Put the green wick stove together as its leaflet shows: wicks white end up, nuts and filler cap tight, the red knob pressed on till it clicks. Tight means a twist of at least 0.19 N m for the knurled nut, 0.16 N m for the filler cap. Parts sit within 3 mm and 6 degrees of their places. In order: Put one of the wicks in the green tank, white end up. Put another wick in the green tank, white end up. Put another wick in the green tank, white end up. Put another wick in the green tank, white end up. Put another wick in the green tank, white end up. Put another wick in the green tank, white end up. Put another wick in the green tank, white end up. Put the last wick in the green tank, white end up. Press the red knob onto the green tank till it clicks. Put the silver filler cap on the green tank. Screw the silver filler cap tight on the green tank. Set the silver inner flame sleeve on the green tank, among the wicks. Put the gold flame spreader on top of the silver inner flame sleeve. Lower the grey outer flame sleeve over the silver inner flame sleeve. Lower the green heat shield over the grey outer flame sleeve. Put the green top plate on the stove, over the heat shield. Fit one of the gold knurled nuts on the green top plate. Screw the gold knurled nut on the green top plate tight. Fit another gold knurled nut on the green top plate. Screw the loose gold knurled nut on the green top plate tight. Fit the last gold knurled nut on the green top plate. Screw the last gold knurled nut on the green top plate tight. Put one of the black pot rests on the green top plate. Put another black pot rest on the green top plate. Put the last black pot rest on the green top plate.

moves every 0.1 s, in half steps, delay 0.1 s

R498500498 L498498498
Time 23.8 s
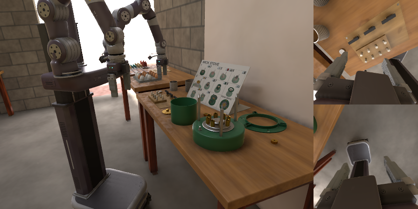C520 R457558464500600500462500408094e421442473 L505578622501600500461501408094e478460602

R498494498 L498492498
R498480500e498482500 L498478500e500480500
R498464500e500464500 L498462500e500464500
R498452498e498456500 L498452500e498456500
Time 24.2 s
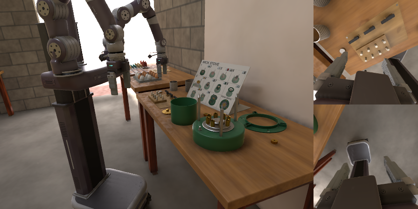C520 R457555464500600500462500408094e420440474 L505575622501600500461500408094e478459601

R496450498e494456501 L498450498e496454498
R496456498e498458500 L498454498e498458498
R498466500e506462499 L498464498e504464502
R498484500e510476497 L498482500e505480505
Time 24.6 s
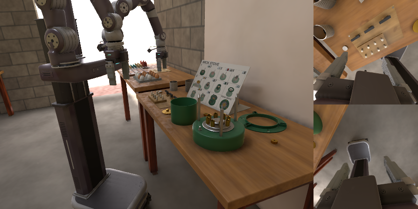C520 R457545463500600500462500408094e420430474 L506565622501600500461501408094e477449601

L498496500
hold
hold
hold
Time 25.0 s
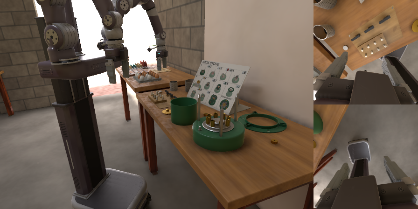C520 R457544464499600500462500408094e421428473 L506564622500600500461500408094e478446602

R495478491 L495500489500500500490
R494460483 L497506477500500500478
R485456458e468478494 L494522467
R476458431e476478485 L493542461500500500481e510508497
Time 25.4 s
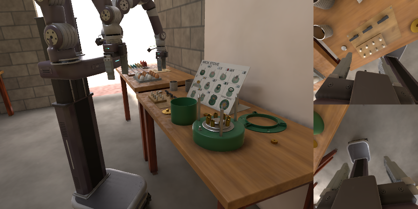C520 R456540462500600500462500408094e418426474 L505565620500600500461500408072e478446601

R468472410 L494558451e529538489
R464486399 L492568445500500500482e536548486
R454494396 L491574442e540556487
R443496405e490500467 L492574449500500500493e540558489
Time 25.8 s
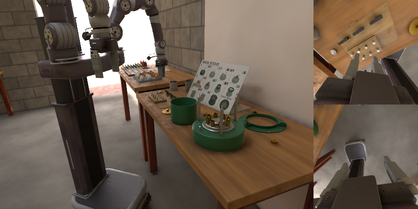C520 R449533441501600501462501408094e413423469 L504580609500600500462500408035e485455599

R428496415e483498472 L493568461
R414496427e476498479 L495562475
R402496442e469498486 L495548487
R397498453e469496488 L497530496e500532498
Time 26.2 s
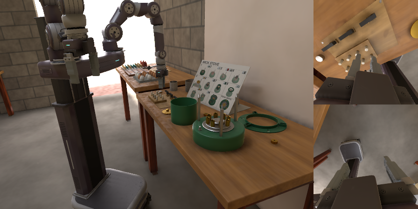C520 R434532424501600501462502408094e409423463 L503595601499600500462500408028e493468597

R392510461498500502500 L496516500e496518500
R397524466e485502490 L498502500e496504500
R417544472e483516456
R442558481
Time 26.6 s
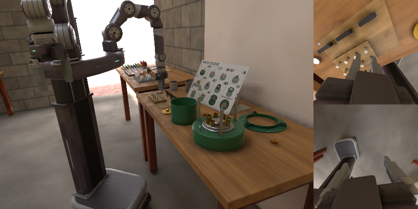C520 R412536416502600500462501408094e402424459 L503598601500600500462500408028e493472596

R467556490
R486542496
R496522500
hold
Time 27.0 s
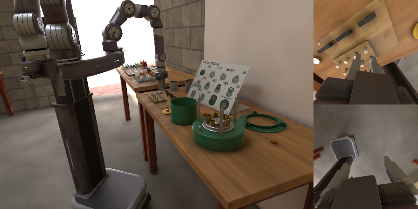C520 R406546414501600501462501408094e401429449 L503598601500600500462500408028e493472596

hold
hold
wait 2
L498498500
hold
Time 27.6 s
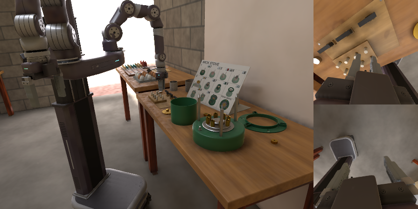C520 R406547414500600500462500408094e401429448 L503598601500600500462500408028e493472596

L498498500
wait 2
L500514500
L500532498
L502546498
Re500500498 L502550500e502552500
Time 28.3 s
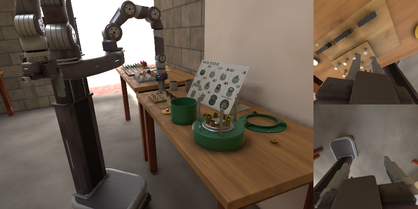C520 R406547414500600500462500408094e401429448 L503601601500600500462500408028e494475596

Re500500496 L500542500e496544500
Re500500496 L498530500e498532500
L500514500e500516502
L498504500e500506502
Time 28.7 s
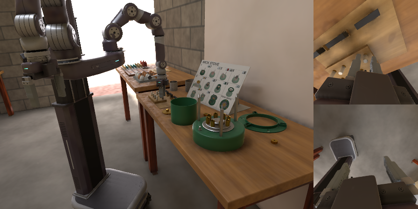C520 R406547414500600500462500408094e401429447 L503611601500600500462500408028e494485596

Le500500502
L498498500500500498480
L500498500
hold
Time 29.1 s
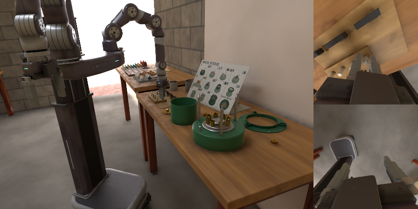C520 R406547414500600500462500408094e401429447 L503612601500600500462500408011e494486597

hold
L498496500
L498480500
L500460500
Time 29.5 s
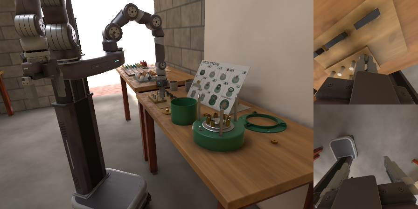C520 R406547414500600500462500408094e401429447 L503611601500600500462500408011e494485597

L500442500
L498434500
L498444500
L500458500
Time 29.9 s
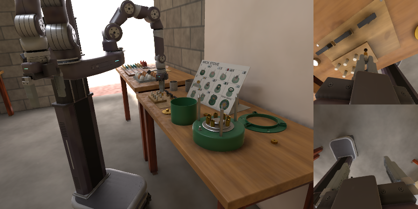C520 R406547414500600500462500408094e401429447 L503600601501600501462501408011e493474596

L498478500
hold
hold
L500500502
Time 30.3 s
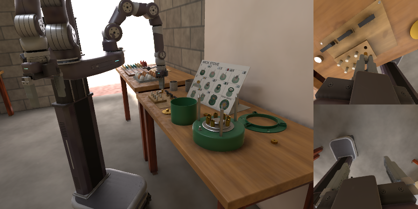C520 R406547414500600500462500408094e401429447 L503594600501600500462500408011e491469595

hold
B506497503
B516493507
B526488511
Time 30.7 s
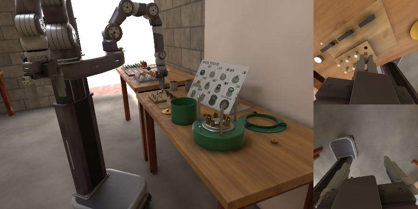C520 R408546413501600500462500407094e402429447 L504595601501600500462500407011e492469595

B536483516
B545479520
L503498494 B551477522
B555475524
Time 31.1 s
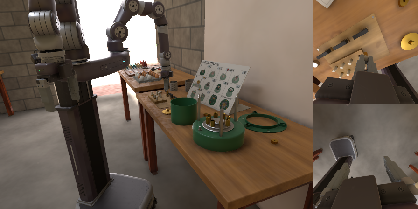C520 R424546401501600500466500406094e417429434 L512595593501600500466500406011e500469586

B559473526
B558474526
B555476524
B551477522
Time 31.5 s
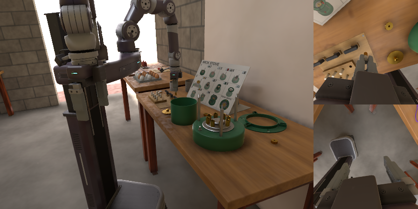C520 R457547381500600500474500403094e443429416 L527594580500600500474500403011e514469574

B543480519
B536483516
B526488512
B515493507
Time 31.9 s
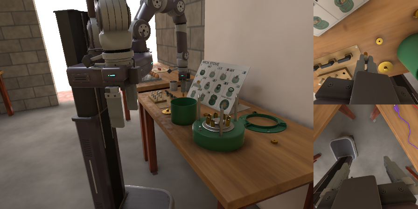C520 R477547371500600500479500402094e464429403 L537594572500600500479500402011e526469565

hold
hold
hold
hold
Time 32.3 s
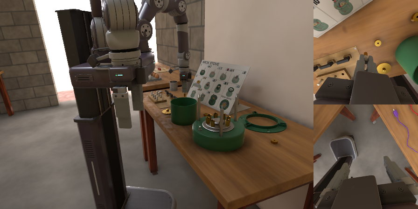C520 R481546369500600500480500402094e469429401 L539594571501600500481500402011e528469564

hold
hold
hold
hold
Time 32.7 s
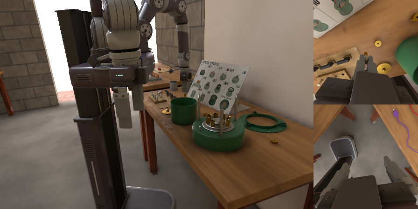C520 R481547369500600500481500402094e469429401 L539595571500600500480500402011e528469563

L498480496
L502462486
L510452465
L515448441500502500500
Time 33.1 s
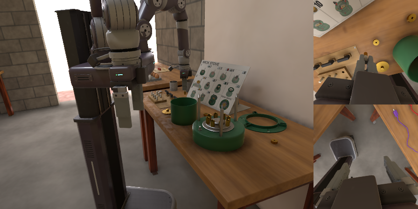C520 R481547369500600500481500402094e469429401 L540589569501600500481500402011e528465562

L521450422
L525458410
L526468404
L526474402498502502500
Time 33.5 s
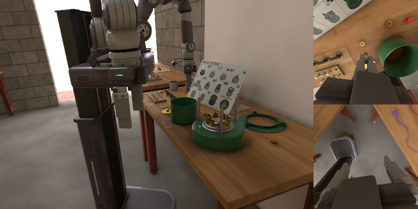C520 R481547369500600500481500402094e469429401 L545579551501600501480501402011e529455548

L526478400
L526480400
L528482401
L528484399
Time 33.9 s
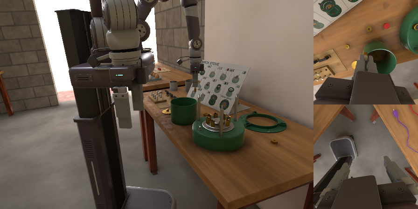C520 R481547369500600500481500402094e469429401 L550575529500600501479501402011e531451530

L528486397498502500500
L528488399
L526490400498500500500
L526488398
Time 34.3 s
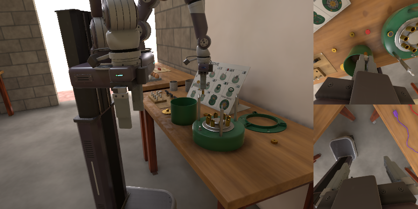C520 R481547369500600500481500402094e469429401 L556572510500600501478501402011e531450514

L528490397
L528492397498502500500
L528494399
L528496397
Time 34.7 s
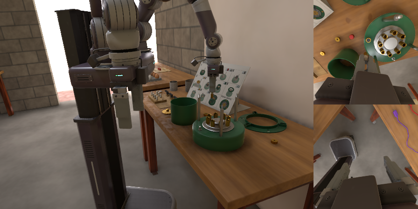C520 R481547369500600500481500402094e469429401 L562570487500600501478501402011e531453501

L528500399
L526506400
L523518410
L518528430
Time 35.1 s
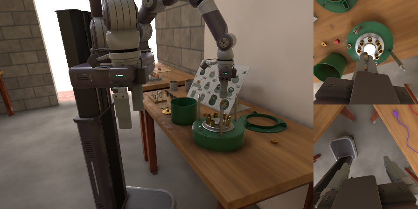C520 R481547368500600500481500402094e469429401 L568571462500600501478501402011e531459489

L511532459
L504532484
L500520498498502498500
hold
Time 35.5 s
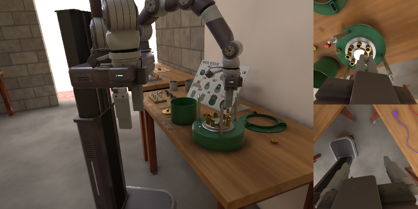C520 R481547369500600500481500402094e469429401 L570577454500600501478501403011e533468483

hold
hold
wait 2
L500498504
L499498506
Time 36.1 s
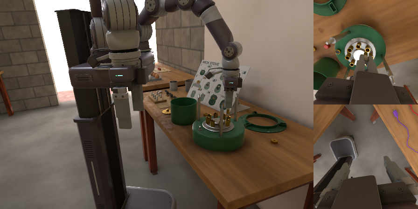C520 R481547368500600500481500402094e469429401 L571578454500600500477500403011e533469482

hold
hold
hold
L498512496
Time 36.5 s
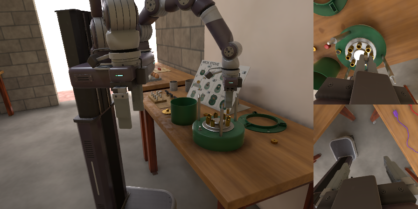C520 R481547369500600500481500402094e469429401 L571578455500600500477500403011e534469483

L497526492
L497530492
L498530496
L498530500
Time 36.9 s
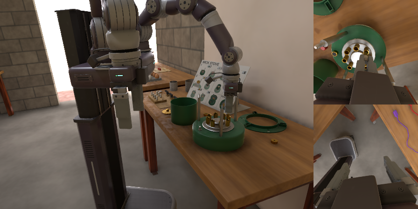C520 R481547368500600500481500402094e469429401 L571583453500600501477501403011e534473481

L498528502
L498526502
L498522502
L500512502
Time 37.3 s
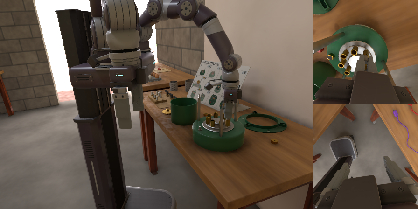C520 R481547369500600500481500402094e469429401 L570589453500600501477501403011e535479480

hold
L498498502
hold
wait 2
L498498502500500500510
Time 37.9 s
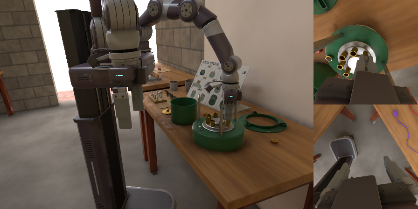C520 R481547369500600500481500402094e469429401 L570591452500600500477500403011e536480480

hold
hold
hold
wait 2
L500482502
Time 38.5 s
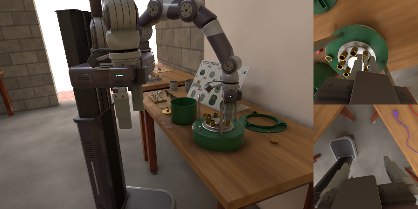C520 R481547369500600500481500402094e469429401 L570591452500600501477501403021e536480480

L500466504
L498468518
L496478536498500500504
L495486560
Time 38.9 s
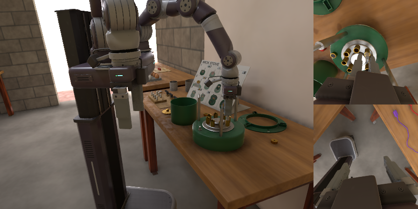C520 R481547368500600500481500402094e469429401 L570586455501600500477500403022e535475481

L494490582500500502497
L492494598
L491496606
L491498608
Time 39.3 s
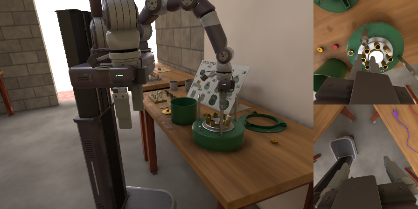C520 R481547369500600500481500402094e469429401 L569584470500600499477499403022e537469490

L491500610
L491502608
L487502609502498500505
L481502611
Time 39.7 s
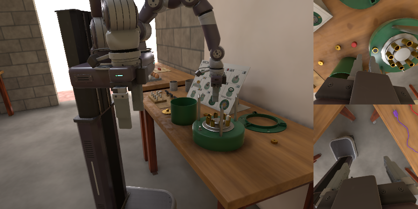C520 R481547369500600500481501402094e469429401 L568584497500600499477499403022e539465504

L475500606500500500497
L469500605
L464502602
L456502601
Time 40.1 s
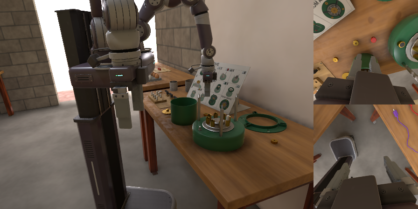C520 R481547369500600500481500402094e469429401 L562585520500600499477499403024e540462520

L450502599
L444502594
L439502589502500500504
L433500587
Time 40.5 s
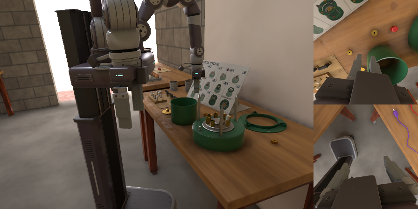C520 R481547369500600500481500402094e469429401 L551586541500600499477499403026e537461536

L428502584e459498574
Re498504504 L428502580500498500500e447500570
Re500500500 L425500576e438502565
Re500498496 L423500575e430502562
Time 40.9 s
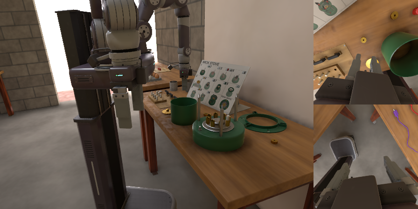C520 R481547369500600500481500402094e469429402 L536586559500600500478500402028e529460552

L421502573498500500503
L421502571
L423506573498500500496
L425510576
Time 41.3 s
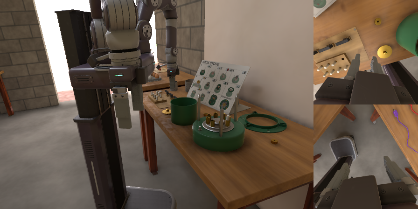C520 R481547369500600500481500402094e469429401 L518587574500600499478499402030e517461569

L423512575
L425520574
L427530570
L441544559
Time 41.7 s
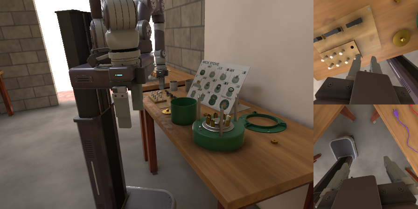C520 R481547369500600500481500402094e469429401 L501592589501600498478499402027e500465583

L459552543
L479548526
L492536513
L499518506
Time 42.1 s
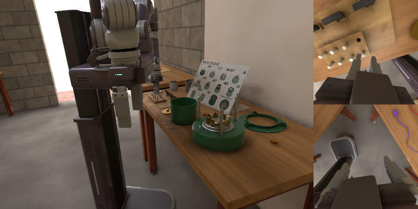C520 R481546369500600500481500402094e469429401 L493603597500600498478499402027e491476590

hold
Le492504465
hold
hold
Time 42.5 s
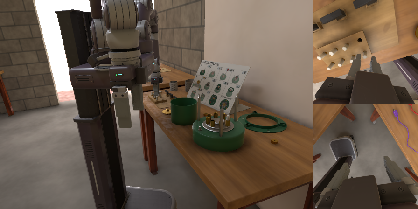C520 R481546369500600500481500402094e469429401 L493604597500600499478499402027e491479587

hold
hold
hold
L500500498
L500500496
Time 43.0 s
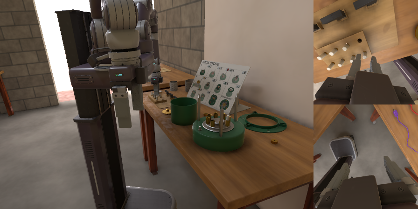C520 R481547369500600500481500402094e469429401 L493604597500600499478499402027e490479585

hold
hold
hold
L498514504
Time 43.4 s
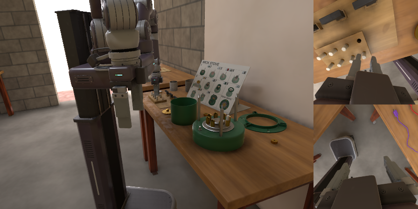C520 R481547369500600500481500402094e469429401 L493604597500600499478499402027e490479585

L495528507502500498500
L496530503
L498526502
Re500500498 L500516498e496520485
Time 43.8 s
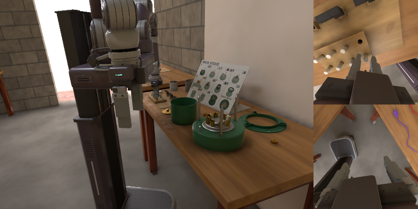C520 R481546369500600500481500402094e469429401 L492610598500600500478500402027e490483587

hold
hold
L500498498500500500481
hold
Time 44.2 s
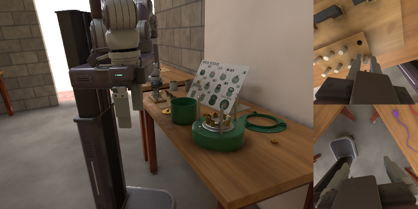C520 R481547369500600500481500402094e469429401 L492611598500600500478500402027e489486585

hold
hold
L500496500
L500480500
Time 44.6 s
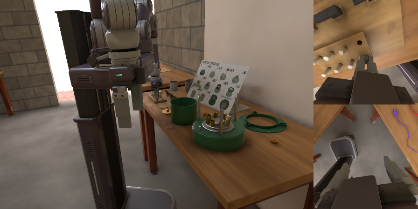C520 R481547369500600500481500402094e469429401 L492611598500600500478500402011e489486585

L500460500
L498444498
L498434498
L500444500
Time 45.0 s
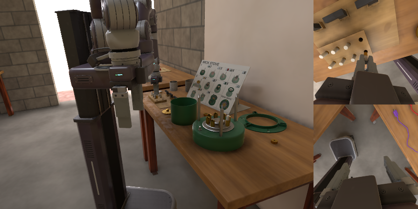C520 R481547369500600500481500402094e469429401 L492602598500600500478500402011e489478583

L500460500
L500478500
hold
hold
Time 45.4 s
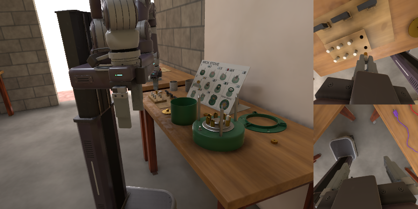C520 R481547369500600500481500402094e469429401 L492594598500600500478500402011e488470581

L504480497500506500500
L511460489500512500500
L529450473500516500500
L550448456500520500500
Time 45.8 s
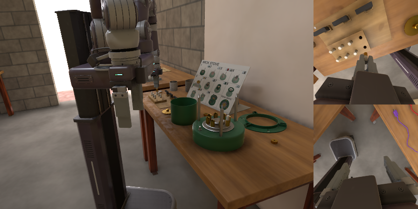C520 R481546369500600500481500402094e469429401 L494589596500600500472500404011e489466579

L563454441500520500500
L575464432498518500500
L579474429498514500500
L581480427498514500500
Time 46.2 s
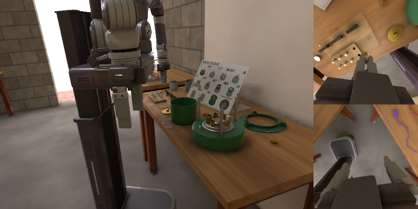C520 R481547369500600500481500402094e469429401 L509580583500600501459501409011e498456568

L581484427498512500500
L581488427498512498500
L579492427498512498500
L577494425498512500500
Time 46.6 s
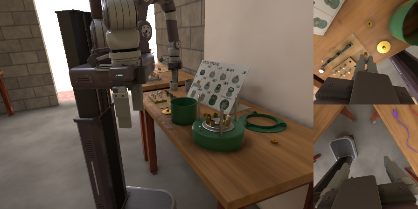C520 R481547369500600500481500402094e469429401 L524577569500600501452501412011e510453556

L578494421498514498500
L574494418496516498500
L569494414496516500500
L565492411498516498500
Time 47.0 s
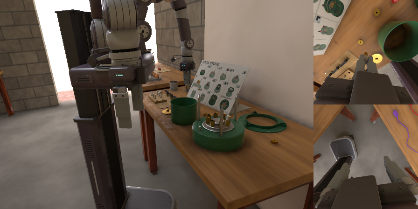C520 R481547369500600500481500402094e469429401 L543575550499600501442500419011e520453543

L558492406498516498500
L552492405496516498500
L546494401496516500500
L542492398498516500500
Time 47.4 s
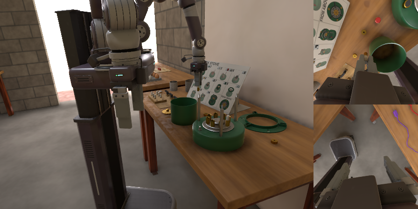C520 R481547369500600500481500402094e469429401 L554574532500600501433501425011e526453529

L533492395498516500500
L525494394496516500500
L519492391496516500500
L511492393498516500500
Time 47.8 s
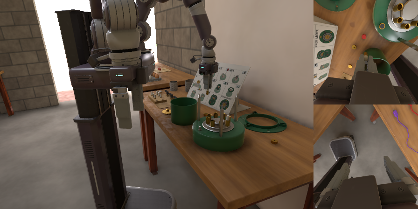C520 R481547369500600500481500402094e469429401 L562572509499600501425500434011e529455515

L507494392498516498500
L501494391496512500500
L499496389496512500500
L499500389498512500500
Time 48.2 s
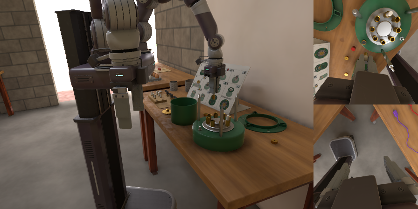C520 R481547369500600500481500402094e469429401 L563571482500600501417500444011e528457501

L499506391498514500500
L499512393498516500500
L499524405498516500500
L499534423496516500500
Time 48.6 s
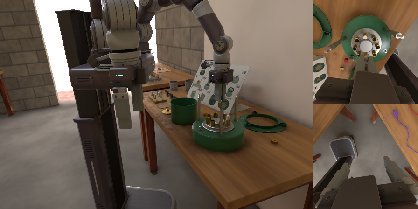C520 R481547368500600500481500402094e469429401 L563573458500600501412500453011e527463488

L499536456496510500500
L498534486
L498522498
hold
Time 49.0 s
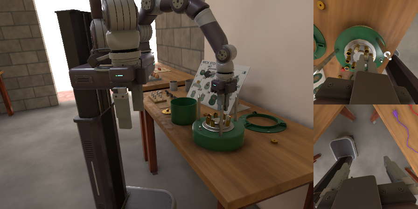C520 R481547369500600500481500402094e469429401 L563581450500600500409500458011e528472481

hold
hold
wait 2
L497496506
hold
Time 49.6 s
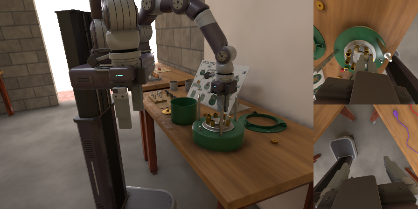C520 R481547368500600500481500402094e469429401 L563581449500600500409500458011e528472481

hold
hold
L496512500
L494526497
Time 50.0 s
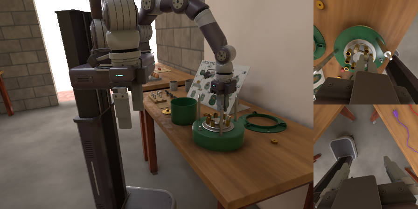C520 R481547369500600500481500402094e469429401 L563581450500600500409500458011e528472481

L496532500
L498532502
L498530502
L498526502
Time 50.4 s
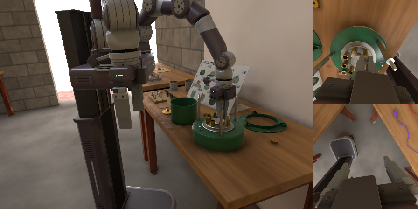C520 R481547368500600500481500402094e469429401 L562586449500600500409500458011e529477479

L500514502
hold
hold
L498498502500500500510
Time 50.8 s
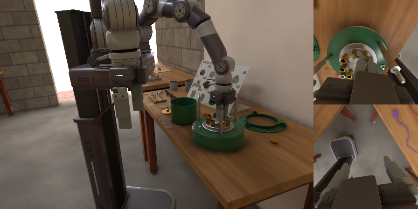C520 R481547369500600500481500402094e469429401 L562591449500600500409500458011e530480479

hold
hold
hold
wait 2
L500482502
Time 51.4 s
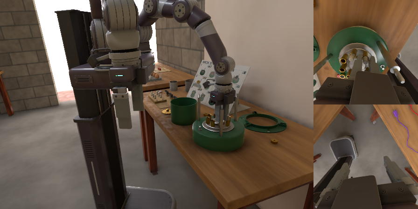C520 R481547369500600500481500402094e469429401 L562591449500600500409500458021e530480479

L500466504
L498468518500496500500
L494478537500490500504
L492486564500490500500
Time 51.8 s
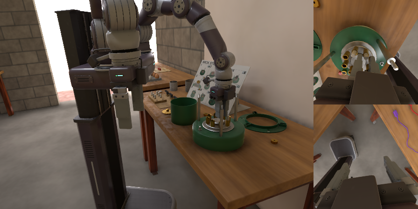C520 R481547368500600500481500402094e469429401 L562586451500600500410500457021e529476480

L490492587500490500497
L486494601500492500500
L485496607500492500500
L485498609502494500500
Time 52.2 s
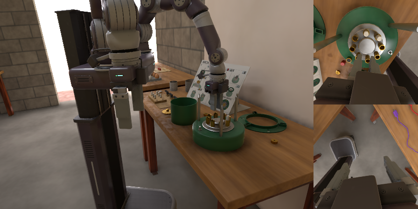C520 R481547369500600500481500402094e469429401 L561584468500600499413500451022e530468490

L485498613502494500500
Re500500498 L485500611502494500500e502488567
L485502611502494500504
L481502612502492500500
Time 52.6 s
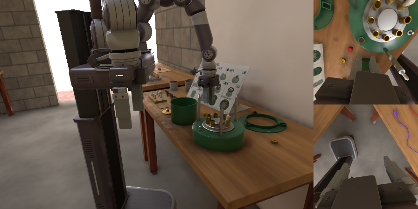C520 R481547369500600500481501402094e469429401 L558584492500600499416500446022e531464503

L477500612502490500500
L475500610502490500500
L471502607502492500500
L467502607502492500500
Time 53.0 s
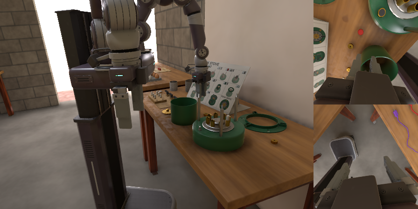C520 R481547369500600500481501402094e469429401 L554584516500600499419500441026e531462519

L463502604502490500503
L459502606502490500500
L456502601502490500496
L452502601502490500500
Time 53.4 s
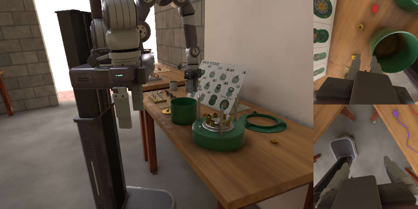C520 R481547369500600500481500402094e469429401 L546585539501600499424500435029e528461536

L448500599502492502500
L444500596502492502500
Re500500498 L442502596502490500500e452506567
L440502594502492500500
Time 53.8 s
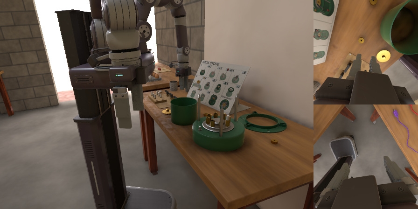C520 R481547369500600500481500402094e469429401 L535585560500600499428499430025e521461553

L437502593502492500504
L435504591502492500500
L435506591502492500500
L435512589502492502497
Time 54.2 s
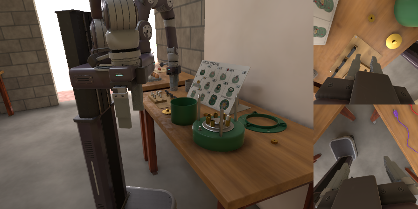C520 R481547369500600500481500402094e469429401 L522586581501600499433500426029e509462567

L435516591502492502500
L437524587502492502500
L440534581502490502500
L450548569504490502500
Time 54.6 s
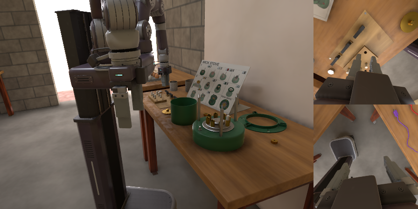C520 R481547369500600500481500402094e469429401 L508590600501600498438499422026e498468579

L462556552504494502500
L480552530502496500504
L493540511
L498522502502500500497
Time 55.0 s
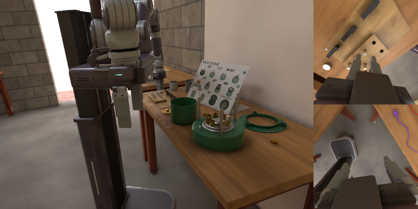C520 R481546369500600500481500402094e469429401 L500601611501600499442499419031e493479587

hold
hold
hold
hold
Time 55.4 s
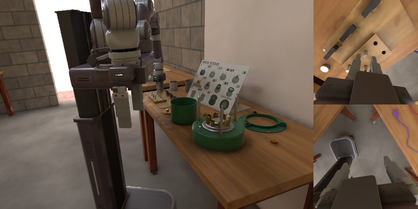C520 R481547369500600500481500402094e469429401 L499604612501600499442500419028e493482588

hold
hold
L500498498
L502498496
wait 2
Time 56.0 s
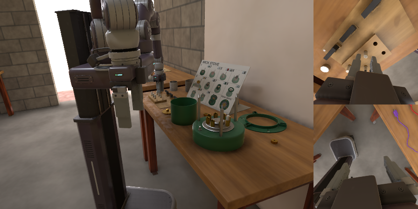C520 R481547369500600500481500402094e469429401 L500604611501600499442500419028e493482588

hold
L498516498502500502500
L498532498
L500534500
L500528500
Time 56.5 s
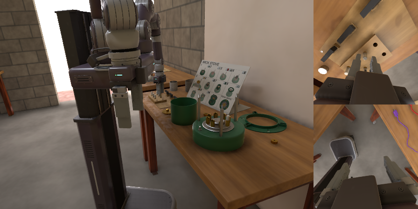C520 R481547369500600500481500402094e469429401 L499608611500600500442500419028e494485588

L500514500
hold
L500498498
L500498498500500500481
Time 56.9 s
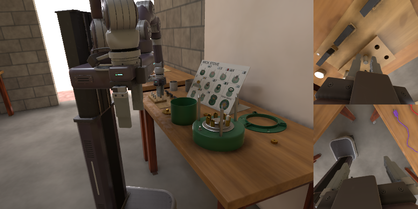C520 R481546369500600500481500402094e469429401 L499612611500600500442500419028e494489589

hold
hold
hold
L500490500
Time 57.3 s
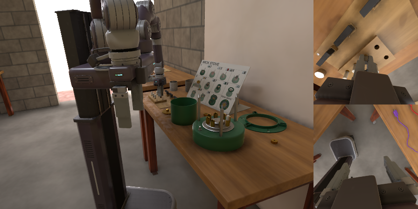C520 R481547369500600500481500402094e469429401 L500611611500600500442500419011e494489589

L500472500500500500497
L500452498
L500434498
L500436498
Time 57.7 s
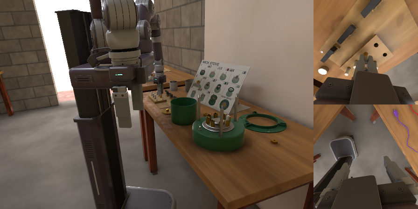C520 R481546369500600500481500402094e469429401 L500606611500600500442500419011e494483588

L500450498
L500468500
L500488500
hold
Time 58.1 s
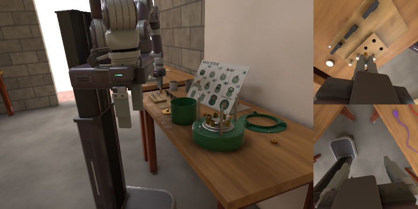C520 R481547369500600500481500402094e469429401 L500595611500600500442500419011e493474585

hold
L503480494500498500500
L508458487500494500500
L520448468500492500500
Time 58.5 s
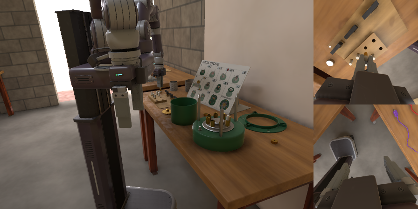C520 R481546369500600500481500402094e469429401 L500593611500600500442500418011e493472584

L534444450500492500500
L546450433500492500500
L556460420498490500500
L561470413498492500500
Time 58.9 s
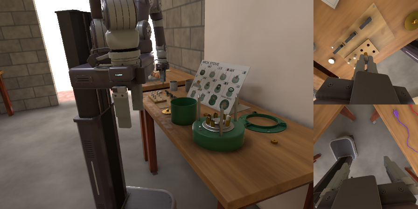C520 R481547369500600500481500402094e469429401 L507582601500600501448501415011e497460576

L561478413498494500500
L561484413498494500500
L561486411498494500500
L561488411498494500500
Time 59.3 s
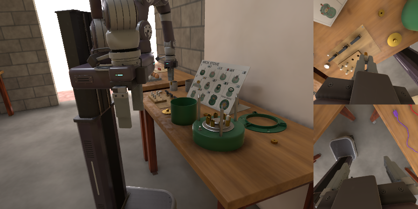C520 R481547369500600500481500402094e469429401 L520576582499600501452501412011e506454563

L561490409498492500500
L559490408498492498500
L556490406498492498500
L554490406496492498500
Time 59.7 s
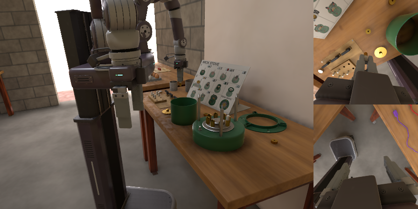C520 R481547369500600500481500402094e469429401 L532574565499600501457501410011e515451549

L554490406496492500500
L552490403498494500500
L548490403498494498500
L548488401496492498500
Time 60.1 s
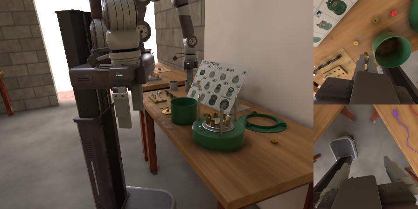C520 R481547369500600500481500402094e469429401 L545572541499600501463501407011e521450535

L544490403496492500500
L542490398498492500500
L540490398498492498500
L538490398496492498500
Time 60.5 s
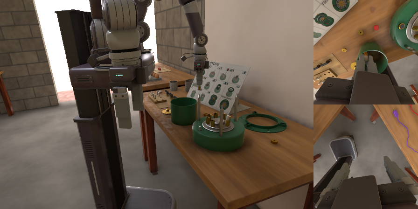C520 R481547369500600500481500402094e469429401 L555570519499600501468501405011e524451521

L534490397496492500500
L532490397498494500500
L533492395498494500500
L533498395496494500500
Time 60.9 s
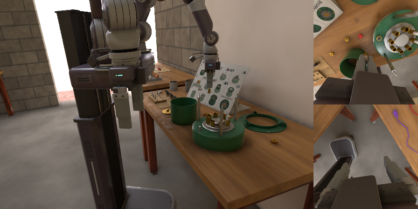C520 R481547369500600500481500402094e469429401 L563567497499600501473501404011e526453508

L532504397496494500500
L532512397498492498500
L530522403498492498500
L524540420498492500500
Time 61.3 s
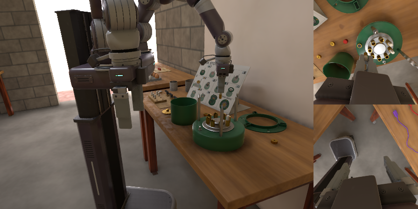C520 R481547369500600500481500402094e469429401 L570568474499600501479501402011e530459496

L517552444
L510550469496498498500
L503540490
Re500500496 L500522500e500524500
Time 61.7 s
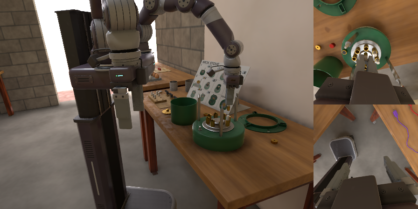C520 R481547368500600500481500402094e469428401 L574578460499600501482501402011e534472487

hold
hold
hold
hold
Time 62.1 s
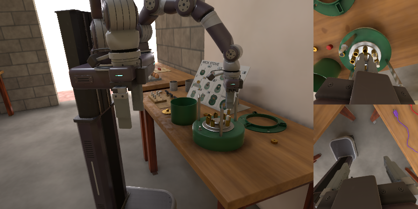C520 R481547369500600500481500402094e469428400 L574581460500600500483500402011e533474488

hold
L498498504
hold
L498498504
hold
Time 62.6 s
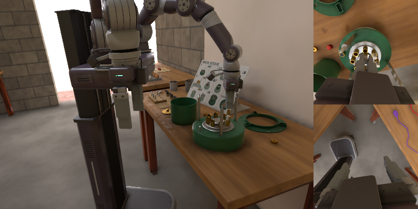C520 R481547369500600500481500402094e469428400 L574581460500600500483500402011e533474488

hold
L502512504
L503526504
L502530504
L500530502
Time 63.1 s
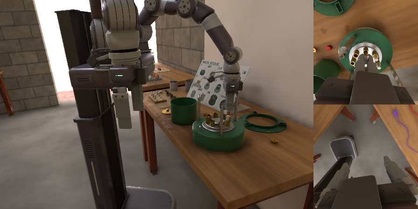C520 R481547369500600500481500402094e469428400 L574583461500600500483500402011e534477487

L500528502
L498526502
L498514502
hold
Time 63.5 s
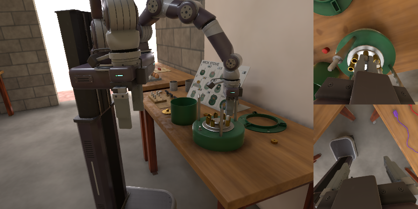C520 R481547369500600500481500402094e469428400 L574591461499600500483500402011e536482487

hold
L498498502500500500510
hold
hold
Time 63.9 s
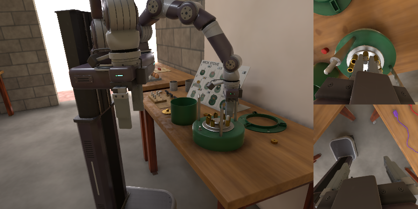C520 R481547369500600500481500402094e469428400 L574591461500600500483500402021e536482487

hold
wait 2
L500482504
L499466506
L496468518
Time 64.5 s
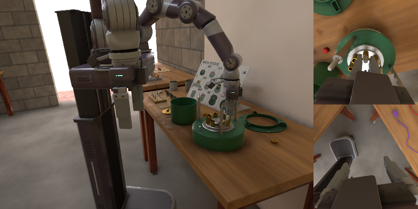C520 R481547369500600500481500402094e469428400 L574589461500600500483500402021e535481487

L490478535500500500504
L485484559
L478490580500498500497
L474494596
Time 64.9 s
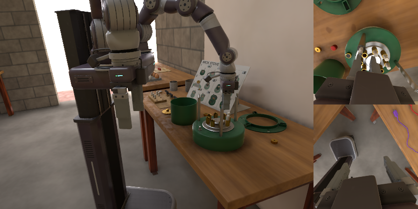C520 R481547368500600500481501402094e469428400 L572584470500600499483499402025e534474491

L474496604
L471498607
L471500605
L471500607
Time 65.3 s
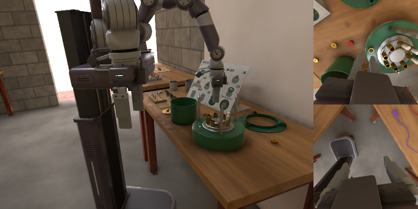C520 R481547369500600500481500402094e469428400 L567584490500600499483499401022e534467503

L471500609
L467500607502500500505
L464502602
L460502602502498500497
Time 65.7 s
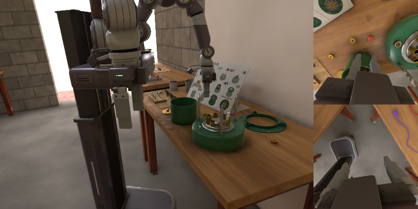C520 R481547369500600500481500402094e469428400 L560584516501600499483499401027e533464518

L456502599
L452500599
L446500598
L442500596
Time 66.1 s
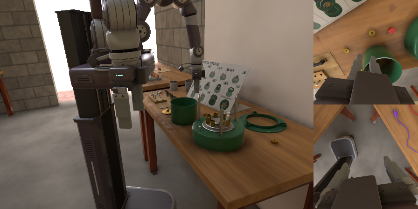C520 R481547369500600500481500402094e469428400 L551585538501600499484499401024e530462532

Re500500498 L441502592e464500566
L437502589502500502505
L433502587
L432502584500500500497
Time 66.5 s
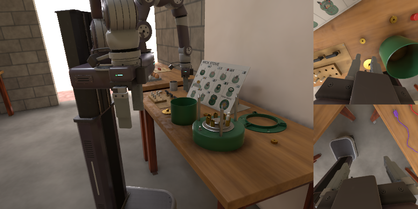C520 R481547369500600500481500402094e469428400 L538585558500600499484500401029e523461548

L428502584
L424502582
L420502577
L420504577502498502500
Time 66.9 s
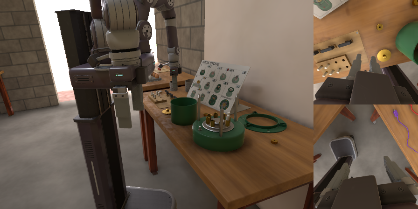C520 R481547369500600500481500402094e469428400 L522586576501600499484499401026e512461562

L420506577
L420512577502500502504
L423516575
L425524574
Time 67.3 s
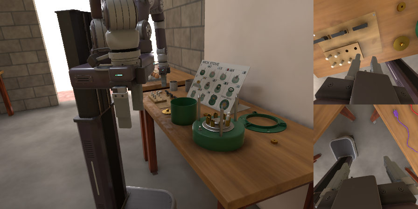C520 R481547369500600500481500402094e469428400 L505588592501600499485499401030e499464574

L427534570502498500500
L441546557
L457556543
L477550523504500502503
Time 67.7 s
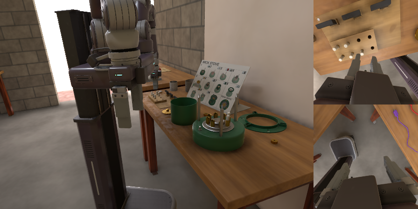C520 R481547369500600500481500402094e469428400 L491597606501600499486499401030e487472584

L491540507
L498522500502500502495
L500506498
hold
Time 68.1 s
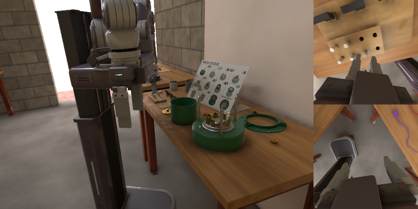C520 R481547369500600500481500402094e469428400 L489604608500600499486499401028e485480587

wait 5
L500498498
hold
hold
Re500500498 L502516498e500518496
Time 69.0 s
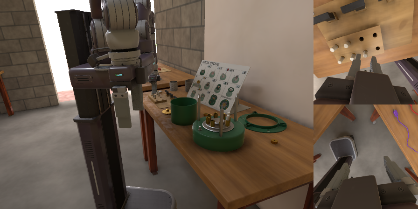C520 R481547369500600500481500402094e469428400 L489604608500600500486500401028e486480587

L502532498500502500500
L502534498
L502528500
L500516500
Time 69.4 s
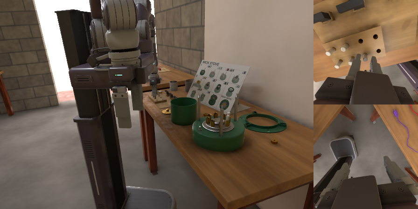C520 R481547369500600500481500402094e469428400 L489609608500600499485499401028e486486588

hold
hold
L500498498502500500480
hold
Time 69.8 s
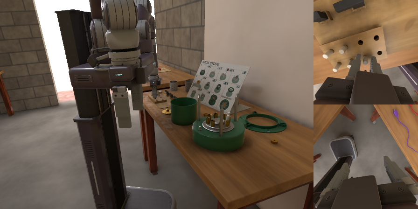C520 R481547369500600500481500402094e469428400 L489611608500600500485500401028e486488588

hold
hold
L500496500
L500480500
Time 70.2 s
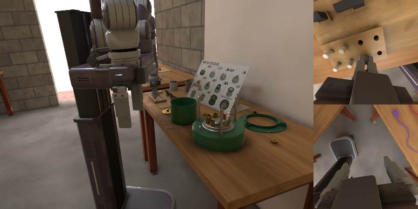C520 R481547369500600500481500402094e469428400 L489611608500600500485500401011e486488588

L500460498
L500442498
L500434500
L500444500
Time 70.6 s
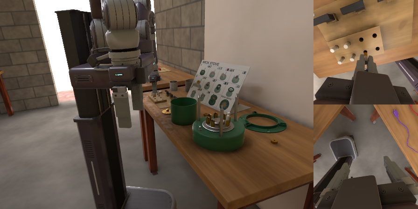C520 R481547369500600500481500402094e469428400 L489602608500600501485501401011e486480586

L500458500
L500478500
hold
hold
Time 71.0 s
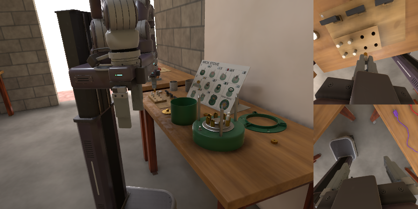C520 R481547369500600500481500402094e469428400 L489594608500600501485501401011e486472583

L504480497
L513460490
L531452474
L552450456
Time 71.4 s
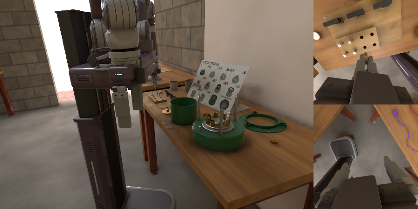C520 R481546369500600500481500402094e469428400 L491589606500600501485501401011e486468582

L569456444
L580464437
L582474433
L583480431
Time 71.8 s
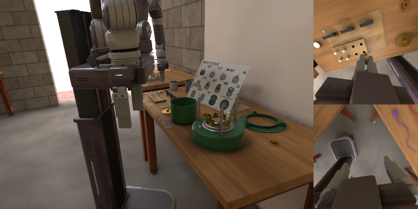C520 R481547369500600500481500402094e469428400 L507580594499600501485501401011e496459572

L585484430
L585488430
L585492432
L585492430
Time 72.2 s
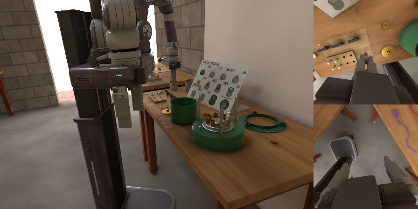C520 R481547369500600500481500402094e469428400 L525577578499600501485501401011e508455561

L583492429498502498500
L583494425
L580494423
L574494420
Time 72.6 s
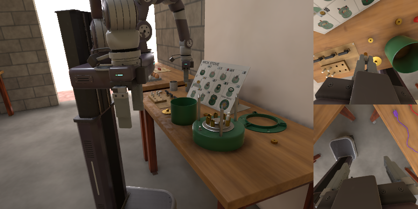C520 R481547369500600500481500402094e469428400 L541576564499600501484501401011e518455550

L571494414
L563492409
L554492406
L548492401
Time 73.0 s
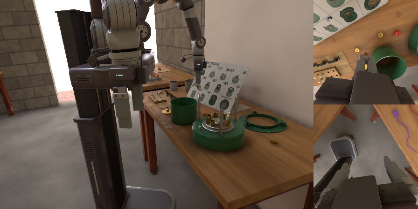C520 R481547369500600500481500402094e469428400 L558574543500600501484501401011e526455538

L539492396
L527492394498502500500
L517492391
L507492390
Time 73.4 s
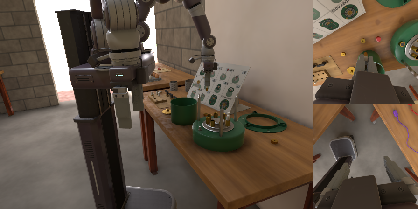C520 R481547369500600500481500402094e469428400 L565573521500600501483501401011e530456524

L499492389
L489492392
L483492393
L479494393
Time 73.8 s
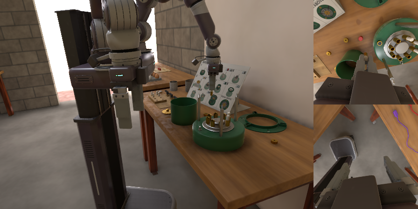C520 R481547369500600500481500402094e469428400 L564571496500600501483501401011e529456510

L476496394
L477500392
L477504392
L476512396
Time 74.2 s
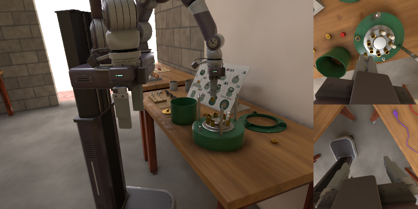C520 R481547369500600500481500402094e469428400 L559571473500600501483501401011e525457496

L479524407
L482534427498502500500
L491536457
L496534485
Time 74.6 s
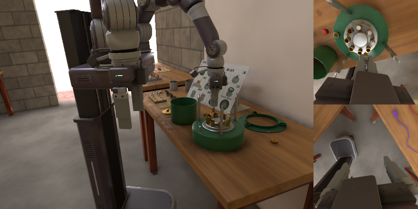C520 R481547368500600500481500402094e469428400 L555575455500600501483501401011e523464484

L498520498
hold
hold
L498500502
L498502502
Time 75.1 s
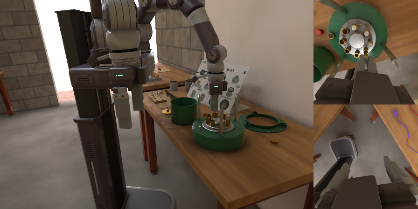C520 R481547369500600500481500402094e469428400 L555580453500600500483500402011e524468482

L496514502
L494526501
L494532501
L498532502
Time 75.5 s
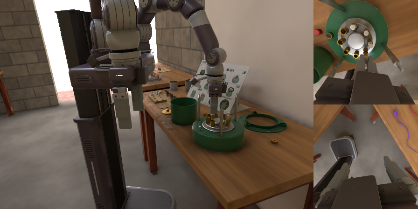C520 R481547369500600500481500402094e469428400 L555583453500600500483500402011e525470481

L498532502
L498526502
L500514502
hold
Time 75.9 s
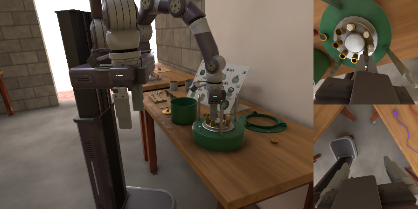C520 R481547369500600500481500402094e469428400 L554591453500600500483500402011e526476480

L498498502
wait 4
L498498504
hold
hold
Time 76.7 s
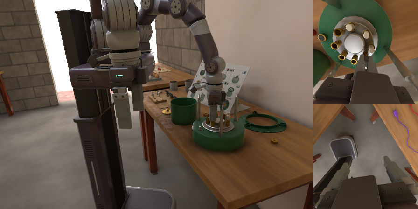C520 R481547369500600500481500402094e469428400 L554591453500600500483500402011e526476480

L498498504500500500510
hold
hold
hold
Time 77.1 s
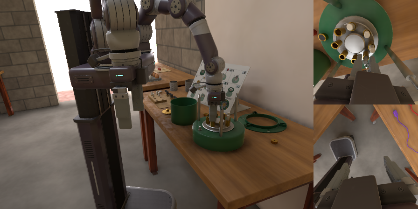C520 R481547369500600500481500402094e469428400 L554591453500600500483500402021e526476480

hold
hold
L498482502
L500466504
L500468518e492474517
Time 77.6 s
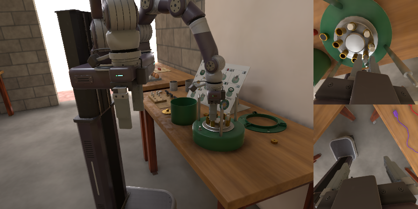C520 R481547368500600500481500402094e469428400 L554589453500600500483500402021e526475480

L502478536500498500504e497478524
L503486561e504478537
L504490583500500500497
L504494599
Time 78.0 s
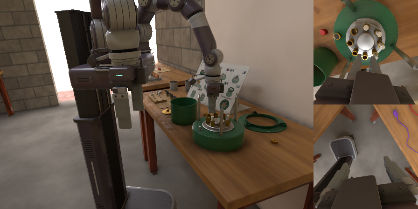C520 R481547369500600500481500402094e469428400 L555584463500600500483500401025e525470486

L507496608500500500500
L507498610
L505500611
L505502609
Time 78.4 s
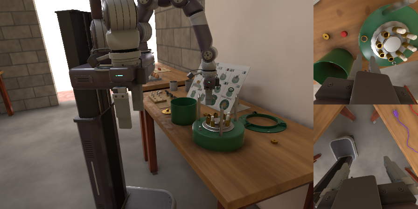C520 R481547369500600500481501402094e469428400 L557584486500600499483499401022e528465499

L507502612
L501500611502498500505
L497500610
L491502608
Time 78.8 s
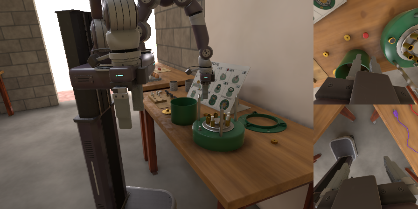C520 R481547369500600500481501402094e469428400 L558584507500600499484499401026e531463514

L485502609
L479502608
L473502610502500500500
L467500605502500500503
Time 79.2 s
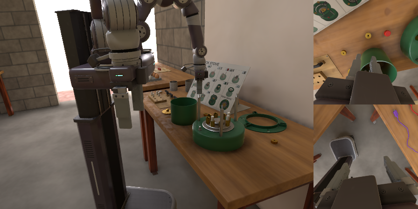C520 R481547369500600500481501402094e469428400 L555585534500600499484499401027e531463530

L462500602
L456502599502498500500
L450502597
L444502596502500500503
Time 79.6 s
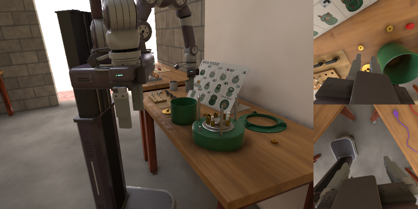C520 R481547369500600500481500402094e469428400 L546586556501600499485499401027e527462546

Re500500498 L440502594502500500497e454504561
L437502589
L433502587502500500497
L431502586
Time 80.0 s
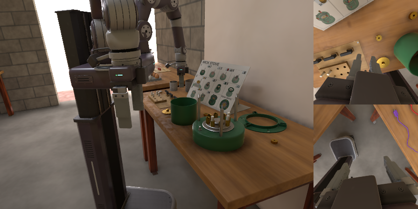C520 R481547369500600500481500402094e469428400 L535586574501600499485499401025e517463560

L430502582
L430506582
L430508582502498502500
L430512582
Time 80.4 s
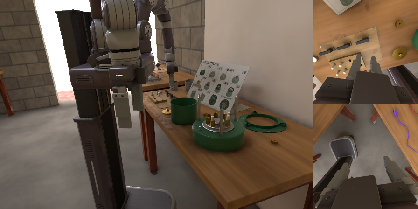C520 R481547369500600500481500402094e469428400 L518587595501600498485499401027e506465572

L430516582502500502504
L430524580
L434534577
L446546564502498502497
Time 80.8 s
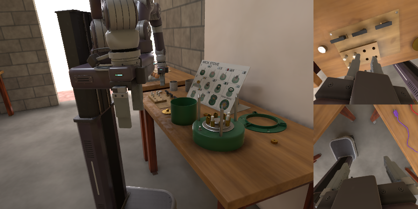C520 R481547369500600500481500402094e469428400 L505591610501600498485498401031e495471583

L460554548
L479550526504500500500
L491540509
L498520500
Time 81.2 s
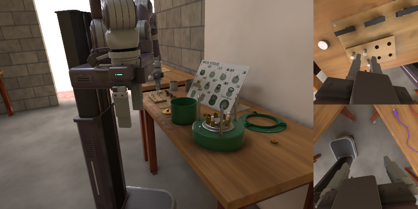C520 R481546369500600500481500402094e469428400 L496603621501600499486499401028e489483590

hold
hold
L500500500
hold
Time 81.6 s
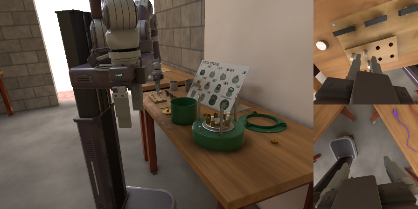C520 R481547369500600500481500402094e469428400 L495604621501600500486500401028e489485590

L502502500
L504514500
L506528501500500502500
L504532498
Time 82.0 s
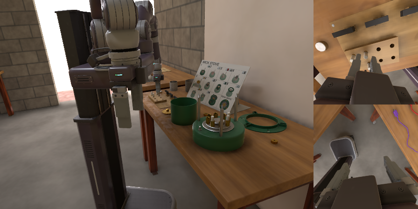C520 R481547369500600500481500402094e469428400 L496607621500600500486500401028e490487591

L502528500
L500516500
hold
hold
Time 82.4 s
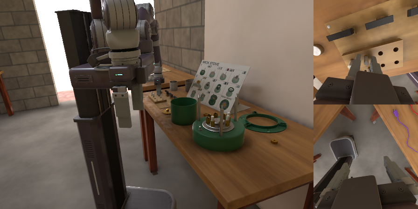C520 R481546369500600500481500402094e469428400 L496612622500600499486499401028e490492592

L500498498500500500480
L500498498
hold
hold
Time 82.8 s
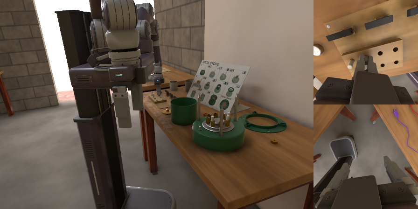C520 R481547369500600500481500402094e469428400 L496612621500600499486499401011e490492592

L500496498
L500480498
L500460500
L500440500
L500434498
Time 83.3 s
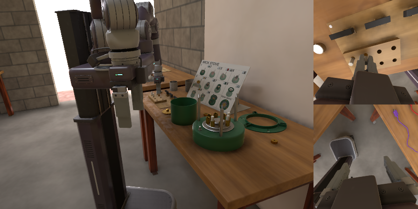C520 R481546369500600500481500402094e469428400 L496607622500600500486500401011e490488591

L500444500500500500500
L500460500
L500478500
hold
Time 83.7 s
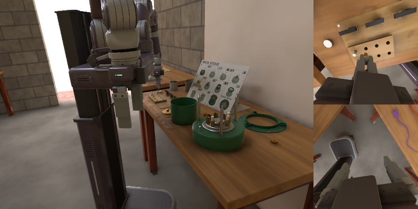C520 R481547369500600500481500402094e469428400 L496596621500600500486500401011e490478589

hold
L500498498
hold
L500496498
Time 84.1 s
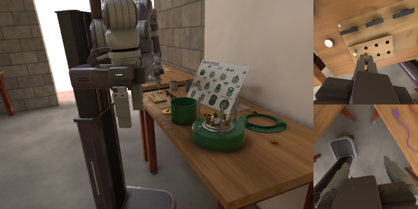C520 R481546369500600500481500402094e469428400 L496595621500600500486500401011e490477588

L503480494500504500500
L508462487500506500500
L520448468500508500500
L534442448500510500500
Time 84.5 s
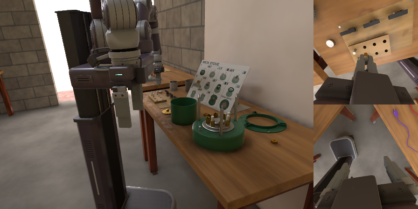C520 R481546369500600500481500402094e469428400 L498589619500600500483500401011e490473587

L547450429500510500500
L554460418498508500500
L559470412498508500500
L561476409498508500500
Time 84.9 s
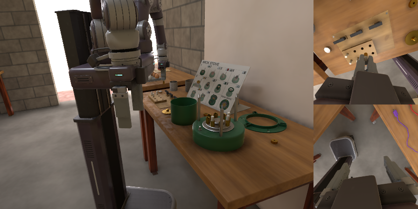C520 R481547369500600500481500402094e469428400 L508579604499600501476500403011e496461577

L559482408498506500500
L559486408498506500500
L559488408498506498500e535484442
L558488406498506498500e533488442
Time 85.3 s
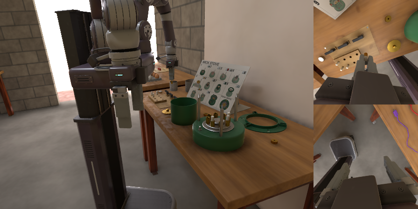C520 R481547369500600500481500402094e469428400 L520576586499600501472501404011e505455564

L556490406498508500500e533488442
L556490406498508500500e533488442
L554490404496508498500e529490439
L552490405496508498500e525492441
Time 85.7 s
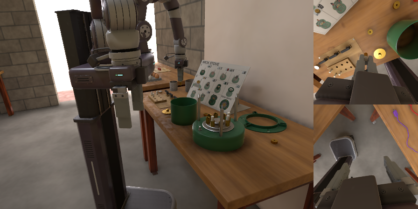C520 R481547369500600500481500402094e469428400 L534573563499600501466501406011e513452550

L550490401498508500500
L548488401498508500500
L546488401496508498500
L544490401496508498500
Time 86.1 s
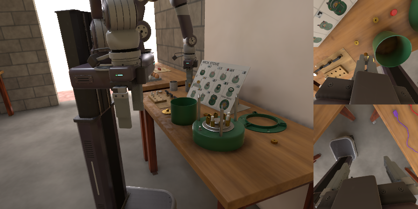C520 R481547369500600500481500402094e469428400 L545571542499600502460501408011e518450536

L544490399496508500500
L542490398496508500500
L540490398498508498500
L537490396498506500500
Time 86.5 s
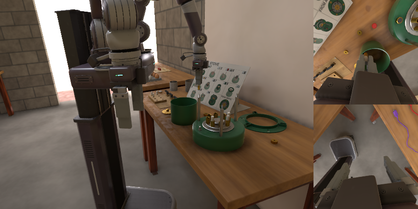C520 R481547369500600500481500402094e469428400 L554569519500600501455501411011e522450523

L535490393496506500500
L535494395496506500500
L534498397498506500500
L535502395498508500500
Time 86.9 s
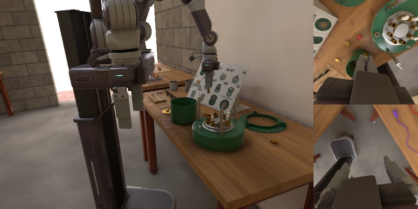C520 R481547369500600500481500402094e469428400 L562567496500600501451501413011e524453510

L535512395496508500500
L532522403496508500500
L526538420498508498500
L519552442498506498500
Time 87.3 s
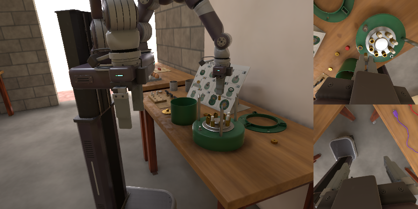C520 R481547369500600500481500402094e469428400 L568570477499600501446500416011e529460498

L510550467
L503538490
L500522500
hold
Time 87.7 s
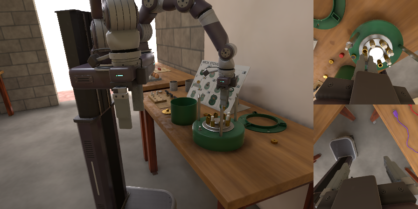C520 R481547369500600500481500402094e469428400 L571581468500600501444500417011e533470492

hold
hold
L500512504
L501526506
L500530504
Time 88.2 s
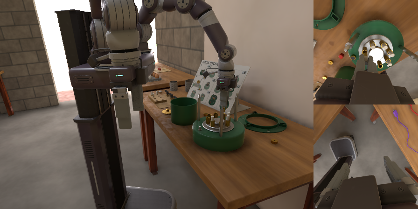C520 R481547368500600500481500402094e469428400 L571582468500600500444500417011e533472491

L498530504
L498530502
L498526502
L498514502
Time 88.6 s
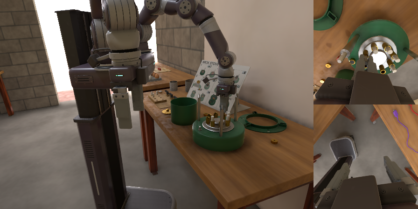C520 R481547369500600500481500402094e469428400 L571589469500600500444500417011e535477491

hold
hold
L498498502500500500510
hold
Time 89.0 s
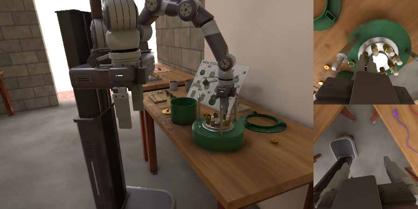C520 R481547369500600500481500402094e469428400 L571591469500600500444500417011e535479490

hold
hold
hold
hold
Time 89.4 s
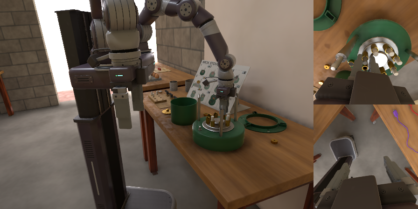C520 R481547369500600500481500402094e469428400 L571591469500600500444500417021e535479490

L500482502
L498466504
L494468517
L490478535500498500504
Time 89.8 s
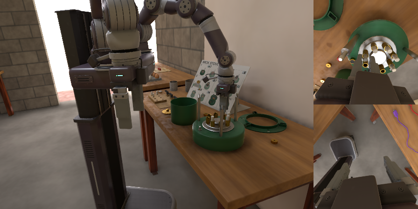C520 R481547369500600500481500402094e469428400 L571588469500600500444500417021e534476491

L483486560
L476490582500498500497
L471494595500498502500
L468496603500498502500
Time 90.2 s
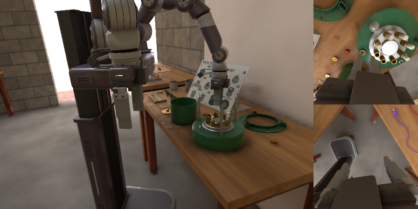C520 R481547369500600500481500402094e469428400 L567584483500600500445500417022e533469498

L467498605500498500500e492480564
L467500605e490484563
L467500607502498500500e492488566
L467500605502496500505e492490566
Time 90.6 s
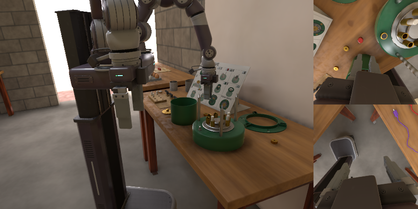C520 R481547369500600500481500402094e469428400 L560584506500600499446499416022e532465512

L463502606
L459502604502498500497
L458502602
L456502599502496500500
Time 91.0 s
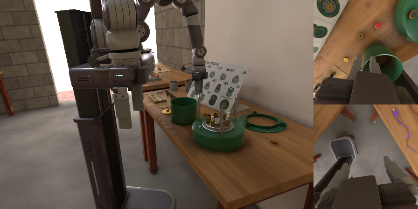C520 R481547369500600500481500402094e469428400 L554585526500600499447500415024e530462526

L454502597
L450502597502498502500
L444502598500498502500
L442500596500496500505
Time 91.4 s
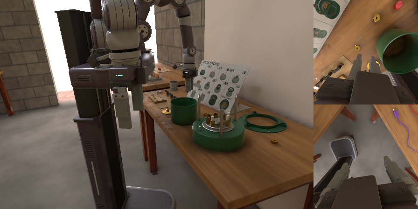C520 R481547369500600500481500402094e469428400 L543586550500600499449499414024e525462542

L439500593
L437502589
L433502587504498502497
L431502586502496502500e449506556
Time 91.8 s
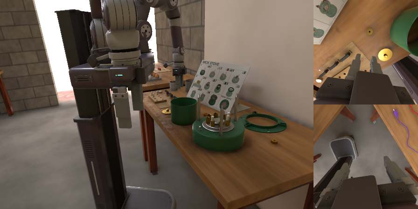C520 R481547369500600500481500402094e469428400 L529586570501600498451499413029e516462557

Re498502504 L428502584e441508551
L426502584502498500500
L426504580
L424508582502498502500
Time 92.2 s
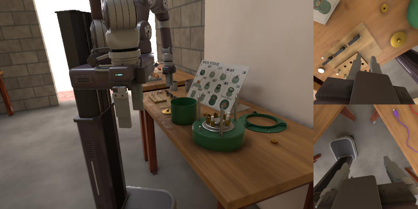C520 R481547369500600500481500402094e469428400 L514587589501600498452499412026e504463569

L426510580
L426516580504498502505
L428524578502496502500
L431534574
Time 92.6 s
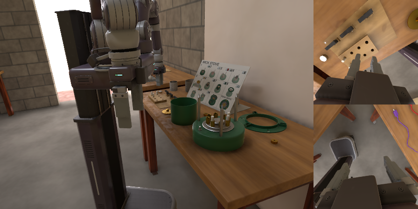C520 R481547369500600500481500402094e469428400 L497590606501600499454499411031e492468579

L445548560502498502497
L459558543
L477552523504498500500
L493536509
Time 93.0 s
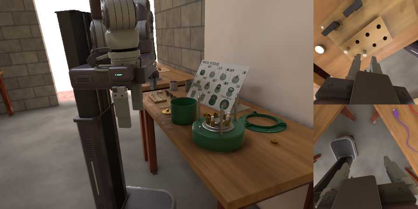C520 R481546369500600500481500402094e469428400 L487599617500600498455498411028e484479588

L500520502
hold
hold
hold
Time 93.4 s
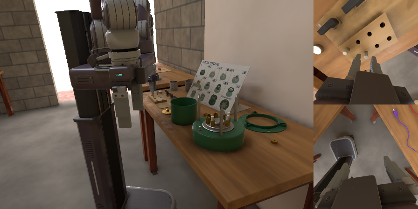C520 R481547369500600500481500402094e469428400 L486604618500600500455500410028e483484590

hold
hold
L500500498
L502500496
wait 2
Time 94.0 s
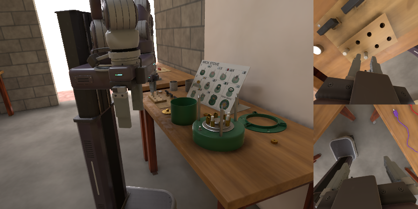C520 R481547369500600500481500402094e469428400 L486605618500600500456500410028e483484590

hold
L498514500
L496528500
L496530500
L498526498
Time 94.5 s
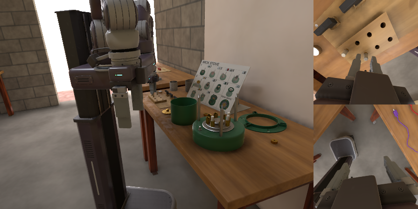C520 R481547369500600500481500402094e469428400 L486607618500600500455500410028e483487590

L500514498
hold
hold
L500498498500500502481
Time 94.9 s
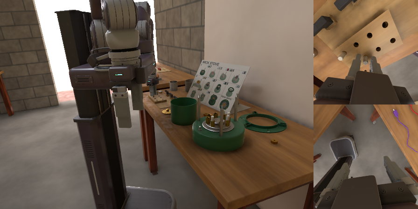C520 R481546369500600500481500402094e469428400 L486612618500600500456500410028e483491591

hold
hold
hold
L500496500
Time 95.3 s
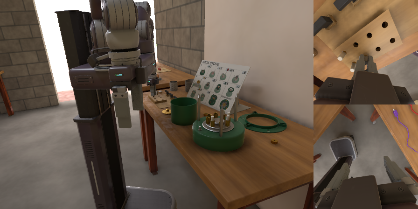C520 R481547369500600500481500402094e469428400 L486612618499600499456499410011e483490591

L500480500500500500497
L500460500
L500442498
L500434498
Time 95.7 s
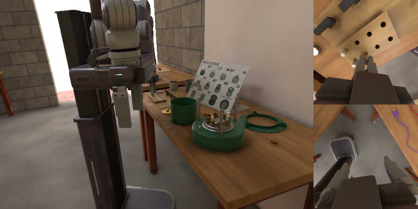C520 R481546369500600500481500402094e469428400 L486606618499600500456499410011e483487590

L500442498
L500458500
L500478500
hold
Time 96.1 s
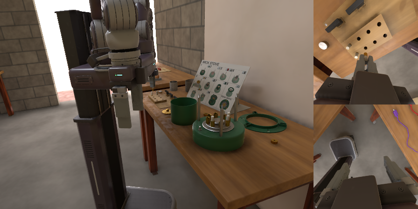C520 R481547369500600500481500402094e469428400 L486595618499600500456500410011e483476587

hold
hold
hold
L504482497500502500500
L511462489
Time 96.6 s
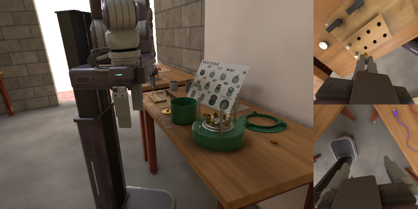C520 R481546369500600500481500402094e469428400 L486595618499600499456499410011e483475587

L527450475500502500500
L545446461500504500500
L559452447
L570460436
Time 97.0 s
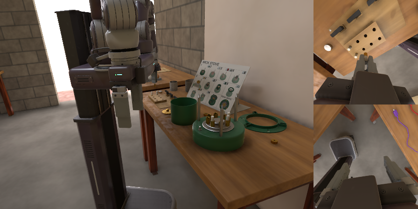C520 R481546369500600500481500402094e469428400 L491585613499600500454500411011e487466582

L574468434498502498500
L577474433498504498500
L577478431
L577482431
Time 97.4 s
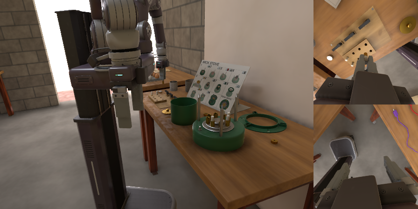C520 R481547369500600500481500402094e469428400 L505578601500600500452500412011e496457572

L579486429498502500500
Re500500498 L579488429e542492449
L577486429498502498500
L573486426498502498500
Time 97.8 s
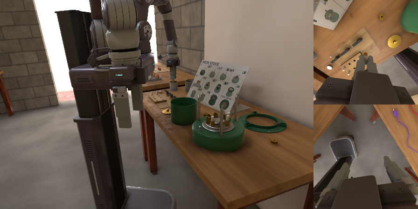C520 R481547369500600500481500402094e469428400 L525574583499600500451500413011e507454561

L570488422498502498500
L566488419498502498500
L563488415498502498500
L557488412498502498500
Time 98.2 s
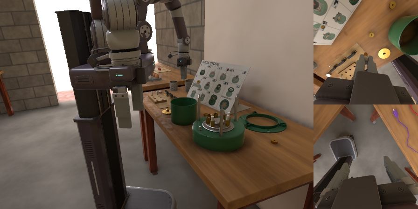C520 R481547369500600500481500402094e469428400 L540572566499600501450500414011e515452549

L549488409498502500500
L544486404498504500500
L538486402
L530486401496502498500
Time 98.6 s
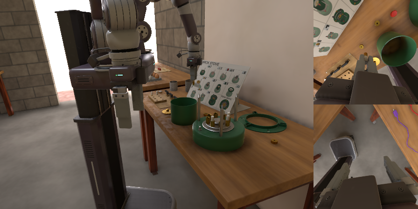C520 R481547369500600500481500402094e469428400 L551569546499600501448501415011e520451537

L522488398496502498500
L514488397498502500500
L507486394498502500500
L500486395498502500500
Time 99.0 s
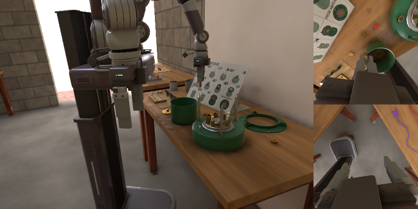C520 R481547369500600500481500402094e469428400 L556566523500600501447501415011e521449524

L494488397498502500500
L490490398496504500500
L488492396
L488496396
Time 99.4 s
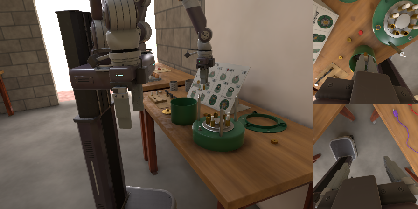C520 R481547369500600500481500402094e469428400 L555564500500600501445501417011e519448512

L487502394498502500500
L486510396
L488524400498502500500
L489540408498504500500
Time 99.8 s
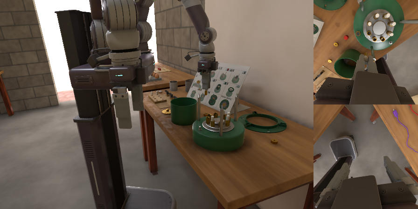C520 R481547369500600500481500402094e469428400 L553564477500600501444501417011e518451499

L492556431
L495564457
L496554479496500500500
L497540494
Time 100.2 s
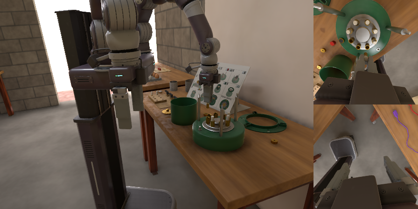C520 R481547368500600500481500402094e469428400 L551575462500600502442501418011e521461487

L498520502
hold
hold
hold
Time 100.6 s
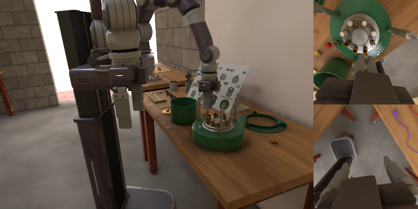C520 R481547369500600500481500402094e469428400 L551581461500600500442500418011e522466486

hold
hold
hold
L498498504
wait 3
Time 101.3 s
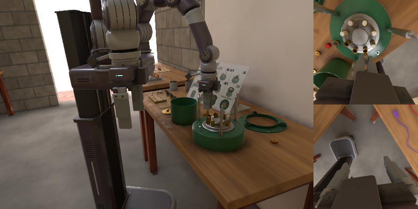C520 R481547369500600500481500402094e469428400 L550581461500600500442500418011e522465486

L502512502
L504526502
L502532504
L500532502
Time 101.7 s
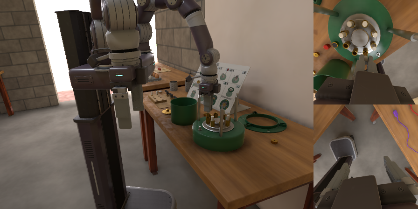C520 R481547369500600500481500402094e469428400 L551585461500600500442500418011e523468485

L498530502
L498526502
L500514502
hold
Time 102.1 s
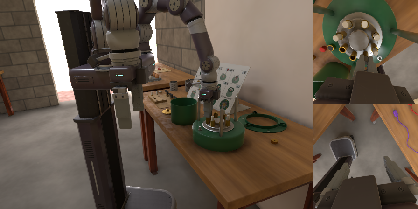C520 R481547369500600500481500402094e469428400 L551591461500600500442500418011e525473484

hold
L498498502500500500510
hold
hold
hold
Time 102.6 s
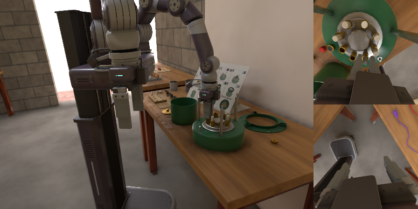C520 R481547369500600500481500402094e469428400 L551591461500600500442500418021e525474484

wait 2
L498478504e491486509
L500454504
L499430510
L498414518500498500500
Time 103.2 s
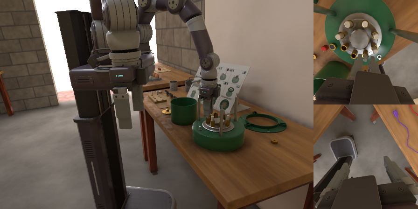C520 R481547369500600500481500402094e469428401 L551587461500600500442500418021e523470485

L499410538
L499414560500498502504
L498430580
L499450597502498500497
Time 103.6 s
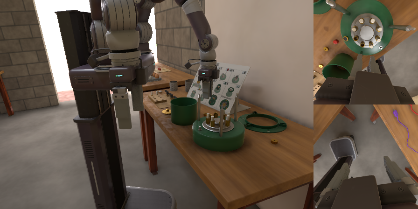C520 R481547368500600500481501402094e469428400 L551570467501600500443500418021e518455494

L499468607502496500500
L497480610
L497492612
L499502613
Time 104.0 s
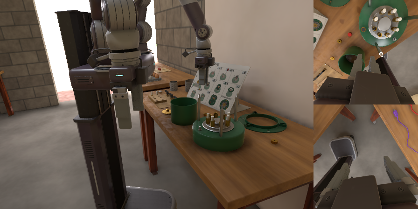C520 R481547369500600500481501402094e469428400 L551560491501600499445499417022e515446508

L496508614502498500500
L495510610502498500505
L493512612
L489512611502498500500
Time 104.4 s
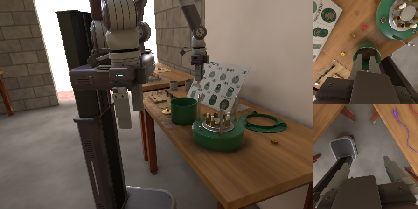C520 R481547369500600500481501402094e469428400 L551561515501600499445499416023e515445521

L483514611
L477514610
L471514609502498500500
L467514607
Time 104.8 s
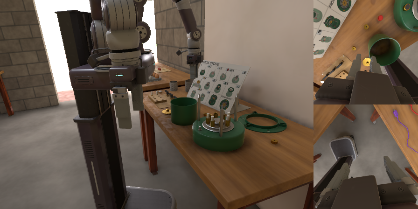C520 R481547369500600500481500402094e469428400 L548564539501600498446499416027e516446533

L463512604504498500503
Re500500498 L459512604504498500500e479514554
L454514601
L450512599502498500496
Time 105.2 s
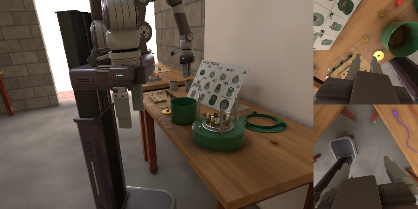C520 R481547369500600500481500402094e469428400 L542567559501600498447499415030e513449547

L446512596
L442512594
L437512591504498500500
L435514589
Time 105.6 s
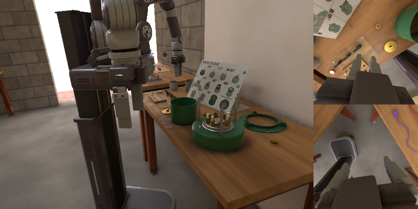C520 R481547369500600500481500402094e469428400 L529570583501600498448499415026e507452560

L433516589502498502500
L433518589502498502505
L433522585
L433528585
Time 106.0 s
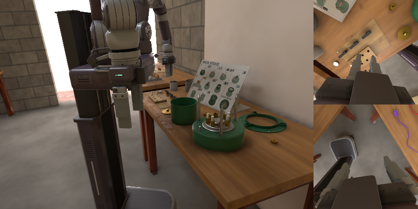C520 R481547369500600500481500402094e469428400 L517573600501600498449499414026e499457572

L434538583502498502497
L438546579
L443560572502498500500
L450572561
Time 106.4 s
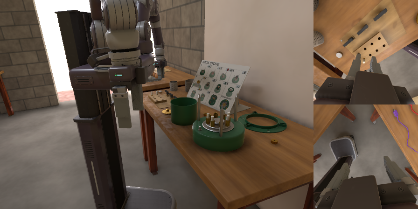C520 R481547369500600500481500402094e469428400 L501582621501600498450499413028e491467584

L465578542
L479578526
L490562513
L496542503
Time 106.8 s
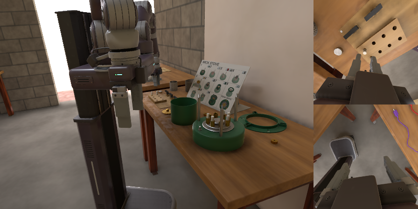C520 R481546369500600500481500402094e469428400 L493598631501600498450499413028e487484593

L498520500
hold
L500500498
hold
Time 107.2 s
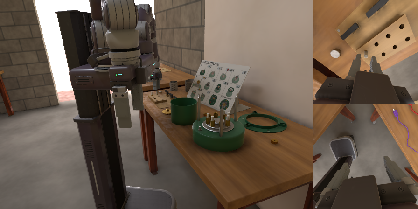C520 R481546369500600500481500402094e469428400 L492604632501600499450499413028e487489594

hold
hold
L500498498
L500498496
hold
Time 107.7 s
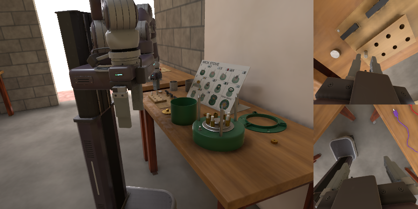C520 R481546369500600500481500402094e469428400 L493604631501600499450500413028e487489594

hold
hold
Re506492487 L502514498502498500500
L504530498
L502534498502500502500
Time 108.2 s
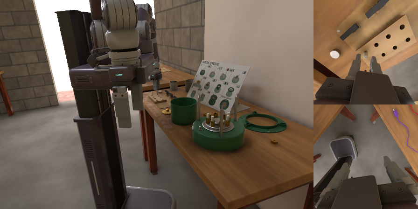C520 R481546369500600500481500402094e469428399 L493606631500600500451500413028e487490594

L500530498
L500514500
hold
hold
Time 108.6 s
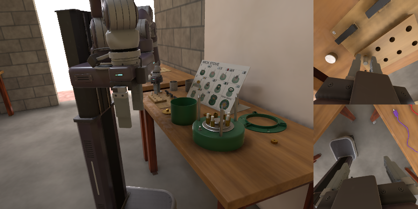C520 R481546369500600500481500402094e470427399 L493612631499600500451500413028e488496595

L500498496500500500481
hold
hold
hold
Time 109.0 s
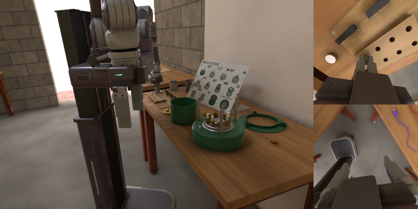C520 R481547369500600500481500402094e470427399 L493612631499600500451500413011e488496595

L500496500
L500480500500500500497
L500460498
L500442498
L500434500
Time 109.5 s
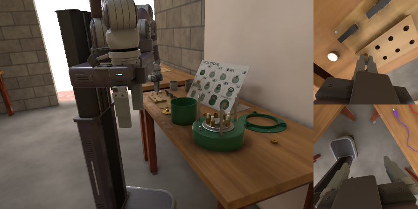C520 R481546369500600500481500402094e470427399 L493607631499600500451500413011e488492594

L500442500
L500458498
L500476500
hold
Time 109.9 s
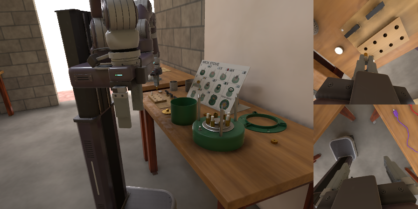C520 R481547369500600500481500402094e470427399 L493596631500600501451500413011e487481592

hold
hold
L503480494
L508460485
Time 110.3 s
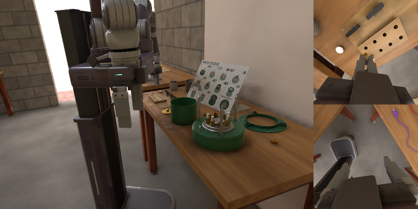C520 R481546369500600500481500402094e470427399 L493595631499600500451500413011e487481592

L522446466
L537442446
L547450425498502500500
L555462414
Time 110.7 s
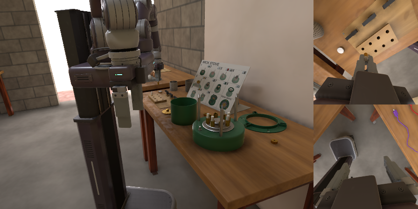C520 R481546369500600500481500402094e470427399 L498584625499600501451500413011e490469587

L559472410
L561480409
L559486408
L561488407
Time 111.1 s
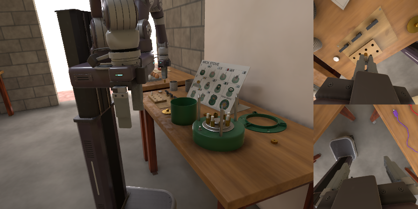C520 R481547369500600500481500402094e470427399 L510578606499600501450500413011e498459576

L560490404
L558492404498502498500
L556494406
L556492404
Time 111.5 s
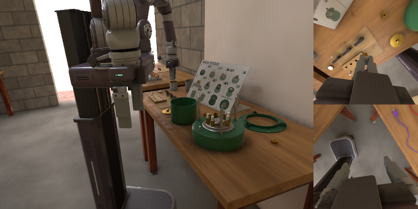C520 R481547369500600500481500402094e470427399 L523576585500600501450500414011e507455564

L552492401498500500500
L548494401
L546492399
L544492399
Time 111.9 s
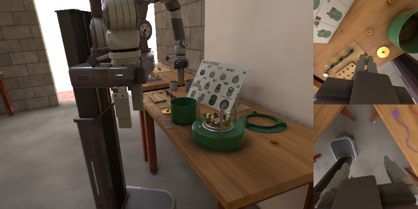C520 R481547369500600500481500402094e470427399 L535575564500600501450501414011e515452550

L542492398498502500500e520496432
L541492396e516498431
L539492396e514498435
L535494395
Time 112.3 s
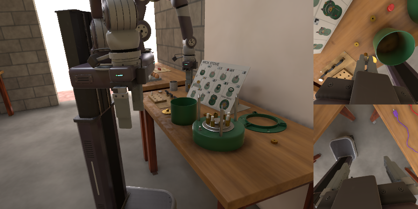C520 R481547369500600500481500402094e470428399 L544573541499600502449501414011e520451535

L533494395
L531492393
L529494395496502498500
L527496394
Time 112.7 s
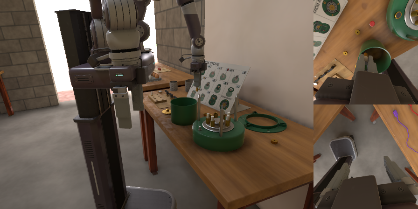C520 R481547369500600500481500402094e470428399 L552571518500600501449501414011e523451521

L529496393
L527500390
L527506394
L526510396
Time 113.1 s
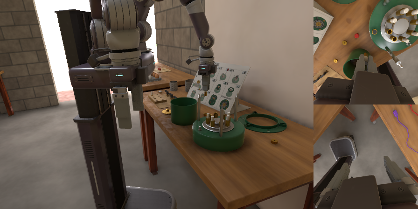C520 R481547369500600500481500402094e470428399 L557571498500600501448501415011e525454507

L523522408498502500500
L519534424
L511538455
L504534484
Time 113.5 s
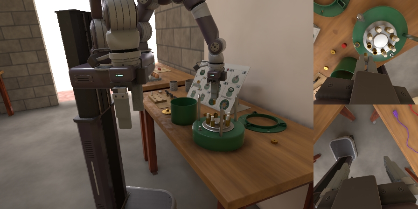C520 R481547368500600500481500402094e470428399 L563576474500600501447501415011e528462495

L498520498
L498506502
hold
hold
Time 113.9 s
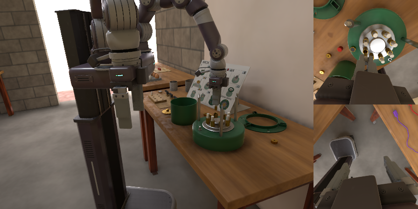C520 R481547369500600500481500402094e469428399 L563581472500600500447500415011e530466493

hold
hold
L498498504
L497498506
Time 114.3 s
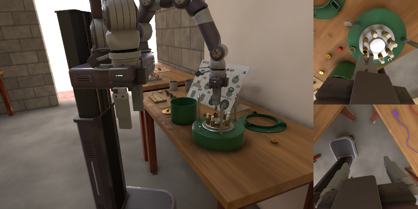C520 R481547368500600500481500402094e470428399 L563581472500600500447500415011e530467493

hold
hold
hold
L498512502
L498526502
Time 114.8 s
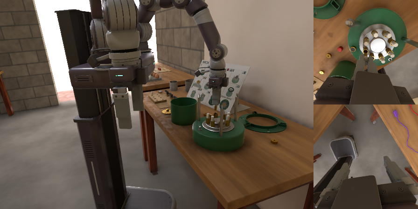C520 R481547369500600500481500402094e470428399 L563581472500600500447500415011e530466493

L500530504
L500530502
L498530502
L498526502
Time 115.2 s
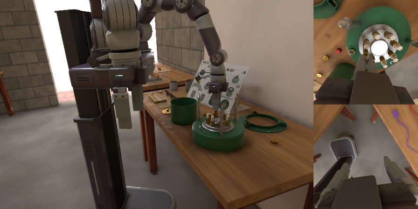C520 R481547369500600500481500402094e469428399 L563587472500600500447500415011e532472492

L498514502
hold
hold
L498498502500500500510
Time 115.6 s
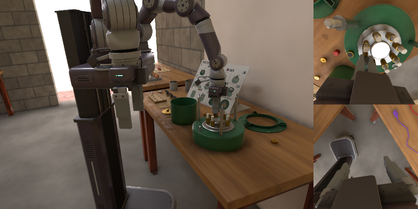C520 R481547369500600500481500402094e469428399 L563591472500600500447500415011e533475491

hold
hold
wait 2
L500498504
hold
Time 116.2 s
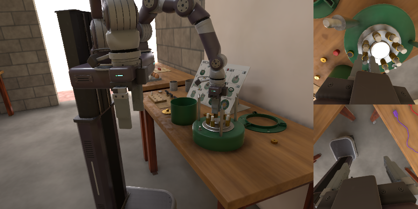C520 R481547368500600500481500402094e470428399 L563591472500600500447500415021e532475491

hold
hold
L498482502
L498466504
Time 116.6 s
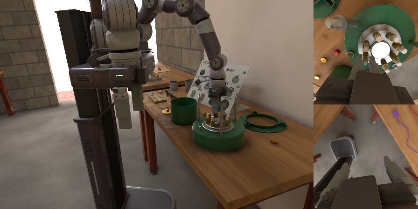C520 R481547369500600500481500402094e470428399 L563591472500600500447500415021e533475491

L494468517500498500500
L490480537500498500504
L484488563500498500500
L480494582500498500497
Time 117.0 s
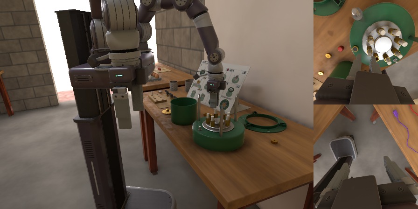C520 R481547368500600500481500402094e469428399 L562585478501600500448500414025e531469494

L476496596500498500500
L473500606500498500500
L473502608
Re500500498 L473502608502498502500e494494568
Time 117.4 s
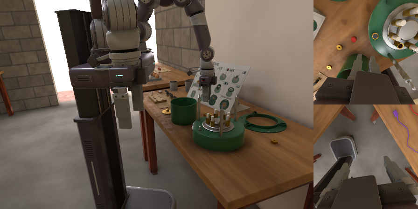C520 R481547369500600500481500402094e470428399 L557585499501600499450500414022e531464506

L471504607502498502500
L471504607500498500505
L471504605
L467504607502498500497
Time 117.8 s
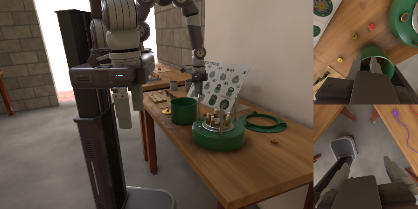C520 R481547369500600500481501402094e470428399 L552586520500600499450499413027e530463522

L463504604502496500500
L459506604
L455506603502498500500
L454504599502498500500
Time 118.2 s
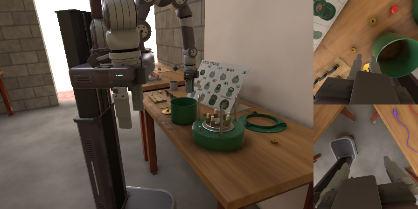C520 R481547369500600500481500402094e470428399 L544587545500600498452499412024e527463539

L450506599
L446506596502496500500
L442506596502496500504
L440504594
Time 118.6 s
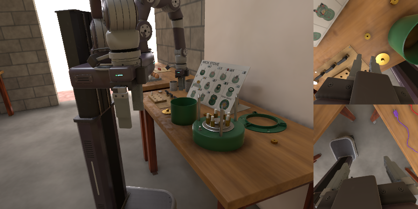C520 R481547369500600500481500402094e470428399 L533588567501600498454499411027e519464555

L437504591504498502500
L433506589
L431506586502496500500
L427504586
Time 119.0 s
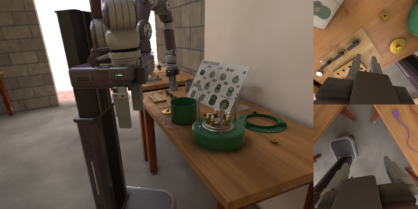C520 R481547369500600500481500402094e470428399 L519590586501600499455499411028e509466569

L426506582502498502503
L426508584
L426510582502498502496
L426512580
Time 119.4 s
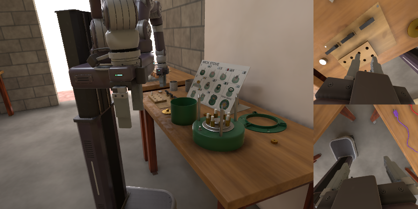C520 R481547369500600500481500402094e470428399 L503591605501600499457499410030e496469580

L428518580502498502500
L428524580
L438532567502498502500
L449540554502496502500
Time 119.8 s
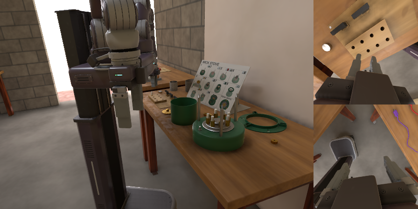C520 R481547369500600500481500402094e470428399 L487596622501600499458499409027e485476588

L470542533502498500504
L490536513
L498520502502500502497
hold
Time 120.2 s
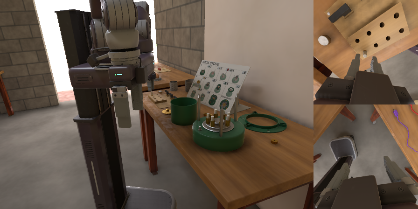C520 R481546369500600500481500402094e470428399 L482604628501600498459499409031e480487593

hold
L500498500502500500500
hold
hold
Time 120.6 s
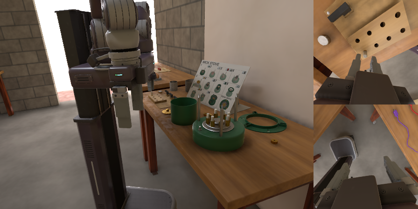C520 R481547369500600500481500402094e470428399 L482604628500600499459499409028e480487593

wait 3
L502498496
hold
hold
L500500498
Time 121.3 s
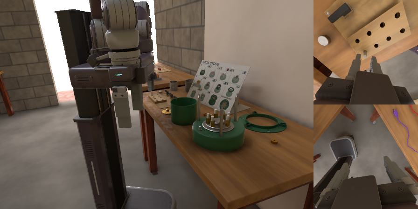C520 R481547369500600500481500402094e470428399 L482604627500600500459500409028e480487593

hold
L500502498
L502514500
L504528500
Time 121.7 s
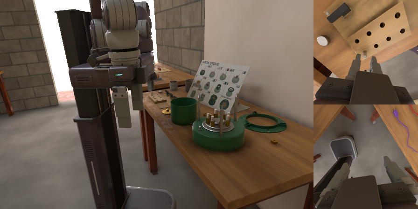C520 R481547369500600500481500402094e470428399 L482605627500600499459499409028e480487593

L502532500
L500528500
L500516500
hold
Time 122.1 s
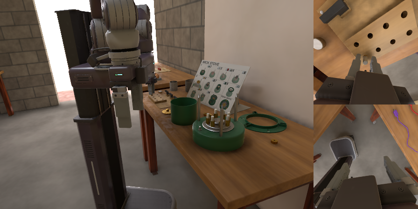C520 R481546369500600500481500402094e470428399 L482612628500600499459499409028e481494594

hold
L500498498502500500480
L500498498
hold
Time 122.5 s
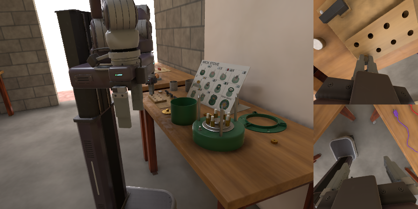C520 R481547369500600500481500402094e470428399 L482612628500600500459500409011e481494594

hold
L500496498
L500480498
L500460500
L500442500
L500432498
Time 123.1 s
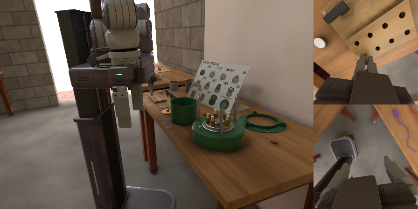C520 R481546369500600500481500402094e470428399 L482608628500600500459500409011e481490593

L500440498
L500458500
L500480500
hold
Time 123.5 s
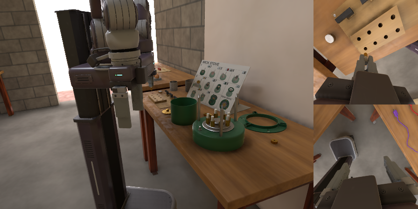C520 R481547369500600500481500402094e470428399 L482596628500600501459500409011e481479591

hold
L505480495
L512458487500498500500
L530448471500496500500
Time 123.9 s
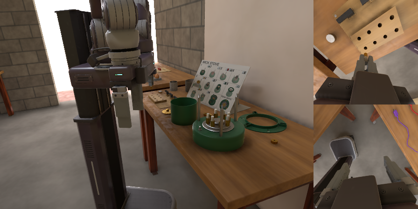C520 R481546369500600500481500402094e470428399 L483593627500600500459500409011e481477590

L548446455
L563452441498496500500
L573460432
L577468427498498500500
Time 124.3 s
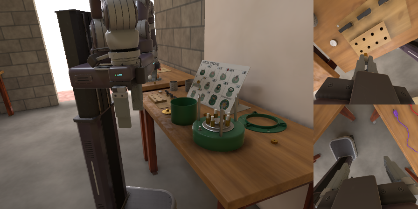C520 R481547369500600500481500402094e470428399 L492583619500600501462500408011e487466584

L579476427
L579482425498498498500
Re500500498 L579484425e546482449
L578488423498498500500
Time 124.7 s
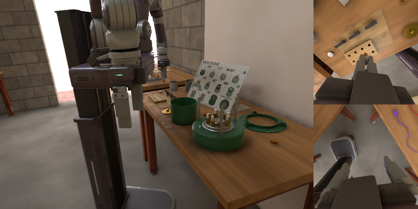C520 R481547369500600500481500402094e470428399 L509577602500600501463500407011e497458574

L578490421498498500500
L578490421498496498500
L574490418
L569490414498498498500
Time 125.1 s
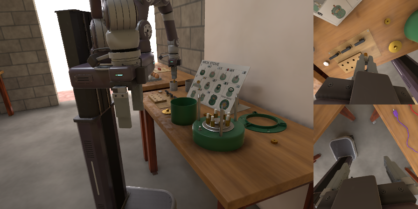C520 R481547369500600500481500402094e470427399 L526575585499600501465500406011e508455562

L563490413
L559488408498498500500
L556488404498496500500
L550488401
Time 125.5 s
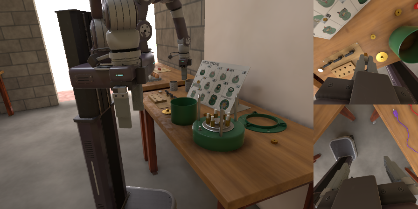C520 R481547369500600500481500402094e470427399 L541572566499600501466501406011e516452550

L544490401496498498500
L538490398496496498500
L533488395
L525488394498498500500
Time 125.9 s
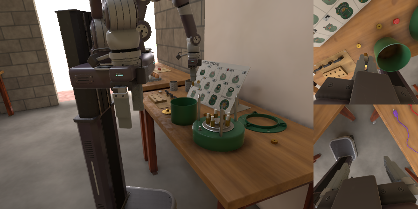C520 R481547369500600500481500402094e470427399 L551570544500600501469501405011e521451536

L517488393498498500500
L511490391
L507490390496498498500
L503490392496496500500
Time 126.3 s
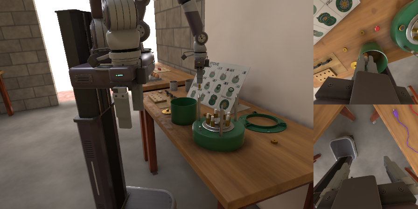C520 R481547369500600500481500402094e470427399 L555568520500600501470501405011e522449522

L501492389
L501498391498498500500
L501502389
L501512389496498500500
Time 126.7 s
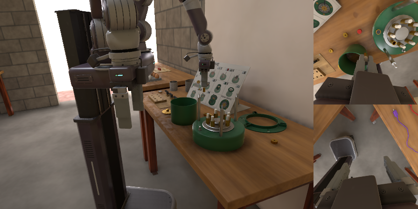C520 R481547369500600500481500402094e470427399 L555566496500600501472501404011e521450509

L500522395496496500500
L500538413
L500552436498498500500
L500550464
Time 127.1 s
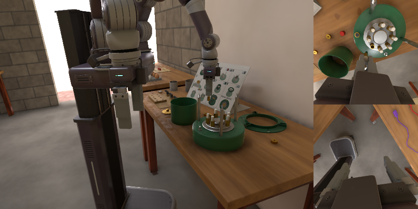C520 R481547368500600500481500402094e470427399 L555572474500600501474501403011e523457495

Re500500498 L499538488e505536489
L498520500
L498506502
hold
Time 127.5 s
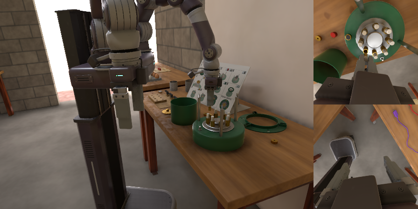C520 R481547369500600500481500402094e470427399 L555580469500600500475500403011e525465491

hold
hold
hold
L498498504
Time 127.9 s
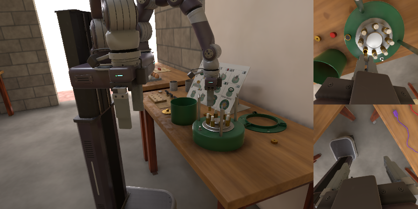C520 R481547368500600500481500402094e470427399 L555580469500600500475500403011e525465491

L497498506
hold
hold
hold
L498514502
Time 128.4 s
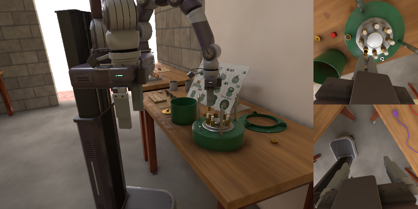C520 R481547369500600500481500402094e470427399 L555580469500600500475500403011e525465491

L498528502
L498534502
L500532502
L498532502
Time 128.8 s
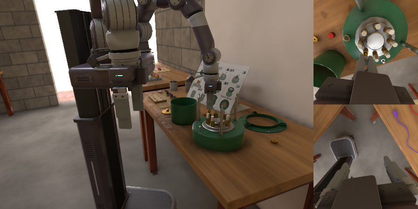C520 R481547369500600500481500402094e470427399 L555585469500600500475500403011e526469490

L498526502
L498514504
hold
hold
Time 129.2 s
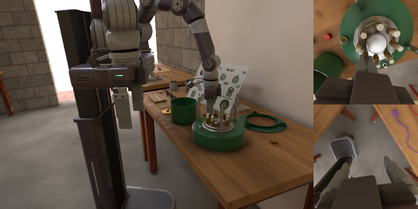C520 R481547368500600500481500402094e470427399 L555591469500600500475500403011e528473489

L498498502
L498500502500500500510
hold
L500498502
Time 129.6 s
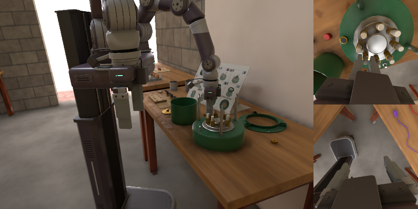C520 R481547369500600500481500402094e470427399 L555592469500600500475500403021e528473489

hold
hold
hold
L498478502
L500460504498496500504
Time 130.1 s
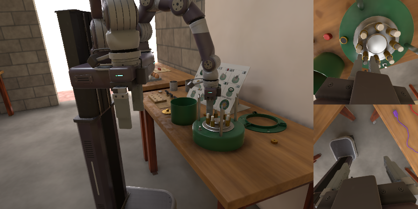C520 R481547368500600500481500402094e470427399 L555591469500600500475500403021e528473489

L503452512498482500500
L505458525500470500506
L511474544502464500500
L517492560502462500505
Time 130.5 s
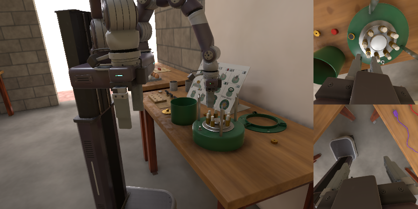C520 R481547369500600500481500402094e470427399 L556582473501600499490499400029e526466493

L523510577500464500500
L528526590500464500507
L527536592500464500500
L524542587500464500505
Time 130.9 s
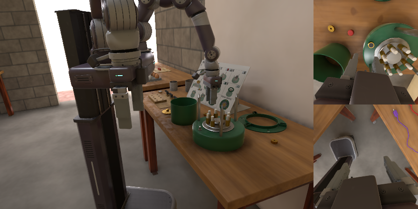C520 R481547369500600500481500402094e470427399 L562585490500600499518499402041e531466502

L521552577502464500500
L519558561502468498500
L513568544502482498500
L509570529500494498500
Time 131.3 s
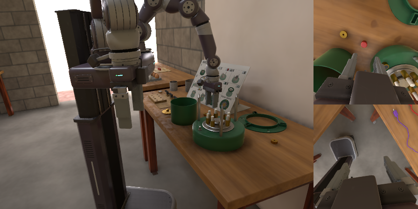C520 R481547369500600500481500402094e470427399 L567597505500600499542499409046e538475511

L504560517
L499542506
L498520502
L498506502
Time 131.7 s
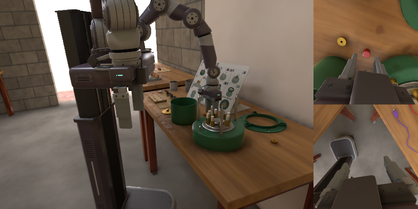C520 R481547369500600500481500402094e470427399 L568609508500600499543500410046e542487513

hold
hold
L500510498
L500524496502502500500
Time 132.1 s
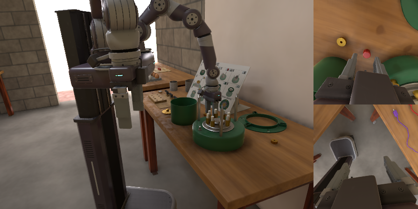C520 R481547369500600500481500402094e470427399 L568609508500600499543499410046e542488513

L500532496
L500536498
L500532500
L498522502
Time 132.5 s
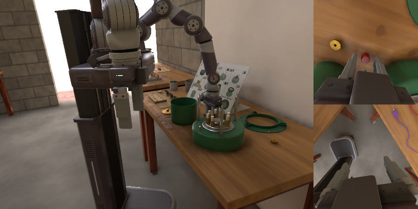C520 R481547369500600500481500402094e470427399 L568616507500600500542501409046e543494512

L498510502
hold
hold
L498500500500500500460
L498500502500500500460
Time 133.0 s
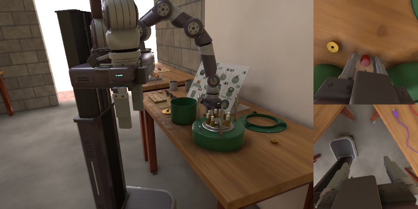C520 R481547369500600500481500402094e470427399 L568619507500600500542500409046e543497512

L500498502500500500466
hold
L498496500
L498480502
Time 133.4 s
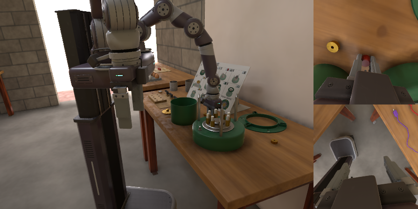C520 R481547369500600500481500402094e470427399 L568619507500600500542501409023e543498512

L500460502
L498442502
L498432500
L498442500
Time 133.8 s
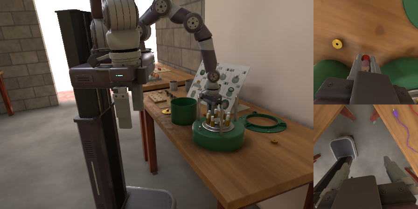C520 R481547369500600500481500402094e470427399 L568611507501600500542500409023e542490512

L500460502
L500478502
hold
hold
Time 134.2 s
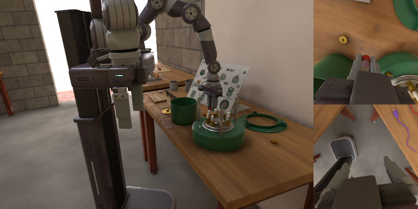C520 R481547369500600500481500402094e470427399 L568602507500600500542500409023e540482513

hold
L498482502
L498460500
L497440496
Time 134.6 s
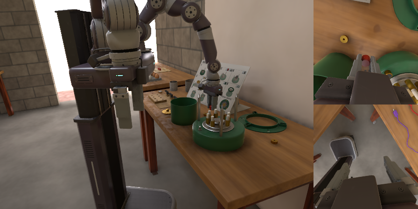C520 R481547369500600500481500402094e470427399 L568600507500600500542500409023e540480513

L491426489500502500500
L486414478
L482410468
L473416453
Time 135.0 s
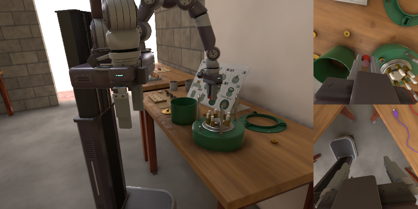C520 R481547369500600500481500402094e470427399 L567585504501600500542500409023e535467512

L469428442500502502500
L464440431
L459452423
L455464418
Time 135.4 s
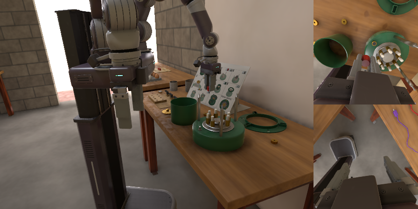C520 R481547369500600500481500402094e470427399 L559568489501600501541500409023e525454506

L456474414498502502500
L454486412
Re500500498 L454500414e473510456
L458522416
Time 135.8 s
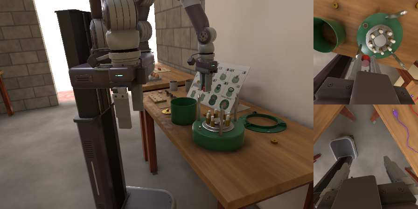C520 R481547369500600500481500402094e470427399 L549564470501600501540500408023e517450496

L461544423
L469566440496502500500
L479580459
L487582476498500500500
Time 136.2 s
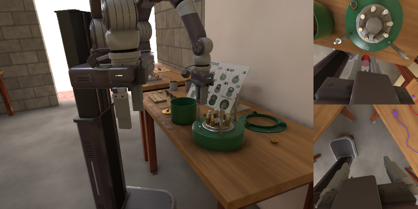C520 R481547368500600500481500402094e470427399 L542575455500600500539500408023e515458485

L493574491
L496558498
L498536500
L498518502
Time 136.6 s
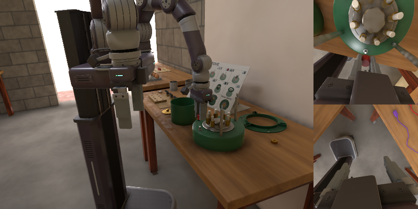C520 R481547369500600500481500402094e470427399 L541589452500600500539500408023e518471479

L498506502
hold
hold
L498512504
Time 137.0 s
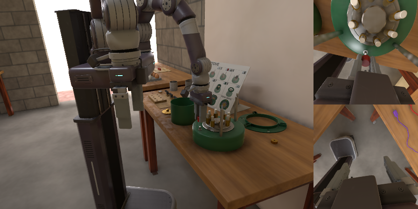C520 R481547369500600500481500402094e470427399 L541591452500600500539500408023e518473478

L498524504
L498524502
L498520502
L498518502
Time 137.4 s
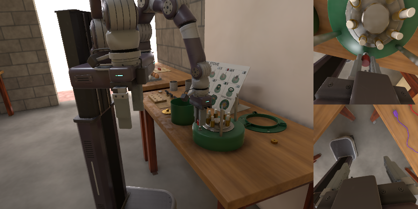C520 R481547369500600500481500402094e470427399 L540596452500600500539500408023e519477477

L498516504
L498514502
L498514502
L498514502
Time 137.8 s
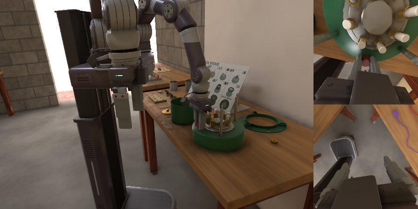C520 R481547369500600500481500402094e470427399 L540600452500600500539500408023e520480476

L498512502
L498508502
hold
hold
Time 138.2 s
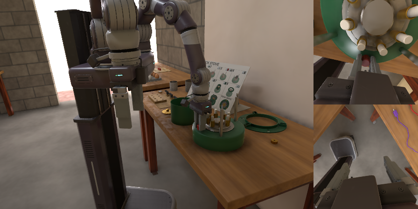C520 R481547369500600500481500402094e470427399 L540601452500600500539500408023e520482476

hold
L498502502
L498496502
hold
hold
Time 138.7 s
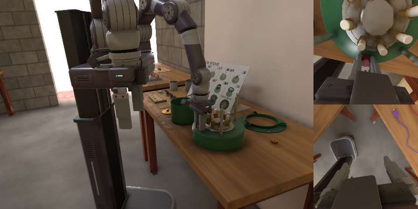C520 R481547368500600500481500402094e470427399 L540601452500600500539500408023e520482476

hold
hold
L498496502498500500515
L498496502498500500513
hold
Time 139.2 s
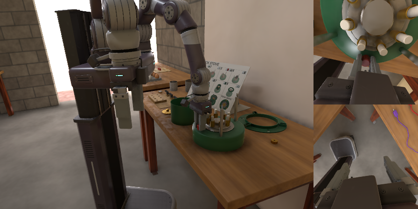C520 R481547369500600500481500402094e470427399 L540601452500600500539500408028e520481476

hold
hold
hold
L498478502
L498456502
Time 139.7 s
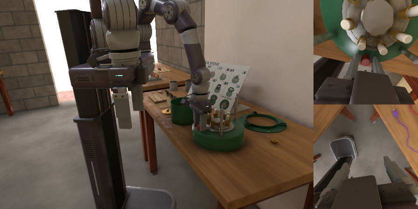C520 R481547369500600500481500402094e470427399 L540601452500600499539499408036e520481476

L500434504
L501416506
L505402513502498500500
L508396521
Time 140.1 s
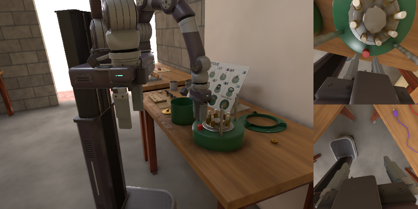C520 R481547369500600500481500402094e470427399 L540587453501600499539499408036e517469480

L512400534
L519406547502498502505
L526422566
L532440582
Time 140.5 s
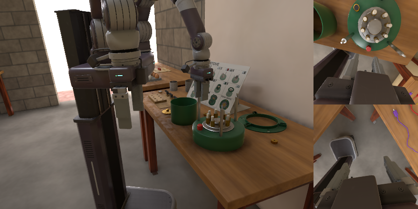C520 R481547369500600500481501402094e470427399 L543566459501600499540499409041e514453489

L535466593
L537490599502498500500
L536508603
L532518603502498500505
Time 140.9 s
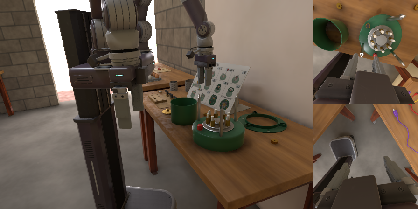C520 R481547369500600500481501402094e470427399 L550557476500600499541499409041e515446502

Re500500498 L524522606e518514549
L513524608502500500504
L497524606
L485524607502498498505
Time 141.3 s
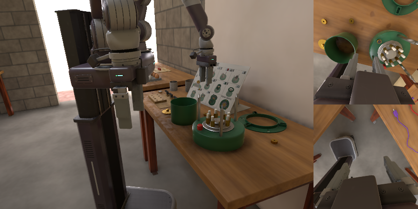C520 R481547369500600500481501402094e470427398 L557562501500600499542499409041e519448513

L473524606
L464522600
L452522599
L444520594502498500503
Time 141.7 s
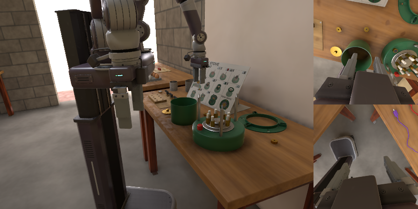C520 R481547369500600500481500402094e470427398 L552567523500600499543499410046e520449525

L437520589
L433520585
L430518582
L424520580
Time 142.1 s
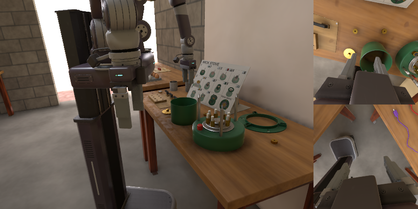C520 R481547369500600500481500402094e470427398 L539572543501600499543499410049e516450537

Re500500498 L426522576e467516556
L426526576502498500504e467522560
Re500500498 L428532578e466528564
Re500500498 L431540574e466536566
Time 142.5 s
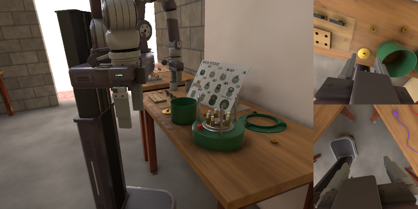C520 R481547369500600500481500402094e470427398 L525576558501600499543499410051e509453550

Re500500498 L436548567e465546558
Re500500498 L441558557502498502500e464556550
Re500500498 L461558540e476558533
Re500500496 L479548524502500500504e484550514
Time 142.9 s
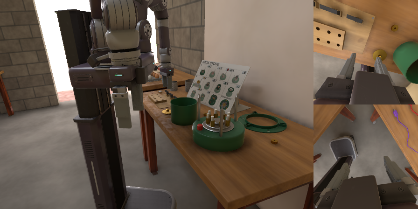C520 R481547369500600500481500402094e470427398 L511586573501600499544499410053e502463564

L491518511e486522496
L496490503
L498486500502500500497
hold
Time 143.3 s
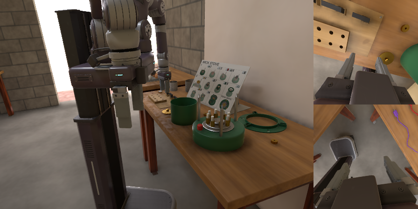C520 R481547369500600500481500402094e470427398 L507593578500600500544500410057e499468565

hold
hold
hold
hold
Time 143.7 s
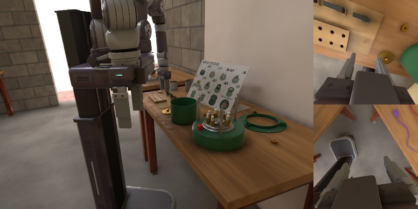C520 R481547369500600500481500402094e470427398 L507592578500600501545500411054e499467564

hold
hold
L500500498
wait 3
B500504500
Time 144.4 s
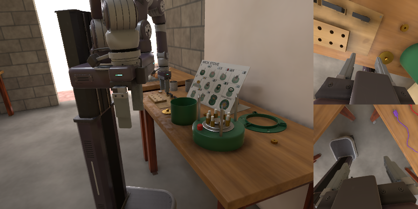C520 R481547369500600500481500402094e470427398 L507592577500600501545500410054e499467564

B499515500
B497530500
B495542500
B494550500
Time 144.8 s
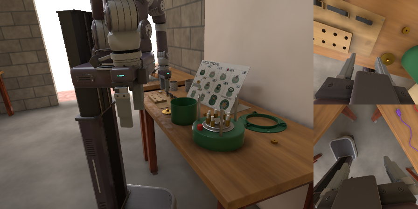C520 R481547372500600501481501402094e471427404 L507592580500600501545501410054e500467571

B494555500
B495552499
B496543499
B497530500
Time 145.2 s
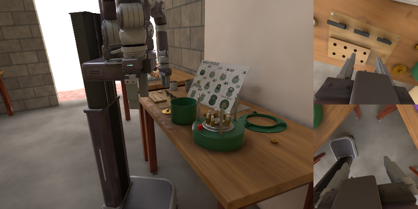C520 R483546396500600500481500402094e473427427 L510593605500600500545500411054e502467594

B498515500
hold
hold
hold
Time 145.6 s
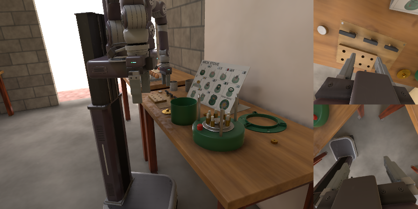C520 R484546407500600500480500402094e474427435 L511593615500600500544500410054e503467602

hold
hold
hold
hold
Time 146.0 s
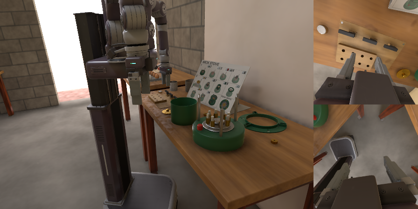C520 R484547406500600500480500402094e474427435 L511592614500600501544500410054e503467602

hold
L494494515
L490492537
L485498561500498500500
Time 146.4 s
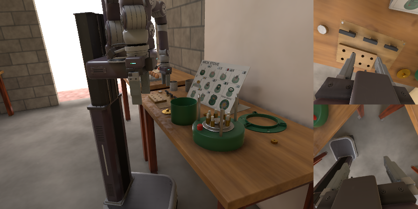C520 R484547406500600500480500402094e474427435 L510592616500600501544501410054e503467602

L480506580500498500500
L475514594
L472520601
L472530601
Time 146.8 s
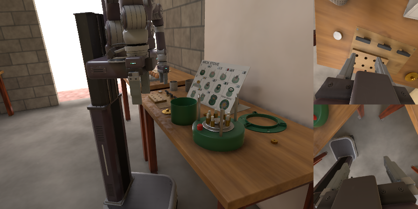C520 R484547406500600500480500402094e474427435 L506593632501600500545500411054e498471611

L474538596502498502500
L479548578
L483556558502498500500
L492550531
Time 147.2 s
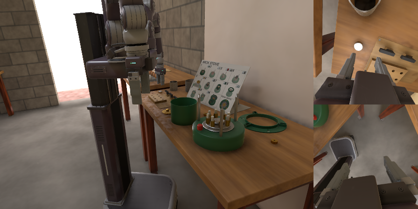C520 R484547406500600500480500402094e474427435 L501600651500600499546499411054e494483622

L497538512
L500518502
L500504498
hold
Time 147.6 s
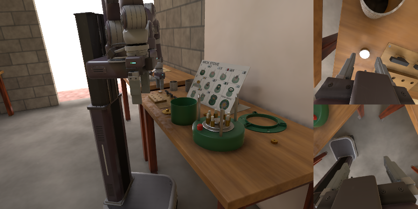C520 R484546406500600500480500402094e474427435 L499610657500600500546500411054e493492625

hold
L500518504
L499536506
L500538504
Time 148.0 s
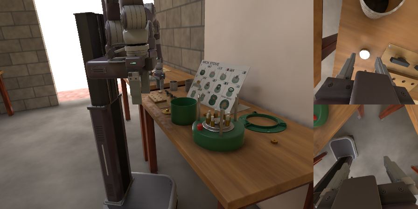C520 R484547406500600500480500402094e474427435 L499612657500600500546500411054e493493625

L500532502
L500518498
L500506498
hold
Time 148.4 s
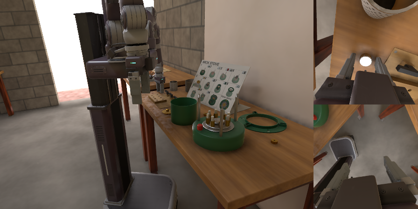C520 R484546406500600500480500402094e474427435 L499619658500600500546500411054e493500626

L500498498500500500460
L500498498500500500460
L500498500500500500464
hold
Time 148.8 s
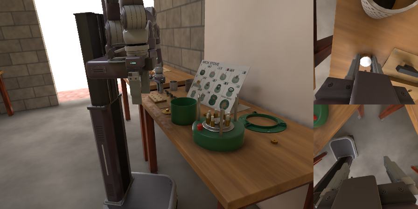C520 R484547406500600500480500402094e474427435 L499619658500600500546500411031e493500626

L500496500
L500480498
L500460498
L500442500
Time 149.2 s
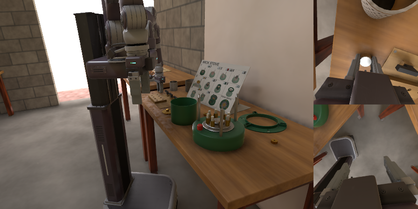C520 R484546406500600500480500402094e474427435 L499618658500600500546500411031e493498626

L500432500
L498442498
L498458498
L500478500
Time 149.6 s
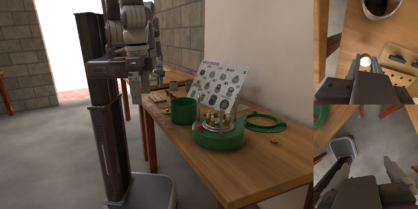C520 R484547406500600500480500402094e474427435 L499605658500600500546500411031e493487624

hold
hold
L500498500
hold
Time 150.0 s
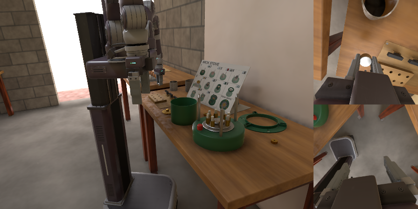C520 R484546406500600500480500402094e474427435 L499602658500600500546500411031e493485624

hold
L500498498
hold
L500498498
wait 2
L503480494500504500500
L510460487500508500500
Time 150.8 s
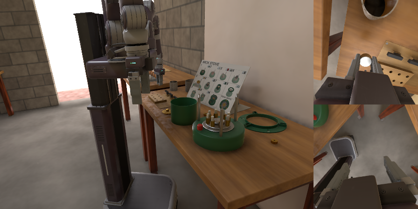C520 R484547406500600500480500402094e474427435 L499602658500600500546500411031e493484624

L524450469500512500500e514456465
Re498500500 L538448448500512500500e521450456
L550452431500512500500
L560462421498512500500
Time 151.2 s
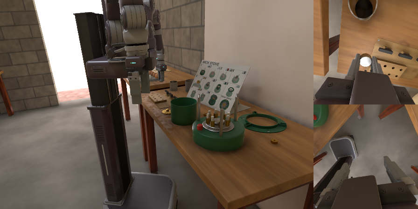C520 R484546406500600500480500402094e474427435 L504592651500600501539501408031e495475617

L562472417496510500500
L564478417498510500500
L565482415498508500500
L565486413498508500500
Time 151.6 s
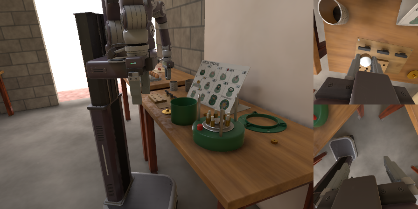C520 R484547406500600500480500402094e474427435 L518585634499600501532501405031e504466606

L565488413498508498500
L565490413498508498500
L563492413496508500500
L561492413496508500500
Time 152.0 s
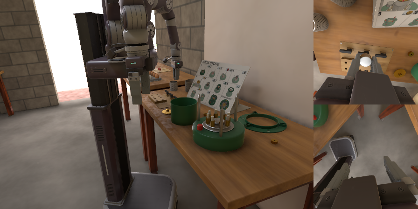C520 R484547406500600500480500402094e474427435 L532583615499600502526502403031e513462595

L559492410498508498500
L553492408498510498500
L550492405496510500500
L550490403496510500500
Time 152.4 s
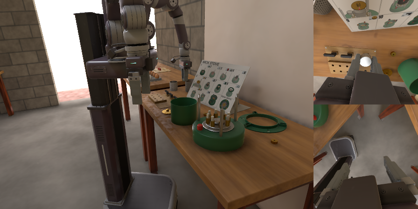C520 R484547406500600500480500402094e474427435 L545581595499600502519502402031e520460582

L546490403498510498500
L542492400498510498500
L536492400496510500500e511502441
L532492399496510500500e507504442
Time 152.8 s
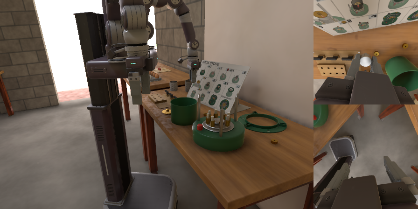C520 R484547406500600500480500402094e474427435 L555579574500600502512502401031e525459569

Re500498496 L528490397498510500500e507504442
L524490396498510500500
L521490394498510500500
L515492393496510500500
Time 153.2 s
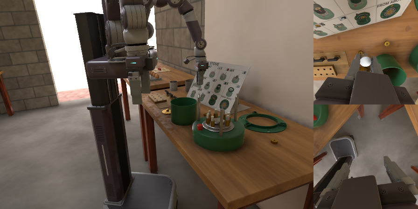C520 R484547406500600500480500402094e474427435 L561577551500600502504502400031e527460555

L513492393496510500500
L509492394498510500500
L507492394498508500500
L507494392498508500500
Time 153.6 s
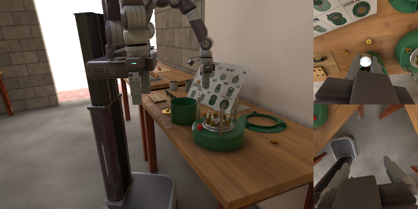C520 R484547406500600500480500402094e474427435 L564576530500600501498501400031e527462543

L505500394498508500500
L505506392496508500500
L506514396496510500500
L506524400498512500500
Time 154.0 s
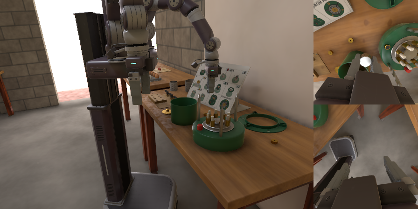C520 R484547406500600500480500402094e474427435 L565576504500600501491501400031e528467529

L504540418498510500500
L503550440496506500500
L502548468
L499538490
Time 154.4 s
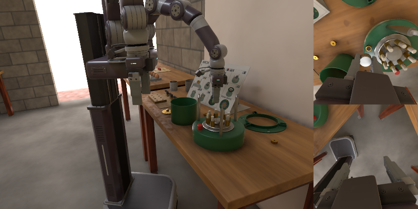C520 R485547406500600500480500402094e474427435 L566584485499600501484501401031e530478519

L498520500
hold
hold
hold
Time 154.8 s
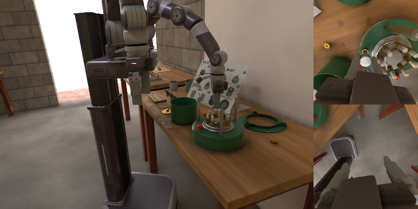C520 R484547406500600500480500402094e474427435 L566589484500600500484500401031e530483517

hold
hold
L499500506
hold
L498498504
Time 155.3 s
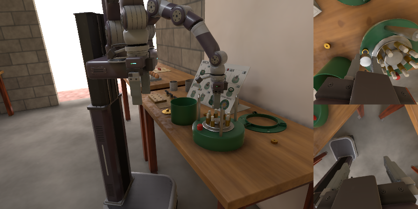C520 R484547406500600500480500402094e474427435 L566589484500600500484500401031e530483517

hold
hold
L500516502
L502534502
L502536502
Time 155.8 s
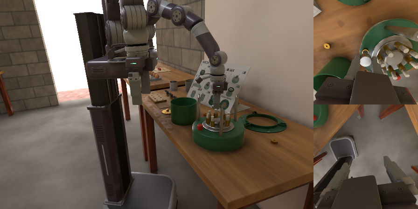C520 R484547406500600500480500402094e474427435 L566591484500600500484500401031e531484517

L500528502
L498524502
L498518502
hold
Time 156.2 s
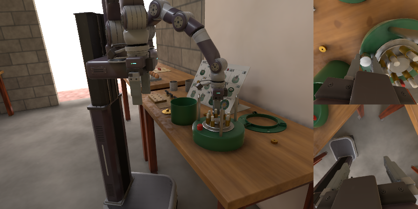C520 R485547406500600500480500402094e474427435 L567597484499600500484500401031e532490516

L500500502
hold
hold
L500500502500544500500
L500502502500586500500
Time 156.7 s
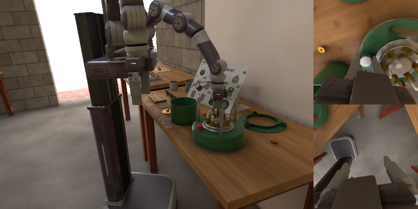C520 R484547406500600500480500402094e474427435 L567599484500600500484500401031e532491516

L500502502500600500500e496506500
L500502502500600502500
L500502502500602502500
L500502502498602502500
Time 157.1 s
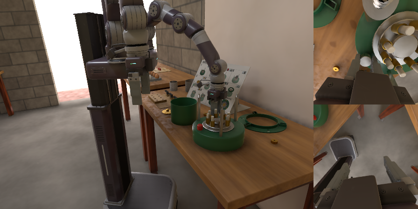C520 R484547406500600500480500402094e473427435 L567599484500600501424500435031e532492516

L500502502498604502500
L500502502500602502500
L500502502500602502500
L500502502500602502500
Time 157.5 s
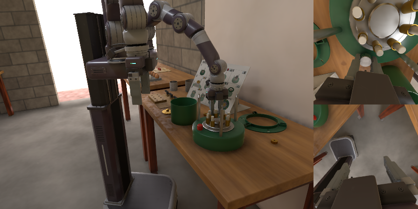C520 R484547406500600500480500402094e473427435 L567599484500600501400500506031e532491516

Re500500498 L500502502500604502500e498508504
L500502502500604502500
L500502502500602502500
L500502502500602502500
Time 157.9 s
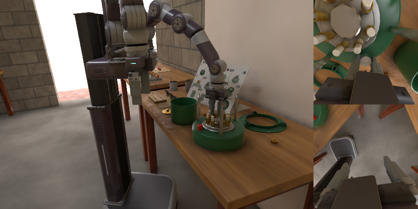C520 R484547406500600500480500402094e473427435 L566599484500600500426500568031e531492516

L500502502500602502500
L500502502500602502500
L500502502500602502500
L500502500500594502500
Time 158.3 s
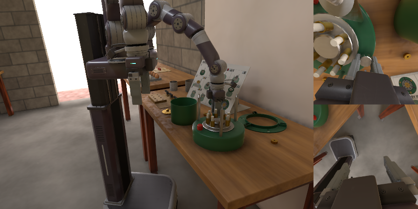C520 R484547406500600500480500402094e473427435 L566599484500600500504500600031e532492516

L500502500498558500500
L500502500498522500500
hold
hold
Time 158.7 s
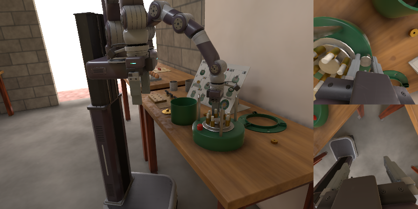C520 R484547406500600500480500402094e473427435 L566599484500600501547499588031e532492516

L500502500498500500514
L500502500498500500508
hold
L500498502
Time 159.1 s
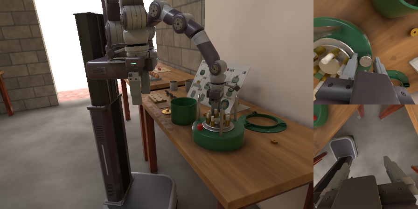C520 R484547406500600500480500402094e473427435 L567600484500600500548500588040e532492516

L500496504500492500500
L498496504500456500500
L498498502500416498500
L500500502500398498500
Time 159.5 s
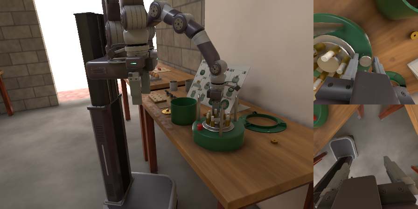C520 R484547406500600500480500402094e473427435 L567600484500600500535500594039e532492516

Re500500496 L500498502500394500500e498506502
L498498502500396500500
L498498502500394498500
L498498502502396498500
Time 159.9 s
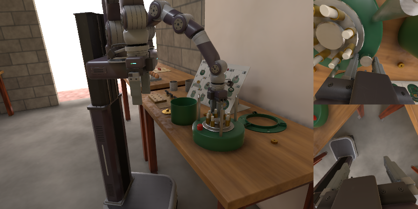C520 R485547406500600500480500402094e474427435 L567600484500600500458500591039e532492517

L498498502502396500500
L498500502500396500500
L500500504500396498500
L500498504500396498500
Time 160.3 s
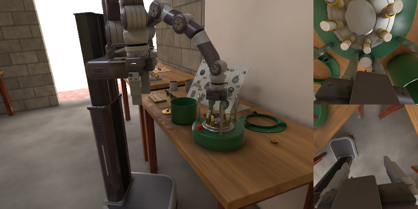C520 R484547406500600500480500402094e474427435 L567600484500600500405500533039e532492516

L498498502500394500500
L498498502500396500500
L500498502500396498500
L500498502500396498500e496504500
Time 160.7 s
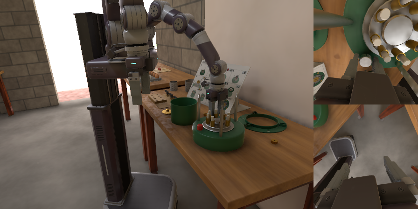C520 R484547406500600500480500402094e473427435 L567600484500600500411500455039e532492516

L498498502500404500500
L498498502500440500500
L500498502500480500500
hold
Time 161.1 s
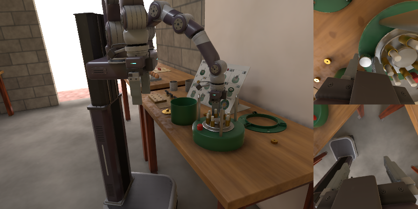C520 R484547406500600500480500402094e473427436 L567600484500600500454500411039e532492516

L498498502500500500461
L498498502
hold
hold
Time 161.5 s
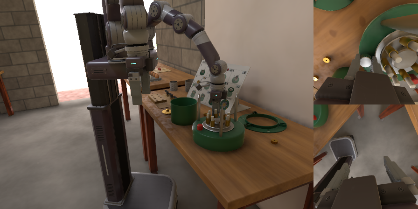C520 R485547406500600500480500402094e473427436 L567600484500600500458500409031e532492516

L498498502500508500500
L498498502500544500500
L498498502500584500500
L498498502498602502500
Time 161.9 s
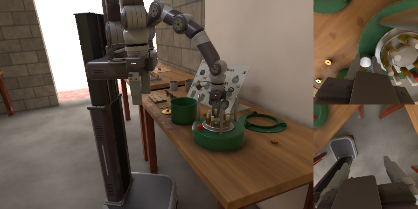C520 R485547406500600500480500402094e473427436 L567600484500600501445500416030e532492516

L498498502498604502500
L500498502500604502500
L500498502500604502500
Re500500496 L500498502500606502500e498506504
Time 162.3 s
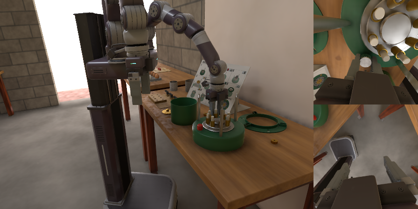C520 R484547406500600500480500402094e473427436 L567600484501600501405501470030e532492516

L500498502500604504500
L500498502500602504500
L500498502500604502500
L500498502500604502500
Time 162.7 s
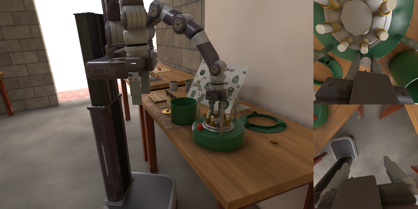C520 R484547406500600500480500402094e473427435 L566600484500600500412500548030e531492516

L502498502500604502500
L502498502500604502500
L502498502500604502500
L502498502500604502500
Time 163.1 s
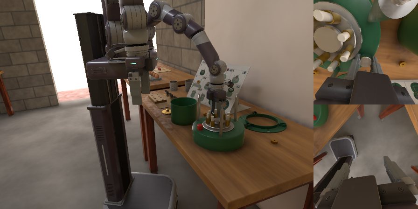C520 R484547406500600500480500402094e473427435 L566600484500600500482500598030e532492516

L502498500500598500500
L502498500500560500500
L502498500500520500500
hold
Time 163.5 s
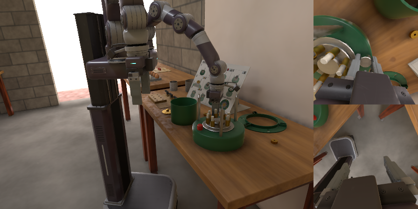C520 R484547406500600500480500402094e473427435 L566600484500600501546500589030e532492516

hold
L502498500500500500515
L502498500500500500509
hold
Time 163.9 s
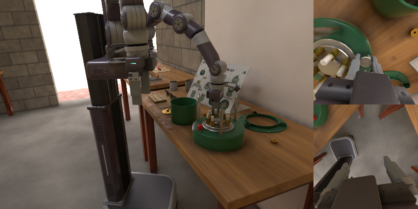C520 R484547406500600500480500402094e473427435 L566600484500600501548500588032e532492516

hold
L498498502498492500500
L498498502500454500500
L498498504500414498500e496504502
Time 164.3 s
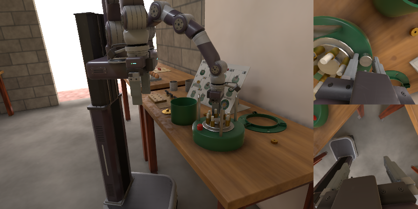C520 R485547406500600500480500402094e473427435 L567600484500600501547500588039e532492516

L498498502500398498500
L498498502500396498500
L498498502500396500500
L500498502500394500500
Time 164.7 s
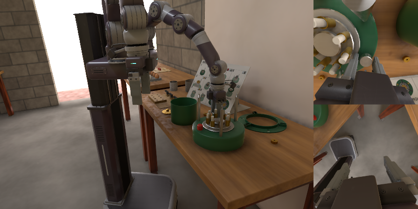C520 R484547406500600500480500402094e473427436 L567600484500600500477500597039e532492516

L500498502502394500500
L498498502502394498500
L498498502500398498500
L498498502500398498500
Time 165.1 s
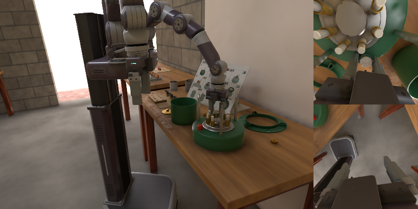C520 R485547406500600500480500402094e473427436 L567600484500600501414500550039e532492516

L500498504500396500500
Re500500496 L500500504500394500500e498506504
L498500502500396500500
L498498500500396498500
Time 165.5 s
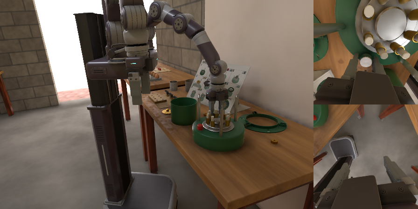C520 R484547406500600500480500402094e473427435 L567600484500600500401500484039e532492516

L498498502500398498500
L500498502500404500500
L500498502500438500500
L498498502500478500500
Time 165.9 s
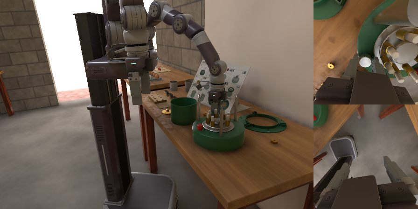C520 R484547406500600500480500402094e473427435 L567600484500600500449500414039e532492516

L498498502
L498498504500502500461
hold
hold
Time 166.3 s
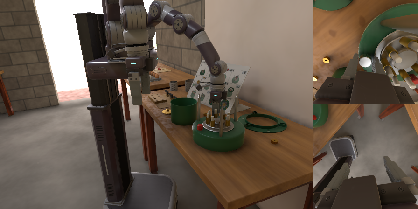C520 R484547406500600500480500402094e473427435 L567600484500600500458500409034e532492516

hold
L500498502500508500500
L500498502500544500500
L500498502500582500500
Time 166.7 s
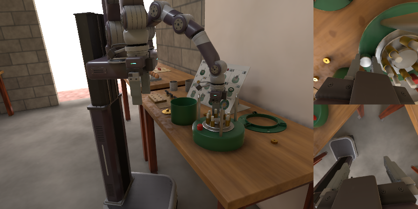C520 R484547406500600500480500402094e473427435 L567600484500600500456500410030e532492516

L500498502500600500500
L500498502500606502500
L500498502500606502500
Re500500496 L500498502498606502500e498506504
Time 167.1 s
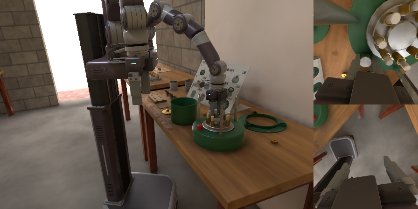C520 R484547406500600500480500402094e473427435 L567600484500600501408500460031e532492516

L500498502498604502500
L500498502498602502500
L500500502500604502500
L500500502500606502500
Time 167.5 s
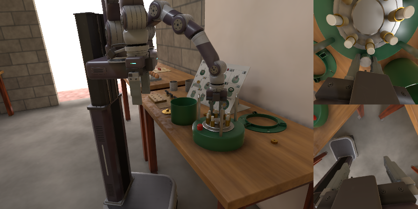C520 R484547406500600500480500402094e474427435 L567600484501600500404501529030e531492516

L500500502500606502500
L500500502500604502500
L500500502500604502500
L500500502502602502500
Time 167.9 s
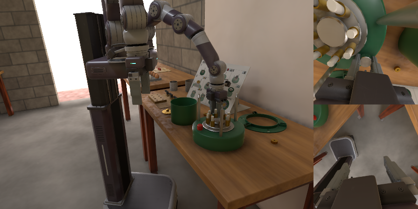C520 R484547406500600500480500402094e474427435 L566600484501600500455501589030e532492516

L500500502502606502500
L500500502500598502500
L500500500500558500500
L500498500500520500500
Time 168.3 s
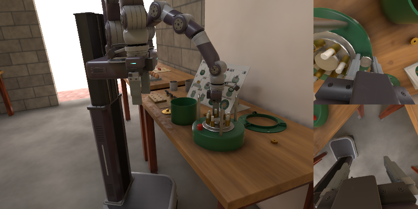C520 R484547406500600500480500402094e474427435 L566600484500600500539500592031e532492516

hold
hold
L500498500500500500514
L500498500500500500509
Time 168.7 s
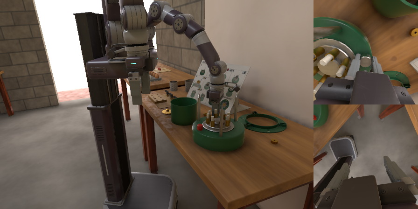C520 R484547406500600500480500402094e474427435 L566600484500600500548500588030e532492516

L500500502500492500500
L500498504500454500500e496504502
L498498504500414498500
L498498502500398498500
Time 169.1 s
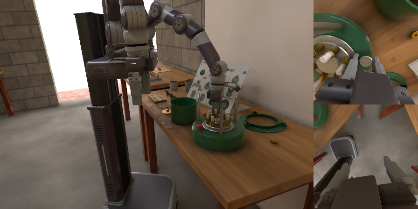C520 R485547406500600500480500402094e473427435 L567601484500600500535500594039e532493516

L498498502500396500500
L498500502500394500500
L498500502502396498500
L498498502502396498500
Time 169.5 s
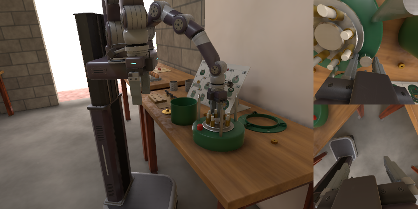C520 R484547406500600500480500402094e473427435 L567600484500600500467500594039e532492516

L500496502500396500500
L500498502500396500500
Re500500496 L498500504500396498500e496506503
L498498502500396498500
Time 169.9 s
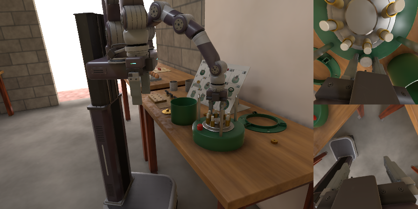C520 R484547406500600500480500402094e473427435 L567600484500600500405500533039e532492516

L500496502500394500500
L500498502500394500500
L498500502500396498500
L498500502500396498500
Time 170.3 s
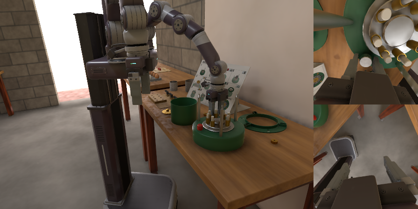C520 R484547406500600500480500402094e473427435 L567600484500600500411500455039e532493516

L498498502500404500500
L498498504500440500500
L500498504500480500500
L500498502
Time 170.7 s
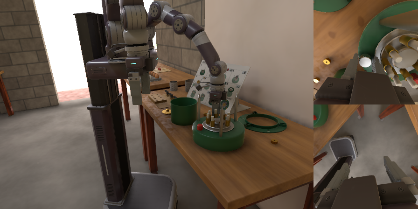C520 R484547406500600500480500402094e473427435 L567601484500600500457500410039e532493516

L498498502500500500461
hold
hold
hold
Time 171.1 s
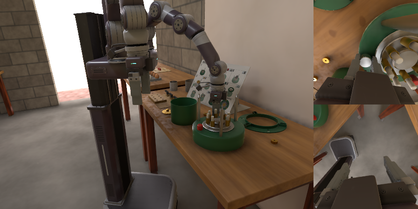C520 R485547406500600500480500402094e473427435 L567601484500600500458500409031e532493516

L498498502500508500500
L498498502500546500500
L498498502500586502500
L498498502500600502500
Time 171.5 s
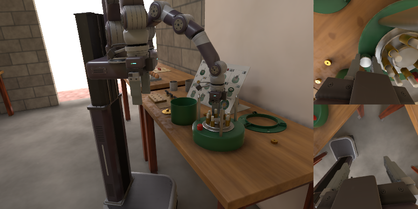C520 R485547406500600500480500402094e473427435 L567601484500600500445500416031e532492516

L500498502498604502500
L500498502498606502500
Re500500496 L500498502498604502500e498506504
L500498502500604502500
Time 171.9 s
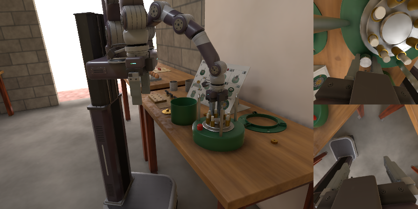C520 R484547406500600500480500402094e473427435 L567601484500600500402500480031e532492516

L500498502500606502500
L500498502500606502500
L500498502500604502500
L500498502500604502500
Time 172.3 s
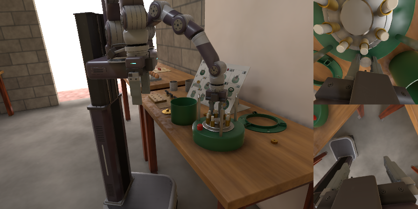C520 R484547406500600500480500402094e474427435 L566601484501600500418500557031e531493516

L500498502500604504500
L500498502500602502500
L502498502500604502500
L502498502500604502500
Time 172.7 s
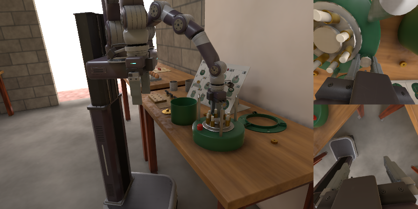C520 R484547406500600500480500402094e474427435 L566601484500600500483500599031e532493516

L502498500500596500500
L502498500500558500500e496504500
L502498500500520500500
hold
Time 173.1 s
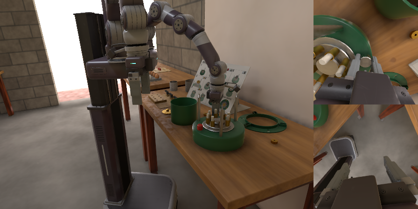C520 R484547406500600500480500402094e474427435 L566601484499600501546500589031e532493516

hold
L502498500498500498514
L502498500498500498508
hold
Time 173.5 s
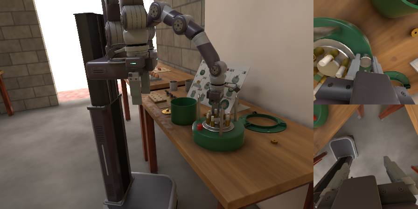C520 R484547406500600500480500402094e473427435 L566601484499600501548500588031e532493516

hold
L496498503500492500500
L496498502500454500500
L498498502500416500500
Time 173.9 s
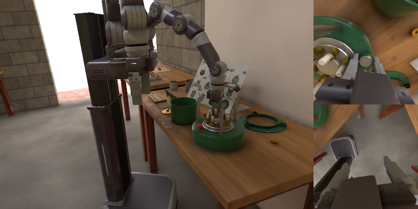C520 R485547406500600500480500402094e473427435 L567601484500600500546500589039e532493516

L500500502502400500500
L500498502502396498500
L500498502500396498500
L498498502500394498500
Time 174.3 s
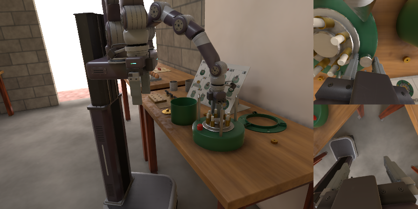C520 R485547406500600500480500402094e473427435 L567601484500600501477499597039e532493516

L498498502500396498500
Re500500496 L498498502500394498500e498506504
L500498502500396500500
L500498502500398500500
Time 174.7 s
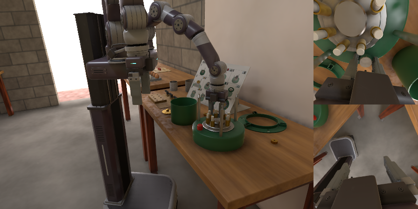C520 R484547406500600500480500402094e473427435 L567601484500600500414500550039e532493516

L498498502500396500500
L498498502500396498500
L500498502500396498500
L498498504500396500500
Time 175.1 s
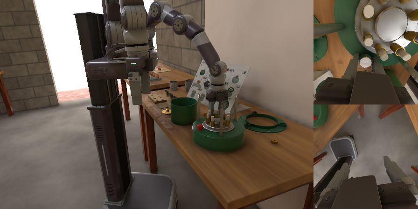C520 R485547406500600500480500402094e473427435 L567601484500600500401500483039e532493516

L498498504500394500500
L500498502500404500500
L500498502500440500500
L498498502
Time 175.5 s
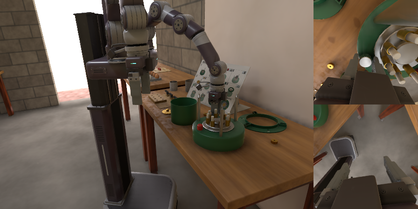C520 R484547406500600500480500402094e473427435 L567601484500600500449500414039e532493516

L498498502500498500500
L498498502500500500461
hold
hold
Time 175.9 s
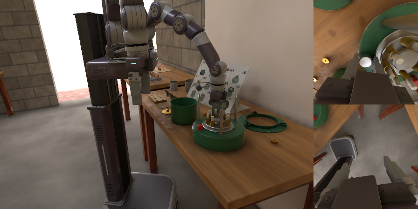C520 R484547406500600500480500402094e473427435 L567601484500600500458500409037e532493516

hold
L500498502500508500500
L500498502500544500500
L500498502500584500500
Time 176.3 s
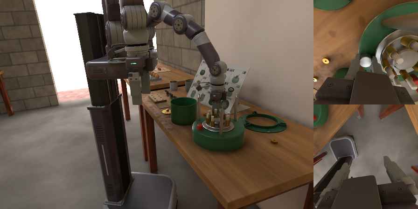C520 R484547406500600500480500402094e473427435 L567601484500600500456500410031e532493516

L500498502500602500500
Re500500498 L500498502500604502500e496506503
L500498502500606502500
L500498502498606502500
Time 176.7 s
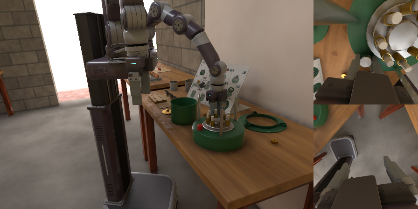C520 R484547406500600500480500402094e474427435 L567601484500600501413500451031e532493516

L500498502498602502500
L500498502498604502500
L500498502500606502500
L500498502500604502500
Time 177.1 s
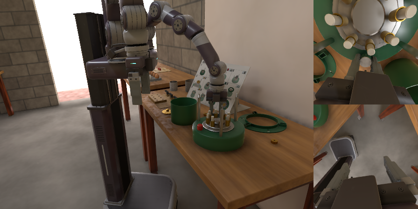C520 R484547406500600500480500402094e474427435 L567601484500600500404500529031e532493516

L500498502500606502500
L500498502500606502500
L500498502500604502500
L500498502500604502500
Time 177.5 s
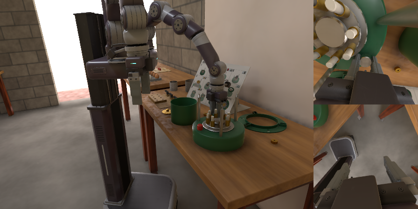C520 R484547406500600500480500402094e474427435 L566601484500600500464500593031e532493516

L500498502500604502500
L500498502500596500500e496506502
L500498500500560500500
L500498500500522500500
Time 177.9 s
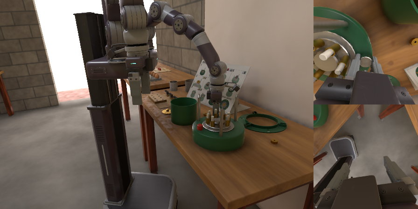C520 R484547406500600500480500402094e473427435 L566601484500600500539500592031e532493516

hold
hold
L500498500500500500515
L500498500500498500508
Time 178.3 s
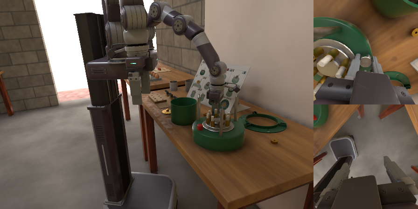C520 R484547406500600500480500402094e473427436 L566601484500600500548500588031e532493516

L498498502500498500500
L498498504
L498498504500492500500
L500498504500456500500
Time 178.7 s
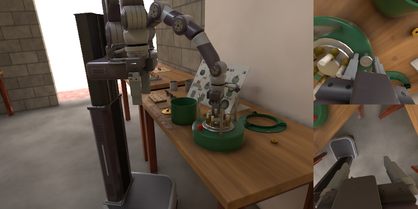C520 R485547406500600500480500402094e473427436 L567601484500600500548500588039e532493516

L500498502500416498500
L498500502500398498500
L498500502500396500500
L498498502502396500500
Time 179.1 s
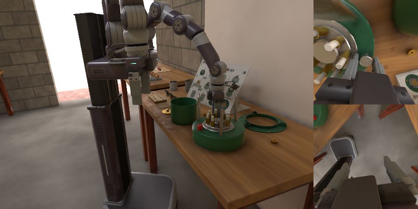C520 R485547406500600500480500402094e473427436 L567601484500600500496500600039e532493516

L498498502502394498500
L500498502500394498500
L500498502500396498500
L500498502500396500500
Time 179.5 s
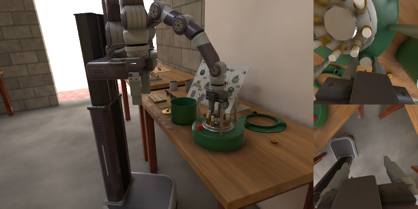C520 R484547406500600500480500402094e473427436 L567601484500600500426500567039e532493516

L498498502500396500500
L498498502500394498500
Re500500496 L498498502500394498500e496504502
L498498504500396500500
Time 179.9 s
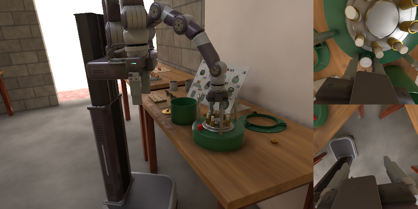C520 R485547406500600500480500402094e473427436 L567601484500600500400500504039e532493516

L500498502500394500500
L500498502500394500500
L498498502500402498500
L498498502500440498500
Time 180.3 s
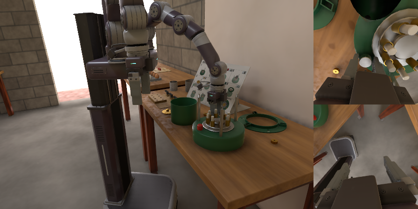C520 R484547406500600500480500402094e473427435 L567601484500600500435500424039e532493516

L498498502500480500500
hold
L500498502500500500461
hold
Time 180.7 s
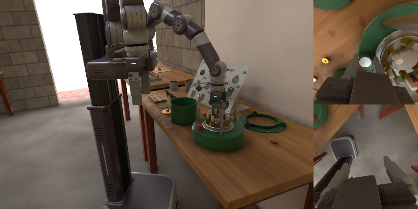C520 R484547406500600500480500402094e473427435 L567601484500600500458500409039e532493516

hold
hold
L498498502500508500500
L498498502500546500500
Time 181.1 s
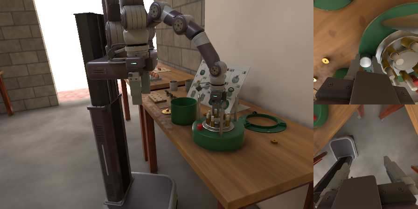C520 R484547406500600500480500402094e473427435 L567601484500600500458500409031e532493516

L498498502500584502500
L498498502500600502500
L498498502498604502500
L500498502498606502500
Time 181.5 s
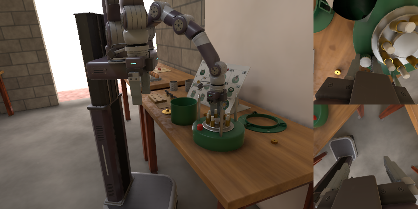C520 R484547406500600500480500402094e473427435 L567601484500600501418501442031e532493516

Re500500496 L500498502500604502500e498506504
L500498502500602502500
L500498502500602502500
L500498502500606504500
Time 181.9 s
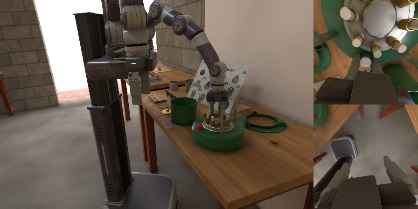C520 R484547406500600500480500402094e474427435 L567601484501600501400501508031e531493516

L500498502500604504500
L500498502500604502500
L502498502500604502500
L502498502500606502500
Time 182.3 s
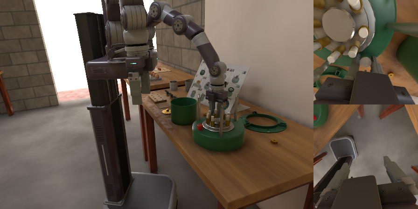C520 R484547406500600500480500402094e474427435 L566601484500600500444500583031e532493516

L502498502500598500500
L502498502500560500500
L500498500500522500500
L498498502500506500500
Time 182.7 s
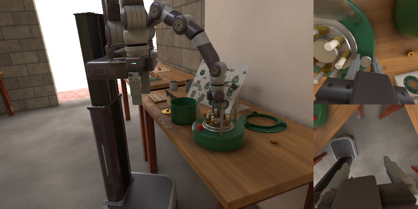C520 R484547406500600500480500402094e474427435 L567601484500600500505500600031e532493516

hold
hold
hold
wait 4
L496496502500502500515
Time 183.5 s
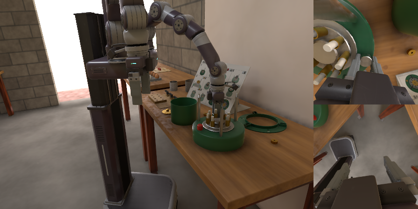C520 R485547406500600500480500402094e474427435 L567601484500600500507500600030e532493516

L496496502500502500509
hold
hold
hold
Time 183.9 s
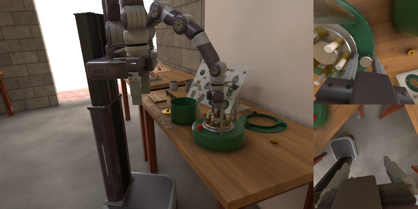C520 R484547406500600500480500402094e473427435 L566601484500600501508499600039e532493516

hold
L500500502
L500496502
L498482502500498500500
L498470504500492500500
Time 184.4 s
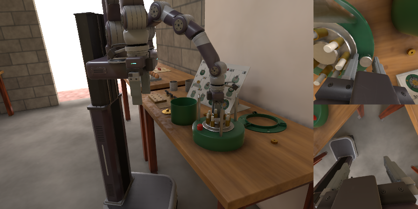C520 R485547406500600500480500402094e474427435 L567601484500600500508500600039e532493516

L497466512500480500500
L495468522500468500504
L492472537500464500500e493468523
L488472551500464500503e492468533
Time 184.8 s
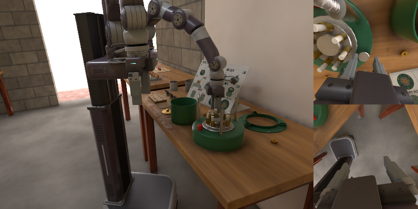C520 R484547406500600500480500402094e474427435 L566595486500600500493500600043e531486518

Re502498496 L486474567500464500500e494460537
L482478580500464500503
L479482594502464500500
L478482602502466502500
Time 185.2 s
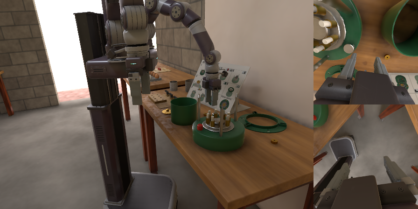C520 R484547406500600500480501402094e474426434 L563589500500600499466501594049e529477526

L477486606502470502500
L475488608502472500504
L475490608502474500500
L477492608502476500503
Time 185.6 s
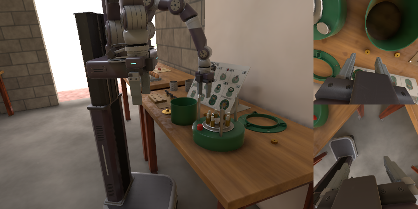C520 R485547406500600500480501402094e474427434 L559586523500600499445500583053e528469539

L477494606502472500500
L477494606502468500503
L475494606502464502500
L475494608502462502503
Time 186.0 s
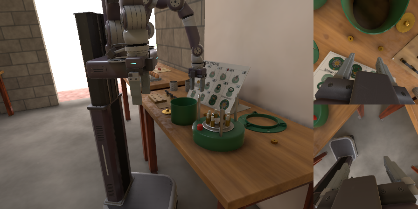C520 R484547406500600500480501402094e474427434 L555585543500600499430501571059e527464552

L477496608502462500500
L477496606502464500503e484494565
L478494604502464500500e481496562
L477494606504464500503e482498562
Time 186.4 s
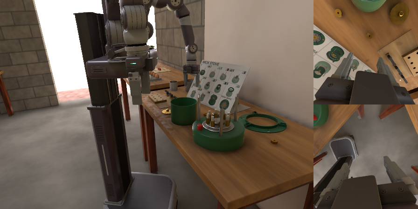C520 R484547406500600500480500402094e474427435 L550584569500600498411501546065e525462568

L479494608504462500500e482498562
L479496606502464502504
L477494606502464502500
L477494606504464500503
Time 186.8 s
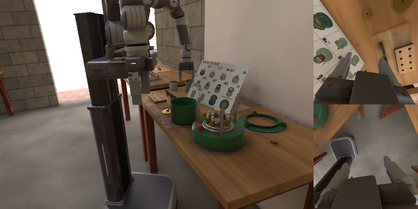C520 R484547406500600500480500402094e474427435 L545583592500600498402500519072e521462582

L479494606504464500500
L479496606502464502500
L479496608502466502500
L479496608504470500504
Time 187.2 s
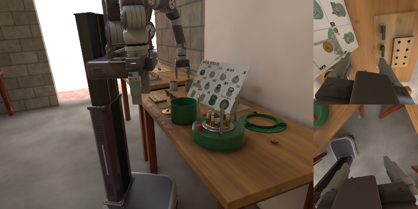C520 R484547406500600500480500402094e474427435 L541582612500600499400500495075e517463595

L479498606504474500500
L477500608502472500503
L477504608502468500500
L479508606504466502503
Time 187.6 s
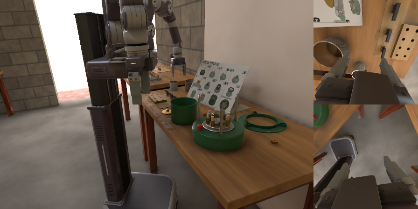C520 R484547406500600500480500402094e474427435 L536581635500600499404500473082e513467607

L480512600504466502500
L481516592502464500503
L485520577502464500500
L486526565502464500500
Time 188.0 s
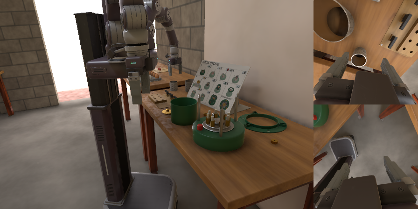C520 R484547406500600500480500402094e474427435 L531584660500600499416499446088e510476619

L490534549504472500500
L492540537504482500500
L495540522
L499536508502498500505
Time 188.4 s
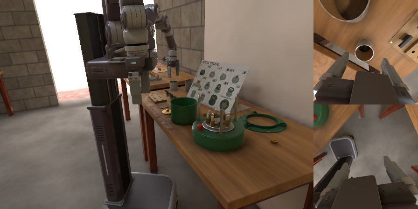C520 R484546406500600500480500402094e474427435 L529591671500600499429499429088e509487626

L500520502
L500506498500500500496
L500498500
hold
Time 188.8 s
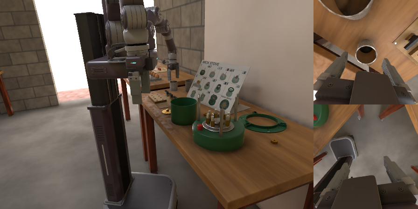C520 R484546406500600500480500402094e474427435 L529596673500600499430499429093e509491627

hold
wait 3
L500498496
hold
hold
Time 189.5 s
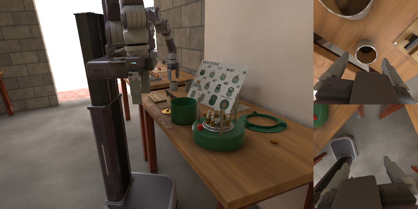C520 R484547406500600500480500402094e474427435 L529596672500600499430499429090e509491627

L500498498
hold
L500500498
L498510498502502498500
L496522500
L494532497
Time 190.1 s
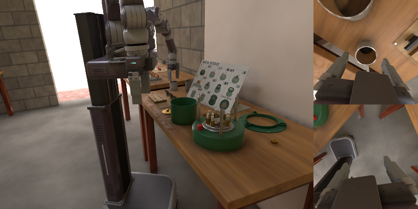C520 R484547406500600500480500402094e474427435 L529597672500600500429500429090e509492627

L498536498
L500532500
L498522500
L498510498
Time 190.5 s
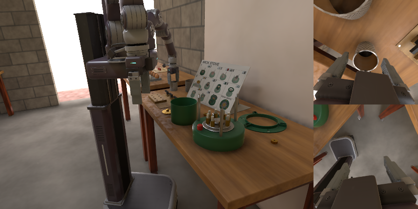C520 R484546406500600500480500402094e474427435 L529605672500600500429500429090e509498628

L500502498
hold
L498498498500500500470
hold
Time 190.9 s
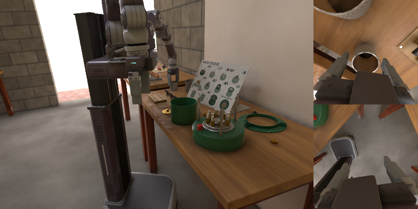C520 R484547406500600500480500402094e474427435 L529607672500600500429500429090e509500628

hold
hold
L500494500
L500478500
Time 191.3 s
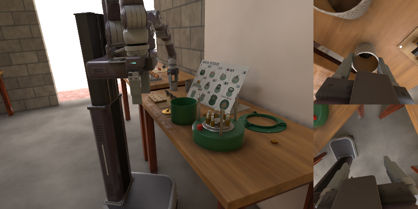C520 R484547406500600500480500402094e474427435 L529607672500600500429500429064e509500628

L500460498e497472490
Re500498498 L498442498e495456489
L498432500
L498440498
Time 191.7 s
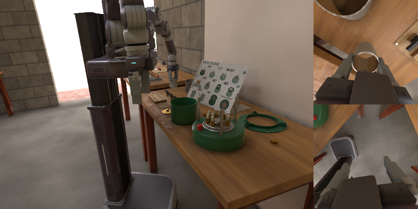C520 R484547406500600500480500402094e474427435 L529597672500600501429501429064e508494626

L500456498
L500476500
hold
hold
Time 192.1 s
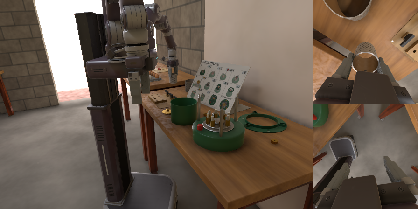C520 R484547406500600500480500402094e474427435 L529589672500600500429500429064e508486625

hold
L501480494
L504460484
L512446465
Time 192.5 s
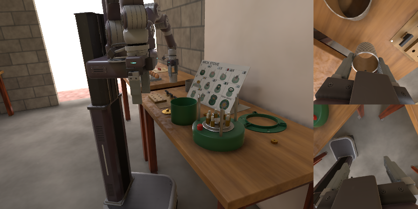C520 R484546407500600500480500402094e474427435 L529588672500600500429500429064e508484625

L521440444
L525446422
L531456407
L534466399
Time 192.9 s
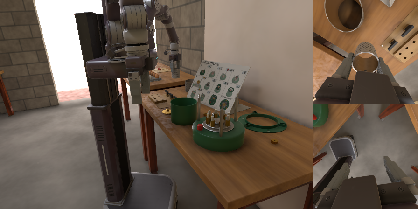C520 R484547406500600500480500402094e474427435 L534576658501600501429501429064e509471616

L534474397498498500500
L534482399
L536486398
L537488396
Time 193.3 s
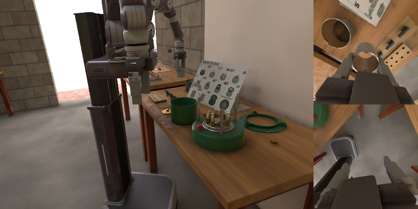C520 R484547406500600500480500402094e474427435 L541571636500600501430501428064e513461603

L534488397
L534490397e515484441
L534494399498500502500e515490443
L534498399e519494446
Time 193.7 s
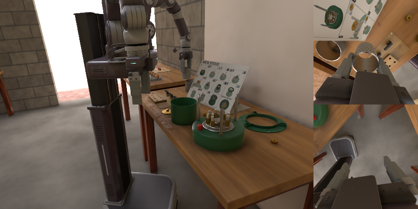C520 R484547406500600500480500402094e474427435 L549569613500600501430501428064e516456591

L533504405e520496454
L527514425e520506464
L518518448e517510476
L509502473e506500487
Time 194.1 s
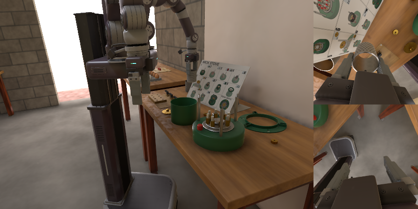C520 R484547406500600500480500402094e474427435 L556571595499600501430500428064e520456580

L501486490e495490493
L498486500e494492497
Le498496498
hold
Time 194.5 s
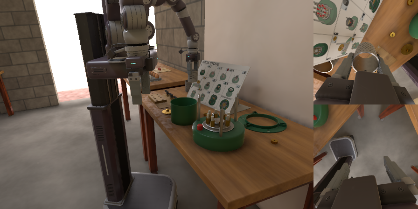C520 R484547406500600500480500402094e474427435 L557569593500600500430500428064e520455578

L500500500
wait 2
L498498502
hold
L498500502
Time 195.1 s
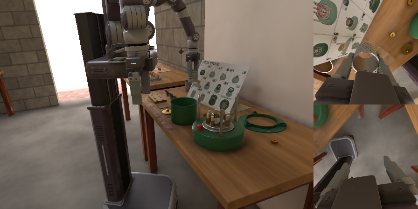C520 R484547406500600500480500402094e474427435 L557569593500600500430500428064e521455579

hold
hold
hold
B499497500
B498488500
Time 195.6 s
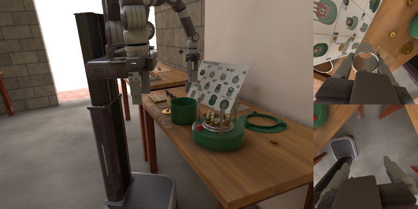C520 R484547406500600500480500402094e474427435 L557570593500600500430500428064e521455579

B495475500
B493463500
L495492489502500498500 B491452500
B489444500
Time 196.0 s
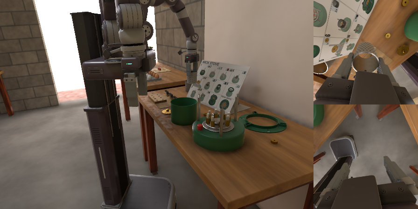C520 R481546398500600500480500402094e470427425 L553570585500600500430499428064e517455569

B489441500
B489441500
B489444500
B490449500
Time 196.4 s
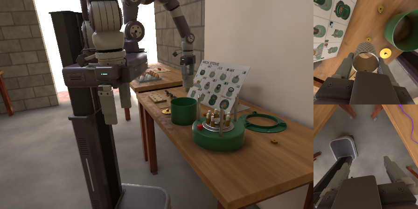C520 R470547372500600500480500402094e460427402 L543569559500600501430501428064e507455545

B492456500
B494467500
B496479500
hold
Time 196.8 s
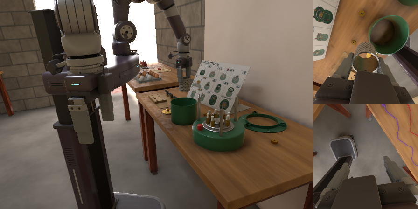C520 R463547354501600501480501402094e452427383 L535569541500600501430501428064e499455527

hold
L501502506
hold
hold
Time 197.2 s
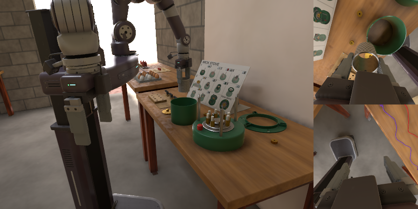C520 R462546353500600500480500402094e451427382 L535570540500600500430500428064e498455525

hold
hold
hold
L500496502
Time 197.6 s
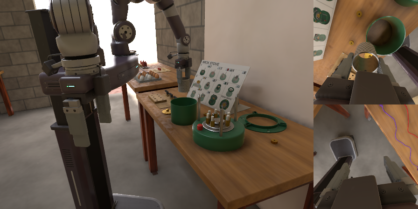C520 R462547352500600500480500402094e451427381 L535569539500600500430501428064e498455525

L500480496
L503462488
L512448467
L519444442
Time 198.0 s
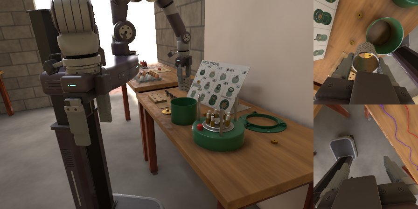C520 R462547353500600500480500402094e452427381 L535565538501600501430501428064e497452524

L528450421
L533460409498498502500
L536470402
L538476400
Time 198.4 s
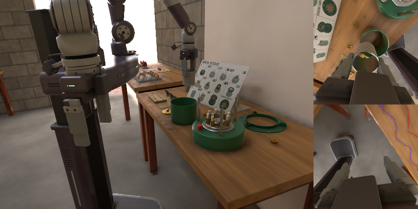C520 R462547353500600500480500402094e452427381 L540556525500600501430501428064e495446515

L538484400
L536488400
L536492398
L538496398498500498500
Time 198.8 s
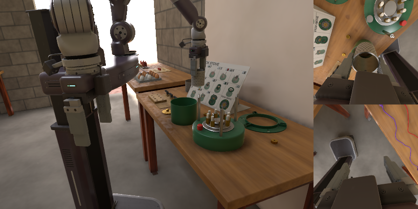C520 R462547353500600500480500402094e452427381 L548551503499600501431500428064e499447505

L538504398
L536512398
L534526401498498500500
L533540411
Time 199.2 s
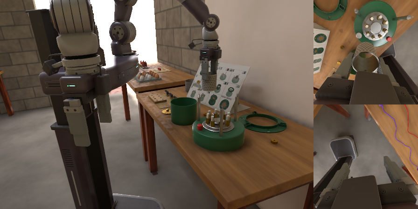C520 R462547353500600500480500402094e451427381 L557551477500600501431500428064e506452494

L524558432
L515566457
L506558481
L500542496
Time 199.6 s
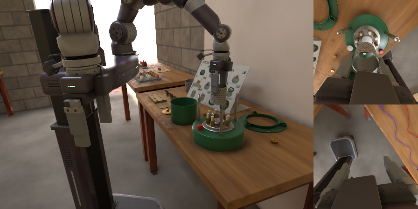C520 R463547352500600500480500402094e451427381 L563563462499600501432500427064e513464484

L498522502
hold
hold
L500516502498500498500
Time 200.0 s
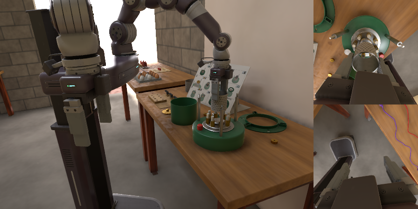C520 R462547353500600500480500402094e451427381 L563569461500600500432500427064e515467483

L500534500
L500546502
L498550502
Re502500500 L498544502e504538498
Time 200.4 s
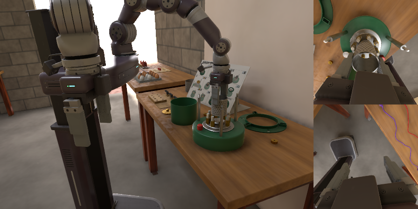C520 R462547352500600500480500402094e451427381 L563576461500600500432500427064e517472483

L498534502
L498526502
L498520502
L500512502
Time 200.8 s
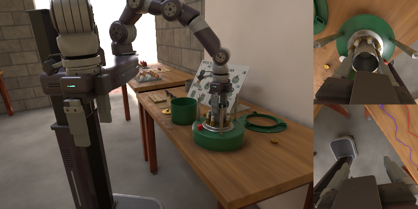C520 R462547353500600500480500402094e451427381 L563584461500600500432500427064e518479482

hold
hold
L498500502500500500514
L498500502500500500512
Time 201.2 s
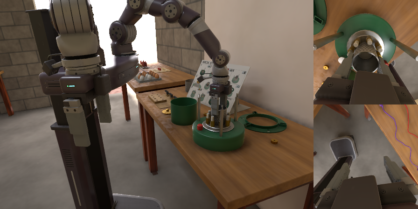C520 R462547353500600500480500402094e452427381 L563586461500600499432500427064e518480482

hold
hold
hold
hold
hold
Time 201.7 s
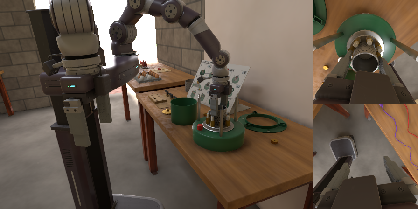C520 R462547352500600500480500402094e451427381 L563586461500600500432500427076e518480482

L500478502
L500456504
L495434511500502500500
L485418522500504500495
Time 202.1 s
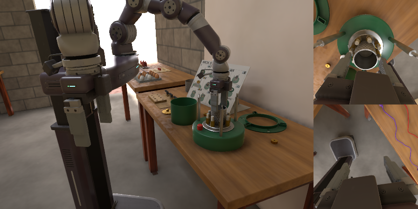C520 R463547352500600500480500402094e451427381 L563581461500600499432500427076e517476482

L470422545500506500500
L457438569500506502492
L447460586500506502500
L443482592500504502496
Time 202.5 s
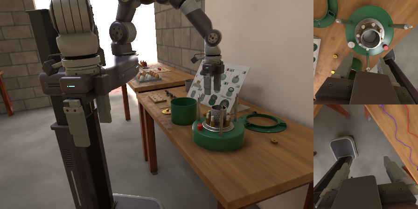C520 R462547353500600500480501402094e451427381 L556564472501600499428500430067e510461489

L440498596502504502500
L440508596502504502497
L438516595
L438522595502502502496
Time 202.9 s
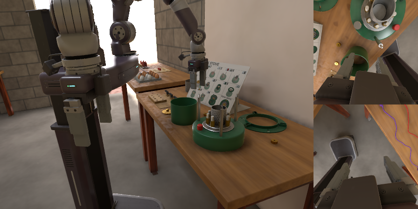C520 R462547353500600500480500402094e452427381 L544565493501600498427500432060e502453500

L440524594502504500500
L440526594502504500497
L441530592
L443534590502502502496
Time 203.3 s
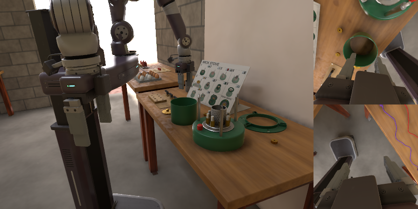C520 R462547353500600500480500402094e452427381 L533570510501600498425500434053e498452511

Re502500500 L443540590502504500500e488524551
L445544588502504500495e490528553
Re500502500 L446550584502504500500e495536556
Re500500498 L448558578502504500497e497546558
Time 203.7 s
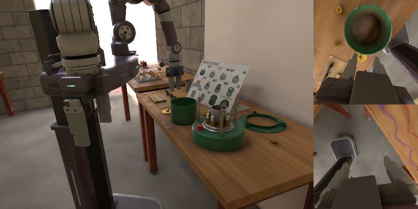C520 R462547353500600500480500402094e451427381 L521578530501600498424499436044e496457522

L453570571
L460578562504502500500
L470582545504502500500e522570555
Re500502502 L481580528e521570543
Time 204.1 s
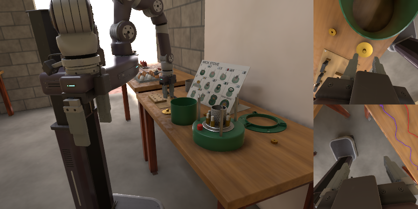C520 R462547353500600500480500402094e452427381 L511596547500600499422499437041e496469535

L490564515
L495542505
L496522500
hold
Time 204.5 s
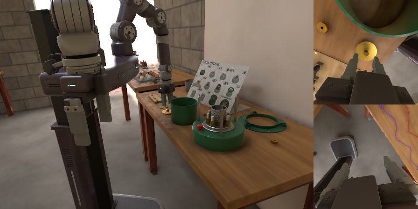C520 R462547353500600500480500402094e451427382 L509607550500600499422499437041e499482542

hold
hold
L500518498
L502538496500502500500
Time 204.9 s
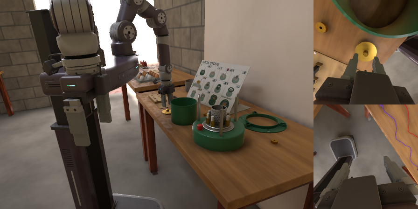C520 R462547353500600500480500402094e451427382 L509609549500600500422500438041e499483542

L500542498
L500534500500500500500
L500518502
hold
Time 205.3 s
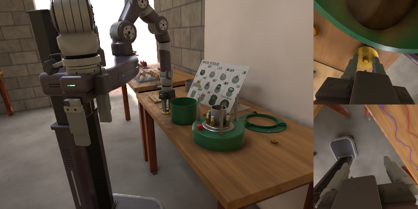C520 R462547353500600500480500402094e451427382 L510617549500600499421499438041e501491542

L498498500
L498498500500500500460
hold
hold
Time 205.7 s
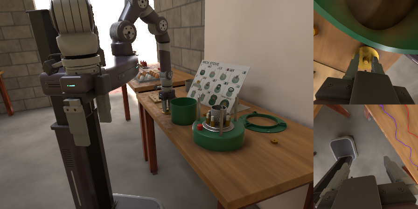C520 R462547353500600500480500402094e451427382 L509617549500600500421500438020e501492543

L500500500
L500496500
L500480500
L500462500
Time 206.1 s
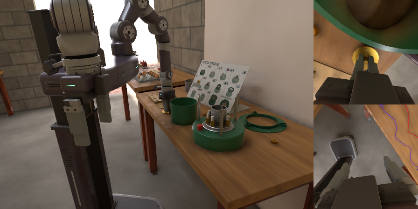C520 R462547353500600500480500402094e451427382 L509617549500600499421499438015e501491543

L498442500
L498434500
L500444500
L500460500
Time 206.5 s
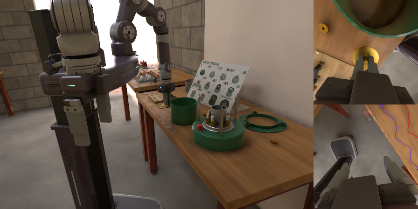C520 R462547353500600500480500402094e451427382 L509604549500600500421500438015e499480541

L500478502
L500492502
hold
hold
L500480498
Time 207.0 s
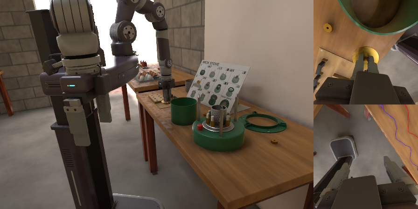C520 R462547353500600500480500402094e451427382 L510600549500600500422500438015e498475540

L503460494e486466482
L508442487
L515428476500500500500
L525424459
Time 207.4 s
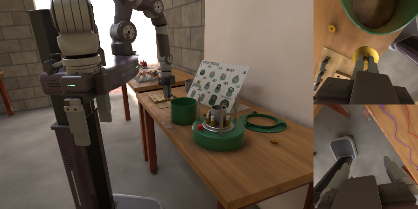C520 R462547353500600500480500402094e452427381 L510593548500600500422500438015e495469537

L533428445
L540434434
L545444427
Re500498500 L548452421e512464449
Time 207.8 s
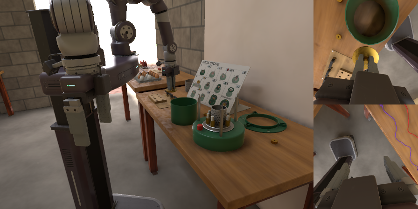C520 R462547353500600500480500402094e452427381 L517577536500600501422501438015e494455525

L548458421498500500500
L550464417
L552468416
L552472416
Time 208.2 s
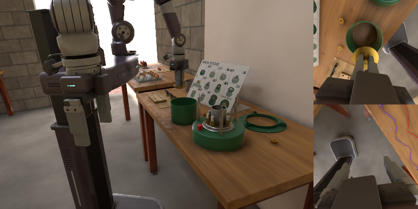C520 R462547353500600500480500402094e452427381 L528567518500600501422501438015e495449514

L552474416
L555476414498500500500
L553478414
L553482414
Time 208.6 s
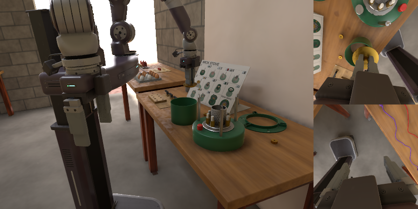C520 R462547353500600500480500402094e452427381 L539562500500600501422501438015e499448504

L555484412
L555490412
L555498412
L553512414
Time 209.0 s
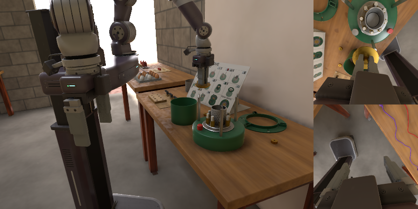C520 R462547353500600500480500402094e452427381 L551558480499600501422500438015e505452495

L550528419
L538546438
L523556460
L510550481
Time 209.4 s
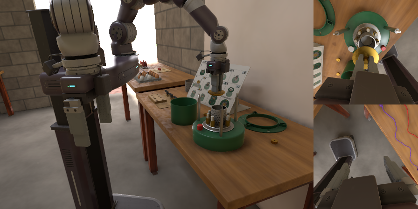C520 R462547352500600500480500402094e452427381 L561564463499600501422500438015e514462485

L502538496
L498520502
hold
hold
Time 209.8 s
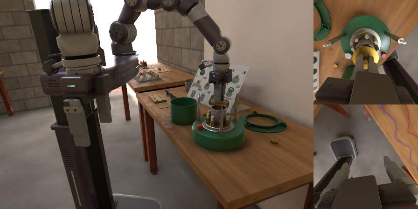C520 R462547353500600500480500402094e451427381 L563573461500600500421500438015e516469483

hold
L500512504
L502526504
L502528504
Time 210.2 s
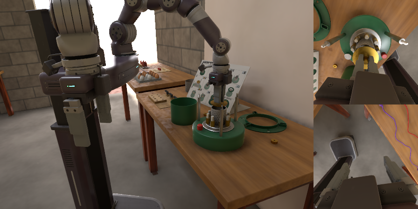C520 R462547352500600500480500402094e452427381 L563574461500600500421500438015e517470483

L498524502
L496514502
hold
L498500504500500498500
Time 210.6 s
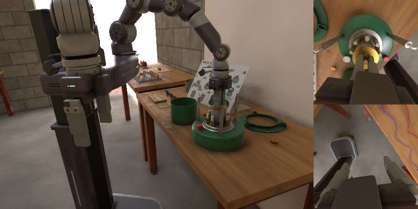C520 R462547353500600500480500402094e452427381 L563579461500600500421500438015e518473482

hold
hold
L500500502500502500515
L500500502500502500511
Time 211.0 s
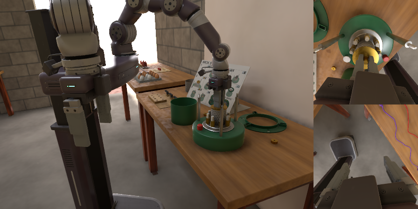C520 R462547352500600500480500402094e452427381 L563579461500600500422500438015e518473482

hold
hold
hold
hold
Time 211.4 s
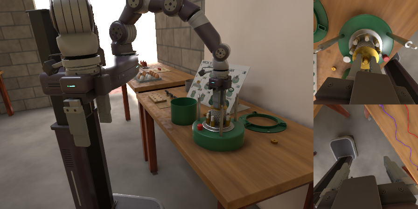C520 R462547353500600500480500402094e452427381 L563579461500600500421500439026e518474482

hold
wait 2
L500480502
L497458506500498500500
L494440519500496500500
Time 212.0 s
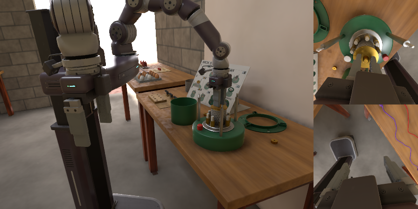C520 R462547352500600500480500402094e452427381 L563576461501600500421500439026e518472482

L489432539500496500500
L480440564500496500500
L474454585500496502500
L472470597500496502500
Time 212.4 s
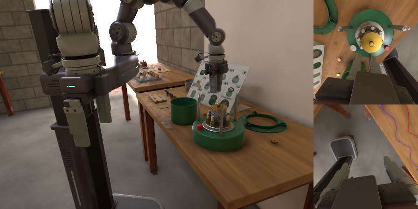C520 R462547352500600500480500402094e452427381 L560564471501600499423501436026e513461488

L472482601500496502500
L470490603502496502500
L469496605
Re502500500 L469502605502498502500e480492552
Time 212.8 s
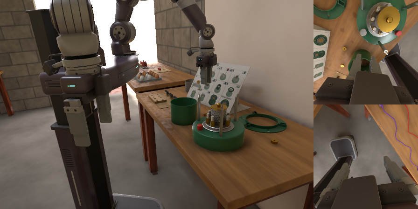C520 R462547353500600500480500402094e452427381 L555560493501600499425500434026e508453500

L469506605502496500500
L468512603502496500500
L470520599
L473536591502496502500
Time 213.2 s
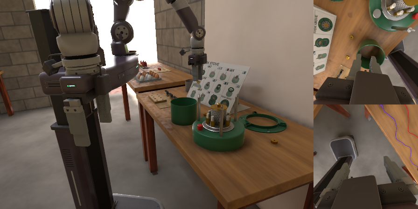C520 R462547353500600500480500402094e452427381 L548562515501600499427500432026e504451511

L477548578
L484552552502498500500
L489548527
L495518511
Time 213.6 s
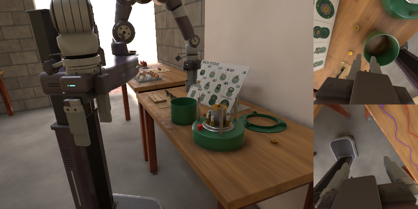C520 R462547353500600500480500402094e452427381 L545571529500600499428499431026e507457521

L496490503
L498486502
hold
hold
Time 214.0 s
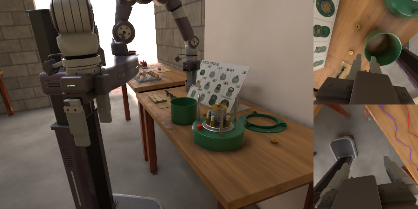C520 R462547353500600500480500402094e452427381 L544572530500600500428500431026e507457521

hold
B501503500
L498498500 B505512500
B510524500
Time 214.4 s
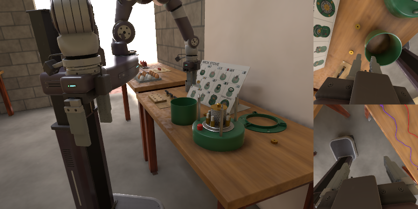C520 R463547353500600501480501402094e452427382 L545572531500600500428500431026e507458522

B514535500
B518544501
B521551501
B523556500
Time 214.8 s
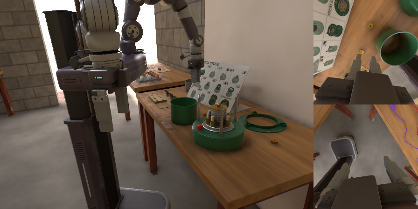C520 R473547369500600500481500402094e461426395 L555572547500600500428500430026e516458535

B523556500
B522554501
B520548501
B516540500
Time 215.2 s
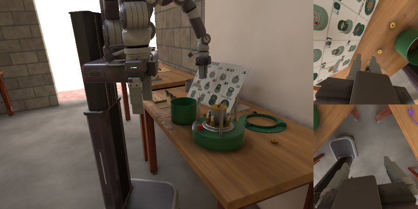C520 R488547391500600500481500402094e475427416 L570572569500600500428500430026e530457557

B512530500
B507518501
hold
hold
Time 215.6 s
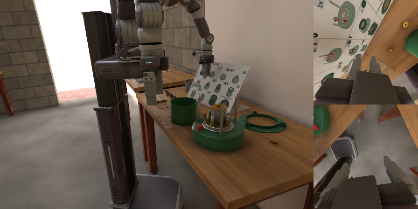C520 R495546401500600500481500402094e484427428 L576573579500600499428499430026e538457569

hold
hold
hold
hold
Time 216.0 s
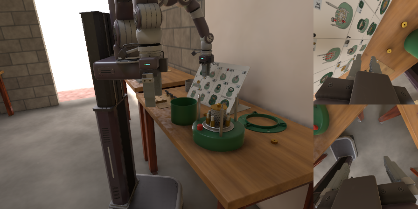C520 R494547400500600500481500402094e484427429 L576572578500600500428500430026e538457569

hold
hold
L496480503
L494460513500498500500
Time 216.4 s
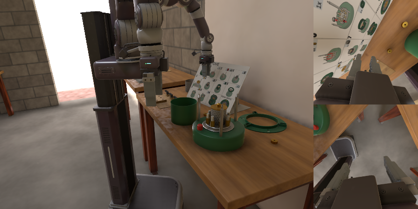C520 R495547400500600500481500402094e484427429 L576572578500600500428500430026e538457569

L492450535500496500500
L483450558500494500500
L476458580
L472470597500496500500
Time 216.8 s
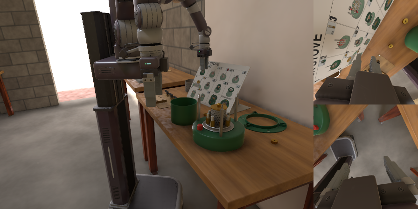C520 R495547400500600500481500402094e484427429 L573561588501600500430500428026e533451572

L472484603500496502500
L474494604502496502500
L472502603
L469506605502496500500
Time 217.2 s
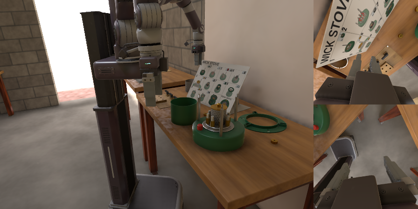C520 R495547400500600500481500402094e484427429 L568558610500600499432500426026e529450582

L472516603
L472526601502496500500
L473544593502496500500
L476560586502496500500
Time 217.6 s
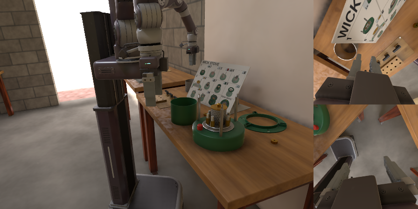C520 R495547400500600500481500402094e484427429 L562561630500600499434499425026e528456595

L480576568
L484590552
L490590533
L494582517
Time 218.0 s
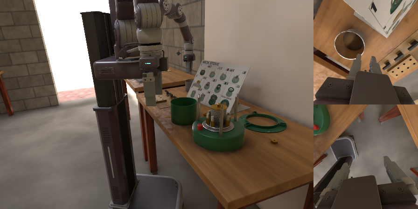C520 R495547401500600500481500402094e484427429 L558580646500600499435499424026e529471608

L497560506
L498542500
L498522498
hold
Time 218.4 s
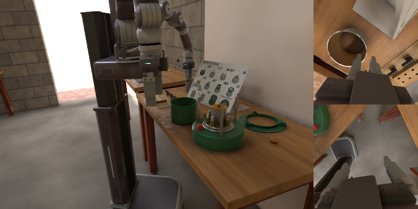C520 R495547401500600500481500402094e484427429 L558592648500600499435499424026e530482611

hold
hold
hold
L500514498
L500530498
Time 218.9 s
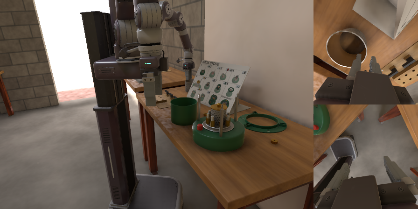C520 R495547401500600500481500402094e484427429 L557592648500600500435500424026e531483611

L500540498
L498542498
L498536498
L498526500
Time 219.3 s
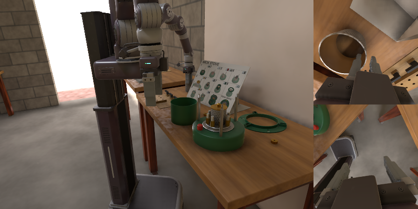C520 R495547401500600500481500402094e484427429 L558600647500600499435499424026e532490613

L498512500
hold
hold
L500498500500500500474
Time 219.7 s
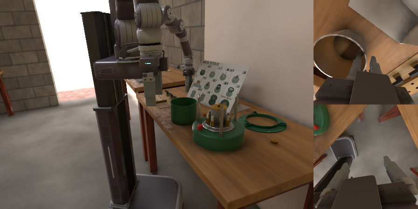C520 R495547401500600500481500402094e484427429 L557605647500600500435500424026e532493613

hold
hold
L498500498
L498496498
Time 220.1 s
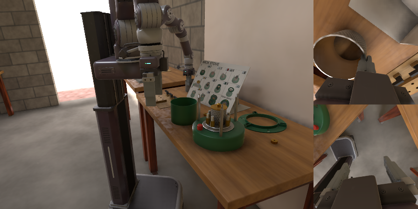C520 R495547400500600500481500402094e484427429 L558605647500600500435500424004e532493613

L498480500
L500460500
L500442500
L498432498
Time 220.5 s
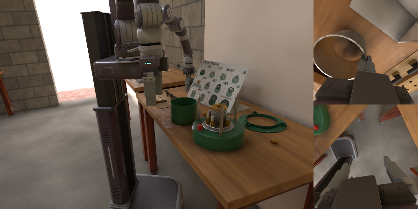C520 R495546401500600500481500402094e484427429 L558601647500600500435500424004e532489613

L498438500
L498456500500500500500
L500476500
hold
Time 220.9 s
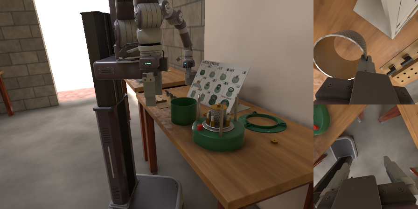C520 R495547400500600500481500402094e484427429 L558589647500600500435500424004e530479611

hold
hold
L498480500
L498460500502498500500e491474489
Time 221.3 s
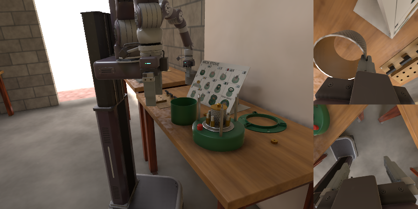C520 R495547401500600500481500402094e484427429 L558588647500600500435500424004e530479611

L498436498500496500500e488460482
L498420496
L498404496500496500500
L499398494500496500500
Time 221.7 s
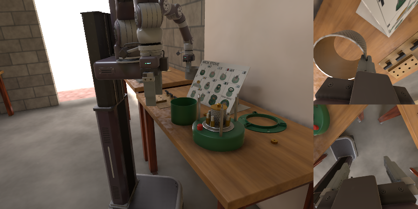C520 R495546401500600500481500402094e484427429 L558575647500600500437500422004e528470607

L499394490500496500500
L498394486498494500500
Re502500500 L498394482498494500500e483430470
Re500502500 L499396478500494500500e485424470
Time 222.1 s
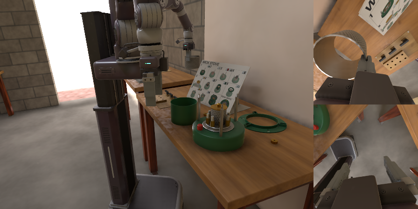C520 R495547400500600500481500402094e484427429 L557553645501600501440501420004e523455600

Re500500502 L496402465500492502500e484426464
Re500500504 L496408451498490502500e479430455
L494430435498490500500e476444449
L494456419498490500500e475456443
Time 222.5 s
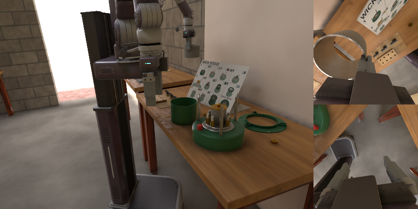C520 R495547401500600500481500402094e484427429 L557534639500600501444501417004e519438592

L493490407500490500500e480470445
L492522402500492500500e485484454
L492538402498494500500e491492461
L493544407498496500500e498498468
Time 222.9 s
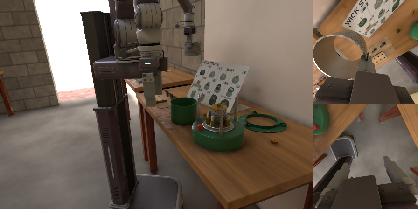C520 R494547400500600500481500402094e484427429 L556528621501600502450502413004e515431580

L492552416498496500500
L493556427498494500500
L494554449
L495546471
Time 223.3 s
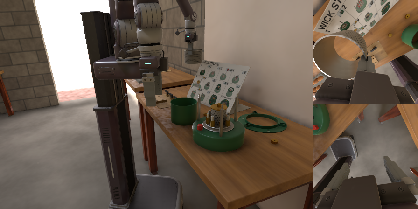C520 R495547400500600500481500402094e484427429 L554539601500600501454501411004e516432574

L499516490
L498490498
L498486500
hold
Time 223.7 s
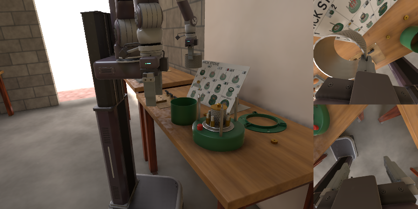C520 R495547400500600500481500402094e484427429 L554546596500600500455500411004e517433574

hold
L500498500
hold
hold
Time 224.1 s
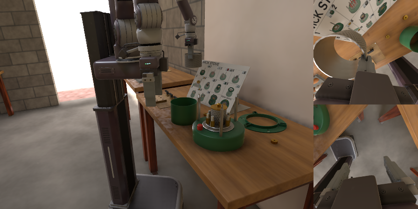C520 R495547400500600500481500402094e484427429 L554545596500600500455500411004e517433573

B501498499
B504490495
B507479489
B511468483
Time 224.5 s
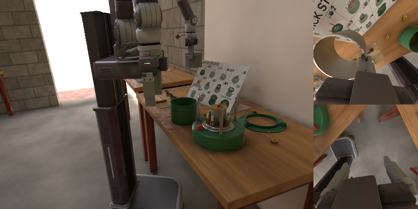C520 R494546400500600500481500402094e483427427 L554545595500600500455500411004e518433571

B514458477
B516450473
B518444470
B519441468
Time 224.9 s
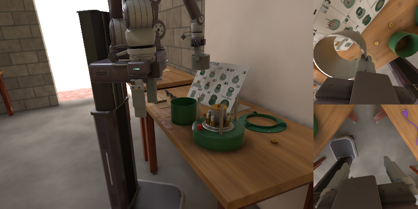C520 R488547378500600500474500404094e480427407 L562545569500600500448500414004e523433549

B520439467
B520440468
B519441469
B517447472
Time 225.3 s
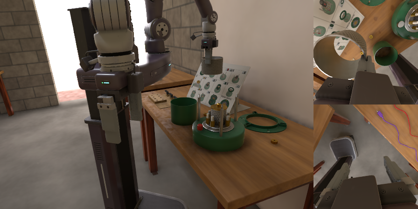C520 R478547349500600500464500407094e472427379 L569545532500600500440500420004e529433516

B515455476
B512463480
B509473485
B506484491
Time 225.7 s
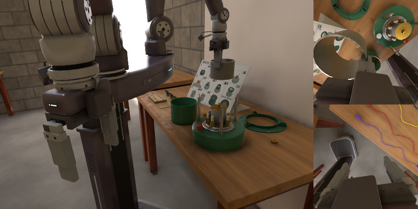C520 R468547328500600501458501409094e464427358 L572544504501600501435501424004e531433490

hold
hold
hold
hold
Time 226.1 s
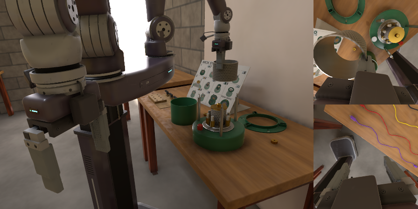C520 R465547323500600500456500410094e462427354 L573545496500600500433500426004e532433485

hold
hold
hold
hold
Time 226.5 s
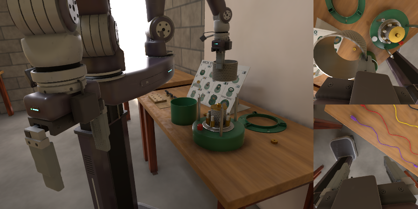C520 R465547323500600500456500410094e462427354 L573545497500600500433500426004e532433485

hold
L495486491500496500500
L489474475500490500500
L480476449500488500500
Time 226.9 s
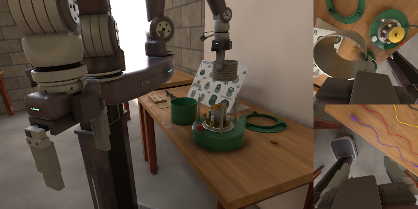C520 R465547323500600500456500410094e462427354 L573544496500600500434500425004e531432484

Re500500502 L473486426500488500500e483476470
L468494412500490500500e488478466
Re500500500 L467502405498492500500e492484465
L465510403498490500500e496492463
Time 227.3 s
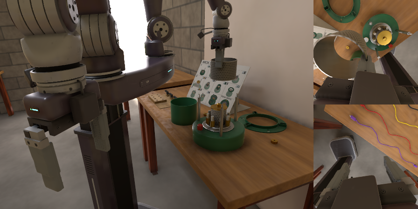C520 R465547323500600500456500410094e462427354 L567541481501600501441502419004e526428477

L465516403498490502500e499500462
L465522405496490502500e505508460
L466534409496488500500e515516456
L474550432498490500500e532528453
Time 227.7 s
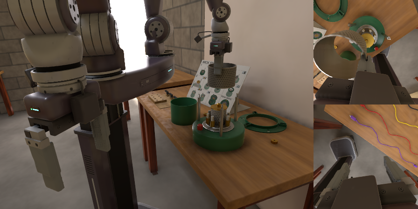C520 R465547323500600500456500410094e462427354 L560544460500600502447501415004e526427469

L483564456e548538455
L492572481496498500500e555548464
Re500500498 L497574496e551554474
L500558502e541546481
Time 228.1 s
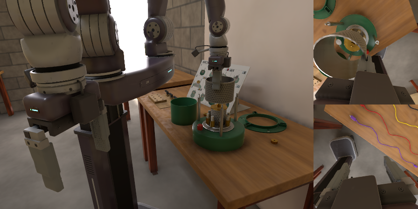C520 R465547323500600500456500410094e462427355 L556558449500600501451501413004e535435459

L500540502e530534485
L498520502e515518494
L498504502500500500500e502506498
Le500502500
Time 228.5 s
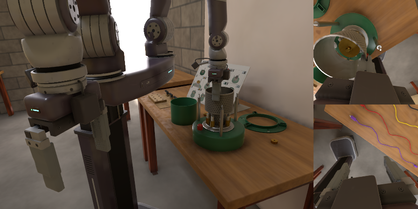C520 R465547323500600500456500410094e462427354 L556567448500600500452500412004e542443456

hold
L500500502
L502514502
Re500500498 L502530504500500498500e511528495
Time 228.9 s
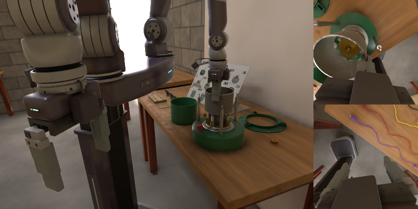C520 R465547323500600500456500410094e462427355 L556568448500600500452500412004e542443456

Re500500496 L500536504e508536497
Re500500496 L500536502e506536497
L500532502e511532495
Re500502500 L500526502e510526497
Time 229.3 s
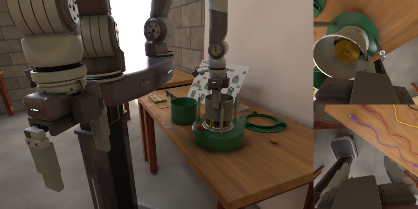C520 R465547323500600500456500410094e462427354 L556577449501600500452500412004e545450454

Re500500498 L500528502e506528497
Re500498496 L500532502e506532499
Re500498496 L500530500e502530500
L500520500e500522500
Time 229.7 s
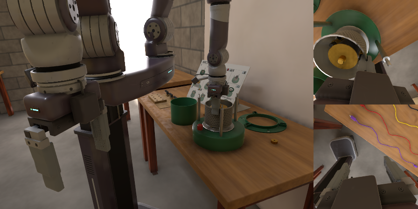C520 R465547323500600500456500410094e462427354 L556584449501600500452500412004e547457453

Re500502500 L500510502e496512502
Le498504502
hold
hold
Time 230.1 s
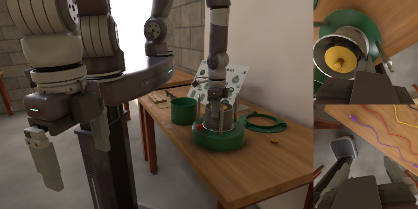C520 R465547323500600500456500410094e462427354 L556586449501600500452500412004e547460453

L500498502500500500515
L498498502500500500511
hold
hold
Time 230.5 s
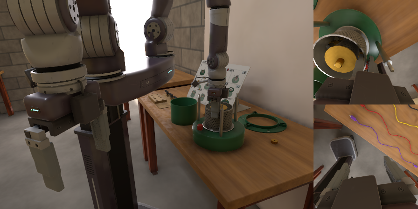C520 R465547323500600500456500410094e462427354 L556586449501600500452500412015e547460453

hold
hold
L502480502
L502456502
L501434506500498500500
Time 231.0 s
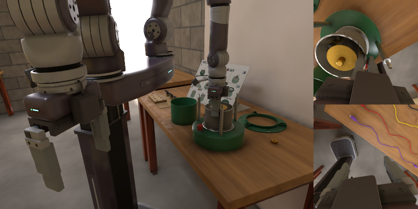C520 R465547323500600500456500410094e462427354 L556583449501600500452500412015e547458453

L505420513
L509430529500496502500
L515444544500494502500
L517458546
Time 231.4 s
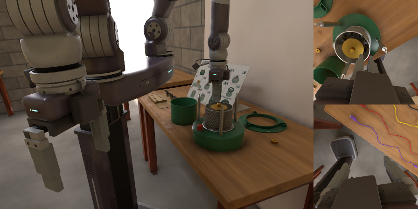C520 R465547323500600500456500410094e462427354 L558567453501600500454500411015e548443456

L510476531500498500500
hold
hold
hold
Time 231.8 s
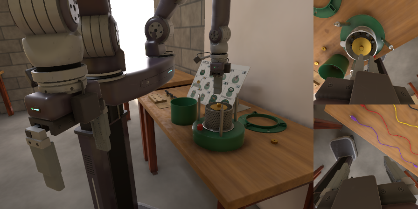C520 R465547323500600500456500410094e462427354 L560563458501600499455500411015e551437461

hold
L500498502
hold
L499498506500500500505
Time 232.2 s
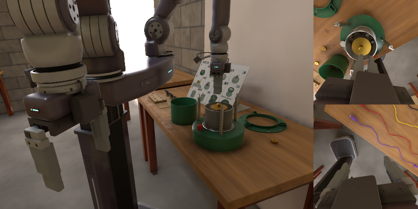C520 R465547323500600500456500410094e462427354 L560563458501600500455500411015e551437461

L512498536500498500500e502500532
Re500500498 L529496576500496500504e500502566
L535502599500496502500e504506583
Re500502500 L535508611498496502500e507514591
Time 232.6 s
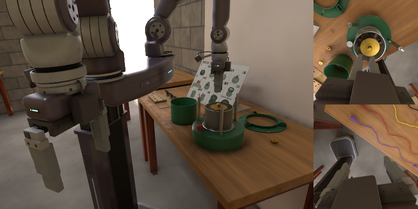C520 R465547323500600500456500410094e462427354 L564563468501600500457501410019e552437467

L523512610498494500500
L505518609502494500503
L485518609502496500500
L469518605502496498500
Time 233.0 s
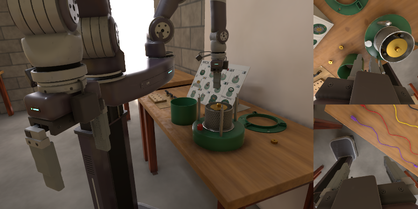C520 R465547323500600500456500410094e462427354 L567566492500600499460499408022e553441487

L456516599502494498500
L444516594
Re500500498 L435518589500496500500e457516577
Re500500496 L430518582500496500504e447518572
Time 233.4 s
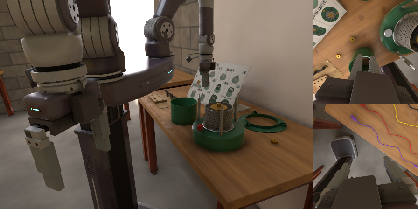C520 R465547323500600500456500410094e462427354 L557570513500600499463499407022e549444505

L428522582500496498500e443522572
Re500502502 L430528578500496498500e443530570
Re500500500 L442540566500496500500e452540561
Re500498496 L453550553500496500500e465550554
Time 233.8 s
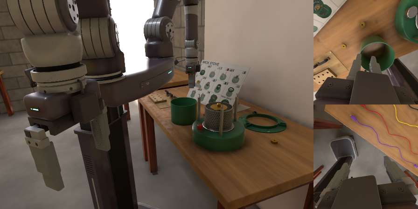C520 R465546323500600500456500410094e462427354 L542576531500600499466499406026e537449521

Re500500496 L472548531e480548534
Re500500496 L488540513e490540513
L498524502e498524504
Le500508502
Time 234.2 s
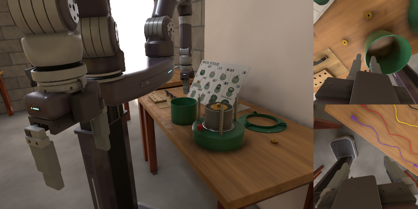C520 R465546324500600500456500410094e462427353 L537586537499600499467499406026e533459529

hold
hold
Re502500500 L498512500e509510513
L498524500e512524520
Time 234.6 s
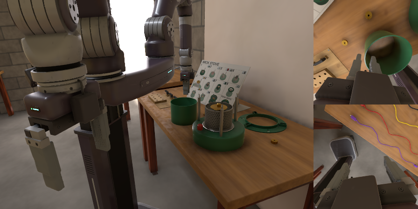C520 R465547323500600500456500410094e462426353 L537587537500600499467499406026e533460529

L498534500
L500538500
L500532498
L498524498502500500500
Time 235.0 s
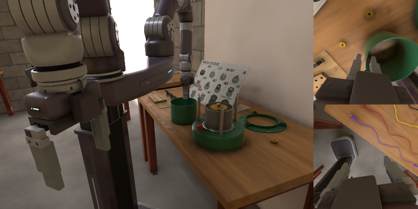C520 R465547323500600500456500410094e462426353 L537595537500600499467499406026e535467533

hold
L500502498
hold
L500498500500500500475
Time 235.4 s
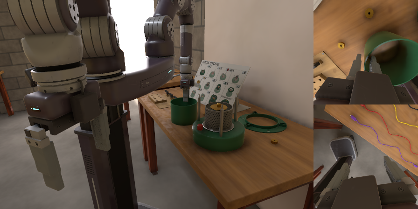C520 R465547323500600500456500410094e462426353 L537597536499600500467500406026e536470534

hold
hold
hold
L500496500
L500480500
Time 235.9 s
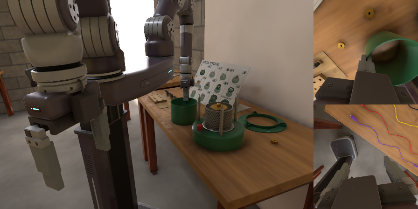C520 R465547323500600500456500410094e462426353 L537597536500600500467500406003e536470534

L500460500
L500442498
Re502500500 L498432498e475440459
L498442500e475452457
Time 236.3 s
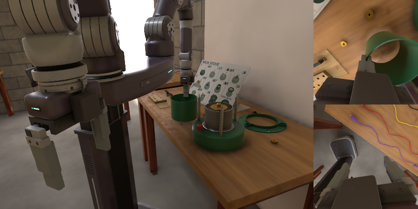C520 R465546324500600500456500410094e462426353 L537589537500600500467500406003e534463531

L498456500e485466472
L500478500e495482487
Le498496498
hold
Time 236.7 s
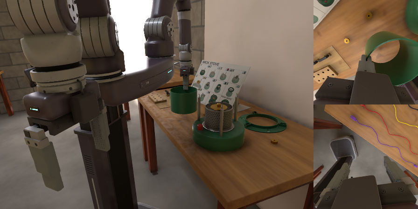C520 R465547323500600500456500410094e462426353 L537580536500600500467500406003e530455525

L500498500
L498494498
L500478498
L500460498
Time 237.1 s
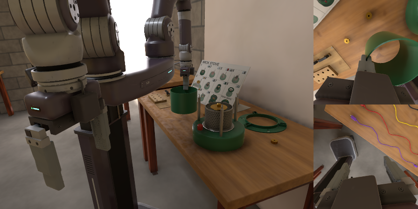C520 R465546323500600500456500410094e462426353 L537580537500600500467500406003e530454525

L503440494
L507424493
L516412488
L524406481
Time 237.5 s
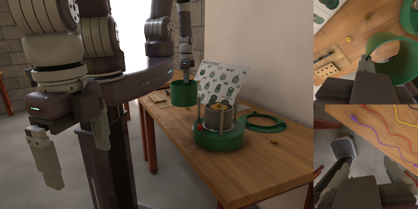C520 R465547324500600500456500410094e462426353 L538570536500600500467500406003e527444518

L538412468
L549424458
L562442449
L570458440
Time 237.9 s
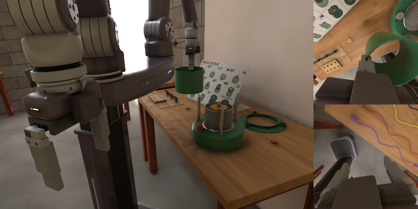C520 R465547323500600500456500410094e462426353 L545549529499600501467500406003e524431502

L571470432
L567474427
L558472420
L549472413
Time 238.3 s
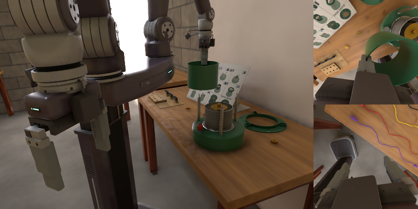C520 R465547323500600500456500410094e462426353 L560541515499600501467500406003e527428492

L531472407
L519472406
L509480406
L503494410498500500500
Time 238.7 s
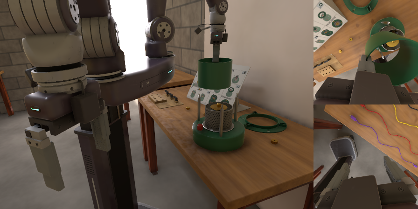C520 R465547323500600500456500410094e462426353 L568535494500600501467501406003e525425482

L500520432
L499546456
L500562480
L501568494
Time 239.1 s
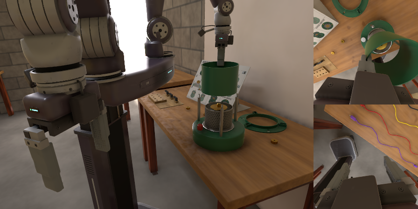C520 R465547323500600500456500410094e462426353 L568538480500600501467501405003e528427477

L498556500
L498538500
L498518500
hold
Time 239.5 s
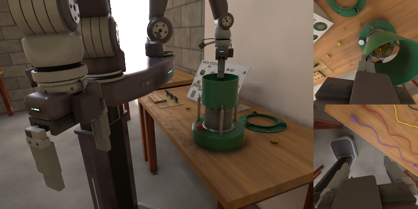C520 R465547323500600500456500410094e462426353 L569551478500600500467500405003e538433477

hold
L498516502
L500534504
L500550502
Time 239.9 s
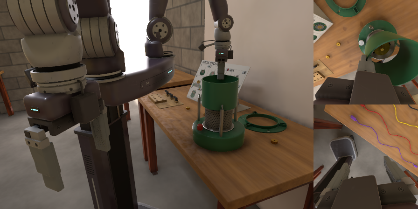C520 R465547323500600500456500410094e462426353 L569554478500600500467500405003e539434477

L500560500498500500500
L498566500
L498564500
L498552500
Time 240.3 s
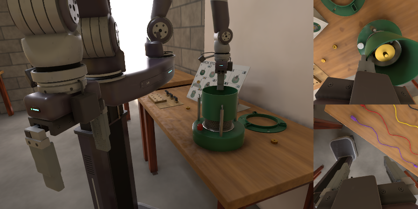C520 R465547323500600500456500410094e462426353 L569567478500600500468500405003e550444478

L498542500
L498532500
L498522502
L498510502
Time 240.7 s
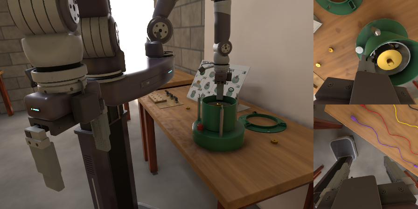C520 R465547323500600500456500410094e462426353 L569578478500600500467500405003e556452478

hold
hold
L500500500500500502515
L500500500500500502511
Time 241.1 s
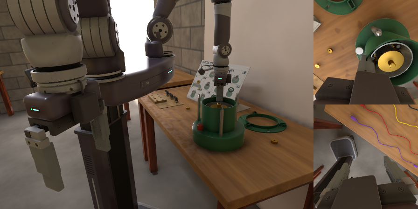C520 R465547323500600500456500410094e462426353 L569579478501600500467500405003e557454478

hold
hold
hold
hold
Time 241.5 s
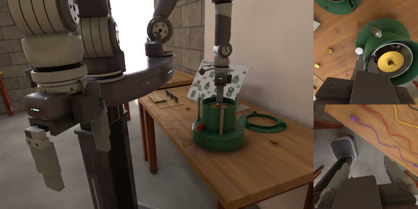C520 R465547323500600500456500410094e462426353 L569580478500600500467500405014e557454478

L498482502
L500462500
L508444501500504500500
L522436503500508500503
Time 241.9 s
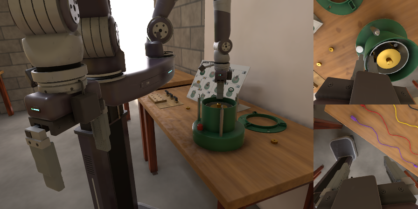C520 R465547323500600500456500410094e462426353 L569574478500600500467500406014e555450478

L548446504500510500500
L574464505500510500500
L592486505500510500500
L600504504500510500504
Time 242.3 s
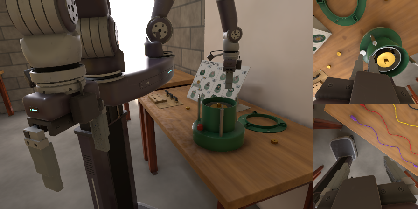C520 R465547323500600500456500410094e462426353 L581564479500600500460500408017e552444478

L600518504500508500500
L596526503500508498500
L588538504500508498500
L582552504500508498503
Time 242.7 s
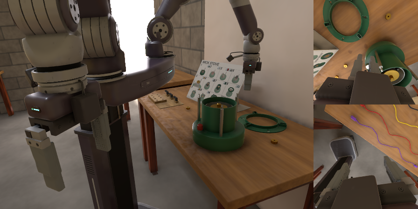C520 R465547323500600500456500410094e462426353 L603568479499600500454500411021e562453478

L572566505500508498500
L560578503
L544588503498502496500
L530592502
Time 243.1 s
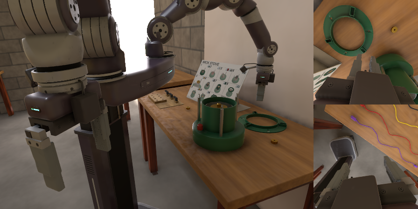C520 R465547323500600500456500410094e462426353 L618584480499600500450499413024e573471478

L516586502
L506574501
L502556500
L500538500
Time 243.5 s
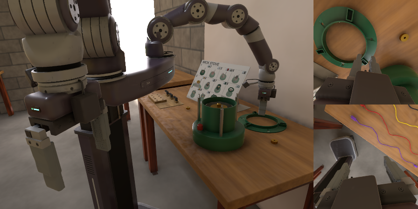C520 R465547323500600500456500410094e462426353 L622601480499600499450499413024e578489479

L498518500
hold
hold
L498500502
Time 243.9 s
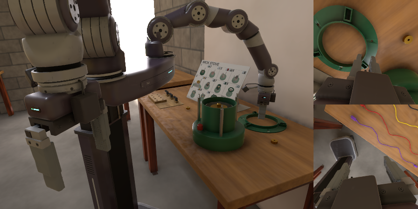C520 R465547323500600500456500410094e462426353 L622605480500600499450499413024e578494479

L498502502
L498514500
L498530500
L496544500502500500500
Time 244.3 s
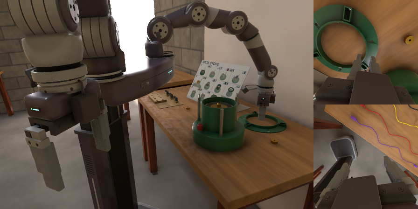C520 R465547323500600500456500410094e462426353 L622606480500600499450500413024e578495479

L496550500
L496544500
L498530500
L498514500
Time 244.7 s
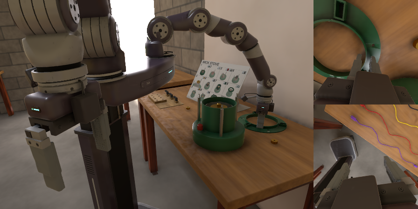C520 R465547323500600500456500410094e462426353 L621618479500600500450500413024e578505478

hold
L498500502
L500500502500500500476
hold
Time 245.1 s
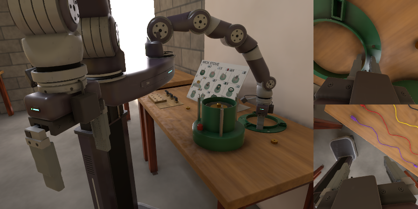C520 R465547323500600500456500410094e462426353 L621619479500600500450500413024e578507478

hold
hold
L498494500
L498478500
L500458500
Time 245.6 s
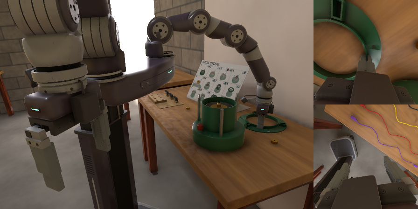C520 R465547323500600500456500410094e462426353 L621619479500600500450500413003e578507478

L500440502
L498428502
L498436500
L498454500
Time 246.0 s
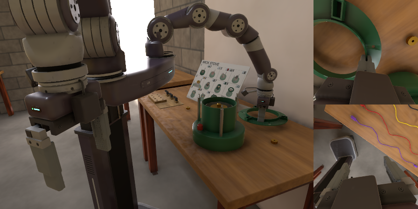C520 R465547323500600500456500410094e462426353 L621608479500600500450500413003e578496478

L500476500
hold
hold
hold
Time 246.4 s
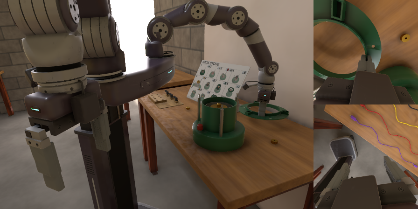C520 R465547323500600500456500410094e462426353 L621602479499600500450499413003e578491478

hold
hold
L498494502502500498500
hold
hold
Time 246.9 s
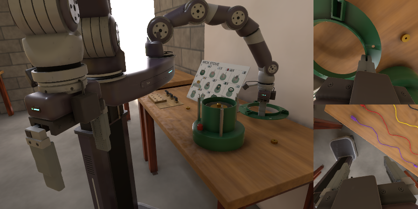C520 R465547323500600500456500410094e462426353 L621602479500600500450500413003e578490478

L498496500
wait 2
L498480502
L496458500
L494436499
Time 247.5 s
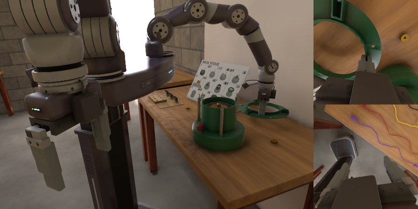C520 R465547323500600500456500410094e462426353 L621599479500600500450500413003e578489478

L488420497
L479408491
L469404486502502500500
L456408481
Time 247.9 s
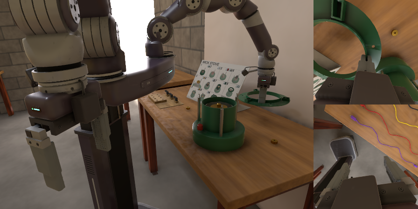C520 R465547323500600500456500410094e462426353 L618582478501600500450501413003e574474477

L444414477500502500500
L433422472
L423436467500502502500
L418450464
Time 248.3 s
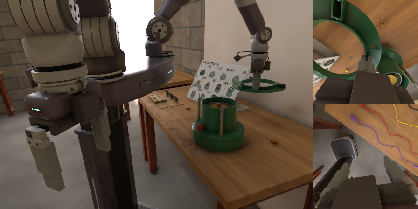C520 R465547323500600500456500410094e462426353 L605565472502600500449501414003e564454474

L414458462502502502500
L408468461502502502500
L404474460
L404480460500502502500
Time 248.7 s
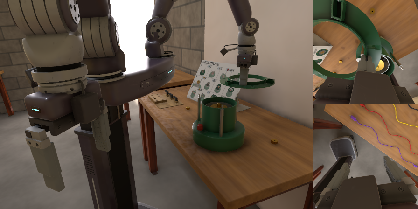C520 R465547323500600500456500410094e462426353 L587557464501600501448501415003e551442469

L404482460
L406486461500502500500
L408492461
L421500466500502502500
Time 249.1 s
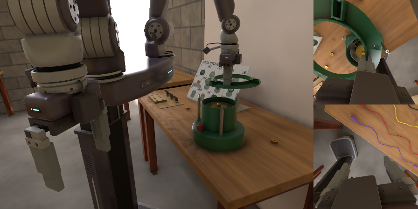C520 R465547323500600500456500410094e462426353 L567554455502600501447502415003e538435464

L438510477
L463518488
L484524496
hold
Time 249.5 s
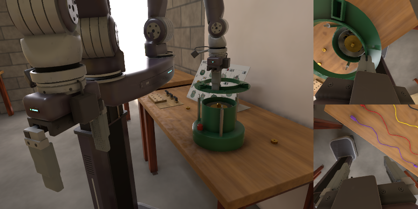C520 R465547323500600500456500410094e462426353 L555557450501600500446501416003e533434460

L500504502
hold
hold
hold
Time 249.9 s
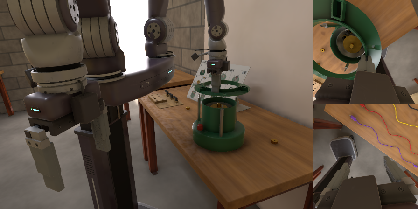C520 R465547323500600500456500410094e462426353 L555559450500600500447500415003e535436459

hold
hold
L502498504
hold
hold
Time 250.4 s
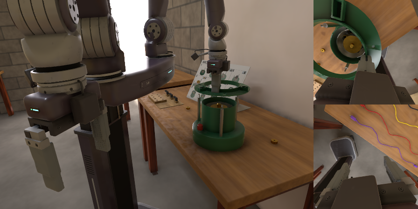C520 R465547323500600500456500410094e462426353 L556559450500600500446500416003e535436459

hold
L491506493
L484514482502502498500
L484522480
L488526482502500500500
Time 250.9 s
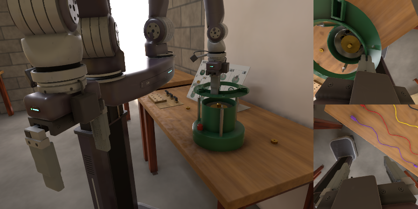C520 R465547323500600500456500410094e462426353 L554560448500600501446501416003e536437457

L495524491
L498520500
L500518504
L500514504
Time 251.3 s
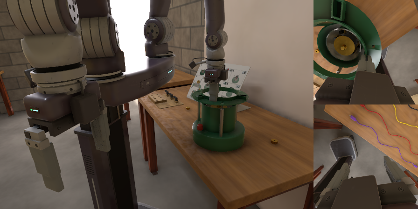C520 R465547323500600500456500410094e462426353 L552566445500600501446501416003e539442453

L500506502
hold
hold
hold
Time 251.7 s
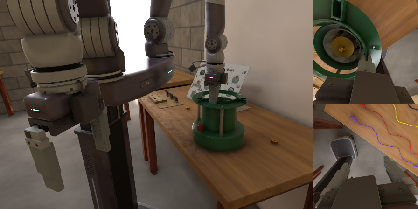C520 R465547323500600500456500410094e462426353 L552570445500600501446501416003e540444452

hold
L500506502
L500514502
L500510502
hold
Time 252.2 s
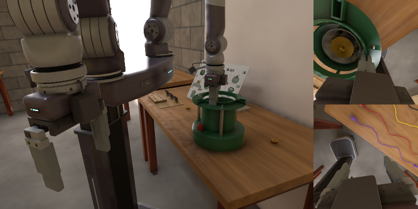C520 R465547323500600500456500410094e462426353 L552572445500600501446501416003e541446451

hold
L500498502500500500514
L500498502500500500511
hold
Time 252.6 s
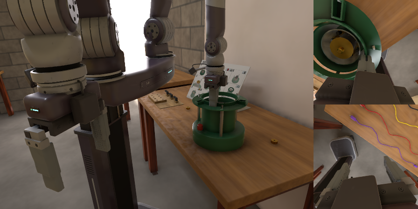C520 R465547323500600500456500410094e462426353 L552572445500600501446501416005e542447451

hold
hold
hold
L500478502
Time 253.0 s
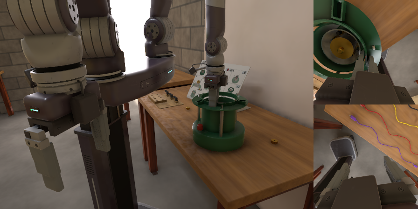C520 R465547323500600500456500410094e462426353 L552572445500600501446501416014e541447451

L502456502500502500500
L514438502500508500500
L530430502500514500507
L560442501500516500500
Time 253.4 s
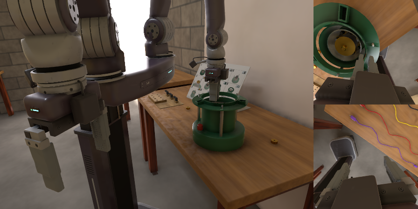C520 R465547323500600500456500410094e462427353 L554564445501600501444501417014e538439454

L588466502500514502513
L606494503500514502500
L610514503500512500505
L608526503500510498500
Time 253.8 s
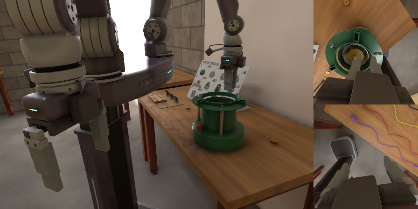C520 R465547323501600500456500410094e462426353 L571556445500600501435500424027e542437458

L606534503500510498506
L600542502500512498500
L596550503498512498506
L590560503498512498500
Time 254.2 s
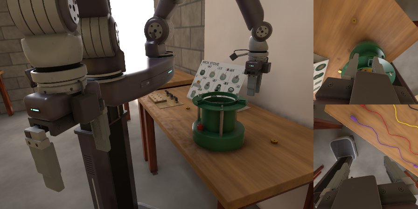C520 R465547323500600500456500410094e462426353 L594563445499600501429500430038e557449457

L582572504500512498500
L570584504500510498500
L558594503
L544600501
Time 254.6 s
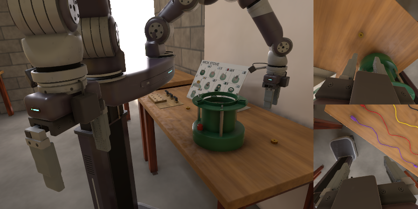C520 R465547323500600500456500410094e462426353 L612578445498600501423499436044e570468457

L532604502498500496505
L518598502
L510588503498500496496
L504566502
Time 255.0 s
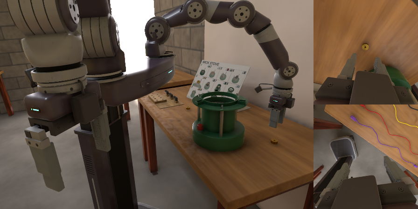C520 R465547323500600500456500410094e462426353 L620600445498600500423499436049e576491457

L500546502
L500522500500500498500
hold
hold
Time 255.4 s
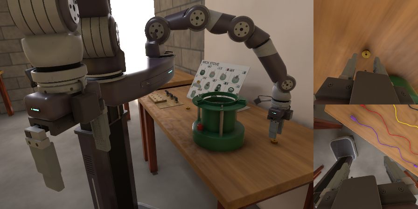C520 R465547323500600500456500410094e462426353 L620611445499600500423500436046e577501457

L498500502
hold
hold
hold
L498516500
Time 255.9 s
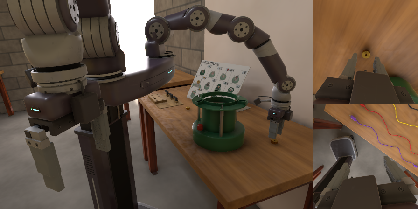C520 R465547323500600500456500410094e462426353 L620611445500600500423500436046e577501456

L498534498
L498540500
L500532500
L498518502
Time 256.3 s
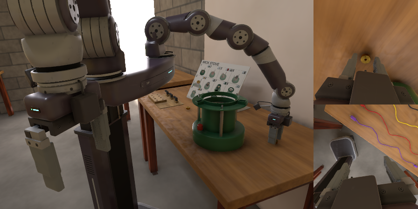C520 R465547323500600500456500410094e462426353 L620618445499600500423500436046e576508456

L498504502498500498500
hold
L498498502500500500460
L498498500500500500460
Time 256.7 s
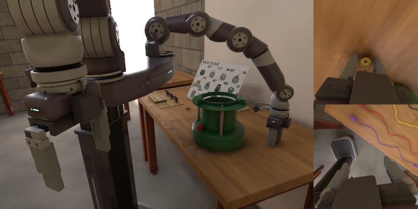C520 R465547323500600500456500410094e462426353 L620619445500600500423500436046e576510457

L498498500500500500463
hold
L500496502
L500480502
L500460502
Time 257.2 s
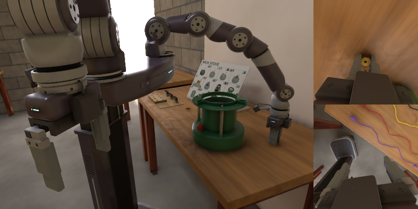C520 R465547323500600500456500410094e462426353 L620619445500600500423500436024e576510456

L500440500
L498432500
L498440502
L498456502
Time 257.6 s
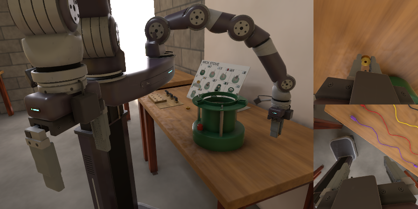C520 R465547323500600500456500410094e462426353 L620608445501600500423500436024e576498456

L500478502
hold
L500498502
hold
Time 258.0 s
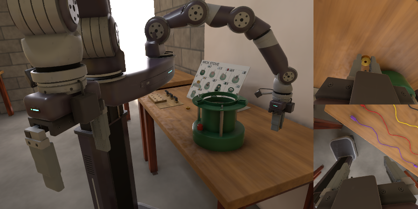C520 R465547323500600500456500410094e462426353 L620603445500600500423500436024e576493456

hold
hold
L498498500
hold
L498498500
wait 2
L496480502500486500500
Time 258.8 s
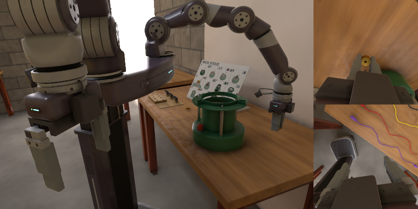C520 R465547323500600500456500410094e462426353 L620603444500600500423500436024e576493456

L496462502500472500500
L496452502500464500500
L492452501500462500500
L488452501500462500500
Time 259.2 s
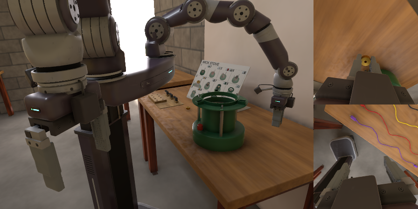C520 R465547323500600500456500410094e462426353 L620596445500600500435500424024e575486456

L486454498500464500500
L484456498500464502500
L480456500500462502500
L476458499500462500500
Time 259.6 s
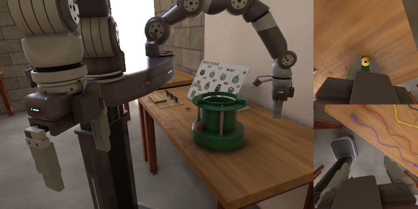C520 R465547323500600500456500410094e462426353 L617586444501600500460500409024e573476456

L474458497500462500500
L472458497500462502500
L468460498500462502500
L466462498500462502500
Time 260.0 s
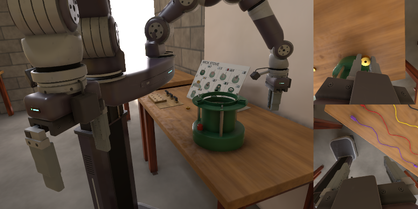C520 R465547323500600500456500410094e462426353 L611577443501600500488500401024e569467456

L464462498500464500500
L460464497500464500500
L456464497500462502500
L454466495500462502500
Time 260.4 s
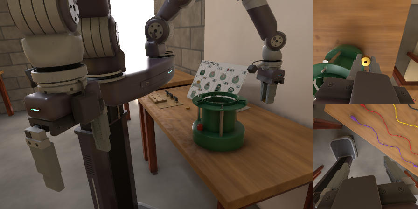C520 R465547323500600500456500410094e462426353 L604569443501600500517499401024e563457456

L452468494500462502500
L452470496500464500500
L450470496500464500500
L450470496500464502500
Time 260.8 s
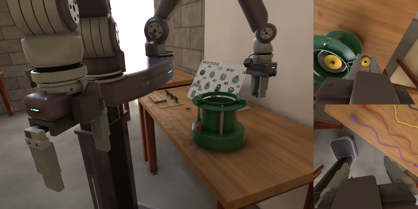C520 R465547323500600500456500410094e462426353 L593562441501600500545499410024e555449456

L450470496500462502500
L446470496500462502500
L442470493500464502500
L444472495500464500500
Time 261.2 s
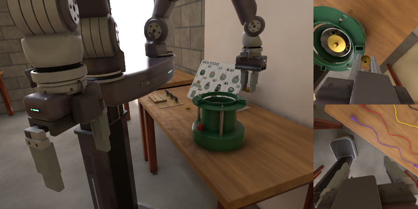C520 R465547323500600500456500410094e462426353 L582556440501600500568499427024e547441456

L448478496500462500500
L452482496500462502500
L456486497500464502500
L462492497500464502500
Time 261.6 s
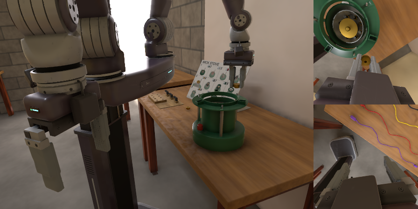C520 R465547323500600500456500410094e462426353 L571551439501600500586499449024e538435456

L466496496500462500500
L470500496500464500500
L472506499500466502500
L476520499500478502500
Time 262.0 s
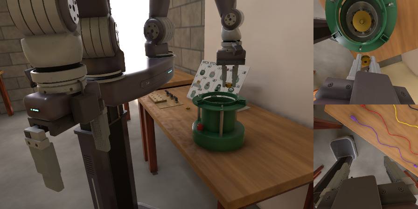C520 R465547323500600500456500410094e462426353 L563550438501600500597499476024e533433456

L478532499
L486536502
L494534503
L498520502
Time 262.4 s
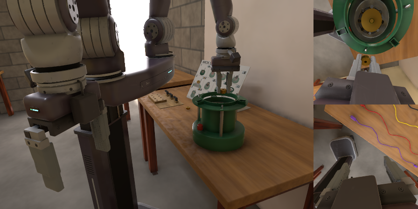C520 R465547323500600500456500410094e462426353 L559557437500600500599500485024e535436453

hold
hold
hold
L500514502
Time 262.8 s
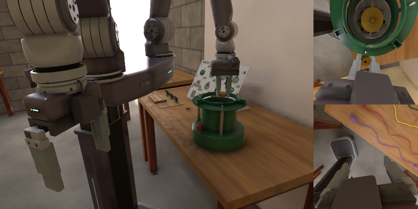C520 R465547323500600500456500410094e462426353 L559559437500600500599500485024e537438452

L500530502
L502532502
L500528502
L500522502
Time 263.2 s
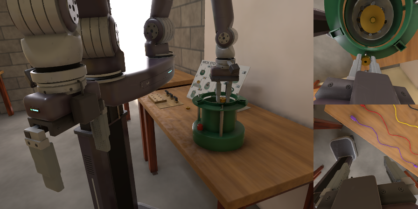C520 R465547323500600500456500410094e462426353 L559565437500600500599500485024e540442450

L498518502500502498500
L498516504
L500514502
L500508502
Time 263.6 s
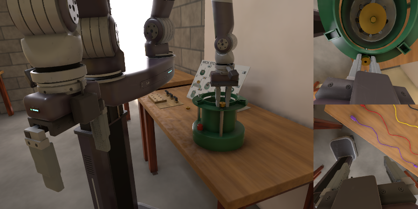C520 R465547323500600500456500410094e462426353 L559570437500600500599500484024e543446448

hold
hold
L500500502498500500515
L500500502498500500508
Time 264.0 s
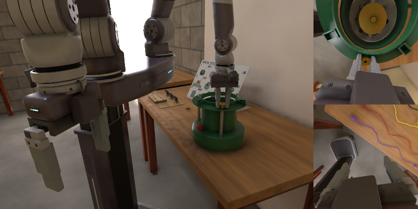C520 R465547323500600500456500410094e462426353 L559570437500600500599500484024e543446447

hold
L498500502
L498490502
L500474502
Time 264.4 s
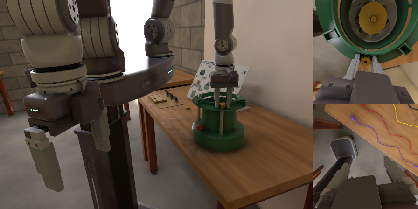C520 R465547323500600500456500410094e462426353 L559570437500600500599500484032e543446448

L500470502
hold
L500496502
hold
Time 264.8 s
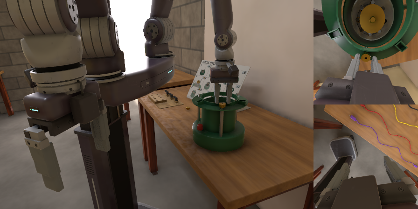C520 R465547323500600500456500410094e462426353 L559566437501600500599499484032e541443449

L502500502500500500468
L500500502
hold
hold
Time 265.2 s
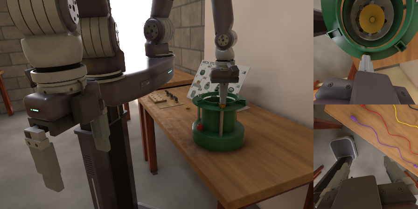C520 R465547323500600500456500410094e462426353 L559566437501600500599499484000e541443449

hold
L500506502
L500512502500508500500
L500508502500546500500
L500504502500586500500
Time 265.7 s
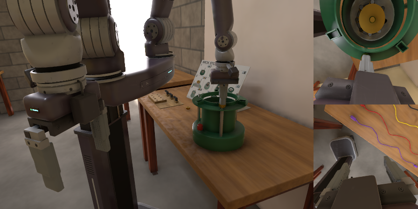C520 R465547323500600500456500410094e462426353 L559567437500600500598500482000e542444449

L500504502500604502500
L500504502500608502500
L500504502500610500500
L500504502500608500500
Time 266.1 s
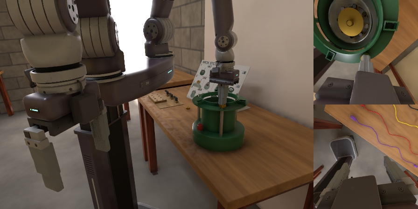C520 R465547323500600500456500410094e462426353 L559567437500600500570500428000e542444449

L500504502500608502500
L502504502500612502500
L502504502500610500500
L502504502500608500500
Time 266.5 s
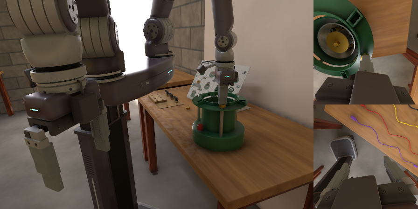C520 R465547323500600500456500410094e462426353 L559567437500600500484500401000e542444449

L502504500500610500500
L502504500500608502500
L502504500500610502500
L502506500498610500500
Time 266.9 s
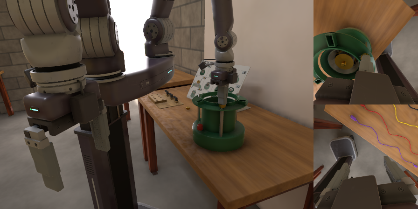C520 R465547323500600500456500410094e462426353 L559567437500600500417500444000e542444448

L502506500498608500500
L500506500500608500500
L500506500500610500500
L500506500500610500500
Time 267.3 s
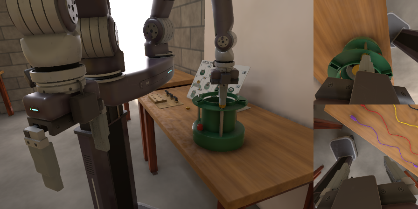C520 R465547323500600500456500410094e462426353 L559568437500600500403500523000e542444448

L500506498500608500500
L500506498500608502500
L500506498498610502500
L500506500498610500500
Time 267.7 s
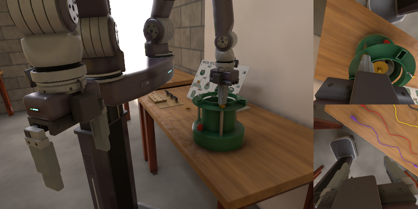C520 R465547323500600500456500410094e462426353 L559568437500600500451500587000e543444448

L500506500498610500500
L500506500500602500500
L498506500500562500500
L498506500500522502500
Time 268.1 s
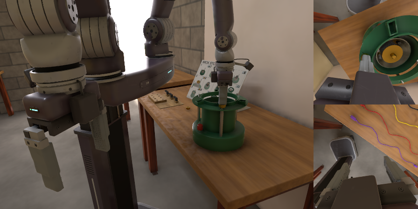C520 R465547323500600500456500410094e462426353 L559568437501600500520500598000e543444448

hold
hold
L498498500
L498492500500492500500
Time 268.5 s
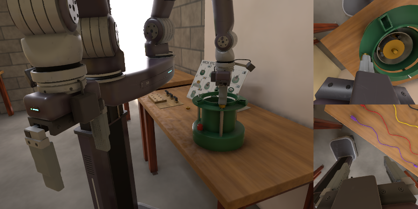C520 R465547323500600500456500410094e462426353 L559568437500600500538500592000e543444448

L500492500500454500500
L500496502500412500500
L500498502500394500500
L500498502500392498500
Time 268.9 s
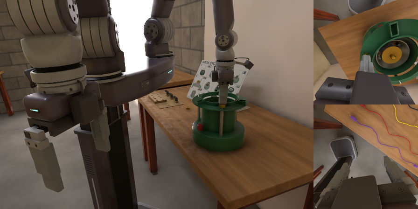C520 R465547323500600500456500410094e462426353 L559567437500600500504500600000e542443448

L500498502500390498500
L500500502500392500500
L500500502500394500500
L500498504500392500500
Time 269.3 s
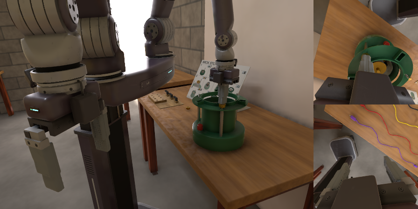C520 R465547323500600500456500410094e462426353 L559567437500600500429500571000e542443449

L500498502500390500500
L500500502500392500500
L498500502500392500500
L498498502500392500500
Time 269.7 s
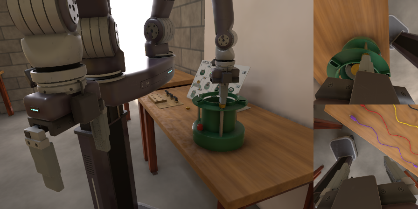C520 R465547323500600500456500410094e462426353 L559567437500600500400500496000e542443449

L500498502502392500500
L500500502502392500500
L500500502500392500500
L500500502500392500500
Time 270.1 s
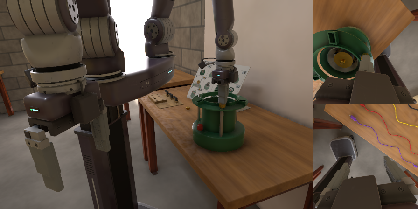C520 R465547323500600500456500410094e462426353 L559566437500600500436500423000e542443448

L500500502500392498500
L498498502500390498500
L498498502500392500500
L500500502500392500500
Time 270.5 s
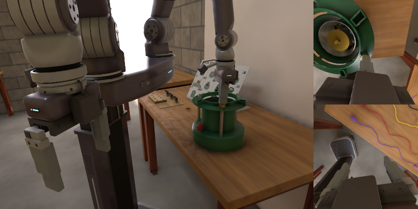C520 R465547323500600500456500410094e462426353 L559567437501600500503500400000e542443448

L500500504500392500500
L498498504500392500500
L498498502500392498500
L500498502500392498500
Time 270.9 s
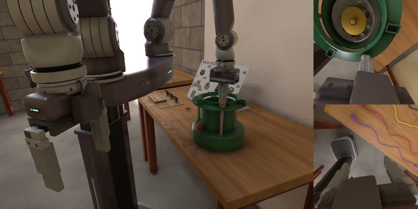C520 R465547323500600500456500410094e462426353 L559566437500600500582500443000e542443449

L500500502500392500500
L500500502500392500500
L500498502500392498500
L500500502500398498500
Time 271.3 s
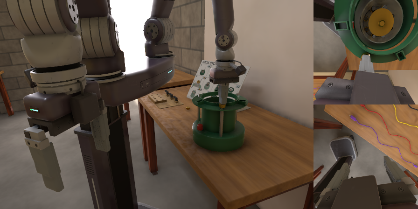C520 R465547323500600500456500410094e462426353 L559567437500600500598500522000e542443449

L500506502500436500500
L500512502500486500500
L500510502500544500500
L498506502500588500500
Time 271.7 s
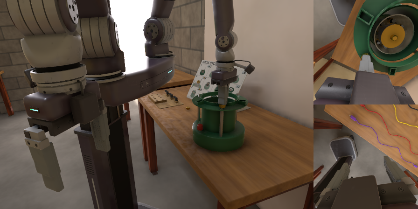C520 R465547323500600500456500410094e462426353 L559567437500600500576500565000e543444448

L498506502500606500500
L500506502500612502500
L500506502500612502500
L500506502500610502500
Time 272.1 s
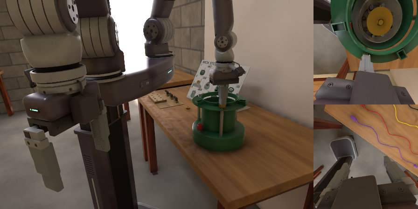C520 R465547323500600500456500410094e462426353 L559568437501600500600499507000e543444448

L500506502500612500500
L500506502500612500500
L502506502500612502500
L502506502500610502500
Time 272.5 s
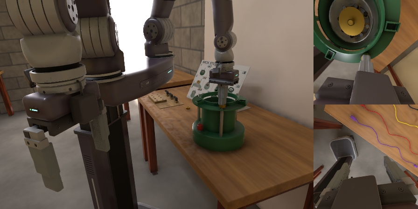C520 R465547323500600500456500410094e462426353 L559568437501600500572499431000e543444448

L502506502500612500500
Re500498500 L502506500500610500500e498508502
L502506500500610502500
L502506500500612502500
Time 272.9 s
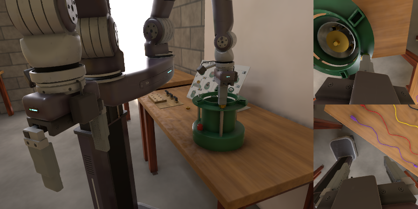C520 R465547323500600500456500410094e462426353 L559568437501600500488500401000e543444448

L502506500500610500500
L502506500500610500500
L502506500500610500500
L502506498500612502500
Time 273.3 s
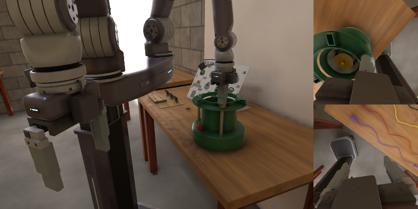C520 R465547323500600500456500410094e462426353 L559568437500600500418500442000e542444448

L500506498500612502500
L500508498498610500500
L500508498498610500500
L500506498500612500500
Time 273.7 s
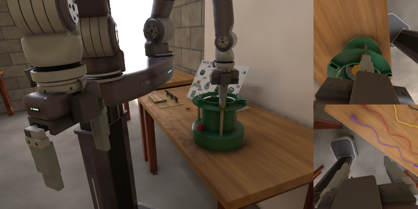C520 R465547323500600500456500410094e462426353 L559568437500600500402500521000e543444448

L500508500500610500500
L500508500500610502500
L500508500500610502500
L498508500500612500500
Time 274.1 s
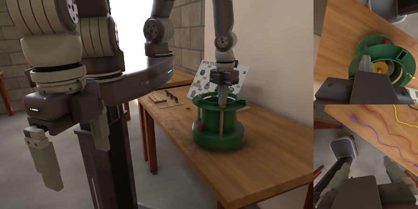C520 R465547323500600500456500410094e462426353 L559568437500600500450500587000e543444448

L498508500498612500500
L498508500498604502500
L498508500500564502500
hold
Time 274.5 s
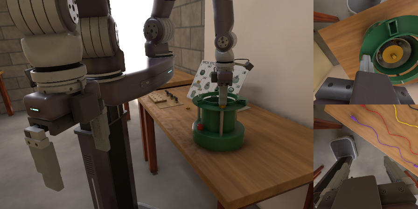C520 R465547323500600500456500410094e462426353 L559568437500600500529500596000e543444448

L498508500500504500500
hold
hold
L498500500
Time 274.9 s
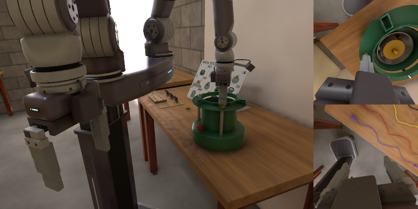C520 R465547323500600500456500410094e462426353 L559568437501600500538500593000e543444448

L498494500500494502500
L500492500500456500500
L500494502500414500500
L498498504500394500500
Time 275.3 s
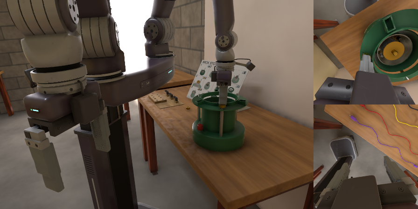C520 R465547323500600500456500410094e462426353 L559567437500600500524500597000e543443448

L498500504500390500500
L500500502500390500500
Re500498500 L500498502502390500500e494502503
L500498502502392500500
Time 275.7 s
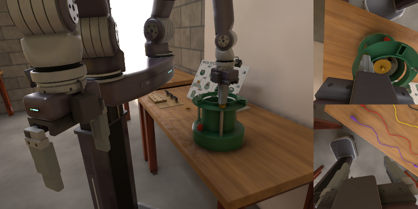C520 R465547323500600500456500410094e462426353 L559567437500600499446501584000e543443448

L500500502500394498500
L500500502500392498500
L500498502500390500500
L500498502500392500500
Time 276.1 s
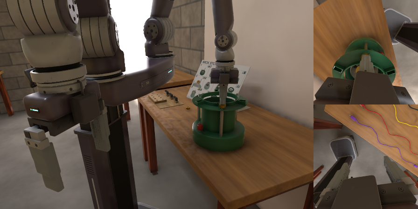C520 R465547323500600500456500410094e462426353 L559567437501600500401501516000e542443449

L498500502500390500500
L498500502500392500500
L500500502500394500500
L500500502500392500500
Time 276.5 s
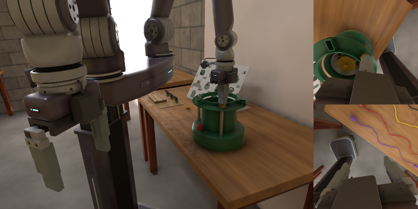C520 R465547323500600500456500410094e462426353 L559567437500600500415500447000e542443449

L500498502500390500500
L500498502500392500500
L500500502500390500500
L498500502500392500500
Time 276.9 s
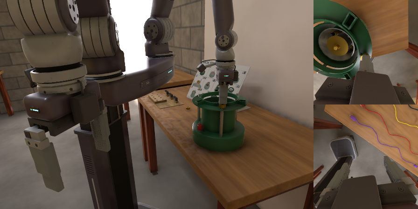C520 R465547323500600500456500410094e462426353 L559567437500600500493500400000e542443449

L498498502500392498500
L500498502500392498500
L500498502500392500500
L500500504500392500500
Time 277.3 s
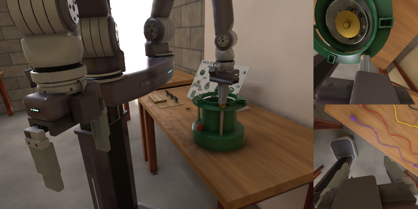C520 R465547323500600500456500410094e462426353 L559567437500600500561500421000e542443449

L500500502500392500500
L500500502500392500500
L500498502500390498500
L498498502500392498500
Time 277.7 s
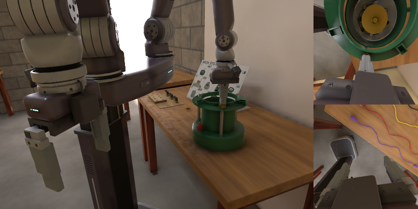C520 R465547323500600500456500410094e462426353 L559567437500600500600500502000e542443449

L498500502500400500500
L500508504500438500500
L500512502500486500500
L500508502500544500500
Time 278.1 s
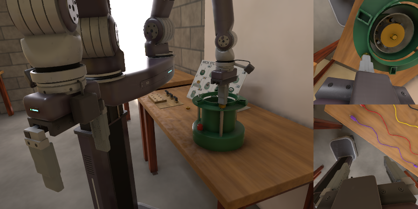C520 R465547323500600500456500410094e462426353 L559568437500600500577500564000e543444448

L500508502500588500500
L500508502500606500500
L500508502500612502500
L500508502500614502500
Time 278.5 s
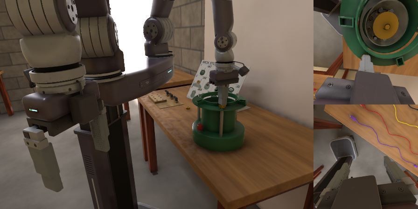C520 R465547323501600500456500410094e462426353 L559568437501600500598499518000e543444448

L500508502500614502500
L500508502500610500500
L500508502500612500500
L500508502500612502500
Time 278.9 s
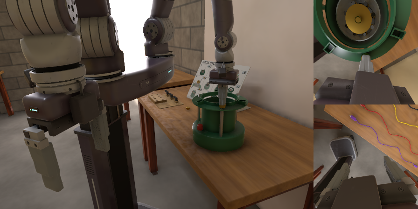C520 R465547323500600500456500410094e462426353 L559568437501600500579499439000e543444448

L502508500500610502500
L502508500500612500500
L502508500500612500500
L502508500500612502500
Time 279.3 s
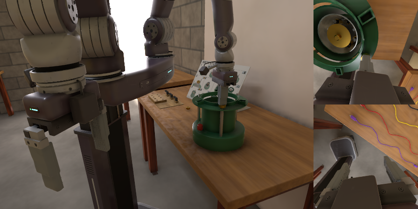C520 R465547323501600500456500410094e462426353 L559568437501600500508500400000e543444448

L502508500500610502500
L500508500500612500500
L500508500500610500500
L500508500500612502500
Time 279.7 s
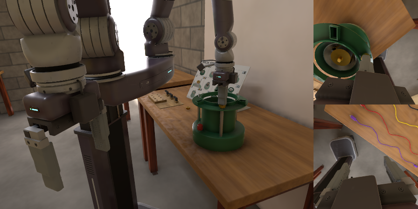C520 R465547323500600500456500410094e462426353 L559568437501600500432500427000e543444448

L500508500500612502500
L500508500500610500500
L500508500500612500500
L500508498500610502500
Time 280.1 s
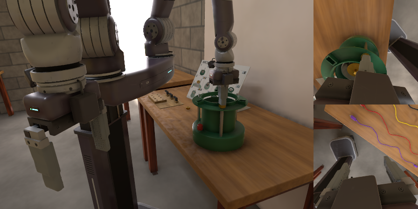C520 R465547323500600500456500410094e462426353 L559568437501600500400501501000e543444448

L500508498500612502500
L500508500500612500500
L500508500500610500500
L498508500500612502500
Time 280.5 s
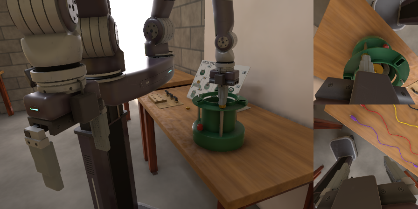C520 R465547323500600500456500410094e462426353 L559568437500600500433500574000e543444448

L498508500498614502500
L498508500498612502500
L498508500500602500500
L498508500500566500500
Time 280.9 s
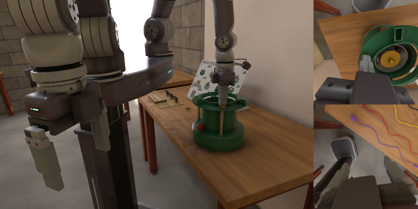C520 R465547323500600500456500410094e462426353 L559568437500600500499500600000e543444448

L498508500500526502500
hold
hold
L498500500
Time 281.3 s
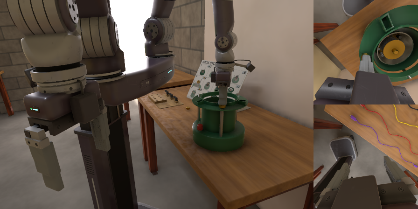C520 R465547323500600500456500410094e462426353 L559568437500600500538500593000e543444448

L498494500500494500500
L500494502500456500500
L500496502500414500500
L500498502500394500500
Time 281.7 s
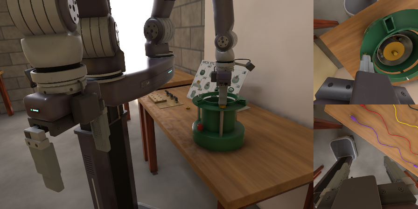C520 R465547323500600500456500410094e462426353 L559567437500600500524500597000e543443448

L500498502500392500500
L500500504500392500500
L498500502500392500500
L498500502500390500500
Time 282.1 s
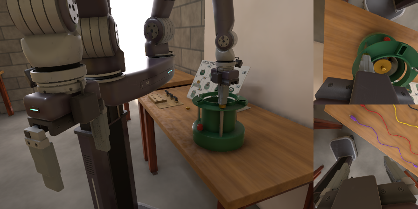C520 R465547323500600500456500410094e462426353 L559567437500600500446500584000e543443448

L500498502502392500500
L500498502502394500500
L500500502500392498500
L500500502500392498500
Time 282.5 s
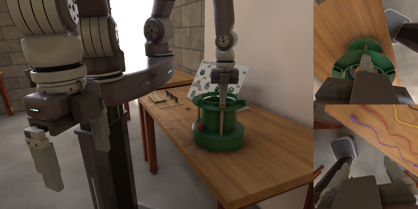C520 R465547323500600500456500410094e462426353 L559567437500600500404500526000e543443448

L498498502500390500500
L498498502500392500500
L500500504500392500500
L500500504500390500500
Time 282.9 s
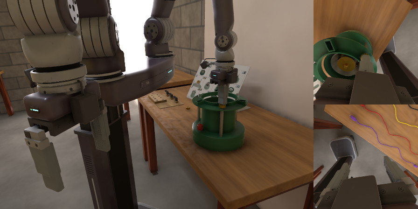C520 R465547323500600500456500410094e462426353 L559567437501600500421500439000e543443448

L500500502500392500500
L500500502500392500500
L500498502500390500500
L498498502500390500500
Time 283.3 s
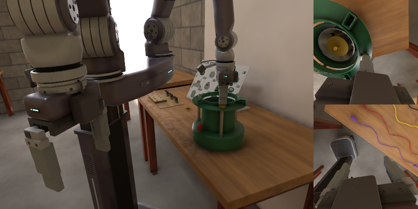C520 R465547323500600500456500410094e462426353 L559567437500600500492500400000e543443448

L498500502500392500500
L500500502500392498500
L500498502500390498500
L500498502500390500500
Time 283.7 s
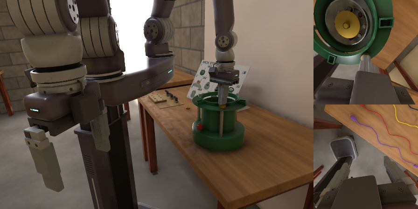C520 R465547323500600500456500410094e462426353 L559567437500600500568500427000e543443448

L500500502500390500500
L500500502500392500500
L498498502500390498500
L498498502500390498500
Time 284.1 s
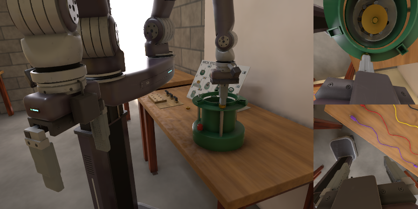C520 R465547323500600500456500410094e462426353 L559567437500600500600500501000e543443448

L500500502500400500500
L500506502500440500500
L500512502500486500500
L500510502500544500500
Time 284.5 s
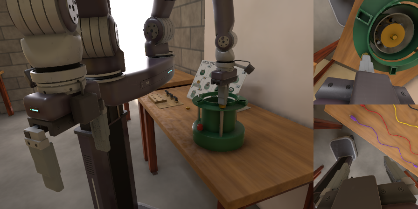C520 R465547323500600500456500410094e462426353 L559568437500600500577500564000e543444448

L500508502500588500500
L500508502500608500500
L500508502500612502500e502508498
L500508502500612502500e502510500
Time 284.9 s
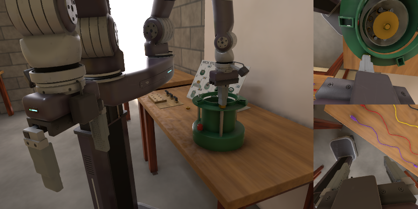C520 R465547323501600500456500410094e462426353 L559568437501600500599499517000e543444447

L502510502500610500500e504510498
L502510502500610500500e506508497
L502510502500610502500e506508497
L502510500500610502500e506508497
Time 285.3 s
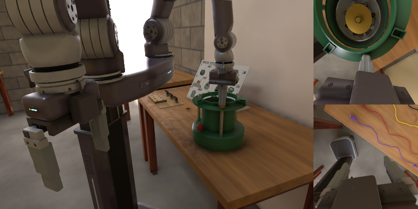C520 R465547323501600500456500410094e462427354 L559568437501600500579499439000e543444448

L502510500500614500500e505508495
L502510500500612500500e507508495
L502510500500610502500e504508497
L502510500500610502500
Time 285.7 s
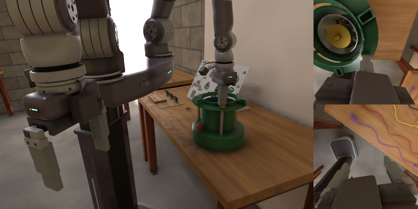C520 R465547323501600500456500410094e462427354 L559568437501600500507500400000e543444448

L502510498500612500500
L502510498500610500500
L500510498500610502500
L500510498500612502500
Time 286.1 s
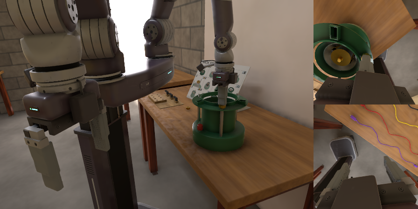C520 R465547323501600500456500410094e462427354 L559568437501600500432500427000e543444448

L500510498500612500500
L500510498500612500500
L500510498500612502500
L498510498500610502500
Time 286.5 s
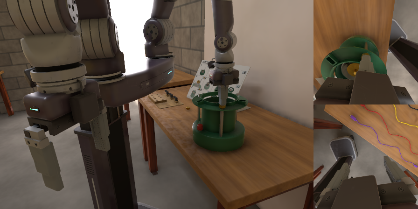C520 R465547323500600500456500410094e462427354 L559568437501600500400501490000e543444448

L498510498500610500500
L498510500500612500500
L498510500500614502500
L498510500500612502500
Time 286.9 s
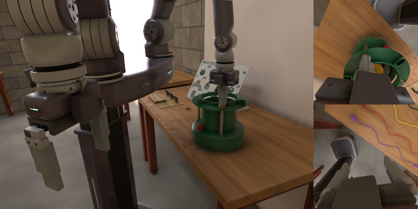C520 R465547323500600500456500410094e462427354 L559568437501600500426501567000e543444448

L498510500500610502500
L498510500500612502500
L498510502500602500500
Re500500498 L498510502498566500500e500510500
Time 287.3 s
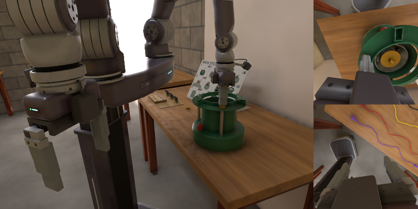C520 R465547323500600500456500410094e462427354 L559568437500600500510500599000e544444447

hold
L498510502500504502500
hold
hold
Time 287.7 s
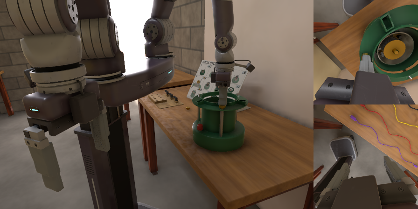C520 R465547323500600500456500410094e462427354 L559568437501600499538500593000e543444448

L498502502
L498496502500494500500
L498494502500456500500
L500496502500414500500
L500498502500396500500
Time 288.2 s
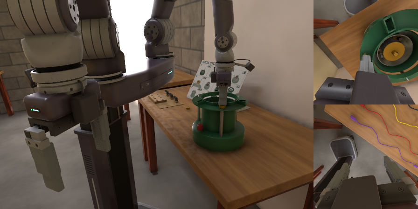C520 R465547323500600500456500410094e462427354 L559568437501600500524500597000e542444448

L500498502500392500500
L500500502500390500500
L498500502500392500500
L498500502502392500500
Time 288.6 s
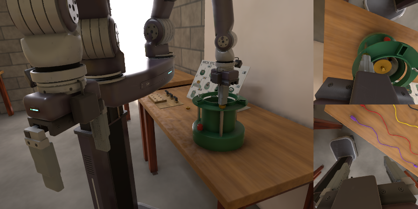C520 R465547323500600500456500410094e462427354 L559567437501600500455501589000e542444448

L500498502502392500500
L500498502500392500500
L500500504500392500500
L500500504500392500500
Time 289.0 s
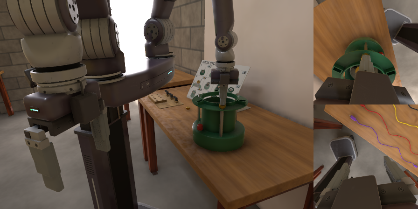C520 R465547323500600500456500410094e462427354 L559567437500600500401500516000e542444448

L500500502500392500500
L500500502500392500500
L500500502500392500500
L498498502500390498500
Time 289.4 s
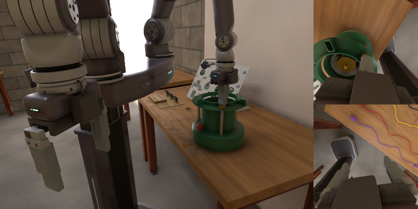C520 R465547323500600500456500410094e462427354 L559568437500600500421500439000e543444448

L498498502500390498500
L500498502500390500500
L500500502500392500500
L500500502500390500500
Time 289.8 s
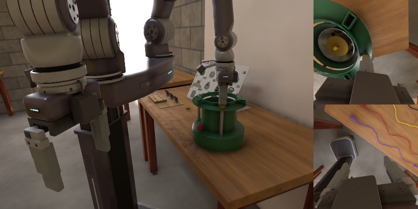C520 R465547323500600500456500410094e462427354 L559567437501600500492500400000e542444448

L498500502500392500500
L498498502500392500500
L500498502500392500500
L500500502500392500500
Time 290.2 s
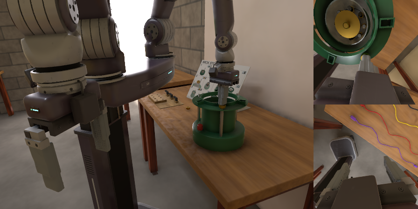C520 R465547323500600500456500410094e462427354 L559568437500600500561500421000e542444448

L500500502500390498500
L500498502500392498500
L500498502500390500500
L500500502500392500500
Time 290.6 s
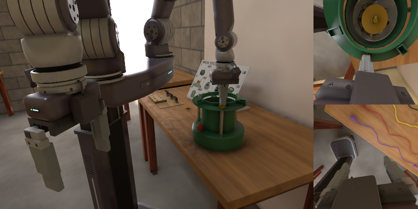C520 R465547323500600500456500410094e462427354 L559568437500600500600500502000e543444448

L500502502500398498500
L498506502500438500500
L498512502500486500500
L500510502500542500500
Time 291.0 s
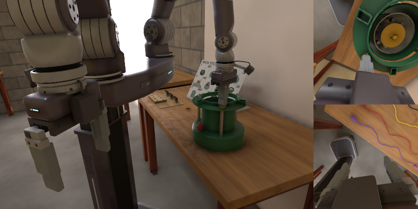C520 R465547323500600500456500410094e462427354 L559568437500600500577500564000e543444448

L500510502500584500500
L500510502500602502500
L500510502500608502500
L500510502500608500500
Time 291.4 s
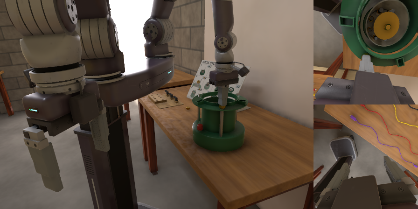C520 R465547323501600500456500410094e462427354 L559568437500600500598500519000e543444448

L502510502500606500500
L502510502500606502500
L502510502500608502500
L502510502500610500500
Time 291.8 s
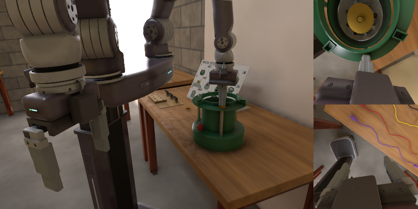C520 R465547323501600500456500410094e462427354 L559568437501600500588499452000e543444448

L502510500500608500500
L502510500500608502500
L502510500500608502500
L502510500500608500500
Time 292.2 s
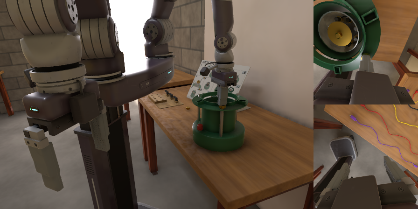C520 R465547323501600500456500410094e462427354 L559568437500600500516500401000e543444448

L502510498500608500500
L502510498500608502500
L500510498500606502500
L500510498500608500500
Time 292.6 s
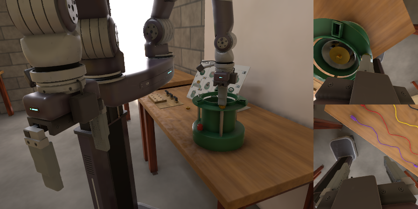C520 R465547323500600500456500410094e462427354 L559568437500600500440500420000e543444448

L498510498500600500500
L496510500500562502500
L496510502500524502500
L496510502
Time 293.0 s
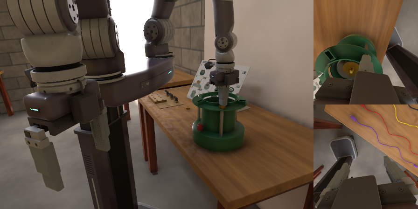C520 R465547323500600500456500410094e462427354 L559568437501600500404501473000e544444448

hold
hold
L496502502
L496496500500500502532
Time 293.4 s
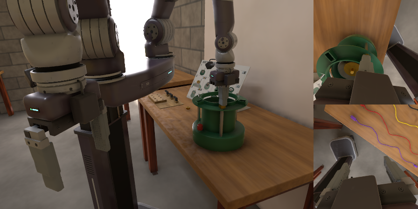C520 R465547323500600500456500410094e462427354 L559568437501600500403501476000e544444448

L499494494
L501496490500502500500
hold
L500502500
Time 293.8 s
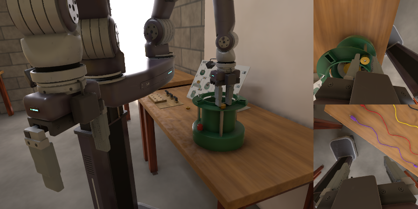C520 R465547323500600500456500410094e462427354 L559568435500600500403500476032e543444447

L500512502
L500522502
L500516502
hold
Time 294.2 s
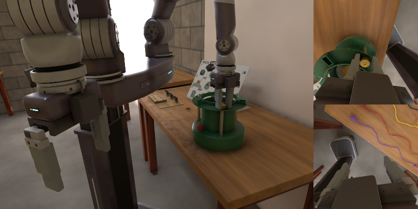C520 R465547323500600500456500410094e462427354 L559571435500600500403500476032e545446446

hold
L500500502500500500468
L500500502
hold
hold
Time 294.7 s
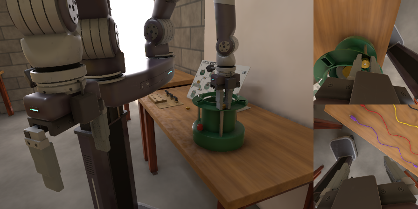C520 R465547323500600500456500410094e462427354 L559571435500600500403500476023e545447445

L500498502500502500500
L498498502500520500500
L498498502500542500500
L496498502500550500500
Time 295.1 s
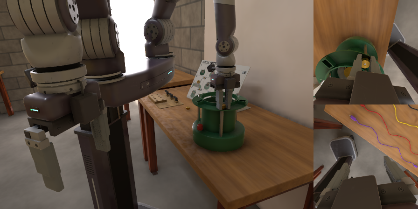C520 R465547323500600500456500410094e462427354 L559571435500600500401500486023e545447445

L498498502498548500500
L498498502498530500500
L500498502500512500500
hold
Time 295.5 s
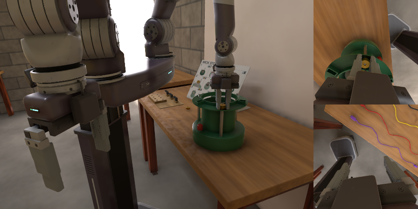C520 R465547323500600500456500410094e462427354 L559571435500600500401500513023e545447445

hold
L500498502500502500515
L500498502500502500509
hold
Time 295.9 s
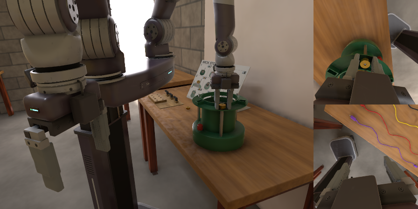C520 R465547323500600500456500410094e462427354 L559571435500600500401500513034e545447445

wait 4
L500500504
hold
hold
L500500502
hold
hold
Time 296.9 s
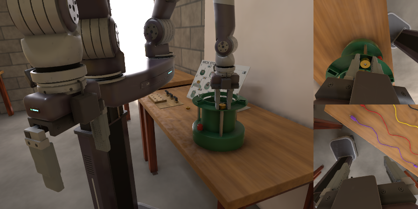C520 R465547323500600500456500410094e462427354 L559571435500600500401500514032e545447445

Re501494488 L500480504e498482504
L500458504500498500500
L501438510500490500500
L503426525500482500504
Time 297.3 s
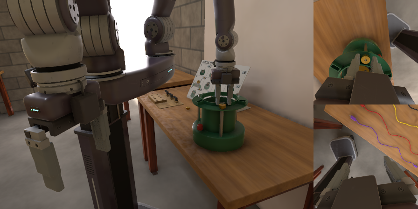C520 R465547323500600500456500410094e462426352 L559565436500600500401500512032e543443446

L510428550500476500500
L515444576500474502500
L521470595500476502500
L522494601502478500500
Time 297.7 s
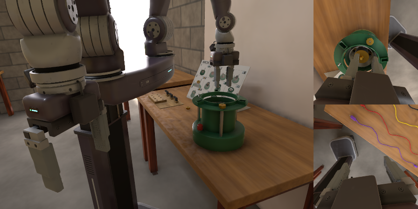C520 R465547323500600500456501410094e462426352 L562552448500600499400500495036e536432459

L520512601502480500500
L522522603502484500500
L520530603502484500504
L514534602504484498500
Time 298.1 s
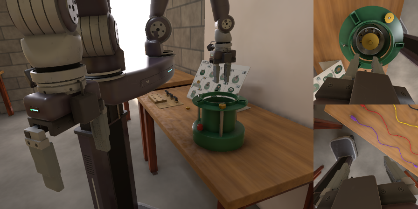C520 R465547323500600500456501410094e462426352 L567555470500600498402499481036e540432471

L510534602504484498500
L506534601502484500500
L498536602502482500500
L492536602502482498500
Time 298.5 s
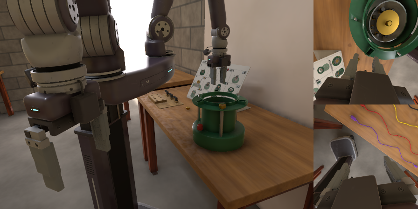C520 R465547323500600500456500410094e462426352 L569562492500600498405499469040e547439485

L486536601502482498500
L480536598504482500505
L472538597504482500500
L466538597502482500503
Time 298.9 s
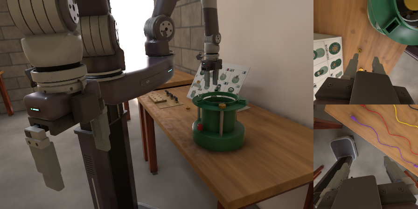C520 R465547323500600500456500410094e462426352 L567569511500600499409500458040e548446502

L461536594502484500500
L455536591502484500500
L453538587502484500500
L451542587504484500500
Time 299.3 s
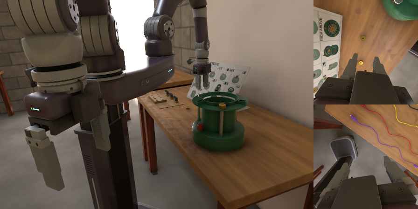C520 R465547323500600500456500410094e462426352 L557578534500600498416499446043e544454518

L452550583504484500500
L457558577502484500503
L462568568502484500500
L465576558502486500500
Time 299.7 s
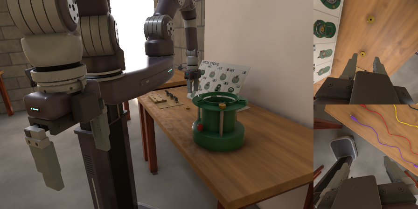C520 R465547323500600500456500410094e462426352 L548590551500600499423500436046e537465532

L475578541
L485576524
L493560511504498500500
L496540502
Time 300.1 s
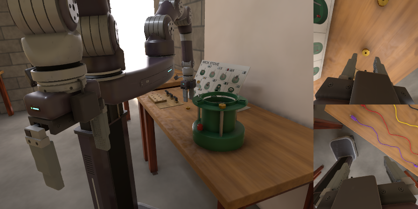C520 R465546324500600500456500410094e462426352 L543607559500600499426499433046e534482541

L498520498502500500500
hold
L500500500
hold
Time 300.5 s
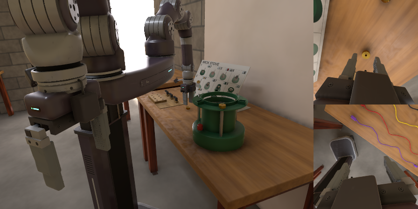C520 R465547323500600500456500410094e462426352 L543611560500600500426500433046e534487542

L498502500
L496516500
L496534500
L498538500
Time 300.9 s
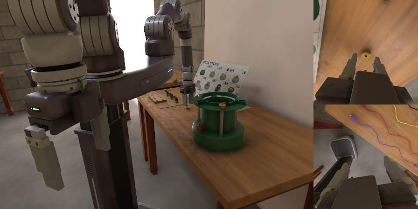C520 R465547323500600500456500410094e462426352 L543614560500600500426500433046e534489542

L498532498
L498518498
hold
hold
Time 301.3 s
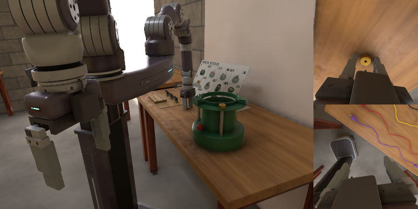C520 R465546324500600500456500410094e462426352 L543620560500600500426500433046e534496543

L500498498500498500460
L500498498500500500460
L500498500500500500460
L500500500500500500490
L500496500500500500490
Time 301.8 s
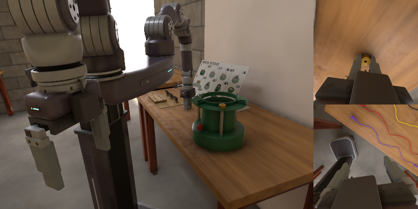C520 R465547323500600500456500410094e462426352 L543620560500600500426500432024e534496542

L498480498500500500490
L498460498
L500442500
L500434500
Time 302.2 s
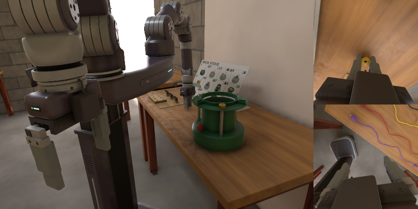C520 R465546324500600500456500410094e462426352 L542615560500600500427500432024e534491542

L500442500
L500456500
L500478500
hold
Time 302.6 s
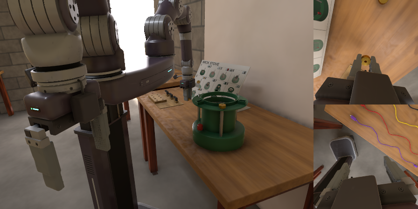C520 R465547323500600500456500410094e462426352 L542603560500600500427500432024e533480541

L500498500
hold
hold
L500498498
L500498496
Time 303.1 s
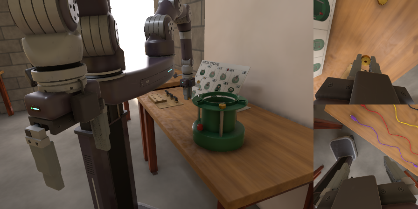C520 R465546323500600500456500410094e462426352 L542603560500600500427500432024e533479541

L500498496
L500498496
hold
hold
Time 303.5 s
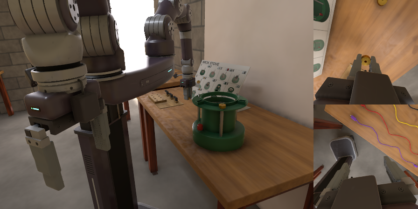C520 R465547323500600500456500410094e462426352 L543603559500600500427500432024e533479540

L501484490
L501470478500502500500
L499470454
L500476430500502500500
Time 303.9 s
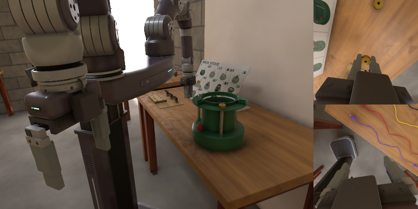C520 R465546324500600500456500410094e462426352 L543599557500600500426500433024e534476539

L502486412
L501496403
L501506405
L500514413500502502500
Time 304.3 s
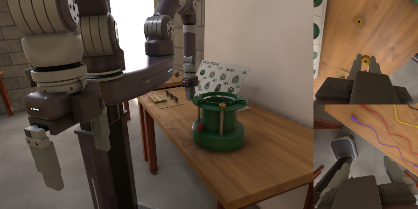C520 R465547323500600500456500410094e462426352 L543597536500600501426501433024e538470532

L499524437
L499528462498502500500
L500508484
L499486494
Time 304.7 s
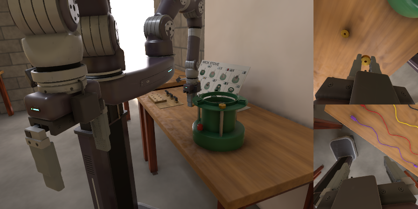C520 R465547323500600500456500410094e462426352 L543601525499600500425500434024e545475526

L500484500
hold
hold
hold
hold
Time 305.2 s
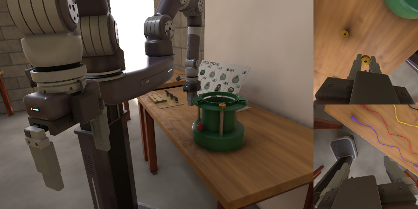C520 R465547323500600500456500410094e462426352 L543600524500600500425500434024e545473525

hold
L498498502
hold
hold
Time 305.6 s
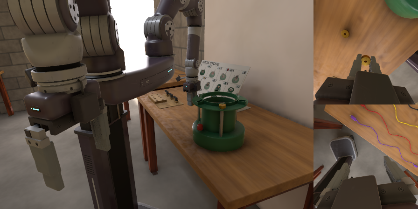C520 R465547323500600500456500410094e462426352 L543600524500600500425500434024e545473526

L500500500
hold
B500501501
B496508509
B490520523
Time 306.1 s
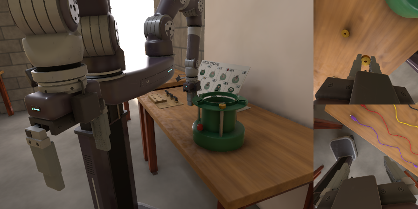C520 R466547324500600500456500410094e462426352 L543600525500600500425500434024e544473526

B483533538
B478543550
B475547555
B476546554
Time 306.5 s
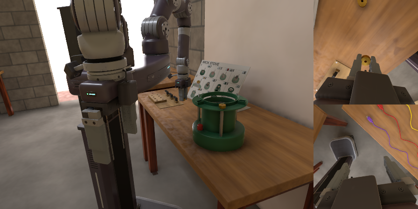C520 R480547342500600500468500405094e471426367 L531600551500600500434500425024e534473548

B479541548
B485530535
B491517520
L501494492502500500500
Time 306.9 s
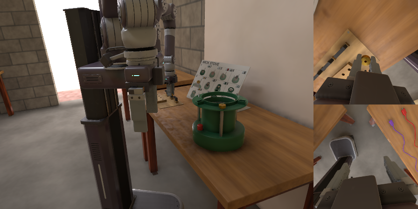C520 R491546363500600500480500402094e481426388 L516600577500600499444499417024e518473576

L503496492
hold
hold
hold
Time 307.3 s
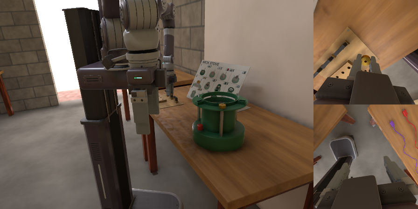C520 R491547362500600501481501402094e481426389 L515599576500600500444500417024e516473578

hold
hold
hold
L503480494
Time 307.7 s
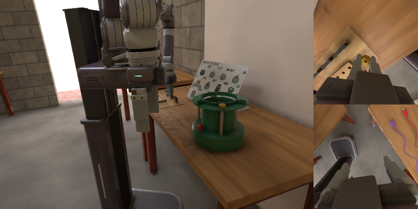C520 R491546363500600500481500402094e481426390 L515600577500600500444500417024e516473578

L509460493
L524446481500502500500
L542440469
L558442455498502500500
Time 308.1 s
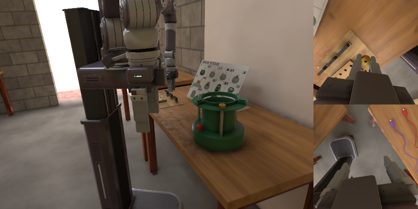C520 R491547363500600500481500402094e481426390 L518592575500600501443500417024e518466574

L569448444498502500500
L576458441500502500500
L580466439
Re498500500 L580472441498502500500e558476436
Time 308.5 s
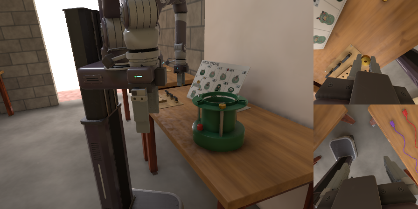C520 R491547362500600500481500402094e481426390 L535580561500600501442501418024e529455559

Re500502500 L581474443e561476443
Re500502500 L568478452498502500500e550480450
Re500500502 L553482462e535484460
Re500500504 L544482467e530486465
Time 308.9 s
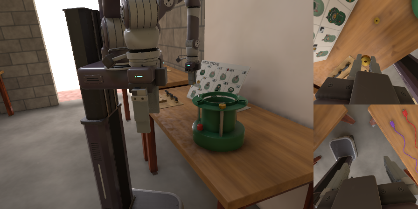C520 R492547362500600500481500402094e481426390 L548576550500600500442500419024e543450547

L543482461e523488460
L547480445500502500500e515488441
L551474426
L545468413502502500500
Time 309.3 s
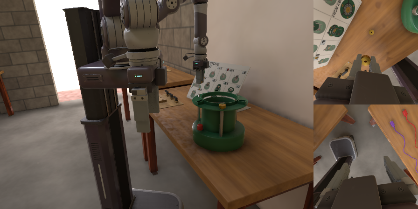C520 R492547362500600500481500402094e481426390 L560572538499600500441500419024e548447537

L529468405500502498500
L510470400498504498500
L492470398
L473470402
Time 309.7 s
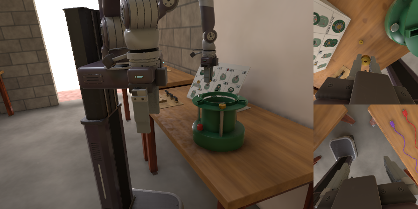C520 R492547362500600500481500402094e481426390 L565565516500600501439501421024e546442519

L461472407498502502500
L453474408
L448476411
L448478413
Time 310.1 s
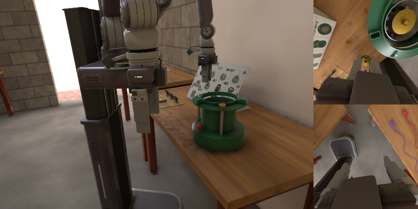C520 R492547362500600500481500402094e481426390 L556559495500600501438501421024e538436503

L451480418498502500500
L458488431
L464496445498502502500
L480508467
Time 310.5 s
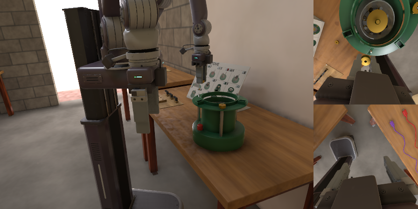C520 R491547362500600500481500402094e481426390 L546556479501600501438501422024e529433492

L490516487
L496512498
L500504502
hold
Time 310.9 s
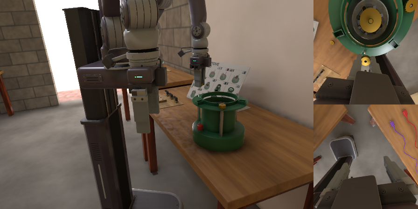C520 R492547362500600500481500402094e481426390 L544559475500600500437500422024e528435488

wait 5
L498498504
hold
hold
hold
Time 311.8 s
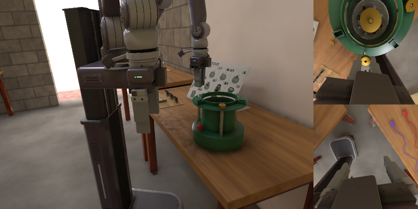C520 R491547362500600500481500402094e481426390 L544559475500600500437500422024e528435488

L497514508
L497528512500502500500
L497532510
L497532506
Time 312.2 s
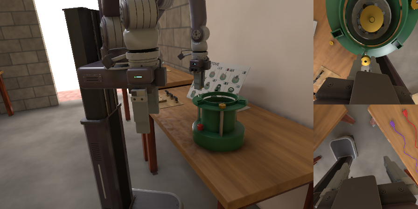C520 R491547362500600500481500402094e481426390 L544563476500600500437500423024e531437486

L498526504
L498520502
L498518502
L500516502
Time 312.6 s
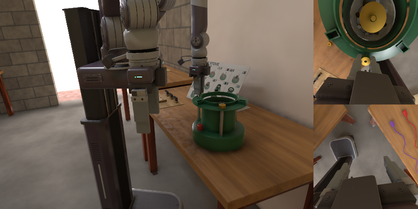C520 R491547362500600500481500402094e481426390 L544569477500600500437500423024e535442484

L500508504
hold
hold
L498500504500500500514
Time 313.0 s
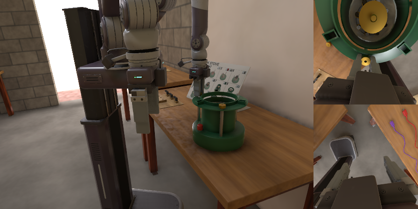C520 R491547362500600500481500402094e481426390 L544570477500600500437500423024e536444483

L498500504500500500508
L500500502
hold
L500488502
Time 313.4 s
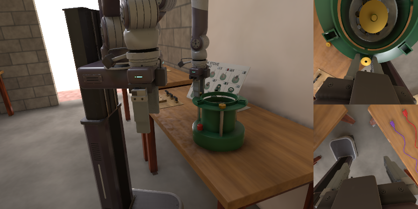C520 R492547362500600500481500402094e481426390 L544571477500600500437500423032e536445483

L500472502
L498472502
L498486502
hold
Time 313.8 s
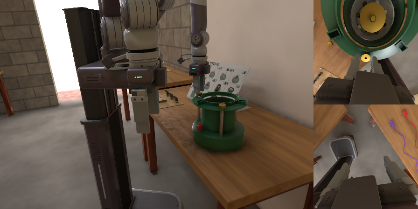C520 R491547362500600500481500402094e481426390 L544566477500600500437500423032e534441484

hold
L500500502500500500468
hold
hold
hold
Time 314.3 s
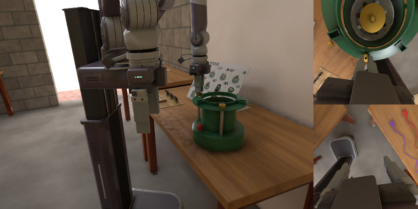C520 R491547362500600500481500402094e481426390 L544566477500600500437500423000e534441484

hold
L498506502
L498512502500508500500
L500508504500546500500
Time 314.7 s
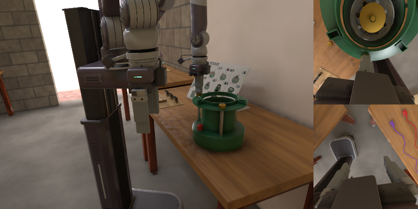C520 R491547362500600500481500402094e481426390 L544567477500600500436500423000e534441484

L500504504498586500500
L500504502498604502500
L500504502500610502500
L498504502500610504500
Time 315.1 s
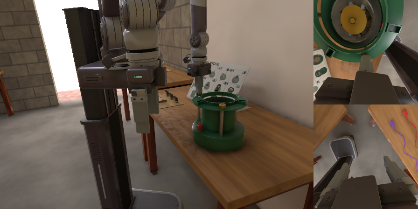C520 R491547362500600500481500402094e481426390 L544567477501600500406501466000e535442484

L498504502500610504500e502504498
L498504502500612504500
L498504502500614502500
L498504502500610502500
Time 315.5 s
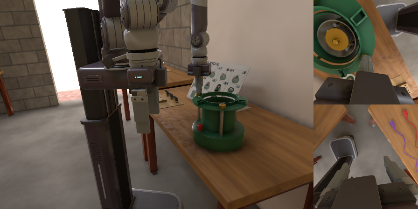C520 R491547362500600500481500402094e481426390 L544567477500600500417500556000e535442484

L498504502500608502500
L498504502500608502500
L498504502500602502500
L496504502500566504500
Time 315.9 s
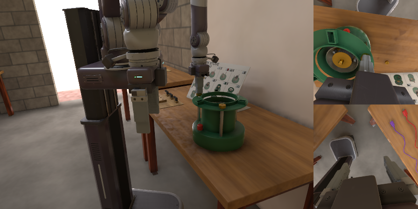C520 R491547362500600500481500402094e481426390 L544568477501600501484500599000e535442483

hold
hold
hold
hold
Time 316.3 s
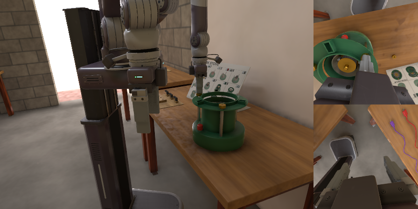C520 R492547362500600500481500402094e481426390 L544568477501600501503499600000e535442483

L496498502
L496492502498492502500
L498490502498454500500
L500496504500414500500
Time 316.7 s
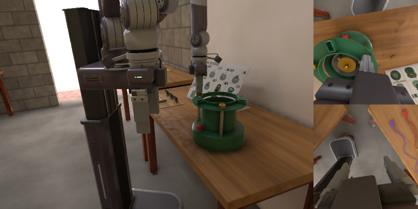C520 R491547362500600500481500402094e481426390 L544567476500600500495500600000e534441484

Re500500498 L500500504500396500500e493502507
L498498504500392500500
L498498502502390500500
L500498502502392500500
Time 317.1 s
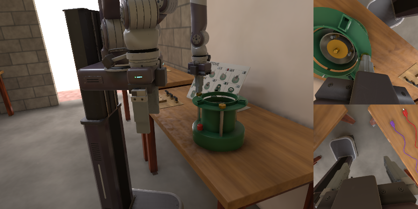C520 R491547362500600500481500402094e481427391 L544566477500600500433500574000e534441485

L500500502502392498500
L498500502500392498500
L498500504500392498500
L498498504500390500500
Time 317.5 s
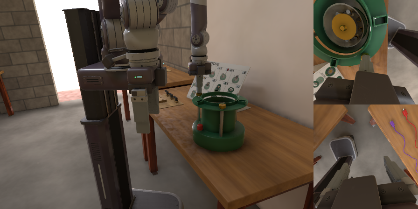C520 R491547362500600500481500402094e481426390 L544566476500600500400500501000e534441484

L500498502502392500500
L500498502502392500500
L498500502500392498500
L498500502500390498500
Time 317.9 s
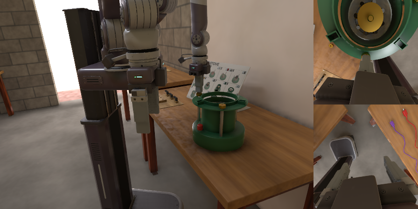C520 R491547362500600500481500402094e481426390 L544566477499600500432500427000e534441485

L498498504502392500500
L500498504502392500500
L500500502500390498500
L500500502500390498500
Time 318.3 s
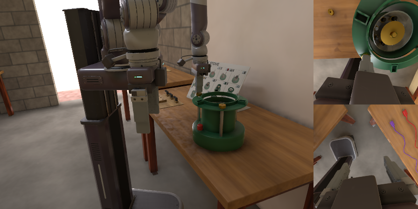C520 R491547362500600500481500402094e481426391 L544566477499600501519501402000e534441485

L500498502500390498500
L498498502500392498500
L498498502502392498500
L500498504502392500500
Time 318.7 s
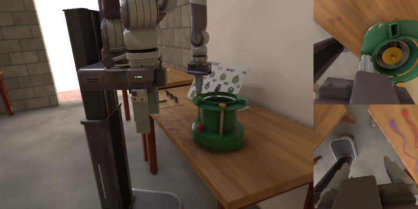C520 R491547362500600500481500402094e481426390 L544566477500600500585500448000e534441485

L500500502500392498500
L498500502500390498500
L498498504500390498500
L500500504500400498500
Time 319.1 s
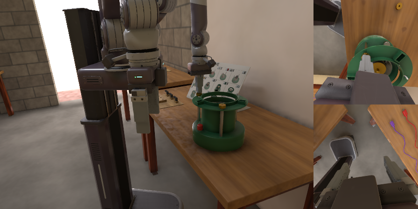C520 R491547362500600500481500402094e481426390 L544566477500600500596500529000e533441485

L498506502500436500500
L498512502500486500500
L500510502500544500500
L500506504500590500500
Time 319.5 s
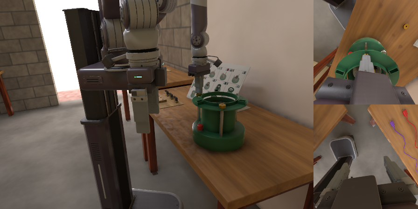C520 R491547362500600500481500402094e481426390 L544568477500600500582500557000e534442484

L500506502500608500500
L500506502500612502500
L498506502500612502500
L498506502500610502500
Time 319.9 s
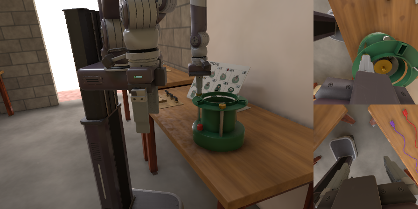C520 R491547362500600500481500402094e481426390 L544568477501600501598499482000e534442484

L498506502500612504500
L498506502500610504500
L498506502500610504500
L496506502500610504500
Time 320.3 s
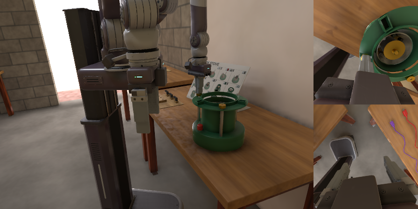C520 R491547362500600500481500402094e481427390 L544568477501600500553500415000e534442484

L496506503500612504500
L496506503500612504500
L496506503502612504500
L496506503502612504500
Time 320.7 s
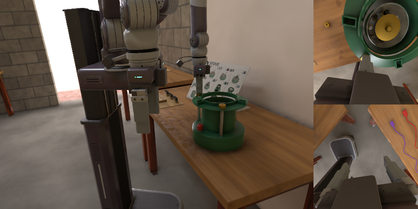C520 R491547362500600500481500402094e481426390 L544568476502600500473500404000e534442484

L496506503502612504500
L496506503502612504500
L496506503501612506500
Re500498496 L497506506501610506500e506508501
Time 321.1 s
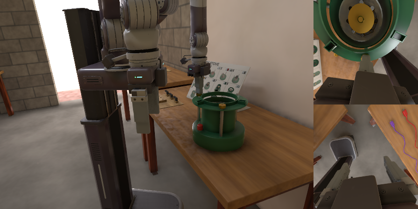C520 R491547362500600500481500402094e481426390 L544568476502600500410502456000e534442484

L498506504502610504500
L498506504500628504500
R502496502 L504500502498458500514
R500500500 L504500500500398498505
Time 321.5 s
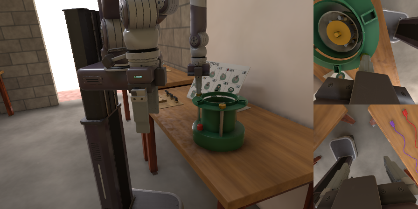C520 R491547362500600500481500402094e481426390 L543568477501600500402501519003e534442484

hold
hold
hold
L498502502
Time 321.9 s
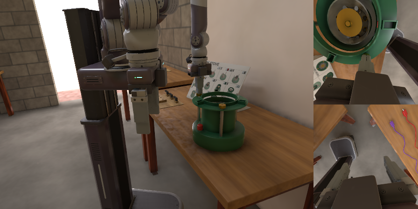C520 R491547362500600500481500402094e481427390 L544568477501600500402501481000e535442484

L498504502500508498500
L498506502500540500500
L498506502502574500500
L498506502500592500500
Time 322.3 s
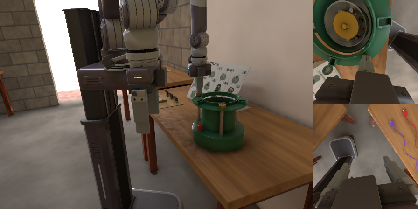C520 R491547362500600500481500402094e481426390 L544568477501600500400501502000e535442484

L500506504500596500500e500506500
L500506504502596502500
L500506504502596502500
L500506504502596502500
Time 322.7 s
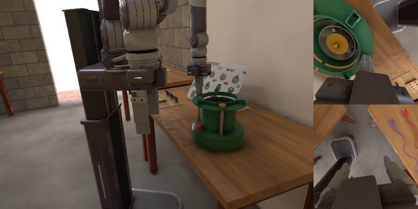C520 R491547362500600500481500402094e481427391 L544568476502600500425502567000e534442484

L500506504502594502500
L500506504502596502500
L500506504502590502500
L500506504502556502500
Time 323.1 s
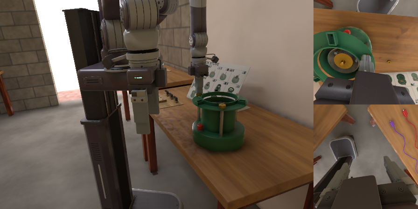C520 R491547362500600500481500402094e481427391 L544568476503600499487501599000e534442484

hold
hold
L500498504
Re500500500 L500492504502494502500e496496502
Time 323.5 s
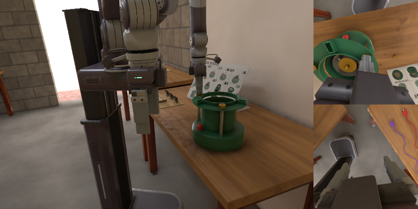C520 R491547362500600500481500402094e481427391 L544568476502600499503501600000e534442484

L504490500500454500500e487496509
L496490502500412500500e483494510
Re500498498 L500494500500394500500e487502507
L500500502498390500500e502500496
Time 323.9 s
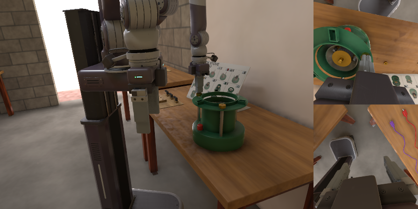C520 R491547362500600500481500402094e480427392 L544567477501600501460499591000e533441485

L496502503497392494500e502498498
L495500505498392496500e500500498
L498498504500392498500e498500500
L498498504500390500500e498498498
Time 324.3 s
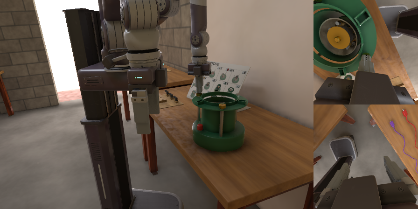C520 R492547362500600500481500402094e481427390 L544567477501600500405501531000e533441485

L498498502498392500500e500500500
L498500502498392500500e500500500
L500500502500392500500e500502498
L500500502500392500500e500500498
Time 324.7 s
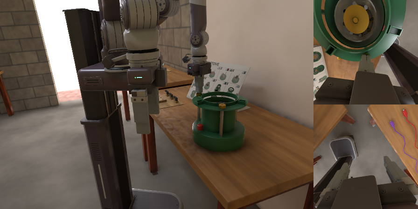C520 R492547362500600500481500402094e481427390 L544567477501600499413501451000e533441485

L498500502500390498500e500500498
L498500504500390498500e498500498
L498498502500392498500e500500500
L498498502500390500500e500500500
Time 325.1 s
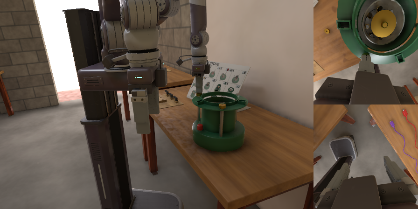C520 R492547362500600500481500402094e481427391 L544567477501600500467500405000e533441485

L500500504500392500500e502500500
L500500504500390498500e502500500
L498500502500392498500e500500498
L498500502500392498500e500500498
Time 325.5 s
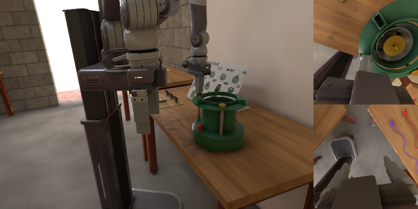C520 R492547362500600500481500402094e481427391 L544567477501600500557499418000e533441485

L498498502498390498500e500500500
L498498502498390500500e502500502
L500500504498390500500e502500502
L500500504500390500500e500500500
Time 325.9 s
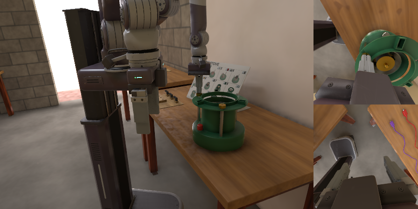C520 R491547362500600500481500402094e481427390 L544567476501600500597499476000e533441485

L500498502500394498500e500498500
L500500502500400498500e500500498
L498506502500438498500e507508495
L498512502500484500500e509512493
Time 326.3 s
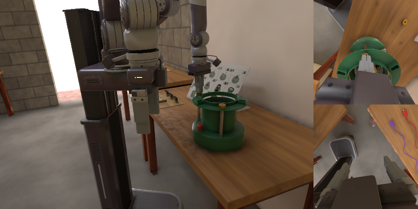C520 R491547362500600500481500402094e481427390 L544567477501600500581499559000e533441485

L500508502500538500500e506508497
L500506502500576500500e504506498
L500506502500592500500e504506497
L500506502502598500500e504506497
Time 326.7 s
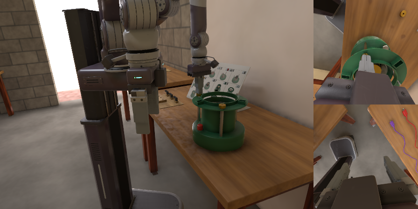C520 R491547362500600500481500402094e481427390 L544568477501600500593499538000e534442484

L500506502502598500500e504506497
L500508504502598502500e506508497
L500508504502598502500e506508499
L500508504502596502500e506508497
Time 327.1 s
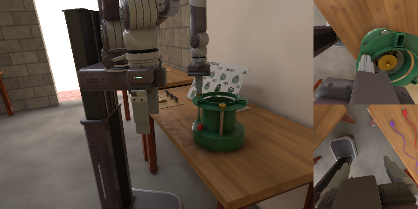C520 R491547362500600500481500402094e481427390 L544568476502600500591498458000e534442484

L500508504502596502500e506506497
L500508504502596502500e506506497
L500508504502596500500e504508497
L500508504502598500500e505508495
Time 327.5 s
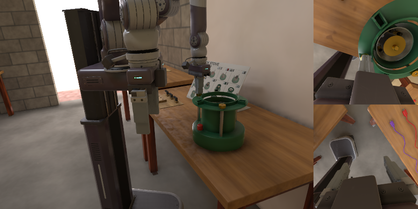C520 R491547362500600500481500402094e481427390 L544568476502600499541499409000e534442484

L500508504502596502500e505508495
L500508504504596502500e505506495
L500508504504598502500e505508495
L500508504502598502500e504508497
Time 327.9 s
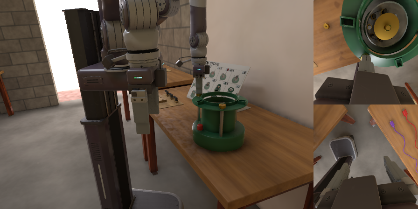C520 R491547362500600500481500402094e481427390 L544568476502600499480500402000e534442484

L500508504502596502500e506506497
L500508504502598500500e505506495
L500508504502596500500e505508495
L500508504504596502500e505508495
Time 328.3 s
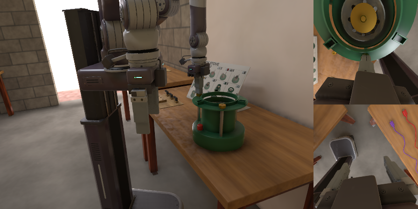C520 R491547362500600500481500402094e481427390 L544568476502600499415501448000e534442484

L502508504504598502500e507510495
L502508504502596502500e506508497
L502508504502596502500e504508497
L502508504502596502500e504508497
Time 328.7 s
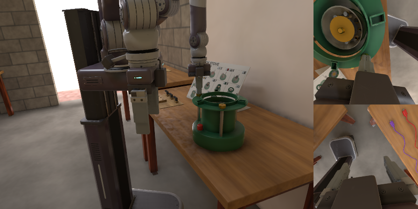C520 R491547362500600500481500402094e481427390 L544568476502600499402502517000e534442484

L502508504502596500500e507508495
L502508504502596500500e505508495
L502508502502598502500e505508495
L502508502504596502500e505508495
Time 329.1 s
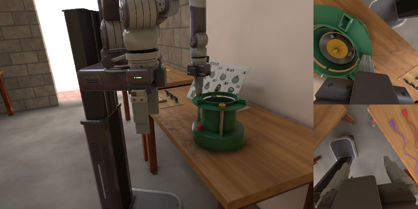C520 R491547362500600500481500402094e481427391 L544568477502600499431502572000e534442484

L502508502502596502500e505508495
L502508502502590500500e507510495
L502508502502558500500e505508495
Le506508497
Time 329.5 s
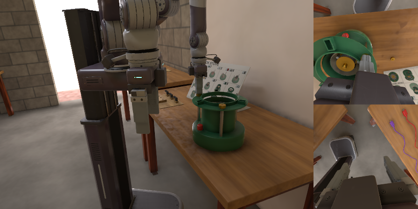C520 R491547362500600500481500402094e481427391 L544568477502600500499500600000e534442484

Le506506497
Le507510495
Le504508497
hold
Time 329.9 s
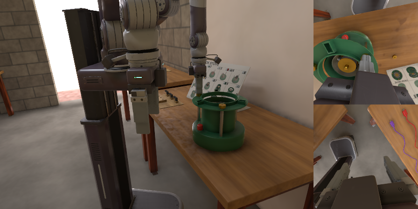C520 R491547362500600500481500402094e481427390 L544568477502600500502500600000e534442484

hold
L502500502
L502494502500494502500
L502492502500456500500
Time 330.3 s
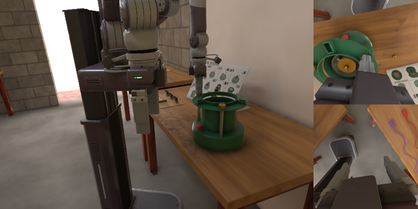C520 R492547362500600500481500402094e481427391 L544568477502600500502500600000e534442484

L500494502500414500500e496496503
L498498502498394500500e498498500
L498498500498390500500e500500500
L500498502500390500500e500500500
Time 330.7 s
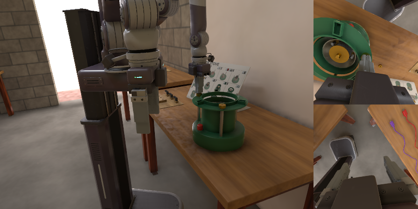C520 R491547362500600500481500402094e480427391 L544567477501600500450501587000e533442485

L500500504500392500500e500500498
L498500504500392500500e502500498
L498500504500390500500e500500498
L498500502500390498500e500500498
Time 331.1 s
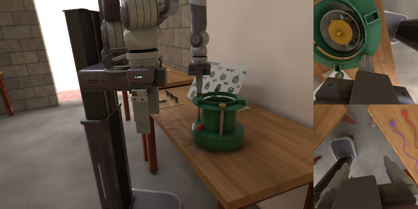C520 R492547362500600500481500402094e481427391 L544567477501600500402501522000e533441485

L498500502500392498500e500500498
L498500502500392500500e500500498
L500500504500392500500e502500500
L500500504500392498500e502500500
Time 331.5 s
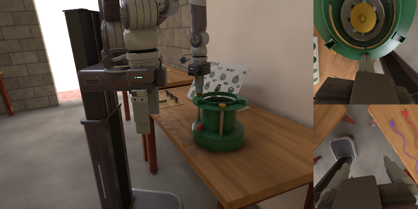C520 R491547362500600500481500402094e481427391 L544567476501600500425501434000e533442485

L498500504498392498500e500500498
L498500502498390500500e500500500
L498500502498390500500e500500500
L498500502500392500500e500500500
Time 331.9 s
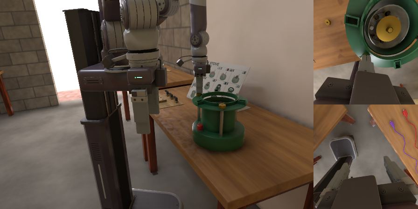C520 R492547362500600500481500402094e481427391 L544567477501600500488500401000e533441485

L498500504500392500500e500500498
L500500504500390498500e500500498
L500500504500392498500e500500500
L498500502500392498500e500500498
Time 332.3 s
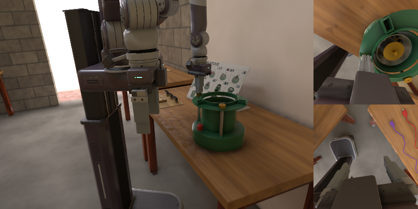C520 R492547362500600500481500402094e481427391 L544567477501600500573499431000e533442485

L498498502500390498500e500498498
L500498502498392498500e500498500
L500500502498390500500e500500502
L498500502498390500500e500500502
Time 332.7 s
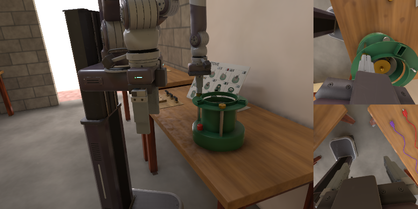C520 R491547362500600500481500402094e481427391 L544567477501600500600499507000e533442484

L500500502500398500500e500500500
L500506504500438498500e505506495
L498512502500486498500e509510493
L498508502500538500500e507508495
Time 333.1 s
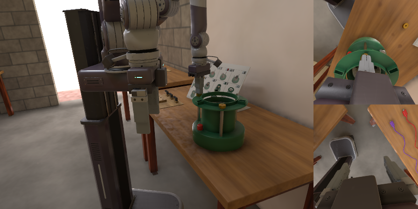C520 R492547362500600500481500402094e481427391 L544568477501600500579499561000e534442485

L498508502500576500500e507508495
L498508502502592500500e507508495
L498508502502596502500e505508495
L498508502502598502500e506508499
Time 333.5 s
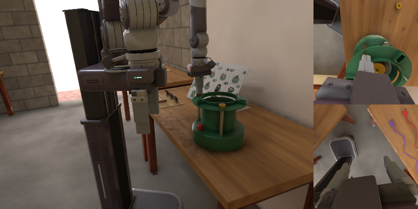C520 R491547362500600500481500402094e481427391 L544568477502600500599498511000e534442484

L498508504500598502500e506508497
L498508504500598500500e506508497
L498508504502596500500e507508495
L498508504502598502500e505508495
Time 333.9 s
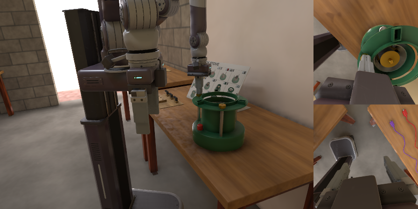C520 R491547362500600500481500402094e481427391 L544568476502600499582497443000e534442484

L498508504502596502500e506508497
L497508506502596502500e504508497
L499508506504596502500e506508497
L499508506504598502500e507508495
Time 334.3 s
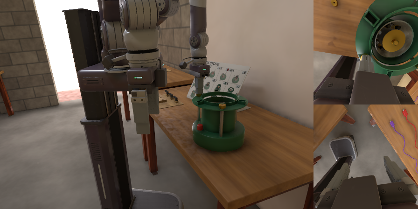C520 R491547362500600500481500402094e481427391 L544568476502600499532498405000e534442484

L499508506502596502500e507508495
L499508506502596502500e504508497
L499508506502598502500e504508497
L501508506502598502500e507508495
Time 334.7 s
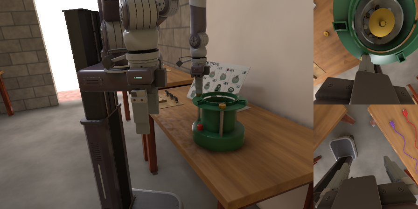C520 R491547362500600500481500402094e481427391 L544568476502600499453500412000e534442484

L501510506502596500500e507508495
L502510504502596500500e505508495
L502510504504596502500e505508493
L502510504504596502500e507508493
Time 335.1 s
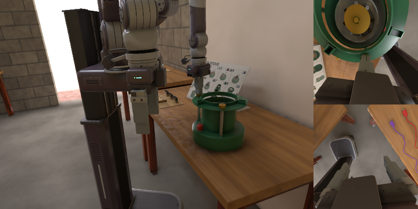C520 R491547362500600500481500402094e481427391 L544568476503600499410502456000e534442484

L502510504502596502500e507508495
L502510504502596502500e507508495
L502510504504596502500e505508495
L502510504502598502500e505508495
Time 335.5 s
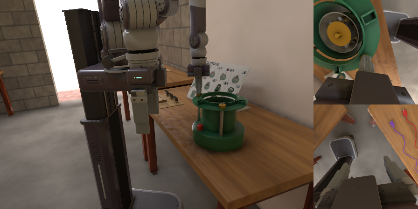C520 R491547362500600500481500402094e481427391 L544568477502600499403502526000e534442484

L502510502502598502500e507508495
L502510502502596500500e507508493
L502510502502596500500e507508493
L502510502502598502500e507508493
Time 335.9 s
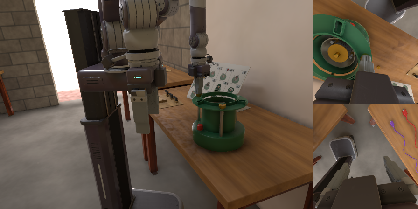C520 R491547362500600500481500402094e481427391 L544568477502600499453502588000e534443484

L502510502502590502500e507508495
L502510502502556502500e505508495
Le507510495
hold
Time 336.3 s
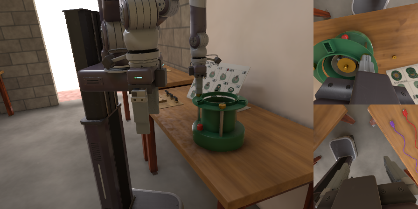C520 R491547362500600500481500402094e481427391 L544568477502600500502500600000e534443484

L500510502500502500500
hold
hold
L502502502
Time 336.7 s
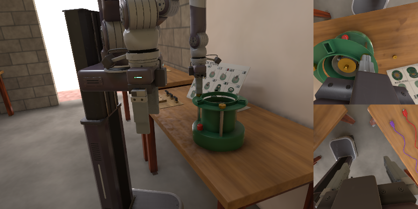C520 R491547362500600500481500402094e481427391 L544568477502600499502501600000e534442484

L502494502502494502500
L500494502500456500500
L500496500498414500500
L500498500500396500500e498500500
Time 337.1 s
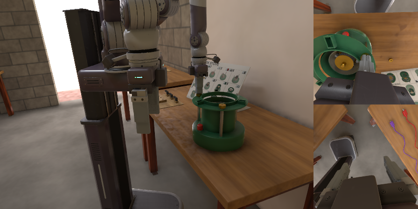C520 R492547362500600500481500402094e480427391 L544568477501600500479501598000e533442485

L500498502500390500500e498500500
L500498502500392498500e498500500
L498500502500392498500e500500498
L498500504500392500500e500500498
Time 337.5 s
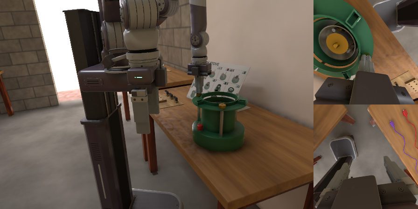C520 R491547362500600500481500402094e480427391 L544567477501600500419501559000e533442485

L500500504500390500500e500500500
L500500502500392498500e500500498
L498500502500392498500e500500498
L498500502500392500500e502500498
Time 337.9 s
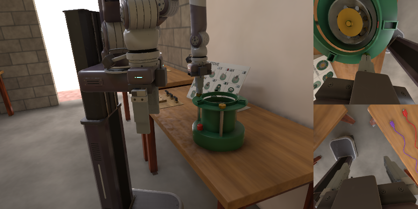C520 R492547362500600500481500402094e480427392 L544567477501600500404501470000e533442485

L498500504498390500500e502500500
L500500504498392498500e502500502
L498500504500390500500e500500500
L498500502500390500500e500500498
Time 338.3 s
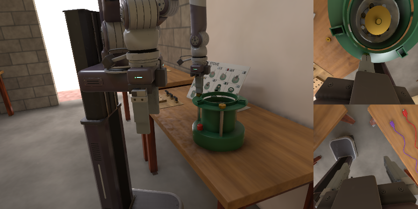C520 R492547362500600500481500402094e480427391 L544567477501600500458500409000e533442485

L498500502500390498500e500500498
L498500502500392498500e500500500
L498500502498392500500e502500500
L500500504498392500500e502500502
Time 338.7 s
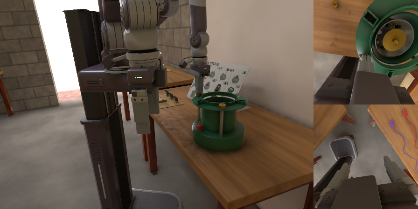C520 R491547362500600500481500402094e480427391 L544567476501600500539500408000e533442485

L500500504498392498500e502500500
L498498502500392498500e500498498
L498498502500390498500e498500498
L500500502500392498500e500500500
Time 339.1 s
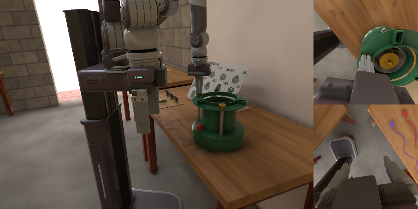C520 R492547362500600500481500402094e480427391 L544567477501600500594499467000e533442485

L500500502500392498500e500500500
L498498502498392500500e500500500
L498500502498398500500e502500500
L500506502500438500500e506506497
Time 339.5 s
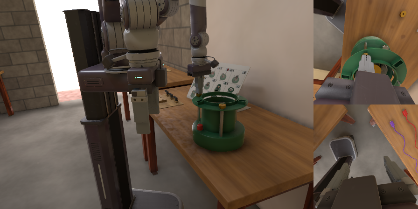C520 R492547362500600500481500402094e480427391 L544568477501600500588499547000e533442485

L500512502500486500500e509512495
L500510502500538498500e506508497
L500510502500576500500e507508495
L500510502502594502500e506508497
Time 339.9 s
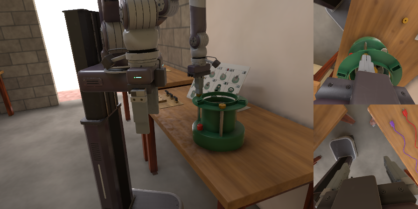C520 R491547362500600500481500402094e480427391 L544568477502600500589498545000e534443484

L500510504502596502500e506508497
L500510504500596500500e506508497
L500510504502598500500e509508495
L500510504502598502500e507508493
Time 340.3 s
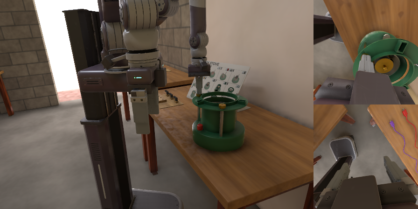C520 R491547362500600500481500402094e480427391 L544568477502600499599498485000e534443484

L500510504502598502500e507510495
L500510504502598502500e507510495
L500510504504598502500e507510495
L500510504504596502500e507510495
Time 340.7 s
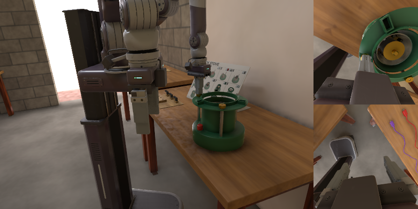C520 R491547362500600500481500402094e480427391 L544568476502600499564498423000e534443484

L500510504502598502500e507510495
L500510504502598502500e509508495
L500510504502598502500e507510495
L500510504502596502500e507510495
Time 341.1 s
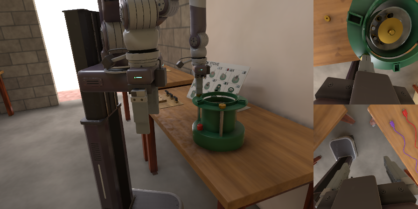C520 R491547362500600500481500402094e480427391 L544568476502600499497499400000e534443484

L500510504502596500500e507510495
L500510504502596500500e507508493
L500510504504596502500e507510493
L500510504504598502500e507510493
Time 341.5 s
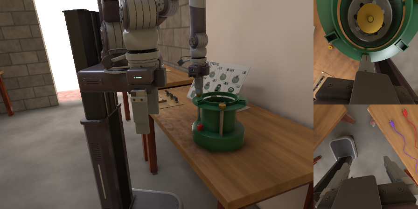C520 R491547362500600500481500402094e480427392 L544568476502600499426501433000e534443484

L500510504502598502500e507510493
L500510504502598502500e509510495
L502510504502596502500e507510495
L502510504502598502500e507510495
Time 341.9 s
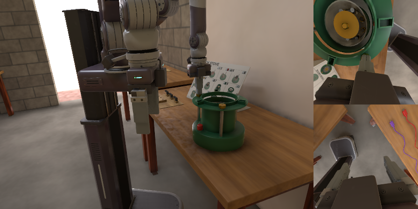C520 R491547362500600500481500402094e481427391 L544568476502600499400502499000e534443484

L502510504502598502500e507510493
L502510504502598500500e507510493
L502510504502598500500e507510493
L502510502504596502500e507510493
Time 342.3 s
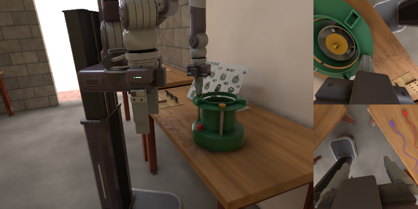C520 R491547362500600500481500402094e480427391 L544568477502600499425503566000e534443484

L502510502504598502500e507510493
L502510502502598502500e507510495
L502510502502590502500e507510495
L502510502502558502500e507510495
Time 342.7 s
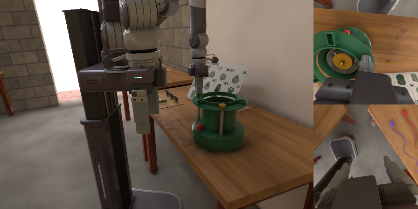C520 R491547362500600500481500402094e481427391 L544568477502600499486501599000e534443484

Le507510495
hold
hold
L502502502
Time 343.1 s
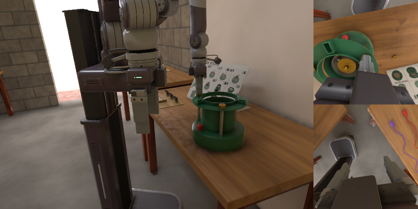C520 R491547362500600500481500402094e480427391 L544568477502600500502500600000e534443484

L500496502500494500500
L502496502500456500500
L500496502500414500500e496498502
L498498502500396498500e496498502
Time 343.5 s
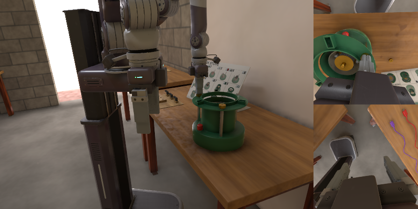C520 R492547362500600500481500402094e480427392 L544568477501600500479500598000e534443485

L498498502500392498500e498498500
L500498502500390500500e502498498
L500500502498392500500e502500500
L500500502498390500500e500500500
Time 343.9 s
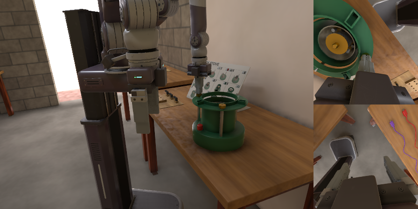C520 R491547362500600500481500402094e480427392 L544568477501600500414501551000e533442485

L498500504500390500500e500500500
L498500504500390500500e500500498
L498500502500390498500e500500498
L500500502500392498500e500500498
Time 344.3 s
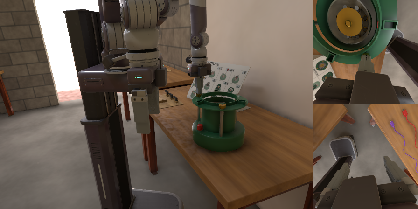C520 R492547362500600500481500402094e480427392 L544568477501600500405501470000e533442485

L500500502500392500500e500500498
L498500504500390500500e500500498
L498500504500390498500e500500500
L500500502500392498500e500500500
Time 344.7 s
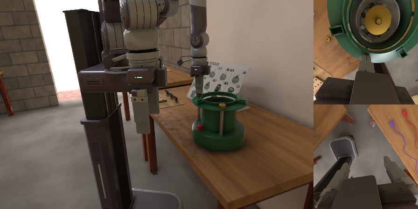C520 R492547362500600500481500402094e480427392 L544568477501600500449500414000e533442485

L500500502500392498500e500500498
L498500504500390500500e500500498
L498500504498390500500e502500500
L498500502498392498500e500500500
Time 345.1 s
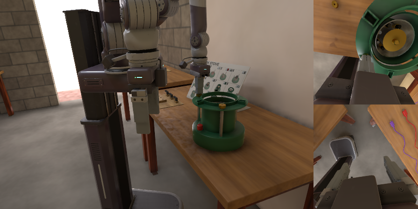C520 R491547362500600500481500402094e480427392 L544568477501600500539500408000e533443485

L498500502498394498500e500500500
L498498502500392500500e500500500
L500498502500392500500e500498500
Re500500500 L500500502500390498500e467510522
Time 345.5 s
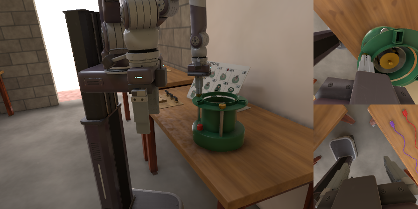C520 R491547362500600500481500402094e480427392 L544568477501600500594499466000e533442485

L498500504500390498500e502500498
L498500504498390498500e504500498
L500500502498400500500e504502500
L500506502500438500500e506508499
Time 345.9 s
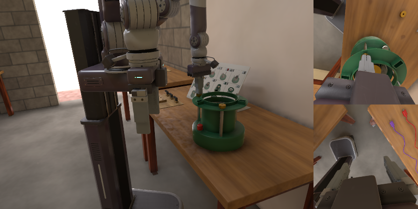C520 R492547362500600500481500402094e480427391 L544568477501600500588499547000e533442484

L500512502500484500500e511510495
L498512502500534500500e509510495
L500512502500576500500e507510495
L500512502502594500500e507510495
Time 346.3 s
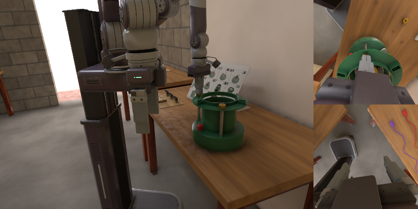C520 R491547362500600500481500402094e480427391 L544568477502600500585499552000e534443484

L500512502502598502500e509510495
L500512504502596502500e510510497
L500512504502596502500e509510495
L500512504502598502500e509510495
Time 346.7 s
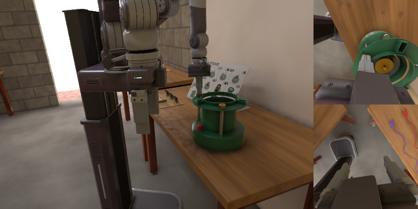C520 R491547362500600500481500402094e480427391 L544568476502600499597498476000e534443484

L500512504502598502500e507512495
L502512504502598502500e507512495
L503512506502598502500e509510495
L505512507502600502500e509510495
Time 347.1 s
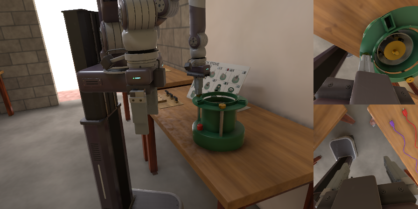C520 R491547362501600500481501402094e480427392 L543568476502600500557499418000e534443484

L510512503502598500500e509512495
L512512501502598500500e507512495
L512512501504590502500e507512493
L514512502502558502500e509512495
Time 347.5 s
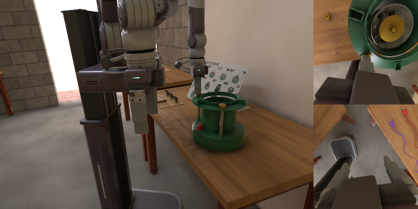C520 R491547362501600500481501402094e480427392 L542568477502600499497499400000e534443484

Le509512495
L504500502500500500500
hold
hold
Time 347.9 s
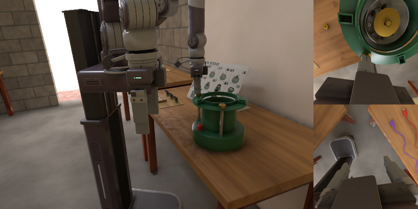C520 R491547362500600500481500402094e480427392 L542568477502600499475499403000e533443484

hold
hold
L508498499500502500500
L514492498502506502500
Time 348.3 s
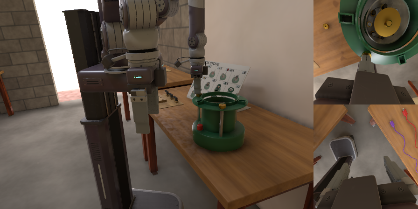C520 R491547362500600500481500402094e480427392 L542568477502600499475500403000e533443484

L517484496502508504500
L508486497
hold
hold
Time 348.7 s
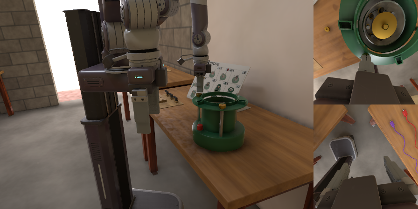C520 R492547362500600500481500402094e480427392 L545566476499600500472500404000e533441486

hold
L500500502
L504500502 B498500500
L510500503 B495499500
L514500504 B492498500
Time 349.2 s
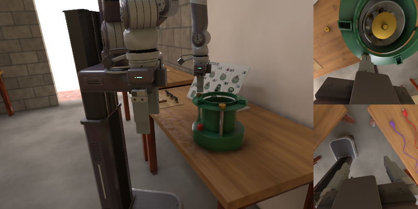C520 R491547362500600500481500402094e480427392 L545566476499600500471500404000e533441486

L518498504 B490497500
L522498503 B488497500
L524500503 B487497500
L526500505 B487497500
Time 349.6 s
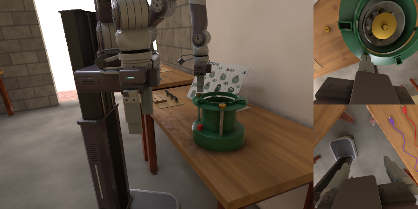C520 R487547362500600500481500402094e476427391 L545566476500600500471500404000e530442487

L526500505 B488497500
L522500503 B490497500
L516500502 B492497500
L510500501 B495498500
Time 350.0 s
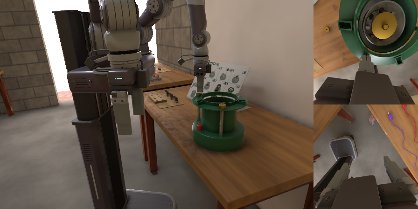C520 R481547361500600500481500402094e470427391 L545566476499600500471500404000e527443488

L504500502
hold
hold
hold
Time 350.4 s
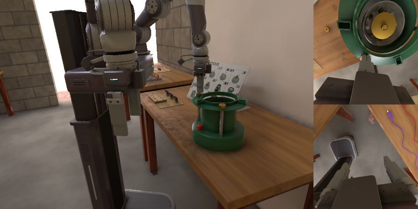C520 R480547361500600500481500402094e469427391 L545566476500600500471500404000e526444488

hold
hold
hold
hold
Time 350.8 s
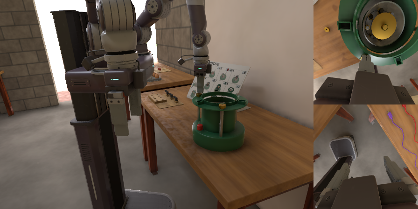C520 R480547361500600500481500402094e469427391 L545566476500600500471500404000e526444488

Re506492485 L487502507500500500532e509496493
L479504510
L485504506
L491502505
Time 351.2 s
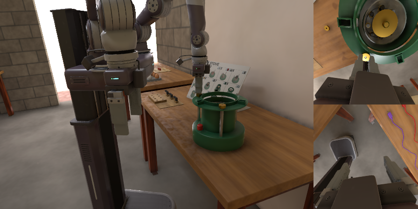C520 R480547361500600500481500402094e470426389 L543567477500600500472500404032e527443487

hold
hold
L500498502
hold
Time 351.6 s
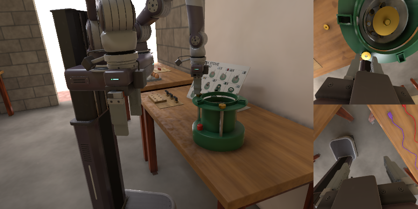C520 R480547361500600500481500402094e470426389 L542567477500600500471500404032e527443487

hold
hold
hold
L498498504498498500500
hold
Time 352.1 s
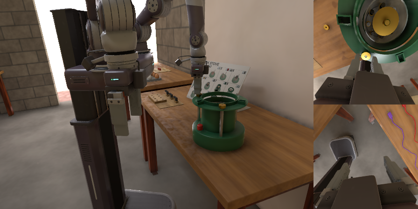C520 R480547361500600500481500402094e470426389 L542567477500600500471500404032e527443487

hold
L498500502
L498502502
L498512502
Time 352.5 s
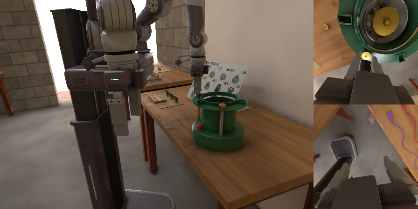C520 R480547361500600500481500402094e470426389 L542567477500600500472499404032e527443487

L498522502
L498516502
hold
hold
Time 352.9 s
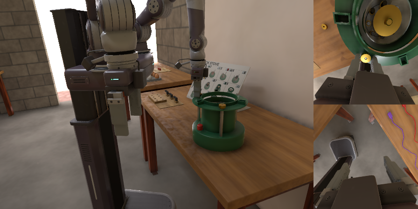C520 R480547361500600500481500402094e470426389 L542571477499600500472500404032e529446486

L498498504500500498468
hold
L498498502500500500500
hold
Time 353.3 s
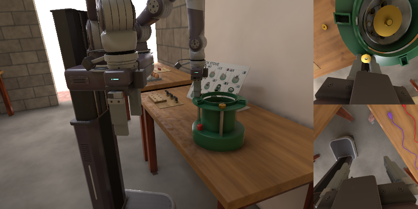C520 R480547361500600500481500402094e470426389 L542571477500600500472500404024e529446485

L498498502500504500500
L500498504500522500500
L500498504500542500500
L500498504500550500500
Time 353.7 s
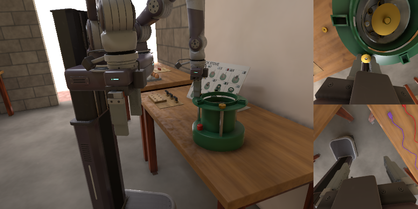C520 R480547361500600500481500402094e470426389 L542571477500600500462500407024e529446486

L500498504500548500500
L500498504500532500500
hold
hold
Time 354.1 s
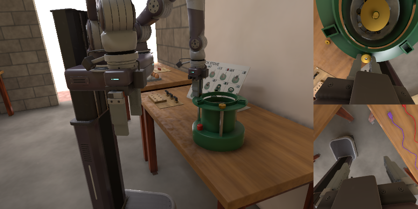C520 R480547361500600500481500402094e470426389 L542571478500600500439500421024e529446486

hold
L500498502498524500500
L500498504498544500500
L500498502500534500500
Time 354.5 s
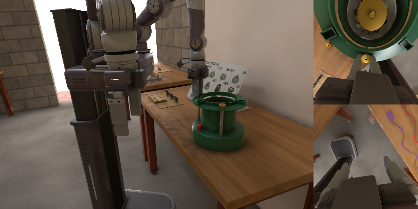C520 R480547361500600500481500402094e470426389 L543571478500600499430500428024e529446486

hold
hold
L500498502500522500500
L500498502498542500500
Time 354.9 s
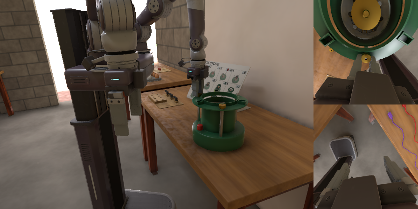C520 R480547361500600500481500402094e470426389 L543571478500600500422500438023e529446486

L500498502498530500500
hold
hold
L498498502500504500500
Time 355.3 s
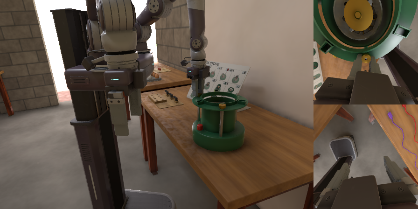C520 R480547361500600500481500402094e470426389 L543571478500600500413500452023e530446487

hold
hold
hold
hold
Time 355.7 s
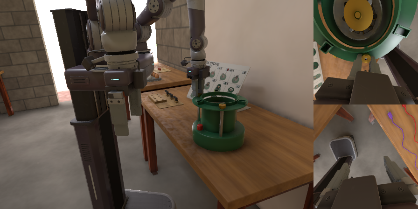C520 R480547361500600500481500402094e470426389 L543571478500600500412500452023e530446486

L498498502500502500514
L498498502500502500509
hold
hold
hold
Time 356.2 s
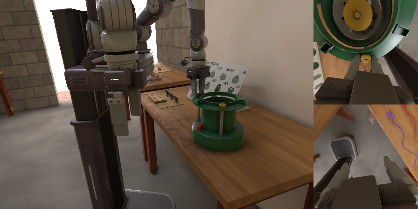C520 R480547361500600500481500402094e470426389 L543571478500600500412500453032e530446486

hold
L498480504
L499462506500500500505
L507464523
L515478542
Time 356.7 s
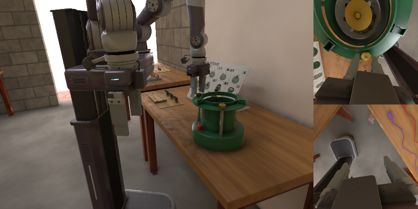C520 R480547361500600500481500402094e470426389 L543568478500600500412500453034e527442488

L525504561
L531530576500502500500
L534548585
L534554585500500498504
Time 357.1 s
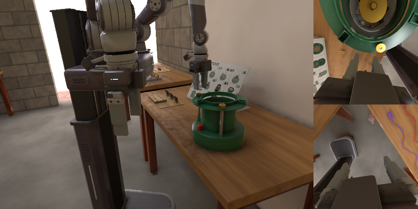C520 R480547361500600500481500402094e470426389 L548567491500600500411499453037e532443497

L534558585
L532560584500500498506
L532564582
L533568580500500500503
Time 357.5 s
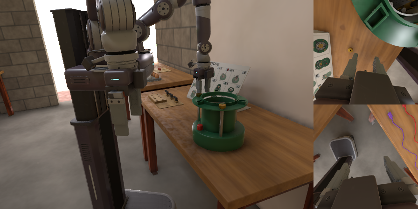C520 R480547361500600500481500402094e470426389 L556580509500600500411500454043e544454511

L530576572
L527582564
L519582547
L511576529
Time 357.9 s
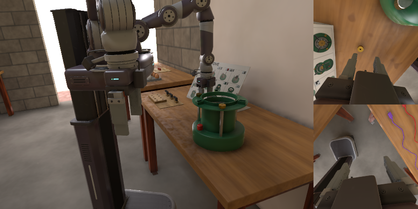C520 R480547361500600500481500402094e470426389 L563597524499600500411499453046e552471524

L504560515
L501542506
L500522502
hold
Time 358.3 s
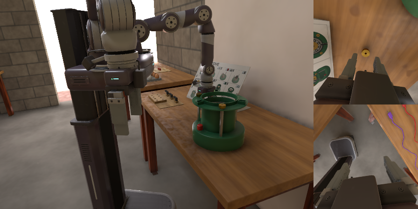C520 R480547361500600500481500402094e470426389 L565610529499600500411499454046e555484528

hold
hold
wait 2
L498498498
hold
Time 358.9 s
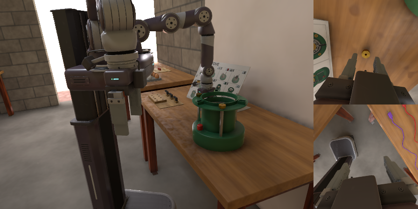C520 R480547361500600500481500402094e470426389 L565611529500600500411500453046e555485528

hold
hold
L498516502
L498534502
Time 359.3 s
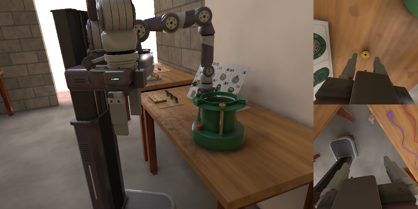C520 R480547361500600500481500402094e470426389 L565611528500600500411500454046e555485527

L500538502
L500532500
L498518500
hold
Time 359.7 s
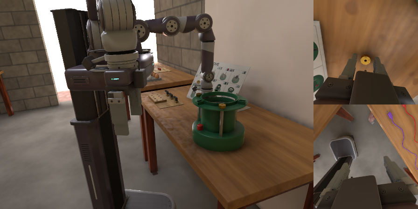C520 R480547361500600500481500402094e470426389 L565619528499600500411500453046e556493528

hold
L498498502500500500460
L498498502500500500460
L500498500500500500463
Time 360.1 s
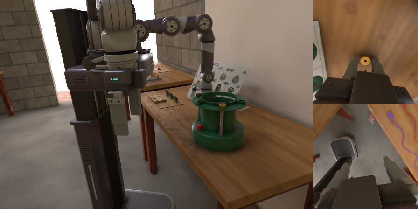C520 R480547361500600500481500402094e470426389 L565619529500600500411500453025e556493528

hold
L498496500
L498480502
L498460502
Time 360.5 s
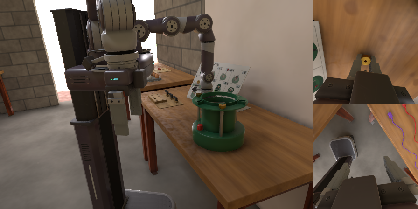C520 R480547361500600500481500402094e470426389 L565619528500600500411500454024e556493527

L500442500
L498434500
L498442500
L498458502
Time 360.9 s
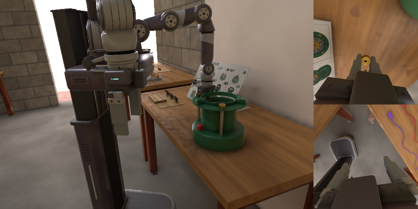C520 R480547361500600500481500402094e470426389 L565606528500600500411500454024e554482527

L500478502
hold
L500498500
hold
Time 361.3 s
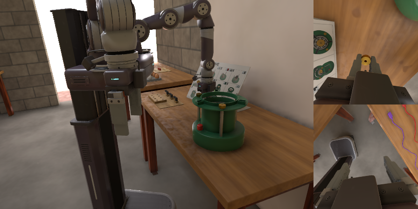C520 R480547361500600500481500402094e470426389 L565603528499600500411500453024e553477527

L498494500500498500500
L498480498500486500500
L500464496500474500500
L503454490500468500500
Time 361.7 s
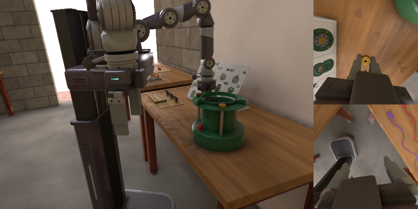C520 R480547361500600500481500402094e470426389 L565600528500600500415500447024e553475527

L504448482500466500500
L509446473500464500500
L512446465500464500500
L513444457500462500500
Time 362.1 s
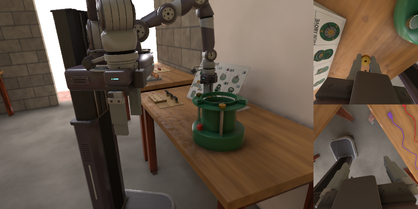C520 R480547361500600500481500402094e470426389 L567590524500600500430500429024e550465523

L516444452500464502500
L521444442500464502500
L524446436500464500500
L524448432500464500500
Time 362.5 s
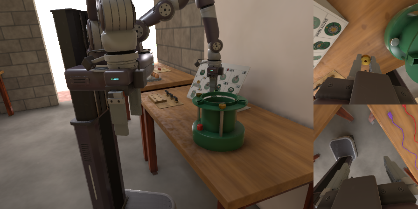C520 R480547361500600500481500402094e470426389 L571576511500600501456501410024e545456514

L522450434498466500500
L522452434498464500500
L524454436498464500500
L526454433500466500500
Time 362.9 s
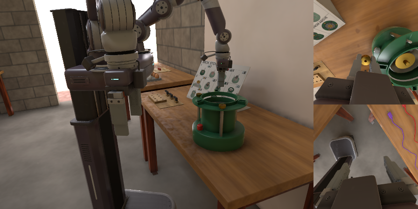C520 R480547361500600500481500402094e470426389 L576565496500600500482500402024e540450505

L527454429500466500500
L525458428500464498500
L522466436498464498500
L519476446498464500500
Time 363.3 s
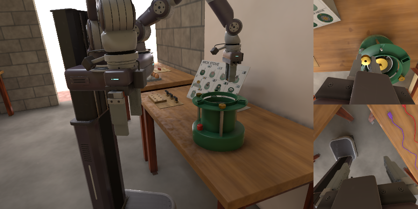C520 R480547361500600500481500402094e470426389 L581556480500600501509501400024e537448497

L515488457498466500500
L512502467500470500500
L509512475500478500500
L506522487498488498500
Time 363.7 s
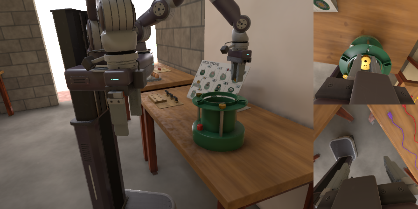C520 R480547361500600500481500402094e470426389 L584554472499600501531501405024e537451492

L500528496
L498518502
hold
hold
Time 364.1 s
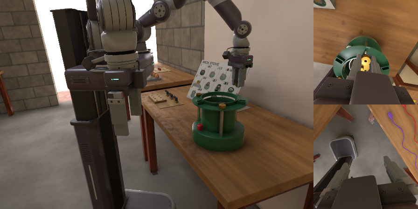C520 R480547361500600500481500402094e470426389 L585559470500600500536500407024e539455490

L498498502
L498500502
L498512502
L496524502
L498528502
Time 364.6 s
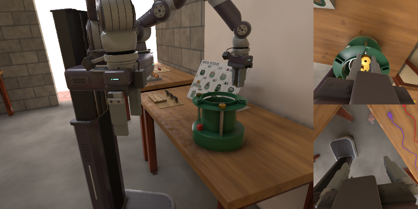C520 R480547361500600500481500402094e470426389 L585560470500600500536500407024e539456490

L498528502
L498524504
L498516504
L498514502
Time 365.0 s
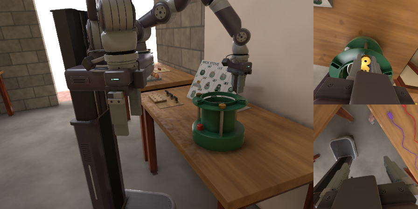C520 R480547361500600500481500402094e470426389 L585567469500600500536500407024e541460489

L498514502
L498508502
hold
hold
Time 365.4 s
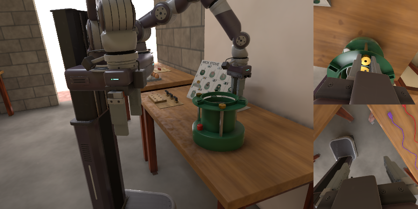C520 R480547361500600500481500402094e470426389 L585570470500600500536500407024e542462489

L500500502500500500514
L500500502500500500508
hold
L498498502
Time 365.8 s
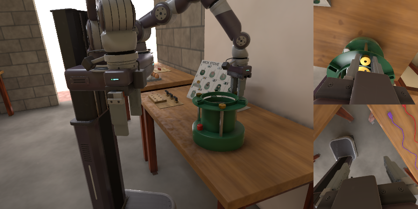C520 R480547361500600500481500402094e470426389 L585570469500600500536500407032e542462489

L498490502
L498474502
L498472502
L500486502
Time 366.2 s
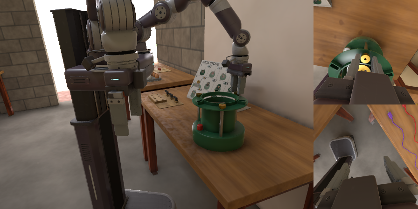C520 R480547361500600500481500402094e470426389 L585567469500600500536500407032e541460489

hold
hold
hold
L498498504500500500468
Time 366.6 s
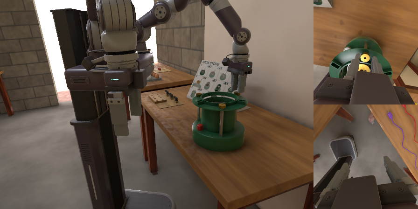C520 R480547361500600500481500402094e470426389 L585566469500600500536500407032e541459489

hold
hold
hold
L498502502
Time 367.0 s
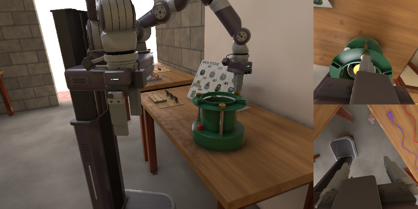C520 R480547361500600500481500402094e470426389 L585566470500600500536500407000e541459489

L498510502
L498510502500524500500
L500504502498568500500
L500504502498598500500
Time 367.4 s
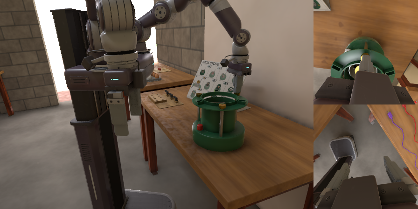C520 R480547361500600500481500402094e470426389 L585567469500600500529500404000e541460489

L500504502500608500500
L500504502500610502500
L500504500500610502500
L500504500500608500500
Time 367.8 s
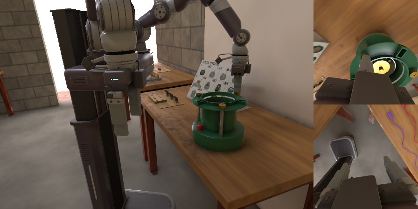C520 R480547361500600500481500402094e470426389 L585567470500600500444500417000e542460489

L500504500500608500500
L500504500500608500500
L498504500498608500500
L498504500498610502500
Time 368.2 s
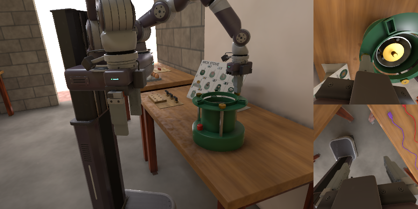C520 R480547361500600500481500402094e470426389 L585567470500600500401501484000e541460489

L498504500500608502500
L498504500500610500500
L498504500500610500500
L498504500500610500500
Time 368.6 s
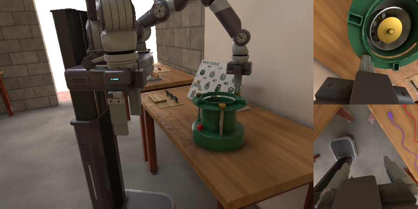C520 R480547361500600500481500402094e470426389 L585567470500600500421500562000e542460489

L498504500498608500500
L498504500498606502500
L498504500500608502500
L498504500500584500500
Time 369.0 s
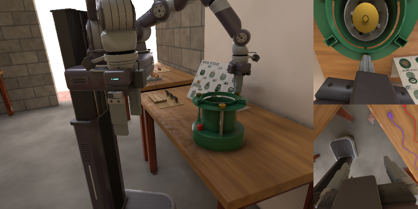C520 R480547361500600500481500402094e470426389 L585567470500600500491500600000e542460489

L498504500498540500500
hold
L498504500500502500500
hold
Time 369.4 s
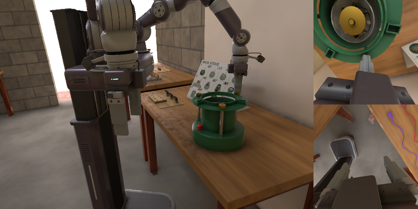C520 R480547361500600500481500402094e470426389 L585567470500600500519500598000e541460489

hold
L498498500
L498490500500492500500
L498490502500454500500
L498494502500412500500
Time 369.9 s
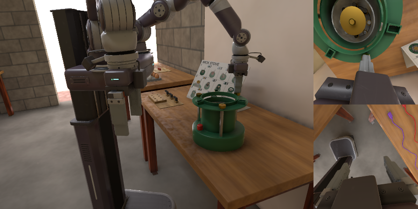C520 R480547361500600500481500402094e470426389 L585567469500600501517499599000e541460489

L498498504500394500500
L498498504500394498500
L498498502500392498500
L498498502500390500500
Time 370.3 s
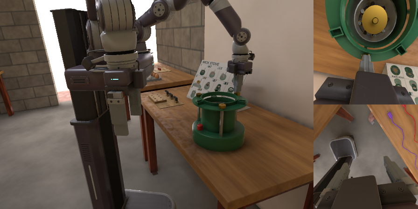C520 R480547361500600500481500402094e470426389 L585566470500600500447500585000e541459489

L500498502500392500500
L500498502500390500500
L498498502500390500500
L498500502502392500500
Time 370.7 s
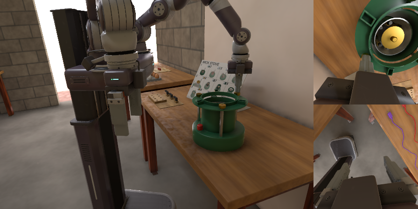C520 R480547361500600500481500402094e470426389 L585566469500600500404500528000e541459490

L498500502502392498500
L498498502500390498500
L498498504500390500500
L500498504500392500500
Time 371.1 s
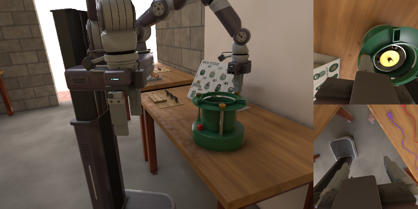C520 R480547361500600500481500402094e470426389 L585566469500600501415501448000e541459489

L500498502500392498500
L498498502500390498500
L498498502500390500500
L498498502500392500500
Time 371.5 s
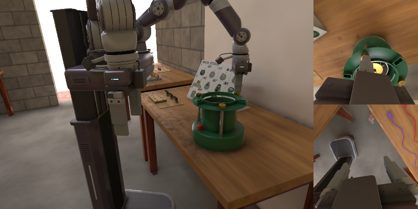C520 R480547361500600500481500402094e470426389 L585566469500600500491500400000e541459489

L498500502500392500500
L500500502500390498500
L500498504500392498500
L498498504500392498500
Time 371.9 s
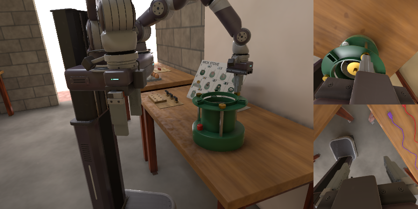C520 R480547361500600500481500402094e470426389 L585566469500600500560500420000e541460489

L498498502500392500500
L498498502500392500500
L498498502500392498500
L500498502500392498500
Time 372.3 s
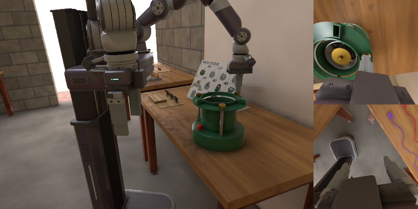C520 R480547361500600500481500402094e470426389 L585566470500600500600500501000e541460489

L498498502500392498500
L498500502500398500500
L498506502500436500500
L500512504500486500500
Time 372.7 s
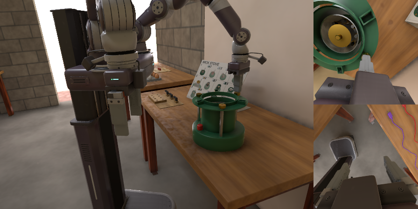C520 R480547361500600500481500402094e470426389 L585566469500600500569500572000e541460489

L500508502500544500500
L500506502500588500500
L500506502500608500500
L500506502500612500500
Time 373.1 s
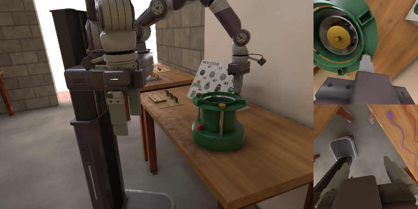C520 R480547361500600500481500402094e470426389 L585567470500600500584500555000e541461489

L500506502500610502500
L498506502500612502500
L496506502498610502500
L498506502500612502500
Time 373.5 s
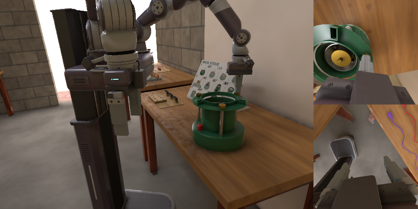C520 R480547361500600500481500402094e470426389 L585567470500600500597500475000e541461489

L498506502500612502500
L498506502500612502500
L498506502500610500500
L498506502500610500500
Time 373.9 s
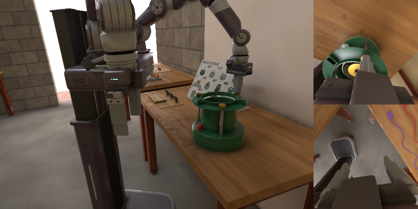C520 R480547361500600500481500402094e470426389 L585567470500600500546500411000e541461489

L498506502500612502500
L498506502500612502500
L498506500500612502500
L498506500500610502500
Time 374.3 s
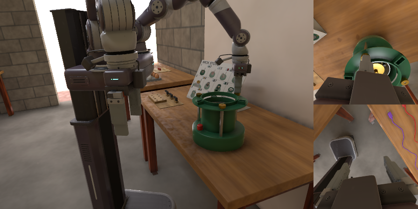C520 R480547361500600500481500402094e470426389 L585567470500600500466500406000e541461490

Re500500500 L498506500500612500500e506500497
L498506500500610500500
L498506500500610502500
L498506500500612502500
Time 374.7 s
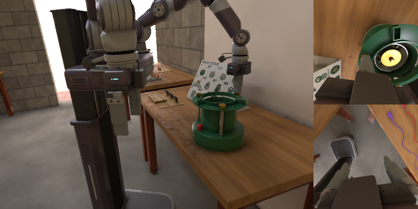C520 R480547361500600500481500402094e470426389 L585567470501600500412501452000e541460489

L498506500500610500500
L498506500500612500500
L498506500500610502500
L498506500498610502500
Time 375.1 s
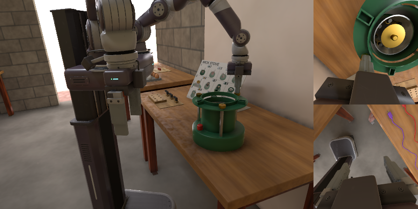C520 R480547361500600500481500402094e470426389 L585567470501600500410500543000e541460489

L498506500498612502500
L498506500500610500500
L498506500500612500500
L498506500498604502500
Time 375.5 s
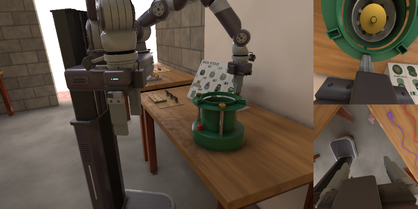C520 R480547361500600500481500402094e470426389 L585567470500600500460500592000e541460489

L498506500498564502500
L498506500500522500500
hold
hold
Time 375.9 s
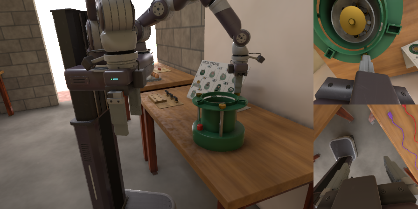C520 R480547361500600500481500402094e470426389 L585567470500600500519500598000e541461489

L498498500
L498492500500494500500
L498492500500456500500
L498494502500414500500
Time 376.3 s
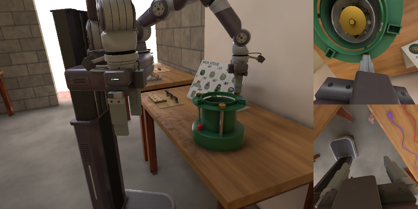C520 R480547361500600500481500402094e470426389 L585567469500600501517499599000e541460489

L498496504500394498500
L498498504500392498500
L498498502500390500500
L498498502500390500500
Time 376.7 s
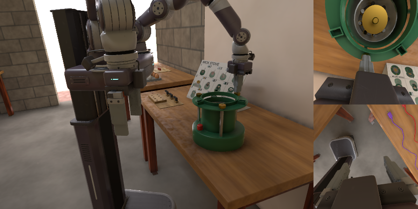C520 R480547361500600500481500402094e470426389 L585566469500600500447500585000e541460489

L498500502500390500500
L498500502500390500500
L498498504500392500500
L500498504502392498500
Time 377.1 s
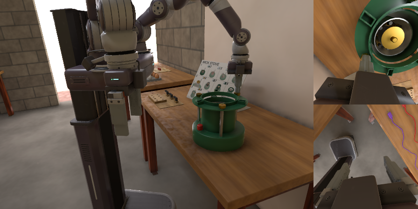C520 R480547361500600500481500402094e470426389 L585566469500600500402500517000e541460489

L500498502502392498500
L498498502500392500500
L498498502500392500500
L500498502500392500500
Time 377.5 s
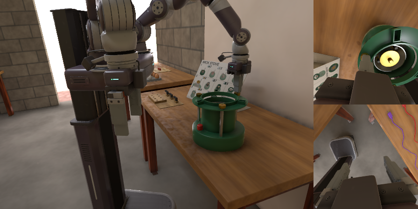C520 R480547361500600500481500402094e470426389 L585566469500600500415501448000e541460489

L498498502500392498500
L498500502500392498500
L498500502500392500500
L498498504500390500500
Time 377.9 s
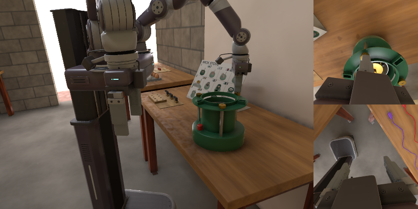C520 R480547361500600500481500402094e470426389 L585566469500600500491500400000e541460489

L498498504500392498500
L500498502500392498500
L498500502500392500500
L498500502500390500500
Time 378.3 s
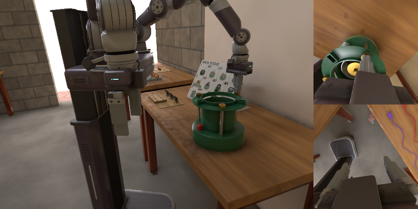C520 R480547361500600500481500402094e470426389 L585566469500600500567500426000e541460489

L500498502500390498500
L500496502500392498500
L498498502500390498500
L498498502500390498500
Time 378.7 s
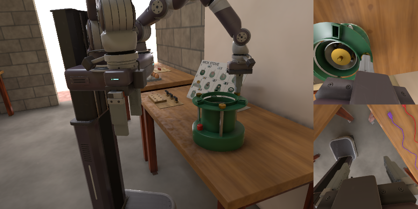C520 R480547361500600500481500402094e470426389 L585566469500600500600500500000e541460489

L498498502500390500500
L500500504500400500500
L500506504500440500500
L498512502500486500500
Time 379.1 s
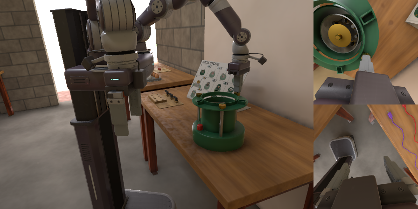C520 R480547361500600500481500402094e470426389 L585566469500600500575500567000e541460490

L498508502500542500500
L498506502500588500500
L498506502500606500500
L498506502500612502500
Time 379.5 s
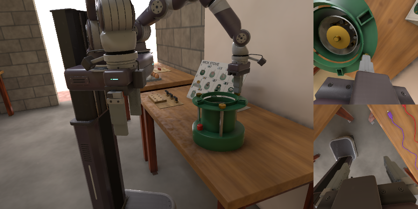C520 R480547361500600500481500402094e470426389 L585567470500600500578500563000e541461489

L498506502500612502500
L498506502500612502500
L498506500500612502500
L498506500500612502500
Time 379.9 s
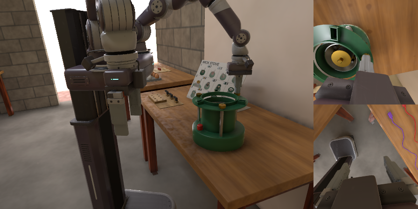C520 R480547361500600500481500402094e470426389 L585567470500600500597500475000e541461489

L498506500498612502500
L498506500498612502500
L498506500500610500500
L498506500500612500500
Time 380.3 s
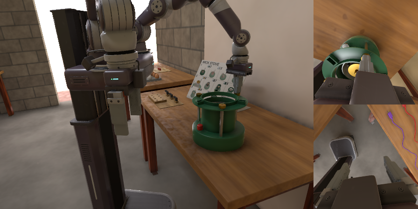C520 R480547361500600500481500402094e470426389 L585567470500600500547500412000e541461490

L498506500500612502500
L498506500500610502500
Re500500500 L498508500500610502500e506500497
L498508500500610502500
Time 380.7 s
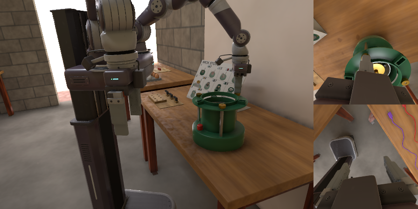C520 R480547361500600500481500402094e470426389 L585567470500600500465500406000e541461490

L496508500500612502500
L496508500500612500500
L496508500500612502500
L496508500500612502500
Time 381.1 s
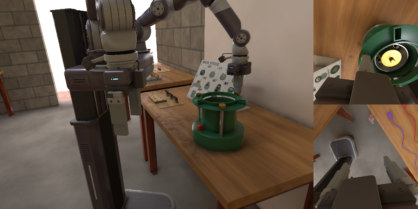C520 R480547361500600500481500402094e470426389 L585567470501600500408501461000e541461489

L496508500500610502500
L496508500500610502500
L496508500500612502500
L496508500500612502500
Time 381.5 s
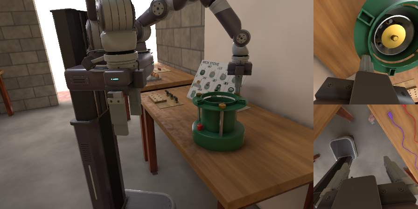C520 R480547361500600500481500402094e470426389 L585568470500600500409500542000e541461489

L496508502498610500500
L496508502498612500500
L498508502500612502500
L498508502500606502500
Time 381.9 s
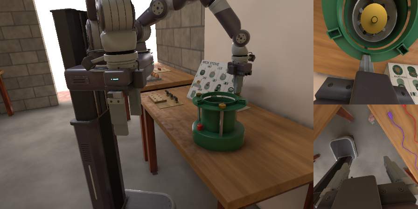C520 R480547361500600500481500402094e470426389 L585568470501600500469501595000e541461489

L498508502500566500500
L498508502500524500500
hold
hold
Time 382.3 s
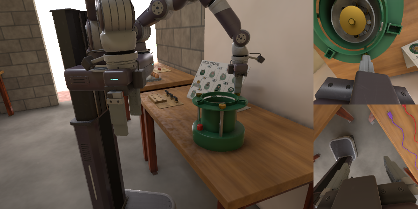C520 R480547361500600500481500402094e470426389 L585568470501600500519500598000e541461489

L498500502
L498494502500494500500
L498492502500454500500
L498492502500414500500
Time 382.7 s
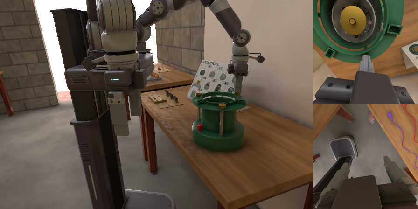C520 R480547361500600500481500402094e470426389 L585567470500600500512500599000e541460489

L496496502500396500500
L498498502500392500500
L498500502502392500500
L498500504502392500500
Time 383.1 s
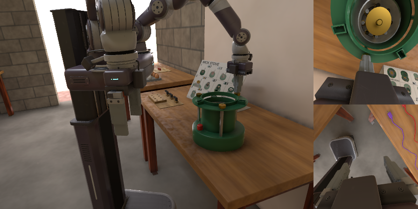C520 R480547361500600500481500402094e470426389 L585566469500600500438500578000e541460490

L498500502500392498500
L500498502500392498500
L500498502500390500500
L500498502500392500500
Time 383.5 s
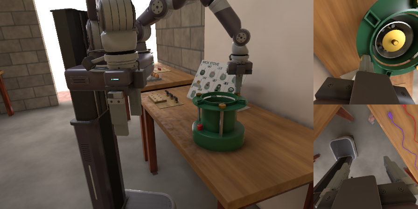C520 R480547361500600500481500402094e470426389 L585567469500600500400500508000e541460489

L498498504500392500500
L498498504500390500500
L498498502500390500500
L498498502500390500500
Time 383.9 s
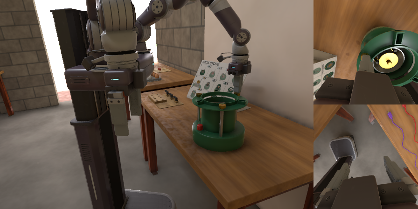C520 R480547361500600500481500402094e470426389 L585567470500600500427500431000e541460490

L498498502500392498500
L500500502502392498500
L498500502500390500500
L498498502500392500500
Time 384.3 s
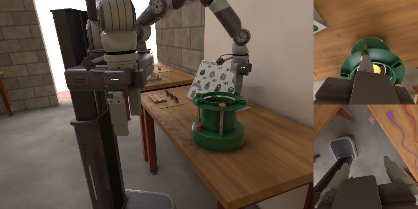C520 R480547361500600500481500402094e470426389 L585567469500600501502501400000e541460489

L500498504500392500500
L498498504500392498500
L498498502500392498500
L498498502500392500500
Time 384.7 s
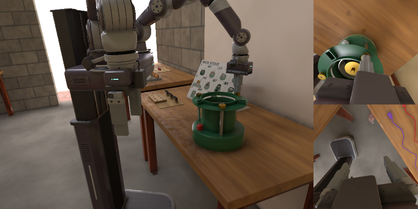C520 R480547361500600500481500402094e470426389 L585567470500600500575500434000e541460490

L500500502500390500500
L500500502500392498500
L498498502500392498500
L498498502500392498500
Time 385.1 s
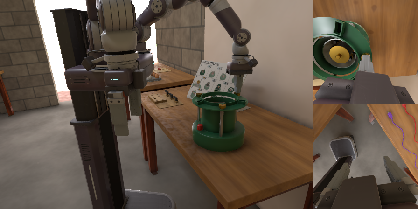C520 R480547361500600500481500402094e470426389 L585567469500600500600500501000e541461490

L498498502500392500500
L498500502500398500500
L500506504500438498500
Re502500500 L500512502500486498500e509504495
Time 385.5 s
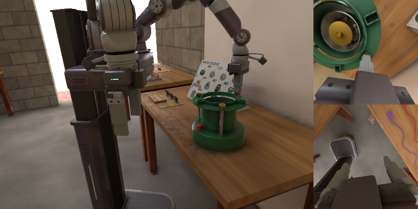C520 R480547361500600500481500402094e470426389 L585567469500600500564500576000e541461490

L498508502500544500500
L498508502500588502500
L498508502500606502500
L498508502500612500500
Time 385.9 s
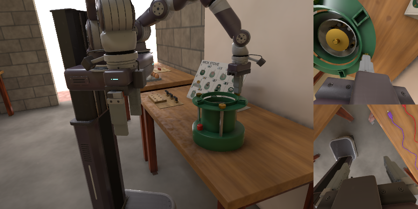C520 R480547361500600500481500402094e470426389 L585568470500600500589500546000e541461489

L498508502500612500500
L498508502500610502500
L498508502500612502500
L498508502500610502500
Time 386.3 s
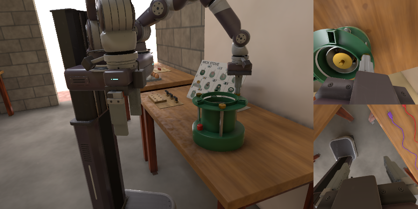C520 R480547361500600500481500402094e470426389 L585568470500600500594499465000e541461489

L498508502500612502500
L498508502500612502500
L498508500500612500500
L498508500500610500500
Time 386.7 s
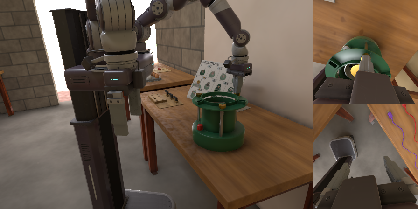C520 R480547361500600500481500402094e470426389 L585568470500600500537500407000e541461489

L498508500500612502500
L498508500500610502500
L498508500500612502500
L498508500500610502500
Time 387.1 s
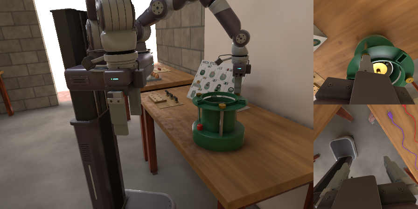C520 R480547361500600500481500402094e470426389 L585568470501600500457500410000e541461489

L498508500500612502500
L498508500500612500500
L498508500500610500500
L498508500500610502500
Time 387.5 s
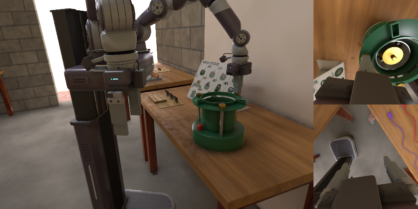C520 R480547361500600500481500402094e470426389 L585568470501600500404501471000e541461489

L496508500500612502500
L496508500500612502500
L496508500500610502500
L496508500500612500500
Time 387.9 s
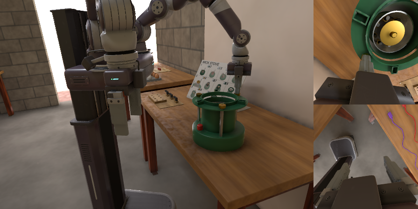C520 R480547361500600500481500402094e470426389 L586568470500600500414500551000e541461489

L496508500500614500500
L496508500500610502500
L496508500500610502500
L496508502500604502500
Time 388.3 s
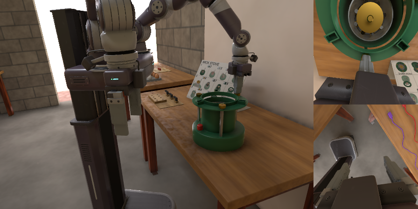C520 R480547361500600500481500402094e470426389 L586568470501600500470500595000e541461489

L496508502500566502500
hold
hold
L496508502500502500500
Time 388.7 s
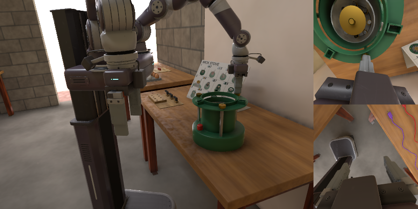C520 R480547361500600500481500402094e470426389 L586568470500600500519500598000e541461489

hold
hold
L496500502
L496494502500494502500
L498492502500456500500
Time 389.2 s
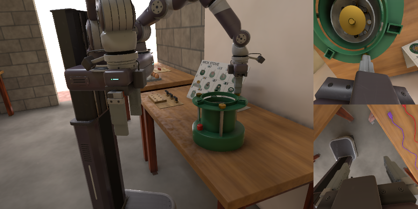C520 R480547361500600500481500402094e470426389 L586568470501600500519500598000e541461489

L498494502500414500500
L498498502500396500500
L498498504500392498500
L498498502500392498500
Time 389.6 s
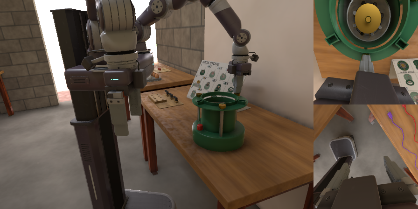C520 R480547361500600500481500402094e470426389 L585567469500600500465500594000e541461489

L498498502500390500500
L500500502500392500500
L500500502500390500500
L498498502500390500500
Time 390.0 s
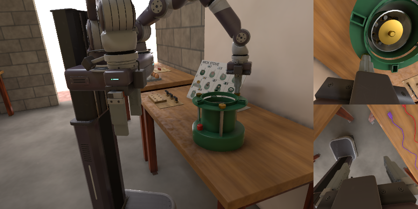C520 R480547361500600500481500402094e470426389 L585567469500600500407500538000e541461490

L498498504502392500500
L498498504502390500500
L498500502500392498500
L500500502500392498500
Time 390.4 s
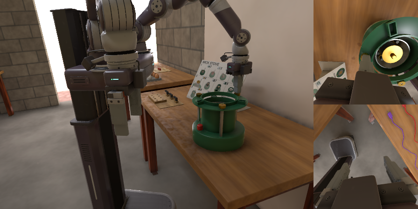C520 R480547361500600500481500402094e470426389 L585567470500600500410500456000e541461489

L498498502500390500500
L498498502500390500500
L500498502500392500500
L500498504500392498500
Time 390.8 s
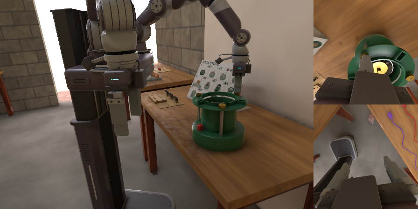C520 R480547361500600500481500402094e470426389 L585567469500600500471500404000e540461489

L498498504500392498500
L498498502500390498500
L498498502500392500500
L500498502500392500500
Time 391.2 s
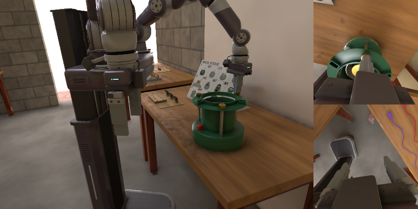C520 R480547361500600500481500402094e470426389 L585567470500600501551500414000e540461490

L500498502500390498500
L498500502500390498500
L498500502500392498500
L498498502500392498500
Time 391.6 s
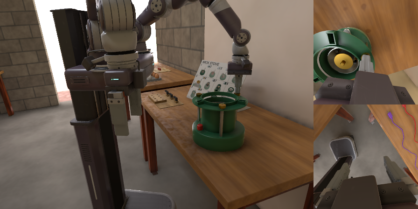C520 R480547361500600500481500402094e470426389 L585567469500600500598500480000e540461490

L498498502500392500500
L498498502500390500500
L500500504500398498500
L500506502500436498500
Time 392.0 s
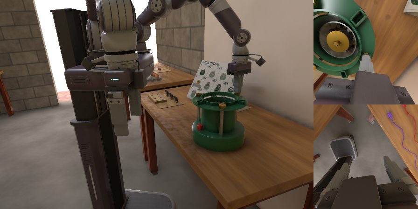C520 R480547361500600500481500402094e470426389 L585567469500600500581500558000e540461490

L498512502500486500500
L498508502500542500500
L498508502500586500500
L498508502500604502500
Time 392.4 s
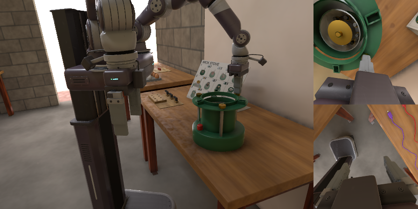C520 R480547361500600500481500402094e470426389 L585568469501600500567500575000e541462490

L498508502500608502500
L498508502500608502500
L498508502500610502500
L500508502500610502500
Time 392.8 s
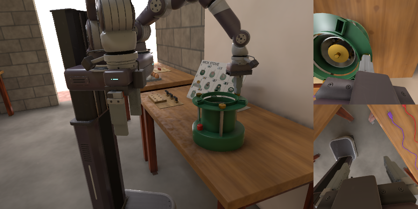C520 R480547361500600500481500402094e470426389 L585568470501600500600499508000e541462490

L500508502500608500500
L500508502500606500500
L500508500500608502500
L498510500500608502500
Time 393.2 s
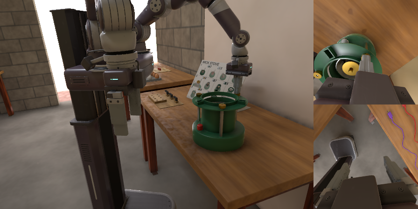C520 R480547361500600500481500402094e470426389 L585568470501600500574499433000e540462490

L498510500500608502500
L498510500500608502500
Re498500500 L498510500500608502500e506500497
L498510500500610500500
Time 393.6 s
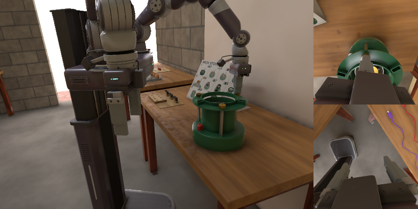C520 R480547361500600500481500402094e470426389 L585568470500600500494500400000e541462490

L498510500500608502500
L498510500500610502500
L498510500500608502500
L498510500500608502500
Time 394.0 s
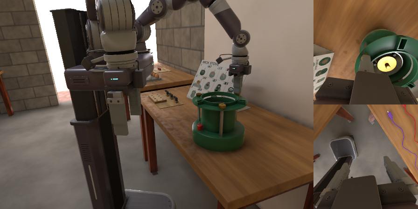C520 R480547361500600500481500402094e470426389 L585568470501600500423500436000e541461489

L498510500500606502500
L496510500500608500500
L496510500500608500500
L496510500500606502500
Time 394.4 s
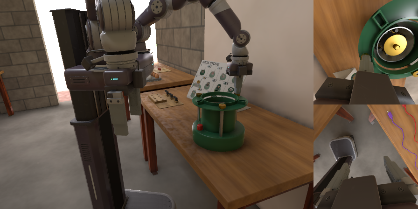C520 R480547361500600500481500402094e470426389 L585568470500600500400500502000e541461489

L496510500500602502500
L494510501500564502500
hold
hold
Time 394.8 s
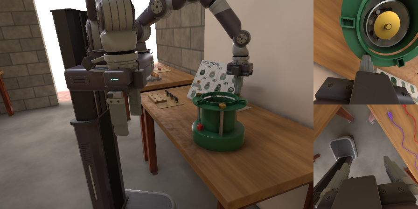C520 R480547361500600500481500402094e470426389 L586568469501600500429501570000e541462489

hold
L494502503
L496496503502502502532
L499494508
L505494511500502500500
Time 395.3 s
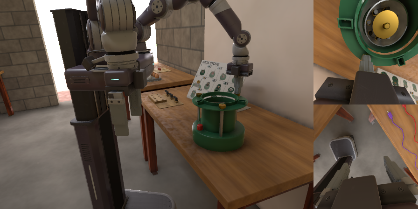C520 R480547361500600500481500402094e470426389 L586568469500600500430500572010e541462489

L505496509
L502500504
L500512502
L498522502
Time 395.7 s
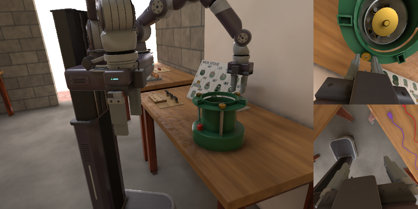C520 R480547361500600500481500402094e470426389 L586567471500600500431500572032e541462490

L498516502
L498506504
hold
L498498504500500500468
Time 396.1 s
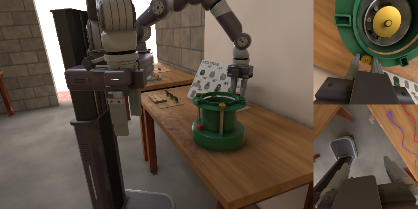C520 R480547361500600500481500402094e470426389 L587571471500600500431500572032e542464490

hold
hold
hold
L500498502498504500500
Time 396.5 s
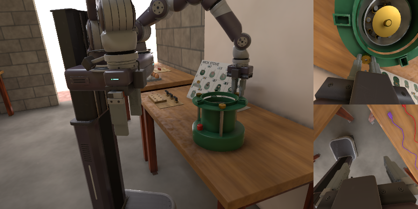C520 R480547361500600500481500402094e470426389 L586571471500600500431499572023e542464490

L500498500498522500500
L500498500500540500500
L500498500500548500500
L500498500500546500500
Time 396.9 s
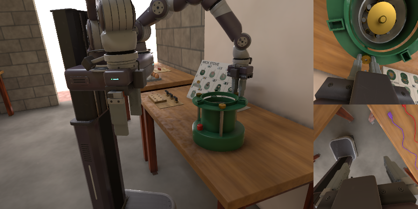C520 R480547361500600500481500402094e470426389 L587571470500600500447500585023e542464490

L500498500500528500500
hold
hold
L500498500500526500500
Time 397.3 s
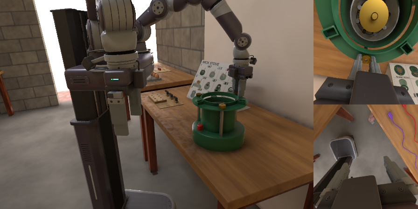C520 R480547361500600500481500402094e470426389 L587571470500600500462500592023e542464490

L500498498500544500500
L500498500500532500500
L500498500498514500500
hold
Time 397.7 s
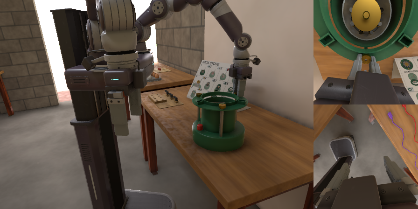C520 R480547361500600500481500402094e470426389 L587571470500600500481500598023e542464489

hold
L500498500500502500515
L500498500500502500509
hold
hold
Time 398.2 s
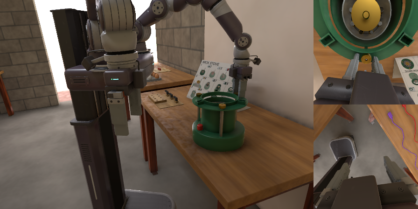C520 R480547361500600500481500402094e470426389 L587571470500600500482500598036e542464489

hold
hold
L498498504
hold
L497498506
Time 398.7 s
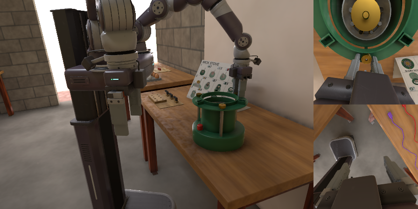C520 R480547361500600500481500402094e470426389 L587571470500600500483500598032e542464489

hold
hold
hold
L498484502
L498472504500496500500
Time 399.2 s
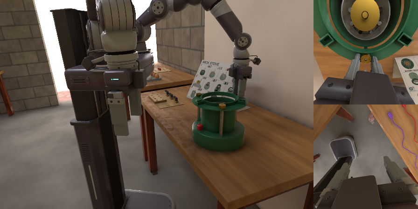C520 R480547361500600500481500402094e470426389 L587571470500600500483500598032e542464490

L493472511500482500500
L489480521500470500500
L482488536500464500500
L474494553500462500500
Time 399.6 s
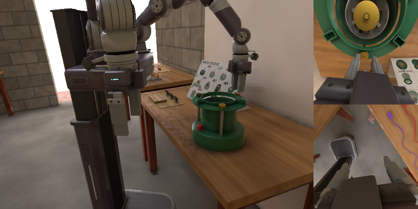C520 R480547361500600500481500402094e470426389 L586566472500600500471500596032e541460491

L465498570500462500500
L456504585500462500500
L452508595500466500500
L450512599500470500500
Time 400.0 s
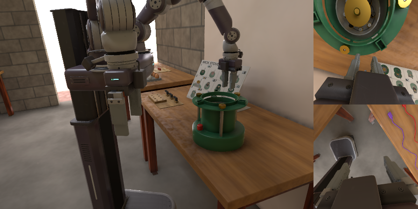C520 R480547361500600500481500402094e470426389 L579566487500600500444501583032e539453499

L450516599502472500500
L448518599502474502500
L448518599500476502500
L450518599502476500500
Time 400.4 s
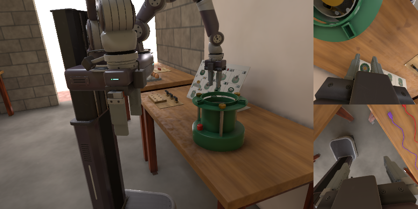C520 R480547361500600500481500402094e470426389 L570569505501600500429501571032e538450512

L450520599502470500500
L450520597502466500500
Re500500500 L450520599502464500500e499508576
L450518599500464500500
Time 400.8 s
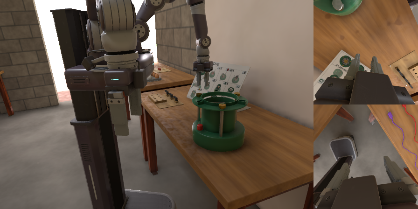C520 R480547361500600500481500402094e470426389 L558574530500600499414501551032e536451527

L450520599500466502500
L450522599502470502500
L450524597502472500500
L450526597502472500500
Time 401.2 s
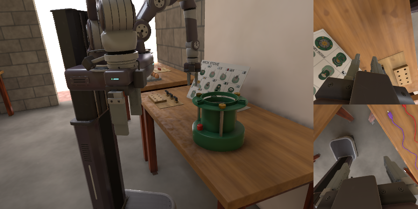C520 R480547361500600500481500402094e470426389 L547578551500600499404500527032e534453545

L452528597502472500500
L452532597502468500500
L453536591502466500500
L456538585502464500500
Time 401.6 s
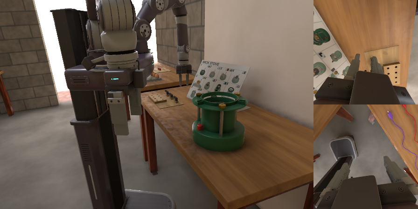C520 R480547361500600500481500402094e470426389 L537585572500600499400500504032e526460563

L463540574502464500500
L470542563502464500500
L476546548502472500500
L482550536502482500500
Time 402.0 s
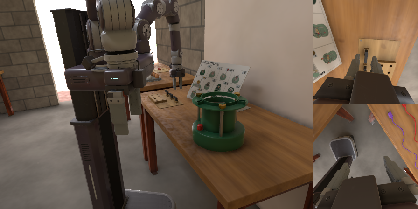C520 R480547362500600500481500402094e470426389 L529594588500600499403500477032e519469576

L489546521
L497536508502498500500
L498522502
hold
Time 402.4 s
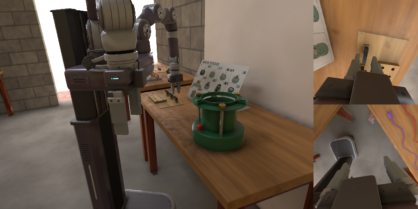C520 R480547362500600500481500402094e470426389 L526604593500600499405500468032e517479581

hold
hold
hold
hold
L502498496
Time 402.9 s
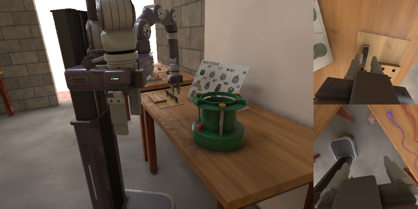C520 R480547362500600500481500402094e470426389 L526605594500600500405500469032e517480581

hold
hold
hold
L498512498
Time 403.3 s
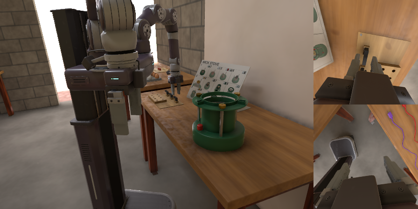C520 R480547362500600500481500402094e470426389 L527605593500600500405500469032e518480580

L498524496
L498532498
L498534498
L498530500
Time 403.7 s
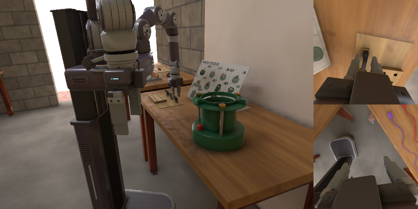C520 R480547362500600500481500402094e470426389 L527610593500600500405500469032e518484581

L500522500
L498510498
hold
hold
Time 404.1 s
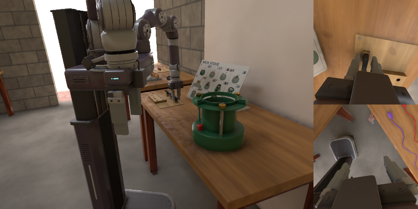C520 R480547362500600500481500402094e470426389 L526615593500600500405500469032e519489582

L500498500500498500468
hold
hold
hold
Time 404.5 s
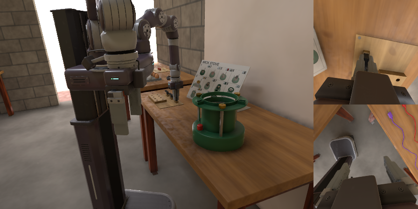C520 R480547362500600500481500402094e470426389 L526615593500600500405500468011e519489582

L498496500
L500480500
L500460500
L500440500
L498432500
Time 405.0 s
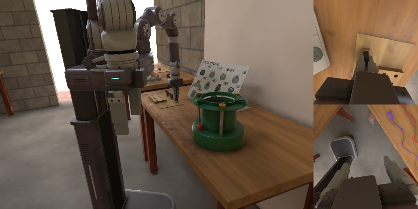C520 R480547362500600500481500402094e470426389 L527611593500600500405500468011e518485581

L498442498
L498458498
L500476500
hold
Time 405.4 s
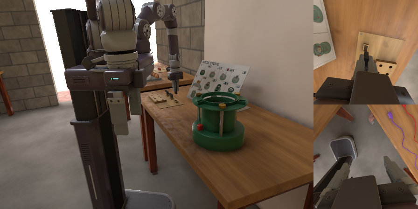C520 R480547362500600500481500402094e470426389 L526598593500600500405500468011e517474579

hold
hold
L501480494502496500500
L504460486502492500500
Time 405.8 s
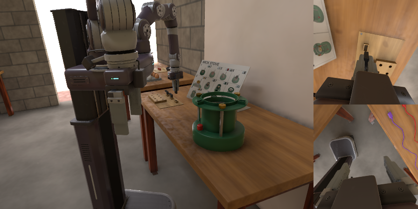C520 R480547362500600500481500402094e470426389 L527597592500600500405500467011e517473579

L512444465500490500500
L519440444498488500500
L525442424498486500500
L531448413500488500500
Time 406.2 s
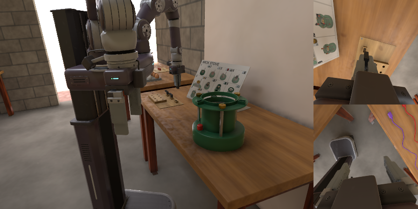C520 R480547362500600500481500402094e470426389 L530585584500600500409501459011e518462572

L535454408500490500500
L536460404498490502500
L534464403498492502500
L534466401498494500500
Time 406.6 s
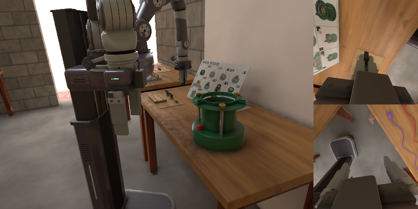C520 R480547361500600500481500402094e470426389 L538576563500600501412500452011e525452556

L534470403498494500500
L536472402498492500500
L536474402498492500500
L536476402498490500500
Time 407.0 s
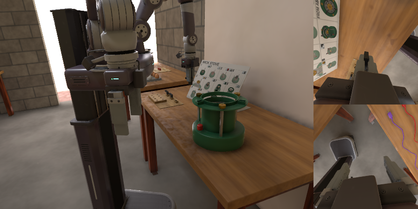C520 R480547361500600500481500402094e470426389 L545569541500600501415500447011e529445538

L538474402498490500500
L538474402498490500500
L536474400498490500500
L536474400498490500500
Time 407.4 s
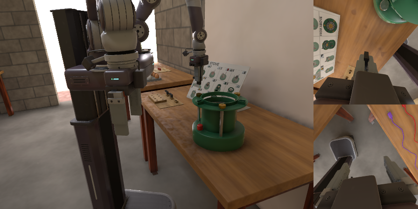C520 R480547361500600500481500402094e470426389 L554564519500600501419501441011e530442521

L538474400498490500500
L538474402498490500500
L538474400498492500500
L538476400498492498500
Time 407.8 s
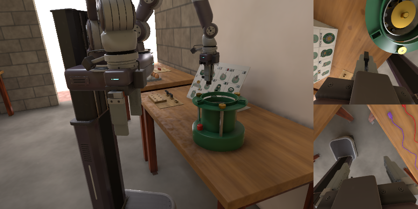C520 R480547361500600500481500402094e470426389 L561559500500600501424501436011e529441507

L538478400498492498500
L538478402498494500500
L538478400498494500500
L538482400498492500500
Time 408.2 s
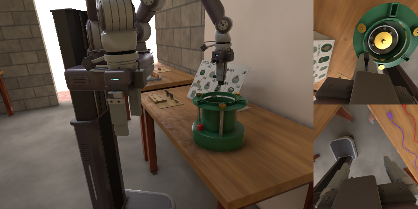C520 R480547361500600500481500402094e470426389 L570554475500600502428501431011e529443495

L538488400498490500500
L536494402498488498500
L533504413498488498500
L526516431498488498500
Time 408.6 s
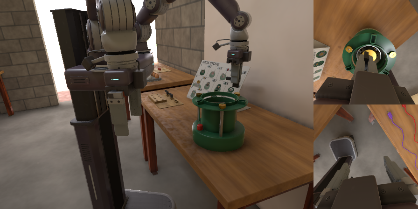C520 R480547361500600500481500402094e470426389 L577552456500600502433501426011e531451484

L515528457
L506530485496498500500
L500520498
hold
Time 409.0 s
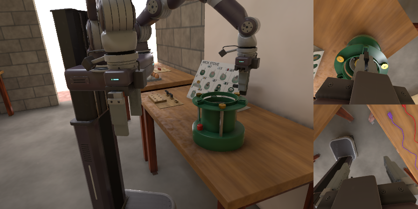C520 R480547361500600500481500402094e470426389 L581557445500600501437500422011e534460478

hold
hold
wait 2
L498498504
hold
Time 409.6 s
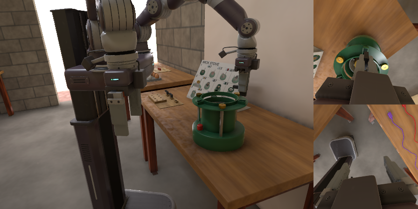C520 R480547361500600500481500402094e470426389 L581558445500600500437500422011e535461478

L498496504
hold
hold
hold
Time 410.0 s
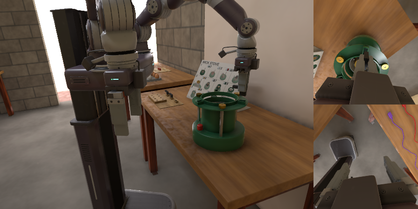C520 R480547361500600500481500402094e470426389 L581558446500600500437500422011e534461478

L500510504
L500520504
L500522504
L500518502
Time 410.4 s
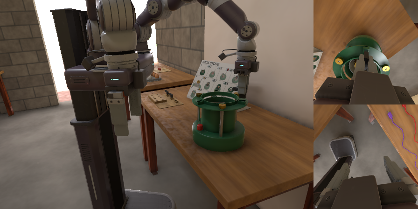C520 R480547361500600500481500402094e470426389 L581560446500600500437500422011e535462478

L500514502
L498512502
hold
hold
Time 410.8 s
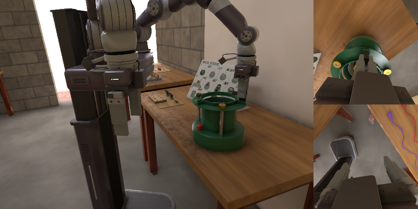C520 R480547361500600500481500402094e470426389 L581565446500600500437500422011e536465477

hold
L498502502
L498508502
L498510502
L498508502
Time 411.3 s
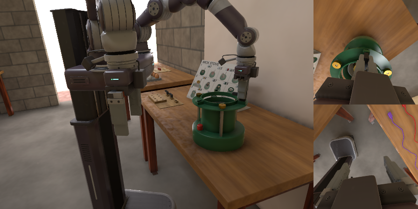C520 R480547361500600500481500402094e470426389 L581566446500600500437500422011e536466477

L498504502
hold
hold
L500502502500500500514
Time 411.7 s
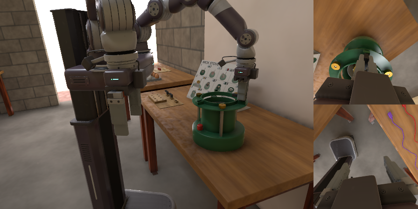C520 R480547361500600500481500402094e470426389 L581567446500600500437500422011e537466477

L500502502500500500513
L498500504
hold
hold
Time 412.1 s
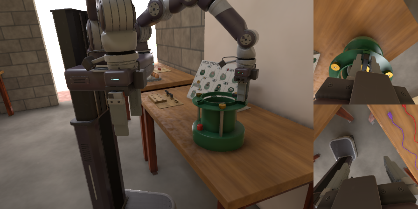C520 R480547361500600500481500402094e470426389 L581567446500600500437500422024e537467477

hold
hold
L500480502
L498462504
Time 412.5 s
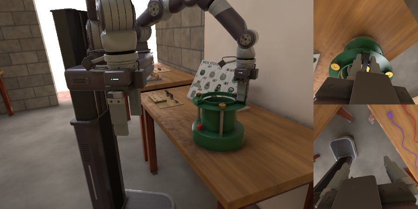C520 R480547361500600500481500402094e470426389 L581567446500600500437500422024e537467477

L492454517500506500500
L486458535500512500500
L477470560500514500500
L468486583500512500504
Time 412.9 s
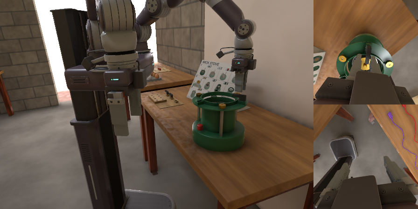C520 R480547361500600500481500402094e470426389 L579558451501600500432500426024e534459480

L465496594500510500500
L462504600500510502500
L462510600500508502497
L462512600502506500500
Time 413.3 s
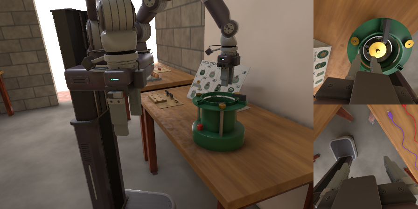C520 R480547361500600500481500402094e470426389 L573558469501600499427500431028e531449490

L462514600502506500500
L462516598502506500500
Re500500500 L460518600502506500500e508488551
L460520600500508502500
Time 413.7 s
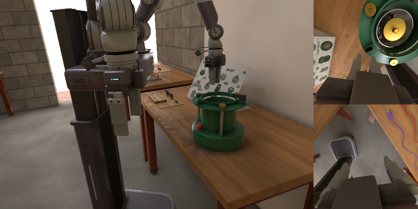C520 R480547361500600500481500402094e470426389 L564562493501600500424501436025e531444501

L462520600500508502505
L462520600502508500500
L460520600502508500497
L462520600502510500500
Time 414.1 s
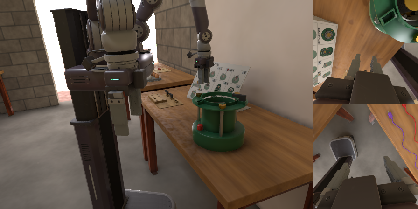C520 R480547361500600500481500402094e470426389 L557566511500600499420500440030e532444514

L464520600502510500500
L462520600500508500500
L462520598500508500500
L462520598502508498500
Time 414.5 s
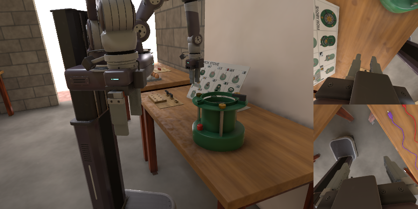C520 R480547361500600500481500402094e470426389 L549570533500600499416500446028e532446530

L462522600502510498505
L462522598502510500500
L462522596502508500500
L462522598502506500497
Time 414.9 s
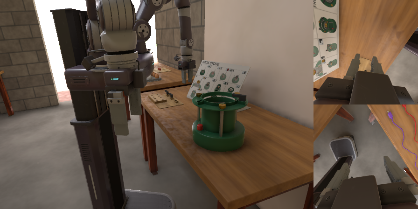C520 R480547361500600500481500402094e470426389 L540576557501600499412500453033e528450548

L462522600502506500500
L462524598502506500500
L464526596502506500500
L464528596502508500500
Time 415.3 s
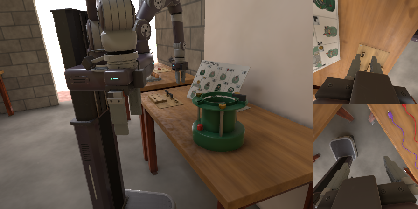C520 R480547362500600500481500402094e470426389 L533581578500600499410500457030e521455564

L464532596502508500500
L464538596502508500500
L465544592502510500505
L467550587502510500500
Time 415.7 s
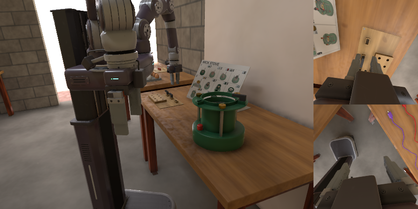C520 R480547362500600500481500402094e470426389 L525588599500600499407500463030e513465577

L474558569502508500500
L482560548502506500497
L489552527
L497538510
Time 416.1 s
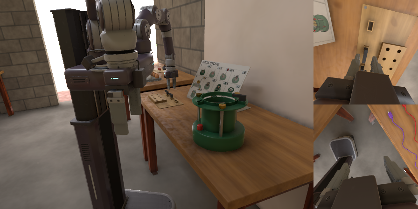C520 R480547362500600500481500402094e470426389 L520601612500600498405500468032e508479587

L500520502
hold
hold
hold
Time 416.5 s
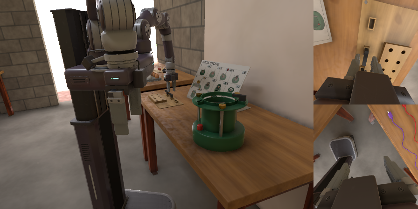C520 R480547362500600500481500402094e470426389 L520605613500600499405500468032e508484588

hold
hold
hold
L500498496
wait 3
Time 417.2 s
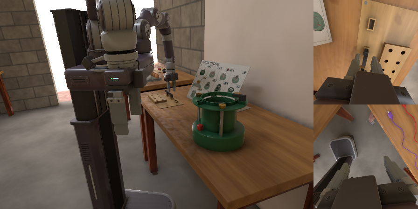C520 R480547362500600500481500402094e470426389 L520605613500600499405500468032e508484588

L498512502
L498524502502500500500
L498532500
L498536500
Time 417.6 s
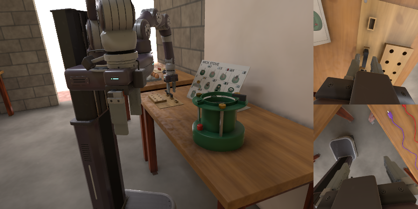C520 R480547362500600500481500402094e470426389 L520607613500600500405500468032e508487588

L498532500
L498522500
L498510498
hold
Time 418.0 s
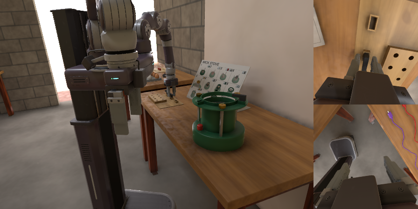C520 R480547362500600500481500402094e470426389 L520615613500600500405500468032e508493589

hold
L500498500500500500468
hold
hold
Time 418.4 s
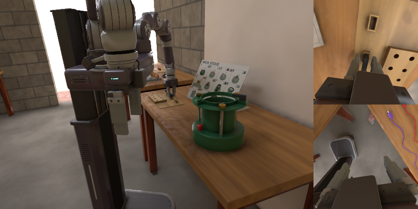C520 R480547362500600500481500402094e470426389 L520615613500600500405500468027e508494589

hold
L498496498
L498480498
L500458500
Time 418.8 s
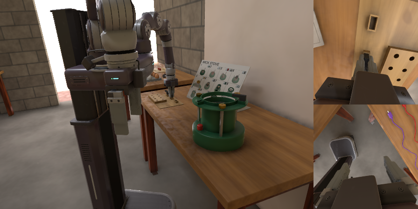C520 R480547362500600500481500402094e470426389 L520614613500600500405500468011e508494589

L500440500
L500430498
L498440498
L498458500
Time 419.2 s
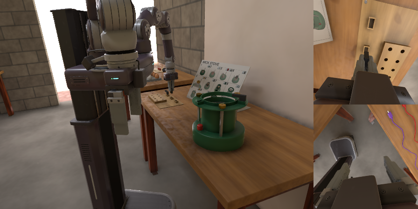C520 R480547362500600500481500402094e470426389 L520602613500600501405500468011e508483587

L500478500
L500492500
hold
hold
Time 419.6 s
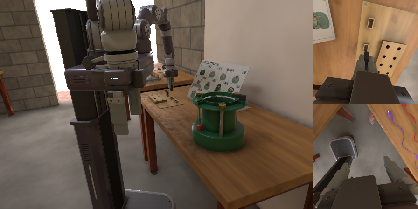C520 R480547362500600500481500402094e470426389 L520598613500600500405500468011e507478586

L500484496500486500500
L501470492502470500500
L504466486502464500500
L506468481500462500500
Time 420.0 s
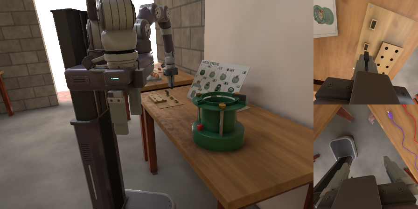C520 R480547362500600500481500402094e470426389 L520594612500600501411500455011e507475585

L509466475498462500500
L510468469498464500500
L513468461500464500500
L515468456500462500500
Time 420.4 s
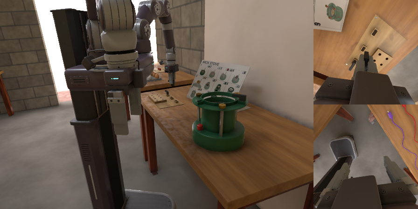C520 R480547362500600500481500402094e470426389 L522587606500600501427501431011e509468582

L516468448498464500500
L519470442498464500500
L522470436500464500500
L525470428500464500500
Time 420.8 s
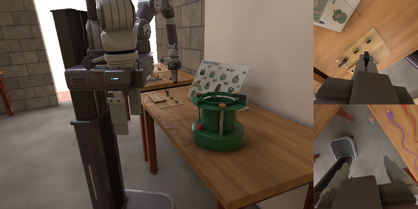C520 R480547362500600500481500402094e470426389 L526581594500600501450501413011e512459575

L527470423498464500500
L528472415498462500500
L531472409498462500500
L533474407498464500500
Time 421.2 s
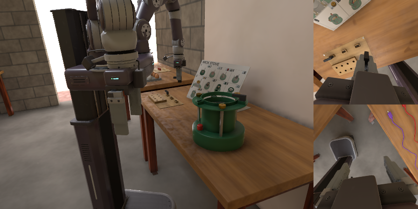C520 R480547362500600500481500402094e470426389 L533575577500600501477501403011e517452563

L531476411498466502500
L528480419498468500500
L525482424498466500500
L524482430498464500500
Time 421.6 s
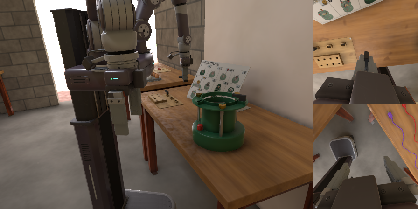C520 R480547361500600500481500402094e470426389 L539570560500600501500501400011e523446549

L524482430498462500500
L524482430500462500500
L524482430500464500500
L527482429498464498500
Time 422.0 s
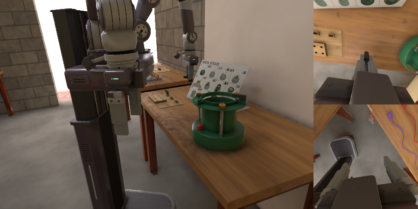C520 R480547361500600500481500402094e470426389 L545566542500600501531501405011e526443537

L529482423498466498500
L530480415498470500500
L533478407498470500500
L536476404498468500500
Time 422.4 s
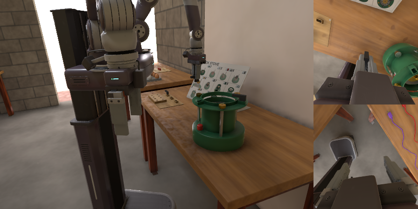C520 R480547361500600500481500402094e470426389 L551562525500600501554501416011e527440524

L536476402498466500500
L533480405498464500500
L532482415498464498500
L527484425498464498500
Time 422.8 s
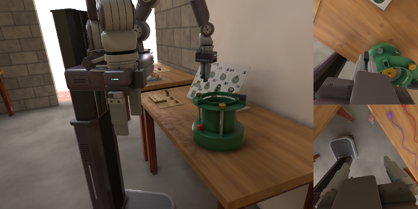C520 R480547361500600500481500402094e470426389 L559558503500600501575501433011e526439510

L524488434498462500500
L521490442498462500500
L518492454498464500500
L514494463498464498500
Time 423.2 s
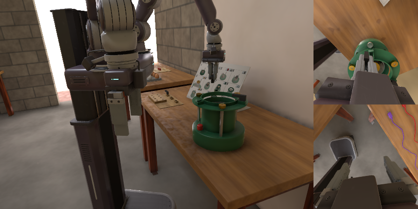C520 R480547361500600500481500402094e470426389 L564555489500600501590501457011e527441502

L509498473498464498500
L506502483500468500500
L503508492500478500500
L500514498
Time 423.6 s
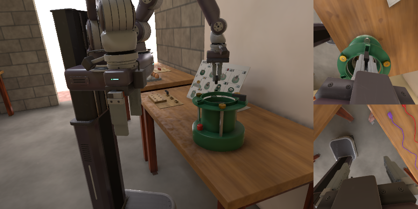C520 R480547361500600500481500402094e470426389 L566556484500600501598500481011e528442498

L500510502
hold
hold
hold
L498498502
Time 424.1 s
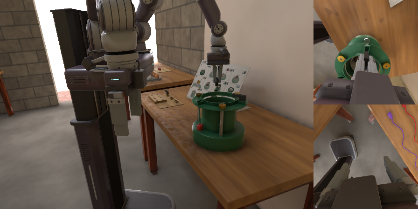C520 R480547361500600500481500402094e470426389 L566558483500600501599500483011e529444498

hold
L498498504
hold
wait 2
L499510506498498500500
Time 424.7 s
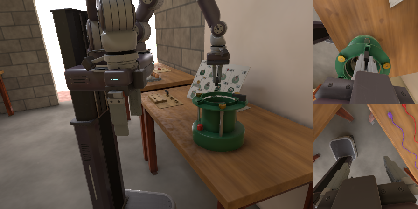C520 R480547361500600500481500402094e470426389 L566558484500600501599500483011e529444498

L503520508498496500500
L503522506
L502518504
L500516502
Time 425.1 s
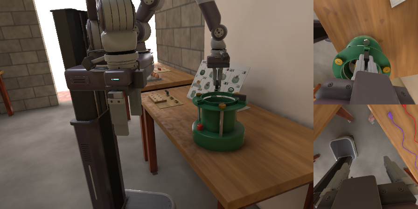C520 R480547361500600500481500402094e470426389 L567562485500600500599500485011e531446498

L498512502
L498506502
hold
hold
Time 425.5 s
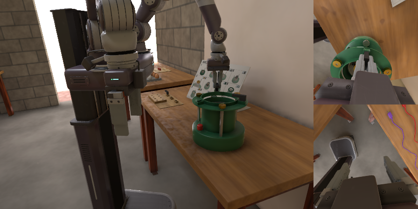C520 R480547361500600500481500402094e470426389 L567565485500600500599500485011e533448497

L498498502
hold
L498504502
L498508502
L498510502
L500508502
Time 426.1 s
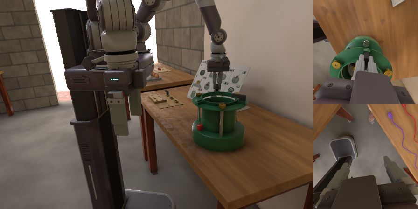C520 R480547361500600500481500402094e470426389 L566566484500600500599500485011e533449497

L500504502
hold
hold
L498498502498500500514
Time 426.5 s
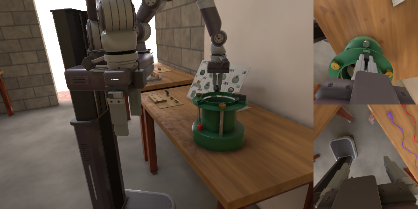C520 R480547361500600500481500402094e470426389 L567567484500600500599500485011e534450497

L498498502498500500513
hold
hold
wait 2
L498480504
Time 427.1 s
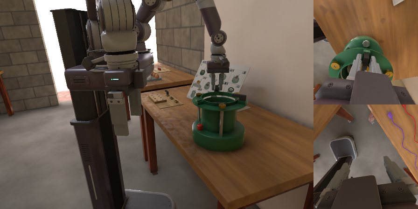C520 R480547361500600500481500402094e470426389 L567567484500600499599500485024e534450497

L497460506500498500500
L492456517500494500500
L486460537500490500500
L478474564500488500500
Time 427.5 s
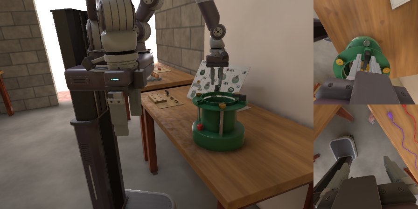C520 R480547361500600500481500402094e470426389 L566560487500600499599499488024e530445499

L470490585502488500504
L462502596502490500500
Re498500500 L460508602500490500500e499486556
L462512602500492500500
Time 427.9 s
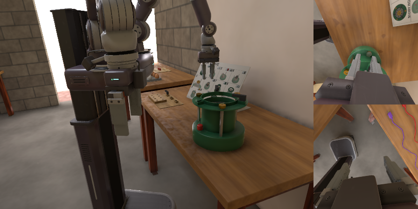C520 R480547361500600500481500402094e470426389 L559558505501600499600499496028e527440509

L462516602502494502500
L462520600502494502500
L462522600502494500503
L460522602502494500500
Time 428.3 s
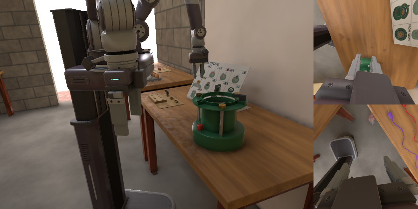C520 R480547361500600500481500402094e470426389 L551562527500600499600500501028e527439523

L460522598502492500500
L462524600502492500500
L464524600502492500503
L462524600502492500497
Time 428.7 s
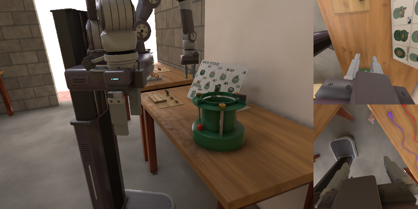C520 R480547361500600500481500402094e470426389 L544566546500600498600500506031e526443540

L462522600502492500500
L462522600504490500500
L462524600504490500500
L464524602502492500500
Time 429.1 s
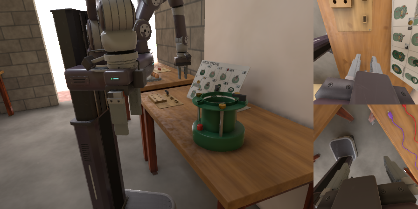C520 R480547361500600500481500402094e470426389 L535572571501600499599500514028e521448556

L464524600502494500500
L462526600502494500504
L462526600502494500500
L464528598504492500500
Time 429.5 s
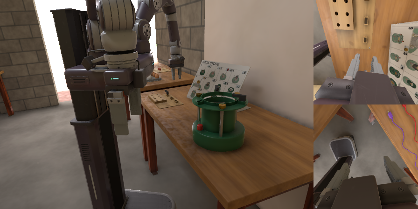C520 R480547362500600500481500402094e470426389 L527578593501600498598499519032e513455571

L464532596504492500500
L464536598502492500500
L464538596502492500500
L467546593502492502500
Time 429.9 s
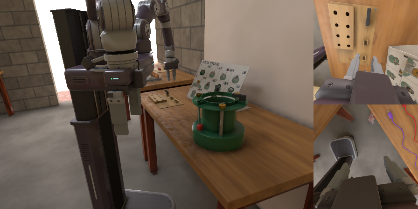C520 R480547362500600500481500402094e470426389 L521584612501600499597499524032e506466582

L470554585504490502500
L474560567504490500500
L482562550
L491552527
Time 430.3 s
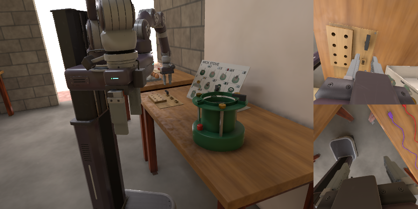C520 R480547362500600500481500402094e470426389 L514597631500600499595500531032e501482591

L497538510502498500500
L498522502
hold
L500498498
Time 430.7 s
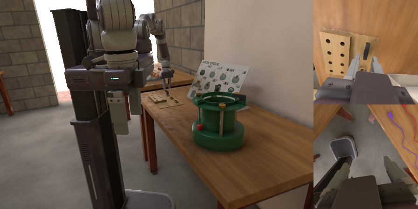C520 R480547362500600500481500402094e470426389 L513604634500600499595500532032e500493593

hold
L500500498
L502512498502502500500
L502524496
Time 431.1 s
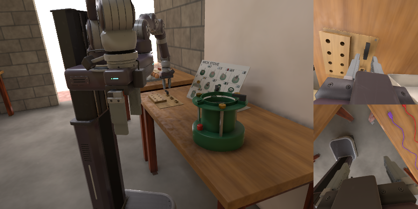C520 R480547362500600500481500402094e470426389 L513605634500600500595500532032e500493593

L502532496
L500536496500502498500
L500532498
L500522498
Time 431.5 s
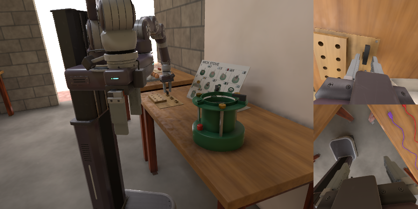C520 R480547362500600500481500402094e470426389 L513611633500600500595500530032e500499593

L500510498
hold
hold
L498498500502500500468
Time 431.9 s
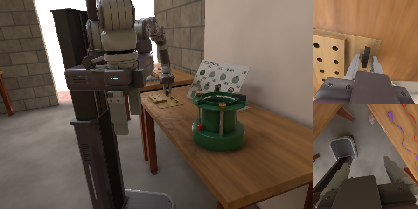C520 R480547362500600500481500402094e470426389 L513615633501600500595499530032e500502593

hold
hold
L502498498500500500500
L502496498
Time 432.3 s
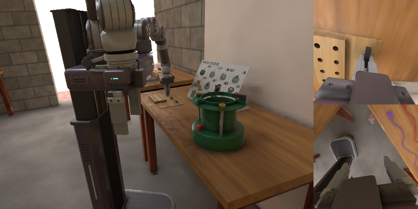C520 R480547362500600500481500402094e470426389 L513615633500600501595499530012e500502593

L500480500
L500458500
L500440498
L500432498
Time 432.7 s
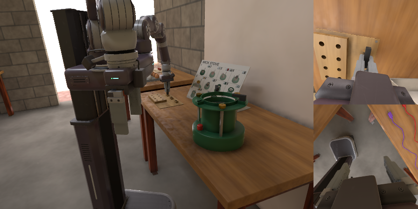C520 R480547362500600500481500402094e470426389 L513611633500600501595499530011e500498593

L500438498
L500454498
L498476498
hold
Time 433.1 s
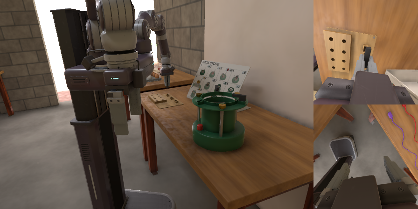C520 R480547362500600500481500402094e470426389 L513598633500600501595499530011e500486592

hold
L500498500
L500494498
L501478494500508500500
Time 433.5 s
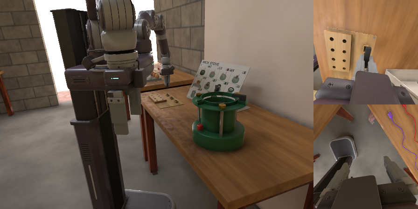C520 R480547362500600500481500402094e470426389 L513598633500600501595499530011e500486592

L506458485500518500500
L514444465500526500500
L521438442498530500500
L530440421498528500500
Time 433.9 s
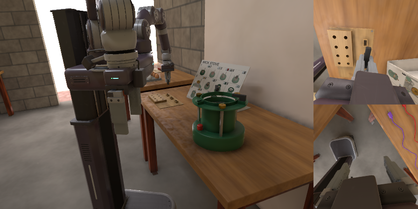C520 R480547362500600500481500402094e470426389 L515589628501600501599499516011e501477590

L535448408498526500500
L538458402498524502500
L538464400498522500500
L538470400498520500500
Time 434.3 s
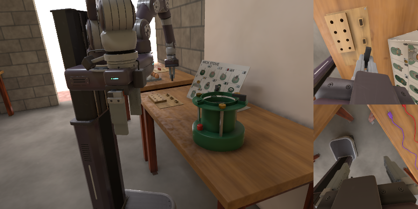C520 R480547362500600500481500402094e470426389 L522579611500600501600500499011e507462580

L538474398498518500500
L539476396498520500500
L537478396498522500500
L534478397498522500500
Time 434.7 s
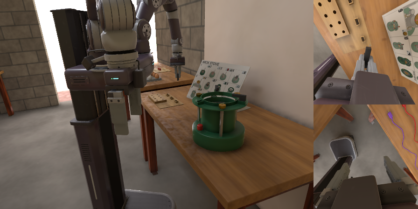C520 R480547362500600500481500402094e470426389 L531574588500600501599500484011e514452567

Re500500500 L533478395498524500500e535470440
L529478395496524500500
L525478394496524500500
L523478392498526500500
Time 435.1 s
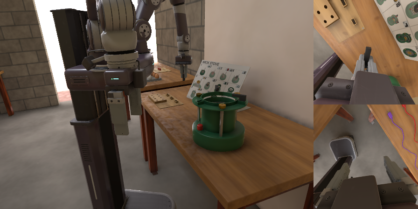C520 R480547361500600500481500402094e470426389 L539569563500600501593500464011e521446553

L519478391498524500500
L517478391498524500500
L513480391498524500500
L509480392498524500500
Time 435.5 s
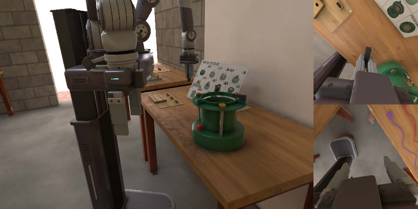C520 R480547361500600500481500402094e470426389 L543564539500600501585500448011e525440535

L507478392498524500500
L505478390498524502500
L501480389496524502500
L499480391496524500500
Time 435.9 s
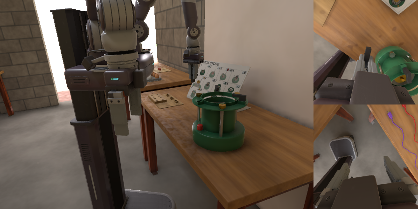C520 R480547361500600500481500402094e470426389 L544560515500600501574501433011e523437518

L497478391498522500500
L495478391498518500500
L493480388496516502500
L493484388496516502500
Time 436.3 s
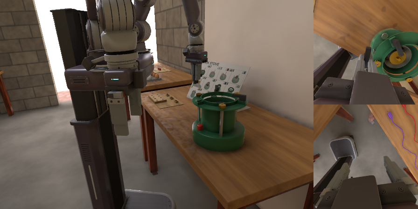C520 R480547361500600500481500402094e470426389 L544556494501600501564501423011e519434503

L495486391498518500500
L495488391498520500500
L495490393498524502500
L495498409496528502500
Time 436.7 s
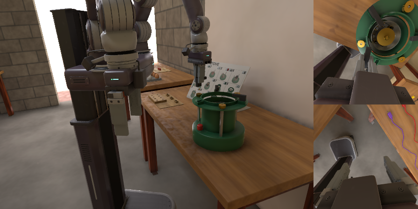C520 R480547361500600500481500402094e470426389 L542553467500600501551501414011e514436490

L495508427496528500500
L497518457498518500500
L498524482
L498516496
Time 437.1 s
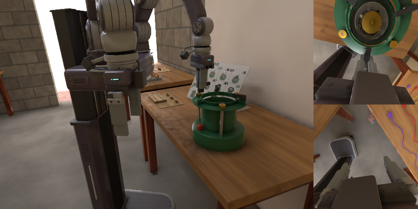C520 R480547361500600500481500402094e470426389 L541555453500600501537500407011e514440481

hold
hold
L496510503498502500500
L492524503
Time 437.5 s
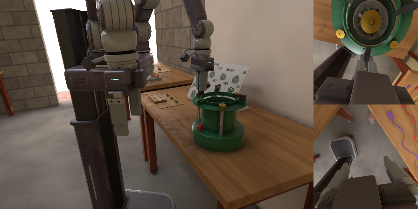C520 R480547361500600500481500402094e470426389 L541557452500600500536500407011e515441479

L492526501
L494520499
L496518503500502500500
L498514504
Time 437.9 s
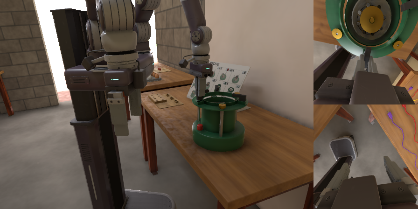C520 R480547361500600500481500402094e470426389 L540563452500600499536500407011e516445477

L498508502
hold
hold
hold
L498502502
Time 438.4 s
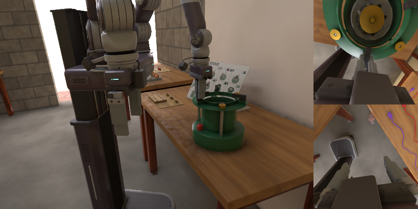C520 R480547361500600500481500402094e470426389 L540565452500600500535500406011e517446476

L498506502
L498510504
L498510502
hold
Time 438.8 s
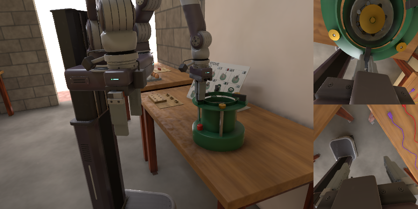C520 R480547361500600500481500402094e470426389 L540567452500600499535499406011e518447476

hold
hold
L498498502498500500514
L498498502498500500513
L498498504500500500500
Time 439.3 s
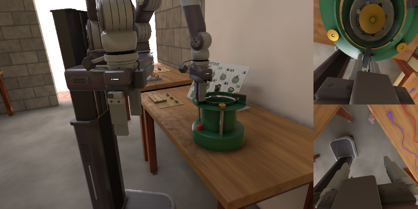C520 R480547361500600500481500402094e470426389 L540567452500600499535499406026e518448475

hold
hold
hold
L500482502
L500462502500500500503
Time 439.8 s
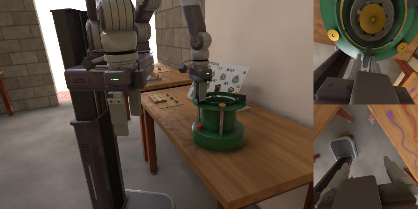C520 R480547361500600500481500402094e470426389 L540567453500600499535499406024e518448475

L498444502
L498432504500500500506
L498436516
L500448534500500500506
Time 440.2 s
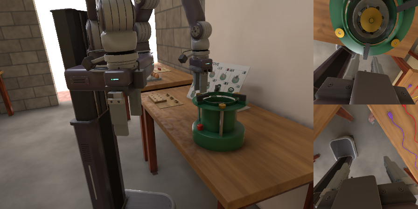C520 R480547361500600500481500402094e470426389 L540556453500600499535499406034e514440480

L501464561
L498480582500500500507
L499488597
L498492598502500500506
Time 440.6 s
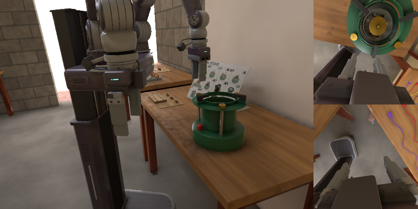C520 R480547361500600500481501402094e470426389 L540548464501600498535498406047e510433490

L498494600
L498494598502500500505
L499496591
L499496576
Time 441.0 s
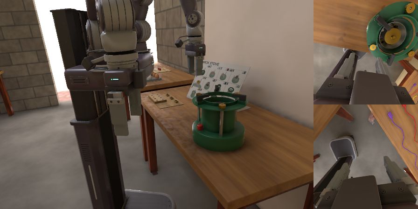C520 R480547361500600500481501402094e470426389 L540547483501600498535498406058e509429502

L499496558
L499498540
L497500522
L499500508502500500505
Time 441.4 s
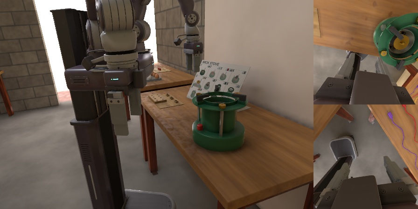C520 R480547361500600500481500402094e470426389 L540546498501600498535498406058e509428509

hold
L500498502500500500497
hold
hold
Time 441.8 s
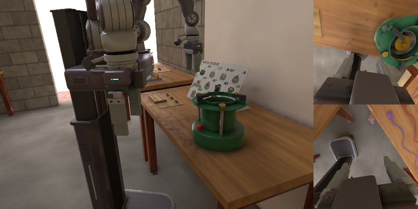C520 R480547361500600500481500402094e470426389 L540546499500600499535499406061e509428509

hold
hold
hold
hold
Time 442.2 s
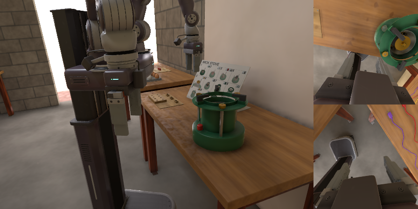C520 R480547361500600500481500402094e470426389 L540546499500600499535499406060e509427509

hold
hold
hold
hold
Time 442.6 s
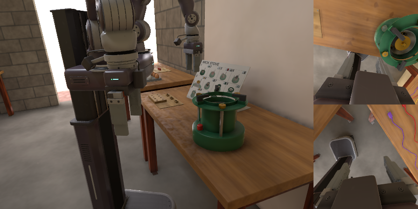C520 R480547361500600500481500402094e470426389 L540546499500600499535499406060e509428509

done
